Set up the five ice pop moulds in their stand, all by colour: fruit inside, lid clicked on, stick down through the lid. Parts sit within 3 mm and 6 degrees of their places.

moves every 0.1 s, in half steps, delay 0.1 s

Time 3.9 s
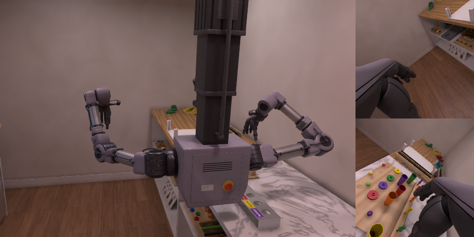C514 R601615609500600500478500597096t515488623i526605624m505606625r484606622l460602603e670608557 L397615640500600500522500402096t515512623i526395624m505394625r484394622l460398603e411631572

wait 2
Lr501511501l500502501
Lr504542494l505524507
Lr505562467l511553495
Lr503549448l512559467
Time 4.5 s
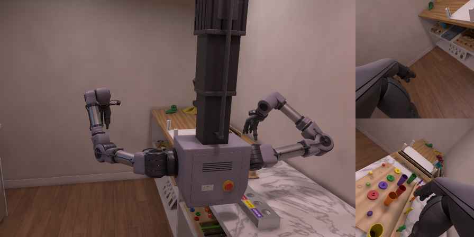C514 R601615609500600500478500597096t515488623i526605624m505606625r484606622l460602603e670608557 L397615640500600500522500402096t515512623i526395624m505394625r487425619l464415609e411631572

Lr501520459l507536454
Lr500503481l501509467
Lr500501493l499498486
Lr500500495l500499494
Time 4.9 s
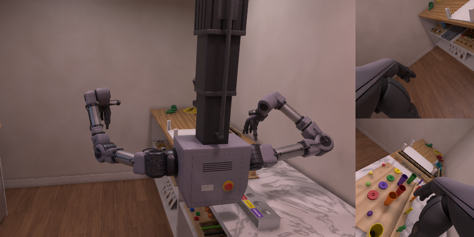C514 R601615609500600500478500597096t515488623i526605624m505606625r484606622l460602603e670608557 L397615640500600500522500402096t515512623i526395624m505394625r489460571l473463564e411631572

R500498500e500498500 L500498500
R500492500e500492500 L500492500
R500484500e500484500 L500484500r500500499e500484500
R500478500e500478500 L500476500e500478500
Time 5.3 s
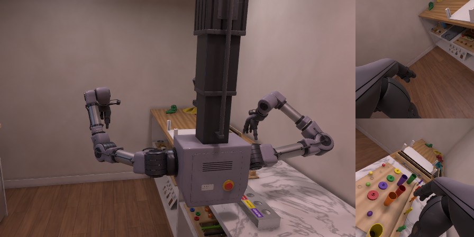C514 R601614609500600500478500597096t515488623i526605624m505606625r484606622l460602603e670607557 L397613640500600500522500402096t515512623i526395624m505394625r489460567l473462560e411630572

R500470500e499470502 L500470500e500470500
R500462500e499462502 L500462500e500462500
R499454502e500444489 L500456500e500456500
R499450502e499430473 L500450500e501452503
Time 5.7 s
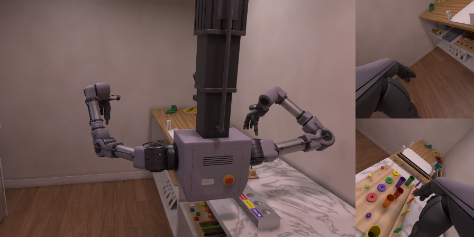C514 R601607609500600500478500597096t515488623i526605624m505606625r484606622l460602603e670601557 L397607640500600500522500402096t515512623i526395624m505394625r489460566l473462560e411624572

R500446500e499424469 L500448500e503448503
R498452499e499440484 L500452500e501454503
R500452500e500446491 L500452500e502454501
R500458500e500462504 L500458500e500458500
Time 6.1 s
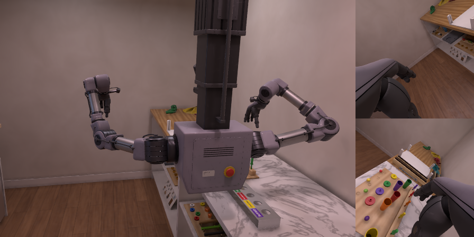C514 R601596609500600500478500597096t515488623i526605624m505606625r484606622l460602603e670587552 L397596640500600500522500402096t515512623i526395624m505394625r489460566l473462560e412614572

R500458500e500462504 L500460500e500458500
R499458502e500456500 L500458500e500458500
R500458500e501456498 L500458500e500458500
R500458500e500462504 L500458500e500458500
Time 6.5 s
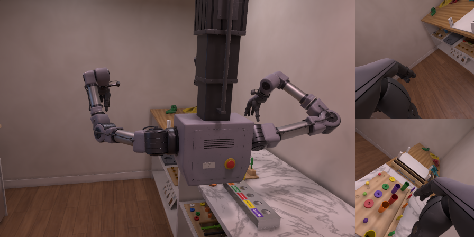C514 R601588609500600500478500597096t515488623i526605624m505606625r484606622l460602603e670578552 L397587640500600500522500402096t515512623i526395624m505394625r489460566l473462560e412605572

R500456500e501458503 L500458500e500456500
R500458500e500458500 L500458500e500458500
R500460500e500458500 L500458500e500458500
R500458500e501460503 L500458500e500458500
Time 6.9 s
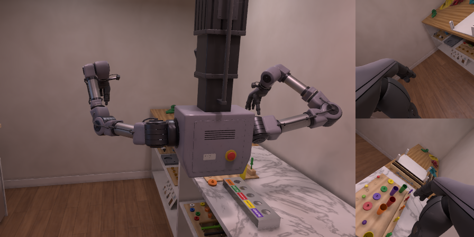C514 R601579609500600500478500597096t515488623i526605624m505606625r484606622l460602603e670570552 L397579640500600500522500402096t515512623i526395624m505394625r489460566l473462560e412597572

R500454500e500450496 L500454500e500456500
R500454500e499452497 L500456500e500456500
R500458500e500460504 L500458500e500458500
R500460500e500466509 L500460500e500460500
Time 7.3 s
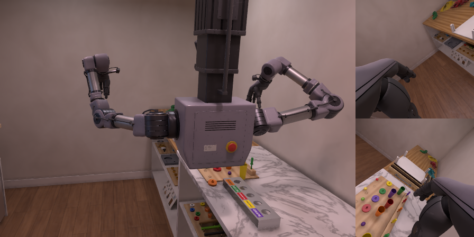C514 R601570609500600500478500597096t515488623i526605624m505606625r484606622l460602603e669560551 L397570640500600500522500402096t515512623i526395624m505394625r489460566l473462560e412587572

R500458500e500462504 L500458500e500458500
R500456500e500452496 L500456500e500456500
R500456500e501454498 L500456500e500456500
R500456500e500452496 L500456500e500456500
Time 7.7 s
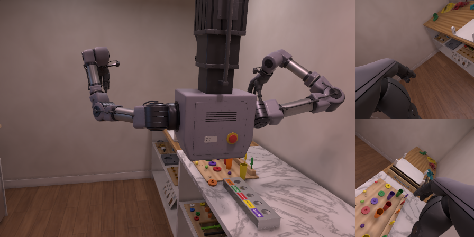C514 R601561609500600500478500597096t515488623i526605624m505606625r484606622l460602603e670552552 L397561640500600500522500402096t515512623i526395624m505394625r489460566l473462560e412579572

R500458500e501458503 L500458500e500458500
R500458500e501456498 L500456500e500458500
R498460499e500462504 L500460500e500460500
R500458500e501460503 L500458500e500458500
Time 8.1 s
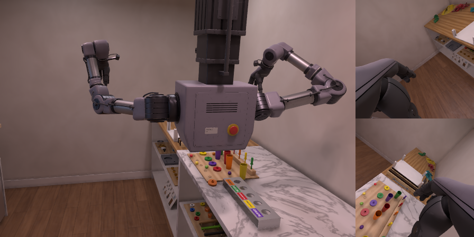C514 R601552609500600500478500597096t515488623i526605624m505606625r484606622l460602603e670543552 L397552640500600500522500402096t515512623i526395624m505394625r489460566l473462560e412570572

R500458500e500462504 L500460500e500458500
R500456500e499454497 L500456500e500456500
R500456500e499452497 L500454500e500456500
R500458500e500456500 L500456500e500456500
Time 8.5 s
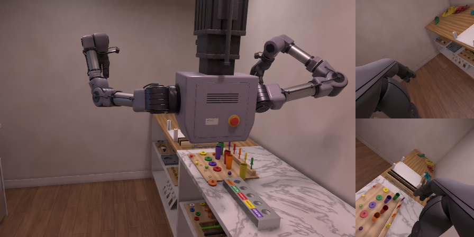C514 R601544609500600500478500597096t515488623i526605624m505606625r484606622l460602603e670535552 L397544640500600500522500402096t515512623i526395624m505394625r489460566l473462560e412561572

R500456500e499458502 L500458500e500458500
R500456500e501460503 L500458500e500458500
R500456500e500460504 L500456500e500456500
R499462502e501472516 L500462500e499460497
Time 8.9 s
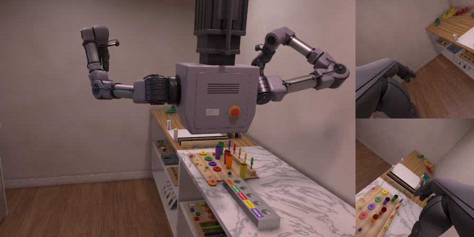C514 R601535609500600500478500597096t515488623i526605624m505606625r484606622l460602603e670526552 L397535640500600500522500402096t515512623i526395624m505394625r489460566l473462560e412552572

R500468500e500496539 L500470500e498466495
R500476500e500498533 L500476500e499474497
R500486500e500492511 L500484500e500484500
R501492498e500488496 L500490500
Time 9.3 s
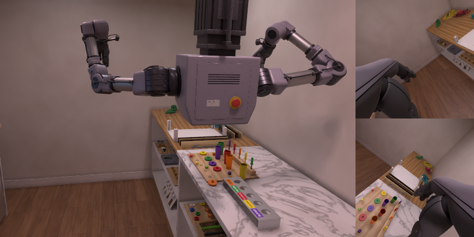C514 R601529609500600500478500597096t515488623i526605624m505606625r484606622l460602603e670523558 L397529640500600500522500402096t515512623i526395624m505394625r489460566l473462560e411546571

Re500494496
R500498500
hold
hold
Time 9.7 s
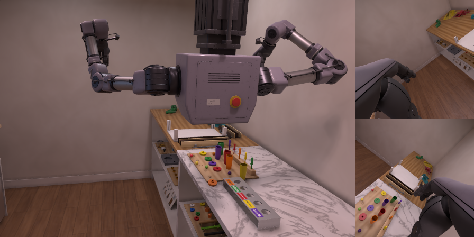C514 R601528609500600500478500597096t515488623i526605624m505606625r484606622l460602603e670522557 L397528640500600500522500402096t515512623i526395624m505394625r489460566l473462560e411544572

hold
L500500500
L501502503502504501500
L503506508505508502500
L505508513511514505500
L508512517515520505500
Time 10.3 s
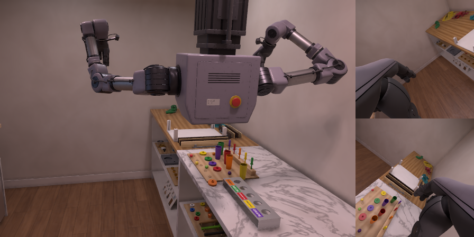C514 R601528609500600500478500597096t515488623i526605624m505606625r484606622l460602603e670521557 L397529641499600502520502402096t515512623i526395624m505394625r489460566l473462560e411545571

L511514520519526506500
L513514524523528508500
L519512526527530508500
L524512524532534506500
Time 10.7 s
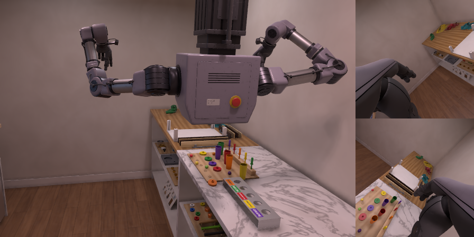C514 R601528609500600500478500597096t515488623i526605624m505606625r484606622l460602603e670521557 L399531645496599515503515401096t515512623i526395624m505394625r489460566l473462560e410550568

L529510522536536503500
L533506519540536503500
L535498514546534501500
L537490506549532498500
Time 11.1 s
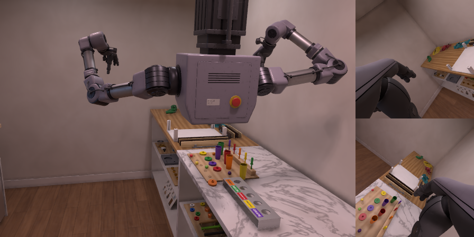C514 R601528609500600500478500597096t515488623i526605624m505606625r484606622l460602603e670521557 L405533651498592539478538410096t515512623i526395624m505394625r489460566l473462560e408558562

L531484499553528494500
L524478491554522487500
L514472484554514483500
L498468479552506477500
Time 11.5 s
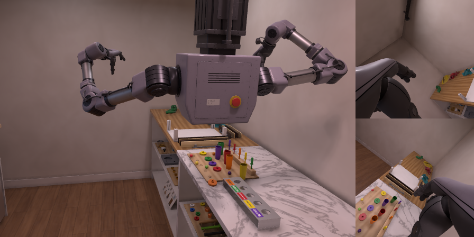C514 R601528609500600500478500597096t515488623i526605624m505606625r484606622l460602603e670521557 L412529652512572569464568436096t515512623i526395624m505394625r489460566l473462560e406568552

L478470475550498472500
L456476471544488467500
L435486473534478463500
L416504477524470461500
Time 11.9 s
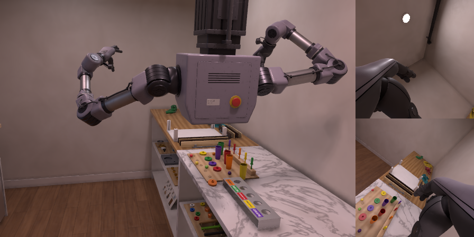C514 R601528609500600500478500597096t515488623i526605624m505606625r484606622l460602603e670521557 L409521648521541589479590463096t515512623i526395624m505394625r489460566l473462560e404574538

L398528478515462456500
L386554479502456457500
L381584481489452456500
L385612478475452458500
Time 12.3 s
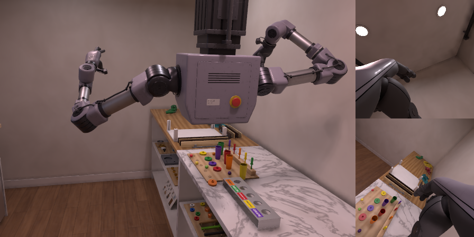C514 R601528609500600500478500597096t515488623i526605624m505606625r484606622l460602603e670521557 L389525643508527596514595472096t515512623i526395624m505394625r489460566l473462560e403577524

L392640473464452459500
L405658461454454461500
L422680449444458464500
L439686435439462466500
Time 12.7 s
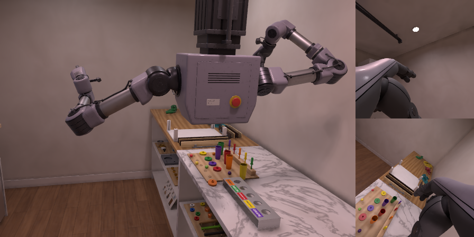C514 R601528609500600500478500597096t515488623i526605624m505606625r484606622l460602603e670521557 L366553638488549587551578463096t515512623i526395624m505394625r489460566l473462560e402576513

L455686420436466467500
L468680406436468467500
L475662392440468468500
L478646384443464470500
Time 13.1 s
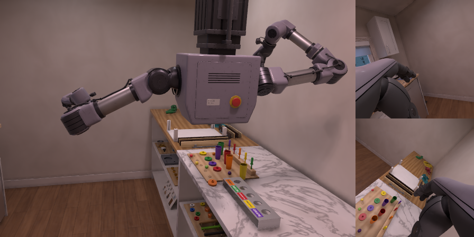C514 R601528609500600500478500597096t515488623i526605624m505606625r484606622l460602603e670521557 L356592621487583555576544452096t515512623i526395624m505394625r489460566l473462560e401573503

L479620383450464475500
L482598389456464480500
L484576396463468485500
L491556414470474489500
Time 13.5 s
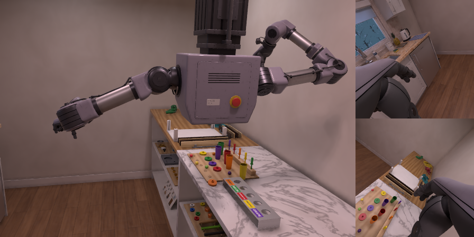C514 R601528609500600500478500597096t515488623i526605624m505606625r484606622l460602603e670521557 L352619596495598520592512464096t515512623i526395624m505394625r489460566l473462560e400568497

L492540430476480491500
L496526452483486494500
L498514471490490498500
L500506487
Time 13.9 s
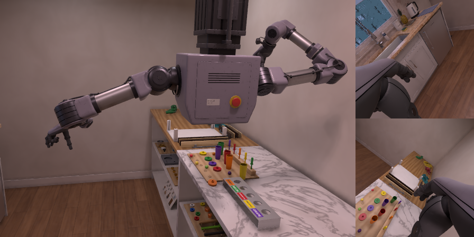C514 R601528609500600500478500597096t515488623i526605624m505606625r484606622l460602603e670521557 L351629581500600502597501477096t515512623i526395624m505394625r489460566l473462560e399564495

hold
hold
hold
B500500499
B499501496
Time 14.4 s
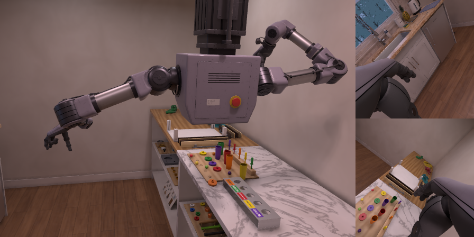C514 R601528609500600500478500597096t515488623i526605624m505606625r484606622l460602603e670521557 L351629579500600500598500479096t515512623i526395624m505394625r489460566l473462560e399564495

B497503491
B495506485
L500500500 B494508479
B492509474
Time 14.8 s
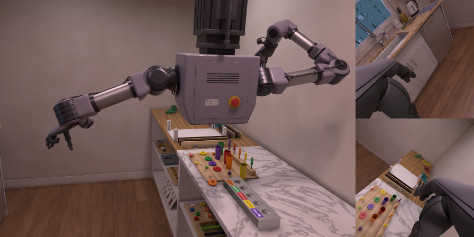C514 R602528605500600500481500598096t515488623i526605624m505606625r484606622l460602603e670521553 L352629583500600500597500476096t515512623i526395624m505394625r489460566l473462560e398564497

B491511469
B489512464
B488515458
B487517453
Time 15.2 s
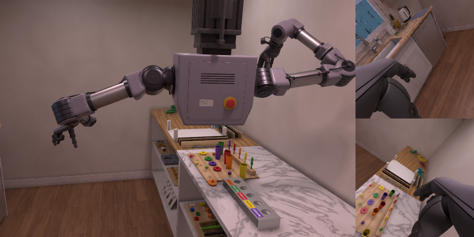C514 R606528594500600500490500599096t515488623i526605624m505606625r484606622l460602603e669521537 L355629595500600500595500467096t515512623i526395624m505394625r489460566l473462560e393564504

B486518450
B484519445
B483521441
B481524435
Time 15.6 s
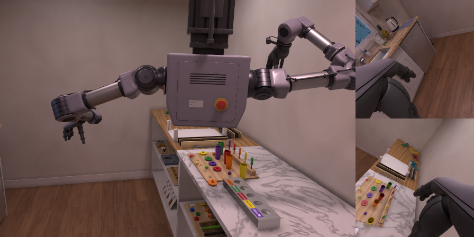C514 R610528575500600500505500600096t515488623i526605624m505606625r484606622l460602603e664521511 L362630613500600500589500454096t515512623i526395624m505394625r489460566l473462560e386564517

B481525432
B480526430
B479527425
B478528422
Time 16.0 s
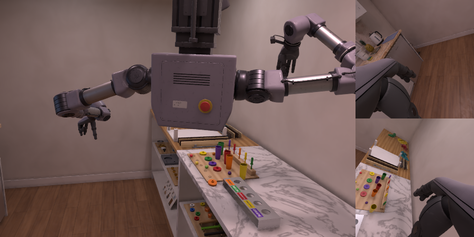C514 R611528549500600500524500597096t515488623i526605624m505606625r484606622l460602603e652521477 L374629635500600500578500437096t515512623i526395624m505394625r489460566l473462560e380564535

B478529420
B477531416
B476532414
B476532413
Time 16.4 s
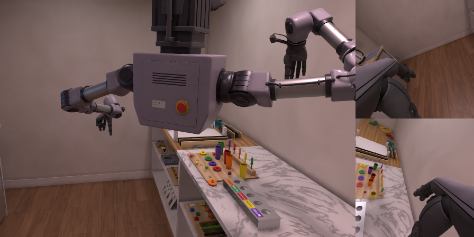C514 R606528519500600500546500589096t515488623i526605624m505606625r484606622l460602603e629522440 L395629657500600500561500421096t515512623i526395624m505394625r489460566l473462560e378564559

B476532413
B475534409
B475534409
B475534407
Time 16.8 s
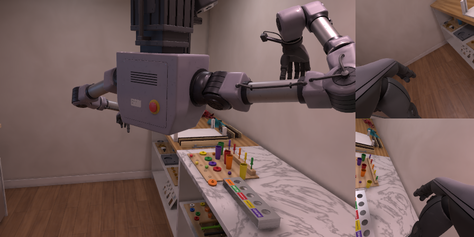C514 R592528489500600500566500575096t515488623i526605624m505606625r484606622l460602603e595522407 L423629675500600500540500408096t515512623i526395624m505394625r489460566l473462560e381564584

B475534408
B475534406
B475534407
B475534408
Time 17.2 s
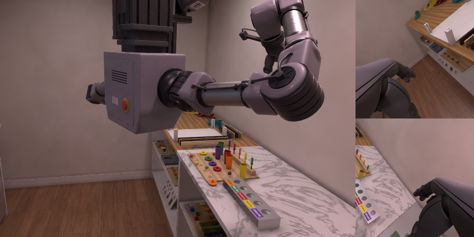C514 R570528462500600500584500555096t515488623i526605624m505606625r484606622l460602603e552522382 L455629686500600500514500401096t515512623i526395624m505394625r489460566l473462560e392564609

B475533410
B475532412
B476532412
B477531416
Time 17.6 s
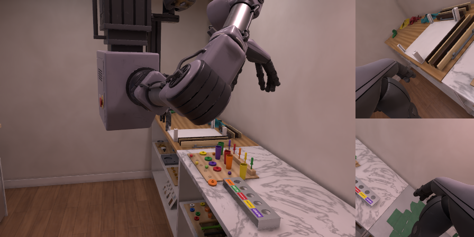C514 R543528442500600500595500532096t515488623i526605624m505606625r484606622l460602603e504522369 L489629688500600500489500401096t515512623i526395624m505394625r489460566l473462560e408564630

B477530418
B478529420
B478528422
B479527426
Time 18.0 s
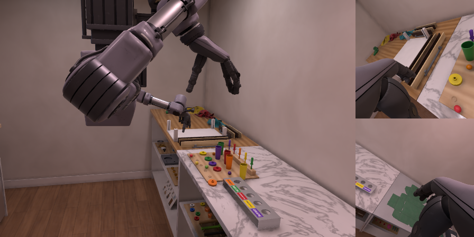C514 R515528431500600500600500509096t515488623i526605624m505606625r484606622l460602603e459522369 L519630682500600500466500406096t515512623i526395624m505394625r489460566l473462560e427564645

B480526429
B481525432
B482523436
B483521440
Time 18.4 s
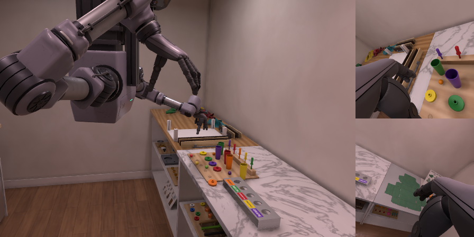C514 R489528427500600500599500489096t515488623i526605624m505606625r484606622l460602603e422522377 L543629672500600500448500415096t515512623i526395624m505394625r489460566l473462560e446564654

B485519446
B486518450
B487517454
B488515459
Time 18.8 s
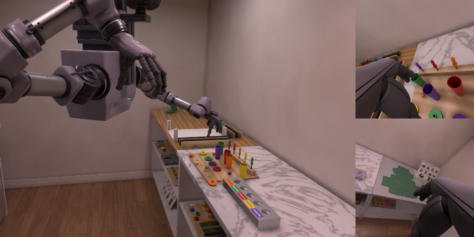C514 R469528427500600500597500474096t515488623i526605624m505606625r484606622l460602603e394521389 L560629661500600500436500424096t515512623i526395624m505394625r489460566l473462560e462564658

B489512464
B491510470
B493509475
B494507481
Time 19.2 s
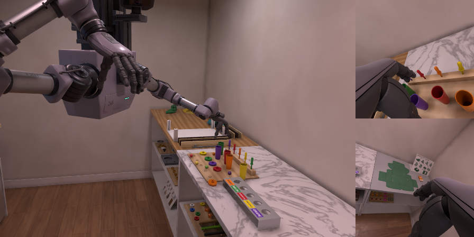C514 R456528428500600500593500464096t515488623i526605624m505606625r484606622l460602603e376521399 L570629653500600500428500430096t515512623i526395624m505394625r489460566l473462560e472564659

B495505486
B497503491
hold
hold
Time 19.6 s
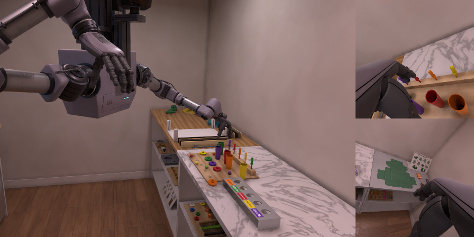C514 R451528430500600500592500461096t515488623i526605624m505606625r484606622l460602603e369521404 L573629650500600500426500433096t515512623i526395624m505394625r489460566l473462560e477564660

hold
hold
L501502503
L499512517t500497501i500503501m500504500
L495526535t500493501i499507501m500507500
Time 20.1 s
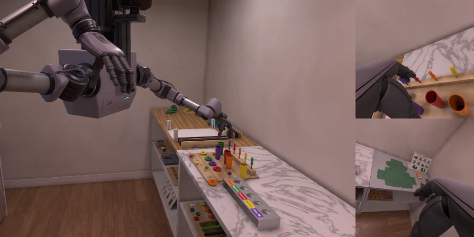C514 R451528430500600500592500461096t515488623i526605624m505606625r484606622l460602603e369521404 L573630650501600500426500433096t515512623i526395624m505394625r489460566l473462560e477564660

L493542558t500490501i499510501m500510500
L492552571t500489500i499510500m500510500
L492556575t500490500i499509500m500511500
L492554575t500495500i499509500m500510500
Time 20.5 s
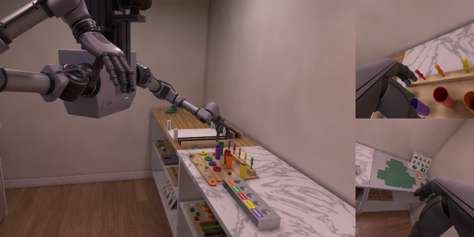C514 R451528430500600500592500461096t515488623i526605624m505606625r484606622l460602603e369521404 L572639662500600500426500433078t515500624i525407626m505406625r489460566l473462560e475565660

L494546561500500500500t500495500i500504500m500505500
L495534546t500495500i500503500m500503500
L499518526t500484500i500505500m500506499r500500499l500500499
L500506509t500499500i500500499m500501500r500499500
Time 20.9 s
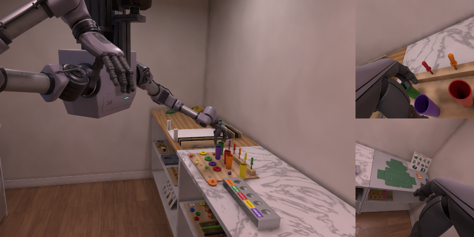C514 R451528430500600500592500461096t515488623i526605624m505606625r484606622l460602603e369521404 L571647674500600499426499433064t515492624i524414626m505414625r489460566l473462560e473572658

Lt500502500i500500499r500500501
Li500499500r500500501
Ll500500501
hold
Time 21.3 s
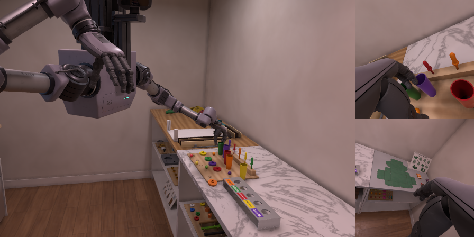C514 R451528430500600500592500461096t515488623i526605624m505606625r484606622l460602603e369521404 L571647674500600500426500433062t515491624i524415625m505414625r489460566l473462559e473573657

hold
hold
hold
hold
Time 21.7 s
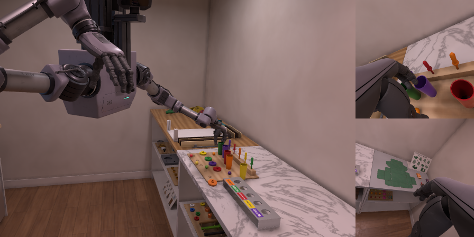C514 R451528430500600500592500461096t515488623i526605624m505606625r484606622l460602603e369521404 L571647674500600500426500433062t515491624i524415625m505414625r489460566l473462560e473573657

hold
L514500508
L530500516
L543498522
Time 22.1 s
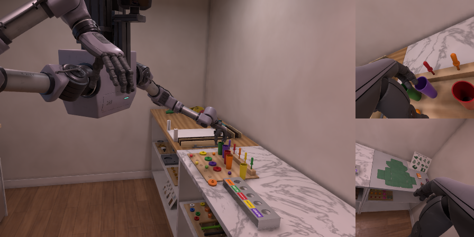C514 R451528430500600500592500461096t515488623i526605624m505606625r484606622l460602603e369521404 L572647675500600500426500433062t515491624i524415625m505414625r489460566l473462560e474574656

L549500522
L546500521
L537500515
L519500511
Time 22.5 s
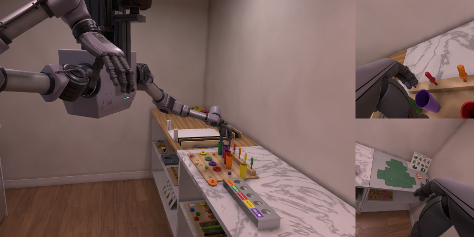C514 R451528430500600500592500461096t515488623i526605624m505606625r484606622l460602603e369521404 L581647679500600499426499433062t515491624i524415625m505414625r489460566l473462560e483582647

hold
hold
hold
L502518501t500498500i500502500m500502500
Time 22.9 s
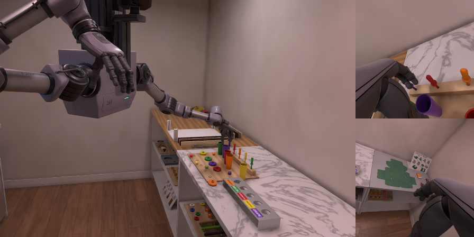C514 R451528430500600500592500461096t515488623i526605624m505606625r484606622l460602603e369521404 L583647680500600500426500433062t515491624i524415625m505414625r489460566l473462560e486584644

L502538501t500495500i500505500m500505500
L501550498m500505500
L500544500t500496500i500505500m500505500
L500532500t500496500i500505500m500505500
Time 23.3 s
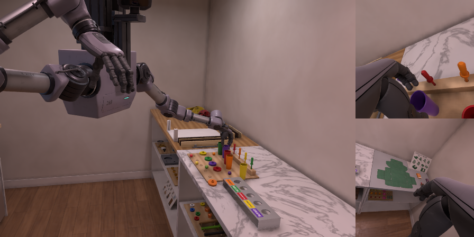C514 R451528430500600500592500461096t515488623i526605624m505606625r484606622l460602603e369521404 L583654680500600499426500433053t515487624i524420625m505419625r489460566l473462560e488587640

L500522500t500496500i500505500m500505500
L500512500t500496500i500505500m500505500
Lt500496500i500505500m500505500
Lt500496500i500505500m500505500
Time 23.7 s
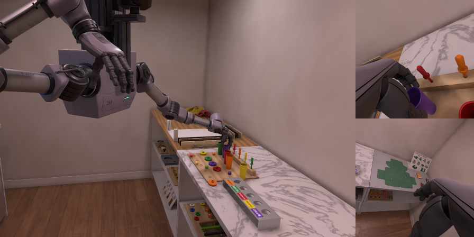C514 R451528430500600500592500461096t515488623i526605624m505606625r484606622l460602603e369521404 L583659680500600500426500433042t515483624i523426625m505425625r489460566l473462560e490589636

Lt500496500i500505500m500505500
Lt500496500i499505500m500502500
Lt500501500i499505500m500500499
Lt500498500i500501500m500502500
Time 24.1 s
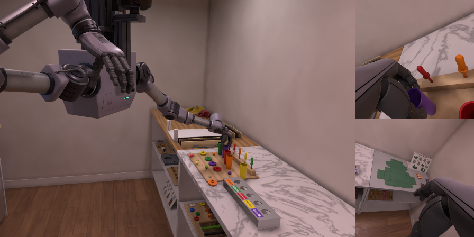C514 R451528430500600500592500461096t515488623i526605624m505606625r484606622l460602603e369521404 L583659680500600500426500433036t515481625i522431626m505428626r489460566l473462560e490589636

Lt500492499i500502499m500504499r500500499l500500499
L500494500t501486498i500504499m500506499r500500497l500500497
L500484500t501489498
L501470503t500489498i500506499m500506498r500500497l500500497
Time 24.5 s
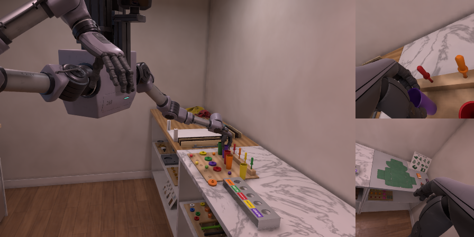C514 R451528430500600500592500461096t515488623i526605624m505606625r484606622l460602603e369521404 L583658680500600500426500433034t515479625i522432626m505429626r489460564l473462558e490589636

L500464500m500507498r500500497l500500498
L500472500r500500497l500500498
Lt501489498r500500497l500500498
Lt501488498r500500497l500500498
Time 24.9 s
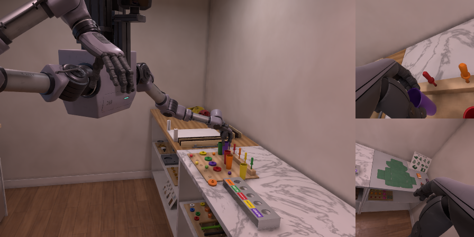C514 R451528430500600500592500461096t515488623i526605624m505606625r484606622l460602603e369521404 L583652680500600500426500433034t515479625i522432626m505429625r489460561l473462555e488587640

Ll500499498
L500496500m500507498r500499498l500499498
L501474498500502500500r500499498l500499498
L501446492t501487498
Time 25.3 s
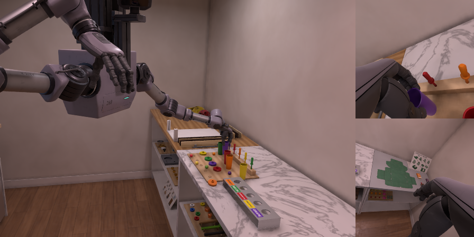C514 R451528430500600500592500461096t515488623i526605624m505606625r484606622l460602603e369521404 L583651680500600500426500433034t515479625i522432626m505429625r488459558l473461552e487586641

L503422473500506500500t501486497i499506498m500508498r500499499l500499499
L504414447500512500500i499507498
L505426421499518502500r500498499l500499499
L505444401499522502500t502486497
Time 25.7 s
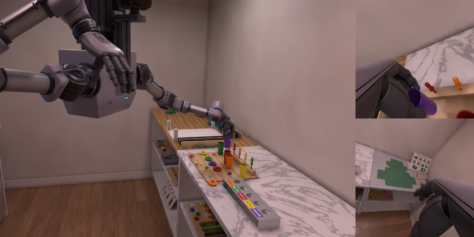C514 R451528430500600500592500461096t515488623i526605624m505606625r484606622l460602603e369521404 L584636673501600501422501438033t515479625i522433625m505430626r488458556l472460551e483578650

L506466391497524501500
L507480387497524501500
L509492383497524501500
L510500381500526500500
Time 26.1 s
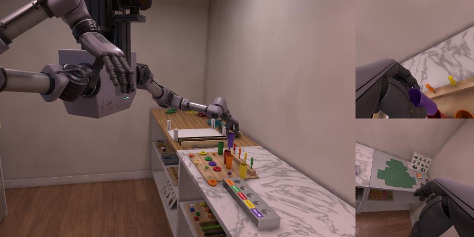C514 R451528430500600500592500461096t515488623i526605624m505606625r484606622l460602603e369521404 L585629651500600500413500451033t516479625i522433625m505430626r488457556l472460550e481576652

L507506382500526500500
L508506381500526500500
L508506385500524500500
L510508381500526500500
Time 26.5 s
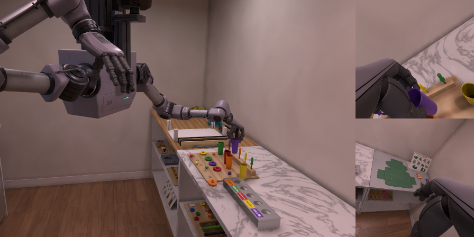C514 R451528430500600500592500461096t515488623i526605624m505606625r484606622l460602603e369521404 L587630627500600500405500468033t516479625i522433625m505430626r488457556l472460550e483590640

L506508384499526502500
L507508382499526502500
L508506385498524499500
L509508383498524499500
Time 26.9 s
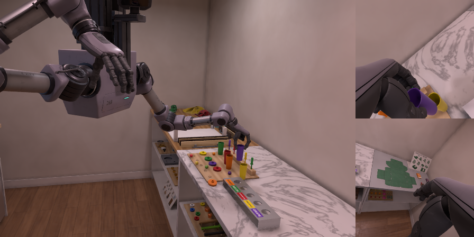C514 R451528430500600500592500461096t515488623i526605624m505606625r484606622l460602603e369521404 L589632603499600500401499485033t516479625i522433625m505430626r488457556l472460550e487602621

L508508385500526500500t500486497m500508497
L509508383500526500500
L507506382500524500500
L506506384499524502500
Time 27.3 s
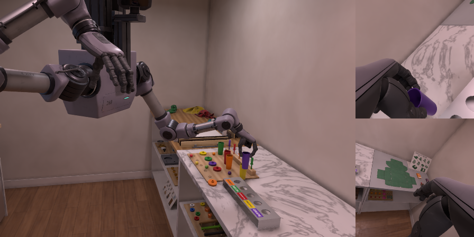C514 R451528430500600500592500461096t515488623i526605624m505606625r484606622l460602603e369521404 L591633579500600500400500503033t515479625i522433625m505430625r488457556l472460550e490608600

L508508381499526502500
L510508381500526500500
L508508381500526500500
L507506382500526500500
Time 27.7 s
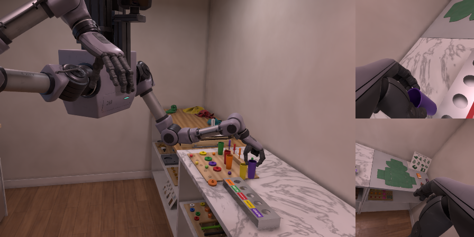C514 R451528430500600500592500461096t515488623i526605624m505606625r484606622l460602603e369521404 L592635555499600501402499521033t515479625i522433625m505430625r488457556l472460550e493608580

L507506387500524500500
L508506385498524499500
L507508382498526499500
L508508385500526500500
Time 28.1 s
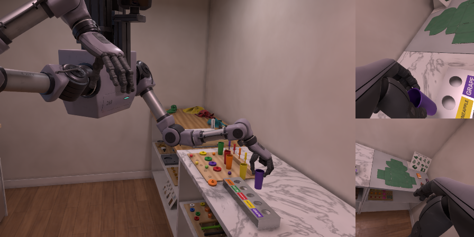C514 R451528430500600500592500461096t515488623i526605624m505606625r484606622l460602603e369521404 L594636531499600500407499538033t515479625i522433625m505430625r488457556l472460550e495603563

L507516387500524500500
L506526395498522499500
L503542427498516499500
L503548464
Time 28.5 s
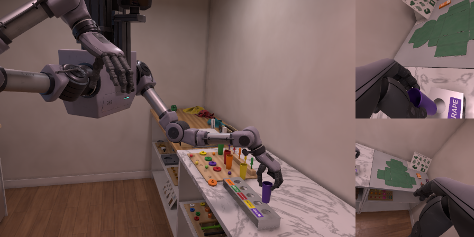C514 R451528430500600500592500461096t515488623i526605624m505606625r484606622l460602603e369521404 L595640509499600501415499553033t515479625i522433625m505430625r488457556l472460550e500595550

L501538487500502500500
hold
hold
hold
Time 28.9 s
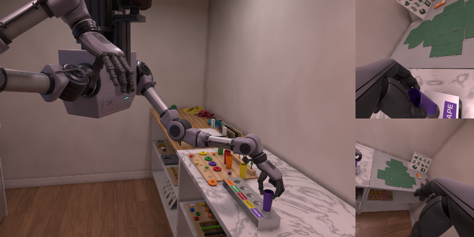C514 R451528430500600500592500461096t515488623i526605624m505606625r484606622l460602603e369521404 L596646506499600501416499555033t515479625i522433625m505430625r488457556l472460550e501592547

L499504506
L500506509
L501512507
L501518503
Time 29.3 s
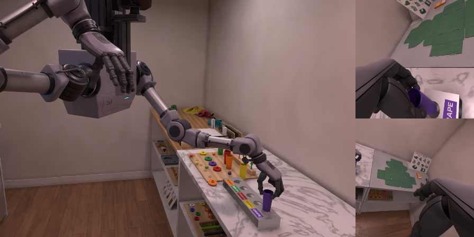C514 R451528430500600500592500461096t515488623i526605624m505606625r484606622l460602603e369521404 L596647507499600501416499555033t515479625i522433625m505430625r488457556l472460550e501592548

L500524500
L499530502
L500534500
L500538500
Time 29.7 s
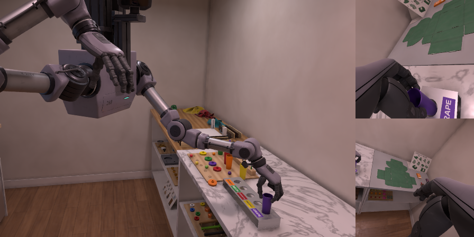C514 R451528430500600500592500461096t515488623i526605624m505606625r484606622l460602603e369521404 L596652507499600501416499555033t515479625i522433625m505430625r488457556l472460550e502592548

L500534500
L499526502
L500514500
hold
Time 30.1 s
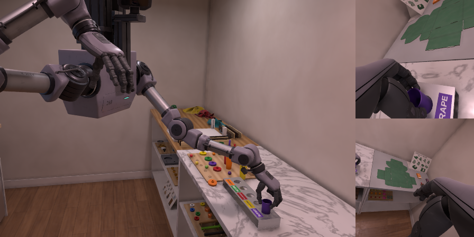C514 R451528430500600500592500461096t515488623i526605624m505606625r484606622l460602603e369521404 L595659507499600501416499555033t515479625i522433625m505430625r488457556l472460550e503591548

hold
Li500505499
Lt500489498i500504499m500506498
L500502500t500496500i500501500m500502500
Lt500501500i500499500m500499500
L500502500
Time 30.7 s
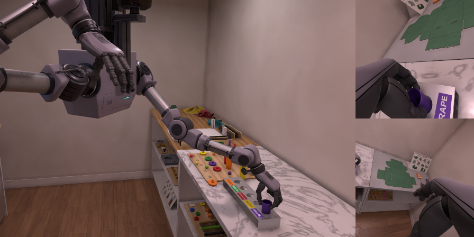C514 R451528430500600500592500461096t515488623i526605624m505606625r484606622l460602603e369521404 L595659507499600501416499554034t515480625i522432625m505430625r488457556l472460550e503590548

Li500499500
Lt500501500i500499500m500499500
L502494501t500503500i500497500m500497500
L501474503t500507500i501492500m500493500r500501503l500501503
L500454511501498498500t500508500i501489500m500491500r500503506l500501504
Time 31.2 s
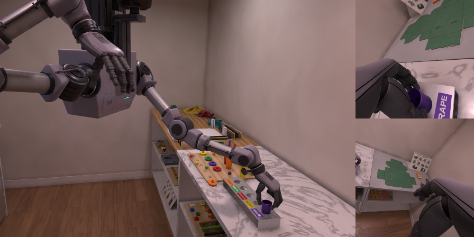C514 R451528430500600500592500461096t515488623i526605624m505606625r484606622l460602603e369521404 L596659507499600501416499554039t515482625i523430625m505427626r488457556l472460550e503590548

L499456546500488500500t500509500i501488500m500490500r500503507l500501504
L498470582500478500500t500505500i501492500r500502506l500501505
L499486607500474500500t500502500r500500504l500501504
L498494611500472500500l500501504
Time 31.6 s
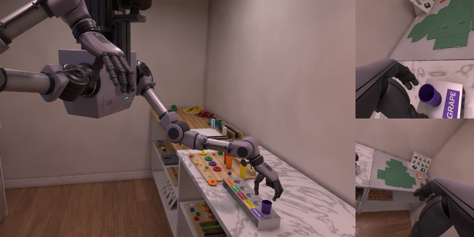C514 R451528430500600500592500461096t515488623i526605624m505606625r484606622l460602603e369521404 L596651516499600501412499548061t515492625i524417625m505416626r489460563l473461556e499597553

L501496615500470500500i500499500
L499496614500470500500r500500501
L500496612500472500500
L500498612500472500500
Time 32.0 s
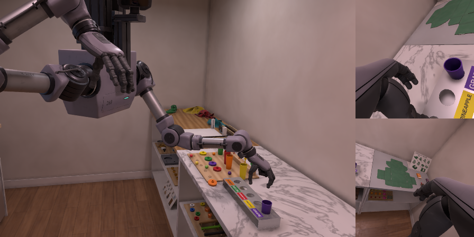C514 R451528430500600500592500461096t515488623i526605624m505606625r484606622l460602603e369521404 L595650539500600500404500529062t515492625i524415625m505415626r489460565l473462559e494605566

L500496610500472500500
L500496612500470500500
L500496610500470500500
L499498614502470501500
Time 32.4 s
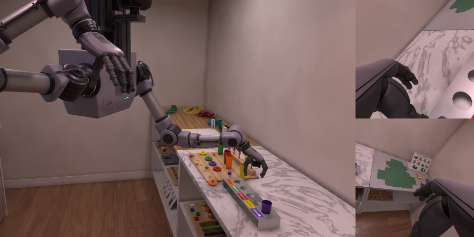C514 R451528430500600500592500461096t515488623i526605624m505606625r484606622l460602603e369521404 L595649562500600500400500509062t515492625i524415625m505415626r489460566l473462560e492609580

L499496614502472501500
L500496612500472500500
L499496609500472500500
L499496605500472500500
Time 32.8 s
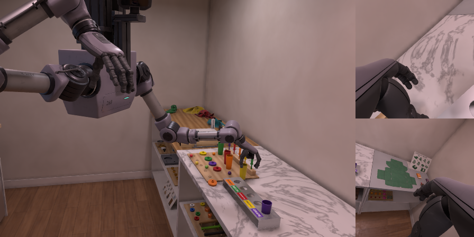C514 R451528430500600500592500461096t515488623i526605624m505606625r484606622l460602603e369521404 L595648585500600500401500488062t515492625i524415625m505415626r489460566l473462560e491609595

L500496588500478500500
L501498566501484498500
L500500535503490499500
L499500513
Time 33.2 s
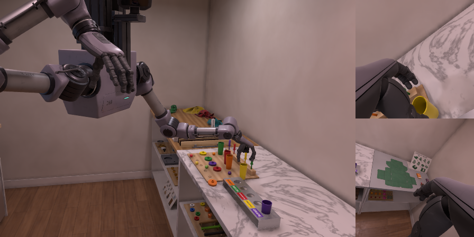C514 R451528430500600500592500461096t515488623i526605624m505606625r484606622l460602603e369521404 L595647603500600499404500473062t515492625i524415625m505415626r489460566l473462560e490606607

hold
hold
L502522501i500501500m500502500
L503540499t500496500i500505500m500505500
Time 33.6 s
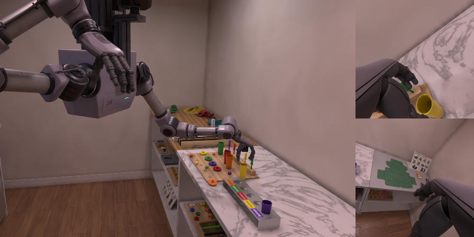C514 R451528430500600500592500461096t515488623i526605624m505606625r484606622l460602603e369521404 L595647605500600500404500471062t515492625i524415625m505415626r489460566l473462560e490606608

L501550498m500505500
L501544498i500505500m500505500
L499534502t500497500i500505500m500506500
L499524502t500496500i500505500m500505500
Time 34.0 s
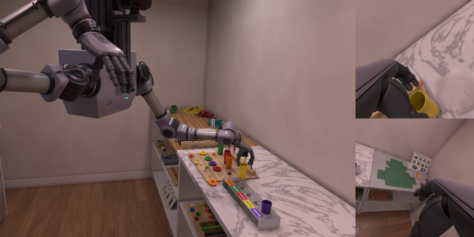C514 R451528430500600500592500461096t515488623i526605624m505606625r484606622l460602603e369521404 L595656604500600500404500471054t515489625i523420625m505420626r489460566l473462560e490607605

L500512500i500505500m500506500
Lt500496500i500505500m500506500
Lt500495500i499505500m500506500
Lt500495500i499505500m500506500
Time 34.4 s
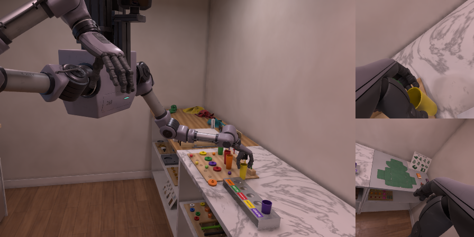C514 R451528430500600500592500461096t515488623i526605624m505606625r484606622l460602603e369521404 L595659605500600500404500471043t515485625i523426625m505428626r489460566l473462560e490607604

Lt500495500i499505500m500506500
Lt500500499i499506500m500501500
Lt500496499i500501500m500502499
Lt500490498i500502499m500504498r500500499l500500499
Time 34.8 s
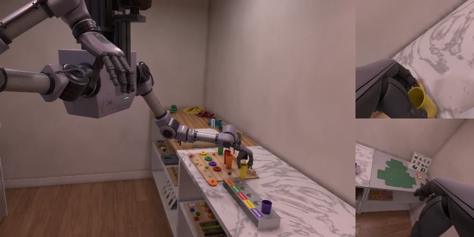C514 R451528430500600500592500461096t515488623i526605624m505606625r484606622l460602603e369521404 L595659605500600500404500471036t515483625i522432626m505432626r489460566l473462560e490607604

L500494500t501485498i500504499m500506498r500500497l500500497
L500484500t501484497i500506498m500507497
L500470500i499507498m500508497r500500497l500500497
L500462500r500500497l500500498
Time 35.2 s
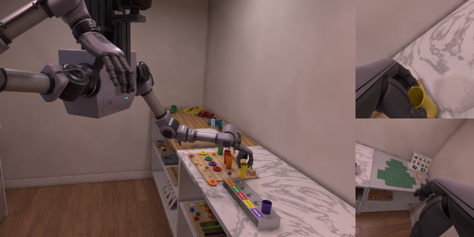C514 R451528430500600500592500461096t515488623i526605624m505606625r484606622l460602603e369521404 L595657605500600500404500471034t515481624i522431626m505432626r489460563l473462557e490607604

L500472500t501486498l500500498
Lr500500497l500500498
L499500502499500502500
Lr500499497l500499498
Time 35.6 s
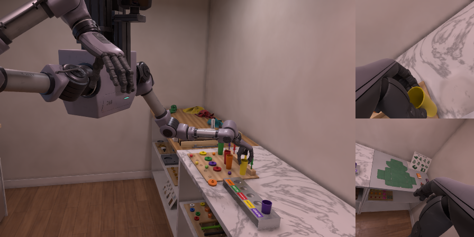C514 R451528430500600500592500461096t515488623i526605624m505606625r484606622l460602603e369521404 L595652604500600500404500471034t515481624i522432625m505433625r489460560l473462554e490607606

hold
L500496496
L501480483500504500500r500499498l500499499
L500464465498510499500
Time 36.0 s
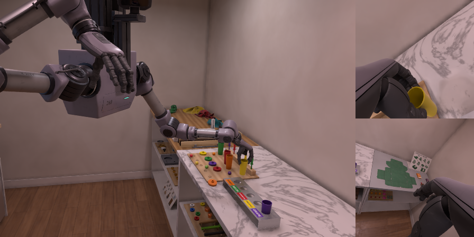C514 R451528430500600500592500461096t515488623i526605624m505606625r484606622l460602603e369521404 L595652605500600500404500471034t515481624i522432625m505433625r488459557l473461553e490606606

L498462431498518499500
L496474404498524499500r500499500l500499499
L496484384496528498500
L495490381496530500500
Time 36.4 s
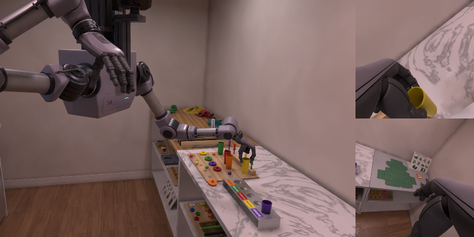C514 R451528430500600500592500461096t515488623i526605624m505606625r484606622l460602603e369521404 L595646592500600499402500481034t515481624i522432625m505433625r488458556l472460552e490608601

L495492381497530501500
L496492379497530501500
L497494380496530500500
L497494382496532500500
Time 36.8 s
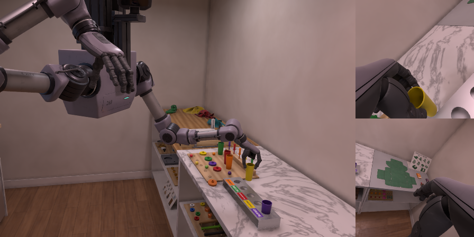C514 R451528430500600500592500461096t515488623i526605624m505606625r484606622l460602603e369521404 L594644568500600497400500502034t515481624i522432625m505433625r488457556l472460551e491609586

L498492385496530498500
L497492382496530500500
L497494382496530500500
L497500391497528501500
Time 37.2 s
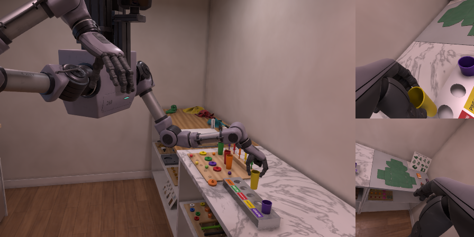C514 R451528430500600500592500461096t515488623i526605624m505606625r484606622l460602603e369521404 L593642543499600495403501524034t515481624i522432625m505433625r488457556l472460551e492607570

L496516417497520501500
L497530448497512501500
L498526479498506499500
hold
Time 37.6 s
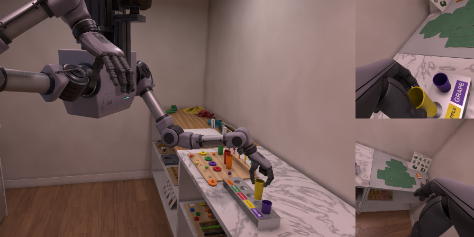C514 R451528429500600500592500461096t515488623i526605624m505606625r484606622l460602603e369521404 L592645526498600493408500538034t515481624i522432625m505433625r488457556l472460551e494603560

hold
hold
L499508502
L499516502
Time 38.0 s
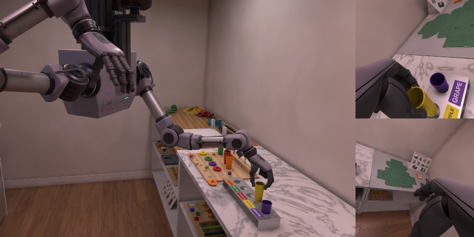C514 R451528430500600500592500461096t515488623i526605624m505606625r484606622l460602603e369521404 L592646525498600493408501539034t515481624i522432625m505433625r488457556l472460551e494603560

L499526502
L499532502
L499538502
L500540500
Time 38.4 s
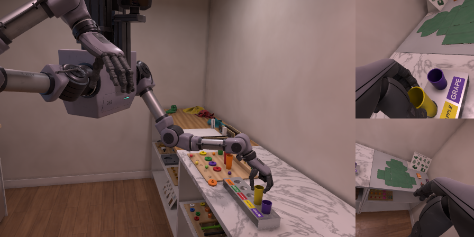C514 R451528430500600500592500461096t515488623i526605624m505606625r484606622l460602603e369521404 L592652525498600493408501539034t515481624i522432625m505433625r488457556l472460551e494604560

L500534500
L500526500
L500516500
L500506500
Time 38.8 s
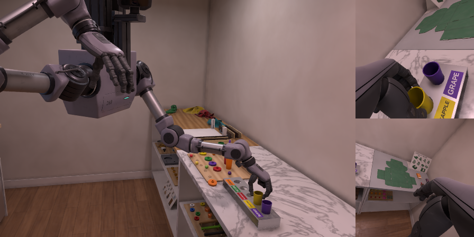C514 R451528430500600500592500461096t515488623i526605624m505606625r484606622l460602603e369521404 L592659525498600493408501539034t515481624i522432625m505433625r488457556l472460551e494604560

hold
hold
L500502500t501489498i500505499m500505498
Lt500496500i500502500m500502500
L500502500t500501500i500499500m500499500
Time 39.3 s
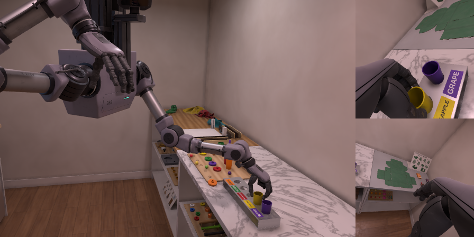C514 R451528430500600500592500461096t515488623i526605624m505606625r484606622l460602603e369521404 L592659525498600493408501539034t515481624i522431625m505433625r488457556l472460551e494604560

L500502500
L500500500i500499500m500499500
L500494500t500501500i500499500m500499500
L499472502t500503500i500497500m500497500
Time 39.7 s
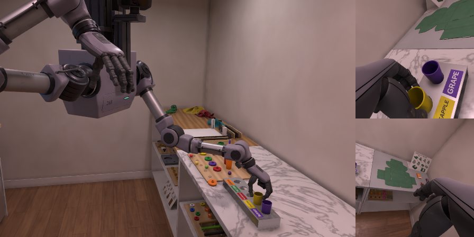C514 R451528430500600500592500461096t515488623i526605624m505606625r484606622l460602603e369521404 L592659525498600493408501539037t515483625i523430625m505431626r488457556l472460551e494604560

L500454511500496500500t500506500i501493500m500492500r500501503l500501502
L497456545502484501500t500508500i501490500m500488500r500501505l500501504
L494470581502474501500t500509500i501489500m500488500r500501505l500501504
L491488606502466501500t500505500i501492500r500501505l500501505
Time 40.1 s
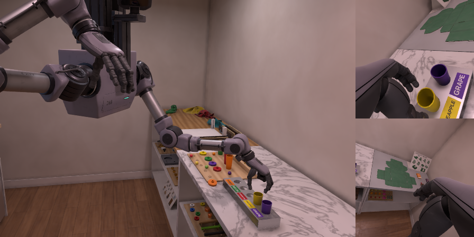C514 R451528429500600500592500461096t515488623i526605624m505606625r484606622l460602603e369521404 L592652531498600493405501533054t515490625i523421625m505420626r488458560l473461554e492605562

L492494609502464501500t500501500r500501505l500501504
L491496612503464499500r500501504l500501503
L491496612503464499500l500501502
L492498610502464501500
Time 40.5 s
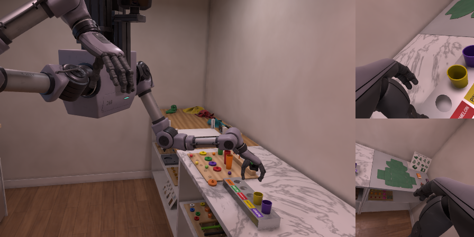C514 R451528430500600500592500461096t515488623i526605624m505606625r484606622l460602603e369521404 L590650553501600494400501508062t515492625i524415625m505415626r489459565l473462559e487611574

L494498609502464501500
L493498613502464501500
L490498610502464501500
L491496608502464501500
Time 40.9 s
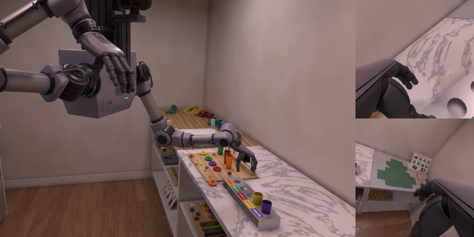C514 R451528430500600500592500461096t515488623i526605624m505606625r484606622l460602603e369521404 L588650576501600495401500483062t515492625i524415625m505415626r489460566l473463559e484612589

L491496612504462502500
L492498609504464502500
L493498611504464502500
L493498613502464501500
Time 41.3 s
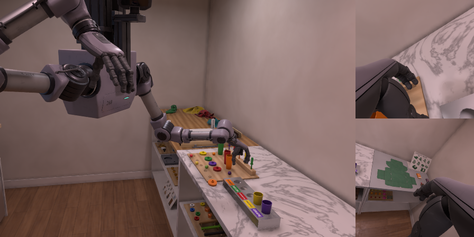C514 R451528430500600500592500461096t515488623i526605624m505606625r484606622l460602603e369521404 L586649599501600497409500458062t515492625i524415625m505415626r489460566l473463559e483611603

L491496612502464501500
L492496610502464501500
L492496610502464501500
L492498609502464501500
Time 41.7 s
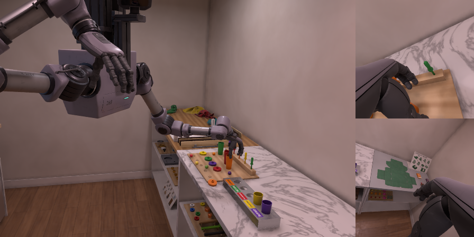C514 R451528430500600500592500461096t515488623i526605624m505606625r484606622l460602603e369521404 L585648622501600498423500436062t515492625i524415625m505415626r489460566l473463559e483606617

L492496610504464502500
L492496610503464503500
L492496604501466503500
L494498585502472501500
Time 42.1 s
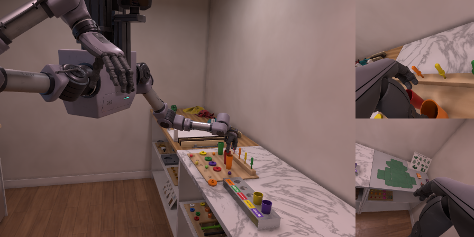C514 R451528430500600500592500461096t515488623i526605624m505606625r484606622l460602603e369521404 L583648644500600500442500419062t515492625i524415625m505415626r489460566l473463559e485599627

L494498566502478501500
L498498534500488500500
hold
hold
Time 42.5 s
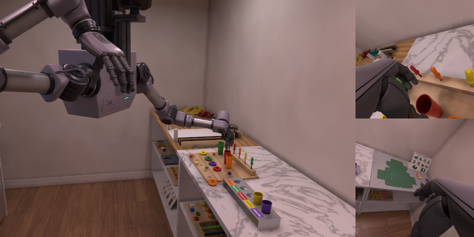C514 R451528430500600500592500461096t515488623i526605624m505606625r484606622l460602603e369521404 L582647656500600499453500412062t515492625i524415625m505415626r489460566l473463559e487595631

hold
hold
L499522502t500499500i500502500m500502500
L499540502t500496500i500505500m500505500
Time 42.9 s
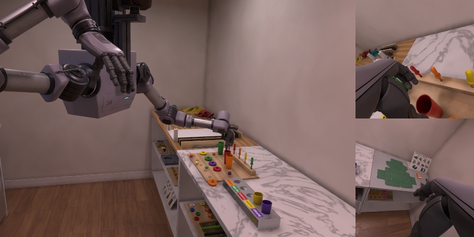C514 R451528430500600500592500461096t515488623i526605624m505606625r484606622l460602603e369521404 L582647656500600500453500412062t515492625i524415625m505415626r489460566l473463559e487595631

L497550501m500505500
L498544499t500496500i500505500m500506500
L499534502t500496500i500505500m500506500
L500524500t500496500i500505500m500506500
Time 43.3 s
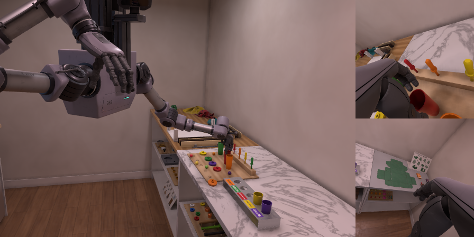C514 R451528430500600500592500461096t515488623i526605624m505606625r484606622l460602603e369521404 L582657656500600500453500412051t515488625i523421625m505422626r489460566l473463559e488598627

L500510500t500496500i500505500m500506500
L500504500t500496500i499505500m500506500
Lt500496500i500505500m500506500
Lt500495500i499505500m500506500
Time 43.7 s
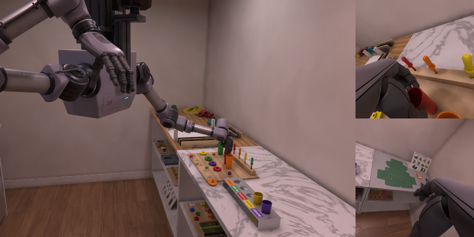C514 R451528430500600500592500461096t515488623i526605624m505606625r484606622l460602603e369521404 L582659656500600500453500412039t515483625i523428625m505430626r489460566l473463559e488599625

Lt500499500i499505500m500501500
Li499506500
Li500503500
Lt500492499m500505498
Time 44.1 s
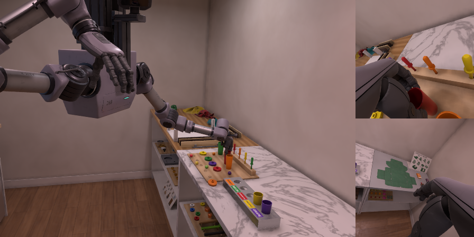C514 R451528430500600500592500461096t515488623i526605624m505606625r484606622l460602603e369521404 L582659656500600500453500412036t515483625i522433626m505431626r489460566l473463559e488599625

L498494499t501487498i500503499m500507498r500500497l500500498
L500484500t501489498m500505498
L500470500t501489498i500504498m500506498r500500497l500500497
L502462501i500505498r500500497
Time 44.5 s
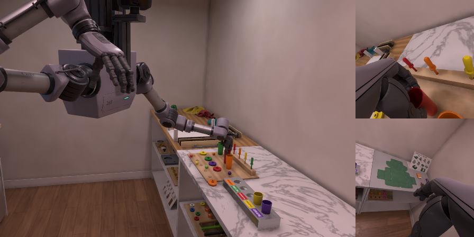C514 R451528430500600500592500461096t515488623i526605624m505606625r484606622l460602603e369521404 L582657656500600500453500412034t515481624i522432626m505432626r489459563l473463558e488598626

L500472500l500500498
Lt501489498r500500497l500500498
Lt501488498r500499497l500500498
Ll500499498
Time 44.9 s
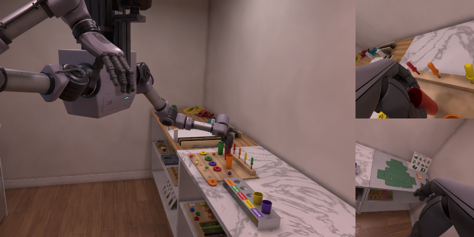C514 R451528430500600500592500461096t515488623i526605624m505606625r484606622l460602603e369521404 L582652656500600500453500412034t515481624i522432625m505432626r489459560l473463555e487597629

L500496500m500507498r500499498l500499498
L501474498r500499498l500499498
L501448494500502500500t501487498i500506499l500499498
L502420481500508500500r500499499
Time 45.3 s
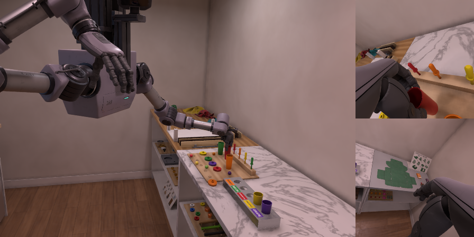C514 R451528430500600500592500461096t515488623i526605624m505606625r484606622l460602603e369521404 L582649656500600500453500412033t515481624i522432625m505432626r488458557l473461552e487596630

L502408461500514500500l500499499
L504412438499524502500t501486497m500508497l500499499
L505428417499532502500
L504452403499536502500
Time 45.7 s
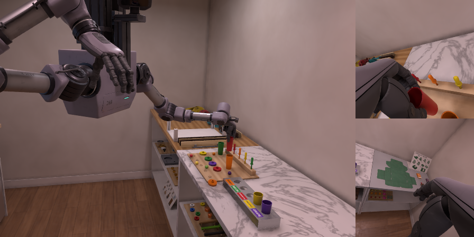C514 R451528430500600500592500461096t515488623i526605624m505606625r484606622l460602603e369521404 L582632647500600500442500418033t515481624i522432625m505432626r488457556l472460551e486592637

L505470392499538502500
L506488391499540502500
L507496393500540500500
L505506397500540500500
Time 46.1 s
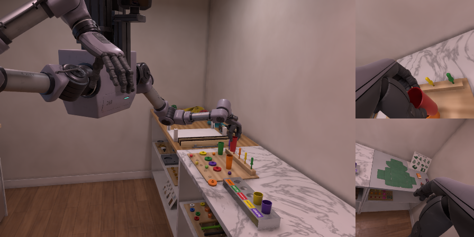C514 R451528430500600500592500461096t515488623i526605624m505606625r484606622l460602603e369521404 L583627625499600500423500437033t515481624i522432625m505432625r488457556l472460551e486596630

L507512393500540500500
L506518395499540502500
L506518395499538502500
L507520393500540500500
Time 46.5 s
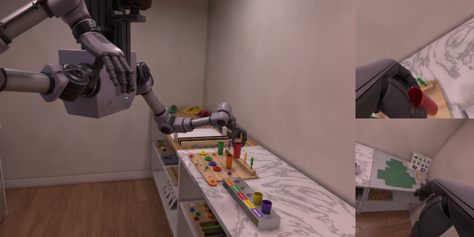C514 R451528430500600500592500461096t515488623i526605624m505606625r484606622l460602603e369521404 L585629604499600501408499461033t515481624i522432625m505432625r488457556l472460551e487605616

L507522393500540500500
L506522395500540500500
L506522395498538499500
L506520395498538499500
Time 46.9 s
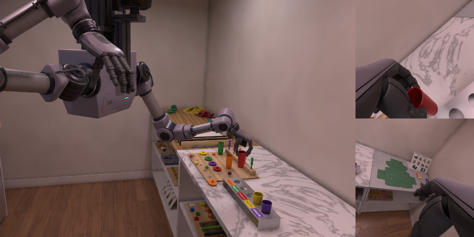C514 R451528430500600500592500461096t515488623i526605624m505606625r484606622l460602603e369521404 L586633582499600502401499488033t515481624i522432625m505432625r488457556l472460551e487610599

L504522394499540502500
L506520395500540500500
L505520397500538500500
L506522395500538500500
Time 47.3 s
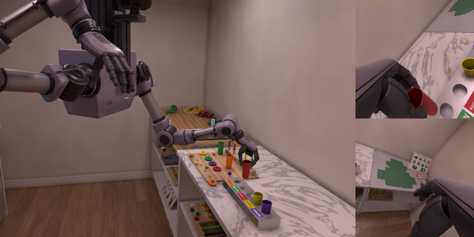C514 R451528430500600500592500461096t515488623i526605624m505606625r484606622l460602603e369521404 L587638561499600502401499516033t515481624i522432625m505432625r488457556l472460551e488611583

L505526401500536500500
L503538425500528500500
L502542457498516499500
L499530482
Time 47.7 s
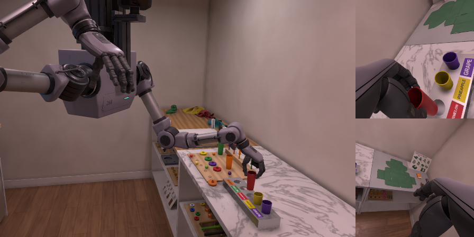C514 R451528429500600500592500461096t515488623i526605624m505606625r484606622l460602603e369521404 L588644543499600503407498537033t515481624i522432625m505432625r488457556l472460551e489609570

L500510496500502500500
hold
L501500503500500500500
hold
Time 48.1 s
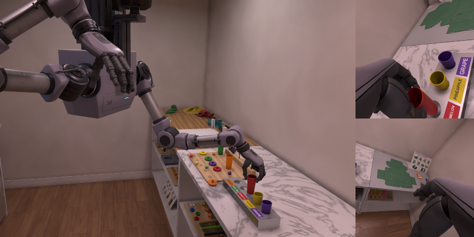C514 R451528430500600500592500461096t515488623i526605624m505606625r484606622l460602603e369521404 L588647541500600502408499539033t515481624i522432625m505432625r488457556l472460551e489609569

L500508500498500499500
L502514501496500498500
L499526502
L499532502
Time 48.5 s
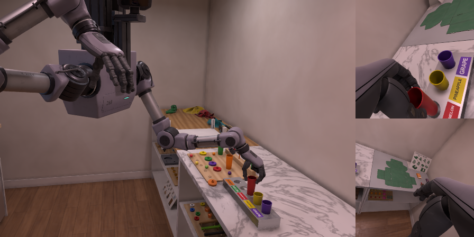C514 R451528430500600500592500461096t515488623i526605624m505606625r484606622l460602603e369521404 L588649542500600501408500539033t515481624i522432625m505432625r488457556l472460551e489609570

L500538500
L500540500
L500536500
L498528499
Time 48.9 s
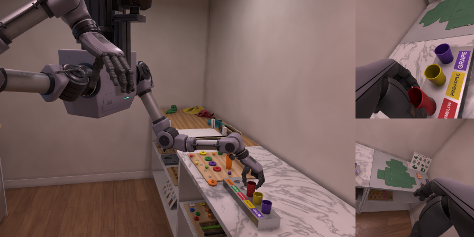C514 R451528430500600500592500461096t515488623i526605624m505606625r484606622l460602603e369521404 L588656542500600500408500539033t515481624i522432625m505432625r488457556l472460551e488609570

L500516500
L500506500
hold
hold
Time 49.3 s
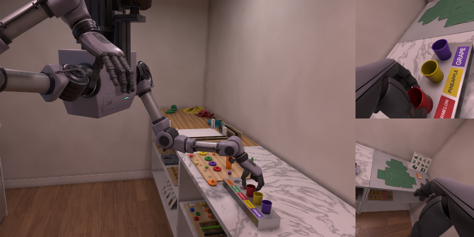C514 R451528430500600500592500461096t515488623i526605624m505606625r484606622l460602603e369521404 L588659542500600500408500539033t515481624i522432625m505432625r488457556l472460551e488610570

hold
L500500500t500489499i500505499m500506499
L500502500t500496500i500502500m500502500
Lt500501500i500499500m500500499
L500502500m500499500
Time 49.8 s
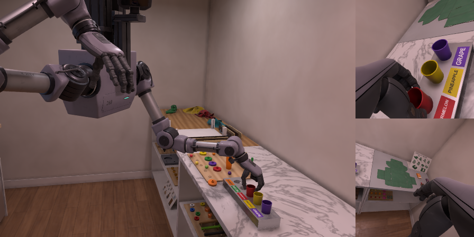C514 R451528430500600500592500461096t515488623i526605624m505606625r484606622l460602603e369521404 L588659542500600500408500539035t515482625i522432626m505432626r488457556l472460551e488610570

L500500500i500499500m500499500
L500492500t500501500i500499500m500499500
L501472503t500503500i500497500m500497500
L500454511500498500500t500506500i501492500m500492500r500501503l500501502
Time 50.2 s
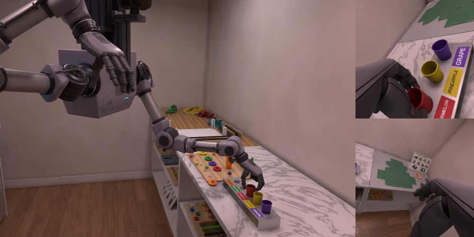C514 R451528430500600500592500461096t515488623i526605624m505606625r484606622l460602603e369521404 L588658542500600500408500539038t515483624i522430625m505430626r488457556l472460551e488610570

L499456546500488500500t500508500i501489500m500488500r500501505l501502505
L493472583499480502500t500509500i501488500m500488499r500501505l501502506
L493484607499474502500t500506500i501492500r500501505l500501505
L493492613500472500500t500502500r500501504l500500504
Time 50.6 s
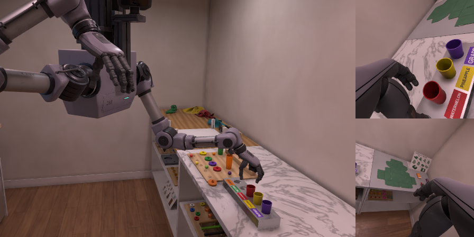C514 R451528430500600500592500461096t515488623i526605624m505606625r484606622l460602603e369521404 L587651553500600500405500530060t515492624i524418626m505417625r488458561l473462556e487611576

L493494613500472500500t500499500r500501504
L493496613500474500500t500498500
L494494614500472500500
L494496614500472500500
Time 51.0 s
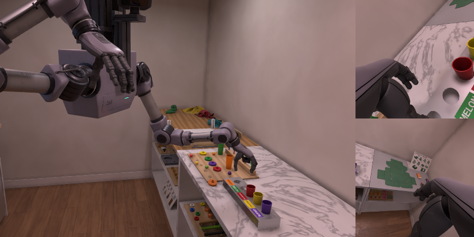C514 R451528430500600500592500461096t515488623i526605624m505606625r484606622l460602603e369521404 L586649576500600500401500511062t515492624i524415626m505415625r489460566l473462559e483612593

L492496610500472500500
L493494611502474501500
L493496613502472501500
L493494611500472500500
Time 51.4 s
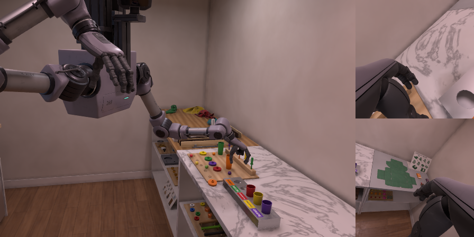C514 R451528430500600500592500461096t515488623i526605624m505606625r484606622l460602603e369521404 L585648599500600500400500492062t515492624i524415626m505415625r489460566l473462559e481609612

L493496613500472500500
L494494616500474500500
L493496611500474500500
L492496610502472501500
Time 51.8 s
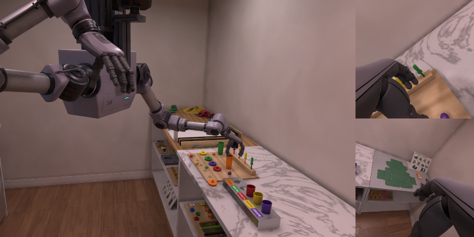C514 R451528430500600500592500461096t515488623i526605624m505606625r484606622l460602603e369521404 L583647622500600499404500473062t515492624i524415626m505415625r489460566l473462559e479601629

L493496613502472501500
L493494613501472498500
L493494613501472498500
L493494611500472500500
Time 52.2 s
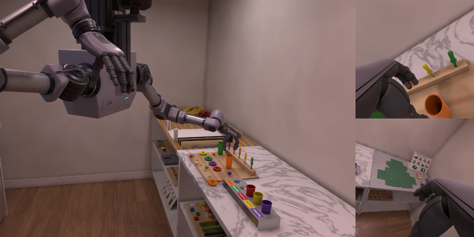C514 R451528430500600500592500461096t515488623i526605624m505606625r484606622l460602603e369521404 L581647645500600500411500454062t515492624i524415626m505415625r489460566l473462559e478591642

L494494609500474500500
L493494613502472501500
L493496613502472501500
L493496611500472500500
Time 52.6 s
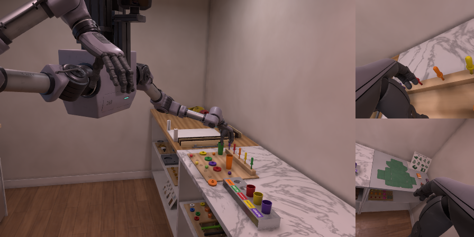C514 R451528430500600500592500461096t515488623i526605624m505606625r484606622l460602603e369521404 L580645668500600500422500437062t515492624i524415626m505415625r489460566l473462559e479583649

L492496609500474500500
L492498604503476499500
L495508583503480499500
L496518557502486501500
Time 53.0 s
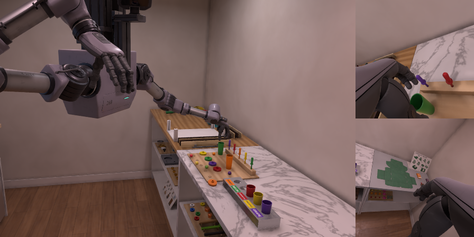C514 R451528430500600500592500461096t515488623i526605624m505606625r484606622l460602603e369521404 L578645690500600500434500425062t515492624i524415626m505415625r489460566l473462559e484580649

L499516526502492501500
L500508509
hold
L501502498500500500500
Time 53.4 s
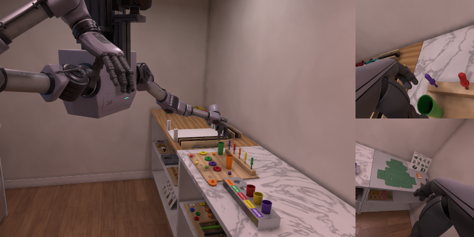C514 R451528430500600500592500461096t515488623i526605624m505606625r484606622l460602603e369521404 L578647696500600500438500421062t515492624i524415626m505415625r489460566l473462559e489581644

L501502498t500498500i500501500m500502500
L501520498t500495500i500505500m500505500
L499538497
L499548497t500496500i500505500m500505500
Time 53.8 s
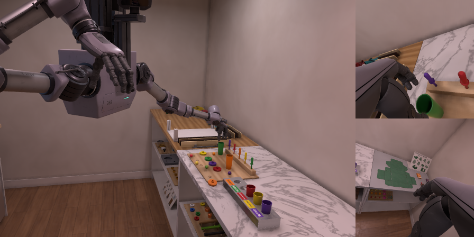C514 R451528430500600500592500461096t515488623i526605624m505606625r484606622l460602603e369521404 L578650696500600500438500421056t515489624i524418626m505418625r489460566l473462559e489582643

L498546499t500496500i500505500m500505500
L500534500t500496500i500505500m500505500
L501524498t500496500i499505500m500505500
Lt500496500i499506500m500505500
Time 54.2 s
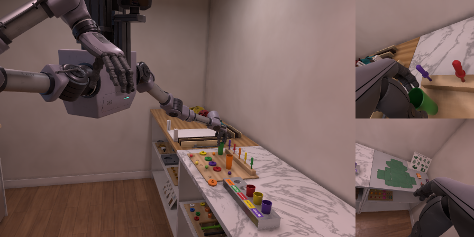C514 R451528430500600500592500461096t515488623i526605624m505606625r484606622l460602603e369521404 L578658695500600500438500421045t515484624i523424626m505424625r489460566l473462559e495585636

Lt500496500i499506500m500504500
L499500502t500496500i499506500m500504500
Lt500495500i499506500m500504500
Lt500500499i500501500m500505500
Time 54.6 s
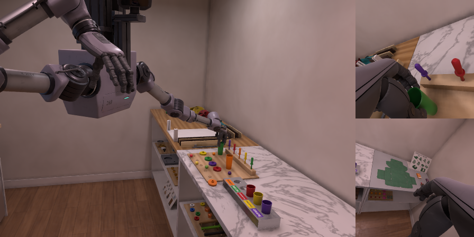C514 R451528430500600500592500461096t515488623i526605624m505606625r484606622l460602603e369521404 L578659695500600500438500421036t515481625i522431626m505429625r489460566l473462559e497585634

Lt500495499i500503499m500501499
Lt501489498i500505498m500502499r500500498l500500498
Lt501484497i499507498m500504498r500500497
L500494500r500500497l500500497
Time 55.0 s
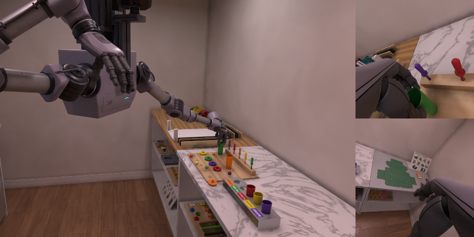C514 R451528430500600500592500461096t515488623i526605624m505606625r484606622l460602603e369521404 L578659695500600500438500421034t515480624i522432625m505430625r489460565l473462558e497585634

L500484500m500506499r500500497
L499470502t502487498m500506498r500500497l500500498
L501462503r500500497l500500498
L500472500
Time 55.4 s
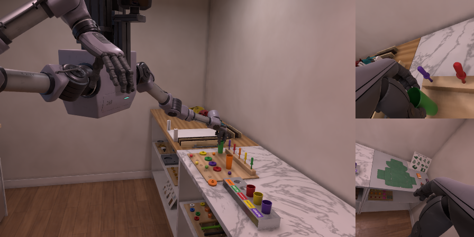C514 R451528430500600500592500461096t515488623i526605624m505606625r484606622l460602603e369521404 L578655695500600500438500421033t515479624i522432625m505430625r489460561l473462555e494585637

Lr500499497l500499498
hold
hold
L492486483500504500500t501487498r500499498l500499498
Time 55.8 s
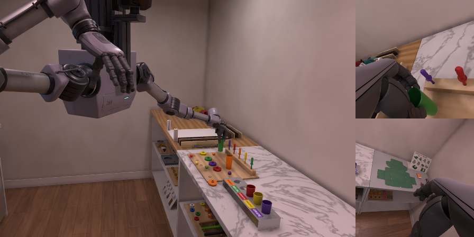C514 R451528430500600500592500461096t515488623i526605624m505606625r484606622l460602603e369521404 L578652695500600500438500421033t515479624i522432625m505430625r488459558l473461553e491584640

L482478463500510500500
L467478437500518500500
L463486413500522500500
L458492395499526502500
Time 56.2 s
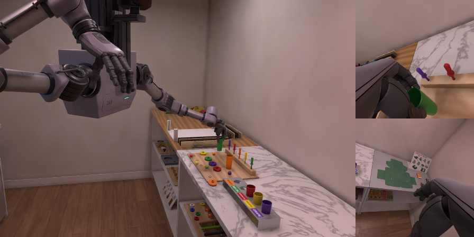C514 R451528430500600500592500461096t515488623i526605624m505606625r484606622l460602603e369521404 L574649686500600501432501427033t515479624i522432625m505430625r488458556l472460551e481581649

L458496393497526501500
L462494390497528501500
L467494388497528501500
L474494387497528501500
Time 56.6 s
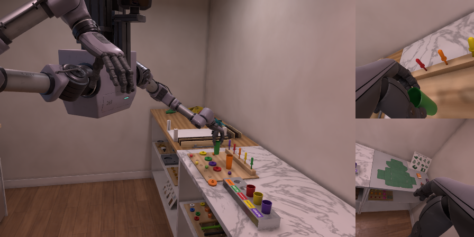C514 R451528430500600500592500461096t515488623i526605624m505606625r484606622l460602603e369521404 L566647665500600501420501440033t515479624i522432625m505430625r488458556l472460551e471568660

L478494389497528501500
L482494389499530502500
L486494386500530500500
L493494385498528499500
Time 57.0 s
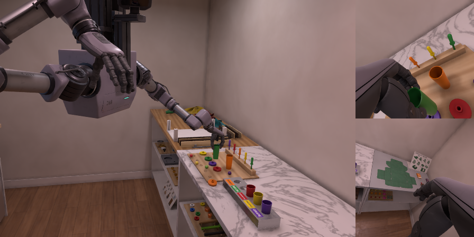C514 R451528430500600500592500461096t515488623i526605624m505606625r484606622l460602603e369521404 L562646642500600501410500457033t515479624i522432625m505430625r488458556l472460551e468567661

L499494385498528499500
L506494386500530500500
L510494390500530500500
L516492388500528500500
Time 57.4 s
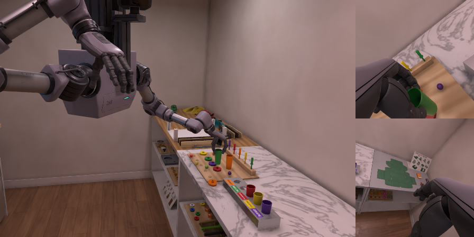C514 R451528430500600500592500461096t515488623i526605624m505606625r484606622l460602603e369521404 L562645619500600501403501476033t515479624i522432625m505430625r488458556l472460551e463587650

L519492390500528500500
L526494389500528500500
L531494393500528500500
L535494395500528500500
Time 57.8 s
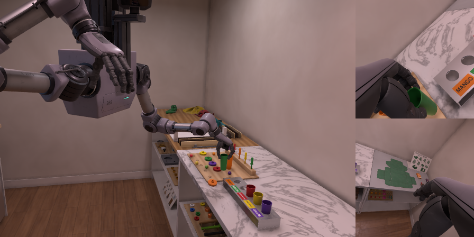C514 R451528430500600500592500461096t515488623i526605624m505606625r484606622l460602603e369521404 L566643597501600501400501496033t515479624i522432625m505430625r488458556l472460551e465607628

L538494397500528500500
L542494398500526500500
L547494401500526500500
L552496401500526500500
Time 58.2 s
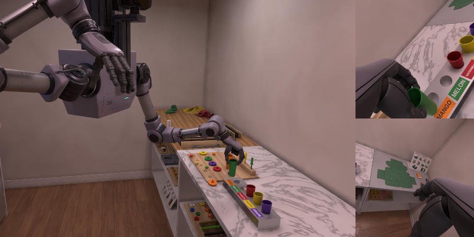C514 R451528430500600500592500461096t515488623i526605624m505606625r484606622l460602603e369521404 L574642576500600501401500515033t515479624i522432625m505430625r488458556l472460551e473614604

L549502410500524500500
L537516433501518498500
L523530460501510498500
L509526484500504500500
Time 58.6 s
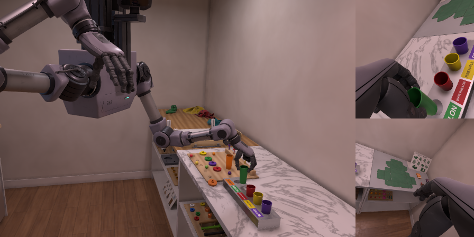C514 R451528429500600500592500461096t515488623i526605624m505606625r484606622l460602603e369521404 L583644559501600501405500530033t515479624i522432625m505430625r488458556l472460551e483613585

hold
hold
L500500500
L500502500t500487497r500499500l500499500
L500508500
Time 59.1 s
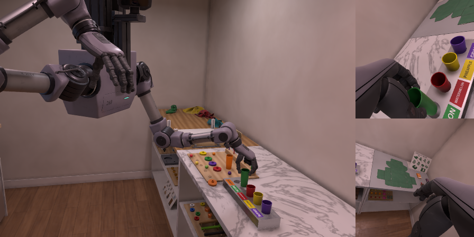C514 R451528430500600500592500461096t515488623i526605624m505606625r484606622l460602603e369521404 L584646558501600501405500531033t515479624i522432625m505430625r488458556l472460551e484613583

L499516502
L499526502
L499532502
L499538502
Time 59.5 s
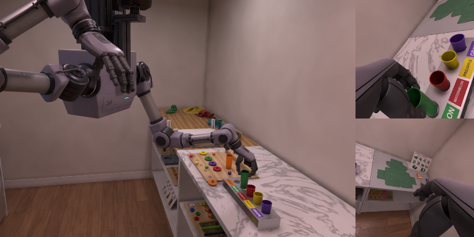C514 R451528430500600500592500461096t515488623i526605624m505606625r484606622l460602603e369521404 L584649558501600501405500531033t514479624i522432625m505430625r488457556l472460551e483613583

L500540500
L500536500
L498528499
L498516499
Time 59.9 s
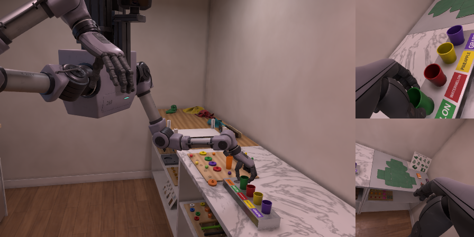C514 R451528430500600500592500461096t515488623i526605624m505606625r484606622l460602603e369521404 L584657558500600501405500531033t514479624i522432625m505430625r488457556l472460551e482613583

hold
hold
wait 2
L500500500t501493499i500504499m500503499
L502502501t500499500i500501500m500501500
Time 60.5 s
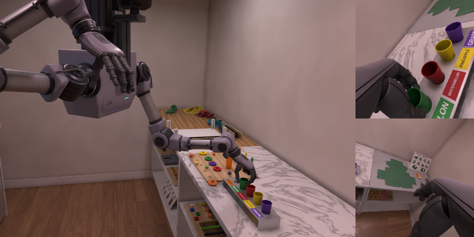C514 R451528430500600500592500461096t515488623i526605624m505606625r484606622l460602603e369521404 L584659558501600501405500531033t514479624i522432625m505430625r488457556l472460551e482614583

Lt500501500i500499500m500499500
L500502500
L500500500t500501500i500499500m500499500
L500494500i500499500m500499500
L499474502t500505500i500495500m500495500
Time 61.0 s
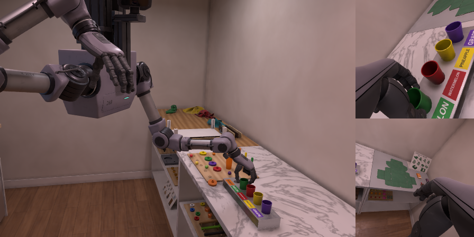C514 R451528430500600500592500461096t515488623i526605624m505606625r484606622l460602603e369521404 L584659558501600501405500531037t514481624i523430625m505429625r488457556l472460551e482614583

L499456508500498500500t501507500i501490500m500491500r500502504l500502504
L500456539500486500500t501509500i501487500m500489500r500501505l501503506
L499468574500474500500t501507500i501490500m500491500r500501505l501502506
L497482598500468500500t500503500r500501505l500501504
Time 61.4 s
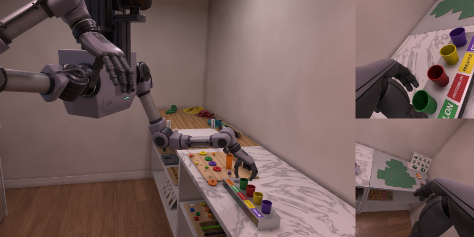C514 R451528429500600500592500461096t515488623i526605624m505606625r484606622l460602603e369521404 L584652561501600501404500527053t515488624i523420626m505420625r488458559l473462555e482614585

L497492604500464500500t500501500r500501505
L497496604500464500500r500501504
L497496604500464500500l500500501
L498496607500464500500
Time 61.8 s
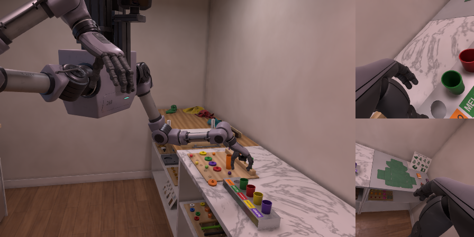C514 R451528430500600500592500461096t515488623i526605624m505606625r484606622l460602603e369521404 L583650581500600501400500503062t515492624i524415626m505415625r489459565l473463559e480613600

L499496605500464500500
L499496605500462500500
L497496604500464500500
L497496604500464500500
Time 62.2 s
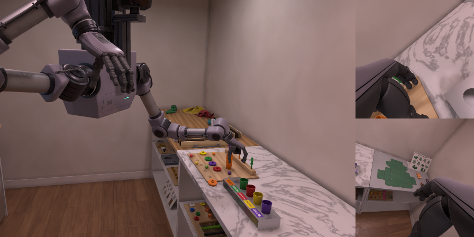C514 R451528430500600500592500461096t515488623i526605624m505606625r484606622l460602603e369521404 L583649603500600500403500478062t515492624i524415626m505415625r489460566l473463559e479609615

L496496606500464500500
L499496605500464500500
L497496598500466500500
L499496581500472500500
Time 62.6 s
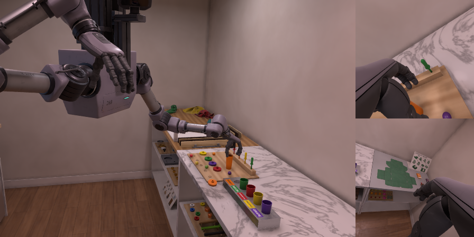C514 R451528430500600500592500461096t515488623i526605624m505606625r484606622l460602603e369521404 L582648625500600500411500454062t515492624i524415626m505415625r489460566l473463559e479602628

L498496563502478501500
L499498532502488501500
hold
hold
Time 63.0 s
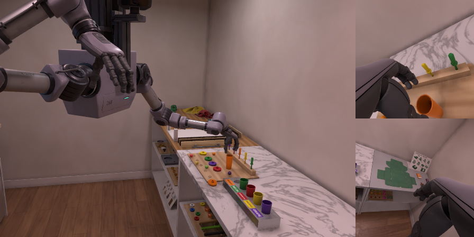C514 R451528430500600500592500461096t515488623i526605624m505606625r484606622l460602603e369521404 L582647638500600500420500440062t515492624i524415626m505415625r489460566l473463559e480598633

hold
hold
hold
L501520498t500496500i500503500m500503500
L501540498t500495500i500505500m500505500
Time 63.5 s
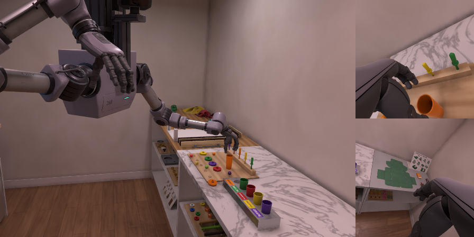C514 R451528430500600500592500461096t515488623i526605624m505606625r484606622l460602603e369521404 L581648638500600500420500440062t515492624i524415626m505415625r489460566l473463559e479598633

L501550498t500495500m500505500
L500542500t500496500i500505500m500505500
L500532500t500496500i500505500m500505500
L500522500t500496500i500505500m500505500
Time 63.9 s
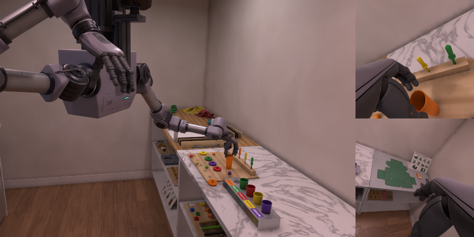C514 R451528430500600500592500461096t515488623i526605624m505606625r484606622l460602603e369521404 L582656637500600500420500440051t515486624i523420626m505420625r489460566l473463559e480601628

L502510501t500496500i500505500m500505500
L500504500t500496500i499505500m500505500
L500500500t500496500i499506500m500505500
Lt500496500i499506500m500505500
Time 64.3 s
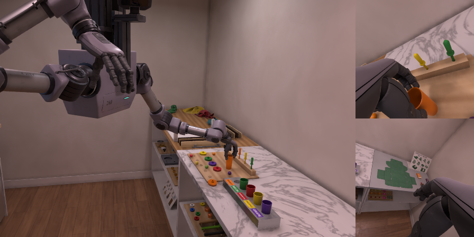C514 R451528430500600500592500461096t515488623i526605624m505606625r484606622l460602603e369521404 L582659637500600500420500440040t515482624i523427626m505427625r489460566l473463559e480602627

Lt500499500i499506500m500502500
L500500500t500497500i500502500
Lt501492499i500503499m500502499r500500499l500500499
Lt501486497i500504498m500505498r500500497l500500497
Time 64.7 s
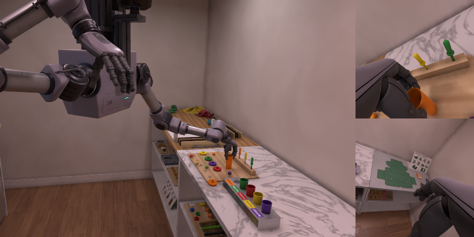C514 R451528430500600500592500461096t515488623i526605624m505606625r484606622l460602603e369521404 L582659637500600500420500440036t515481625i522432626m505430625r489460566l473463559e480602627

L500494500t501486497i500506498
L500484500t501486497i499508498m500507498r500500497l500500497
L500470500r500500497l500500498
L500462500l500500498
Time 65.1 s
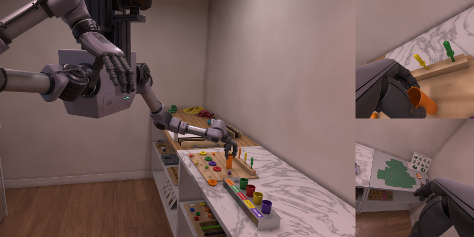C514 R451528430500600500592500461096t515488623i526605624m505606625r484606622l460602603e369521404 L582658637500600500420500440033t515479624i522431625m505430625r489460563l473463556e480602628

L500472500r500500497l500500498
L500488500
Lr500499497l500499498
hold
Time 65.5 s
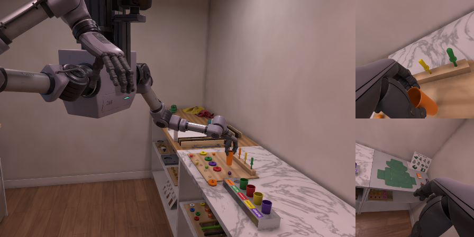C514 R451528430500600500592500461096t515488623i526605624m505606625r484606622l460602603e369521404 L582652637500600500420500440033t515479624i522431625m505430625r489460559l473463554e479600630

L501498498
L499488482500506500500r500499498l500499499
L499476458500516500500
L497474428500526500500
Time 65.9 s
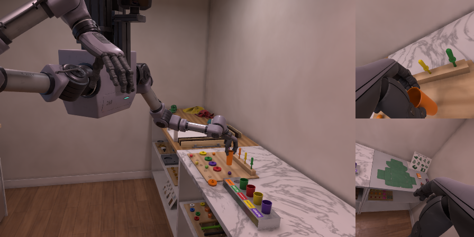C514 R451528430500600500592500461096t515488623i526605624m505606625r484606622l460602603e369521404 L582651636500600500419500441033t515479624i522431625m505430625r488458557l473461552e479600630

L498480407500534500500r500499500l500499499
L497486395500538500500
L497486395502538501500
L497486395502538501500
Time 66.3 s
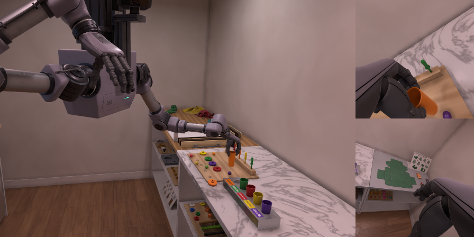C514 R451528430500600500592500461096t515488623i526605624m505606625r484606622l460602603e369521404 L581647619500600501408501460033t515479624i522431625m505430625r488457556l472460551e478604625

L498486394500538500500
L499488396500538500500
L498486394500538500500
L498488394500538500500
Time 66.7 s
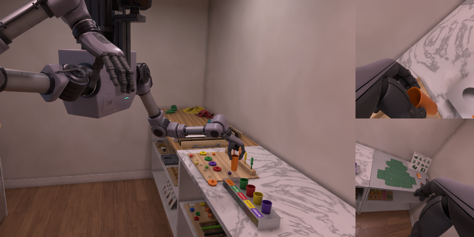C514 R451528430500600500592500461096t515488623i526605624m505606625r484606622l460602603e369521404 L581644598500600502401501486033t515479624i522431625m505430625r488457556l472460551e478610613

L497494400500536500500
L499512425500528500500
L499526453500518500500
L498524481
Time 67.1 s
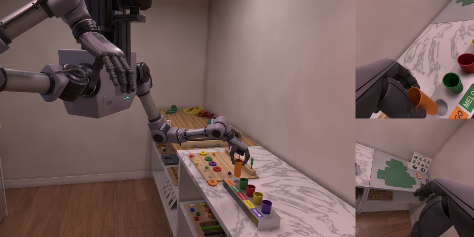C514 R451528429500600500592500461096t515488623i526605624m505606625r484606622l460602603e369521404 L581643578501600503401501510033t515479624i522431625m505430625r488457556l472460551e479613599

L499510493
hold
hold
L499508502
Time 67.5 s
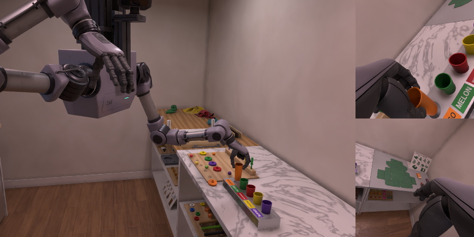C514 R451528430500600500592500461096t515488623i526605624m505606625r484606622l460602603e369521404 L580647575501600503401501514033t515479624i522431625m505430625r488457556l472460551e478614597

L499516502
L499526502
L500532500
L500538500
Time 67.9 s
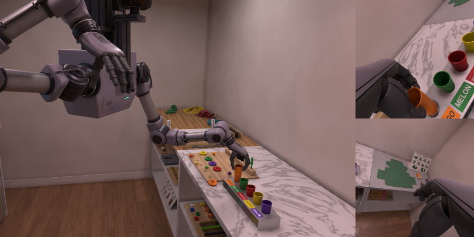C514 R451528430500600500592500461096t515488623i526605624m505606625r484606622l460602603e369521404 L580649575501600502401501514033t515479624i522431625m505430625r488457556l472460551e478614597

L500540500
L500536500
L500528500
L500516500
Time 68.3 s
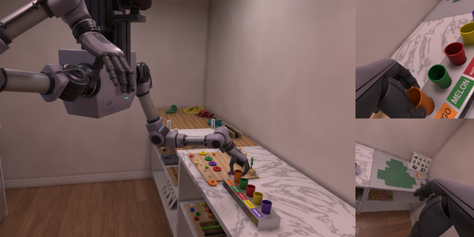C514 R451528430500600500592500461096t515488623i526605624m505606625r484606622l460602603e369521404 L580657575501600502401501514033t515479624i522431625m505430625r488457556l472460551e477615595

hold
hold
hold
L500500500t500493499i500504499m500504499
L500502500t499500500i500501500m500501500
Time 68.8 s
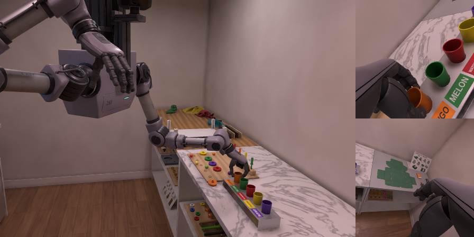C514 R451528430500600500592500461096t515488623i526605624m505606625r484606622l460602603e369521404 L580659575501600502401501514033t515479624i522431625m505430625r488457556l472460551e476615595

Lt500501500i500499500m500499500
L500502500
L500500500t501500500i500499500m500499500
L500494500t500501500i500498500m500499500
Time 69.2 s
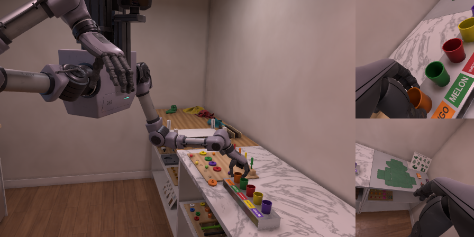C514 R451528430500600500592500461096t515488623i526605624m505606625r484606622l460602603e369521404 L580660575501600502401501514037t515481624i523430625m505429625r488457556l472460551e476615595

L500472504t500505500i501495500m500495500
L500456513500498500500t500508500i501490500m500491500r500502504l500501504
L500470548500488500500t500508500i501490500m500490500r500503506
L496500586497478501500t500504500i501493500r500503507l500501505
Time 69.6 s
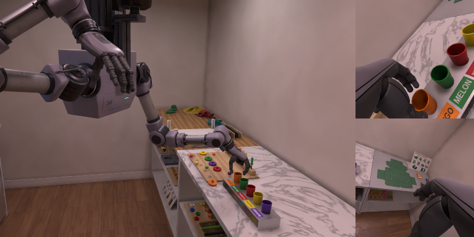C514 R451528430500600500592500461096t515488623i526605624m505606625r484606622l460602603e369521404 L580654577502600502401501513050t515487624i523422625m505422625r488459558l472461553e477615597

L495524608497474501500r500501506l500501504
L495530612497472501500l500501504
L496532606497472501500
L495532603500474500500
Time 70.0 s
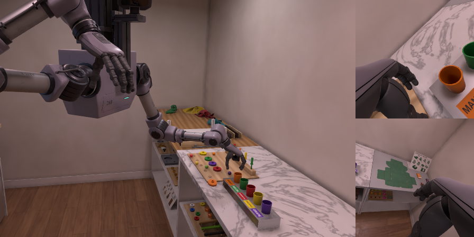C514 R451528430500600500592500461096t515488623i526605624m505606625r484606622l460602603e369521404 L579658598500600501400500494057t515490624i524418625m505417625r489460565l473462558e475611612

L496526586500478500500
L496520566500484500500
L501510536
L500504513500496500500
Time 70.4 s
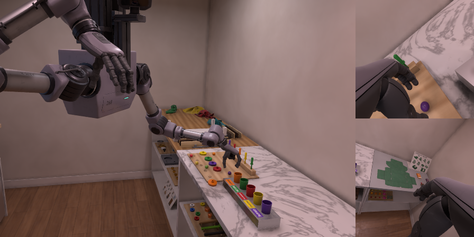C514 R451528430500600500592500461096t515488623i526605624m505606625r484606622l460602603e369521404 L579663615500600500402500480057t515490624i524418625m505417625r489460565l473462559e474608622

hold
hold
L499520497t500498500i500502500m500502500
L497540497t500494500i500505500m500505500
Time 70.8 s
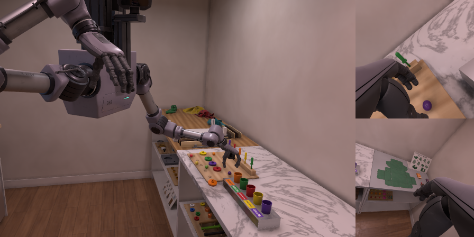C514 R451528430500600500592500461096t515488623i526605624m505606625r484606622l460602603e369521404 L579663615500600500402500479057t515489624i524418625m505417625r489460565l473462559e474607622

L497550497t500491500i499508500m500508500
L501544498t500490500i499510500m500510500
L503532499t500489500i499511500m500511500
L500522500t500490500i499511500m500511500
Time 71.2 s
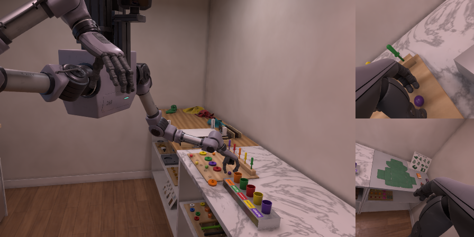C514 R451528430500600500592500461096t515488623i526605624m505606625r484606622l460602603e369521404 L579672615500600500402500479037t515480624i523428625m505427625r489460565l473462559e474609618

L499512502t500490500m500511500
Lt500496500i499505500m500505500
Lt500495500i500504500m500504500
Lt501497499i500501499m500502499
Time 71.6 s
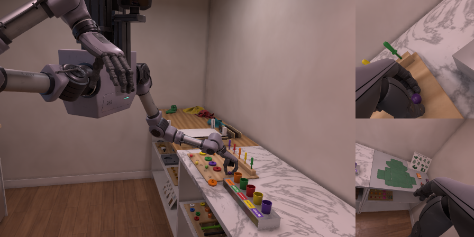C514 R451528430500600500592500461096t515488623i526605624m505606625r484606622l460602603e369521404 L578674615500600500402500479020t514472625i522437626m505438626r489460565l473462559e475610616

Lt501492498i500503499m500504499r500500499
Lt501488497i500505499m500506498r500500497l500500497
Lt501487497i500506499m500506498
Lm500506498r500500497
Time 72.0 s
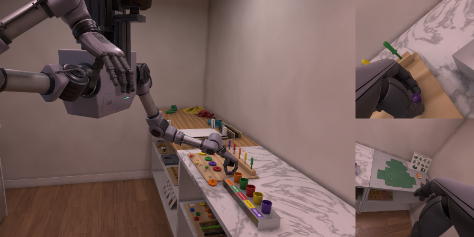C514 R451528430500600500592500461096t515488623i526605624m505606625r484606622l460602603e369521404 L578675615500600500402500479015t515470624i522440625m505440625r489460563l473462557e475610616

Lm500507497r500500497l500500498
Ll500500498
Lr500500497l500500498
L500500500
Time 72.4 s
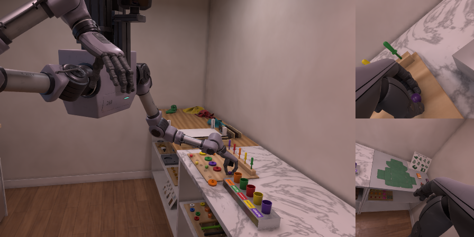C514 R451528430500600500592500461096t515488623i526605624m505606625r484606622l460602603e369521404 L579675615500600500402500479015t515470625i522440625m505440625r489460560l473462555e475610616

L500494500r500499497l500499498
L500484500
L500470500
L500464500r500499499l500499498
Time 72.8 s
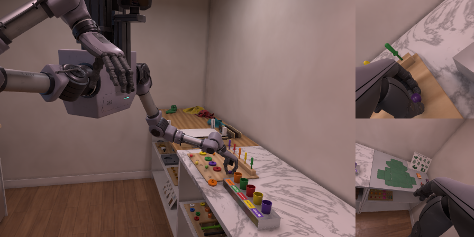C514 R451528430500600500592500461096t515488623i526605624m505606625r484606622l460602603e369521404 L579672615500600500402500479015t515470625i522440625m505440625r488459557l473461553e474610617

L500474500
L500488500
Li500505498r500499499l500499500
hold
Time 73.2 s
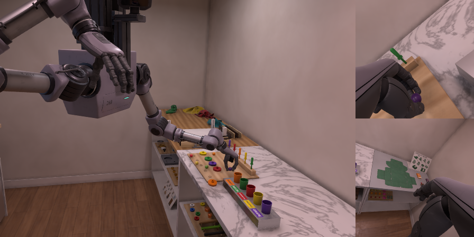C514 R451528430500600500592500461096t515488623i526605624m505606625r484606622l460602603e369521404 L578668615500600500402500479015t515470625i522440625m505440625r488458556l472460551e474609619

L501496498
L502474496500502500500
L503448488
L506426468500508500500
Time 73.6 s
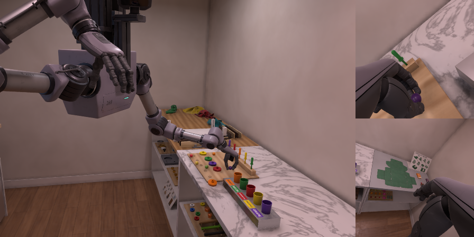C514 R451528430500600500592500461096t515488623i526605624m505606625r484606622l460602603e369521404 L579665614500600500402500480015t515470625i522440625m505440625r488457555l472460551e474608620

L508420440500512500500
L513430414500518500500
L516452397499522502500
L518474387499524502500
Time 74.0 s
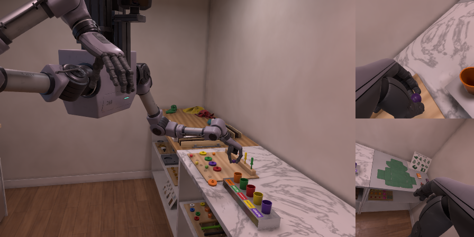C514 R451528430500600500592500461096t515488623i526605624m505606625r484606622l460602603e369521404 L581650601500600500401500489015t515470625i522440625m505440625r488457555l472460551e476608619

L521484382500524500500
L518496383500524500500
L517500385500524500500
L518502383500524500500t500488497m500506498
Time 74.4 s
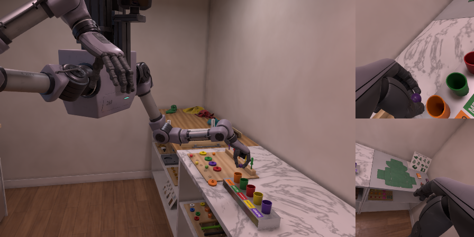C514 R451528430500600500592500461096t515488623i526605624m505606625r484606622l460602603e369521404 L584648577500600500400500506015t515470625i522440625m505440625r488457555l472460551e481612599

L518502383498524499500
L518502383498526499500
L518504383500526500500
L517502385500524500500
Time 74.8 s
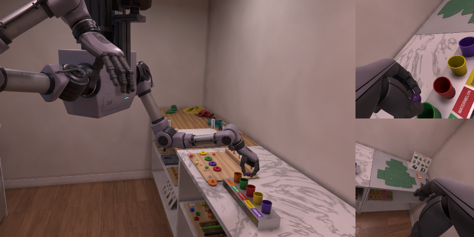C514 R451528430500600500592500461096t515488623i526605624m505606625r484606622l460602603e369521404 L588648554500600500403500524015t514470625i522440625m505440626r488457555l472460551e486612580

L519502381500524500500
L518502383500524500500
L519502386498524499500
L518502383498524499500
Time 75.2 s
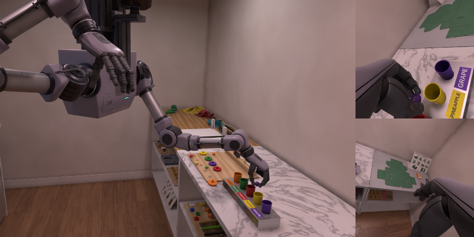C514 R451528430500600500592500461096t515488623i526605624m505606625r484606622l460602603e369521404 L592649530500600500408500540015t514470625i522440625m505440626r488457555l472460551e492606563

L517506389500524500500
L513516414500518500500
L509526442498512499500
L504524471498506499500
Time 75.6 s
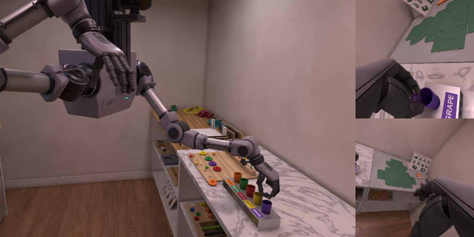C514 R451528430500600500592500461096t515488623i526605624m505606625r484606622l460602603e369521404 L595651509499600500415499553015t514470625i522440625m505440626r488457555l472460551e499595550

L501510492
hold
hold
L499502502t501491498i500504499m500505498
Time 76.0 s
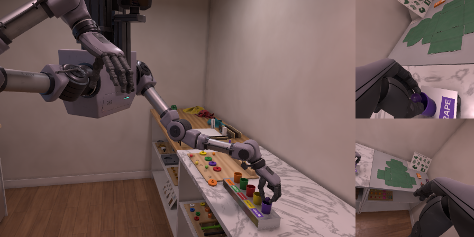C514 R451528430500600500592500461096t515488623i526605624m505606625r484606622l460602603e369521404 L595653507500600500416500555015t514470625i522440625m505440626r488457555l472460551e501592549

Lt500497499i500501499m500502499
L500502500t500501500i500499500m500499500
L500502500
L500500500i500499500m500499500
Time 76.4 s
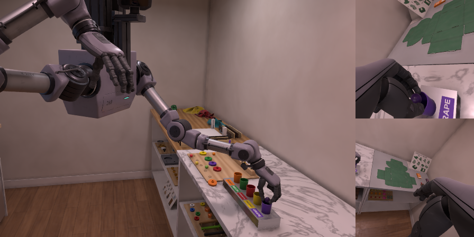C514 R451528430500600500592500461096t515488623i526605624m505606625r484606622l460602603e369521404 L595653507500600500416500555018t514471625i522439625m505438626r488457555l472460551e501593549

L499494502t500501500i500499500m500499500
L495482515500496500500t500503500i500497500m500497500
L486474535500490500500t500506499i501493500m500492499r500501503l500501502
L472480566500480500500t501508499i501490500m500490499r500502506l500501504
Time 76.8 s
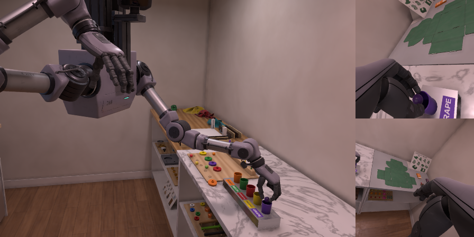C514 R451528430500600500592500461096t515488623i526605624m505606625r484606622l460602603e369521404 L595651509500600499415500553022t514473625i522437625m505436626r488458555l472460551e500594549

L459490589500474500500t501508500i501489501m500490500r500503507l500501504
L454498602502470501500r500501506l500501504
L455500605502468501500i500497500r500500504l500501504
L456502605502468501500r500500503l500501503
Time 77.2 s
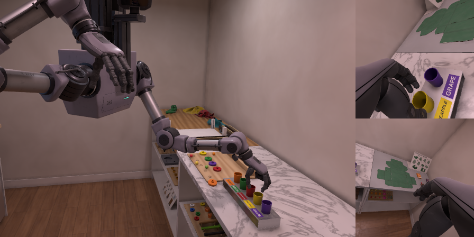C514 R451528430500600500592500461096t515488623i526605624m505606625r484606622l460602603e369521404 L587649527500600500407500536042t515482624i523425626m505425626r489460564l473461556e489606557

L455502605500468500500r500500502l500501502
L455500605500468500500
L454500606499468502500
L456500607501468503500
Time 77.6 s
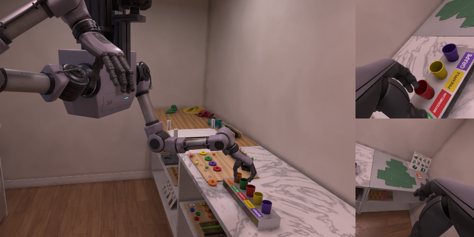C514 R451528430500600500592500461096t515488623i526605624m505606625r484606622l460602603e369521404 L577649548501600500401501514043t515482625i523425625m505425626r489460566l473462559e477614570

L454502606502468501500
L455502605502468501500
L455502605500470500500
L457500604500470500500
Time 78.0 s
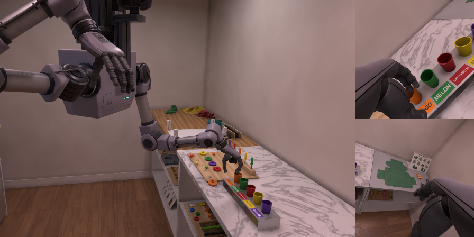C514 R451528430500600500592500461096t515488623i526605624m505606625r484606622l460602603e369521404 L568649570500600500400500492043t515482625i523425625m505425626r489460566l473462559e468618586

L454500606502468501500
L455500605502468501500
L454500606500468500500
L455500605500470500500
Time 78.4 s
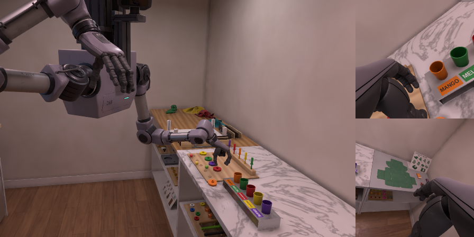C514 R451528430500600500592500461096t515488623i526605624m505606625r484606622l460602603e369521404 L559649592500600500405500470043t515482625i523425625m505425626r489460566l473462559e459616607

L455500605500468500500
L455500605501468503500
L455500605501468503500
L456500607500468500500
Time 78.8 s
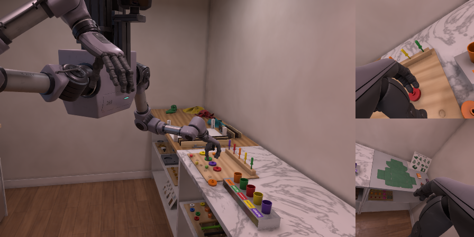C514 R451528430500600500592500461096t515488623i526605624m505606625r484606622l460602603e369521404 L549649613500600500414500449043t515482625i523425625m505425626r489460566l473462559e453606632

L456502605500468500500
L456506607500468500500
L455516603500468500500
L460536594500472500500
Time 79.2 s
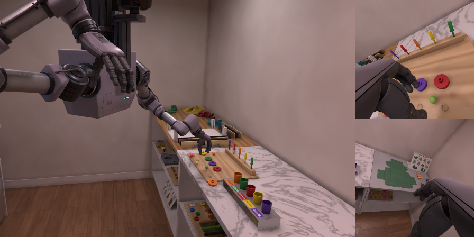C514 R451528430500600500592500461096t515488623i526605624m505606625r484606622l460602603e369521404 L540650635500600500427500432043t515482625i523425625m505425626r489460566l473462559e454580657

L466552579500476500500
L476560553500482500500
L488554527
L495536506
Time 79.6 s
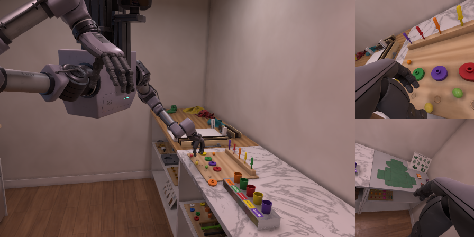C514 R451528430500600500592500461096t515488623i526605624m505606625r484606622l460602603e369521404 L534660649500600500438500421043t515482625i523425625m505425626r489460566l473462559e453572662

L497516501500500500500
hold
hold
L502518501t500498500i500501500m500502500
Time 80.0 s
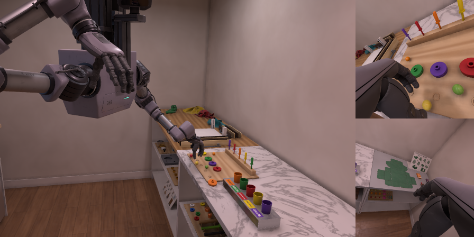C514 R451528430500600500592500461096t515488623i526605624m505606625r484606622l460602603e369521404 L533663649500600500438500421043t515482625i523425625m505425626r489460566l473462559e449579658

L503538499t500494500i500505500m500506500
L502548496t500491500i499508500m500509500
L501542498t500489500i499510500m500510500
L500530500t500490500i499510500m500506500
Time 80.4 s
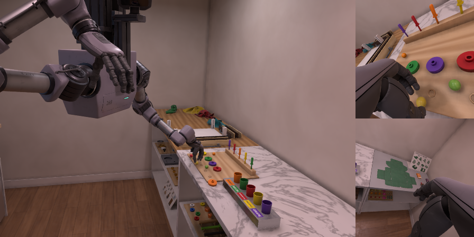C514 R451528430500600500592500461096t515488623i526605624m505606625r484606622l460602603e369521404 L534671649500600500438500421029t515475625i522431625m505432626r489460566l473462559e446587652

L498522499t500496500i500505500m500506500
Lt500496500i500503500
L500504500t501497499i500501500m500502499
Lt501492497i500503499m500503498r500500497l500500498
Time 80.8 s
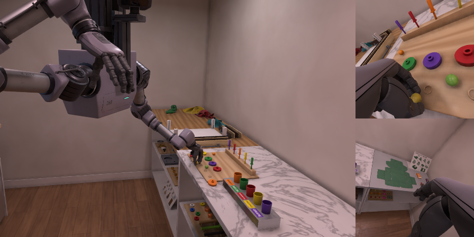C514 R451528430500600500592500461096t515488623i526605624m505606625r484606622l460602603e369521404 L534674649500600500438500421017t515470625i522438625m505437626r489460566l473462559e445592648

hold
Lt500492498i500504499m500505498r500500497l500500497
Lr500500497
L500494500l500500498
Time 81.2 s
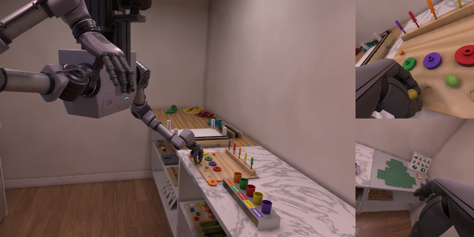C514 R451528430500600500592500461096t515488623i526605624m505606625r484606622l460602603e369521404 L534674649500600500438500421006t515462622i522441624m505441624r489460563l473462556e445592647

L500484500t500506502i500498501m500498501r500500504l500500504
L501470503t500504501i500499500m500499501l500500504
L502462501t500498500i500502500m500501500r500500502l500500502
L500472500t501492498i500504499m500504499r500500497l500500497
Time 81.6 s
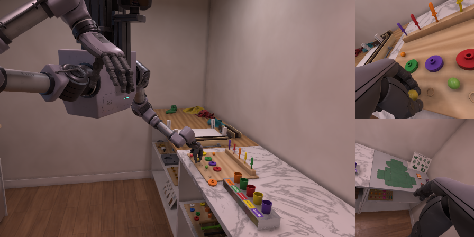C514 R451528430500600500592500461096t515488623i526605624m505606625r484606622l460602603e369521404 L534670649500600500438500421009t515465624i522441625m505440625r489460565l473462559e445589650

Ll500500497
Lt500497500i500501500m500501500r500500497
Lt499502500i500499500m500499500r500500497l500500498
Lt499504501i500498501m500498501
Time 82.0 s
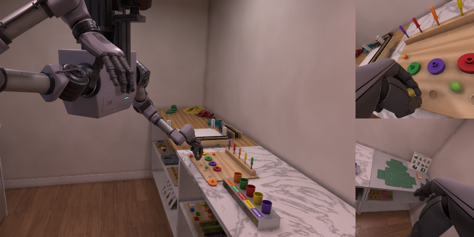C514 R451528430500600500592500461096t515488623i526605624m505606625r484606622l460602603e369521404 L534668649500600500438500421000t516458622i521444624m505444624r489460561l473462556e446585653

Lt500508501i501494501m500495501r500499500l500500499
Lt500515502i501487501m500488501r500500504l500500503
Lt500519501i502484500m500484500r500500506l500500505
Li501488500m500487500
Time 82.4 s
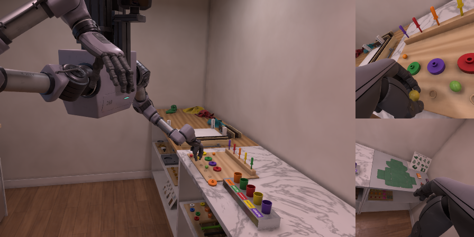C514 R451528430500600500592500461096t515488623i526605624m505606625r484606622l460602603e369521404 L534668649500600500438500421021t516470624i522434625m505434625r489460563l473463557e446586653

hold
hold
Li500499500
L500496500
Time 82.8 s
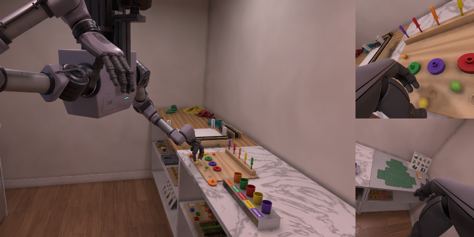C514 R451528430500600500592500461096t515488623i526605624m505606625r484606622l460602603e369521404 L534668649500600500438500421041t515481624i523425625m505425625r489460566l473462560e446586653

L500482500
L499468502
L501474503
L500488500
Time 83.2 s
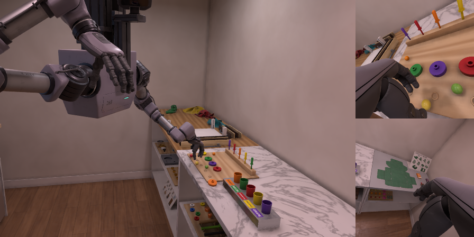C514 R451528430500600500592500461096t515488623i526605624m505606625r484606622l460602603e369521404 L534664649500600500438500421042t515481624i523425625m505424625r489460566l473462560e448581656

hold
L500500500
hold
hold
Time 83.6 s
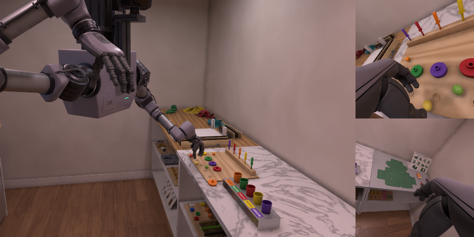C514 R451528430500600500592500461096t515488623i526605624m505606625r484606622l460602603e369521404 L534663649500600500438500421042t515481624i523425625m505424625r489460566l473462560e449579658

L500520500t500497500i500503500m500503500
L501538498t500494500i499507500m500506500
L500550496t500491500i499510500m500509500
L501544498t500490500i499511500m500510500
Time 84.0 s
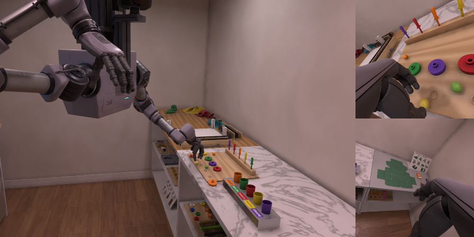C514 R451528430500600500592500461096t515488623i526605624m505606625r484606622l460602603e369521404 L534668649500600500438500421033t515477624i523430625m505429625r489460566l473462560e447584654

L500534500t500491500i500505500
L501522498t500498500i500505500m500505500
L500510500m500503500
L500504500t500498499i500502499m500501499
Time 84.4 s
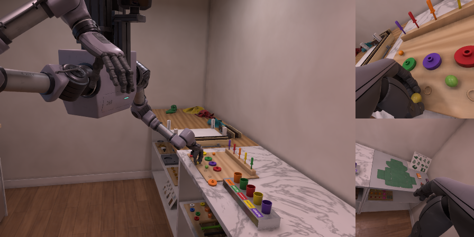C514 R451528430500600500592500461096t515488623i526605624m505606625r484606622l460602603e369521404 L534674649500600500438500421018t515470624i522438626m505437625r489460566l473462560e445592648

Lt501492498i500503499m500502499r500500498l500500498
Lt501489497i500504498m500503498r500500497
Lr500500497l500500497
Lt500494499i500504499m500503499r500500497
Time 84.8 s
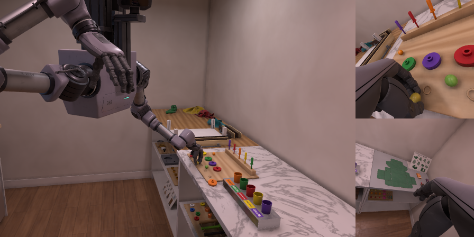C514 R451528430500600500592500461096t515488623i526605624m505606625r484606622l460602603e369521404 L534675649500600500438500421015t516468624i522439625m505437625r489460564l473462558e445593647

Lt500495499r500500497l500500498
Lr500500497l500500498
L500494500r500500497l500500498
L500484500
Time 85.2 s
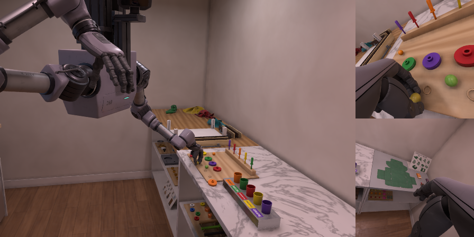C514 R451528430500600500592500461096t515488623i526605624m505606625r484606622l460602603e369521404 L534674649500600500438500421016t515469624i522439625m505437625r489460560l473462555e445593647

L499470502r500499498l500499498
L500462500
L500472500
Li500503499r500499499l500499499
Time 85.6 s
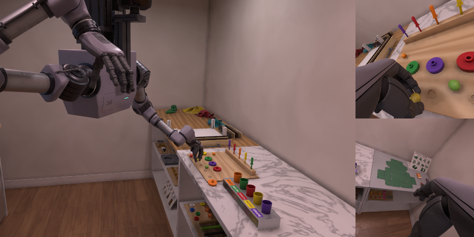C514 R451528430500600500592500461096t515488623i526605624m505606625r484606622l460602603e369521404 L534668649500600500438500421016t515469624i522439625m505437625r488459557l473461553e446588652

hold
hold
L505486480500506500500
L507474455500512500500
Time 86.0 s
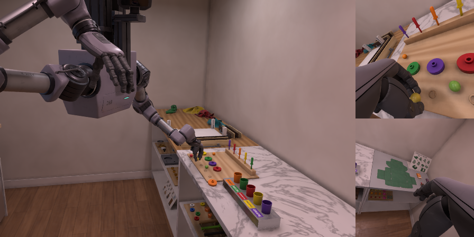C514 R451528430500600500592500461096t515488623i526605624m505606625r484606622l460602603e369521404 L534668649500600500438500422016t515469624i522439625m505437625r488458557l472461552e446586653

L515472423500522500500
L518480403500528500500
L522484389500532500500
L525484386500532500500
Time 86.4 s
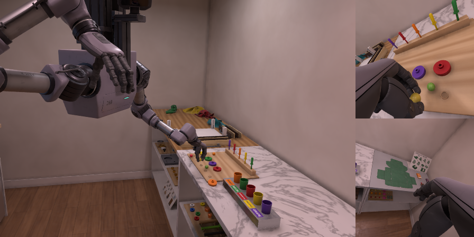C514 R451528430500600500592500461096t515488623i526605624m505606625r484606622l460602603e369521404 L537663632500600500426500433016t515469624i522439625m505437625r488458557l472461552e445592648

L530484386499534502500
L532484385499534502500
L535484389500534500500
L536486391500534500500
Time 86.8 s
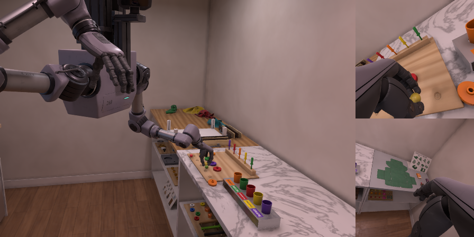C514 R451528430500600500592500461096t515488623i526605624m505606625r484606622l460602603e369521404 L543659609499600500412500452016t515469624i522439625m505437625r488458557l472461552e444607629

L540484393500534500500
L542484394498534499500
L546484394498534499500
L547486396500534500500
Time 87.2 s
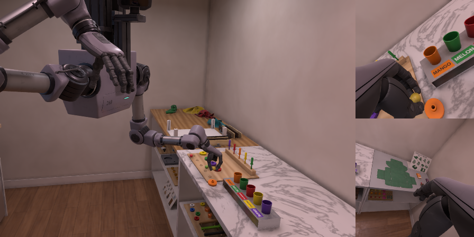C514 R451528430500600500592500461096t515488623i526605624m505606625r484606622l460602603e369521404 L551656587500600500403500474016t515469624i522439625m505437625r488458557l472461552e449617607

L552484394500534500500
L554484395500534500500
L554484400498534499500
L556484400498534499500
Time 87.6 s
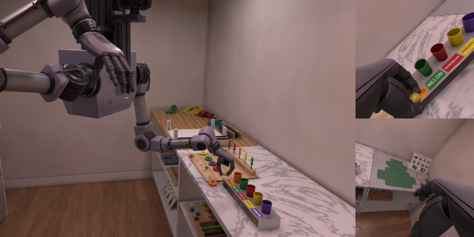C514 R451528430500600500592500461096t515488623i526605624m505606625r484606622l460602603e369521404 L562653566500600501400500498016t515469624i522439625m505437625r488458557l472461552e459620587

L560484402500534500500t501493498m500504499r500499499l500499499
L564482402500534500500t501494498
L565482404498534499500t501493498
L566484407498534499500t501491498i500504499m500504498
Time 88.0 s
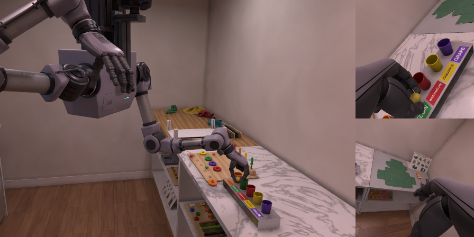C514 R451528430500600500592500461096t515488623i526605624m505606625r484606622l460602603e369521404 L575650545500600501402499522015t515469624i522439625m505438625r488457556l472460551e472616572

L569490411500532500500t501490498i500505499m500505498
L567500416500530500500
L554520434498524499500
L530536463498514499500
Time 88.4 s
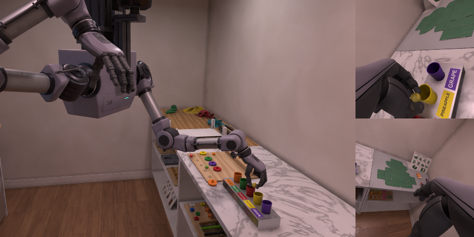C514 R451528430500600500592500461096t515488623i526605624m505606625r484606622l460602603e369521404 L589648527500600501410499543015t516468624i522439625m505438625r488457556l472460551e488607561

L510532487
L503512497
Lt500494498i500503499m500504499
L499502502
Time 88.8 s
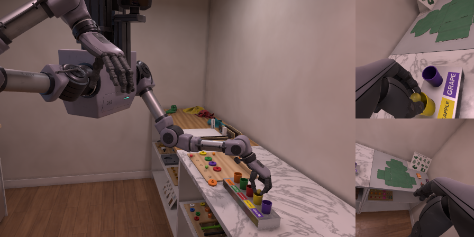C514 R451528430500600500592500461096t515488623i526605624m505606625r484606622l460602603e369521404 L591653524500600500412500547015t516468624i522439625m505438625r488457556l472460551e493603558

Lt500495499m500503499
L500502500t500498500i500501500m500501500
L500502500t500499500i500499500m500499500
L500504500t501500500
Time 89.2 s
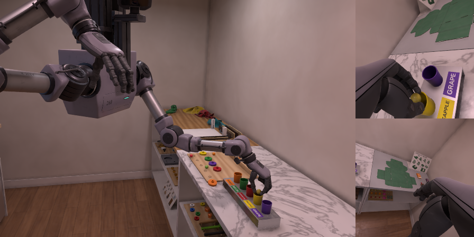C514 R451528430500600500592500461096t515488623i526605624m505606625r484606622l460602603e369521404 L591653524500600500412500547017t515470624i522439625m505437625r488457556l472460551e493603559

Li500499500m500499500
L500500500t500501500i500499500m500499500
L501492503t500503500i500497500m500497500
L499472506500498500500t499507500i501492500m500493500r500501503l500501502
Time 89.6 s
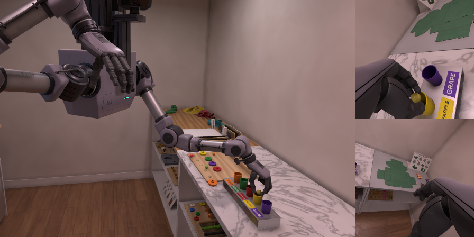C514 R451528430500600500592500461096t515488623i526605624m505606625r484606622l460602603e369521404 L591654524500600500412500547019t516470624i522437625m505436625r488457556l472460551e493603559

L493454516500494500500t500509500i501489500m500491500r500501505l500501504
L480450544500484500500t500508500i501491500m500492500r500501505l500501504
L468460575500474500500t500505500r500501505l500501505
L460482598502466501500i500498500r500501505
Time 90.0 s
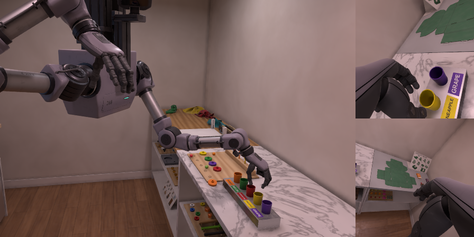C514 R451528429500600500592500461096t515488623i526605624m505606625r484606622l460602603e369521404 L589645530500600500408500540039t515480624i523426625m505426625r488458561l473461555e491605560

L458500602500464500500r500501504l500501503
L457510604500464500500
L456514607502462501500
L456516605502462501500
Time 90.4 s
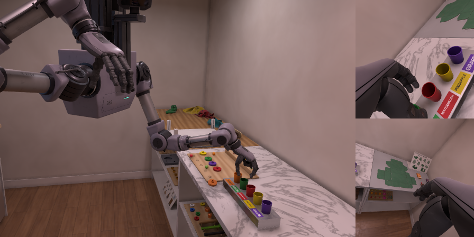C514 R451528430500600500592500461096t515488623i526605624m505606625r484606622l460602603e369521404 L580645551500600500401501516041t515481625i523425625m505425625r489460565l473462559e480613572

L457516604500462500500
L457516604500464500500
L457516604500464500500
L457516604502464501500
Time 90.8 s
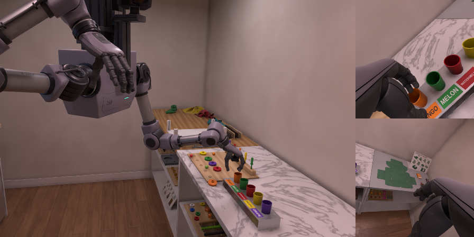C514 R451528430500600500592500461096t515488623i526605624m505606625r484606622l460602603e369521404 L571648572501600500401501489041t515481625i523425625m505425625r489460566l473462559e470617588

L456516605501462503500
L459514604500462500500
L456516605500462500500
L456516605500464500500
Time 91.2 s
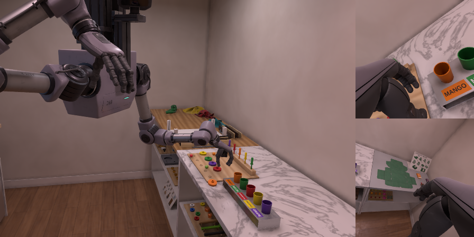C514 R451528430500600500592500461096t515488623i526605624m505606625r484606622l460602603e369521404 L562651594501600500407500463041t515481625i523425625m505425625r489460566l473462559e462616606

L457514604500464500500
L456514605502462501500
L457516604502462501500
L457516604500462500500
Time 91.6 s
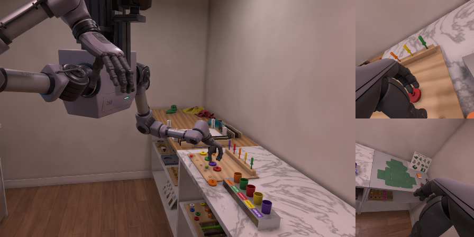C514 R451528430500600500592500461096t515488623i526605624m505606625r484606622l460602603e369521404 L553654615500600500420500441041t515481625i523425625m505425625r489460566l473462559e456609626

L456514605500462500500
L457514604500464500500
L458514602500464500500
L457514604500462500500
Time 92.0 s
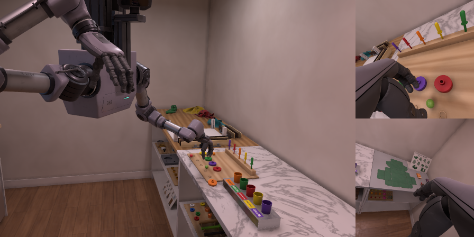C514 R451528430500600500592500461096t515488623i526605624m505606625r484606622l460602603e369521404 L544657636501600500438500422041t515481625i523425625m505425625r489460566l473462559e453595645

L456514607501462503500
L456516605501462503500
L459514604500462500500
L458514602500462500500
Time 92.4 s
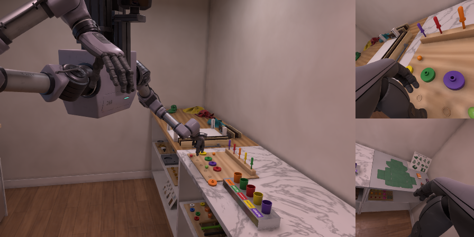C514 R451528430500600500592500461096t515488623i526605624m505606625r484606622l460602603e369521404 L535660658500600500461500408041t515481625i523425625m505425625r489460566l473462559e455578658

L459512600500466500500
L466510579500472500500
L473508565502478501500
L487504534502486501500
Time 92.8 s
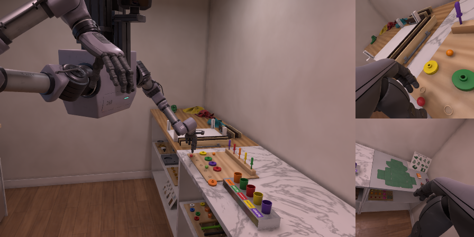C514 R451528430500600500592500461096t515488623i526605624m505606625r484606622l460602603e369521404 L528663676500600500482500402041t515481625i523425625m505425625r489460566l473462559e460563665

hold
L500500500500500500500
L500500500
hold
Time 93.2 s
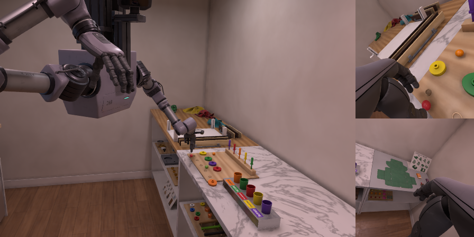C514 R451528430500600500592500461096t515488623i526605624m505606625r484606622l460602603e369521404 L527663679500600500486500401041t515481625i523425625m505425625r489460566l473462559e460562665

L500502500t500498500i500502500m500502500
L500520500t500494500i499505500m500506500
L500538500t500491500i499509500m500509500
L499548497t500489500i499510500m500510500
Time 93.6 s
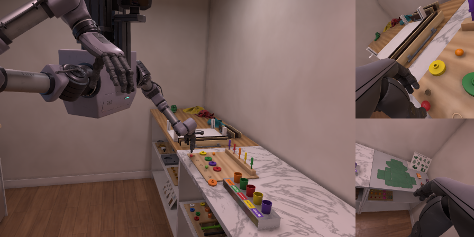C514 R451528430500600500592500461096t515488623i526605624m505606625r484606622l460602603e369521404 L527665679500600500486500401034t515478625i523428626m505429626r489460566l473462559e458565664

L498544499t500493500i499506500m500506500
L500534500t500496500i499506500m500506500
L500522500t500500499i500502500m500501500
Lt500495499i500504499m500503499r500500499
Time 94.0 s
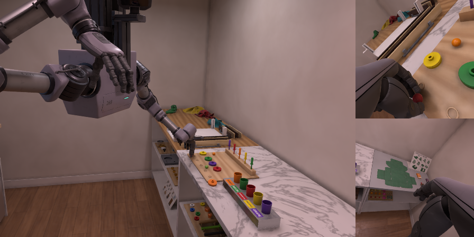C514 R451528430500600500592500461096t515488623i526605624m505606625r484606622l460602603e369521404 L527673679500600500486500401017t515470625i522437626m505438626r489460566l473462559e453580657

Lt501490497i500504498m500505498r500500497l500500497
L500500500t501488497i500505499m500506498
Li500504499r500500497
Li500504499m500507497r500500497l500500498
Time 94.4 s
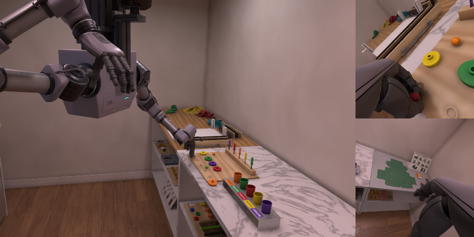C514 R451528430500600500592500461096t515488623i526605624m505606625r484606622l460602603e369521404 L526674679500600500486500401008t516463623i522441625m505440625r489459563l473462556e452582655

Lt500496499i500503499m500503499l500500498
L500492500r500500497l500500498
L500484500l500499498
L501470503t500500501m500499500r500499497l500499498
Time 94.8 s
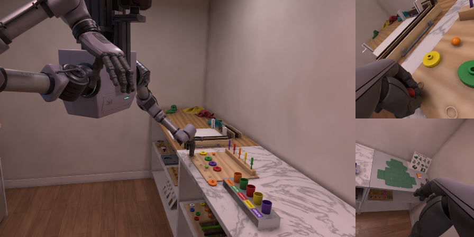C514 R451528430500600500592500461096t515488623i526605624m505606625r484606622l460602603e369521404 L526673679500600500486500401000t516458621i521444624m505445623r489459559l473462554e453582656

L500464500t500502501i500499501m500498501l500499498
L500474500t500504501i500498501r500499499l500499499
L500490500t499504501i500498501m500498501r500499501
Lt499504501i500498500r500500502l500500502
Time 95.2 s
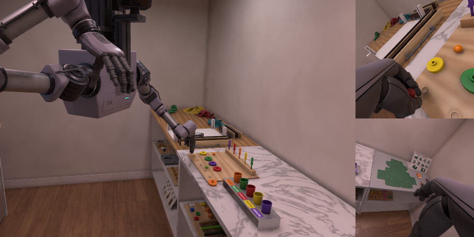C514 R451528430500600500592500461096t515488623i526605624m505606625r484606622l460602603e369521404 L527668679500600500486500401002t516460622i521443625m505443624r488458557l472461552e455573661

Lr500501503l500501503
Lt500502501m500499501r500501503
Lt500505501i500495501m500495501r500501503l500501502
Lt500513501i501488501m500488501r500501504l500501503
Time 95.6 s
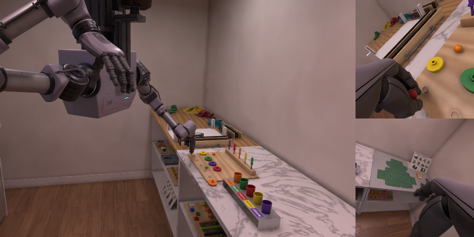C514 R451528430500600500592500461096t515488623i526605624m505606625r484606622l460602603e369521404 L527668679500600500486500401008t515464624i521441625m505441625r489459561l473461555e455572661

Lt500517501i501485501m500485500r500501505l500501504
Lt500513500i501488500m500488500
Lm500494500l500500502
Li500498500
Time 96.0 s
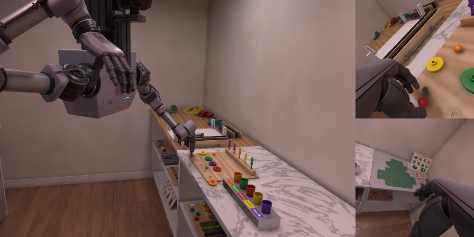C514 R451528430500600500592500461096t515488623i526605624m505606625r484606622l460602603e369521404 L527668679500600500486500401040t515480624i523426625m505426625r489460566l473463559e455572661

hold
L500496500
L500480500
L500466500
L500472500
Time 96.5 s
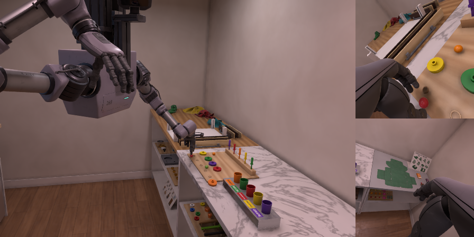C514 R451528429500600500592500461096t515488623i526605624m505606625r484606622l460602603e369521404 L526667679500600500486500401042t515481624i523425626m505425625r489460566l473462559e456570662

hold
hold
hold
L503518503t500498500i500502500m500502500
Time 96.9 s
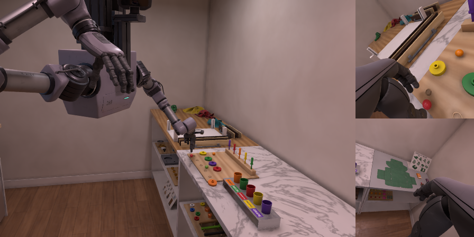C514 R451528430500600500592500461096t515488623i526605624m505606625r484606622l460602603e369521404 L526663679500600500486500401042t515481624i523425626m505425625r489460566l473462559e460562665

L504538502t500494500i499506500m500506500
L500550496t500491500i499509500m500509500
L501546498t500490500i499510500m500510500
L500536500t500491500i499506500m500505500
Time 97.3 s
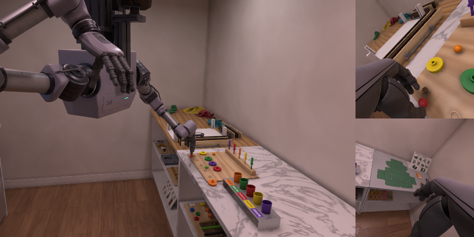C514 R451528430500600500592500461096t515488623i526605624m505606625r484606622l460602603e369521404 L527669679500600500486500401031t515476624i522430626m505430626r489460566l473462559e455574660

L500524500t500497500i499506500m500506500
Lt500497500
Lt500498499i500502499m500502499
Lt501493498i500502499m500502498r500499498l500500498
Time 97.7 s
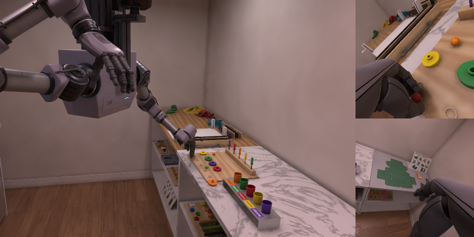C514 R451528430500600500592500461096t515488623i526605624m505606625r484606622l460602603e369521404 L527674679500600500486500401017t515470625i522438626m505438626r489460566l473462559e453583655

Lt501489496i500504498m500504497r500500497
Lt501490497r500500497l500500497
Li500505499m500505499r500500497
L500494500m500502500r500500497l500500498
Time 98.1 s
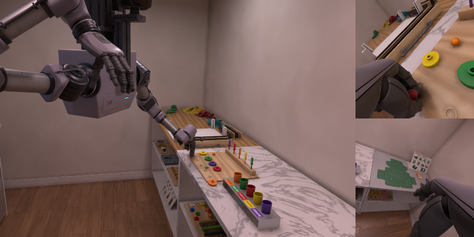C514 R451528430500600500592500461096t515488623i526605624m505606625r484606622l460602603e369521404 L527674679500600500486500401006t516462622i521441624m505441623r489460563l473462557e453583655

L500484500t499508503i500497501m500497502r500500504l500500503
L502470501t499508503i500497501m500498502
L500464500t500502501i500499500m500501500r500500503l500500502
L500472500t500500501i500499500m500501500r500500501l500500501
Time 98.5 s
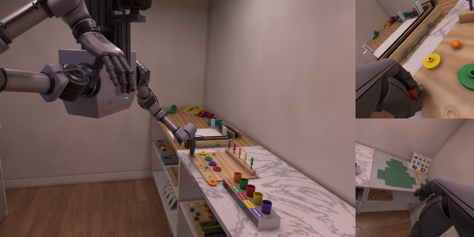C514 R451528430500600500592500461096t515488623i526605624m505606625r484606622l460602603e369521404 L527671679500600500486500401010t515465624i522441625m505440625r489460565l473462558e454579658

Lt500495499i500502500m500502499r500500499l500500499
Lt500492498i500503499m500503499r500500497l500500497
Lt500495498i500502499m500502499
L502500496t501500500m500499500r500500497l500500498
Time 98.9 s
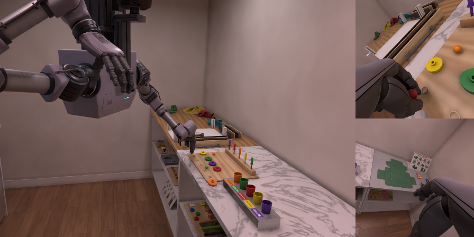C514 R451528430500600500592500461096t515488623i526605624m505606625r484606622l460602603e369521404 L527668679500600500486500401004t515462623i521442625m505442624r489460564l473462558e455573661

L510496478500508500500t500503501i500498501r500500497l500499498
L522490453500520500500t500504501r500499498l500499499
L531486426500530500500r500499500
L539484410500536500500l500500501
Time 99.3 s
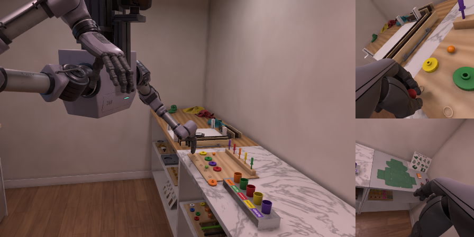C514 R451528430500600500592500461096t515488623i526605624m505606625r484606622l460602603e369521404 L529667675500600500480500402006t516462623i521441625m505441624r489460561l473462555e455574660

L542482403500538500500t500501500i500499500r500500502
L543480401500540500500l500500502
L542482403500540500500t500501501m500499501
L544482399498540499500t500498500i500501500m500501500
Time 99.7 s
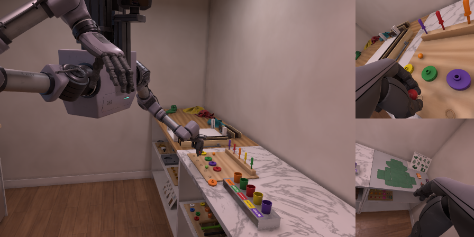C514 R451528430500600500592500461096t515488623i526605624m505606625r484606622l460602603e369521404 L537663656500600501455500411008t515464623i522441625m505441624r489459562l473462556e453582656

L542482403498538499500t500495498i500503499m500502499r500500498l500500498
L544480404500538500500t500496499i500502500r500500497
L543482401500540500500t500499500m500500501l500500498
L543482401500540500500t500502501i500499501m500499501
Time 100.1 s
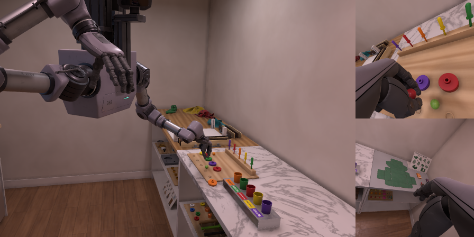C514 R451528430500600500592500461096t515488623i526605624m505606625r484606622l460602603e369521404 L546659636500600501432500427003t515461622i521442624m505443624r489459561l473462555e453595645

L542482403500540500500t500503501i500499500r500500501
L544482404498540499500i500499500m500499500l500500501
L543480401498540499500t500502500r500500502
L543480401500540500500i500499500r500500502l500500502
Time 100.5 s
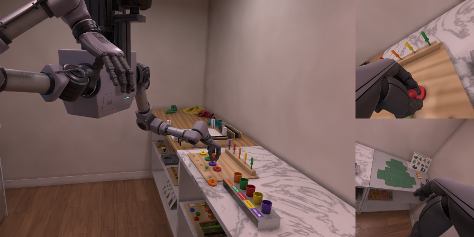C514 R451528430500600500592500461096t515488623i526605624m505606625r484606622l460602603e369521404 L555656616500600501414500448007t515463624i521441625m505442625r489459561l473462555e456606631

L542482403500538500500t500501500
L541482404500540500500r500500501
L543480401498540499500r500500501
L543480401500540500500t500501500l500501501
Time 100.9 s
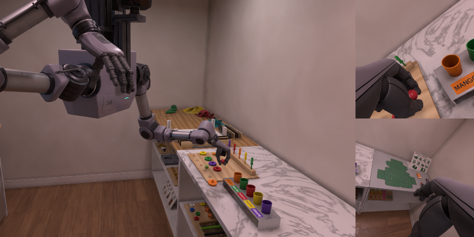C514 R451528430500600500592500461096t515488623i526605624m505606625r484606622l460602603e369521404 L564652596500600501403500474009t515464624i522441625m505441625r489459562l473462557e462614614

L542482403500540500500
L542482403500540500500r500500501
L544482404500538500500t500499500
L542480403497538501500t500496499i500502499m500501499r500500499l500499499
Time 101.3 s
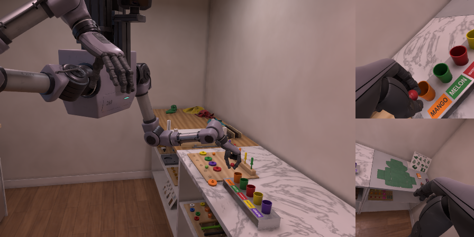C514 R451528430500600500592500461096t515488623i526605624m505606625r484606622l460602603e369521404 L573648576500600501400500502009t515465624i522441625m505441625r489459563l473462558e471616597

L542482403498540499500t500495499m500502499r500500497l500500498
L542488403500540500500l500500498
L541504404500538500500i500501500r500500497l500500498
L538522412500536500500r500499498l500499498
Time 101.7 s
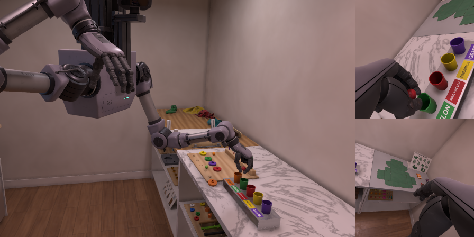C514 R451528430500600500592500461096t515488623i526605624m505606625r484606622l460602603e369521404 L581645555500600501404500530004t515461623i521442624m505442624r489459561l473462556e482614581

L526542437498526499500t500501501i500499501m500499501
L515550467498514499500t500502501
L503538493t500503501r500501501l500500501
Li500499500m500499500r500501502
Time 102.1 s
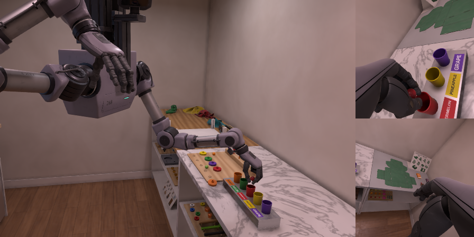C514 R451528430500600500592500461096t515488623i526605624m505606625r484606622l460602603e369521404 L587651542500600500412500547005t515462623i521442625m505442625r488458559l473461554e488610572

Lt500502500r500501502l500500502
Lr500500502
Lt500501500r500500502l500501502
Lt500501500
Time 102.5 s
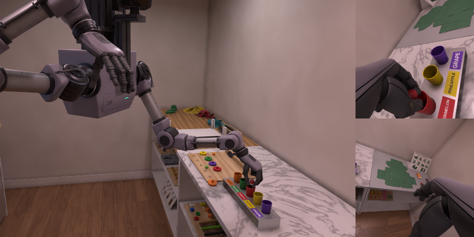C514 R451528430500600500592500461096t515488623i526605624m505606625r484606622l460602603e369521404 L587653542500600500412500547008t515464624i522441625m505441625r489459562l473461556e488610572

Lt500502500i500498500m500498500r500500501
L500502500t500508501i501493501m500492501r500500502l500500501
Lt500514501i501487501m500486501r500501503l500500502
L500502500t500515500i501487500m500487500l500500502
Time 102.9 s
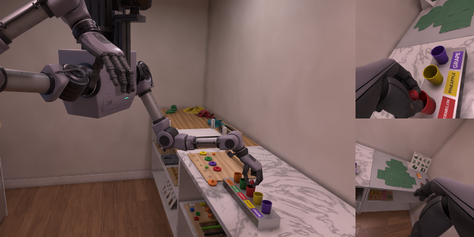C514 R451528430500600500592500461096t515488623i526605624m505606625r484606622l460602603e369521404 L587653542500600500412500547014t515467624i522438625m505438625r489459564l473462557e488610572

Lt500510500
L500498500
L498484504500498500500
L496462509500494500500
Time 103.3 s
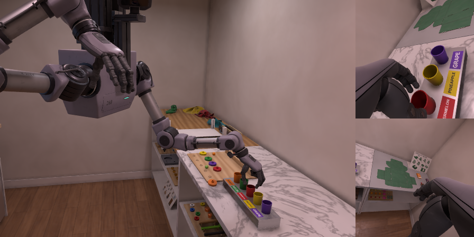C514 R451528430500600500592500461096t515488623i526605624m505606625r484606622l460602603e369521404 L587654542500600500412500547041t515481624i523425625m505425625r489460566l473462559e488610572

L490452522500484500500
L484458541500472500500
L476476553502466501500
L476488557502462501500
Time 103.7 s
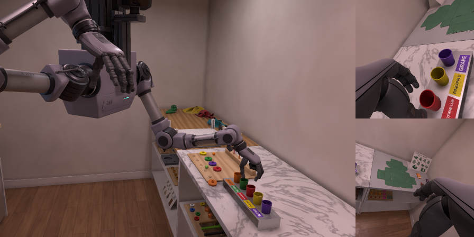C514 R451528430500600500592500461096t515488623i526605624m505606625r484606622l460602603e369521404 L586646546500600500407500537042t515482625i523425625m505425625r489460566l473462559e486611574

L476498557500462500500
L476506557500462500500
L476510557500462500500
L476512557500462500500
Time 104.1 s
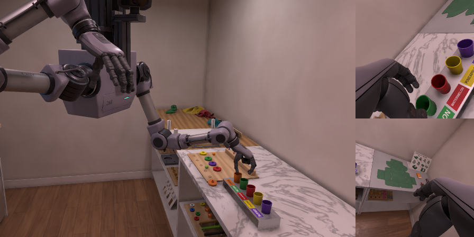C514 R451528430500600500592500461096t515488623i526605624m505606625r484606622l460602603e369521404 L580644558500600500401500511042t515482625i523425625m505425625r489460566l473462559e479614580

L476512557500462500500
L474512556502462501500
L475512555502462501500
L476512557500462500500
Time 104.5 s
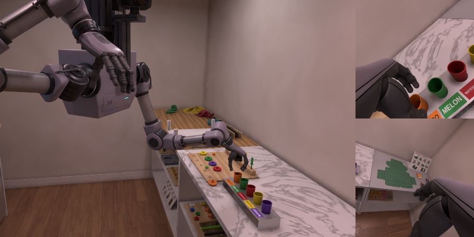C514 R451528430500600500592500461096t515488623i526605624m505606625r484606622l460602603e369521404 L575647570500600500401500484042t515482625i523425625m505425625r489460566l473462559e474616585

L475512559500460500500
L475512559500460500500
L474514556499462502500
L476512557502462501500
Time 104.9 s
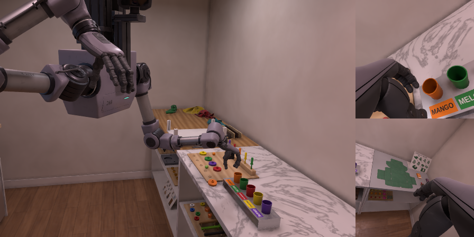C514 R451528430500600500592500461096t515488623i526605624m505606625r484606622l460602603e369521404 L570649582500600500410500457042t515482625i523425625m505425625r489460566l473462559e470617591

L475512559502462501500
L476512557500462500500
L475512559500462500500
L476512557500460500500
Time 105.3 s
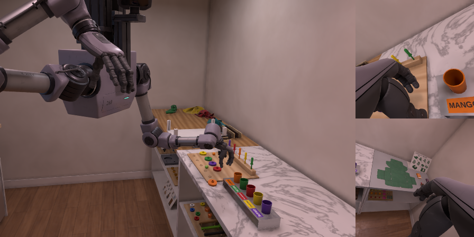C514 R451528430500600500592500461096t515488623i526605624m505606625r484606622l460602603e369521404 L565652593500600500424500435042t515482625i523425625m505425625r489460566l473462559e468617598

L476512557502460501500
L476512557501462503500
L476510557499462502500
L475512559500462500500
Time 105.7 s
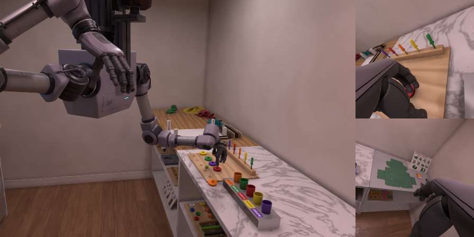C514 R451528430500600500592500461096t515488623i526605624m505606625r484606622l460602603e369521404 L560654605500600500445500417042t515482625i523425625m505425625r489460566l473462559e467616604

L474512556502462501500
L476512557502462501500
L476510557500462500500
L475512559500462500500
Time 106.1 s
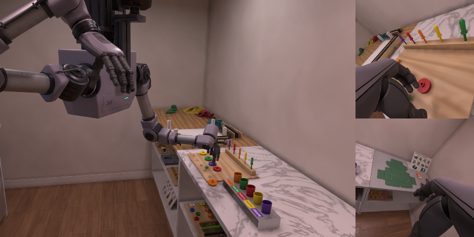C514 R451528430500600500592500461096t515488623i526605624m505606625r484606622l460602603e369521404 L555657617500600500469500405042t515482625i523425625m505425625r489460566l473462559e467614611

L476512557500462500500
L477514555502462501500
L478518554502464501500
L480526544499470502500
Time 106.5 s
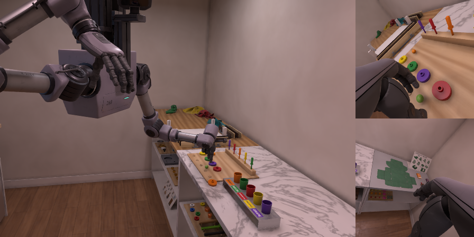C514 R451528430500600500592500461096t515488623i526605624m505606625r484606622l460602603e369521404 L550659629501600500496500400042t515482625i523425625m505425625r489460566l473462559e468611619

L486522531500478500500
L493514516
hold
L500500500
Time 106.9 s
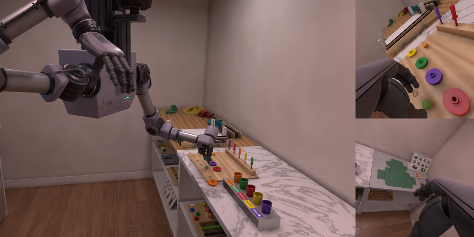C514 R451528430500600500592500461096t515488623i526605624m505606625r484606622l460602603e369521404 L547663636500600500512500401042t515482625i523425625m505425625r489460566l473462559e469609622

hold
hold
L500520500t500497500i500501500m500502500
L502538501t500493500i500505500m500505500
L501548498t500490500i499508500m500508500
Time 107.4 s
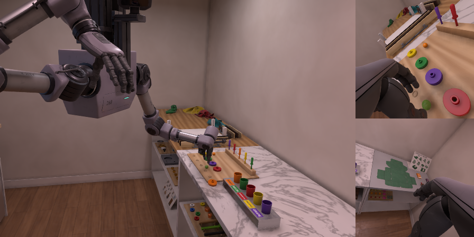C514 R451528430500600500592500461096t515488623i526605624m505606625r484606622l460602603e369521404 L547664636500600500512500401041t515481625i523425625m505425625r489460566l473462559e469609621

L501542498500500500500t500489500i499510500m500510500
L500532500t500496500i499510500m500507500
L499522502t500496500i500505500m500505500
Lt500499500i500501500m500501500
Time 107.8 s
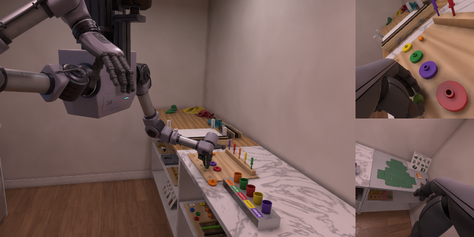C514 R451528430500600500592500461096t515488623i526605624m505606625r484606622l460602603e369521404 L547673635500600500512500401019t515470625i522436625m505436625r489460566l473462559e469611617

L500504500t501494498i500501499m500502499r500499499l500500499
Lt501490497i500503499m500504498r500500497l500500497
Lt501490497i500504499m500505498
Li500505499m500506498r500500497l500500498
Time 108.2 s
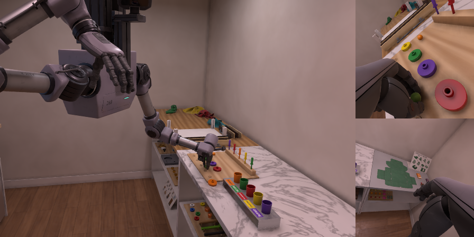C514 R451528430500600500592500461096t515488623i526605624m505606625r484606622l460602603e369521404 L547675636500600500512500401016t515468624i522438625m505437625r489460565l473462558e469611616

L500498500t500494498r500500497l500500498
L500492500t500496499i500502499r500500497l500500498
L500484500t499508503i500497501m500497502r500500504l500500504
L500472500t499507502i500497501
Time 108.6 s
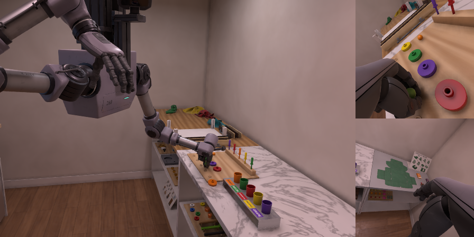C514 R451528430500600500592500461096t515488623i526605624m505606625r484606622l460602603e369521404 L547674636500600500512500401001t516459621i521443624m505443623r489460561l473462555e469611616

L500464500t500501500i500501500m500501500r500499503l500500502
L500472500t501492498i500505499m500505498r500500497l500500497
Lr500500497l500500497
Lr500500497l500500498
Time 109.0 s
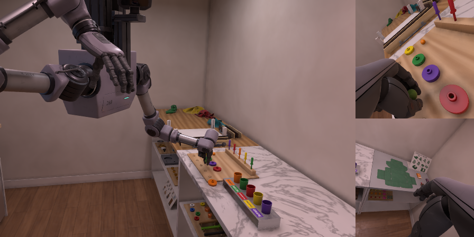C514 R451528430500600500592500461096t515488623i526605624m505606625r484606622l460602603e369521404 L547668636500600500512500401004t516461622i521443624m505443624r489460564l473462558e469610619

Lt500499500i500499500m500499500r500500497l500500498
Lt499502501m500498501
Lt499507501i501495501m500494501r500500501l500500499
Lt499516502i501487502m500487502r500500504l500500503
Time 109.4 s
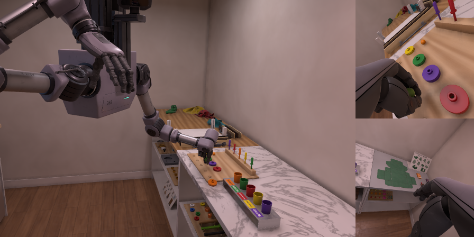C514 R451528430500600500592500461096t515488623i526605624m505606625r484606622l460602603e369521404 L547668636500600500512500401000t516458622i521444624m505444623r489460560l473462555e469610619

Lt499521502i502483501m500483501r500500506l500500505
Lt500517501i501487500m500487501
Li501493500
hold
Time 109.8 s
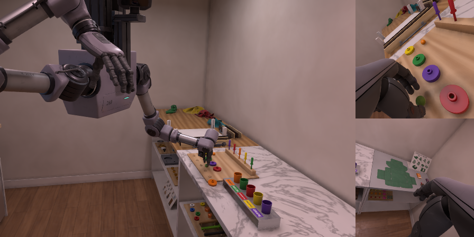C514 R451528430500600500592500461096t515488623i526605624m505606625r484606622l460602603e369521404 L547668636500600500512500401036t515478624i523427625m505427625r489460565l473462559e469610619

hold
L500496500
L499482502
L499468502
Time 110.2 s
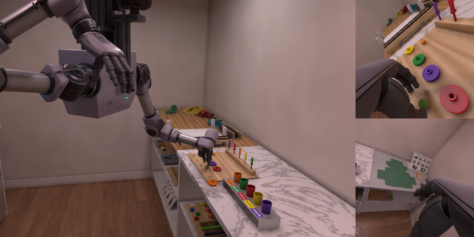C514 R451528430500600500592500461096t515488623i526605624m505606625r484606622l460602603e369521404 L547668635500600500512500401042t515482624i523425625m505425625r489460566l473462559e469610619

L499474502
L500488500
hold
hold
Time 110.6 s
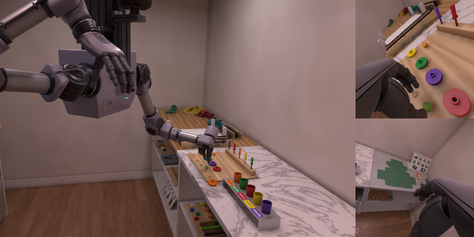C514 R451528430500600500592500461096t515488623i526605624m505606625r484606622l460602603e369521404 L547663636500600500512500401042t515482624i523425625m505425625r489460566l473462559e469609622

L502520496t500498500i500502500m500502500
L501540494t500494500i499505500m500505500
L499548493t500491500i499509500m500509500
L499542497t500490500i499510500m500510500
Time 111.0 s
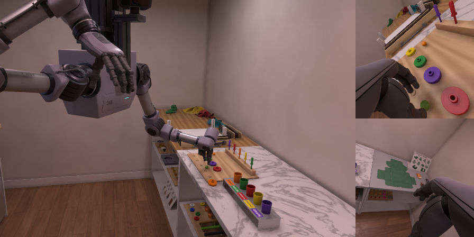C514 R451528430500600500592500461096t515488623i526605624m505606625r484606622l460602603e369521404 L547667635500600500512500401038t515479624i523427625m505427625r489460566l473462559e469610620

L500534500t500490500i499506500m500505500
L500522500t500497500i499506500m500505500
L500510500t500497500m500504500
Lt500500499i500502499m500502499
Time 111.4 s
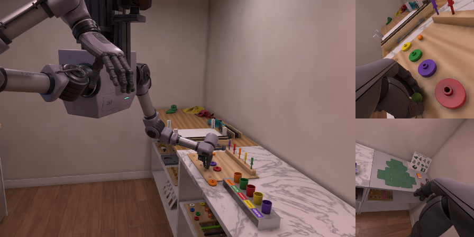C514 R451528430500600500592500461096t515488623i526605624m505606625r484606622l460602603e369521404 L547674635500600500512500401018t515469624i522436626m505436626r489460566l473462559e469611616

Lt501494498i500501499m500502498r500500499l500500499
L500500500t501489497i500503499m500503498r500500497l500500497
Lm500504498
Li500505499m500505499r500500497l500500498
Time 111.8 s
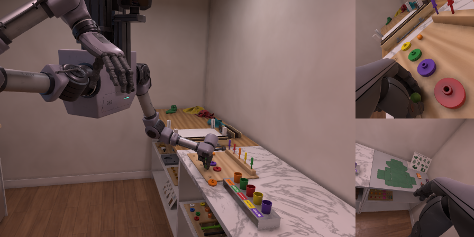C514 R451528430500600500592500461096t515488623i526605624m505606625r484606622l460602603e369521404 L547674635500600500512500401016t515468624i522438625m505437625r489460565l473462558e469612616

L500494500t500494499i500504499m500504499r500500497l500500498
L500484500i500503499m500503499l500500498
L500470500t499508503i500497501m500498502r500500504l500500504
L502464501t499506502i500498501m500498501l500500504
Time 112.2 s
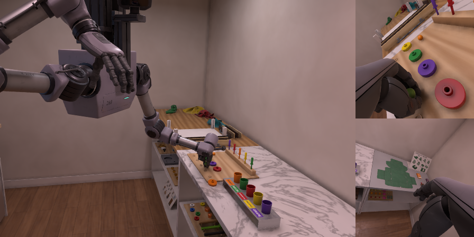C514 R451528430500600500592500461096t515488623i526605624m505606625r484606622l460602603e369521404 L547673635500600500512500401001t516458622i521444624m505442623r489460561l473462555e469611616

L501472503t500499500i500500501m500501500r500500502l500500502
Li500502499r500500497l500500497
Lt500497499i500501499r500500497l500500497
L501500498t500501500i500499500m500500501r500500497
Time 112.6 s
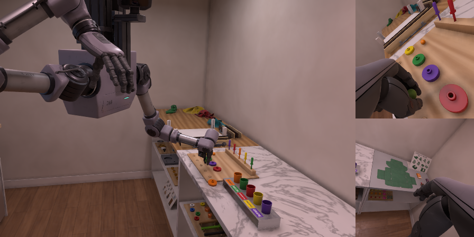C514 R451528430500600500592500461096t515488623i526605624m505606625r484606622l460602603e369521404 L547668635500600500512500401004t515461623i521443625m505442624r489460564l473462558e469610619

Lt500503501m500499501r500499498l500499498
Lr500499499l500499499
Lt500504501i500498500m500498500
Lt500509501i501492501m500492501r500500503l500500502
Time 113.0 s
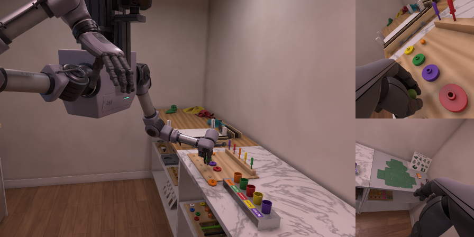C514 R451528430500600500592500461096t515488623i526605624m505606625r484606622l460602603e369521404 L547668635500600500512500401006t515463623i521442625m505442625r489459561l473462555e469610619

Lt500516501i501486501m500486501r500501505l500501504
Lt500516500i501486500m500486500r500501505l500501504
hold
hold
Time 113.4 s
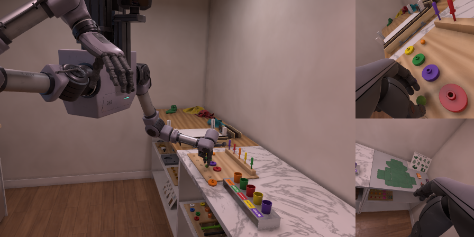C514 R451528430500600500592500461096t515488623i526605624m505606625r484606622l460602603e369521404 L547668635500600500512500401034t515477625i523429626m505429626r489460565l473462558e469610619

hold
hold
L500490500
L500472500
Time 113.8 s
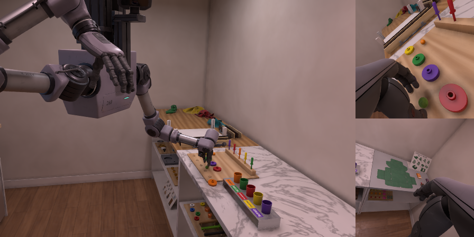C514 R451528430500600500592500461096t515488623i526605624m505606625r484606622l460602603e369521404 L547668635500600500512500401042t515482624i523425625m505425625r489460566l473463559e469610619

L500468500
L499480502
hold
hold
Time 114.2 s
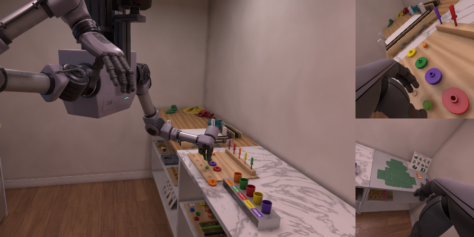C514 R451528430500600500592500461096t515488623i526605624m505606625r484606622l460602603e369521404 L547663635500600500512500401042t515482624i523425625m505425625r489460566l473463559e469609621

hold
L503520499t500497500i500502500m500503500
L503540499t500493500i499506500m500507500
L503550499t500490500i499509500m500510500
L502542501t500489500i499510500m500511500
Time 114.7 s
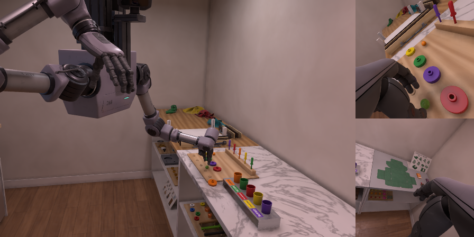C514 R451528430500600500592500461096t515488623i526605624m505606625r484606622l460602603e369521404 L548667635500600500512500401036t515479624i523427625m505428625r489460566l473463559e469610619

L500532500t500491500m500505500
L498522499t500497500i500504500m500504500
L500512500t500502500m500501500
Lt500498499m500503499r500500499
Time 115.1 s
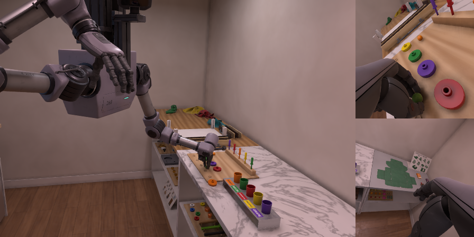C514 R451528430500600500592500461096t515488623i526605624m505606625r484606622l460602603e369521404 L548674635500600500512500401018t515469624i522437625m505437626r489460566l473463559e470611616

Lt501492498i500503499m500504498r500500497l500500498
Lt501489497i500504499m500505498
Lr500500497l500500497
Li500505498m500505498r500500497
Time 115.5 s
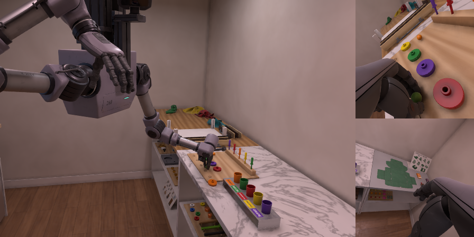C514 R451528430500600500592500461096t515488623i526605624m505606625r484606622l460602603e369521404 L548675635500600500512500401016t516469624i522438625m505439625r489460564l473463558e470612615

Li500506498m500506498r500500497l500500498
L500498500r500500497l500500498
L500492500t500494499i500503499m500503499r500499497l500500498
L500484500r500499497l500499498
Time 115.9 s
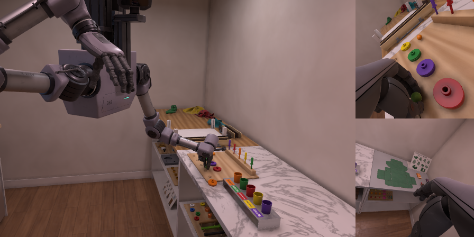C514 R451528430500600500592500461096t515488623i526605624m505606625r484606622l460602603e369521404 L548675635500600500512500401015t516468624i522438625m505439625r489460560l473463555e470612615

L500472500l500499498
L500464500r500499498
L501472503
Lr500498499l500499499
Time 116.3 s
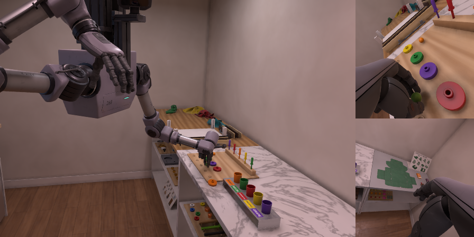C514 R451528430500600500592500461096t515488623i526605624m505606625r484606622l460602603e369521404 L548669635500600500512500401016t515469624i522438625m505439625r488459557l473462553e469611618

hold
hold
L510492478500514500500
L519484458500528500500
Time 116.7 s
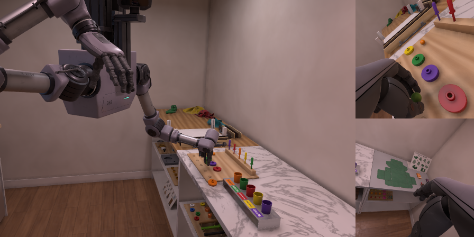C514 R451528430500600500592500461096t515488623i526605624m505606625r484606622l460602603e369521404 L548668635500600500512500401016t515469624i522438625m505439625r488457556l472461552e469610619

L526480442500536500500
L526480442500538500500
L531478437500540500500
L530478439500540500500
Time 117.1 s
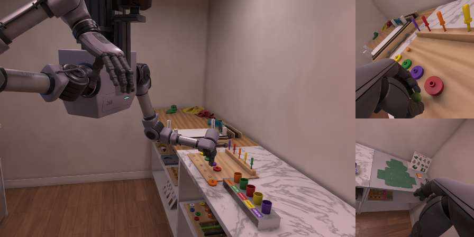C514 R451528430500600500592500461096t515488623i526605624m505606625r484606622l460602603e369521404 L553664623500600500486500401016t515469624i522438625m505439625r488457556l472461552e468613613

L530478439500540500500
L527480440500540500500
L528478438498542499500
L530478439498542499500
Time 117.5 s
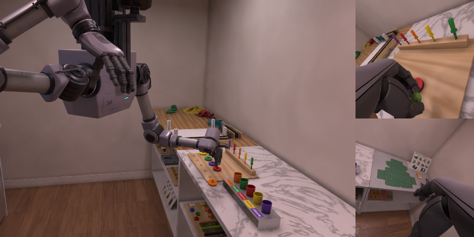C514 R451528430500600500592500461096t515488623i526605624m505606625r484606622l460602603e369521404 L559659611500600500458500409016t515469624i522438625m505439625r488457556l472461552e468615606

L529478441500540500500
L528478438500540500500
L528478438498540499500
L528478438498540499500
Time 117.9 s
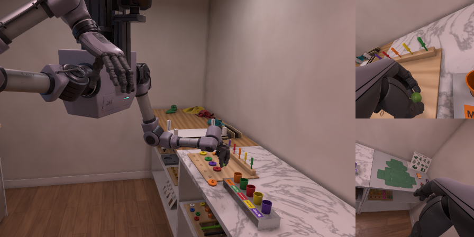C514 R451528430500600500592500461096t515488623i526605624m505606625r484606622l460602603e369521404 L565655598500600500434500425016t515469624i522438625m505439625r488457556l472461552e469616599

L529480441500540500500
L530478439501540498500
L528478438498540499500
L528478438498540499500
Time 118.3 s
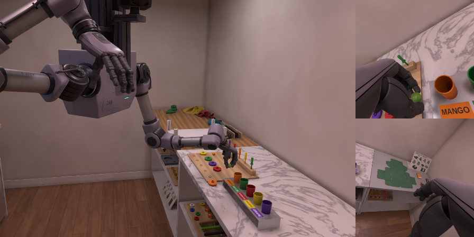C514 R451528430500600500592500461096t515488623i526605624m505606625r484606622l460602603e369521404 L571650586500600501416500446016t515469624i522438625m505439625r488457556l472461552e472617592

L530478439500540500500
L530480439500540500500
L528484438498540499500
L528490438498542499500
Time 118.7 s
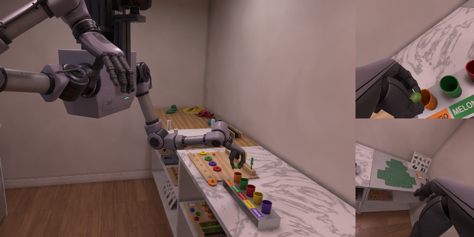C514 R451528430500600500592500461096t515488623i526605624m505606625r484606622l460602603e369521404 L577646573500600500404500472016t515469624i522438625m505439625r488457556l472461552e476616586

L527500440500540500500
L526512442500538500500
L520534456500530500500t500492498l500499499
L512548473498518499500t500490497i500504499m500504499
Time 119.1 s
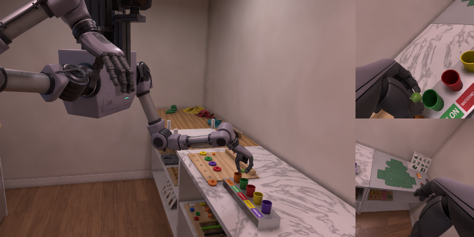C514 R451528430500600500592500461096t515488623i526605624m505606625r484606622l460602603e369521404 L583647561500600500400500500016t515469624i522438625m505439625r488457556l472461552e480614580

L505538489498508499500t501489497
Lt501490497m500505498
Lt501492497m500505498
Lt501494498i500503499m500504498
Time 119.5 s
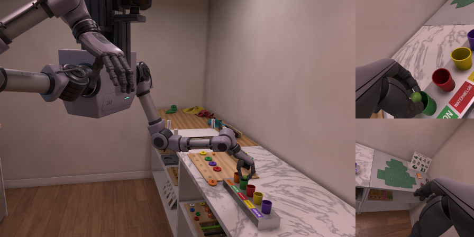C514 R451528430500600500592500461096t515488623i526605624m505606625r484606622l460602603e369521404 L584653559500600500400500506015t515468624i522438625m505438625r488457556l472460551e481614579

Lt500496499i500502500m500503499
L500502500t500498500i500501500m500501500
Lt500499500i500499500m500499500
L500504500t500499500
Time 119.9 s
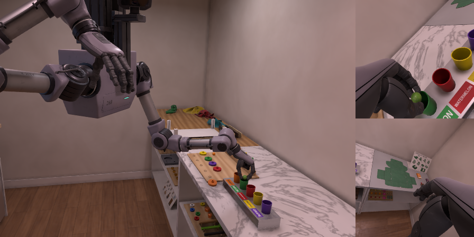C514 R451528430500600500592500461096t515488623i526605624m505606625r484606622l460602603e369521404 L584653559500600500400500505017t515469624i522437625m505438626r488457556l472460551e481614579

Lt500501500i500499500m500499500
L500500500i500499500m500499500
L499494502t500503500i500497500m500497500
L498478510500498500500t500506500i501493500m500492500r500501503l500501502
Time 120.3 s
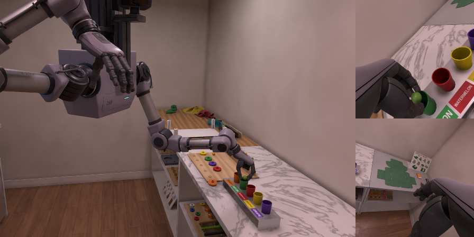C514 R451528430500600500592500461096t515488623i526605624m505606625r484606622l460602603e369521404 L584653559500600500400500505020t515470624i522436625m505436625r488457556l472460551e481614579

L497464527500494500500t500510500i501490500m500490500r500502506l500501504
L492468560500486500500t500509500i501492500m500491500r500503507l500501504
L488486589500482500500r500502506l500501505
L485504605499478502500l500501504
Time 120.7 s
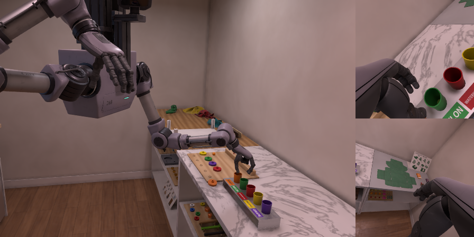C514 R451528429500600500592500461096t515488623i526605624m505606625r484606622l460602603e369521404 L583648567501600500400501499040t515480624i523425625m505426625r489460563l473461555e481614583

L486512608499478502500r500500502l500501504
L485514610502476501500
L484514612502476501500r500500501
L485514610500476500500
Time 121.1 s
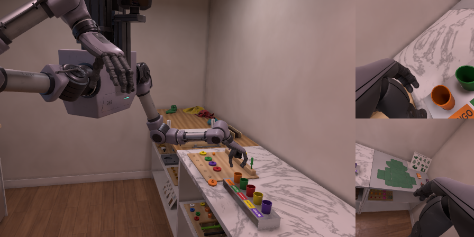C514 R451528430500600500592500461096t515488623i526605624m505606625r484606622l460602603e369521404 L580650589500600500401500483042t515482624i523425625m505424625r489460565l473462559e477614602

L485514610500478500500
L484516612500478500500
L485516610500478500500
L486514608500476500500
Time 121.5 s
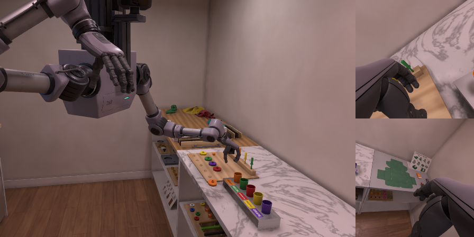C514 R451528430500600500592500461096t515488623i526605624m505606625r484606622l460602603e369521404 L577653612500600499405500468042t515482624i523425625m505424625r489460566l473462560e473608620

L485514610503476499500
L486514608503476499500
L486514608500478500500
L485514610500478500500
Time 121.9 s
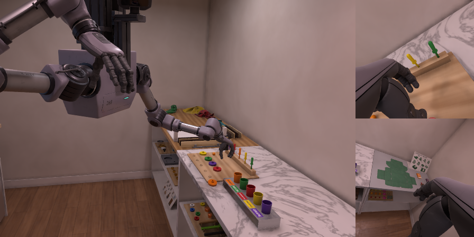C514 R451528430500600500592500461096t515488623i526605624m505606625r484606622l460602603e369521404 L574656634500600500412500452042t515482624i523425625m505424625r489460566l473462560e471600635

L485514610500476500500
L483516609500476500500
L485514610500476500500
L485514610502478501500
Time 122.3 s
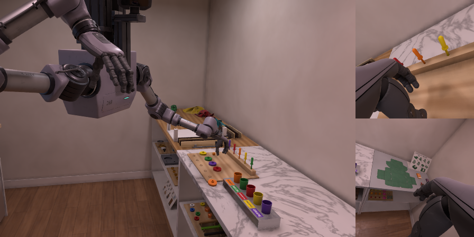C514 R451528430500600500592500461096t515488623i526605624m505606625r484606622l460602603e369521404 L570659656500600499421500438042t515482624i523425625m505424625r489460566l473462560e470591645

L486514608502478501500
L485516605500478500500
L487514602501478498500
L489510583503482499500
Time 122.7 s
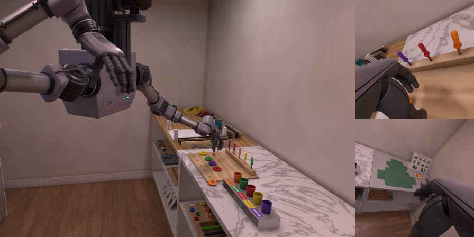C514 R451528430500600500592500461096t515488623i526605624m505606625r484606622l460602603e369521404 L567662679500600499432499427042t515482624i523425625m505424625r489460566l473462560e473587648

L492508562502486501500
L497504531
L498502510
L498502499
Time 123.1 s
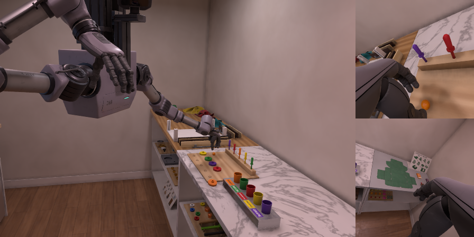C514 R451528430500600500592500461096t515488623i526605624m505606625r484606622l460602603e369521404 L566663689500600499438499422042t515482624i523425625m505424625r489460566l473462560e477587646

hold
L502504501t500499500i500501500m500502500
L501518503t500495500i500504500m500506500
L500536504t500492500i499508500m500509500
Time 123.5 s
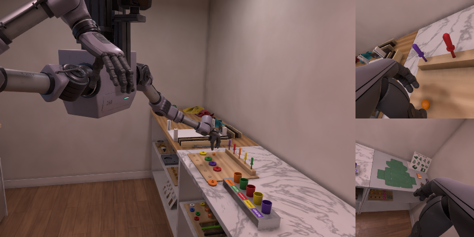C514 R451528430500600500592500461096t515488623i526605624m505606625r484606622l460602603e369521404 L566664690500600500438500422041t515481624i523425625m505426625r489460566l473462560e477587646

L501546503t500490500i499510500m500510500
L500544500t500490500i499511500m500506500
L501534498t500497500i500504500m500506500
L500522500t500497500i500504500
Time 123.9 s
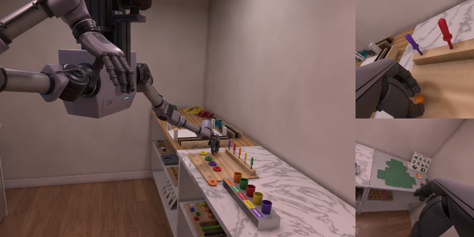C514 R451528430500600500592500461096t515488623i526605624m505606625r484606622l460602603e369521404 L566672690500600500438499422018t515470624i522437625m505436626r489460566l473462560e482592639

Lt500501500i500501500m500501500
Lt501495499i500502500m500501499r500500499l500500499
Lt501491497i500504499m500503498r500500497l500500497
Lt501489497i500505498m500504498
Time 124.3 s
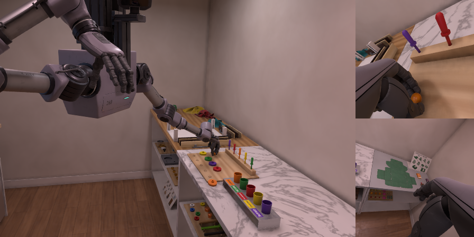C514 R451528430500600500592500461096t515488623i526605624m505606625r484606622l460602603e369521404 L566674690500600500438500422017t515470624i522438626m505438625r489460565l473462559e484593636

L500500500r500500497l500500498
Lt501490497i499506498m500505498r500500497l500500498
Ll500500498
Lr500500497l500500498
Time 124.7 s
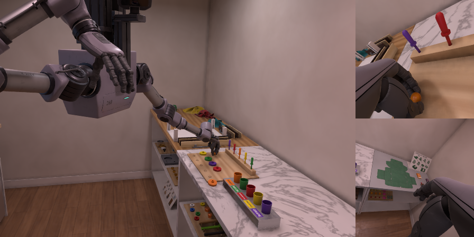C514 R451528430500600500592500461096t515488623i526605624m505606625r484606622l460602603e369521404 L566674690500600500438500422015t515468624i522438625m505438625r489460561l473462556e484593636

L500494500l500499498
L500486500r500499497l500499498
L499470502
L500462500r500499498l500499498
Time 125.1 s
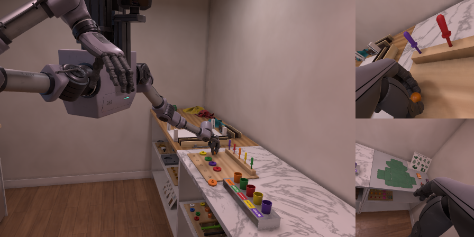C514 R451528430500600500592500461096t515488623i526605624m505606625r484606622l460602603e369521404 L566673690500600500438500421015t515468624i522438625m505438625r488459558l473461553e483593637

L500474500
L500490500
Lr500498499l500499499
hold
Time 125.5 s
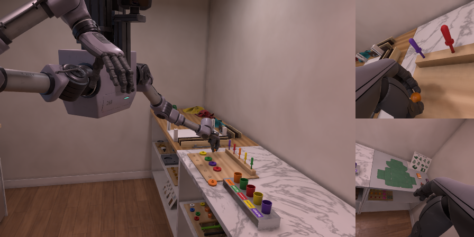C514 R451528430500600500592500461096t515488623i526605624m505606625r484606622l460602603e369521404 L566668690500600500438500421015t515468624i522438625m505438625r488458556l472460551e479590642

L502498495
L503496473500508500500
L506492448500516500500
L507488422500524500500
L512484402500530500500
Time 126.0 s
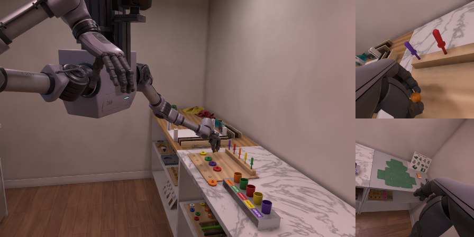C514 R451528430500600500592500461096t515488623i526605624m505606625r484606622l460602603e369521404 L567667685500600500434500425015t515468624i522438625m505438625r488457556l472460551e476590644

L514482388500534500500
L512482387498534499500
L513482385498536499500
L512482387499536502500
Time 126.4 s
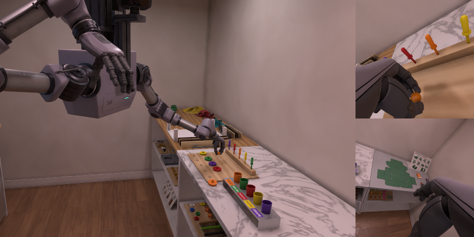C514 R451528430500600500592500461096t515488623i526605624m505606625r484606622l460602603e369521404 L569664664500600501419501441015t515468624i522438625m505438625r488457556l472460551e470590646

L514482388499534502500
L514482388498534499500
L513482385498536499500
L514482388497536501500
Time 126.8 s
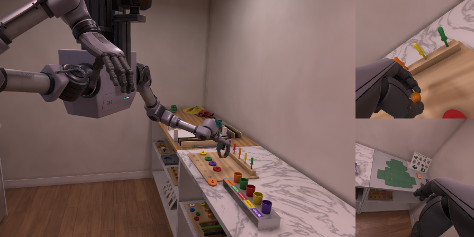C514 R451528430500600500592500461096t515488623i526605624m505606625r484606622l460602603e369521404 L572660641500600501407500463015t515468624i522438625m505438625r488457556l472460551e469595642

L516480387499534502500
L514482388500534500500
L512482387498534499500t500491498i500507498
L514482388498534499500
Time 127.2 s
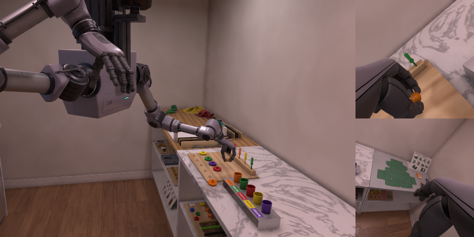C514 R451528430500600500592500461096t515488623i526605624m505606625r484606622l460602603e369521404 L575656617500600501401500487015t515468624i522438625m505438625r488457556l472460551e470602632

L514482388500534500500
L514482388500536500500
L514482388499536502500
L514486392499532502500
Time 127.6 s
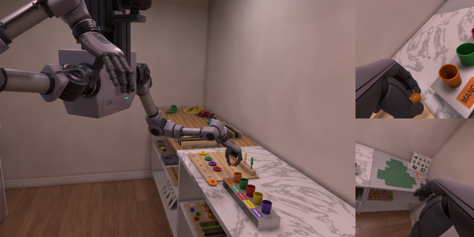C514 R451528430500600500592500461096t515488623i526605624m505606625r484606622l460602603e369521404 L577652594500600500401500511015t514469624i522439625m505438625r488457556l472460551e474610617

L511502413500526500500
L505518441500518500500
L502516472498510499500
hold
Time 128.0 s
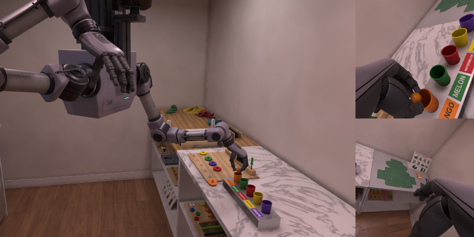C514 R451528430500600500592500461096t515488623i526605624m505606625r484606622l460602603e369521404 L580652577500600501405500530015t514469624i522439625m505438625r488457556l472460551e478613602

L500500500500500500500t502489497i500505499
hold
hold
L499502502t501492498i500504499m500503499
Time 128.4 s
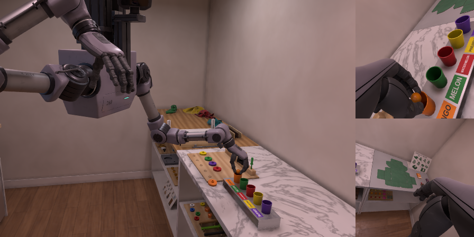C514 R451528430500600500592500461096t515488623i526605624m505606625r484606622l460602603e369521404 L580653575500600500405500531015t515469624i522439625m505438625r488457556l472460551e478613601

Lt500497500i500502500m500501500
L500504500t500501500i500500499m500499500
Li500499500
L500500500t500501500m500499500
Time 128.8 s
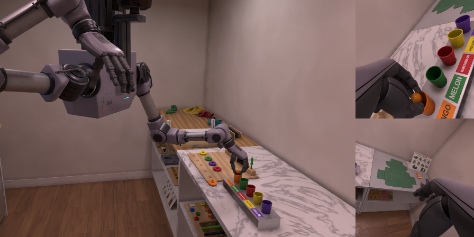C514 R451528430500600500592500461096t515488623i526605624m505606625r484606622l460602603e369521404 L580653575500600500405500531017t514470624i522438626m505438625r488457556l472460551e478613601

L499494502500498500500t500501500i500499500m500499500
L489484504501490498500t500503500i500497500m500497500
L478474505503482497500t500506500i501493500m500493500r500501503l500501502
L465478508506472496500t500509500i501490500m500490500r500502506l501502505
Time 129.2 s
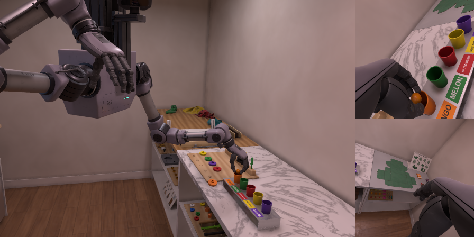C514 R451528430500600500592500461096t515488623i526605624m505606625r484606622l460602603e369521404 L579652576501600500404500529021t514472624i522436625m505436625r488457556l472460551e477613601

L459488512508466497500t501511500i501489500m500489500r500503507l501503506
L457496513508464497500t501511500i501489500m500489500r500502506l500501505
L457498513508462497500t500511500i501489500m500489500r500501504l500500504
L457498513510462498500t500511500i501489500m500489500l500500502
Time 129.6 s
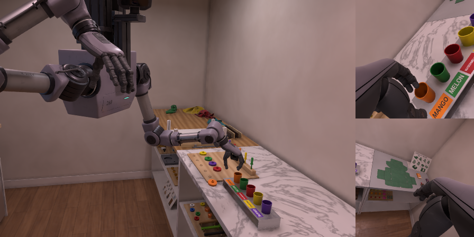C514 R451528430500600500592500461096t515488623i526605624m505606625r484606622l460602603e369521404 L571649578502600505400502507046t515484624i523423626m505423625r489460563l473462557e469617599

L457498511510462498500t500512500i501489500m500489500r500500502
L457502511510462498500t500510500i501491500m500491500
L459504512509464500500t500506500
L458512514511464500500t500502500
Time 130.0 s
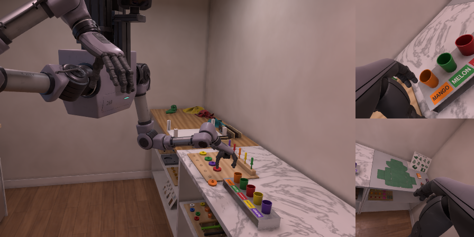C514 R451528430500600500592500461096t515488623i526605624m505606625r484606622l460602603e369521404 L563649581502599512402505480074t515498625i524409626m505409625r489460566l473462559e461619592

L458524514511464500500
L460548510508466501500
L466566511508470501500
L477570507505478502500
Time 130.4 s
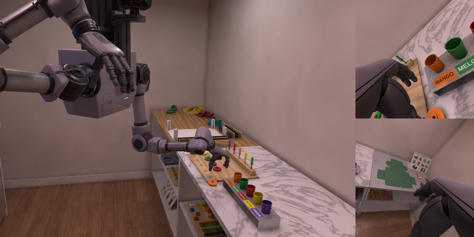C514 R451528430500600500592500461096t515488623i526605624m505606625r484606622l460602603e369521404 L554654584498598518410506457078t515500625i525407626m505407625r489460566l473462559e455620585

L490560502502490501500
L497534501
hold
L500502500500500500500
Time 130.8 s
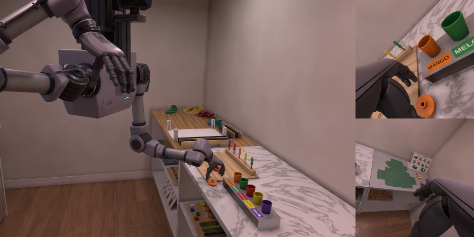C514 R451528430500600500592500461096t515488623i526605624m505606625r484606622l460602603e369521404 L551665585496598520415507448078t515500625i525407626m505407625r489460566l473462559e453620584

hold
hold
L502498501499486497500
L501498503498470495500
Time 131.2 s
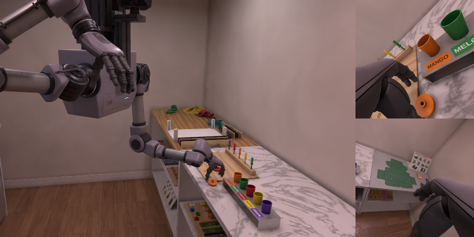C514 R451528430500600500592500461096t515488623i526605624m505606625r484606622l460602603e369521404 L551666585496598520415507448078t515500625i525407626m505407625r489460566l473462559e453620584

L501498503499462493500
L499500502499462493500
L499500502499462493500
L499500502499462493500
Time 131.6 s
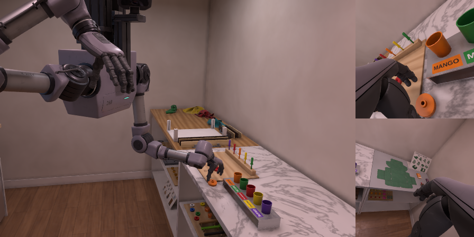C514 R451528430500600500592500461096t515488623i526605624m505606625r484606622l460602603e369521404 L551665585496598518429510430078t515500625i525407626m505407625r489460566l473462559e456620581

L501500503501462492500
L501500503501462492500
L501500503502462495500
L499500502502464495500
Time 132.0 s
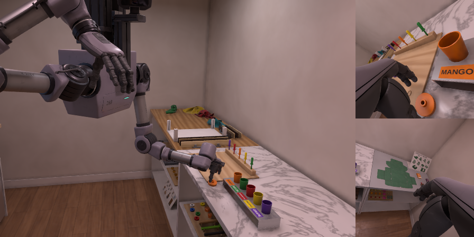C514 R451528430500600500592500461096t515488623i526605624m505606625r484606622l460602603e369521404 L551665586497599517452513413078t515500625i525407626m505407625r489460566l473462559e461619577

L500500500503464493500
L499500502503464493500
L501500503502462495500
L501498503502462495500
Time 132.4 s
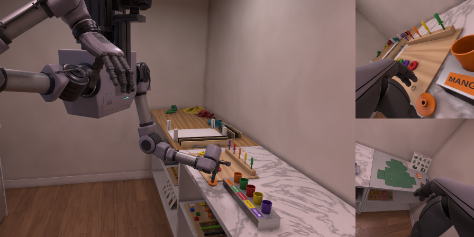C514 R451528430500600500592500461096t515488623i526605624m505606625r484606622l460602603e369521404 L551666586497598518476517404078t515500625i525407626m505407625r489460566l473462559e467618574

L501498503503462493500
L501500503505464494500
L502500501504462495500
L502500501504464495500
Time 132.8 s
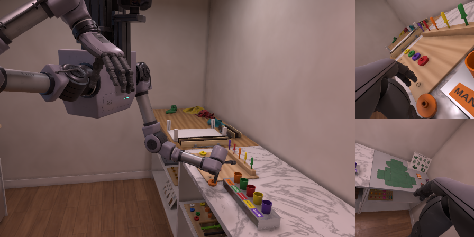C514 R451528430500600500592500461096t515488623i526605624m505606625r484606622l460602603e369521404 L551665587497598519503519402078t515500625i525407626m505407625r489460566l473462559e475615572

L499500502503478497500
L499500502
hold
hold
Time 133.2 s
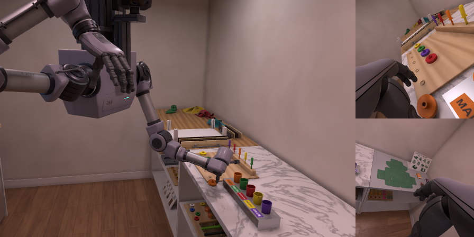C514 R451528430500600500592500461096t515488623i526605624m505606625r484606622l460602603e369521404 L551665587496598521520521404078t515500625i525407626m505407625r489460566l473462559e480613570

L498520504498500499500t500499500i500501500m500502500
L497538507499500497500t500496500i500504500m500505500
L495546511
L497540507t500496500i500504500m500505500
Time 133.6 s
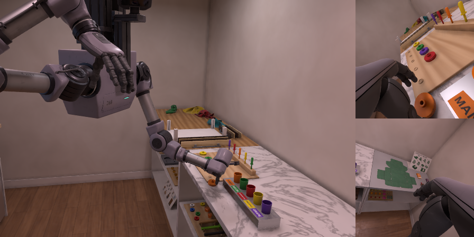C514 R451528430500600500592500461096t515488623i526605624m505606625r484606622l460602603e369521404 L551669588496598520520521404075t515499625i525409626m505409625r489460566l473462559e480613571

L499530506t500496500i500504500m500505500
L500520504t500496500i500504500m500505500
L499510502t500496500i500504500m500505500
L497508501500500500500t501496500i500504500m500505500
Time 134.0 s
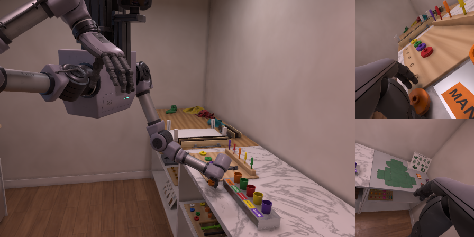C514 R451528430500600500592500461096t515488623i526605624m505606625r484606622l460602603e369521404 L551675589497598521520521404065t514494624i524414626m505415625r489460566l473462559e480613571

Lt502495500i500505500m500505500
L497508503t502495500i500505500m500505500
Lt502494500i500505500m500505500
Li500505500m500505500
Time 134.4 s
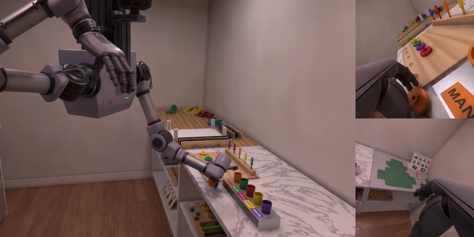C514 R451528430500600500592500461096t515488623i526605624m505606625r484606622l460602603e369521404 L551675589497598519520520404057t513493624i524420626m505422625r489460566l473462559e480613571

Lt502494501i500505500m500505500
Lt502494501i499505500m500505500
Lt502494500i499506500m500505500
Li499506500m500505500
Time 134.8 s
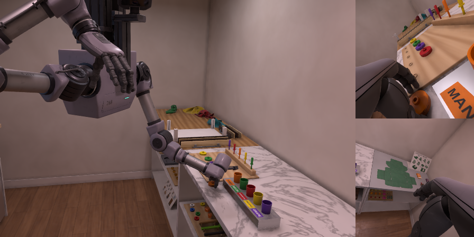C514 R451528430500600500592500461096t515488623i526605624m505606625r484606622l460602603e369521404 L551675588498598519520519404050t513492624i523426626m505428625r489460566l473462559e480613571

Li499506500m500505500
Lt501493500i499506500m500505500
Lt501497501i499506500m500501500
Lt501497500i499506499
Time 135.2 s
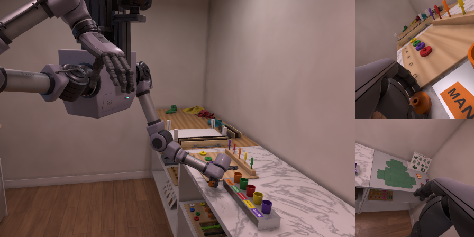C514 R451528430500600500592500461096t515488623i526605624m505606625r484606622l460602603e369521404 L551675589497598519520519404042t514490624i522434626m505433626r489460566l473462559e480613571

L495500502i499506499
L496492500i499506500
L498476495t501495500i500501500m500502499
L502462490t501491500i500502499m500504499r500500499
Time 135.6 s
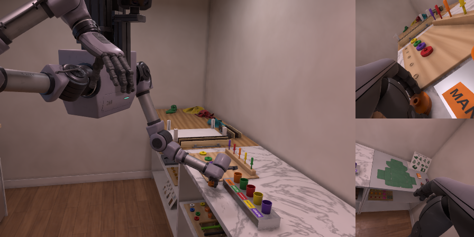C514 R451528430500600500592500461096t515488623i526605624m505606625r484606622l460602603e369521404 L550675589497598520520520404039t514490624i522439626m505433626r489460566l473462559e480614571

L501472494t501486499i500504498m500506498r500500497l500500497
Lt500486499i500506498m500507498
Lt500485498i499508497m500509497r500500497
Lr500500497l500500498
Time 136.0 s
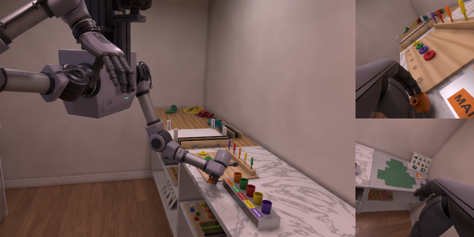C514 R451528430500600500592500461096t515488623i526605624m505606625r484606622l460602603e369521404 L550670588497598520520521404037t515488624i522438626m505433626r489460564l473462557e479614571

Lt500490499i499506498m500506498r500500498
Lt500498500i500500501m500502499r500500501l500499500
Lt501502500i500496501m500500499r500500502l500500501
Lm500499500
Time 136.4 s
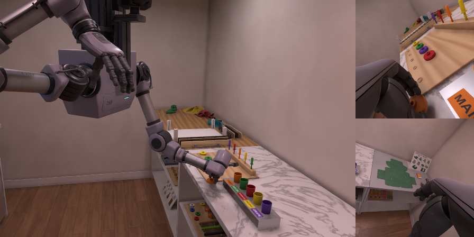C514 R451528430500600500592500461096t515488623i526605624m505606625r484606622l460602603e369521404 L550670588497598521520521404034t514486624i521442625m505433626r489460562l473462555e479614571

Lt500502500i500496500m500499500
Lt500502500i500497500m500498500
Lt500504500i501492500m500492499r500500502l500500502
Lt500506500i501486500m500488499l500500503
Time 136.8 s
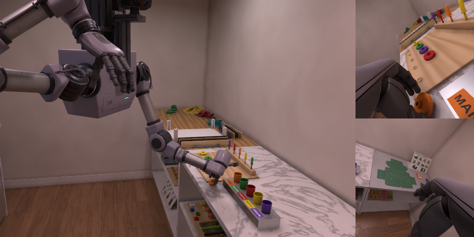C514 R451528430500600500592500461096t515488623i526605624m505606625r484606622l460602603e369521404 L550670588497598521520521404039t515489624i522437625m505432626r489460563l473462556e479614571

Lt500507500i502482500m500487500r500500502
Lt500509500i502484500m500488500
Lt500510500i501487500m500489500l500500501
Lt500510500i501489500m500490500
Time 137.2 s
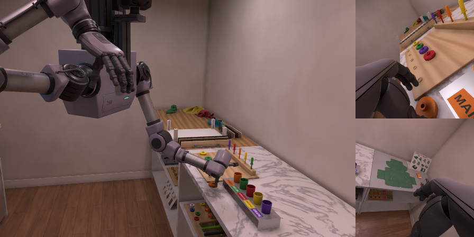C514 R451528430500600500592500461096t515488623i526605624m505606625r484606622l460602603e369521404 L550670588497598521520521404064t515497624i524418625m505417625r489460565l473462559e479614571

Lm500493500
Lt501502500
L500498500500502500500t501498500
L501490498499510502500
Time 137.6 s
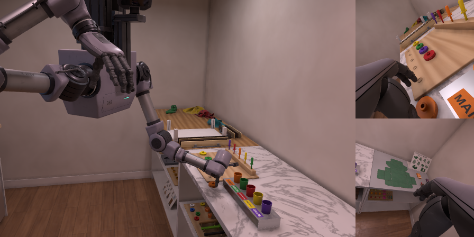C514 R451528430500600500592500461096t515488623i526605624m505606625r484606622l460602603e369521404 L550670588497598521520521404084t515506624i525407625m505407625r489460566l473462559e479614571

L502484496498518504500t500497500
L500480496500522504500t500497500
L500480496500522504500
L500486496501516503500t500498500
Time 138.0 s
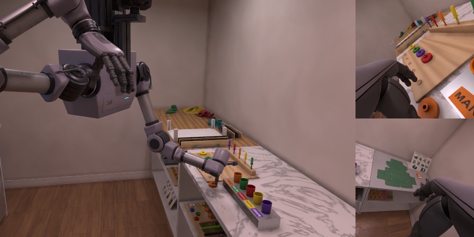C514 R451528430500600500592500461096t515488623i526605624m505606625r484606622l460602603e369521404 L551667587497598520510521403081t515502624i525407625m505407625r489460566l473462559e476615571

Lt500498500
L500500500500500500500
hold
hold
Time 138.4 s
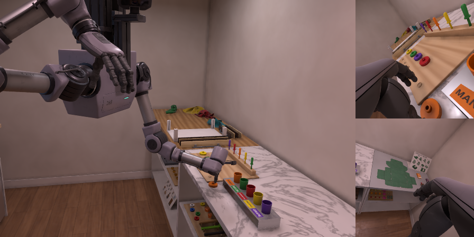C514 R451528430500600500592500461096t515488623i526605624m505606625r484606622l460602603e369521404 L551665587497598521503521402078t515500624i525407625m505407625r489460566l473462559e474615571

L500500500497516501500
L499500502496530500500
L497502503494538499500
L499502502494538499500
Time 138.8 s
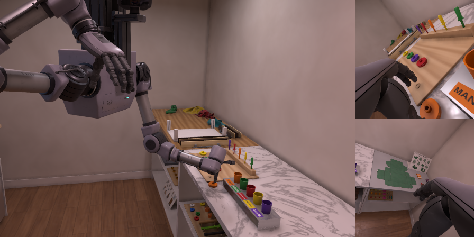C514 R451528430500600500592500461096t515488623i526605624m505606625r484606622l460602603e369521404 L551665587499598519493519402078t516500624i525407625m505407625r489460566l473462559e471617573

L500502500493540501500
L500502500493538501500
L499502502493538501500
L499500502493538501500
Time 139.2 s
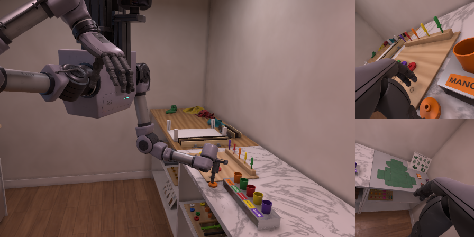C514 R451528430500600500592500461096t515488623i526605624m505606625r484606622l460602603e369521404 L551666587503599514467514407078t515500624i525407625m505407625r489460566l473462559e462619577

L499500502495538502500
L499500502495538502500
L499500502495538502500
L499500502494538504500
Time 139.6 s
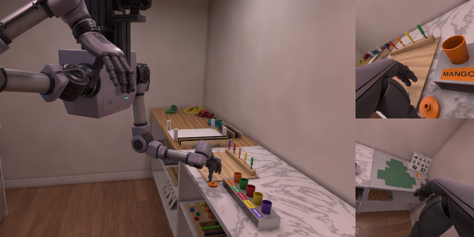C514 R451528430500600500592500461096t515488623i526605624m505606625r484606622l460602603e369521404 L551666587504599509443510419078t515500624i525407625m505407625r489460566l473462559e455620583

L502502501494538504500
L502502501494538504500
L502502501494536504500
L500502500496538505500
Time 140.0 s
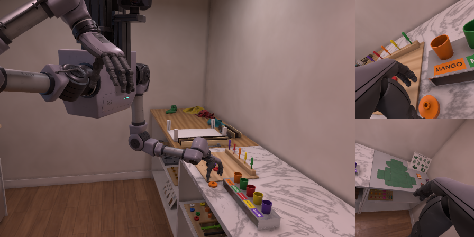C514 R451528430500600500592500461096t515488623i526605624m505606625r484606622l460602603e369521404 L551666587503600504423505437078t515500624i525407625m505407625r489460566l473462559e451620590

L500502500496538505500
L499502502496536505500
L501500503497524503500
hold
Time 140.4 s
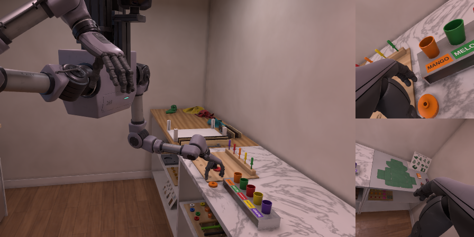C514 R451528430500600500592500461096t515488623i526605624m505606625r484606622l460602603e369521404 L551666587501600501409501459078t515500624i525407625m505407625r489460566l473462559e449619598

L501500498
hold
L500502500t500498500i500502500m500502500
L499520497t500494500i500505500m500505500
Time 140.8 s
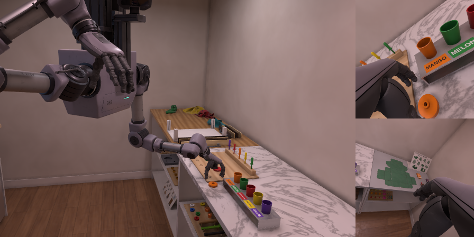C514 R451528430500600500592500461096t515488623i526605624m505606625r484606622l460602603e369521404 L551666587500600500407500463078t516499624i525407625m505407625r489460566l473462559e449619599

L500538496m500505500
L502546496t499495500i500505500m500505500
L501542498t499495500i500505500m500505500
L500534500t500495500i500505500m500505500
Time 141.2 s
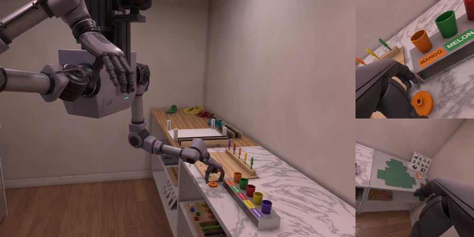C514 R451528430500600500592500461096t515488623i526605624m505606625r484606622l460602603e369521404 L551674586500600500407500463065t515493624i524413625m505413625r489460566l473462559e449619598

L500522500t500495500i500505500m500505500
L500512500t500496500i500505500m500505500
L500504500t500496500i500505500m500505500
Lt500496500i500505500m500505500
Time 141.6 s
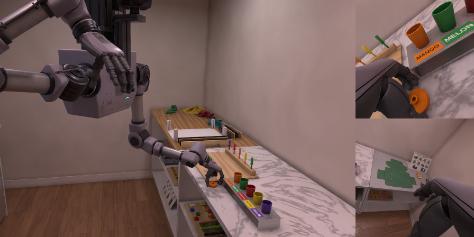C514 R451528430500600500592500461096t515488623i526605624m505606625r484606622l460602603e369521404 L551677586500600500407500463055t515489624i524419625m505419625r489460566l473462559e449619597

Lt500495500i500505500m500505500
Li500505500m500505500
Lt500495500i500505500m500505500
Li500505500m500505500
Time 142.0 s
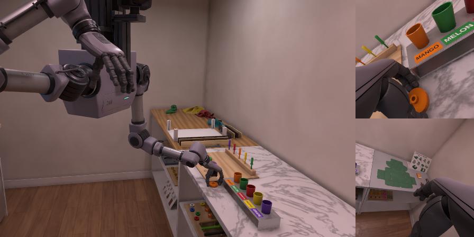C514 R451528430500600500592500461096t515488623i526605624m505606625r484606622l460602603e369521404 L551677586500600500407500463048t514487624i523424626m505425625r489460566l473462559e449619597

Lt501500500i499505500m500499500
Li499506500m500499500
Li499506500
Lt500496500i500502500m500502500
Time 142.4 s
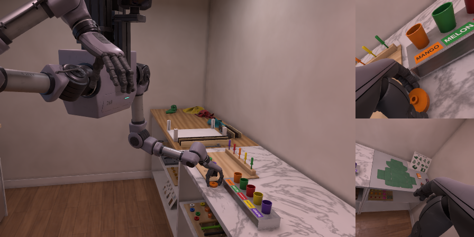C514 R451528430500600500592500461096t515488623i526605624m505606625r484606622l460602603e369521404 L552677586501600500407501463046t515487624i523427626m505425625r489460566l473462559e449619597

Lt500491499i500503499m500504499r500500499l500500499
Lt500486498i500505498m500506498r500500497l500500497
Li499507498
L497498501i499508499m500506499r500500497l500500498
L497488501t501488499r500500497l500500498
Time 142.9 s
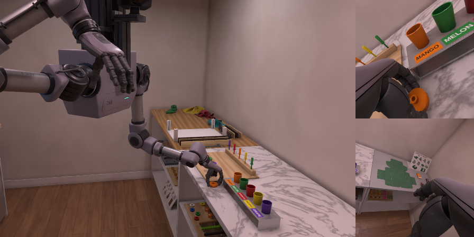C514 R451528430500600500592500461096t515488623i526605624m505606625r484606622l460602603e369521404 L551677586500600500407500463043t515485624i523428625m505426625r489460563l473462557e449619597

L497472501l500500498
L500462500r500500497l500500498
L500472500
Lr500499497l500499498
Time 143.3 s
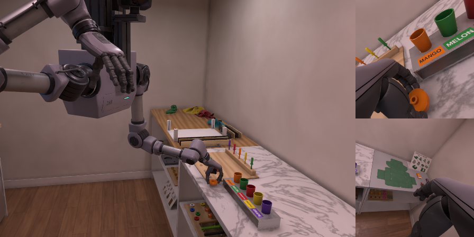C514 R451528430500600500592500461096t515488623i526605624m505606625r484606622l460602603e369521404 L551673586500600500407500463043t514485624i523429626m505427625r489460560l473462555e449619598

L500498500
hold
L503494499t501486498r500499499l500499498
L505474498
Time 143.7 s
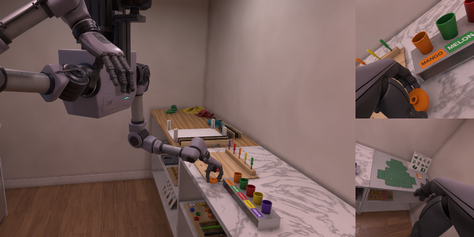C514 R451528430500600500592500461096t515488623i526605624m505606625r484606622l460602603e369521404 L551671586500600500407500463043t514485624i523429626m505427625r488459557l473461553e449619598

L513450495m500506498r500498499
L534428489502502501500l500499499
L556416479502504501500t502486498
L577416471500506500500
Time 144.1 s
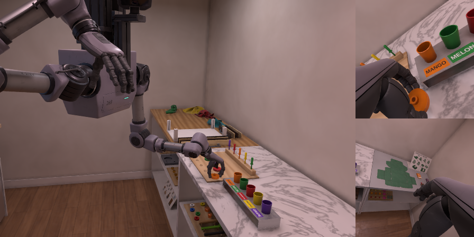C514 R451528430500600500592500461096t515488623i526605624m505606625r484606622l460602603e369521404 L554662585500600500407500463042t514485624i523429626m505427625r488457556l472460551e452619598

L586428466500508500500
L593440465500508500500
L593452465500508500500
L571488475500506500500
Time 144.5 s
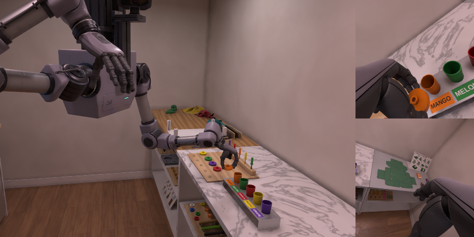C514 R451528430500600500592500461096t515488623i526605624m505606625r484606622l460602603e369521404 L570647579500600500405500468042t515485624i523429626m505427625r488457556l472460550e470617591

L540524485500504500500
L514530493
hold
hold
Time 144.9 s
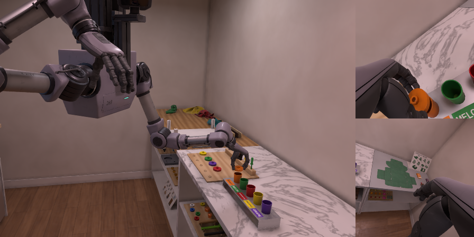C514 R451528430500600500592500461096t515488623i526605624m505606625r484606622l460602603e369521404 L581648575499600500404500471042t515485624i523429626m505427625r488457556l472460550e479615586

hold
L500508500
L501516503
L501522503
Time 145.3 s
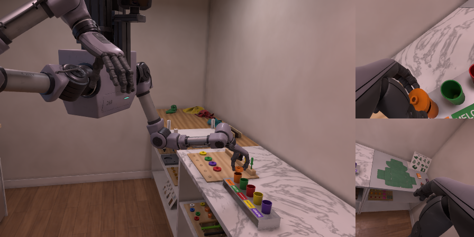C514 R451528430500600500592500461096t515488623i526605624m505606625r484606622l460602603e369521404 L581649575500600500404500471042t515485624i523429626m505427625r488457556l472460550e479615586

L499522502
L500518500
L498516499
L500514500
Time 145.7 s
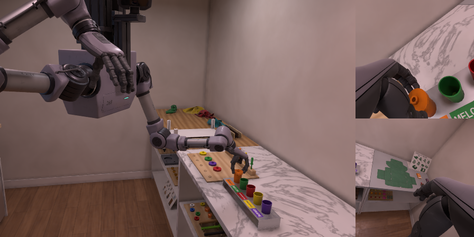C514 R451528430500600500592500461096t515488623i526605624m505606625r484606622l460602603e369521404 L581653575500600500404500471042t515485624i523429626m505427625r488457556l472460550e478615586

L500514500
hold
L500504500
hold
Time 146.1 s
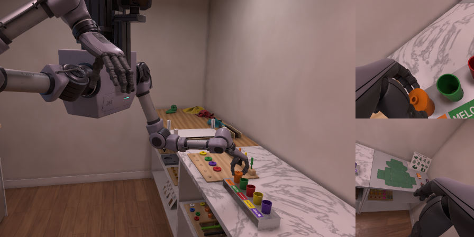C514 R451528430500600500592500461096t515488623i526605624m505606625r484606622l460602603e369521404 L581655575500600500404500471042t515485624i523429626m505427625r488457556l472460550e478615586

hold
L500506500t501482497i499509498m500507498l500500501
L498510499t502470493i499515496m500513496r500501501
L496512500t503462489i499519494m500517494r500500501
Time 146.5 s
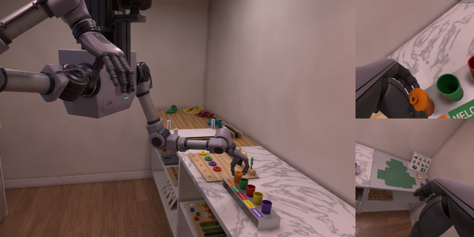C514 R451528430500600500592500461096t515488623i526605624m505606625r484606622l460602603e369521404 L581656575500600500404500471042t515485624i523429626m505427625r488457556l472460551e478615586

L495516502
L493518501t504461488i498520494m500518494
L493522501r500500499
L491524500l500500499
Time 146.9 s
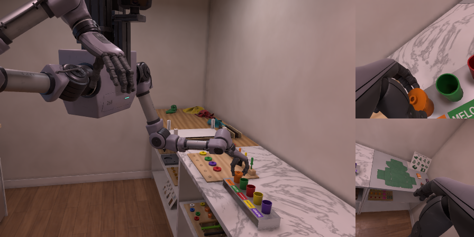C514 R452528430500600500592500461096t515488623i526605624m505606625r484606622l460602603e369521404 L581656575501600500404501471041t514484624i523430625m505428624r488457557l472460551e478615586

L490526502
hold
L490522502
L493512501
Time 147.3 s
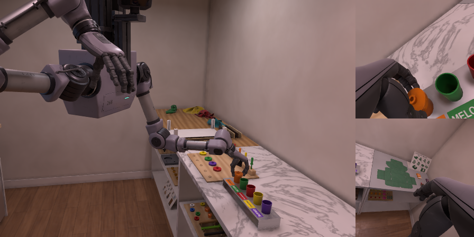C514 R452528430500600500592500461096t515488623i526605624m505606625r484606622l460602603e369521404 L581657575501600500404501471041t514485624i523430625m505428624r488457556l472460550e477615586

L497500501
L499490502
L499478502
L502466501t504464490i499518495m500517494
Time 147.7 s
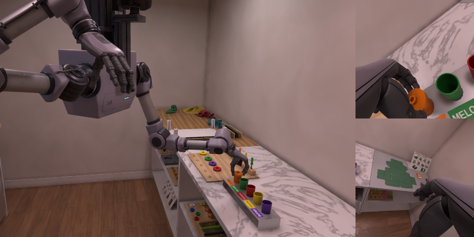C514 R451528430500600500592500461096t515488623i526605624m505606625r484606622l460602603e369521404 L581656575500600500404500471041t513484624i523430625m505427625r488457556l472460550e478615586

L501462498t504472494i499514497m500514496
L500474500
L500490500
hold
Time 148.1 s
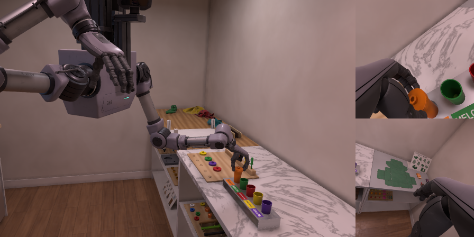C514 R451528430500600500592500461096t515488623i526605624m505606625r484606622l460602603e369521404 L581650575500600500404500471041t514485624i523429625m505428625r488457556l472460550e479615586

hold
hold
L499516497499500497500t502476495i499512497m500511496
L499530497500500496500t502479496i499510497m500510497
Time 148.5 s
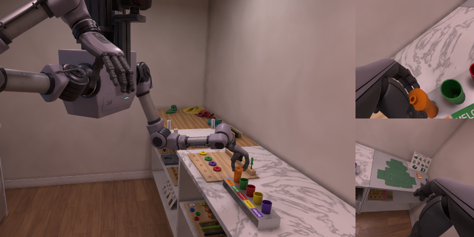C514 R451528430500600500592500461096t515488623i526605624m505606625r484606622l460602603e369521404 L581650575500600500404500471041t514485624i523430626m505428625r488457556l472460550e479615586

L496532498500500496500t502481497i499509498m500509498
L500520500t501483498m500508498
L500510500t501484498i499508499
Lt501485498m500507498
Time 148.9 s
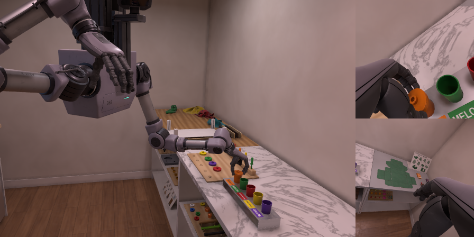C514 R451528430500600500592500461096t515488623i526605624m505606625r484606622l460602603e369521404 L581655575503600500404502471042t514485625i523429625m505427625r488457556l472460550e477616586

Li499507499
L500500500t502486498
Lt501490499i500505499m500505499
Lt500497500i500502500m500502500
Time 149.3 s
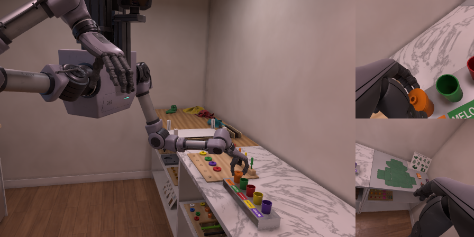C514 R451528430500600500592500461096t515488623i526605624m505606625r484606622l460602603e369521404 L581655575503600500404503471042t514485624i523429626m505427625r488457556l472460550e477616586

L500502500t499500500i500499500m500499500
L500504500t500501500
Li500499500m500499500
L500498500t500501500i500499500m500499500
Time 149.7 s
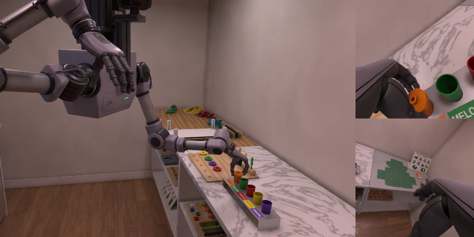C514 R451528430500600500592500461096t515488623i526605624m505606625r484606622l460602603e369521404 L581656575503600500404503471046t514487625i523427626m505426626r488457556l472460550e477616586

L500492500t500503500i500497500m500497500
L500474500t500505500i501493500m500493500r500501503l500501503
L499456506t501507500i501488500m500491500r500501505l500501504
L491460535500492500500t501508499i501488499m500490499r500501505l500501504
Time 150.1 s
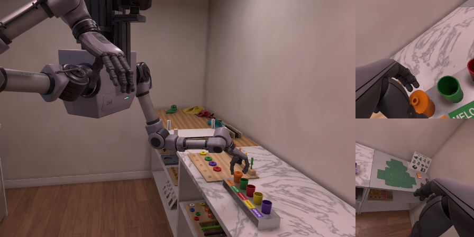C514 R451528430500600500592500461096t515488623i526605624m505606625r484606622l460602603e369521404 L581652575503600500404503471055t514491625i523422626m505420626r488458557l472460552e477615586

L480480568500482500500i501491499m500492499r500501506l500501505
L470504594501474503500t500502500m500495500r500501505
L472516601499472502500t500499500r500501504l500501504
L472522601499474502500
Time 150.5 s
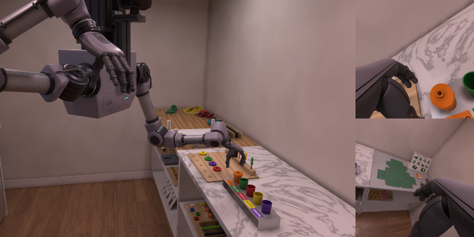C514 R451528430500600500592500461096t515488623i526605624m505606625r484606622l460602603e369521404 L577649589502600500409502459071t515497624i524411625m505411625r489459565l473462558e475615596

L472524601500474500500
L470524600502474501500
L472524601501472503500
L471524603499472502500
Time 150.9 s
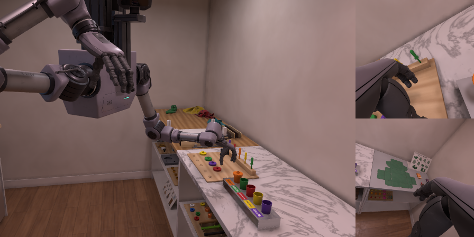C514 R451528430500600500592500461096t515488623i526605624m505606625r484606622l460602603e369521404 L571654610502600501418502443070t515496624i524411625m505410626r489460566l473462560e470612613

L471524603500472500500
L470524600502474501500
L470524600501474503500
L473522598499474502500
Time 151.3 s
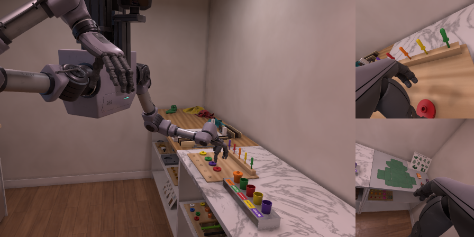C514 R451528430500600500592500461096t515488623i526605624m505606625r484606622l460602603e369521404 L565659631501600501431501428070t515496624i524411625m505410626r489460566l473462560e466606628

L473520593500476500500
L478516578500480500500
L482514558500484500500
L492508532
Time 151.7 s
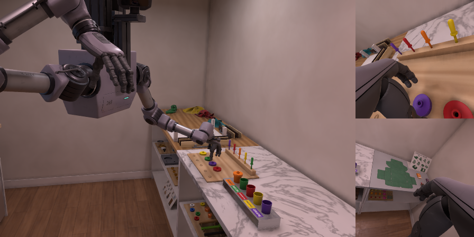C514 R451528430500600500592500461096t515488623i526605624m505606625r484606622l460602603e369521404 L559663648500600500443500418070t515496624i524411625m505410626r489460566l473462560e465599639

hold
hold
hold
L498520499t500495500i500504500m500503499
L497540501t500494500i499506500m500505499
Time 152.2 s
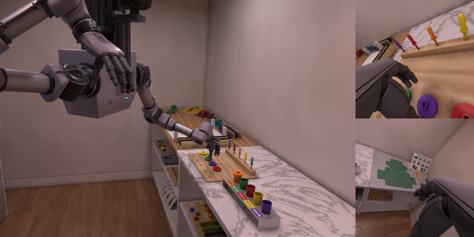C514 R451528430500600500592500461096t515488623i526605624m505606625r484606622l460602603e369521404 L559664651500600500445500416070t515496624i524411625m505410626r489460566l473462560e465597641

L498548499t500494500i499506500m500505500
L500542500t500494500i499506500m500505500
L500532500i499505500m500505500
L500524500500498500500t500496500i500505500m500505500
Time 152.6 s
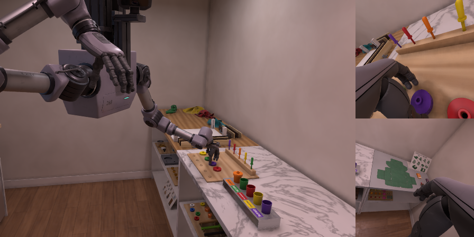C514 R451528430500600500592500461096t515488623i526605624m505606625r484606622l460602603e369521404 L559672651500600500445500416057t515489624i524418625m505416625r489460566l473462560e465602635

L500512500t500496500i500505500m500505500
Lt500496500i500505500m500504500
Lm500504500
Li500505500m500504500
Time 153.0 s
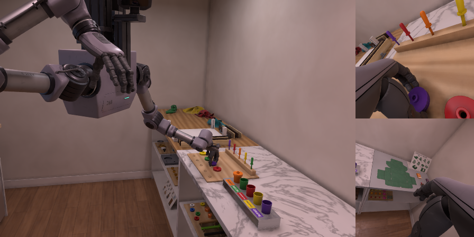C514 R451528430500600500592500461096t515488623i526605624m505606625r484606622l460602603e369521404 L559675651500600500446500416048t515486624i523423625m505423625r489460566l473462560e466603633

Lt500495500m500504500
Lt501500500i500505500m500499500
Li500505500
Li499506500
Lt500494500i500502500m500503500
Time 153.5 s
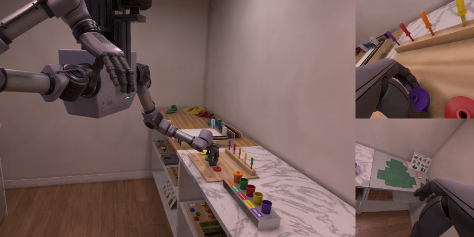C514 R451528430500600500592500461096t515488623i526605624m505606625r484606622l460602603e369521404 L559675651500600500446501416047t515486624i523425626m505424625r489460566l473462560e466603633

L497502497t500489499i500504499m500505499r500500498l500500498
L497498497t500485498i500506498m500507498r500500497
L499488497i499508498r500500497l500500497
L500472500m500507499r500500497
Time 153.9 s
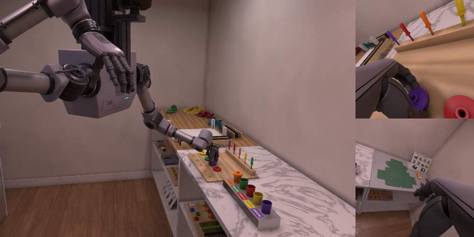C514 R451528430500600500592500461096t515488623i526605624m505606625r484606622l460602603e369521404 L558674651500600500446500416043t514484624i523426625m505425625r489460563l473462558e465603633

L502462501t502487498r500500497l500500498
L499472502r500500497l500500498
L500488500
Lr500499497l500499498
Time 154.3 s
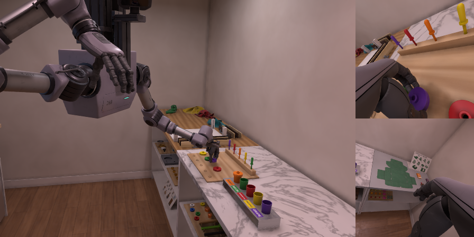C514 R451528430500600500592500461096t515488623i526605624m505606625r484606622l460602603e369521404 L559669651500600500446500416043t515484624i523426625m505425625r489460560l473462555e465600637

hold
L500496500r500499498l500499498
L502476496500502500500
L502450490500504500500r500499499l500499498
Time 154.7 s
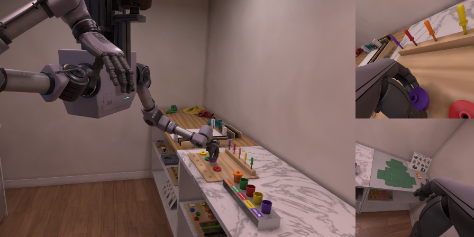C514 R451528430500600500592500461096t515488623i526605624m505606625r484606622l460602603e369521404 L559668651500600500446500416043t515484624i523426625m505425625r488459557l473461553e465600637

L508428473500510500500
L514422449499516502500
L520432423501524503500
L524446408501530503500
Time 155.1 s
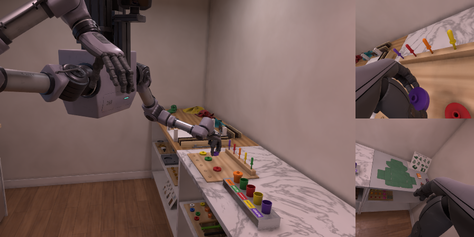C514 R451528430500600500592500461096t515488623i526605624m505606625r484606622l460602603e369521404 L561654643500600500439500421043t515484624i523426625m505425625r488458556l472460551e465594643

L526464395501536503500
L528476394500536500500
L528488390500536500500
L528494390502536501500
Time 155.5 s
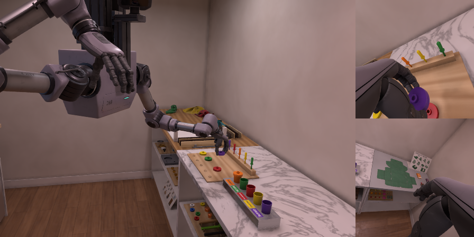C514 R451528430500600500592500461096t515488623i526605624m505606625r484606622l460602603e369521404 L566647623499600501422500438043t515484624i523426625m505425625r488458556l472460551e468602634

L529498388501538503500
L528498390500536500500
L528498390500536500500
L527498392502536501500
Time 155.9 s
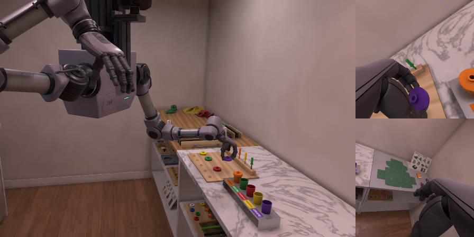C514 R451528430500600500592500461096t515488623i526605624m505606625r484606622l460602603e369521404 L572646600499600502408500460043t515484624i523426625m505425625r488458556l472460551e471612613

L529496388502538501500t500486498m500507498r500499499
L527498392500536500500
L527498392500536500500
L527498392500536500500
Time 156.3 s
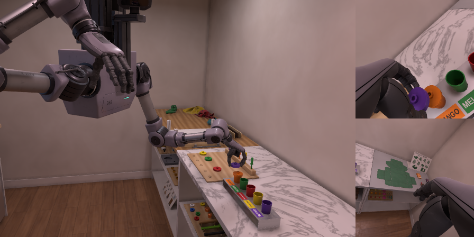C514 R451528430500600500592500461096t515488623i526605624m505606625r484606622l460602603e369521404 L578645577499600504401500485043t514484624i523426625m505425625r488457555l472460551e476615593

L528496390502536501500
L527496392502536501500
L527496392500536500500
L526498393501536498500
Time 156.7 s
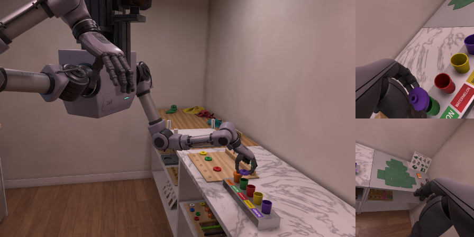C514 R451528430500600500592500461096t515488623i526605624m505606625r484606622l460602603e369521404 L583645555499600505401499511043t514484624i523426625m505425625r488457555l472460551e482613576

L526498389501536498500
L528496390500536500500
L528496390500538500500
L527496392501536498500
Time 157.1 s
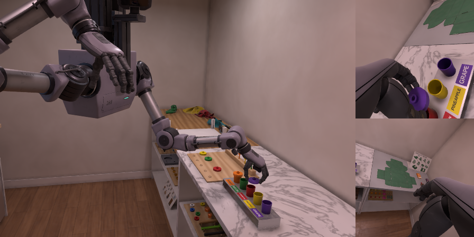C514 R451528430500600500592500461096t515488623i526605624m505606625r484606622l460602603e369521404 L589644532501600506407499536043t514484624i523426625m505425625r488457555l472460551e488607562

L526500393501536498500
L526504395501534498500t502486498
L519518425500524500500
L510532454500514500500
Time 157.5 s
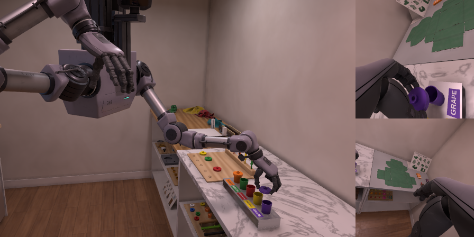C514 R451528430500600500592500461096t515488623i526605624m505606625r484606622l460602603e369521404 L595645511503600507419499558043t514484624i523426625m505425625r488457555l472460551e497597550

L504528482498506499500
hold
hold
L501500503500500500500
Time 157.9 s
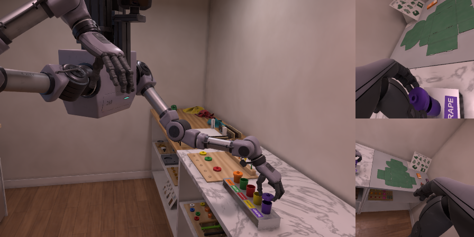C514 R451528430500600500592500461096t515488623i526605624m505606625r484606622l460602603e369521404 L596649507504600506421499561043t514484624i523426625m505425625r488457555l472460551e501592547

hold
hold
L499506502
L499514502
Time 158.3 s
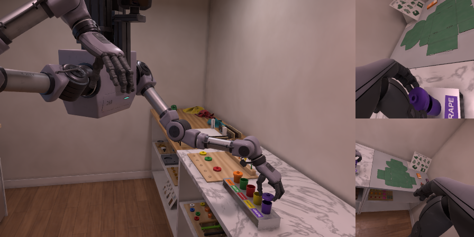C514 R451528430500600500592500461096t515488623i526605624m505606625r484606622l460602603e369521404 L596649507504600506421499562043t514484624i523426625m505425625r488457555l472460551e501592548

L499520502
L500520500
L500518500
L500516500
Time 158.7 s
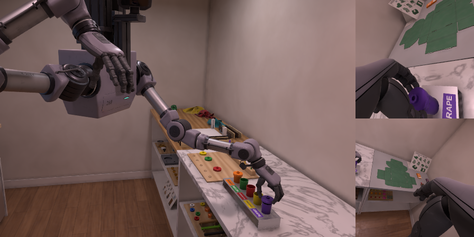C514 R451528430500600500592500461096t515488623i526605624m505606625r484606622l460602603e369521404 L596652507504600506421499561043t514484624i523426625m505425625r488457555l472460551e501592548

L500516500
L500514500
hold
L500504500
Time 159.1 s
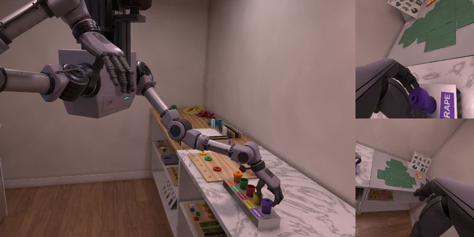C514 R451528430500600500592500461096t515488623i526605624m505606625r484606622l460602603e369521404 L596655507504600506421499561043t514484624i523426625m505426625r488457555l472460551e502592548

hold
hold
hold
hold
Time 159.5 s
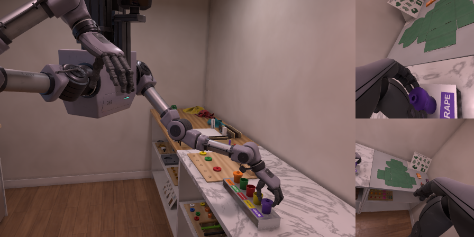C514 R451528430500600500592500461096t515488623i526605624m505606625r484606622l460602603e369521404 L596655507504600506421499561043t514484624i523426625m505426625r488457555l472460551e502592548

L497506501t503482497i499508499m500508498r500500501
L497512501t504471493i499514498m500513496r500501501
L495516502t504463488i499518496m500517494
L492520503t504462488m500517494
L491524505t504462488i499518495m500518494
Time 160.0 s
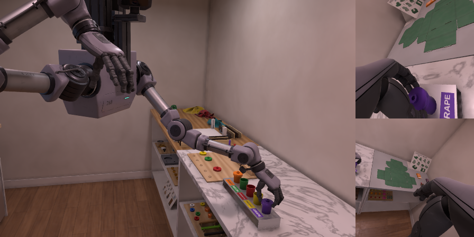C514 R451528430500600500592500461096t515488623i526605624m505606625r484606622l460602603e369521404 L596656507505600506421500561041t515483624i523427625m505427624r488458556l472460551e502592548

L491528505r500499499
L489530506i499518496
L489530506i499518495m500517495
hold
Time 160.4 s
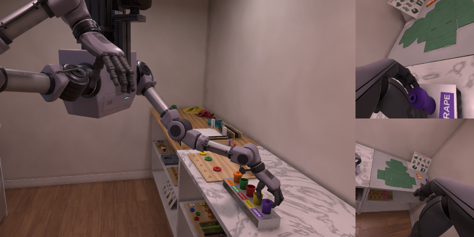C514 R452528430500600500592500461096t515488623i526605624m505606625r484606622l460602603e369521404 L596657507505600506421501561041t515483624i523428625m505427624r488457556l472460551e501592548

L490522507
L493510506
L497496503
L499484502
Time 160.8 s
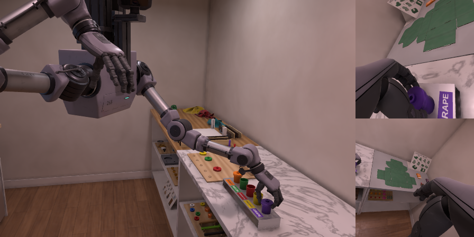C514 R451528430500600500592500461096t515488623i526605624m505606625r484606622l460602603e369521404 L596657507505600506421500561041t515483624i523428625m505427624r488457555l472460551e501592548

L502472501
L503464499
L501464498
L500476500
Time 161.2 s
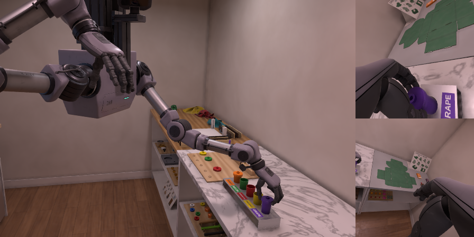C514 R451528430500600500592500461096t515488623i526605624m505606625r484606622l460602603e369521404 L596653507504600506421499561041t515483624i523428625m505426625r488457555l472460551e501592548

hold
hold
hold
hold
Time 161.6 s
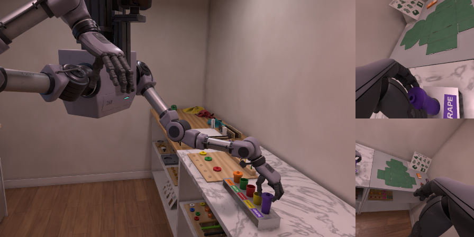C514 R451528430500600500592500461096t515488623i526605624m505606625r484606622l460602603e369521404 L595650507504600506421499561041t515483624i523428625m505426625r488457555l472460551e501593548

L499518497502500496500
L497536497502500490500t503468492i499515497m500515496
L495538496t502472493i499513497m500513496
L498524499t502476495i499511498m500512497
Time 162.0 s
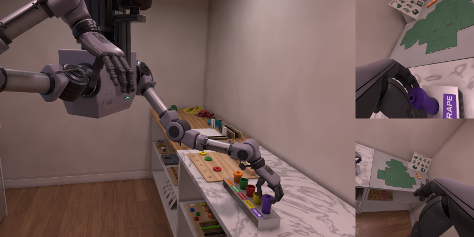C514 R451528430500600500592500461096t515488623i526605624m505606625r484606622l460602603e369521404 L595653507507600507421501561041t515483624i523428625m505426625r488457555l472460551e500593547

L503508499t502478496i499511498m500511497
Lt502480496i499510498
L500500500t502481496i499509498m500510497
Lt502482497
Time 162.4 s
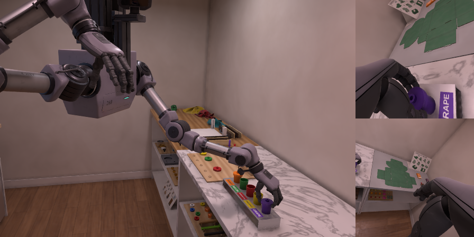C514 R451528430500600500592500461096t515488623i526605624m505606625r484606622l460602603e369521404 L595656507508599507421502561042t515484624i523427625m505426625r488457555l472460551e500593547

Lm500509497
Lt502484498i499507499m500508498
Lt501493499i500503499m500503499
L500502500t500499500i500499500m500499500
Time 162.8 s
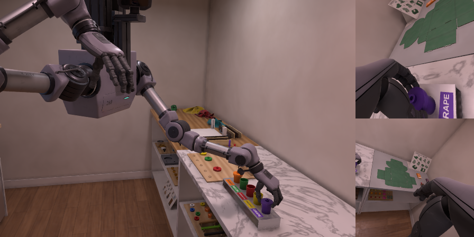C514 R451528430500600500592500461096t515488623i526605624m505606625r484606622l460602603e369521404 L595656507508599507421502561042t515484624i523427625m505426625r488457555l472460551e500593547

L500504500t499500500
Li500499500m500499500
Lt500500499m500499500
L500496500t500501500i500498500m500498500
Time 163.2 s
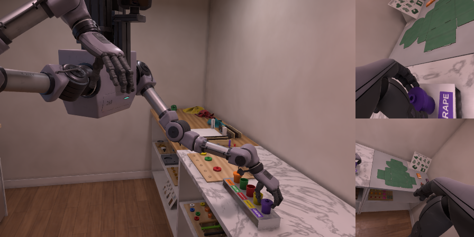C514 R451528430500600500592500461096t515488623i526605624m505606625r484606622l460602603e369521404 L595657507508599507421502561046t514486625i523426625m505424625r488457555l472460551e500593547

L500478500t501505500i501494500m500494500r500501502l500501501
L500454500t500507500i501491500m500492500r500501505l500501504
L496436518500494500500t500509500i501489500m500490500r500501505l500501504
L489428543500484500500i501491500m500492500r500501505l500501505
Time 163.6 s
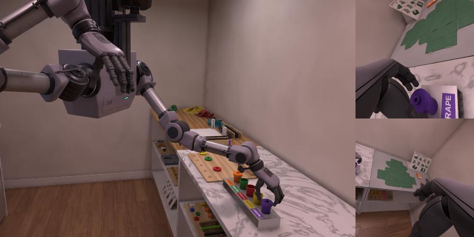C514 R451528430500600500592500461096t515488623i526605624m505606625r484606622l460602603e369521404 L595652507508599507421502561056t515490624i524419625m505418625r488458558l473461553e499594547

L481444575499474502500t500503500r500501505l500501504
L477470593499466502500i500498500r500501504l500501503
L474494607499462502500r500501503l500500502
L472508610499460502500
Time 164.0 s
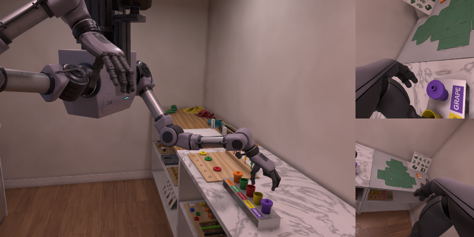C514 R451528430500600500592500461096t515488623i526605624m505606625r484606622l460602603e369521404 L592641520507599508412502548070t515496624i524411625m505411625r489459564l473462558e492602553

L474512611499460502500
L475514607499460502500
L475514607499462502500
L474514607499462502500
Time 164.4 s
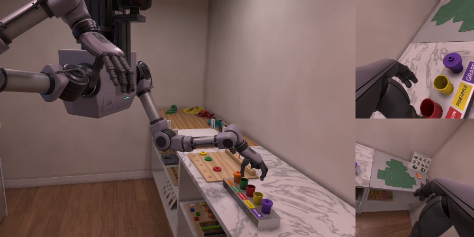C514 R451528430500600500592500461096t515488623i526605624m505606625r484606622l460602603e369521404 L586643542504600508402502521070t515496624i524411625m505411625r489460566l473462559e484610564

L474512607500462500500
L473514608500460500500
L474514607499460502500
L475514609499460502500
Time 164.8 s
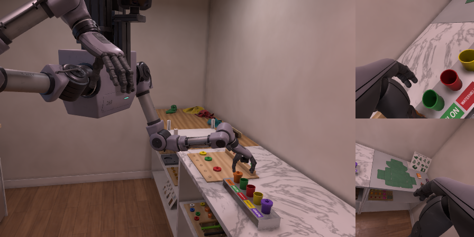C514 R451528430500600500592500461096t515488623i526605624m505606625r484606622l460602603e369521404 L581646564501600507400502495070t515496624i524411625m505411625r489460566l473462559e479615578

L474512607500462500500
L474512607498462499500
L473512608498460499500
L475512607500462500500
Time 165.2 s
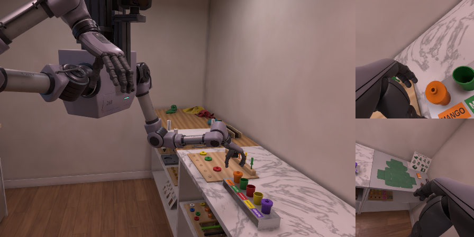C514 R451528430500600500592500461096t515488623i526605624m505606625r484606622l460602603e369521404 L575648586499600506406501467070t515496624i524411625m505411625r489460566l473462559e474616595

L473514608499462502500
L473514608500462500500
L473512608498460499500
L473512608498460499500
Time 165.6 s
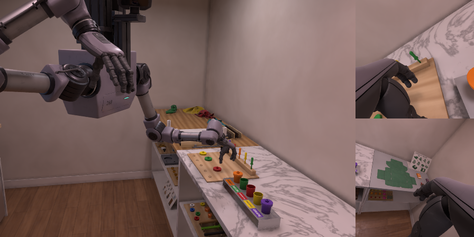C514 R451528430500600500592500461096t515488623i526605624m505606625r484606622l460602603e369521404 L570651608498600505418501443070t515496624i524411625m505411625r489460566l473462559e471613612

L473512608498460499500
L474514607500462500500
L473514608500462500500
L474512607500462500500
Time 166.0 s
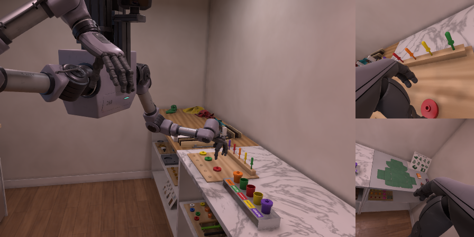C514 R451528430500600500592500461096t515488623i526605624m505606625r484606622l460602603e369521404 L564654630498600502437500422070t515496624i524411625m505411625r489460566l473462559e469605629

L474512607499460497500
L474512607499460497500
L474512607500462500500
L474512607500462500500
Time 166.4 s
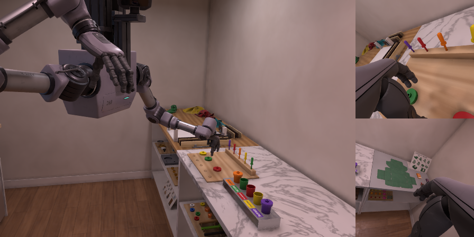C514 R451528430500600500592500461096t515488623i526605624m505606625r484606622l460602603e369521404 L558656652498600501461500408070t515496624i524411625m505411625r489460566l473462559e468595642

L473512608501460498500
L473512608501460498500
L473512604501462498500
L473512602501464498500
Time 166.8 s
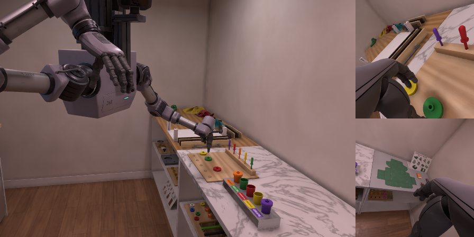C514 R451528430500600500592500461096t515488623i526605624m505606625r484606622l460602603e369521404 L553659674499600500488500401070t515496624i524411625m505411625r489460566l473462559e470588648

L478518587501470498500
L484526563500478500500
L490522533500486500500
L496512514
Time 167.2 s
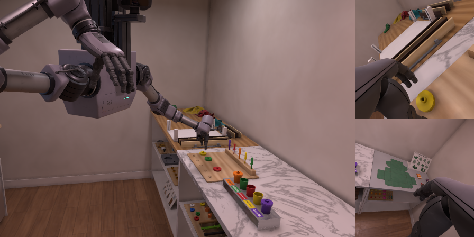C514 R451528430500600500592500461096t515488623i526605624m505606625r484606622l460602603e369521404 L548662692500600500510500400070t515496624i524411625m505411625r489460566l473462559e474587647

hold
hold
hold
hold
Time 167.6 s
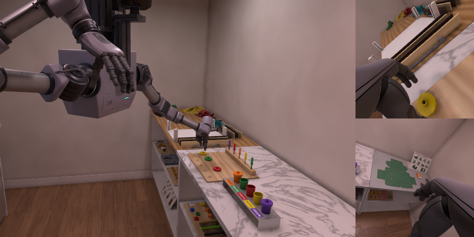C514 R451528430500600500592500461096t515488623i526605624m505606625r484606622l460602603e369521404 L548664694500600500512500401070t515496624i524411625m505411625r489460566l473462559e476588646

L499520502t500497500i500503500m500503500
L499538506t500495500i499506500m500505500
L498548504t500495500m500505500
L501542503t500495500i499506500m500505500
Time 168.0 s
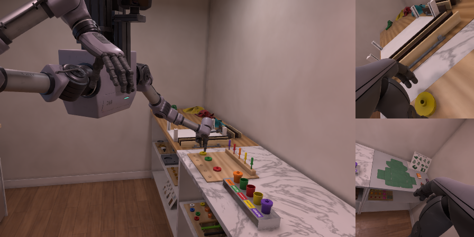C514 R451528430500600500592500461096t515488623i526605624m505606625r484606622l460602603e369521404 L548668694500600500512500401065t515493624i524414625m505413625r489460566l473462559e477591643

L500534500t500495500i499505500m500505500
L501522498t500495500i500505500m500505500
L500510500t500496500i500505500m500505500
Lt500496500i500505500m500505500
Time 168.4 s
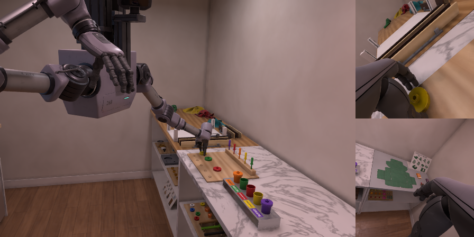C514 R451528430500600500592500461096t515488623i526605624m505606625r484606622l460602603e369521404 L548675694500600500512500401052t515487624i523421625m505420625r489460566l473462559e482594636

Lt501496500i500500501m500505500
Lt501495500m500499500
Lt501495500i500499500m500499500
Lt501495500
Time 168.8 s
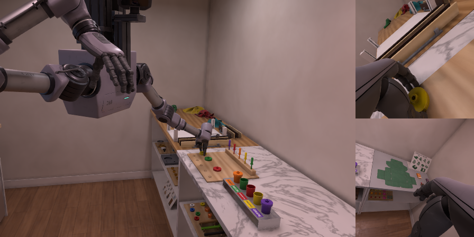C514 R451528430500600500592500461096t515488623i526605624m505606625r484606622l460602603e369521404 L548675695500600500512500401049t514486624i523422626m505422625r489460566l473462559e482594636

Lt501495500
Lt501495500
hold
Lt501494500
hold
L497502501
L497496501
L497488501
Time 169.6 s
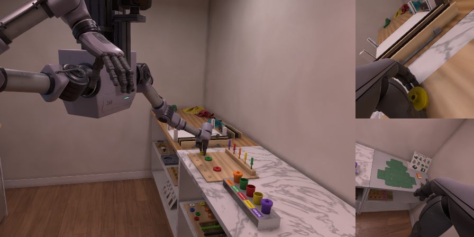C514 R451528430500600500592500461096t515488623i526605624m505606625r484606622l460602603e369521404 L548675694500600499512499401048t514483625i523421626m505421626r489460566l473462559e482594636

L499472502t501499500i500501500m500501500
L500462500t500495499i500504499m500505499r500500499l500500499
L499470502t500490498i500506499m500507498r500500497l500500497
Lt500487497i500507499m500507498
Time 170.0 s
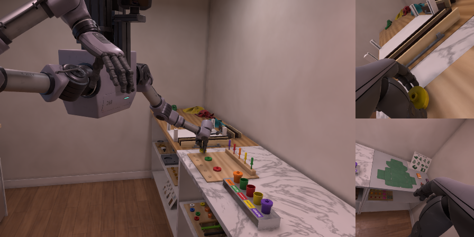C514 R451528430500600500592500461096t515488623i526605624m505606625r484606622l460602603e369521404 L548669695500600500512500401044t515481625i523423625m505421625r489460565l473462559e479592641

Lr500500497l500500498
Lt501487498m500507499r500500497l500500498
L502498496500502500500l500500498
L506486481500506500500r500500497l500500498
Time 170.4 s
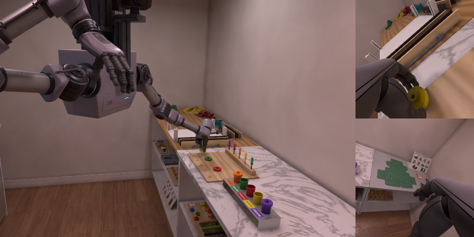C514 R451528430500600500592500461096t515488623i526605624m505606625r484606622l460602603e369521404 L548669695500600500512500401043t514480624i523423625m505422625r489460561l473462555e478591642

L511474461500514500500
L517472433500524500500r500499497l500499498
L522476409500532500500
L525480393500538500500
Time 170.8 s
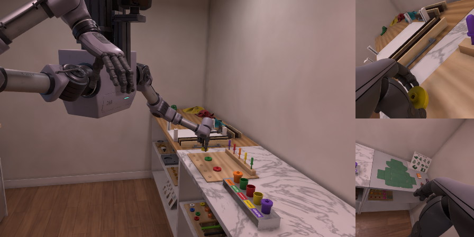C514 R451528430500600500592500461096t515488623i526605624m505606625r484606622l460602603e369521404 L550664685500600500500500400043t514480624i523424625m505422625r488459558l473461553e473589646

L527482392499538502500r500499499l500499498
L527482392497538501500
L531480389498540499500
L528480390498540499500
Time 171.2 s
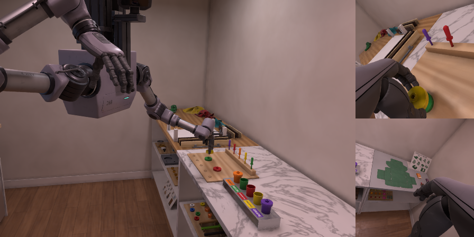C514 R451528430500600500592500461096t515488623i526605624m505606625r484606622l460602603e369521404 L556660663500600500474500404043t514480624i523424625m505422625r488458556l472460551e469592645

L528482390500538500500
L526482393500538500500
L527482392498538499500
L526482393497538501500
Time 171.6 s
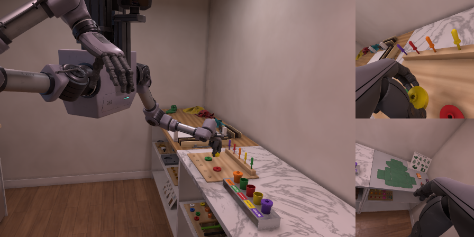C514 R451528430500600500592500461096t515488623i526605624m505606625r484606622l460602603e369521404 L561656640500600501448501415043t514480624i523424625m505422625r488458556l472460551e467600637

L529482392500538500500
L528480390500540500500
L527480392498538499500
L526480393498538499500
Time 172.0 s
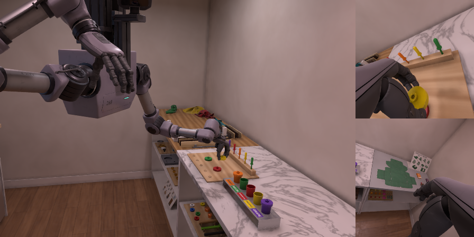C514 R451528430500600500592500461096t515488623i526605624m505606625r484606622l460602603e369521404 L567652618500600500427500432043t514480624i523424625m505422625r488458556l472460551e469608624

L526482393500538500500
L527482392500538500500
L526482393500538500500
L527482392498538499500
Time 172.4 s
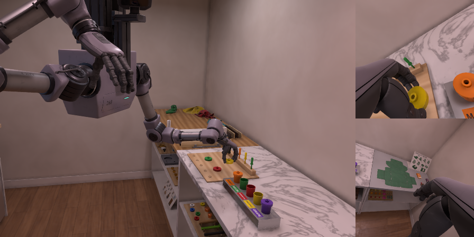C514 R451528430500600500592500461096t515488623i526605624m505606625r484606622l460602603e369521404 L573648596500600500411500454043t514480624i523424625m505422625r488458556l472460551e472614607

L526482393498538499500
L527480392500538500500
L528480390500540500500
L527482392500538500500
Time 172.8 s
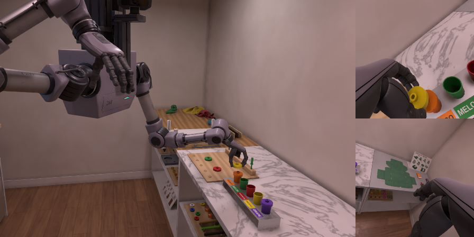C514 R451528430500600500592500461096t515488623i526605624m505606625r484606622l460602603e369521404 L578644574500600501402500479043t514480624i523424625m505422625r488458556l472460551e477615590

L527480392498538499500
L527480392497538501500
L527480392500540500500
L528484390500540500500
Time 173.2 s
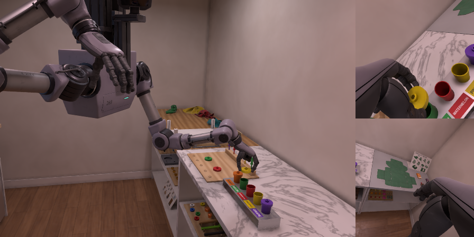C514 R451528430500600500592500461096t515488623i526605624m505606625r484606622l460602603e369521404 L584640552500600500400500507043t514480624i523424625m505422625r488458556l472460551e483613574

L526492393500538500500
L526510400498536499500
L522530409498532499500
L514550440498520499500
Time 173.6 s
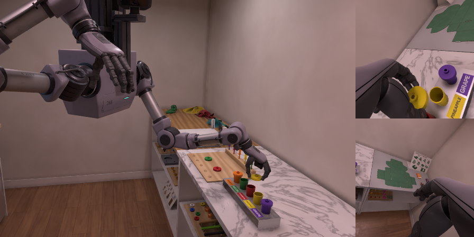C514 R451528430500600500592500461096t515488623i526605624m505606625r484606622l460602603e369521404 L590640530500600500406500533043t514480624i523424625m505422625r488458556l472460551e490606561

L506554472500510500500
L501540494
hold
hold
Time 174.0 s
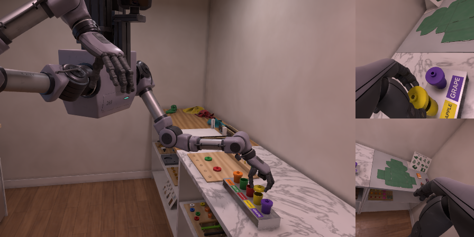C514 R451528430500600500592500461096t515488623i526605624m505606625r484606622l460602603e369521404 L591649524500600501408500540043t514480624i523424625m505422625r488458556l472460551e492604557

hold
hold
L499508502
L499516502
L499522502
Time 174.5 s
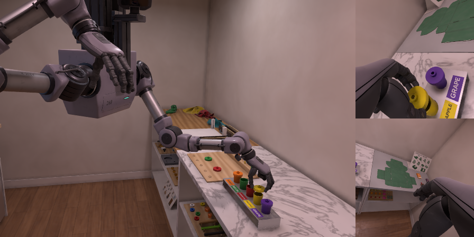C514 R451528430500600500592500461096t515488623i526605624m505606625r484606622l460602603e369521404 L591649525500600500408500539043t514480624i523424625m505422625r488458556l472460551e492604557

L501520503
L500518500
L500516500
L500514500
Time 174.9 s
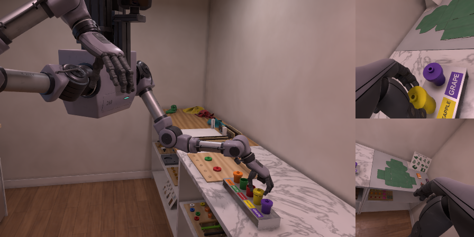C514 R451528430500600500592500461096t515488623i526605624m505606625r484606622l460602603e369521404 L591653525500600500408500539043t514480624i523424625m505422625r488458556l472460551e492604558

L500514500
L500508500
hold
hold
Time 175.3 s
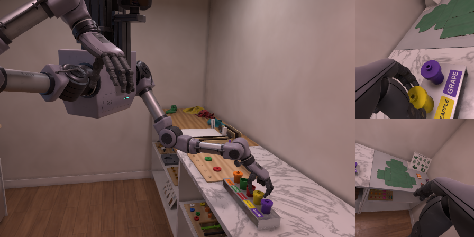C514 R451528430500600500592500461096t515488623i526605624m505606625r484606622l460602603e369521404 L591656525500600500408500539043t514480624i523423625m505422625r488458556l472460551e492604558

L497506501t501483496i500507499m500509497r500499500
L497510501t502472492i499513498m500515496l500500501
L497514501t504464488i499518497m500519495
L495516502m500519495
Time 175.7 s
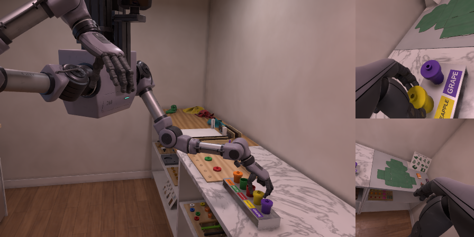C514 R451528430500600500592500461096t515488623i526605624m505606625r484606622l460602603e369521404 L591656525500600500408500539042t514479624i523424625m505422625r488457556l472460551e492604558

L492520503t504464487i499518496m500520494l500499499
L489524504m500519494
L489528504r500500499
L489528504
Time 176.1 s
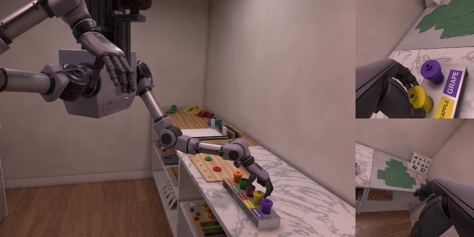C514 R452528430500600500592500461096t515488623i526605624m505606625r484606622l460602603e369521404 L591657525501600500408501539041t514479624i523425625m505423625r488457556l472459551e491604558

hold
hold
L492514503
L495502502
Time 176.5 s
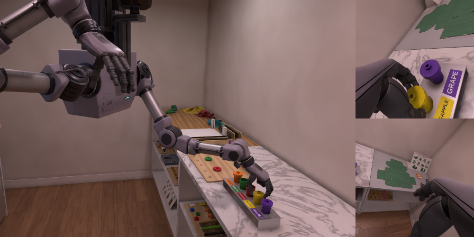C514 R452528430500600500592500461096t515488623i526605624m505606625r484606622l460602603e369521404 L591657525501600500408501539041t514480624i523425625m505423624r488457555l472459551e491604558

L497490503
L499478502
L502466501
L502464501
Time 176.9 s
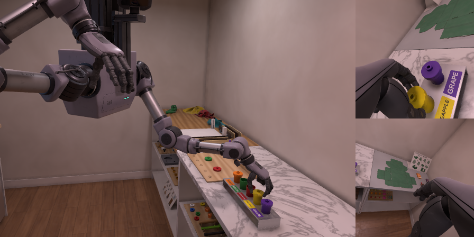C514 R451528430500600500592500461096t515488623i526605624m505606625r484606622l460602603e369521404 L591654525500600500408500539041t513480624i523425625m505423624r488457555l472459551e491604558

L500476500
hold
hold
hold
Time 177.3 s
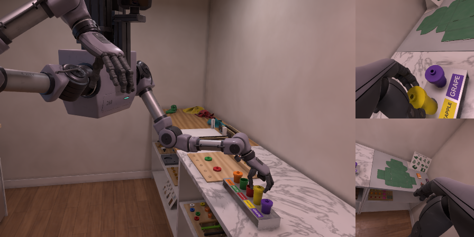C514 R451528430500600500592500461096t515488623i526605624m505606625r484606622l460602603e369521404 L591650525500600500408500539041t513480624i523425625m505423624r488457555l472459551e492604558

hold
hold
hold
hold
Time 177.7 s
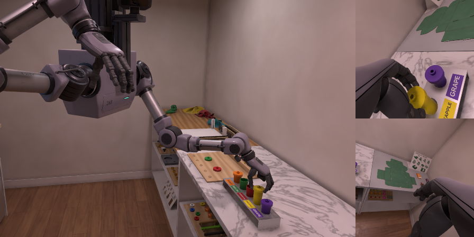C514 R451528430500600500592500461096t515488623i526605624m505606625r484606622l460602603e369521404 L591650525500600500408500539041t513480624i523425625m505423624r488457555l472459551e492604558

L500514496501500498500t505466489i499516497m500516496
L501530494502500496500t505471492i499513498m500514497
L498532495502500496500t504475494i499511498m500512497
L498522499t503478495i499511498m500511497
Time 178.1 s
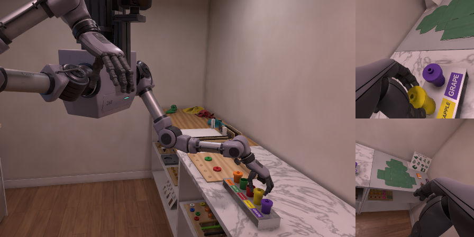C514 R451528430500600500592500461096t515488623i526605624m505606625r484606622l460602603e369521404 L591654524501600501408501539041t514480624i523424625m505422625r488457555l472459551e491604557

L500510500t502480496i499510499m500511498
Lt502481496i499509499m500510498
Lt502482496m500509498
Lt502483496i499508498
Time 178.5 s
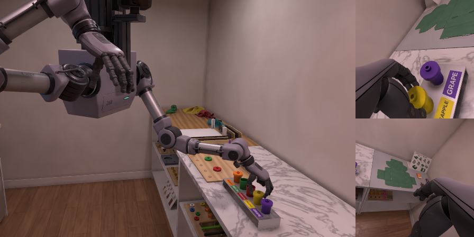C514 R451528430500600500592500461096t515488623i526605624m505606625r484606622l460602603e369521404 L591656524502600501408501539042t514480624i523424626m505422625r488457555l472459551e491604557

Lt502483497
Lt502484497m500508498
Li499507499
L499500502
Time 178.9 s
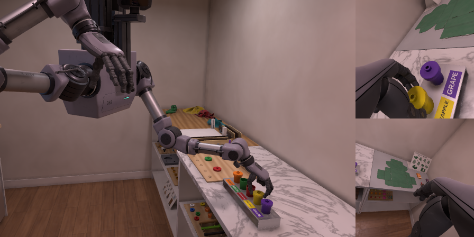C514 R451528430500600500592500461096t515488623i526605624m505606625r484606622l460602603e369521404 L591656524502600501408501539042t515481624i523424625m505422625r488457555l472459551e491604557

L499500502501500498500
L499500502t501484497
hold
hold
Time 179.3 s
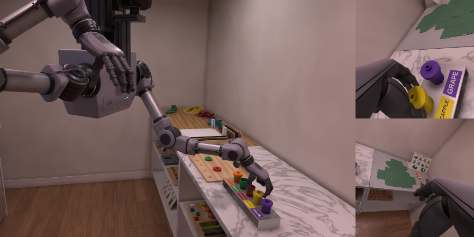C514 R451528430500600500592500461096t515488623i526605624m505606625r484606622l460602603e369521404 L591656524503600502408502539042t515481624i523424625m505422625r488457555l472459551e490605557

hold
hold
hold
hold
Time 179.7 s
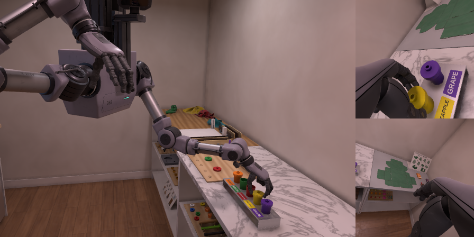C514 R451528430500600500592500461096t515488623i526605624m505606625r484606622l460602603e369521404 L591656524503600502408502539042t514481624i523424625m505422625r488457555l472459551e490605557

Lt500486497i500506499m500507498
L500502500t500494499i500503499m500503499
Lt501500500i500499500m500501500
L500502500t501501500m500499500
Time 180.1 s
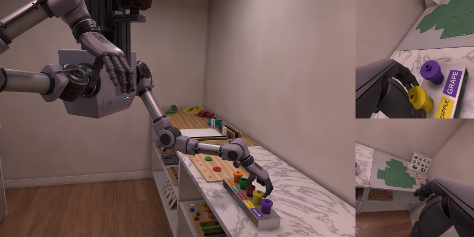C514 R451528430500600500592500461096t515488623i526605624m505606625r484606622l460602603e369521404 L591656524503600502408502539044t514481624i523424625m505422625r488457555l472459551e490605557

L500500500i500499500
L500494500t500501500i500499500m500499500
L500472500t500502500i500498500m500498500
L499452506500498500500t500506500i500495500m500495500r500501502l500501501
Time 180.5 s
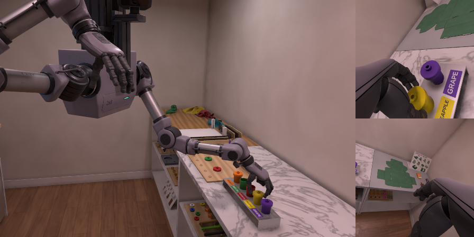C514 R451528430500600500592500461096t515488623i526605624m505606625r484606622l460602603e369521404 L591655525503600502408502539047t515483624i523422625m505421625r488457555l472459551e490605557

L492454538500488500500t500509500i501492500m500492500r500501505l500501504
L481468575501480503500t500511500i501490500m500490500r500501505l500501504
L473488598501474503500i501494500r500501505l500501505
L474496605499470502500m500498500r500501505l500501504
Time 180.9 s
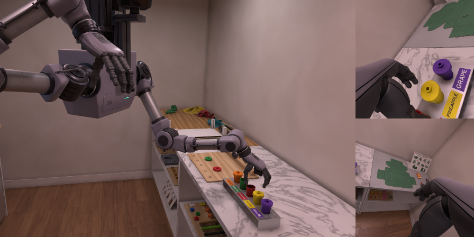C514 R451528430500600500592500461096t515488623i526605624m505606625r484606622l460602603e369521404 L588647534502600502405501530067t515493624i524412625m505411625r488458560l472461554e488607561

L471504608499468502500i500499500r500501504l500501504
L472504610500470500500r500501503
L472504610500470500500
L472504610500470500500l500501501
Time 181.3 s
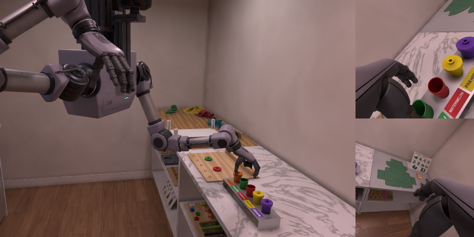C514 R451528430500600500592500461096t515488623i526605624m505606625r484606622l460602603e369521404 L582647556502600502400502509071t515496624i524411625m505410625r489460565l473462559e481613574

L473502608499470502500
L473502608499470502500
L473502608500468500500
L473504608500468500500
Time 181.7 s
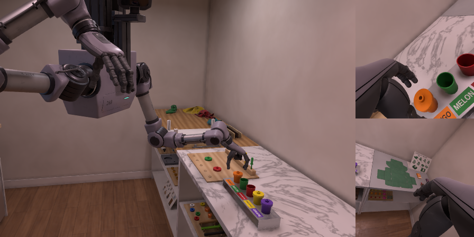C514 R451528430500600500592500461096t515488623i526605624m505606625r484606622l460602603e369521404 L577648578501600501401501488071t515496624i524411625m505410625r489460566l473463560e475616592

L474504607500470500500
L473504608499470502500
L472504610499470502500
L473504608500470500500
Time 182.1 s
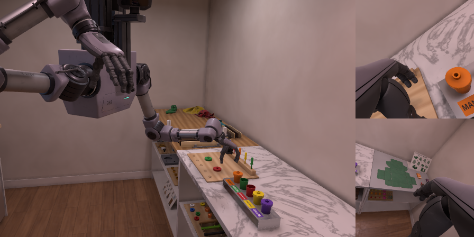C514 R451528430500600500592500461096t515488623i526605624m505606625r484606622l460602603e369521404 L571649600500600500406500466071t515496624i524411625m505410625r489460566l473463560e470613612

L473512608500470500500
L473522604500470500500
L475540594500474500500
L479556580500478500500
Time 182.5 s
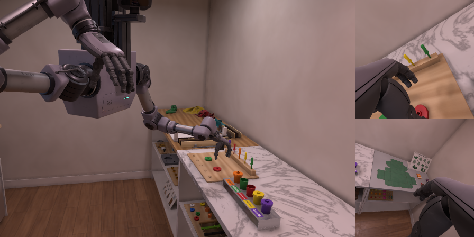C514 R451528430500600500592500461096t515488623i526605624m505606625r484606622l460602603e369521404 L565652622501600500415501448071t515496624i524411625m505410625r489460566l473463560e465604632

L486562551500486500500
L494554524500492500500
L497536507
hold
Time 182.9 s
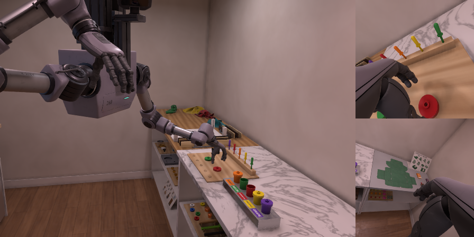C514 R451528430500600500592500461096t515488623i526605624m505606625r484606622l460602603e369521404 L563663631500600499420500440071t515496624i524411625m505410625r489460566l473463560e463603634

hold
hold
L502518496t500498500i500503500m500502500
L503538497t500495500i499506500m500505500
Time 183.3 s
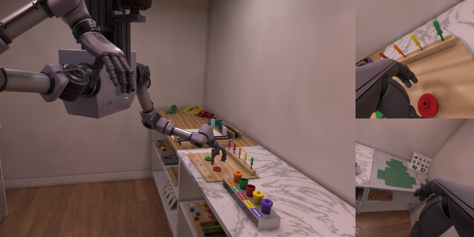C514 R451528430500600500592500461096t515488623i526605624m505606625r484606622l460602603e369521404 L563664631500600500420500440071t515496624i524411625m505410625r489460566l473463560e463603633

L502548496m500505500
L503544499t500495500i499505500m500505500
L500532500t500496500i500505500m500505500
L500522500t500496500i500505500m500505500
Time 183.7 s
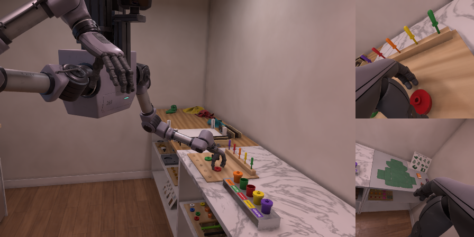C514 R451528430500600500592500461096t515488623i526605624m505606625r484606622l460602603e369521404 L563673631500600500420500440058t515490624i524418625m505416625r489460566l473463560e463607628

L499510502t500496500i500505500m500505500
Lt500496500i500505500m500505500
L500502500i500505500m500505500
Lt500495500i500505500m500505500
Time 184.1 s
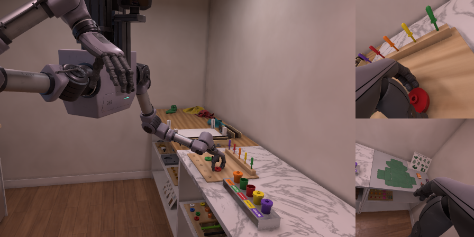C514 R451528430500600500592500461096t515488623i526605624m505606625r484606622l460602603e369521404 L563675631500600500420500440050t514488624i523424625m505423625r489460566l473463560e464608626

Li500505500m500505500
Lt501495500i500505500m500505500
Lt501500500i500505500m500499500
Lt501496500i500501500m500501500
Lt501490499i500503499m500503499r500500498l500500498
Lt501485498i500505498m500506498r500500497l500500497
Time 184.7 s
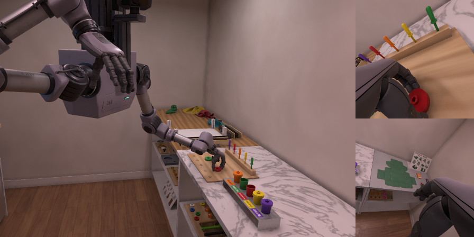C514 R451528430500600500592500461096t515488623i526605624m505606625r484606622l460602603e369521404 L564675631500600500420500440046t515488625i523428626m505426625r489460566l473463560e464608626

Lt501485498i500506499m500506498r500500497
Lt501485498i499507499m500507498r500500497l500500497
L500496500r500500497
L500486500r500500497l500500498
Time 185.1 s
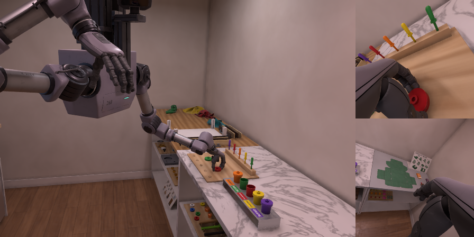C514 R451528430500600500592500461096t515488623i526605624m505606625r484606622l460602603e369521404 L563675631500600500420500440043t515486624i523428625m505427625r489460562l473463556e464608626

L500472500r500499497l500500498
L500462500
L500472500t500486498r500499498l500499498
L500488500
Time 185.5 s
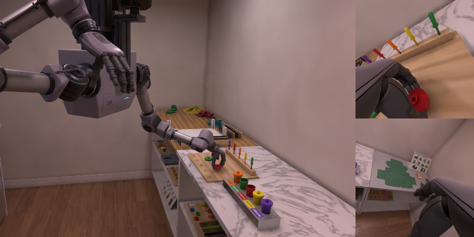C514 R451528430500600500592500461096t515488623i526605624m505606625r484606622l460602603e369521404 L563670631500600500420500440043t515485624i523428625m505427625r488459558l473463554e463606629

Lr500499498l500499498
hold
L500496500
L502474496t502486498r500499499l500499499
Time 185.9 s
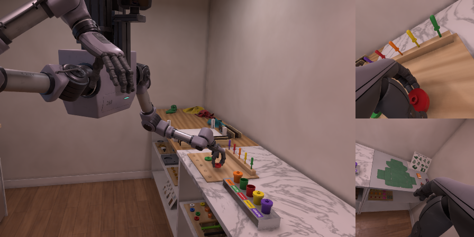C514 R451528430500600500592500461096t515488623i526605624m505606625r484606622l460602603e369521404 L563668631500600500420500440043t514485624i523429625m505427625r488458556l473461552e463606630

L505448489500504500500
L510426469500510500500
L515420448500516500500
L523428420499524502500
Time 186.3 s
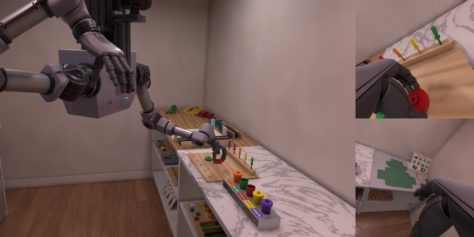C514 R451528430500600500592500461096t515488623i526605624m505606625r484606622l460602603e369521404 L564659628501600500418500442042t514485624i523428625m505427625r488457555l472461551e463603634

L527446407499530502500
L529464392500532500500
L529478392500532500500
L531486389500534500500
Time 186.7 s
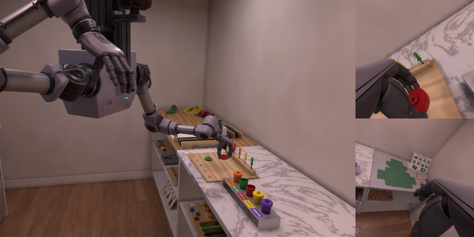C514 R451528430500600500592500461096t515488623i526605624m505606625r484606622l460602603e369521404 L569647610500600500409500459042t514485624i523428625m505427625r488457555l472461551e468607625

L532490387500536500500
L532496387500534500500
L531496384500534500500
L532496385498536499500
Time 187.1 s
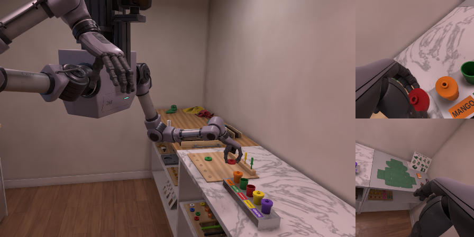C514 R451528430500600500592500461096t515488623i526605624m505606625r484606622l460602603e369521404 L575645588500600500402500482042t514485624i523428625m505427625r488457555l472461551e474614604

L531496389498536499500
L531496389500534500500
L530494386500534500500
L532496387500534500500
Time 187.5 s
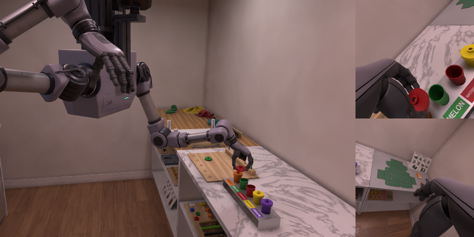C514 R451528430500600500592500461096t515488623i526605624m505606625r484606622l460602603e369521404 L582644565500600500400500507042t514485624i523428625m505427625r488457555l472461551e481614585

L528502399500532500500
L522518422498524499500
L513532453498514499500
L503528479500506500500
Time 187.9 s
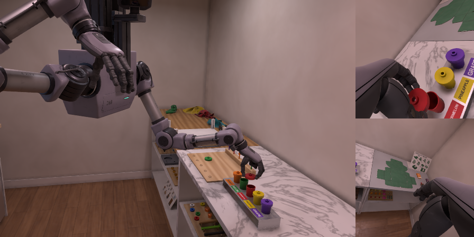C514 R451528429500600500592500461096t515488623i526605624m505606625r484606622l460602603e369521404 L588645544500600500404500528042t514485624i523428625m505427625r488457555l472461551e487610570

hold
hold
hold
L501506503
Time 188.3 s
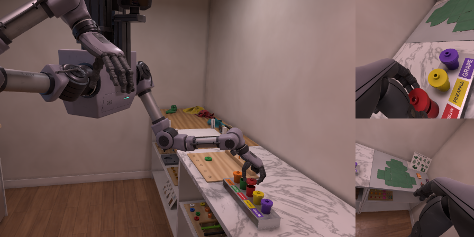C514 R451528430500600500592500461096t515488623i526605624m505606625r484606622l460602603e369521404 L588649541500600501405500531042t514485624i523428625m505427625r488457555l472461551e488609568

L503514503
L501520503
L499522502
L499520502
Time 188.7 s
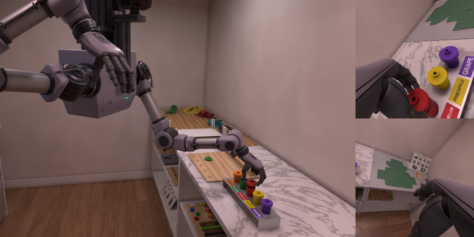C514 R451528430500600500592500461096t515488623i526605624m505606625r484606622l460602603e369521404 L588651541500600500405500531042t514485624i523428625m505427625r488457555l472461551e488609568

L500516500
L500514500
L500512500
L500510500
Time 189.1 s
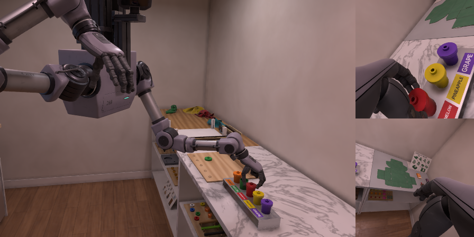C514 R451528430500600500592500461096t515488623i526605624m505606625r484606622l460602603e369521404 L589655541500600500405500531043t514485624i523428625m505427625r488457555l472461551e487609569

hold
hold
hold
L497506501t501482497i499509498m500508498r500500501
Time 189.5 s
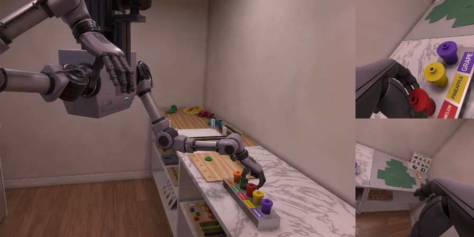C514 R451528430500600500592500461096t515488623i526605624m505606625r484606622l460602603e369521404 L589655541500600500405500531043t514485624i523428625m505427625r488457555l472461551e487609569

L497510501t502470493i499514496m500513496l500500501
L496514500t503462489i499518495m500517495
L495516502i499518495l500499500
L492520503t504462489i499519495m500518495
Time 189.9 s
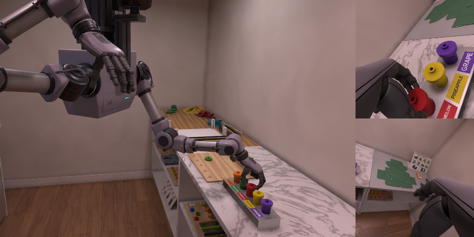C514 R451528430500600500592500461096t515488623i526605624m505606625r484606622l460602603e369521404 L589656541500600500405500531041t514484624i523429625m505427625r488457556l472461551e487610569

L492524503m500518494
L492528503
L489528504
L489526504
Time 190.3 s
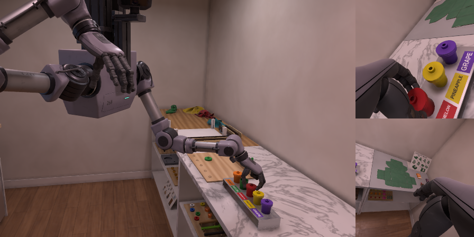C514 R452528430500600500592500461096t515488623i526605624m505606625r484606622l460602603e369521404 L589657541501600500405501531041t514485624i523430625m505428624r488457556l472460551e487610569

L491522505
L496512505
L498498504
L499486502
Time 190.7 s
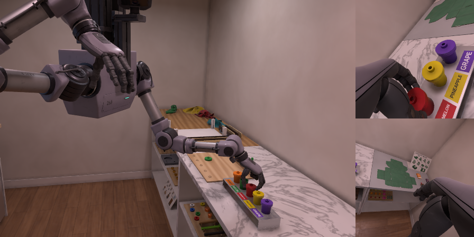C514 R451528430500600500592500461096t515488623i526605624m505606625r484606622l460602603e369521404 L588657541500600500405500531041t514485624i523430625m505428625r488457556l472460551e487610569

L502476501
L502464501
L502462501
L500474500
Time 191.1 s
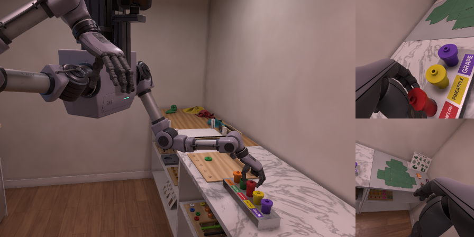C514 R451528430500600500592500461096t515488623i526605624m505606625r484606622l460602603e369521404 L588652542500600500405500531041t513484624i523430625m505428625r488457556l472460551e487610569

hold
hold
hold
hold
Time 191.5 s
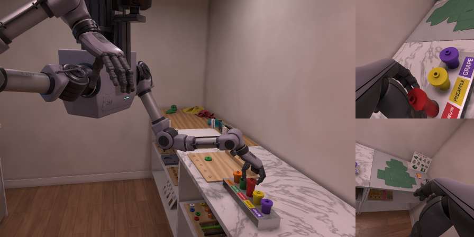C514 R451528430500600500592500461096t515488623i526605624m505606625r484606622l460602603e369521404 L588650542500600500405500531041t513484624i523430625m505428625r488457556l472460551e488609569

hold
L499518497502500496500
L496534494502500495500t505468492i499515496m500516495r500500499
L494538493t505472494i499513497m500514496
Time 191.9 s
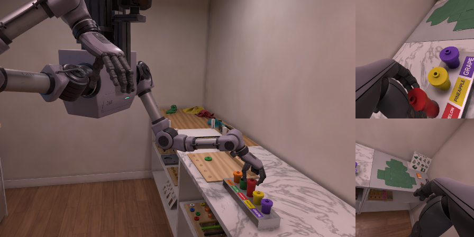C514 R451528430500600500592500461096t515488623i526605624m505606625r484606622l460602603e369521404 L588652541501600501405501531041t513484624i523430625m505428625r488457556l472460551e487610568

L499522497t504475495i499511497m500512496
Lt503478496i499511498m500511497
L500502500t502479496i499510498m500510497
Lt501480497i499509498
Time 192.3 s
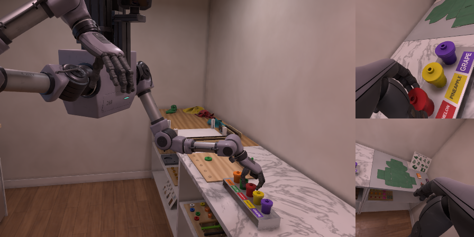C514 R451528430500600500592500461096t515488623i526605624m505606625r484606622l460602603e369521404 L588656541502600501405502531042t515485624i523429625m505428625r488457555l472460551e486610568

Lt501481497m500509497
L500500500t501482497
Lt501483498i499508499m500508498
L500502500t501492499i500504499m500504499
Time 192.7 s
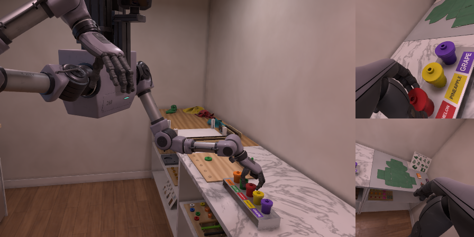C514 R451528430500600500592500461096t515488623i526605624m505606625r484606622l460602603e369521404 L588656541502600501405502531042t514485624i523429625m505428625r488457555l472460551e486610568

Lt500499500i500500499m500500501
L500502500t500501500i500499500m500499500
L500502500
Li500499500m500499499
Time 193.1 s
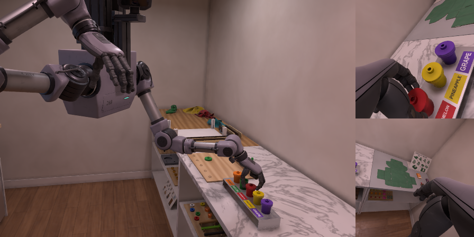C514 R451528430500600500592500461096t515488623i526605624m505606625r484606622l460602603e369521404 L588656541502600501405502531046t514487625i523427625m505426626r488457555l472460551e486610568

L500498500t500501500i500499500m500499500
L500480500t500505500i501494500m500494500r500501501l500500501
L500454500t501507500i501489500m500491500r500501505l500501504
L496442524500492500500t501508500i501488500m500489500r500502508l500501504
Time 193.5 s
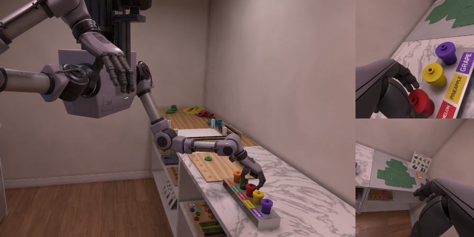C514 R451528430500600500592500461096t515488623i526605624m505606625r484606622l460602603e369521404 L588654541502600501405502531053t514490625i523423626m505422625r488458556l472460552e486610568

L486450560500482500500t501506500i501490500m500491500r500502507l500501505
L476472592502472501500t500503500m500494500r500501505l500501504
L471496608502466501500t500500499l500501503
L470510614499462502500t500499500i500499500r500500502l500501502
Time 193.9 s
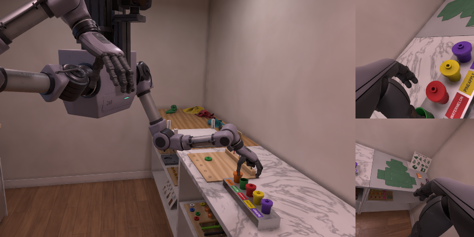C514 R451528430500600500592500461096t515488623i526605624m505606625r484606622l460602603e369521404 L585645553502600502401502517071t515497625i524412626m505411625r489460564l473461558e483612574

L472516615499462502500
L472516615499462502500
L470516614500462500500
L471516612500464500500
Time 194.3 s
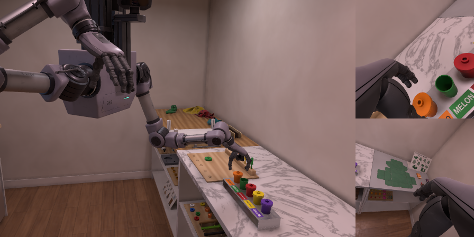C514 R451528430500600500592500461096t515488623i526605624m505606625r484606622l460602603e369521404 L579648577501600501400501490070t515496625i524411626m505411625r489460566l473462559e477615591

L471516617500462500500
L473514613500462500500
L470514614500462500500
L471516612499464502500
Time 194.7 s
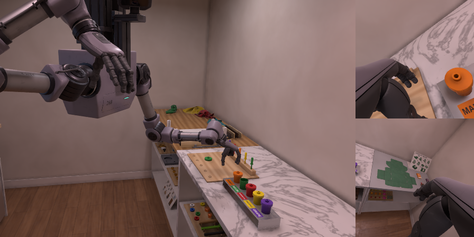C514 R451528430500600500592500461096t515488623i526605624m505606625r484606622l460602603e369521404 L573651600501600501407501464070t515496625i524411626m505411625r489460566l473462559e471613609

L472516610499464502500
L472516615500462500500
L471514612500462500500
L469514616500462500500
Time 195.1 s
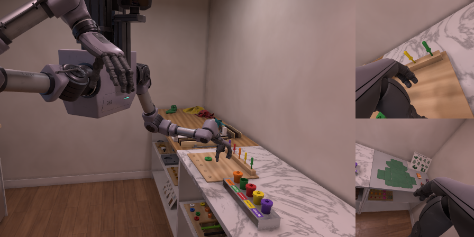C514 R451528430500600500592500461096t515488623i526605624m505606625r484606622l460602603e369521404 L567655623500600501419500441070t515496625i524411626m505411625r489460566l473462559e467606627

L470514614500462500500
L471516612500464500500
L470516614500464500500
L471514612500464500500
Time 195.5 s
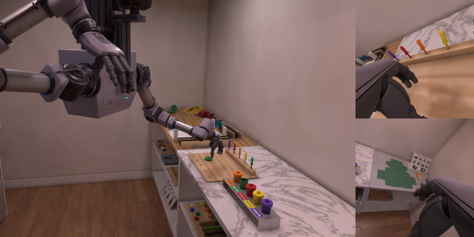C514 R451528430500600500592500461096t515488623i526605624m505606625r484606622l460602603e369521404 L560658646500600500437500422070t515496625i524411626m505411625r489460566l473462559e465596642

L472516610500464500500
L477520593500468500500
L482526569500476500500
L489524539502486501500
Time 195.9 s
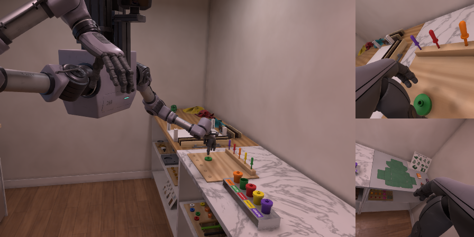C514 R451528430500600500592500461096t515488623i526605624m505606625r484606622l460602603e369521404 L555661667500600499457500410070t515496625i524411626m505411625r489460566l473462559e465587650

L494514517
hold
L499500497500500500500
L499500497
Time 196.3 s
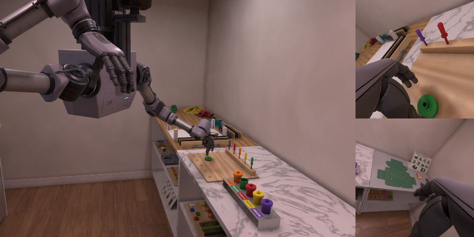C514 R451528430500600500592500461096t515488623i526605624m505606625r484606622l460602603e369521404 L554664671500600500461500408070t515496625i524411626m505411625r489460566l473462559e466589649

hold
L502512501t500497500i500503500m500504500
L500530500t500496500i500504500m500505500
L499544497t500496500i500504500m500505500
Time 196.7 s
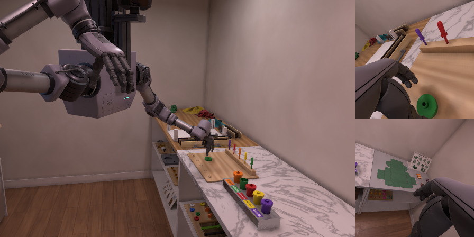C514 R451528430500600500592500461096t515488623i526605624m505606625r484606622l460602603e369521404 L554665671500600500461500408067t515495625i524413626m505413625r489460566l473462559e466589648

L500546496t500496500i500504500m500505500
L501536498t500496500i500505500m500505500
L500526500t500496500m500505500
L499516502t500496500i500505500m500505500
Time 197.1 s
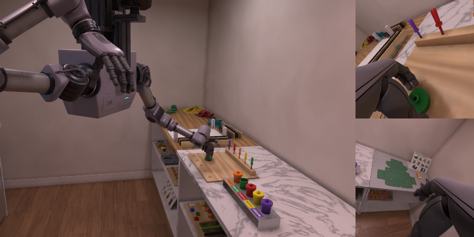C514 R451528430500600500592500461096t515488623i526605624m505606625r484606622l460602603e369521404 L554674670500600500461500408056t515490625i524418626m505419625r489460566l473462559e467596641

Lt500496500i500505500m500505500
Lt500496500i500505500m500505500
Li500505500m500505500
Lt500495500i499505500m500505500
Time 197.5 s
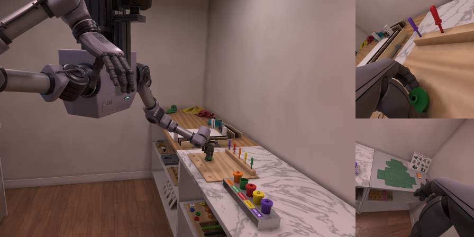C514 R451528430500600500592500461096t515488623i526605624m505606625r484606622l460602603e369521404 L554675670500600500461500408049t515488625i523422626m505425625r489460566l473462559e467597640

Li499506500m500502500
Lt500500499i499506500m500500499
Li499506500
Li499507500
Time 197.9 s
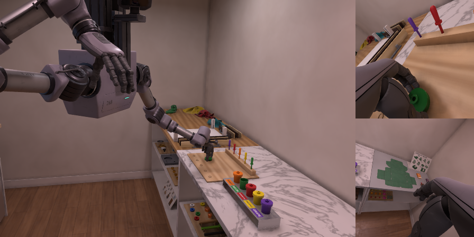C514 R451528430500600500592500461096t515488623i526605624m505606625r484606622l460602603e369521404 L554675670500600500461500408046t515487624i523426626m505426625r489460566l473462559e467597640

Li499508499
Lt500500501i499509499m500499501
Lt500497501i500505499m500500501
L497500497t501490500i500506499m500502500r500500499
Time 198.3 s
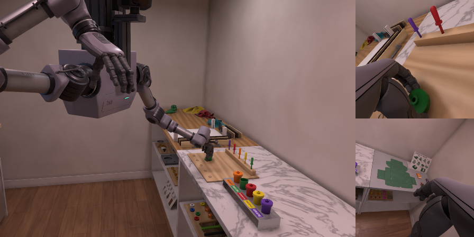C514 R451528430500600500592500461096t515488623i526605624m505606625r484606622l460602603e369521404 L555674671500600501461501408047t515489624i523429626m505425625r489460566l473462559e467597640

L497494497t501485498i499508498m500505498r500500497l500500497
L498480499t501485498i499510498m500505498
L501462503t501485498i499511498m500506499r500500497
L502466501t501486498m500505499r500500497l500500498
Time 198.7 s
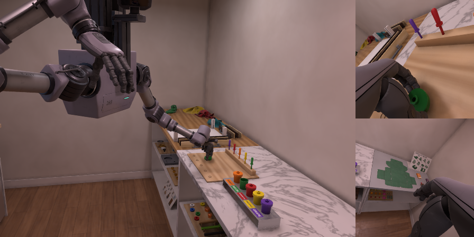C514 R451528430500600500592500461096t515488623i526605624m505606625r484606622l460602603e369521404 L554672670500600500461500408043t515486624i523429626m505427625r489460563l473462556e467596641

L500482500t501489499i499509498m500503500l500500498
Lr500500497l500500498
L500500500l500499498
Li499508498r500499497l500499498
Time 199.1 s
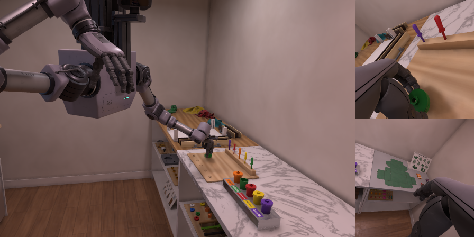C514 R451528430500600500592500461096t515488623i526605624m505606625r484606622l460602603e369521404 L554668670500600500461500408043t514486624i522430626m505427625r489460560l473462554e466593645

L503492488500504500500
L507476470500512500500r500499498l500499498
L515468443500522500500
L522470418500532500500
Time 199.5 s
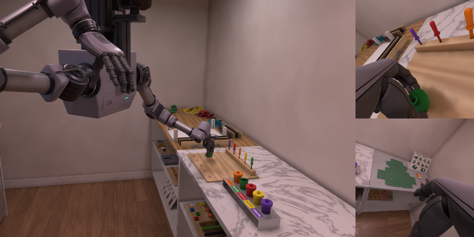C514 R451528430500600500592500461096t515488623i526605624m505606625r484606622l460602603e369521404 L555665666500600500456500410043t514486624i523430626m505427625r488459557l472461552e465592646

L528474401500538500500t502488499r500499499l500499499
L528476394500540500500
L529476397500538500500
L528476394497540501500
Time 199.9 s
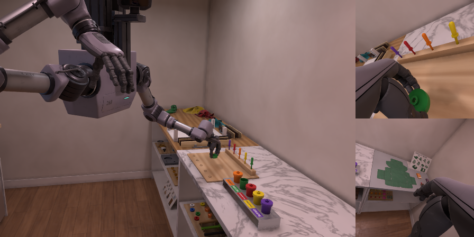C514 R451528430500600500592500461096t515488623i526605624m505606625r484606622l460602603e369521404 L561660647500600501434501425043t515486625i523430626m505428625r488458556l472460550e464595643

L528478399497540501500
L527478396500540500500
L527478396500538500500
L528476394500538500500
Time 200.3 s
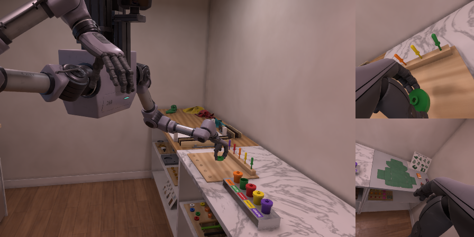C514 R451528430500600500592500461096t515488623i526605624m505606625r484606622l460602603e369521404 L566655626500600501416500445043t515486625i523430626m505428625r488457556l472459550e465602635

L529476397498540499500
L527478398498540499500
L527478398500540500500
L528476399500538500500
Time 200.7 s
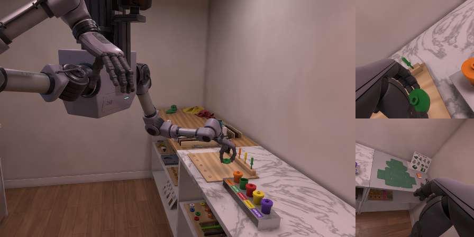C514 R451528430500600500592500461096t515488623i526605624m505606625r484606622l460602603e369521404 L572651604500600500404500471043t515486625i523430626m505428625r488457556l472459550e469609621

L528476399500538500500
L527476398500540500500
L527478396497540501500
L527478396497540501500
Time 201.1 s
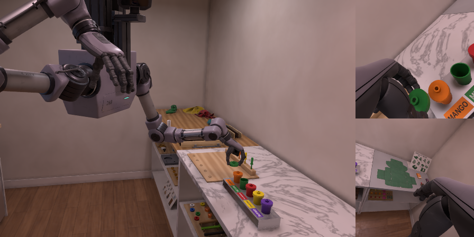C514 R451528430500600500592500461096t515488623i526605624m505606625r484606622l460602603e369521404 L578646583500600501400500498043t515486625i523430626m505428625r488457556l472459550e475613605

L528482399500538500500
L527492398500538500500
L523510416500532500500
L513534451500520500500
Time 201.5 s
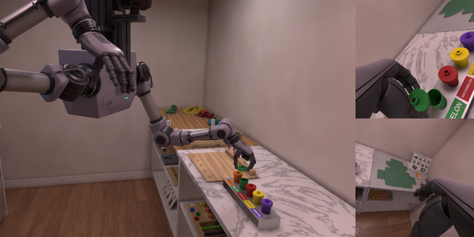C514 R451528429500600500592500461096t515488623i526605624m505606625r484606622l460602603e369521404 L584643562500600500403500525043t515486625i523430626m505428625r488457556l472459550e483613589

L505538480t501486498m500503499
L501522494498502499500t501487498
Lt501488498m500502499
hold
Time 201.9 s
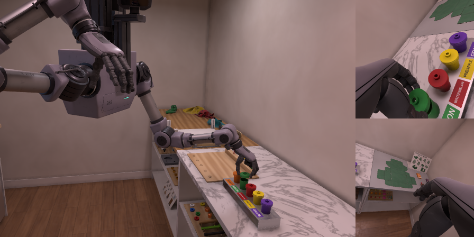C514 R451528430500600500592500461096t515488623i526605624m505606625r484606622l460602603e369521404 L585649558500600500405500531043t515486624i523430626m505427625r488457556l472459550e484613583

hold
L499504502
L499510502
L499516502
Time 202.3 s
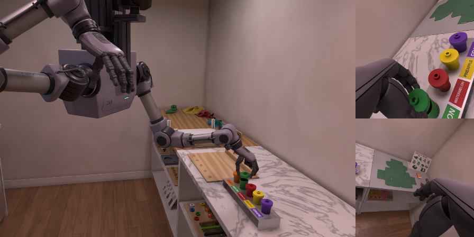C514 R451528430500600500592500461096t515488623i526605624m505606625r484606622l460602603e369521404 L585649558500600500405500531043t515486624i523430626m505427625r488457556l472459550e484613584

L500520500
L500522500
L498518499
L500514500
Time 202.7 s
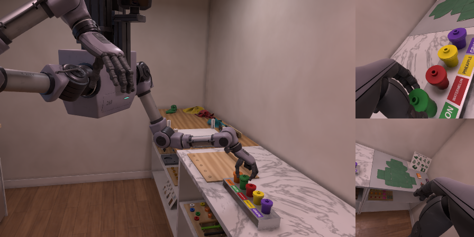C514 R451528430500600500592500461096t515488623i526605624m505606625r484606622l460602603e369521404 L585653558500600500405500531043t515486624i523430626m505427625r488457556l472459550e483613584

L500514500
L499512502
hold
hold
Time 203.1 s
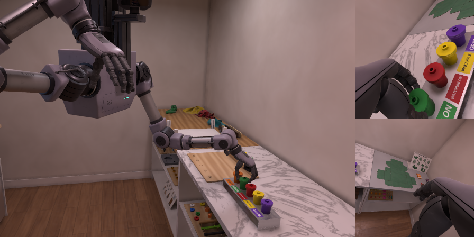C514 R451528430500600500592500461096t515488623i526605624m505606625r484606622l460602603e369521404 L585656558500600500405500531043t515486624i523430626m505427625r488457556l472459550e483613583

L500500500
hold
L500502500t502481498i499511498m500506499r500500501l500501501
L498508499t503472494i499516496m500510497
L497512501t503471494m500511497
L496514500t503468492i499519495m500512496
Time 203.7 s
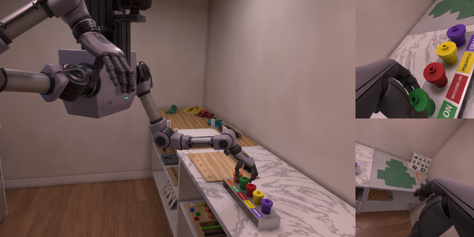C514 R451528430500600500592500461096t515488623i526605624m505606625r484606622l460602603e369521404 L585656558500600500405500531042t515486624i523430626m505428625r488457556l472460551e483613583

L495518502t503465491i498520494m500514496r500500499l500499500
L493522501t504461488i498522493m500516495
L492524503
L490526502m500515495
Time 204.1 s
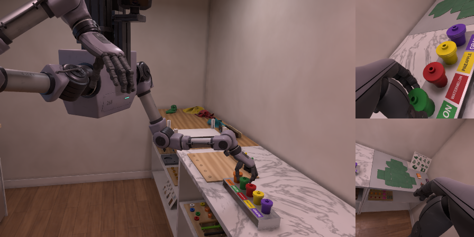C514 R451528430500600500592500461096t515488623i526605624m505606625r484606622l460602603e369521404 L585656558501600500405501531041t514485624i522430626m505428625r488457556l472460551e483613583

L490526502t504462489i498522493m500516494
hold
L492518503
L495506502
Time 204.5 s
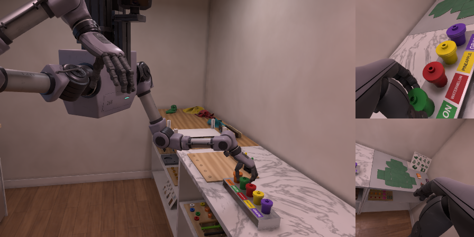C514 R452528430500600500592500461096t515488623i526605624m505606625r484606622l460602603e369521404 L585657558501600500405501531041t514486624i522431626m505429624r488457556l472460551e482613583

L497494501
L499482502
L500470500
L503462499t503469493i499517495m500512497r500499500l500500499
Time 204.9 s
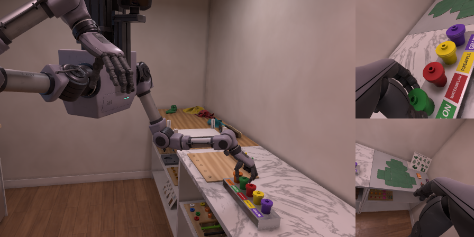C514 R451528430500600500592500461096t515488623i526605624m505606625r484606622l460602603e369521404 L584655558500600500405500531041t514486624i522431626m505429624r488457556l472460551e483613584

L501470498t503472494i499516496m500510497
Lm500511497
hold
L500500500
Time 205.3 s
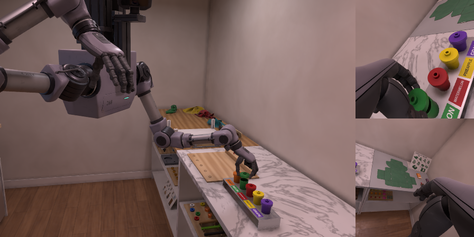C514 R451528430500600500592500461096t515488623i526605624m505606625r484606622l460602603e369521404 L585650558500600500405500531042t514486624i522430626m505428625r488457556l472460550e484613584

hold
L500498500t502477496i499514496m500509497
L500494500t502480497i499513497m500508498
L500492500t502482498i499511497m500506498
Lt502484498
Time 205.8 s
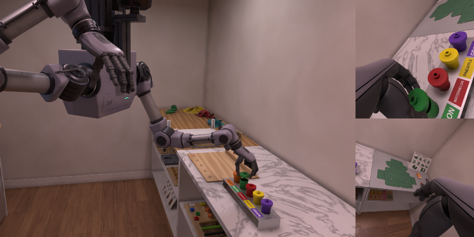C514 R451528430500600500592500461096t515488623i526605624m505606625r484606622l460602603e369521404 L584649558500600500405500531042t514486624i522431626m505428625r488457556l472460550e484613584

Lt502485499i499510498m500505499
Lt502486498i499509498m500504499
Li499508498m500503499
L500508500t501487498
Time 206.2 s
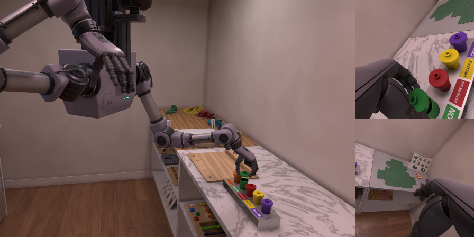C514 R451528430500600500592500461096t515488623i526605624m505606625r484606622l460602603e369521404 L585648558500600500405500531043t515487624i522431626m505428625r488457556l472460550e484613584

L503518499t501487499
L501524498t501488499
L501522498
L500522500i499508498
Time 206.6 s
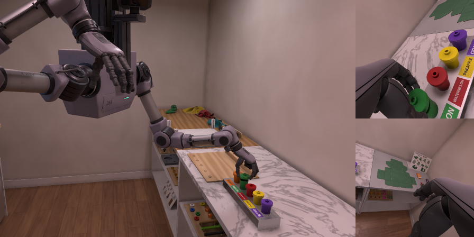C514 R451528430500600500592500461096t515488623i526605624m505606625r484606622l460602603e369521404 L585652558500600500405500531043t515487624i522431626m505428625r488457556l472460550e484613583

L500518500
L500516500
L500514500
L500510500
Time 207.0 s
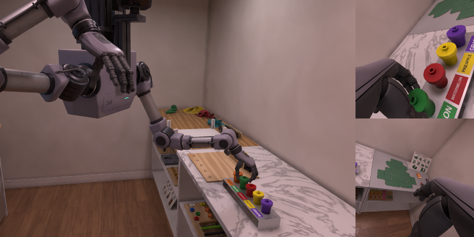C514 R451528430500600500592500461096t515488623i526605624m505606625r484606622l460602603e369521404 L585656558500600500405500531043t515487624i522431626m505428625r488457556l472460550e483613583

hold
hold
L499506502t501481498i499510498m500506499r500501501l500500501
L497510501t503467492i499517495m500512496r500501502l500501502
L495514502t505453484i498525492m500519493r500501501
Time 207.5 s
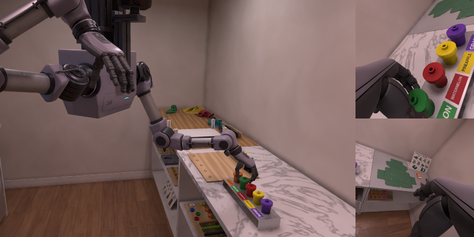C514 R451528430500600500592500461096t515488623i526605624m505606625r484606622l460602603e369521404 L585656558500600500405500531043t514487624i522431626m505428624r488457556l472460551e483613583

L493518501t505452483i498526491m500520492
L492522503t505452483i498527491m500521492r500500499l500500499
L490526502l500499499
L489528504t506452482m500520493r500499499
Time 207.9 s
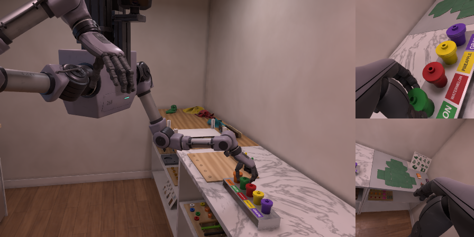C514 R452528430500600500592500461096t515488623i526605624m505606625r484606622l460602603e369521404 L585657558501600500405501531041t514485624i522431626m505429624r488458557l472460552e483613583

L488530503
hold
L489526504
L494514504
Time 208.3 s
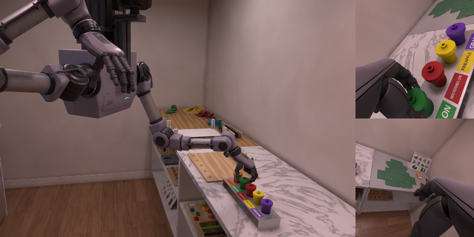C514 R452528430500600500592500461096t515488623i526605624m505606625r484606622l460602603e369521404 L585658558501600500405501531040t513485624i522431626m505429624r488457556l472460551e482613583

L497502501
L499490502
L502478501
L504466502t506456485i498526491m500520493
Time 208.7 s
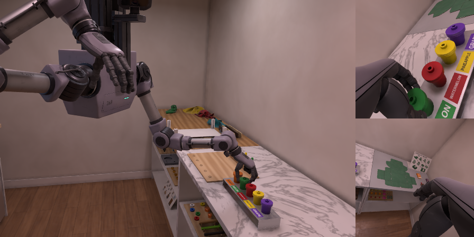C514 R451528430500600500592500461096t515488623i526605624m505606625r484606622l460602603e369521404 L584657558500600500405500531040t513485624i522431626m505428624r488457556l472460551e483613583

L503464499t505463490i498522493m500516495r500500499l500500499
L500476500t505465491i498521494m500515495
hold
L500498500
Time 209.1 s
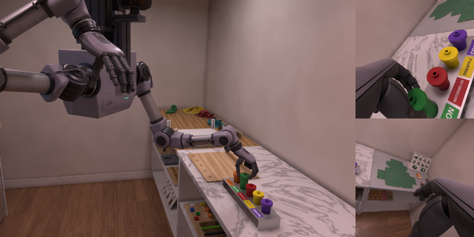C514 R451528430500600500592500461096t515488623i526605624m505606625r484606622l460602603e369521404 L585651558500600500405500531041t513485624i522431626m505428625r488457555l472460550e484613583

hold
L501502498t504468492i498519494m500514495r500500501
L499516497501500498500t504473494i499516495m500511496
L495528496500500496500t503477496i499514496m500509497
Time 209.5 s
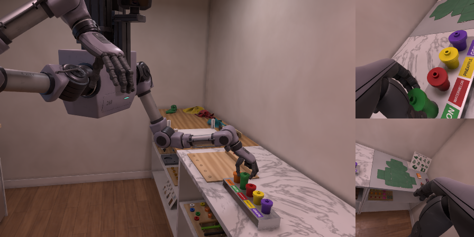C514 R451528430500600500592500461096t515488623i526605624m505606625r484606622l460602603e369521404 L585651558500600500405500531041t513485624i522431626m505428625r488457555l472460550e484613583

L495530498t503480497i499513497m500508498
L498522499t502482497i499511497m500507498
Lt502483498m500506499
L500504500t502484498i499510497
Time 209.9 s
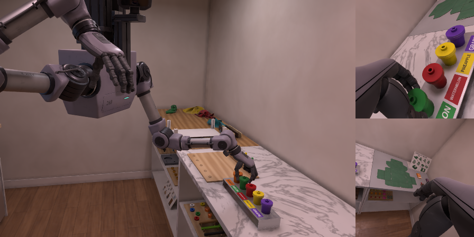C514 R451528430500600500592500461096t515488623i526605624m505606625r484606622l460602603e369521404 L584656557502600500405502531042t514486624i522431626m505428625r488457556l472460550e482614583

Lt502485499m500505499
Li499509498
hold
L500500500502500501500t501485498i499508498
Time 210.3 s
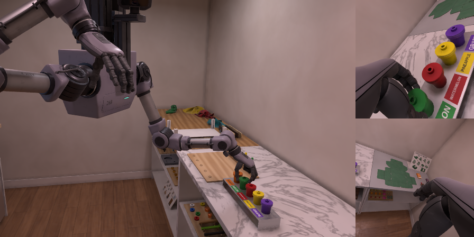C514 R451528430500600500592500461096t515488623i526605624m505606625r484606622l460602603e369521404 L584656558502600500405502531042t514487625i522431626m505428625r488457556l472460550e482614583

L500500500504500502500m500504499
L501498498504500502500t501486498
hold
L498500499
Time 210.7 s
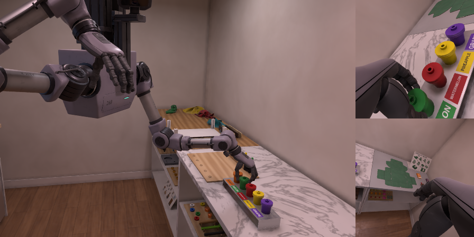C514 R451528430500600500592500461096t515488623i526605624m505606625r484606622l460602603e369521404 L584656557501600502405501531042t514487624i522431626m505428625r488457556l472460550e482613582

hold
hold
hold
hold
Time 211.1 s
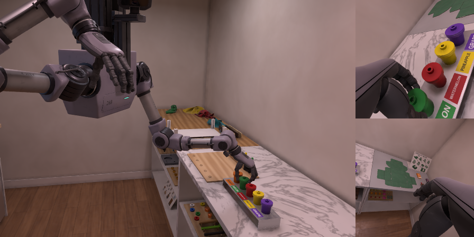C514 R451528430500600500592500461096t515488623i526605624m505606625r484606622l460602603e369521404 L584656557501600502405501531042t514487624i522431626m505428625r488457556l472460550e482613582

hold
hold
hold
hold
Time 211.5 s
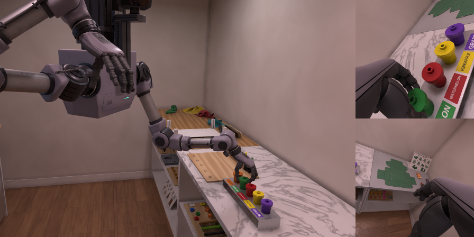C514 R451528430500600500592500461096t515488623i526605624m505606625r484606622l460602603e369521404 L584656557501600502405501531042t514487624i522431626m505428625r488457556l472460550e482613582

hold
L500502500t501490499i499506499m500504499
Lt500497500i500502500m500501500
L500504500t500501500i500499500m500499500
hold
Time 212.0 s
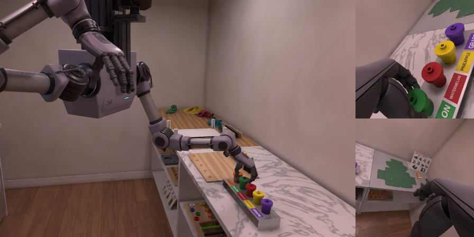C514 R451528430500600500592500461096t515488623i526605624m505606625r484606622l460602603e369521404 L584656557501600502405500531043t513487624i523430626m505427625r488457556l472460550e482613582

L500500500i500499500m500499500
L500492500t500501500m500499500
L500474500t500503500i500497500m500497500
L500456500t501506500i501493499m500493500r500501503l500501503
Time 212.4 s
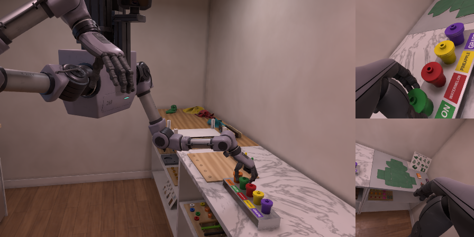C514 R451528430500600500592500461096t515488623i526605624m505606625r484606622l460602603e369521404 L584656557501600502405500531047t513489624i523429626m505426625r488457556l472460550e482613582

L502442501t501507500i501487499m500490500r500502506l501502505
L500440500t501506500i501487499m500491500r500503507l501503506
L500460500t501502500i501492500m500494500r500502506l500501505
L500484500t501499500r500501504l500500504
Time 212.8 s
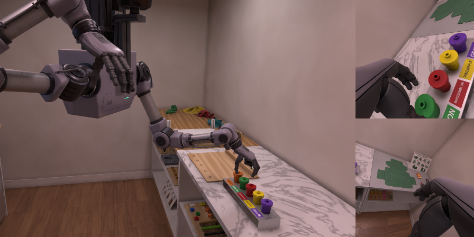C514 R451528430500600500592500461096t515488623i526605624m505606625r484606622l460602603e369521404 L584646558501600502405501531065t514496624i524416625m505416625r489459561l473462555e483613582

Lt500498500
Lt500497500
Lt500498500r500500501 B500501500
B501510498
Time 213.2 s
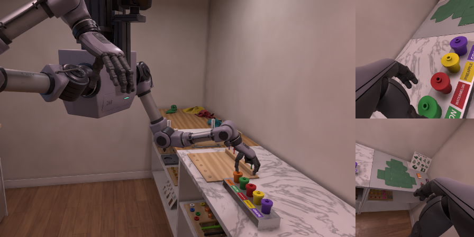C514 R451528430500600500592500461096t515488623i526605624m505606625r484606622l460602603e369521404 L584644558501600502405500531066t515494624i524413626m505413625r489460565l473462559e484613582

B502525495
B503540492
B503548491
B503545491
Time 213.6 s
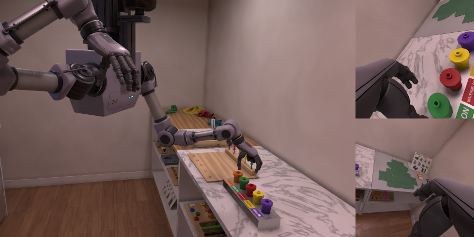C514 R455528439500600500591500460096t515488623i526605624m505606625r484606622l460602603e371521412 L590644565501600502405500532065t515493624i524413626m505413625r489460566l473462559e488613589

B502531494
B501513497
hold
hold
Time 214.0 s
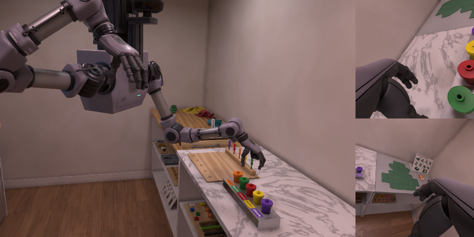C514 R458528449500600500591500458096t515488623i526605624m505606625r484606622l460602603e375521426 L595644573501600502406500534065t515493624i524413626m505413625r489460566l473462559e496613600

hold
hold
hold
L499500526500492500500t500498500i500502500m500502500
L499500555500482500500t500495500i500505500m500506500
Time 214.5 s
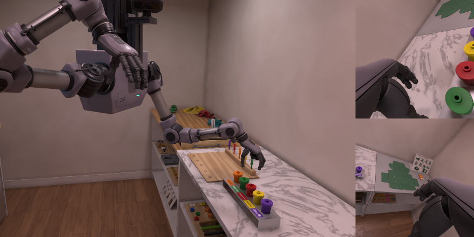C514 R458528448500600500591500458096t515488623i526605624m505606625r484606622l460602603e375521425 L595644572501600502406500533065t515493624i524413626m505413625r489460566l473462559e495613600

L500500586500472500500t500492500i499508500m500509500
L501500599500466500500t500490500i499510500m500510500
L500498612500462500500t500489500i499511500m500505500
L498498616500462500500t500497500i500505500m500505500
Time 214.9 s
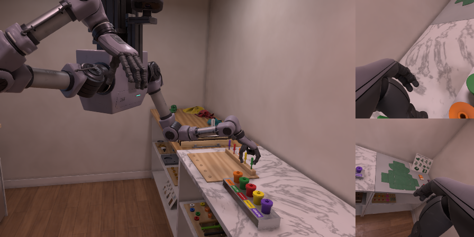C514 R458528448500600500591500458096t515488623i526605624m505606625r484606622l460602603e375521425 L595644590501600502401501513046t515484625i523423626m505424625r489460566l473462559e494613611

L499498614499462502500t500497500i500504500m500504500
L498498616500462500500t500500499m500501500
L499498614500462500500t500494499i500504499m500502499r500500499
L499500614500462500500t500498500i500501500m500501500r500499500
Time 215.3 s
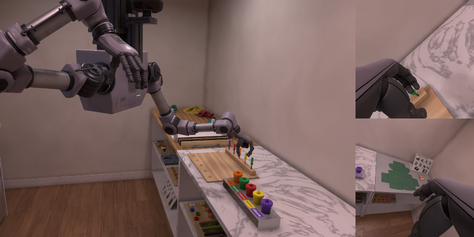C514 R458528448500600500591500458096t515488623i526605624m505606625r484606622l460602603e375521425 L594643613500600501401500486037t515480624i523429626m505427625r489460566l473462559e492610629

L501500613500462500500t500498500i500501500m500502500r500499500
L501500615500462500500t501494499i500503499m500504499r500500498l500500499
L498500616500462500500t500500501i500499500m500501500r500501500l500500501
L499498614500462500500t500502501m500499501
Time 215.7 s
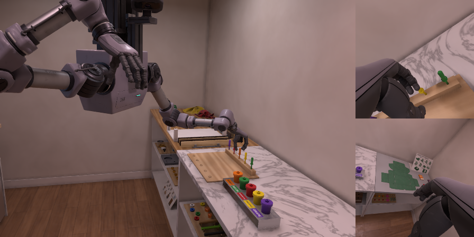C514 R458528448500600500591500458096t515488623i526605624m505606625r484606622l460602603e375521425 L594643637500600500408500460029t515475624i522432625m505430624r489460565l473462559e492602645

L499498614500462500500m500498501
L500498612500462500500t500501500
L499498614502462501500
L498498616502462501500
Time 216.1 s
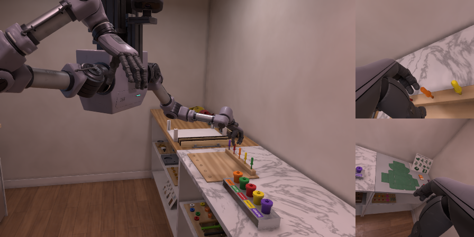C514 R458528448500600500591500458096t515488623i526605624m505606625r484606622l460602603e375521425 L594643660499600500422499437034t515478625i523429625m505429625r489460566l473462560e493593656

L499498614500462500500
L498500616500462500500
L500500612501462498500
L499502607501464498500
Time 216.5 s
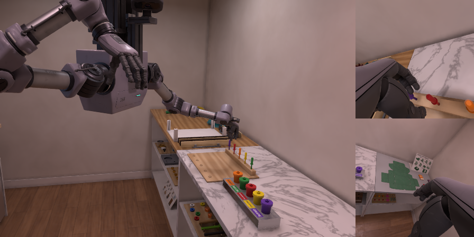C514 R458528448500600500591500458096t515488623i526605624m505606625r484606622l460602603e375521425 L594643683499600499442499419034t515478625i523429625m505429625r489460566l473462560e496586661

L499510585500472500500
L500518559502480501500
L500516529
hold
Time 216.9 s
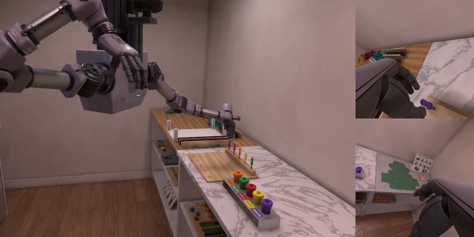C514 R458528448500600500591500458096t515488623i526605624m505606625r484606622l460602603e375521425 L593645699500600499458499409034t515478625i523429625m505429625r489460566l473462560e502585658

hold
hold
hold
L501520498t500497500i500502500m500502500
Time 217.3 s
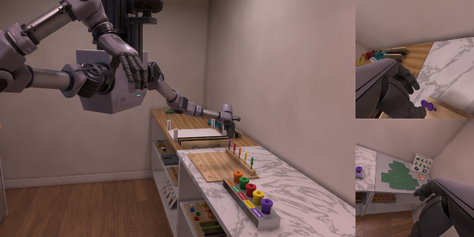C514 R458528448500600500591500458096t515488623i526605624m505606625r484606622l460602603e375521425 L593646700500600500458500409034t515478625i523429625m505429625r489460566l473462560e503585657

L501540498t500494500i500505500m500506500
L500550496t500491500i499508500m500509500
L501542498t500490500i499510500m500510500
L500532500t500495500i500505500m500506500
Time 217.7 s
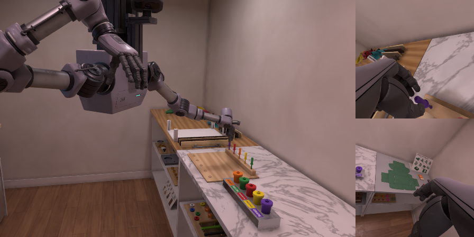C514 R458528448500600500591500458096t515488623i526605624m505606625r484606622l460602603e375521425 L594653699500600500458499409020t515470625i522435625m505436626r489460566l473462560e505588653

L500522500t500496500i499505500m500506500
Lt500498499i500502499m500502499l500500499
Lt501492497i500505498m500504498r500499499l500500498
Lt500498500i500502500m500501500r500499500l500501500
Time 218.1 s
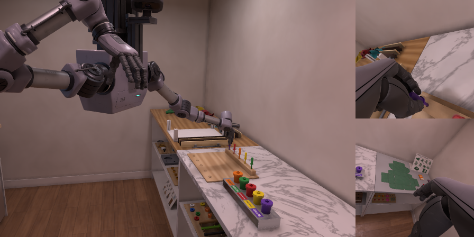C514 R458528448500600500591500458096t515488623i526605624m505606625r484606622l460602603e375521425 L594657699500600500458500409008t515465624i521441625m505442625r489460566l473462559e508589649

Lt500495499i500502500m500503499l500501500
L500500500t501490497i500506499m500506498r500500497l500500498
Lt501484494i499508497m500508496
Ll500500497
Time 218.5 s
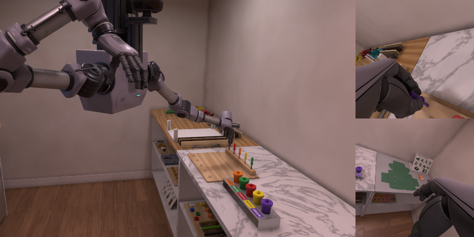C514 R458528448500600500591500458096t515488623i526605624m505606625r484606622l460602603e375521425 L594657699500600500458500409005t515463624i521443625m505444625r489460564l473462558e508589649

Li499508497m500508497r500500497l500500498
L500494500l500500498
L500486500r500500497l500500498
L499474502r500499497l500499498
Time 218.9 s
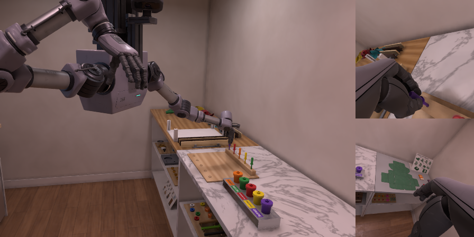C514 R458528448500600500591500458096t515488623i526605624m505606625r484606622l460602603e375521425 L594656699500600500458500409004t515462624i521443625m505444625r489460560l473462555e507589649

L500466500t501490497i500505498m500505498l500499498
L500458500r500499498l500499498
L502456501r500499498l500499498
L500472500t501490497
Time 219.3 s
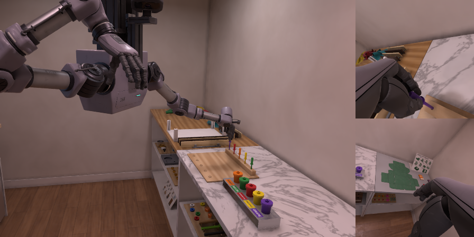C514 R458528448500600500591500458096t515488623i526605624m505606625r484606622l460602603e375521425 L594649699500600500458500409005t515463624i521443625m505444625r488458557l473461552e505587654

L500488500
hold
hold
Lt501491497r500499500l500501503
hold
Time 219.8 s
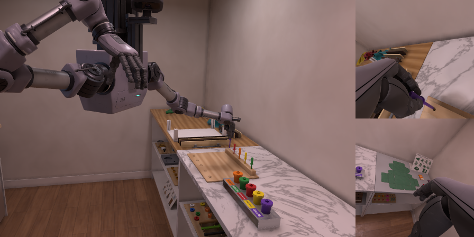C514 R458528448500600500591500458096t515488623i526605624m505606625r484606622l460602603e375521425 L594646699500600500458500409005t515463624i521443625m505444625r488458556l472461551e504586656

hold
Ll500501502
hold
hold
Ll500501501
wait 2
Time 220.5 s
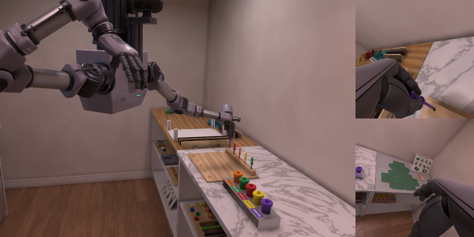C514 R458528448500600500591500458096t515488623i526605624m505606625r484606622l460602603e375521425 L594646699500600500458500409005t515463624i521443625m505444625r488457556l473463556e504586656

L500474496
L500446489500502500500
L502420470500510500500
L501416444500518500500
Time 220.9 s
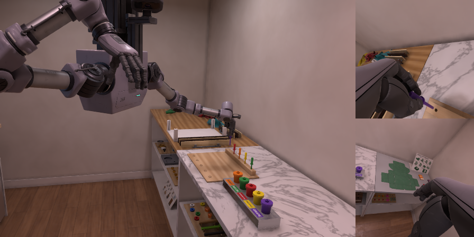C514 R458528448500600500591500458096t515488623i526605624m505606625r484606622l460602603e375521425 L594639698500600500457500410005t515463624i521443625m505444625r488457556l473463556e502583660

L499428416500526500500
L498446398499532502500
L499464387499536502500
L501474382498538499500
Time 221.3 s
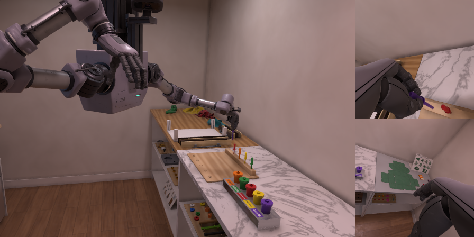C514 R458528448500600500591500458096t515488623i526605624m505606625r484606622l460602603e375521425 L594625681500600501441501420005t515463624i521443625m505444625r488457556l473463556e496574670

L500484379498538499500
L500490379499538502500
L502492376499538502500
L503494378498538499500
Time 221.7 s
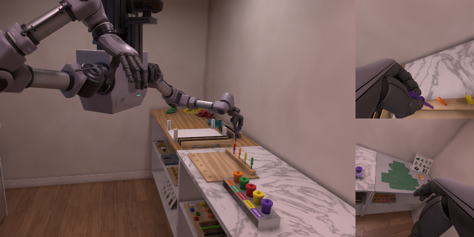C514 R458528448500600500591500458096t515488623i526605624m505606625r484606622l460602603e375521425 L594622656500600501421501438005t515463624i521443625m505444625r488457556l473463556e495578668

L501494382498538499500
L501494382500538500500
L501492382500538500500
L502492380500538500500
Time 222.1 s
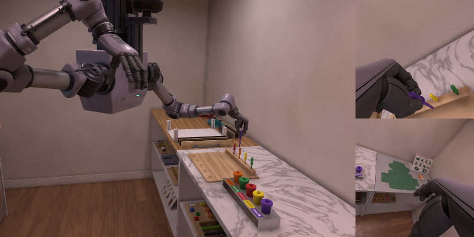C514 R458528448500600500591500458096t515488623i526605624m505606625r484606622l460602603e375521425 L594621632501600501408501461005t515463624i521443625m505444625r488457556l473463556e496593654

L501492382500536500500
L502494380500538500500
L499494381498538499500
L500494384498536499500
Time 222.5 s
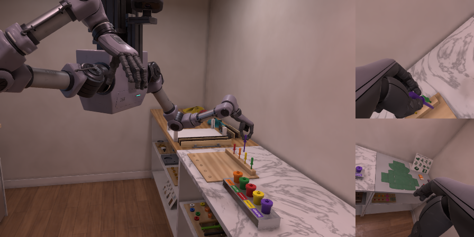C514 R458528448500600500591500458096t515488623i526605624m505606625r484606622l460602603e375521425 L594619607501600501401501487005t515463624i521443625m505444625r488457556l473463556e500605633

L500492384500536500500
L500492379500538500500
L499492381500538500500
L500494384498538499500
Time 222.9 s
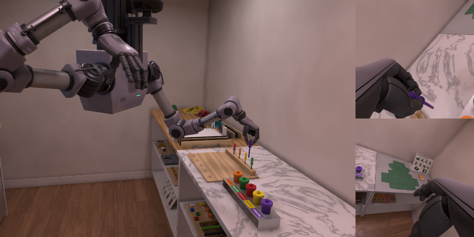C514 R458528448500600500591500458096t515488623i526605624m505606625r484606622l460602603e375521425 L594618583502600500401502513005t515463624i521443625m505444625r488457556l473463556e502609610

L501494382499538497500
L501492382499538497500
L500492379500538500500
L502492380500538500500
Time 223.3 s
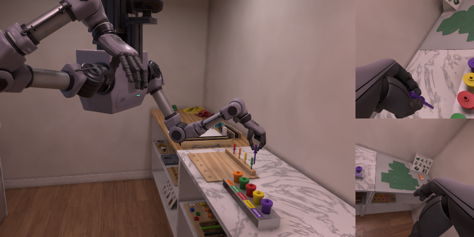C514 R458528448500600500591500458096t515488623i526605624m505606625r484606622l460602603e375521425 L595616559503600500408503539005t515463624i521443625m505444625r488457556l473463556e503608589

L500492379498538499500
L500492384498536499500
L500492384498536499500
L501492382498536499500
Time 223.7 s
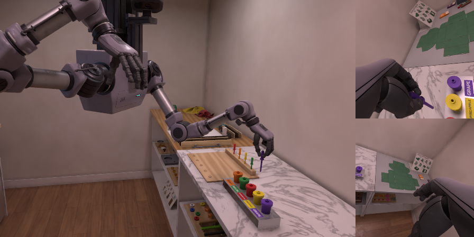C514 R458528448500600500591500458096t515488623i526605624m505606625r484606622l460602603e375521425 L595614534502600499422503562005t515463624i521443625m505444625r488457556l473463556e505601572

L500496384498536499500
L500502390498534499500
L500522423501524498500
L499538458501514498500
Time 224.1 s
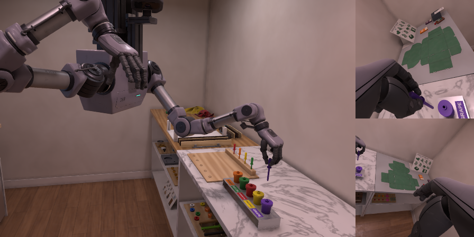C514 R458528448500600500591500458096t515488623i526605624m505606625r484606622l460602603e375521425 L595614511503600498439503579005t515463624i521443625m505444625r488457556l473463556e509591560

L500532487
hold
hold
hold
L499518502
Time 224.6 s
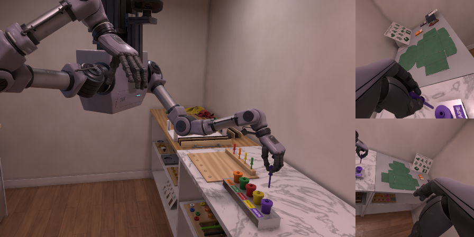C514 R458528448500600500591500458096t515488623i526605624m505606625r484606622l460602603e375521425 L595619508503600498442503582005t515463624i521443625m505444625r488457556l473463556e509590558

L499534502
L499548502
L499550502
L500544500
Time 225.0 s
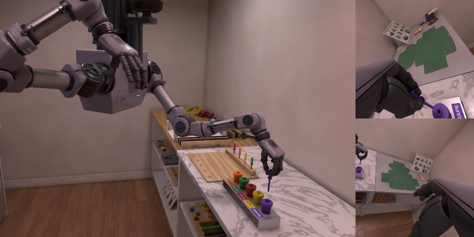C514 R458528448500600500591500458096t515488623i526605624m505606625r484606622l460602603e375521425 L595625508503600498442503581005t515463624i521443625m505444625r488457556l473463556e508591559

L500536500
L501526498
L498524499
L498514499
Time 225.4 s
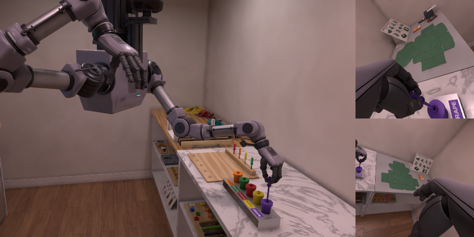C514 R458528448500600500591500458096t515488623i526605624m505606625r484606622l460602603e375521425 L595633508503600498442503581005t515463624i521443625m505444625r488457556l473463556e507593560

hold
hold
L500514500
L500530500
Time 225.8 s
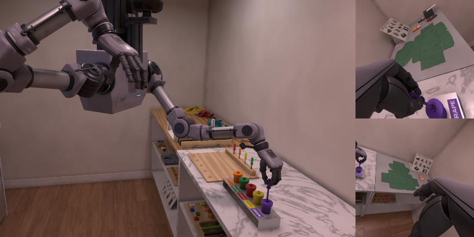C514 R458528448500600500591500458096t515488623i526605624m505606625r484606622l460602603e375521425 L595635508503600498442503581005t515463624i521443625m505444625r488457556l473463556e507593560

L500548500
L500554500
L500548500
L499536502
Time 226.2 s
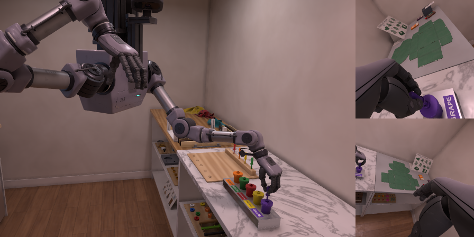C514 R458528448500600500591500458096t515488623i526605624m505606625r484606622l460602603e375521425 L595644508503600498442503581005t515463624i521443625m505444625r488457556l473463556e507593561

L502518501
hold
hold
hold
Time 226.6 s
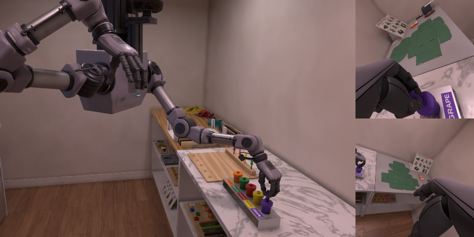C514 R458528448500600500591500458096t515488623i526605624m505606625r484606622l460602603e375521425 L595648508503600498442503581005t515463624i521443625m505444625r488457556l473463556e508593562

Lt501493498i500504499m500504499l500501501
L500502500t500498499i500501499m500501499
Lt500501500i500499500m500499500l500499500
L500502500l500499499
Li500499500m500499500
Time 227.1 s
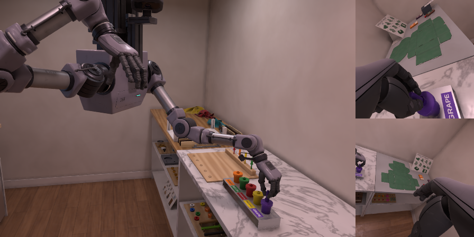C514 R458528448500600500591500458096t515488623i526605624m505606625r484606622l460602603e375521425 L595648508503600498442503581007t515464624i521442625m505443625r488457556l473464557e508593562

L500494500t500501500i500499500m500499500
L500470500t500503500i500497500m500497500
L499448506t500507500i501492500m500491500r500501503l500500501
L504442535499490502500t500510500i501490500m500489500r500501505l500500502
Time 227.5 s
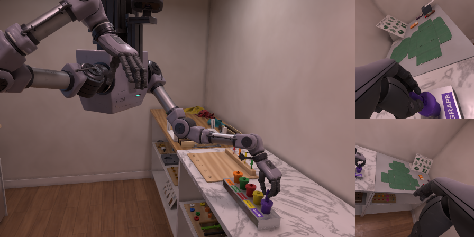C514 R458528448500600500591500458096t515488623i526605624m505606625r484606622l460602603e375521425 L595646508503600498442503581010t515466624i522440625m505441625r488457556l473463556e508593562

L506452569499480502500t500510500i501491500m500490500r500501505l500499503
L510472599502472501500r500501505
L509494610502470501500r500501504
L511508615501468503500r500502504
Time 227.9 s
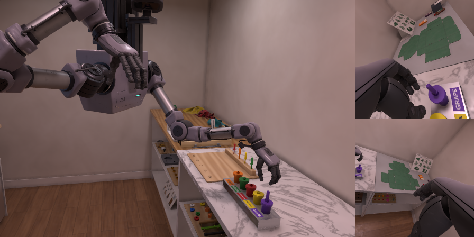C514 R458528448500600500591500458096t515488623i526605624m505606625r484606622l460602603e375521425 L596636520503600498433503574032t515477624i523429625m505429625r488458562l473462559e505599567

L511510617499468502500
L511510615500468500500
L509510616502466501500
L511510615502466501500
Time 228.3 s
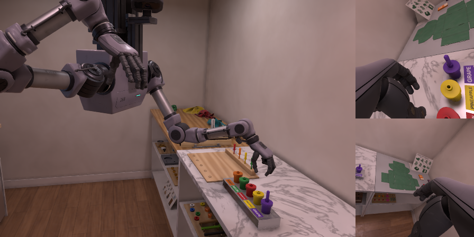C514 R458528448500600500591500458096t515488623i526605624m505606625r484606622l460602603e375521425 L598637544503600498418503557034t515478624i523429625m505429625r489460566l473462559e502606581

L511510615502466501500
L510510612502468501500
L511510615501468503500
L511510617499468502500
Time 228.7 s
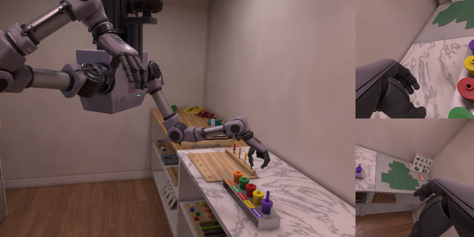C514 R458528448500600500591500458096t515488623i526605624m505606625r484606622l460602603e375521425 L600639567502600500407502536034t515478624i523429625m505429625r489460566l473462559e501610596

L511508615500468500500
L509510616502466501500
L510508612502468501500
L512510613500468500500
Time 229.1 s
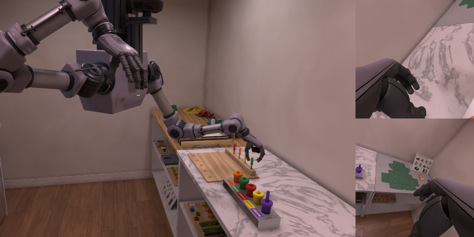C514 R458528448500600500591500458096t515488623i526605624m505606625r484606622l460602603e375521425 L602641591501600500401501514034t515478624i523429625m505429625r489460566l473462559e500610613

L511510615500468500500
L510510612500468500500
L510510614500468500500
L510510614500468500500
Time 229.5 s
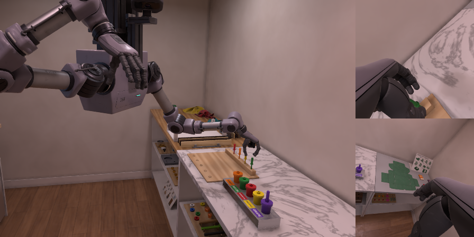C514 R458528448500600500591500458096t515488623i526605624m505606625r484606622l460602603e375521425 L604643614501600500400501491034t515478624i523429625m505429625r489460566l473462559e500606628

L511508611502468501500
L509506592502474501500
L507504567500480500500
L501502536
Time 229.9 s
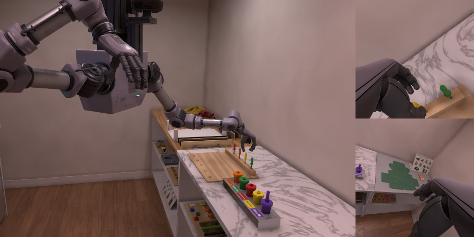C514 R458528448500600500591500458096t515488623i526605624m505606625r484606622l460602603e375521425 L606645636500600500405500470034t515478624i523429625m505429625r489460566l473462559e501601639

L500502513500496500500
hold
hold
hold
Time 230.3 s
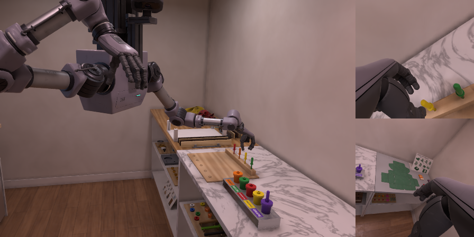C514 R458528448500600500591500458096t515488623i526605624m505606625r484606622l460602603e375521425 L606645641500600500406500465034t515478624i523429625m505429625r489460566l473462559e501599641

hold
L501518498t500497501i500502501m500504500
L501538498t500494501i499505501m500507500
L500548500t500491500i499509500m500510500
L500544500t500489500i499510500m500511500
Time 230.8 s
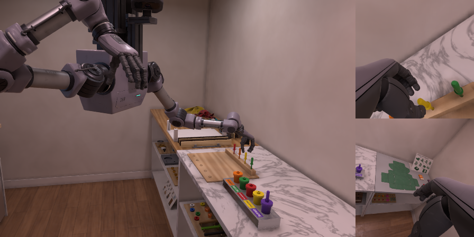C514 R458528448500600500591500458096t515488623i526605624m505606625r484606622l460602603e375521425 L607650640500600500406500466026t515474625i522432626m505434626r489460566l473462559e502600639

L502532501t500494500m500506500
L500524500t500495500i499506500m500504500
Lt500496499i500504499m500503499
Lt501489497i499506498m500506498r500499498l500500498
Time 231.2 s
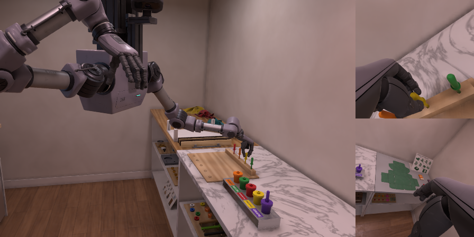C514 R458528448500600500591500458096t515488623i526605624m505606625r484606622l460602603e375521425 L607656641500600500406500466008t515465625i521442626m505442626r489460566l473462559e502602636

L500500500t501484494i499508497m500508496r500500497
Lt501488496i500506498m500506497r500500497l500500497
Lt501490497r500500497
Lt501492497m500505498r500500497l500500498
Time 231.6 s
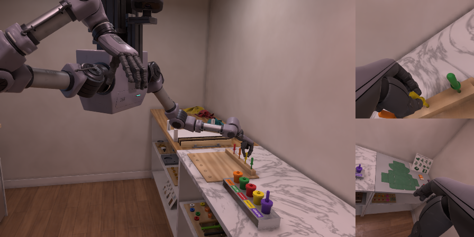C514 R458528448500600500591500458096t515488623i526605624m505606625r484606622l460602603e375521425 L607656641500600500406500466005t515463624i521443625m505444625r489460563l473462556e502602636

Lt501492498i500505499r500500497l500500498
Lt500494498i500504499m500504499r500499497l500500498
Lm500503499l500499498
Lt500495498i500503499
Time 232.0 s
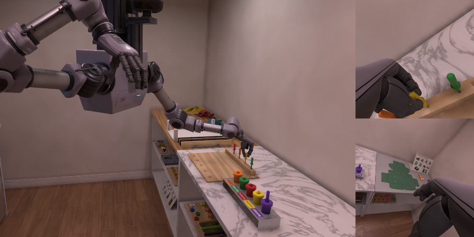C514 R458528448500600500591500458096t515488623i526605624m505606625r484606622l460602603e375521425 L607656641500600500406500466005t515464624i521443625m505444625r488459559l473462554e502602635

L500494500t500496499i500502499m500502499r500499500
L500486500t500497499i500501499r500500501l500500501
L500474500r500500502
L500466500t501494498i500502499
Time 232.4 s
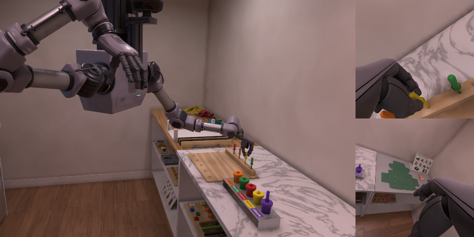C514 R458528448500600500591500458096t515488623i526605624m505606625r484606622l460602603e375521425 L607655641500600500406500466006t515465624i521443625m505444625r488459559l473461554e502602636

L500458500t501490497i500504499m500504498r500499500
L500458500t501490497i500505499r500499498l500499498
L500470500t501489497i500506499m500506498r500499497
Li500506498
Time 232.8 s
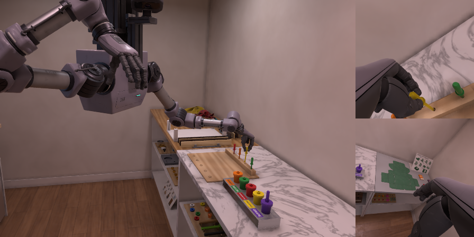C514 R458528448500600500591500458096t515488623i526605624m505606625r484606622l460602603e375521425 L607646641500600500406500466005t515464624i521443625m505444625r488458559l472461553e501600640

Lt501491497m500505498r500499498l500499499
Lt501493498i500504499m500504498
Lt501494498i500503499m500503498l500501502
Ll500501502
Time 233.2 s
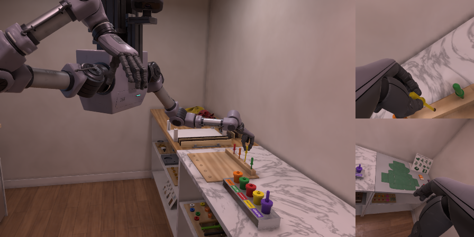C514 R458528448500600500591500458096t515488623i526605624m505606625r484606622l460602603e375521425 L607646641500600500406500466005t515464624i521443626m505445625r488457556l472460552e502600640

Ll500501502
Ll500501502
hold
Lt500493498l500501501
Lm500503499l500501501
hold
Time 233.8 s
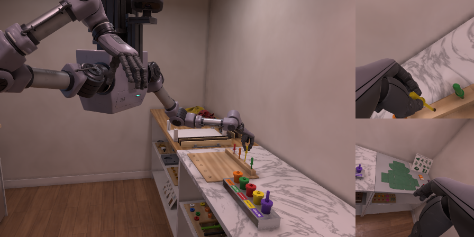C514 R458528448500600500591500458096t515488623i526605624m505606625r484606622l460602603e375521425 L607646641500600500406500466005t515464624i521443625m505445625r488457556l473462555e502600640

hold
hold
L490494478500506500500
L477486454500512500500
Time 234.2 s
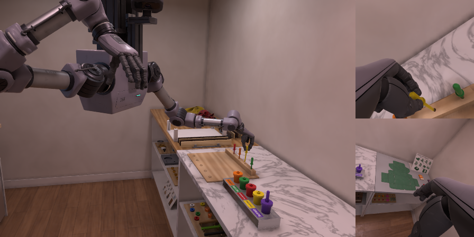C514 R458528448500600500591500458096t515488623i526605624m505606625r484606622l460602603e375521425 L607646640500600500406500466005t515464624i521443625m505444625r488457556l473463556e502600640

L465480427500520500500
L461474412500524500500
L460470400501528498500
L461470397499528497500
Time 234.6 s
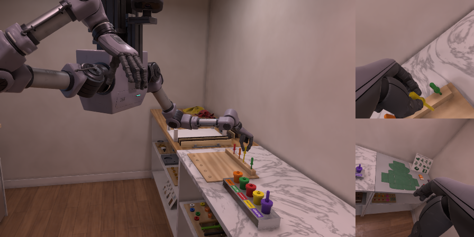C514 R458528448500600500591500458096t515488623i526605624m505606625r484606622l460602603e375521425 L600641625501600500402501479005t515464624i521443625m505444625r488457556l473463556e497603639

L464472396498528499500
L469470394498528499500
L474468394498528499500
L476468394498528499500
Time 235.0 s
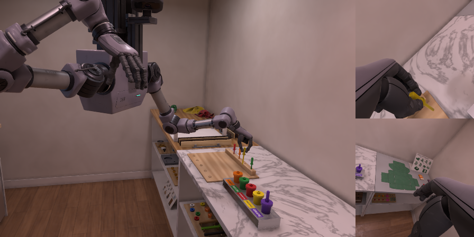C514 R458528448500600500591500458096t515488623i526605624m505606625r484606622l460602603e375521425 L593635604503600500400503499005t515464624i521443625m505444625r488457556l473463556e493609630

L478468393498528499500
L483470393500528500500
L484470394500528500500
L489470394498528499500
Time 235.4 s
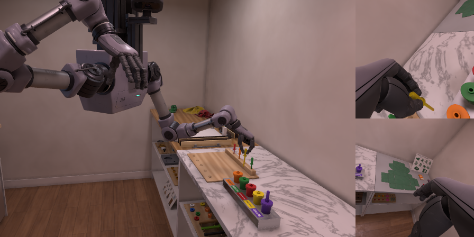C514 R458528448500600500591500458096t515488623i526605624m505606625r484606622l460602603e375521425 L589629582503600499402503519005t515464624i521443625m505444625r488457556l473463556e492613613

L492470393498528499500
L497470391498528499500
L501468393498528499500
L502470393498528499500
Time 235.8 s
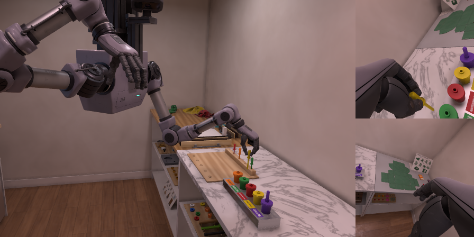C514 R458528448500600500591500458096t515488623i526605624m505606625r484606622l460602603e375521425 L587622560504600497407504538005t515464624i521443625m505444625r488457556l473463556e494613592

L507470393498528499500
L509472394498526499500
L513472394498526499500
L514482401498524499500
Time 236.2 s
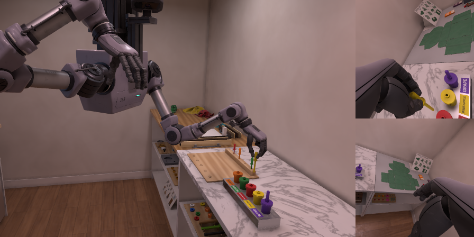C514 R458528448500600500591500458096t515488623i526605624m505606625r484606622l460602603e375521425 L589616538504600496417505555005t515464624i521443625m505444625r488457556l473463556e498606574

L511506428498518499500
L505530460498510499500
L501530487498504499500
L502514496
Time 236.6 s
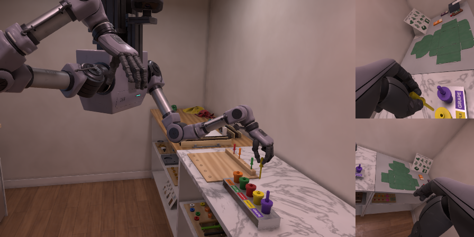C514 R458528448500600500591500458096t515488623i526605624m505606625r484606622l460602603e375521425 L591619525503600495423506564005t515464624i521443625m505444625r488457556l473463556e501601565

hold
hold
L501516503
L500532504
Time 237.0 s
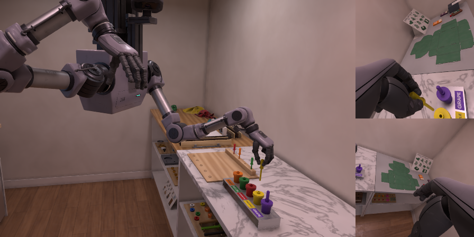C514 R458528448500600500591500458096t515488623i526605624m505606625r484606622l460602603e375521425 L591619525504600494423506564005t515464624i521443625m505444625r488457556l473463556e500601566

L500548504
L500548500
L500544500
L498536499
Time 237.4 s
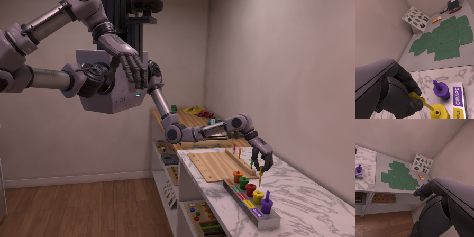C514 R458528448500600500591500458096t515488623i526605624m505606625r484606622l460602603e375521425 L591628525503600495423506564005t515464624i521443625m505444625r488457556l473463556e499603568

L500528500
L500524500
L500514500
hold
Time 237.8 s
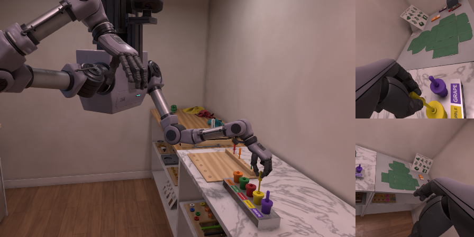C514 R458528448500600500591500458096t515488623i526605624m505606625r484606622l460602603e375521425 L591634525504600494423506564005t515464624i521443625m505444625r488457556l473463556e497604569

L500500500
hold
L500502500
L500514500
L500528500
L500544500
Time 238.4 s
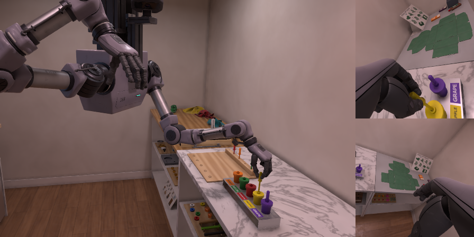C514 R458528448500600500591500458096t515488623i526605624m505606625r484606622l460602603e375521425 L591635525504600494423506564005t515464624i521443625m505444625r488457556l473463556e497604569

L500552500
L499550502
L499536502
L500518500
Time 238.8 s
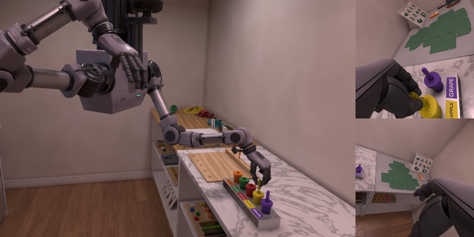C514 R458528448500600500591500458096t515488623i526605624m505606625r484606622l460602603e375521425 L591645525503600494423506564005t515464624i521443625m505444625r488457556l473463556e496605570

hold
L500500500
hold
Lt500495499i500503499m500503499l500501501
L500502500t500498500i500501500m500501500l500501500
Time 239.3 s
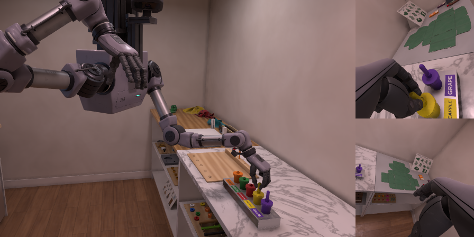C514 R458528448500600500591500458096t515488623i526605624m505606625r484606622l460602603e375521425 L591647525504600494423506564005t515464624i521443625m505444625r488457556l473463556e496606571

Lt500501500i500499500m500499500l500499500
L500502500l500499499
L500502500i500499500m500499500
L500500500t500501500i500499500m500499500
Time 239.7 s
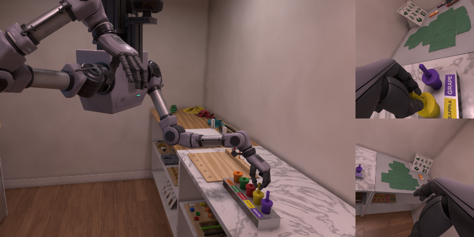C514 R458528448500600500591500458096t515488623i526605624m505606625r484606622l460602603e375521425 L591647525504600494423506564008t515466624i521442626m505443626r488457556l473462556e496606571

L500494500t500503500i500497500m500497500
L500472500t500507500i501493500m500491500r500501503l500500501
L499452506500498500500t500509500i501490500m500489500r500501505l500500503
L502452538500488500500t500510500i501490500m500489500r500501505
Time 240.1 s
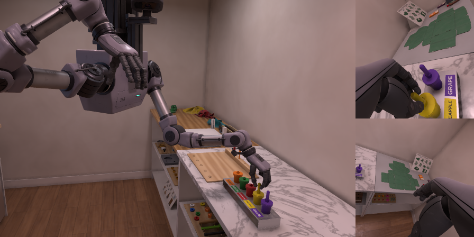C514 R458528448500600500591500458096t515488623i526605624m505606625r484606622l460602603e375521425 L591646525504600494423506564015t515469624i522438625m505439626r488457557l473462556e496606570

L505466577502476501500t500506500r500501505l500500502
L507486606502468501500r500501504l500500501
L507496611502466501500r500502504l500500501
L505504614501466503500
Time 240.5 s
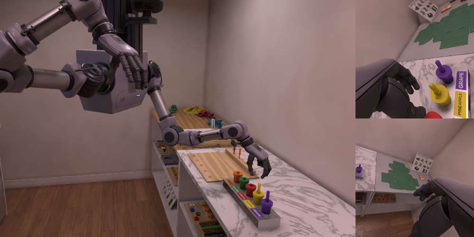C514 R458528448500600500591500458096t515488623i526605624m505606625r484606622l460602603e375521425 L592638538504600495415506552034t515478624i523429626m505428626r489459564l473462559e495609576

L505504614501464503500
L505504614502464501500
L505504614502464501500
L505504614502466501500
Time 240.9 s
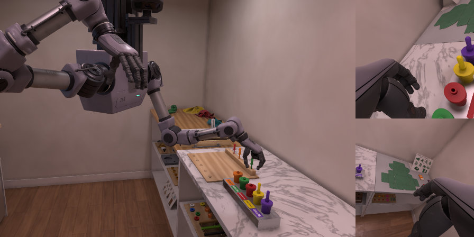C514 R458528448500600500591500458096t515488623i526605624m505606625r484606622l460602603e375521425 L593639562504600497405505530035t515478624i523428626m505428626r489460566l473462559e493613591

L506502613502466501500
L506502613502464501500
L505504614501464503500
L505504614501466503500
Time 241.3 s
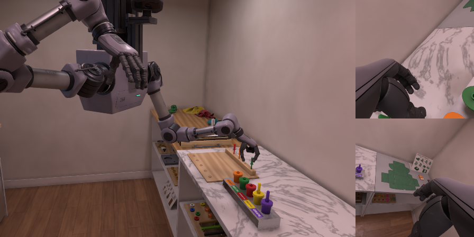C514 R458528448500600500591500458096t515488623i526605624m505606625r484606622l460602603e375521425 L594639585504600499400504505035t515478624i523428626m505428626r489460566l473462559e492614609

L507504615502466501500
L507504615502464501500
L506504613500464500500
L505502614499464502500
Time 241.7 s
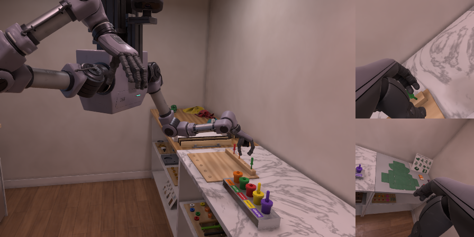C514 R458528448500600500591500458096t515488623i526605624m505606625r484606622l460602603e375521425 L595640608503600500402503481035t515478624i523428626m505428626r489460566l473462559e492610626

L505504614501466503500
L505504614502466501500
L506504613502464501500
L505502614501464503500
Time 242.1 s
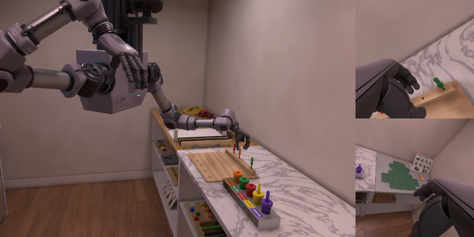C514 R458528448500600500591500458096t515488623i526605624m505606625r484606622l460602603e375521425 L596641632502600500410502457035t515478624i523428626m505428626r489460566l473462559e493603642

L506502613499466502500
L504504616500464500500
L505504614500464500500
L506504613502466501500
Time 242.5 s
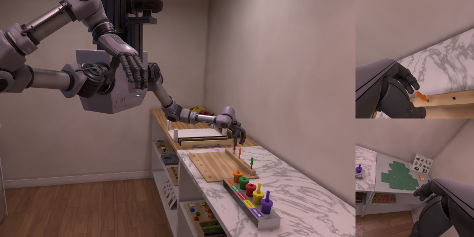C514 R458528448500600500591500458096t515488623i526605624m505606625r484606622l460602603e375521425 L597642655501600500423500436035t515478624i523428626m505428626r489460566l473462559e495595652

L506504604501468503500
L504514583500474500500
L503520556500482500500
L499520530502490501500
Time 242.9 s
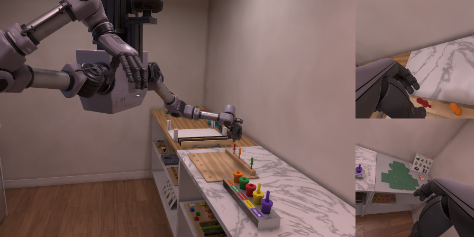C514 R458528448500600500591500458096t515488623i526605624m505606625r484606622l460602603e375521425 L598643676500600499439500420035t515478624i523428626m505428626r489460566l473462559e500590655

hold
hold
hold
hold
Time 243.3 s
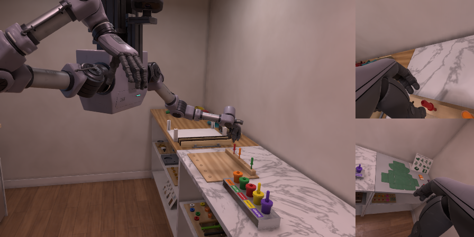C514 R458528448500600500591500458096t515488623i526605624m505606625r484606622l460602603e375521425 L598645680500600500443500418035t515478624i523428626m505428626r489460566l473462559e501590653

L501518498t500498500i500502500m500503500
L503538499t500494500i499506500m500506500
L501548498t500491500i499509500m500509500
L500544500t500490500i499510500m500510500
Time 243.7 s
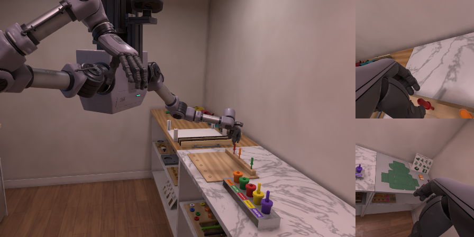C514 R458528448500600500591500458096t515488623i526605624m505606625r484606622l460602603e375521425 L598650680500600500443500418027t515474624i522432626m505433626r489460566l473462559e502592651

L500534500t500491500i499506500m500506500
L500522500t500496500i499506500m500506500
Lt500500499i500502499m500502499
Lt501495498i500505498m500505498r500500499l500500499
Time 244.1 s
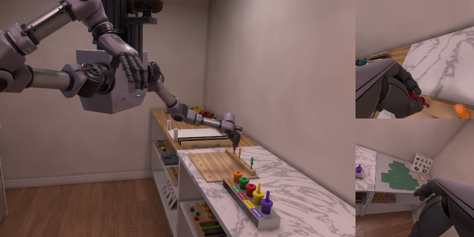C514 R458528448500600500591500458096t515488623i526605624m505606625r484606622l460602603e375521425 L598656680500600500443500418009t515465625i521441626m505442626r489460566l473462559e503594647

Lt501488496i499507498m500507497r500500497l500500498
Lt502483494i499509497m500509496l500500497
Lt501484495r500500497
Lr500500497l500500498
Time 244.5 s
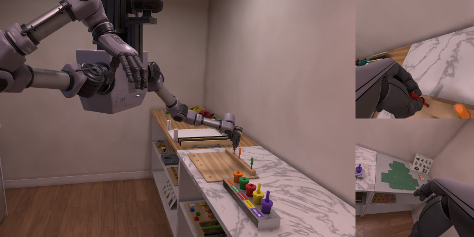C514 R458528448500600500591500458096t515488623i526605624m505606625r484606622l460602603e375521425 L598656680500600500443500418004t515463623i521444625m505444625r489460563l473462557e503594647

Lr500500497l500500498
Lr500500497l500500498
L500494500r500499497l500500498
L500486500
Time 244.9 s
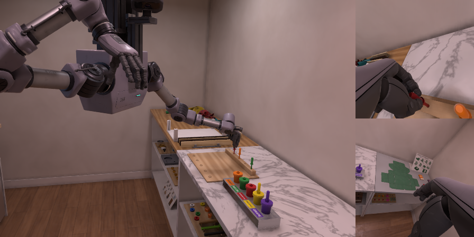C514 R458528448500600500591500458096t515488623i526605624m505606625r484606622l460602603e375521425 L598656680500600500443500418004t515463624i521445625m505444625r489460559l473462554e503594647

L502474501r500499498l500499498
L500468500
L500460500
L499456502r500499499l500499499
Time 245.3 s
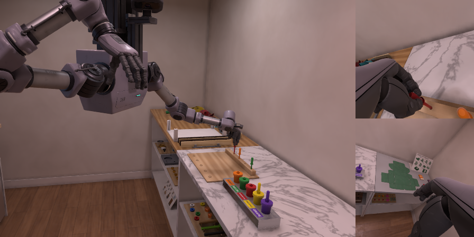C514 R458528448500600500591500458096t515488623i526605624m505606625r484606622l460602603e375521425 L598651680500600500443500418004t515463624i521445625m505444625r488459557l473462552e502593649

L500470500
hold
hold
L500500500
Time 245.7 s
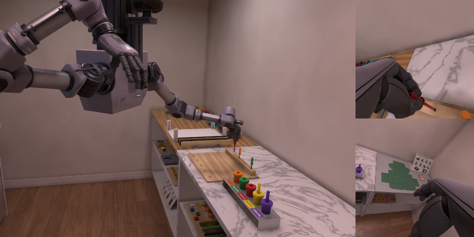C514 R458528448500600500591500458096t515488623i526605624m505606625r484606622l460602603e375521425 L598646680500600500443500418004t515463624i521445625m505444625r488458556l472461552e501591653

Lt502486495r500499500l500501503
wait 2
Ll500501502
hold
Ll500501501
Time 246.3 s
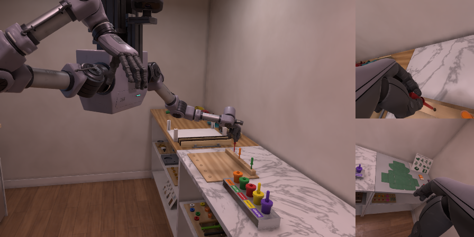C514 R458528448500600500591500458096t515488623i526605624m505606625r484606622l460602603e375521425 L598646680500600500443500418004t515463624i521445625m505444625r488457556l473462555e501591653

Ll500501501
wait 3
L492494479500508500500
L484488453500516500500
L474482427500524500500
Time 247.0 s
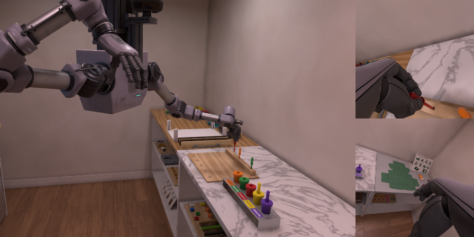C514 R458528448500600500591500458096t515488623i526605624m505606625r484606622l460602603e375521425 L597645677500600500440500420004t515463624i521444625m505444625r488457556l473463556e500591654

L469478409500530500500
L468476397500534500500
L468476396498536499500
L472474393498536499500
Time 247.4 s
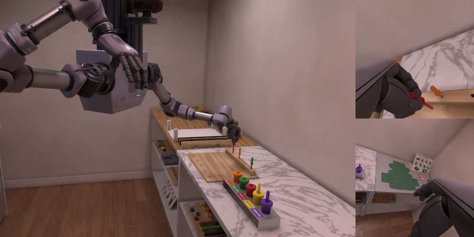C514 R458528448500600500591500458096t515488623i526605624m505606625r484606622l460602603e375521425 L591641659500600501425501434004t515463624i521445625m505444625r488457556l473463556e492591659

L474474394497536501500
L478476393497534501500
L480474394500534500500
L482474391500536500500
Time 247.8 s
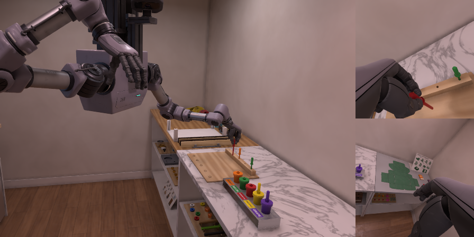C514 R458528448500600500591500458096t515488623i526605624m505606625r484606622l460602603e375521425 L586636637501600500411501454004t515463624i521445625m505444625r488457556l473463556e487595658

L485474392500536500500
L487474393498536499500
L489474394498536499500
L492474391497536501500
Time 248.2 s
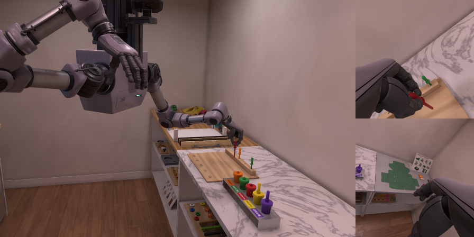C514 R458528448500600500591500458096t515488623i526605624m505606625r484606622l460602603e375521425 L583630615502600500402502478004t515463624i521445625m505444625r488457556l473463556e486604645

L494474392500534500500
L498474389500536500500
L499476392500536500500
L502476393498534499500
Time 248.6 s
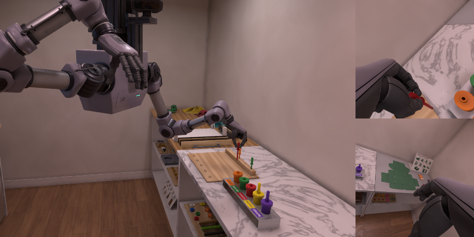C514 R458528448500600500591500458096t515488623i526605624m505606625r484606622l460602603e375521425 L582625593502600500400502503004t515463624i521445625m505444625r488457556l473463556e488613623

L503474392498534499500
L505476392499534502500
L509474392500536500500
L511474393498536499500
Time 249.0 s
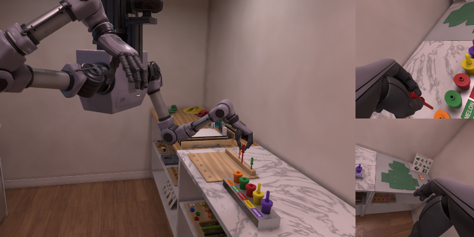C514 R458528448500600500591500458096t515488623i526605624m505606625r484606622l460602603e375521425 L583620571501600499404502528004t515463624i521445625m505444625r488457556l473463556e492614600

L513476394498534499500
L516478393498534499500
L515486399500532500500
L511510432500522500500
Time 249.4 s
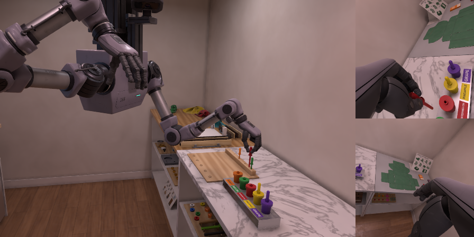C514 R458528448500600500591500458096t515488623i526605624m505606625r484606622l460602603e375521425 L586615549502600498414503550004t515463624i521445625m505444625r488457556l473463556e497609581

L506532463498512499500
L501530487
hold
L502500501500500500500
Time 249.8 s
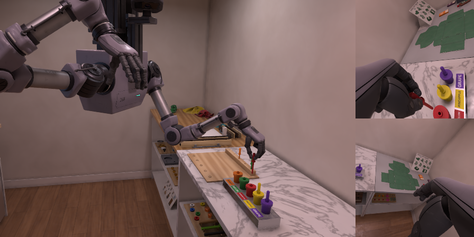C514 R458528448500600500591500458096t515488623i526605624m505606625r484606622l460602603e375521425 L587619542502600498418503557004t515463624i521445625m505444625r488457556l473463556e498607575

hold
L500504500
L501516503
L500532504
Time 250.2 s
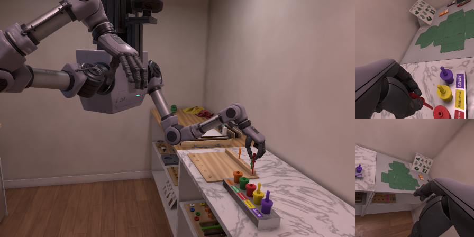C514 R458528448500600500591500458096t515488623i526605624m505606625r484606622l460602603e375521425 L587620542501600498418503557004t515463624i521445625m505444625r488457556l473463556e498607575

L500544504
L499550502
L498544499
L498534499
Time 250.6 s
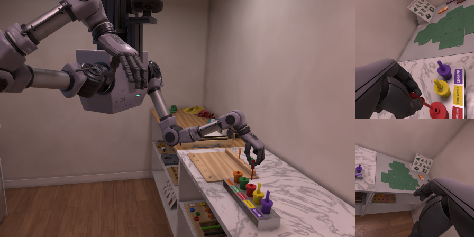C514 R458528448500600500591500458096t515488623i526605624m505606625r484606622l460602603e375521425 L587629542501600498418502557004t515463624i521445625m505444625r488457556l473463556e495609578

L500528500
L500526500
hold
L500504500
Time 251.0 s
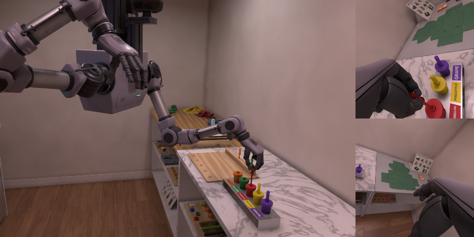C514 R458528448500600500591500458096t515488623i526605624m505606625r484606622l460602603e375521425 L587634542501600498418502557004t515463624i521445625m505444625r488457556l473463556e494610579

hold
L500500500
L500502500
L500514500
L500528500
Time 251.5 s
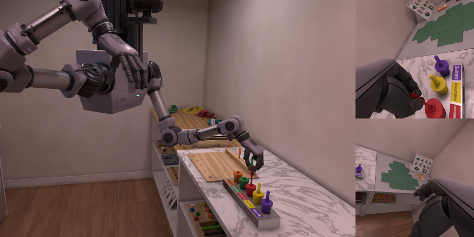C514 R458528448500600500591500458096t515488623i526605624m505606625r484606622l460602603e375521425 L587635542501600498418503557004t515463624i521445625m505444625r488457556l473463556e493610579

L500546500
L500554500
L500550500
L500534500
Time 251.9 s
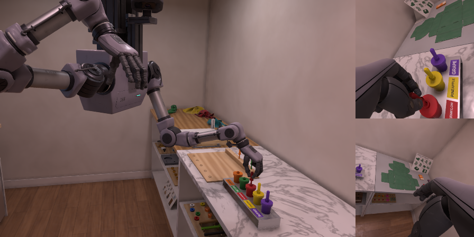C514 R458528448500600500591500458096t515488623i526605624m505606625r484606622l460602603e375521425 L587644542501600498418502557004t515463624i521445625m505444625r488457556l473463556e492611580

L500516500
hold
hold
hold
L500502500t501493498i500504499m500504498l500501501
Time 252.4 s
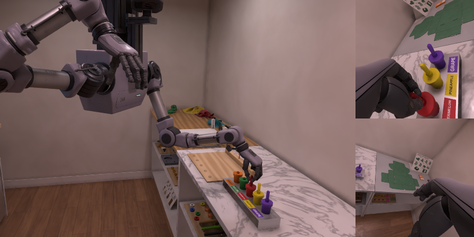C514 R458528448500600500591500458096t515488623i526605624m505606625r484606622l460602603e375521425 L587647542501600498418502557004t515463624i521445625m505444625r488457556l473463556e491611581

Lt500499500i500501500m500501500l500501500
L500502500t500501500i500499500m500499500l500499500
L500502500l500499499
L500500500t500500499i500499500m500499500
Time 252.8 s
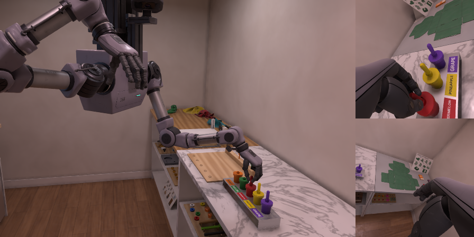C514 R458528448500600500591500458096t515488623i526605624m505606625r484606622l460602603e375521425 L587648542501600498418502557007t515465624i521443625m505443625r488457556l473463557e491612581

L500494500t500501500i500499500m500499500
L500472500t500505500i501494500m500494500
L502454505500498500500t500509501i501489500m500489500r500502504l500500502
L512454536500490500500t500511500i501488500m500488500r500503506l500500503
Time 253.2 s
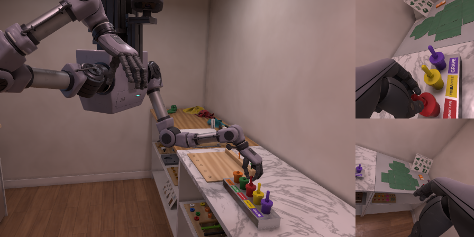C514 R458528448500600500591500458096t515488623i526605624m505606625r484606622l460602603e375521425 L587644542502600498418503557014t515468624i522439625m505438625r488457556l473463556e491611580

L522468572500480500500t500508500r500502507
L530488597502474501500m500497500r500501505l500499501
L532502603502470501500r500500504l500499501
L532510603502470501500
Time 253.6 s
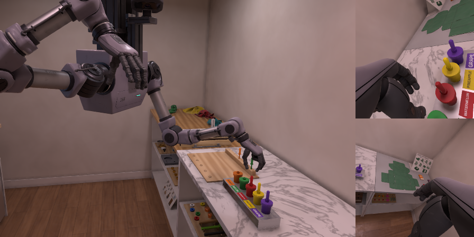C514 R458528448500600500591500458096t515488623i526605624m505606625r484606622l460602603e375521425 L592639557501600498411502545033t515477624i523429625m505429625r489460564l473463559e494612588

L531512606502470501500
L532510604500470500500
L533510605500470500500
L533510605502470501500
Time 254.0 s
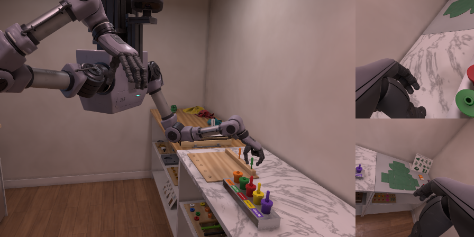C514 R458528448500600500591500458096t515488623i526605624m505606625r484606622l460602603e375521425 L598641578501600499403501525034t515478624i523429625m505429625r489460566l473462560e497612603

L533510605502470501500
L532510604502470501500
L533510607502470501500
L531508600500470500500
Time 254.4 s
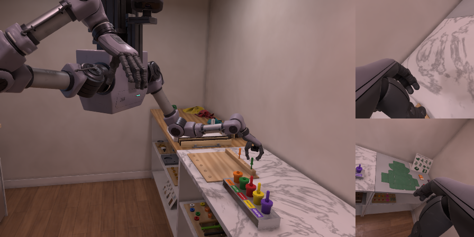C514 R458528448500600500591500458096t515488623i526605624m505606625r484606622l460602603e375521425 L605643600500600500400500504034t515478624i523429625m505429625r489460566l473462560e501609617

L530508599500470500500
L525508584502476501500
L519506564502482501500
L510502531
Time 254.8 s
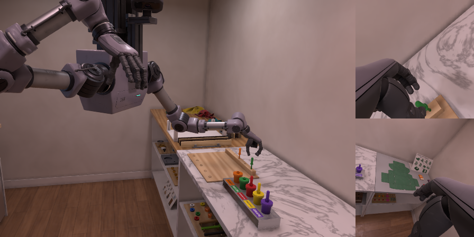C514 R458528448500600500591500458096t515488623i526605624m505606625r484606622l460602603e375521425 L610645619499600500401499485034t515478624i523429625m505429625r489460566l473462560e505604626

hold
L500500500
hold
L500504500t500499500m500501500
L499522497t500495500i500504500m500505500
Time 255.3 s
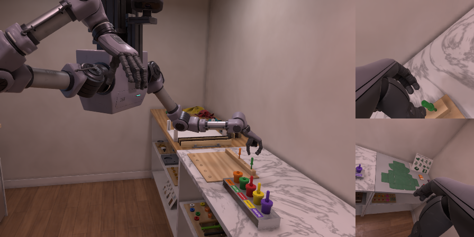C514 R458528448500600500591500458096t515488623i526605624m505606625r484606622l460602603e375521425 L611645622500600500402500483034t515478624i523429625m505429625r489460566l473462560e506603627

L499540497t500492500i499507500m500508500
L499548497t500490500i499510500m500510500
L500542500t500490500i499510500
L501532498t500497499i500501500m500502499l500500499
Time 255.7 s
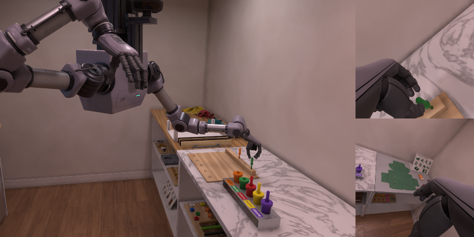C514 R458528448500600500591500458096t515488623i526605624m505606625r484606622l460602603e375521425 L611652621499600500402499483019t515470624i522436625m505437625r489460566l473462560e506604625

L500522500t500502500i500500501m500501500l500501500
L500510500t500500501i500502500m500503500
Lt500498501i500504500
Lt500496500m500503500
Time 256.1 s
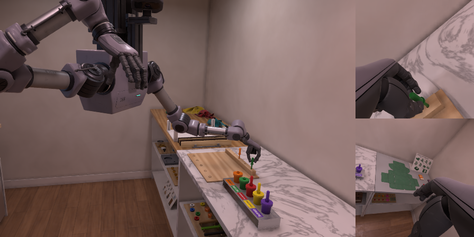C514 R458528448500600500591500458096t515488623i526605624m505606625r484606622l460602603e375521425 L611657621499600500401500483013t515468624i522440626m505440625r489460566l473463560e506604623

Lt500493498i500505499m500503499r500500499l500499499
Lt501488496i499508498m500506498r500500497l500500498
Lt502483494i499510497m500508496l500500497
Lt502485495i499508497r500500497
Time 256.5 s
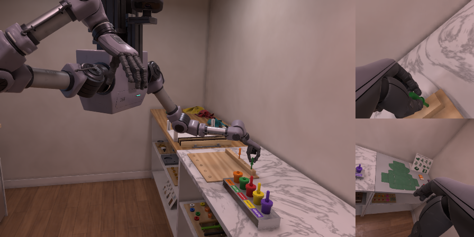C514 R458528448500600500591500458096t515488623i526605624m505606625r484606622l460602603e375521425 L611657621500600500402500483006t515464624i521443625m505443625r489460565l473463559e506604623

Lt502486495m500507497r500500497l500500497
Lt501489496i499506498m500505498
Lt501490497r500500497l500500498
L500494500t501491497i500505498m500504498l500499498
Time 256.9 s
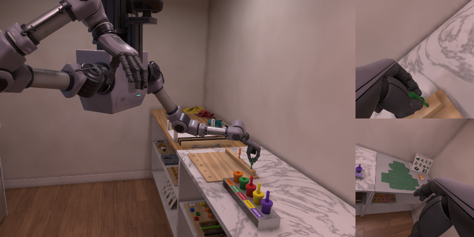C514 R458528448500600500591500458096t515488623i526605624m505606625r484606622l460602603e375521425 L611657621500600500402500483004t515463624i521444625m505444625r489460561l473463555e506604623

L500486500t501492497r500499497l500499498
L502474501t501493498m500503499l500499498
L502466501t501492498m500504499
L500458500t502488496i499506498m500505498r500499499l500499499
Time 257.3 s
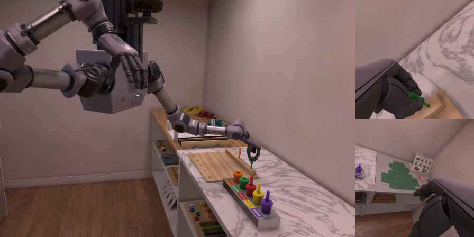C514 R458528448500600500591500458096t515488623i526605624m505606625r484606622l460602603e375521425 L611654621500600500402500483005t515464624i521444625m505444625r488459557l473462553e506604624

L498458499t502486496m500506497
L500472500t502489496m500505497r500499499l500499499
L500488500t501490497m500504498r500499499l500499499
L500498500t501492497i500505498
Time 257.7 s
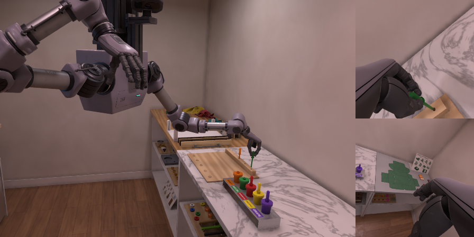C514 R458528448500600500591500458096t515488623i526605624m505606625r484606622l460602603e375521425 L611646621500600500402500483005t515463624i521444625m505444625r488458556l472461552e506603626

hold
Ll500501503
hold
hold
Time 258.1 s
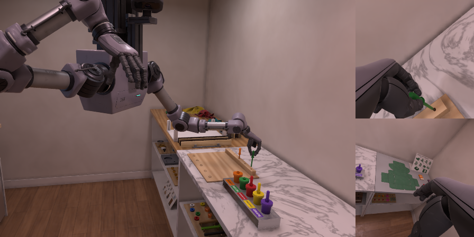C514 R458528448500600500591500458096t515488623i526605624m505606625r484606622l460602603e375521425 L611646621500600500402500483005t515464624i521444625m505444625r488457556l472460552e506603626

Lt501491498l500501502
hold
hold
Ll500501501
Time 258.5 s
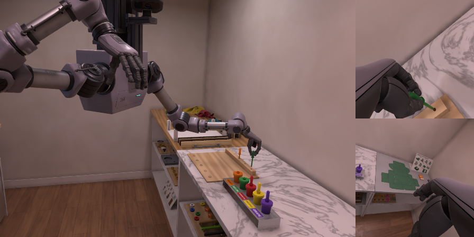C514 R458528448500600500591500458096t515488623i526605624m505606625r484606622l460602603e375521425 L611646621500600500402500483005t515464624i521444625m505444625r488457556l473462555e506603626

hold
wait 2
L491490481500506500500
L481478459498512499500
L471466434498520499500
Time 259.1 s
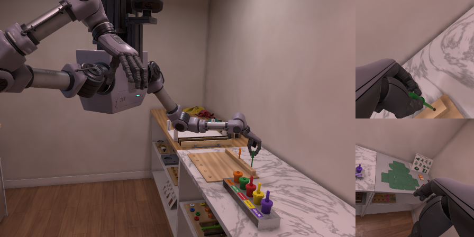C514 R458528448500600500591500458096t515488623i526605624m505606625r484606622l460602603e375521425 L611645620500600500401500484005t515464624i521444625m505444625r488457556l473463556e506603626

L464458420500526500500
L461454412500528500500
L460452409500528500500
L460452409497530501500
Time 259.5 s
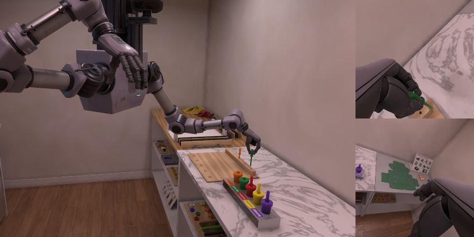C514 R458528448500600500591500458096t515488623i526605624m505606625r484606622l460602603e375521425 L604637605501600500400501500005t515464624i521444625m505444625r488457556l473463556e501607623

L459450407497530501500
L459450407499530502500
L461450407500530500500
L460452409498530499500
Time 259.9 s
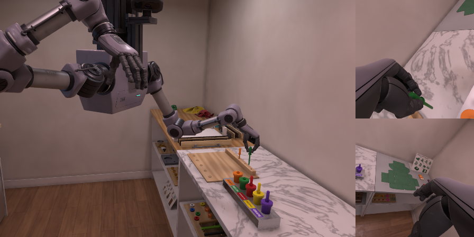C514 R458528448500600500591500458096t515488623i526605624m505606625r484606622l460602603e375521425 L595628586501600500402501521005t515464624i521444625m505444625r488457556l473463556e499610613

L461452412497530501500
L460456409499530502500
L464464415499528502500
L473494435500520500500
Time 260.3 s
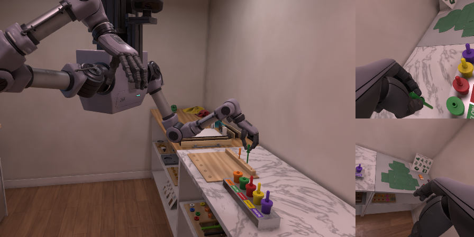C514 R458528448500600500591500458096t515488623i526605624m505606625r484606622l460602603e375521425 L587618568501600499409501541005t515464624i521444625m505444625r488457556l473463556e499611598

L486522467500510500500
L492526488
hold
hold
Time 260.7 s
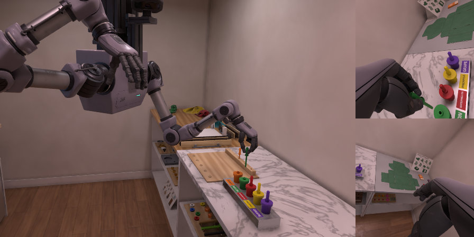C514 R458528448500600500591500458096t515488623i526605624m505606625r484606622l460602603e375521425 L583619559501600499413501549005t515464624i521444625m505444625r488457556l473463556e496612590

hold
L500516500
L500532500
L498546499
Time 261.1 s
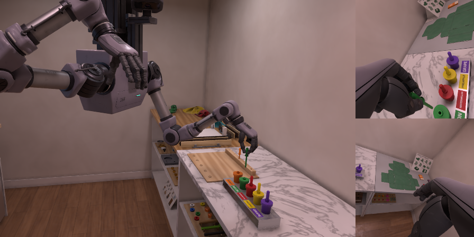C514 R458528448500600500591500458096t515488623i526605624m505606625r484606622l460602603e375521425 L583620559501600499413501549005t515464624i521444625m505444625r488457556l473463556e495612590

L500550500
L500544500
L500534500
L500526500
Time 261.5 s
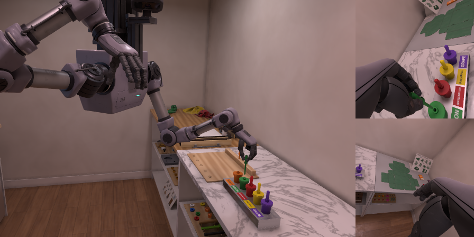C514 R458528448500600500591500458096t515488623i526605624m505606625r484606622l460602603e375521425 L583630559500600499413501549005t515464624i521444625m505444625r488457556l473463556e492614591

L500524500
L500516500
hold
hold
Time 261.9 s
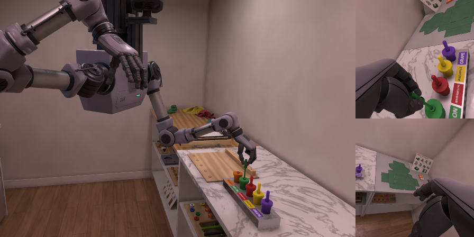C514 R458528448500600500591500458096t515488623i526605624m505606625r484606622l460602603e375521425 L583634559500600499413501549005t515464624i521444625m505444625r488457556l473463556e490614592

hold
L500514500
L500530500
L498546499
L500554500
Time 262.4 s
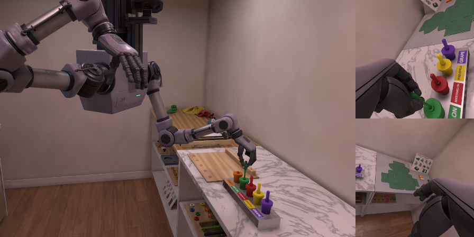C514 R458528448500600500591500458096t515488623i526605624m505606625r484606622l460602603e375521425 L583637559500600499413501549005t515464624i521444625m505444625r488457556l473463556e489615592

L500548500
L499534502
L500518500
hold
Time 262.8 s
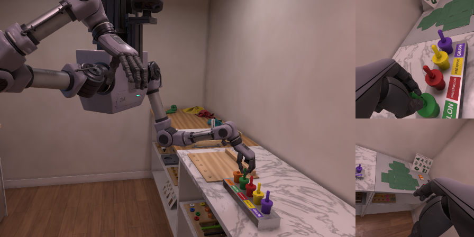C514 R458528448500600500591500458096t515488623i526605624m505606625r484606622l460602603e375521425 L583647559500600499413501549005t515464624i521444625m505444625r488457556l473463556e487615593

L500500500
hold
Lt501493498i500504499m500503499l500501501
Lt500498500i500501500m500501500
L500502500t500501500i500499500m500499500l500499500
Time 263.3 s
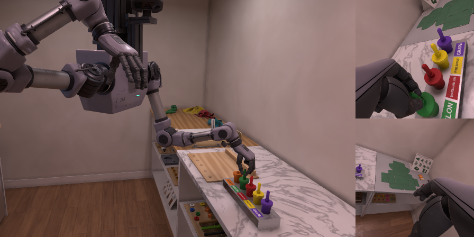C514 R458528448500600500591500458096t515488623i526605624m505606625r484606622l460602603e375521425 L583647559501600499413501549005t515464624i521444625m505444625r488457556l473463556e487616593

Ll500499499
L500504500t500501500
L500500500i500499500m500499500
L500494500t500503500i500497500m500497500
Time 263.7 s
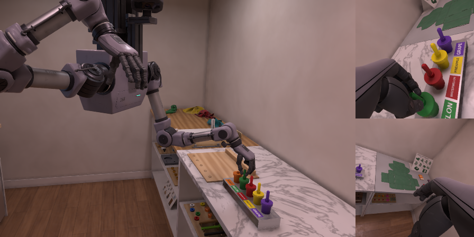C514 R458528448500600500591500458096t515488623i526605624m505606625r484606622l460602603e375521425 L583648559501600499413501549008t515466625i521442625m505443625r488457556l473463556e487616593

L500472500t500506500i501493500m500493500r500501503l500500501
L502454505t500509500i501490500m500490500r500501505l500500502
L508452536500488500500t500509500i501490500m500490500r500501505l500500503
L514466570500476500500m500493500r500501505
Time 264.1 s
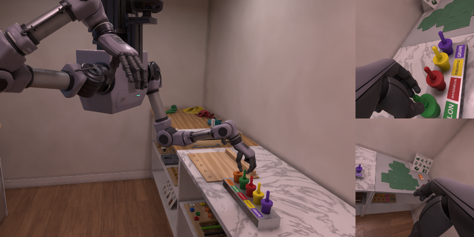C514 R458528448500600500591500458096t515488623i526605624m505606625r484606622l460602603e375521425 L583643559501600499413501549021t515472625i522436625m505436625r488458559l473463557e488615593

L517484598500468500500r500501505l500500502
L521496604500464500500r500501504
L520504610502462501500i500499500
L521506608502462501500
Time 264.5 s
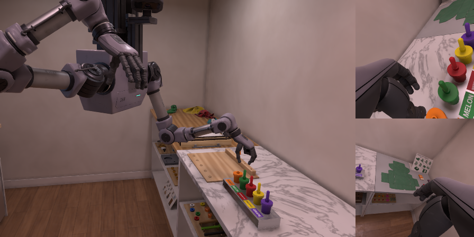C514 R458528448500600500591500458096t515488623i526605624m505606625r484606622l460602603e375521425 L586639576501600499405501531033t515477625i523429625m505429625r489460565l473463559e489615607

L521506608500462500500
L521506608500462500500
L521506608502462501500
L520504606502464501500
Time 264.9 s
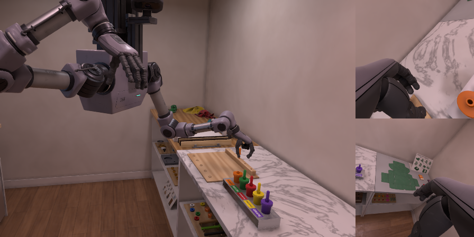C514 R458528448500600500591500458096t515488623i526605624m505606625r484606622l460602603e375521425 L591640598501600499400501504034t515478625i523428625m505429625r489460566l473463560e491612624

L520504606500464500500
L521506608500462500500
L522506607502462501500
L520504610502462501500
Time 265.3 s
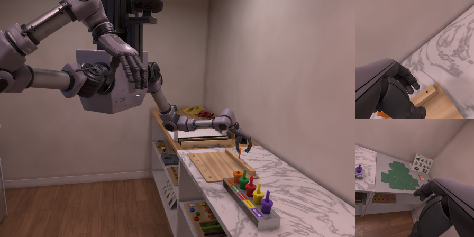C514 R458528448500600500591500458096t515488623i526605624m505606625r484606622l460602603e375521425 L595641620500600499402500478034t515478625i523428625m505429625r489460566l473463560e493606638

L519504608503464499500
L519504608503462499500
L521506604500464500500
L521508599500466500500
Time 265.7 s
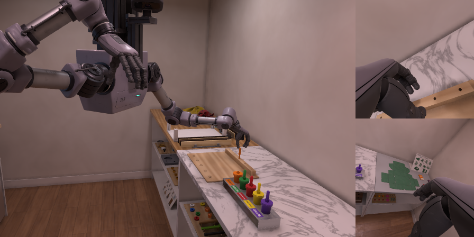C514 R458528448500600500591500458096t515488623i526605624m505606625r484606622l460602603e375521425 L599642643500600500412500453034t515478625i523428625m505429625r489460566l473463560e496599646

L516516582502472501500
L508522554502480501500
L504516524
hold
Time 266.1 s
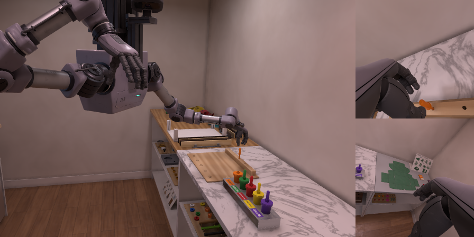C514 R458528448500600500591500458096t515488623i526605624m505606625r484606622l460602603e375521425 L602645659499600499423499437034t515478625i523428625m505429625r489460566l473463560e500595648

L500500500
hold
L500504500t500497500i500501500m500501500
L500520500t500493500i500505500m500505500
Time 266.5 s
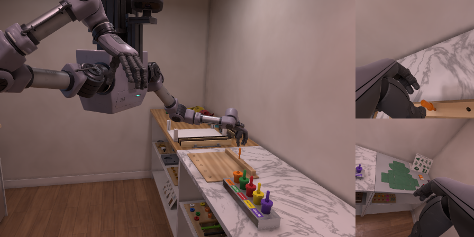C514 R458528448500600500591500458096t515488623i526605624m505606625r484606622l460602603e375521425 L602645660499600500423500436034t515478625i523428625m505429625r489460566l473463560e501596647

L500538500t500490500i499508500m500508500
L498548499t500489500i499510500m500510500
L500544500t500495500i499508500m500510500
L500532500t500495500m500505500
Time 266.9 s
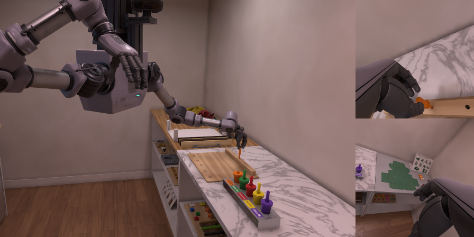C514 R458528448500600500591500458096t515488623i526605624m505606625r484606622l460602603e375521425 L602652660499600500423499436016t515468625i522436625m505437625r489460566l473463560e501597644

L500522500t500498499i500501500m500500499
Lt501491498i500504499m500502499r500500499l500500499
L500504500500498500500t501486495i499507498m500505498r500500497l500500497
Lt502484494i499509497m500508497
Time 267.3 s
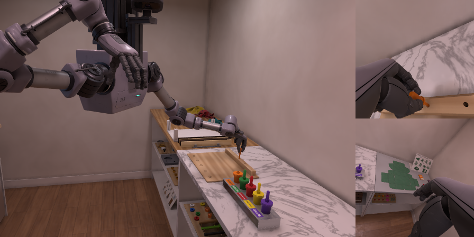C514 R458528448500600500591500458096t515488623i526605624m505606625r484606622l460602603e375521425 L602657660499600500423500436007t515463624i522441625m505441625r489460565l473463559e501599642

Lr500500497l500500497
Li499509497m500508497r500500497l500500498
Ll500500498
Lt501486495r500500497l500500498
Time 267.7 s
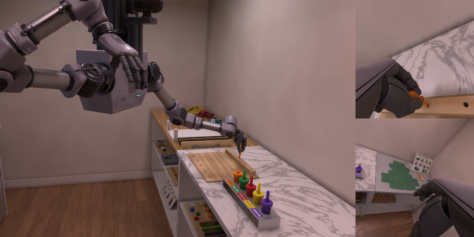C514 R458528448500600500591500458096t515488623i526605624m505606625r484606622l460602603e375521425 L602657660500600500424500435004t515461624i521442625m505442625r489460561l473463556e502599642

Lm500507497l500499498
L500494500r500499497l500499498
L500486500
L500474500t502487495i499507497m500506497l500499498
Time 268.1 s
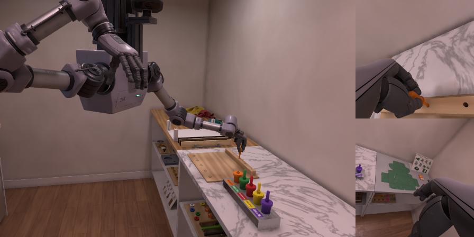C514 R458528448500600500591500458096t515488623i526605624m505606625r484606622l460602603e375521425 L602656660500600500424500435004t515461624i521442625m505443625r488459558l473462553e502599642

L500466500r500499499
L499458502t501488496l500499499
L500458500t501486495r500499499l500499499
L500470500i499508497m500507497r500499499
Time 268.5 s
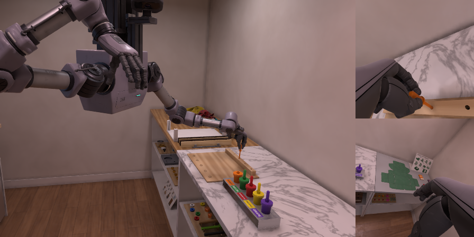C514 R458528448500600500591500458096t515488623i526605624m505606625r484606622l460602603e375521425 L602650660500600500424500435004t515462624i521442625m505443624r488458556l472461551e501597645

Lt502485495
hold
hold
Ll500501503
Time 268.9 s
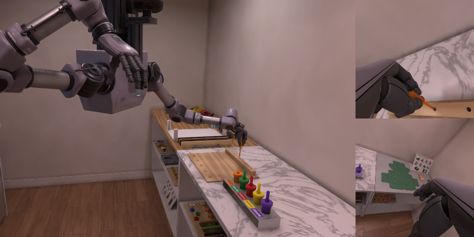C514 R458528448500600500591500458096t515488623i526605624m505606625r484606622l460602603e375521425 L602646660500600500424500435004t515461624i521442625m505443625r488457555l472460550e501596647

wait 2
Ll500501502
hold
Ll500501502
hold
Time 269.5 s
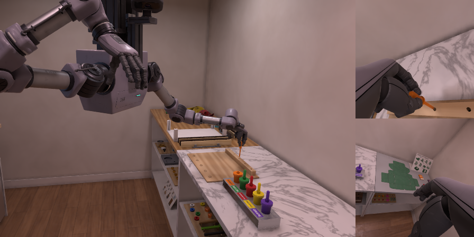C514 R458528448500600500591500458096t515488623i526605624m505606625r484606622l460602603e375521425 L602646660500600500424500435004t515461624i521442625m505443625r488457555l473462555e501596647

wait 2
L494492480500508500500
L488482455501518498500
L481472430501528498500
L476468417500532500500
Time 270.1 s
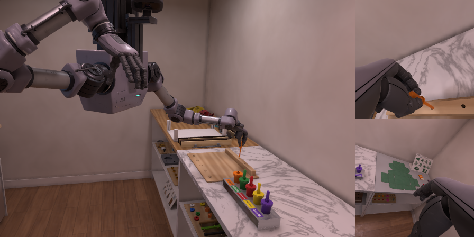C514 R458528448500600500591500458096t515488623i526605624m505606625r484606622l460602603e375521425 L601645656500600500420500440004t515461624i521442625m505443625r488457555l473462556e499596648

L474462407500536500500
L474462407500536500500
L474464407500536500500
L474462403500538500500
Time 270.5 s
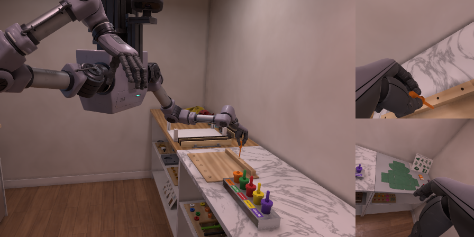C514 R458528448500600500591500458096t515488623i526605624m505606625r484606622l460602603e375521425 L596637639501600501408501460004t515461624i521442625m505443625r488457555l473462556e494598649

L473464404500538500500
L473462404499538497500
L474464407499536497500
L474462407498536499500
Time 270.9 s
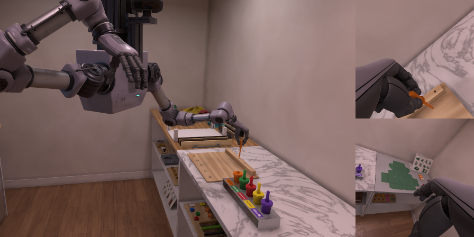C514 R458528448500600500591500458096t515488623i526605624m505606625r484606622l460602603e375521425 L591630619502600501401503486004t515461624i521442625m505443625r488457555l473462556e491602645

L474462403500538500500
L475462405500536500500
L473464404500536500500
L473462404498538499500
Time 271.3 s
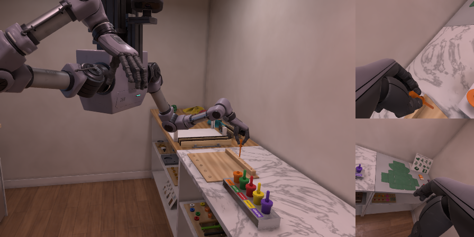C514 R458528448500600500591500458096t515488623i526605624m505606625r484606622l460602603e375521425 L586622600504600501401504511004t515461624i521442625m505443625r488457555l473462556e492608633

L474466407498538499500
L474474411498536499500
L483502435500524500500
L490528465500512500500
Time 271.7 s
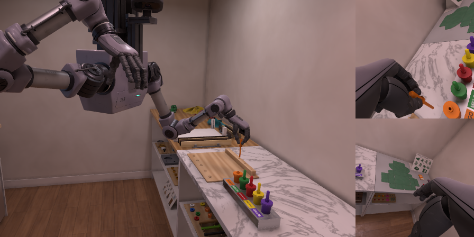C514 R458528448500600500591500458096t515488623i526605624m505606625r484606622l460602603e375521425 L580615581505600499407505536004t515461624i521442625m505443625r488457555l473462556e493613616

L496528489500504500500
L498512499
hold
hold
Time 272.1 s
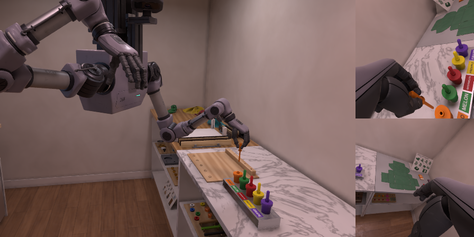C514 R458528448500600500591500458096t515488623i526605624m505606625r484606622l460602603e375521425 L579619576505600499409505542004t515461624i521442625m505443625r488457555l473462556e490614611

L500516500
L500532500
L498546499
L500548500
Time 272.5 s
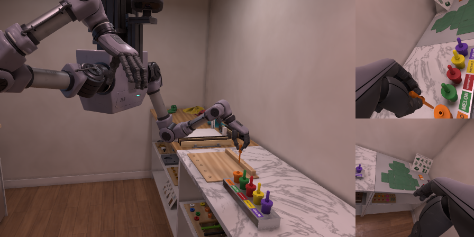C514 R458528448500600500591500458096t515488623i526605624m505606625r484606622l460602603e375521425 L579622576505600499409505542004t515461624i521442625m505443625r488457555l473462556e489615611

L500544500
L500536500
L500528500
L500524500
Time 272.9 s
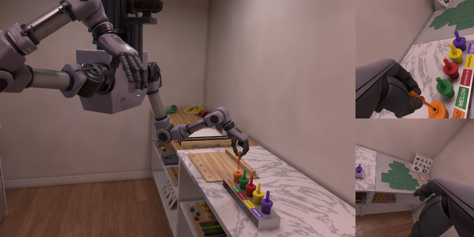C514 R458528448500600500591500458096t515488623i526605624m505606625r484606622l460602603e375521425 L579631576505600499409505542004t515461624i521442625m505443625r488457555l473462556e485616611

L500514500
L500506500
hold
hold
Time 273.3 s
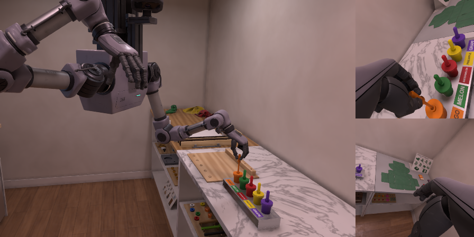C514 R458528448500600500591500458096t515488623i526605624m505606625r484606622l460602603e375521425 L579634576505600499409505542004t515461624i521442625m505443625r488457555l473462556e484617611

L500512500
L500528500
L498546499
L500556500
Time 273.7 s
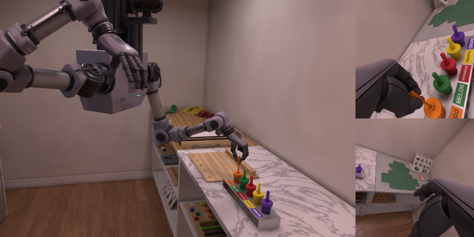C514 R458528448500600500591500458096t515488623i526605624m505606625r484606622l460602603e375521425 L579638576505600499409505542004t515461624i521442625m505443625r488457555l473462556e483617611

L500550500
L500536500
L500518500
hold
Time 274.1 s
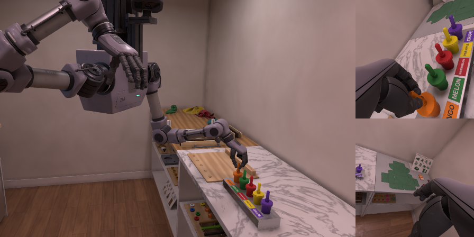C514 R458528448500600500591500458096t515488623i526605624m505606625r484606622l460602603e375521425 L579647576505600499409505542004t515461624i521442625m505443625r488457555l473462556e480618610

hold
hold
Lt501492498i500504499m500504499l500501500
L500502500t499500500i500501500m500501500l500501500
Lt500501500i500499500m500499500l500499500
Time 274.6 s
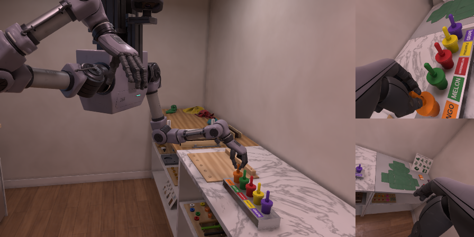C514 R458528448500600500591500458096t515488623i526605624m505606625r484606622l460602603e375521425 L579647576505600499409505542005t515462624i521442625m505442625r488457555l473463556e480618610

Ll500499500
Lt500500499i500499500m500499500
L500494500t500501500i500499500m500499500
L500474500t500505500i500495500m500495500r500500501
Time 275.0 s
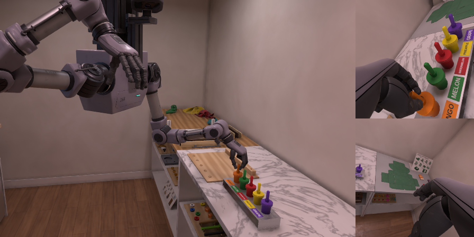C514 R458528448500600500591500458096t515488623i526605624m505606625r484606622l460602603e375521425 L579648576505600499409505542008t515464624i522440625m505441625r488457555l473462556e479618610

L497454501t500510500i501490500m500490500r500502505l500500502
L481434507t500512500i501488500m500488500r500501505l500500503
L462426516t500512500i501489500m500489500r500501505
L444426523t500512500i501490500m500490500r500501505l500500502
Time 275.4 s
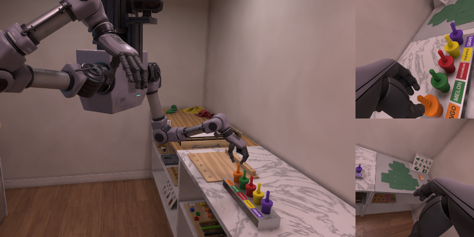C514 R458528448500600500591500458096t515488623i526605624m505606625r484606622l460602603e375521425 L577637577505600499409505541030t515475624i523429625m505430625r488458560l473462558e480617612

L436432526t500511500i501490500m500490500r500501505
L439444523t500509500i501492500
L452456520i500497500m500496500
L471474511
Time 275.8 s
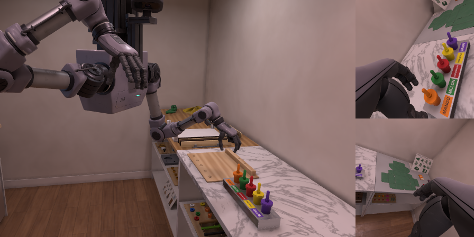C514 R458528448500600500591500458096t515488623i526605624m505606625r484606622l460602603e375521425 L564624582505600499409505541054t515487624i524417625m505419625r489459565l473462559e476617620

hold
L498498499
L500500500
hold
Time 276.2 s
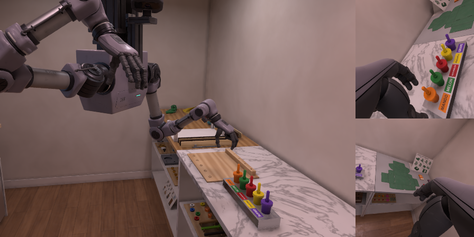C514 R458528448500600500591500458096t515488623i526605624m505606625r484606622l460602603e375521425 L562622583505600499409505542056t515488624i524418625m505418625r489459566l473462559e475616623

hold
hold
hold
hold
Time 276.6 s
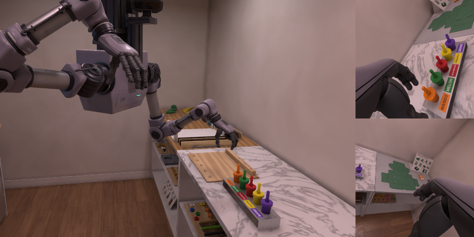C514 R458528448500600500591500458096t515488623i526605624m505606625r484606622l460602603e375521425 L562622583505600499409505542056t515489624i524418625m505418625r489459566l473462559e475616623

hold
hold
hold
hold
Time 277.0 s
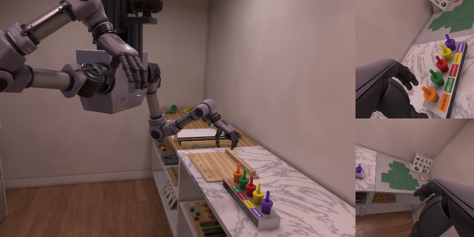C514 R458528448500600500591500458096t515488623i526605624m505606625r484606622l460602603e375521425 L562622583505600499409505542056t515489624i524418625m505418625r489459566l473462559e475616623

done
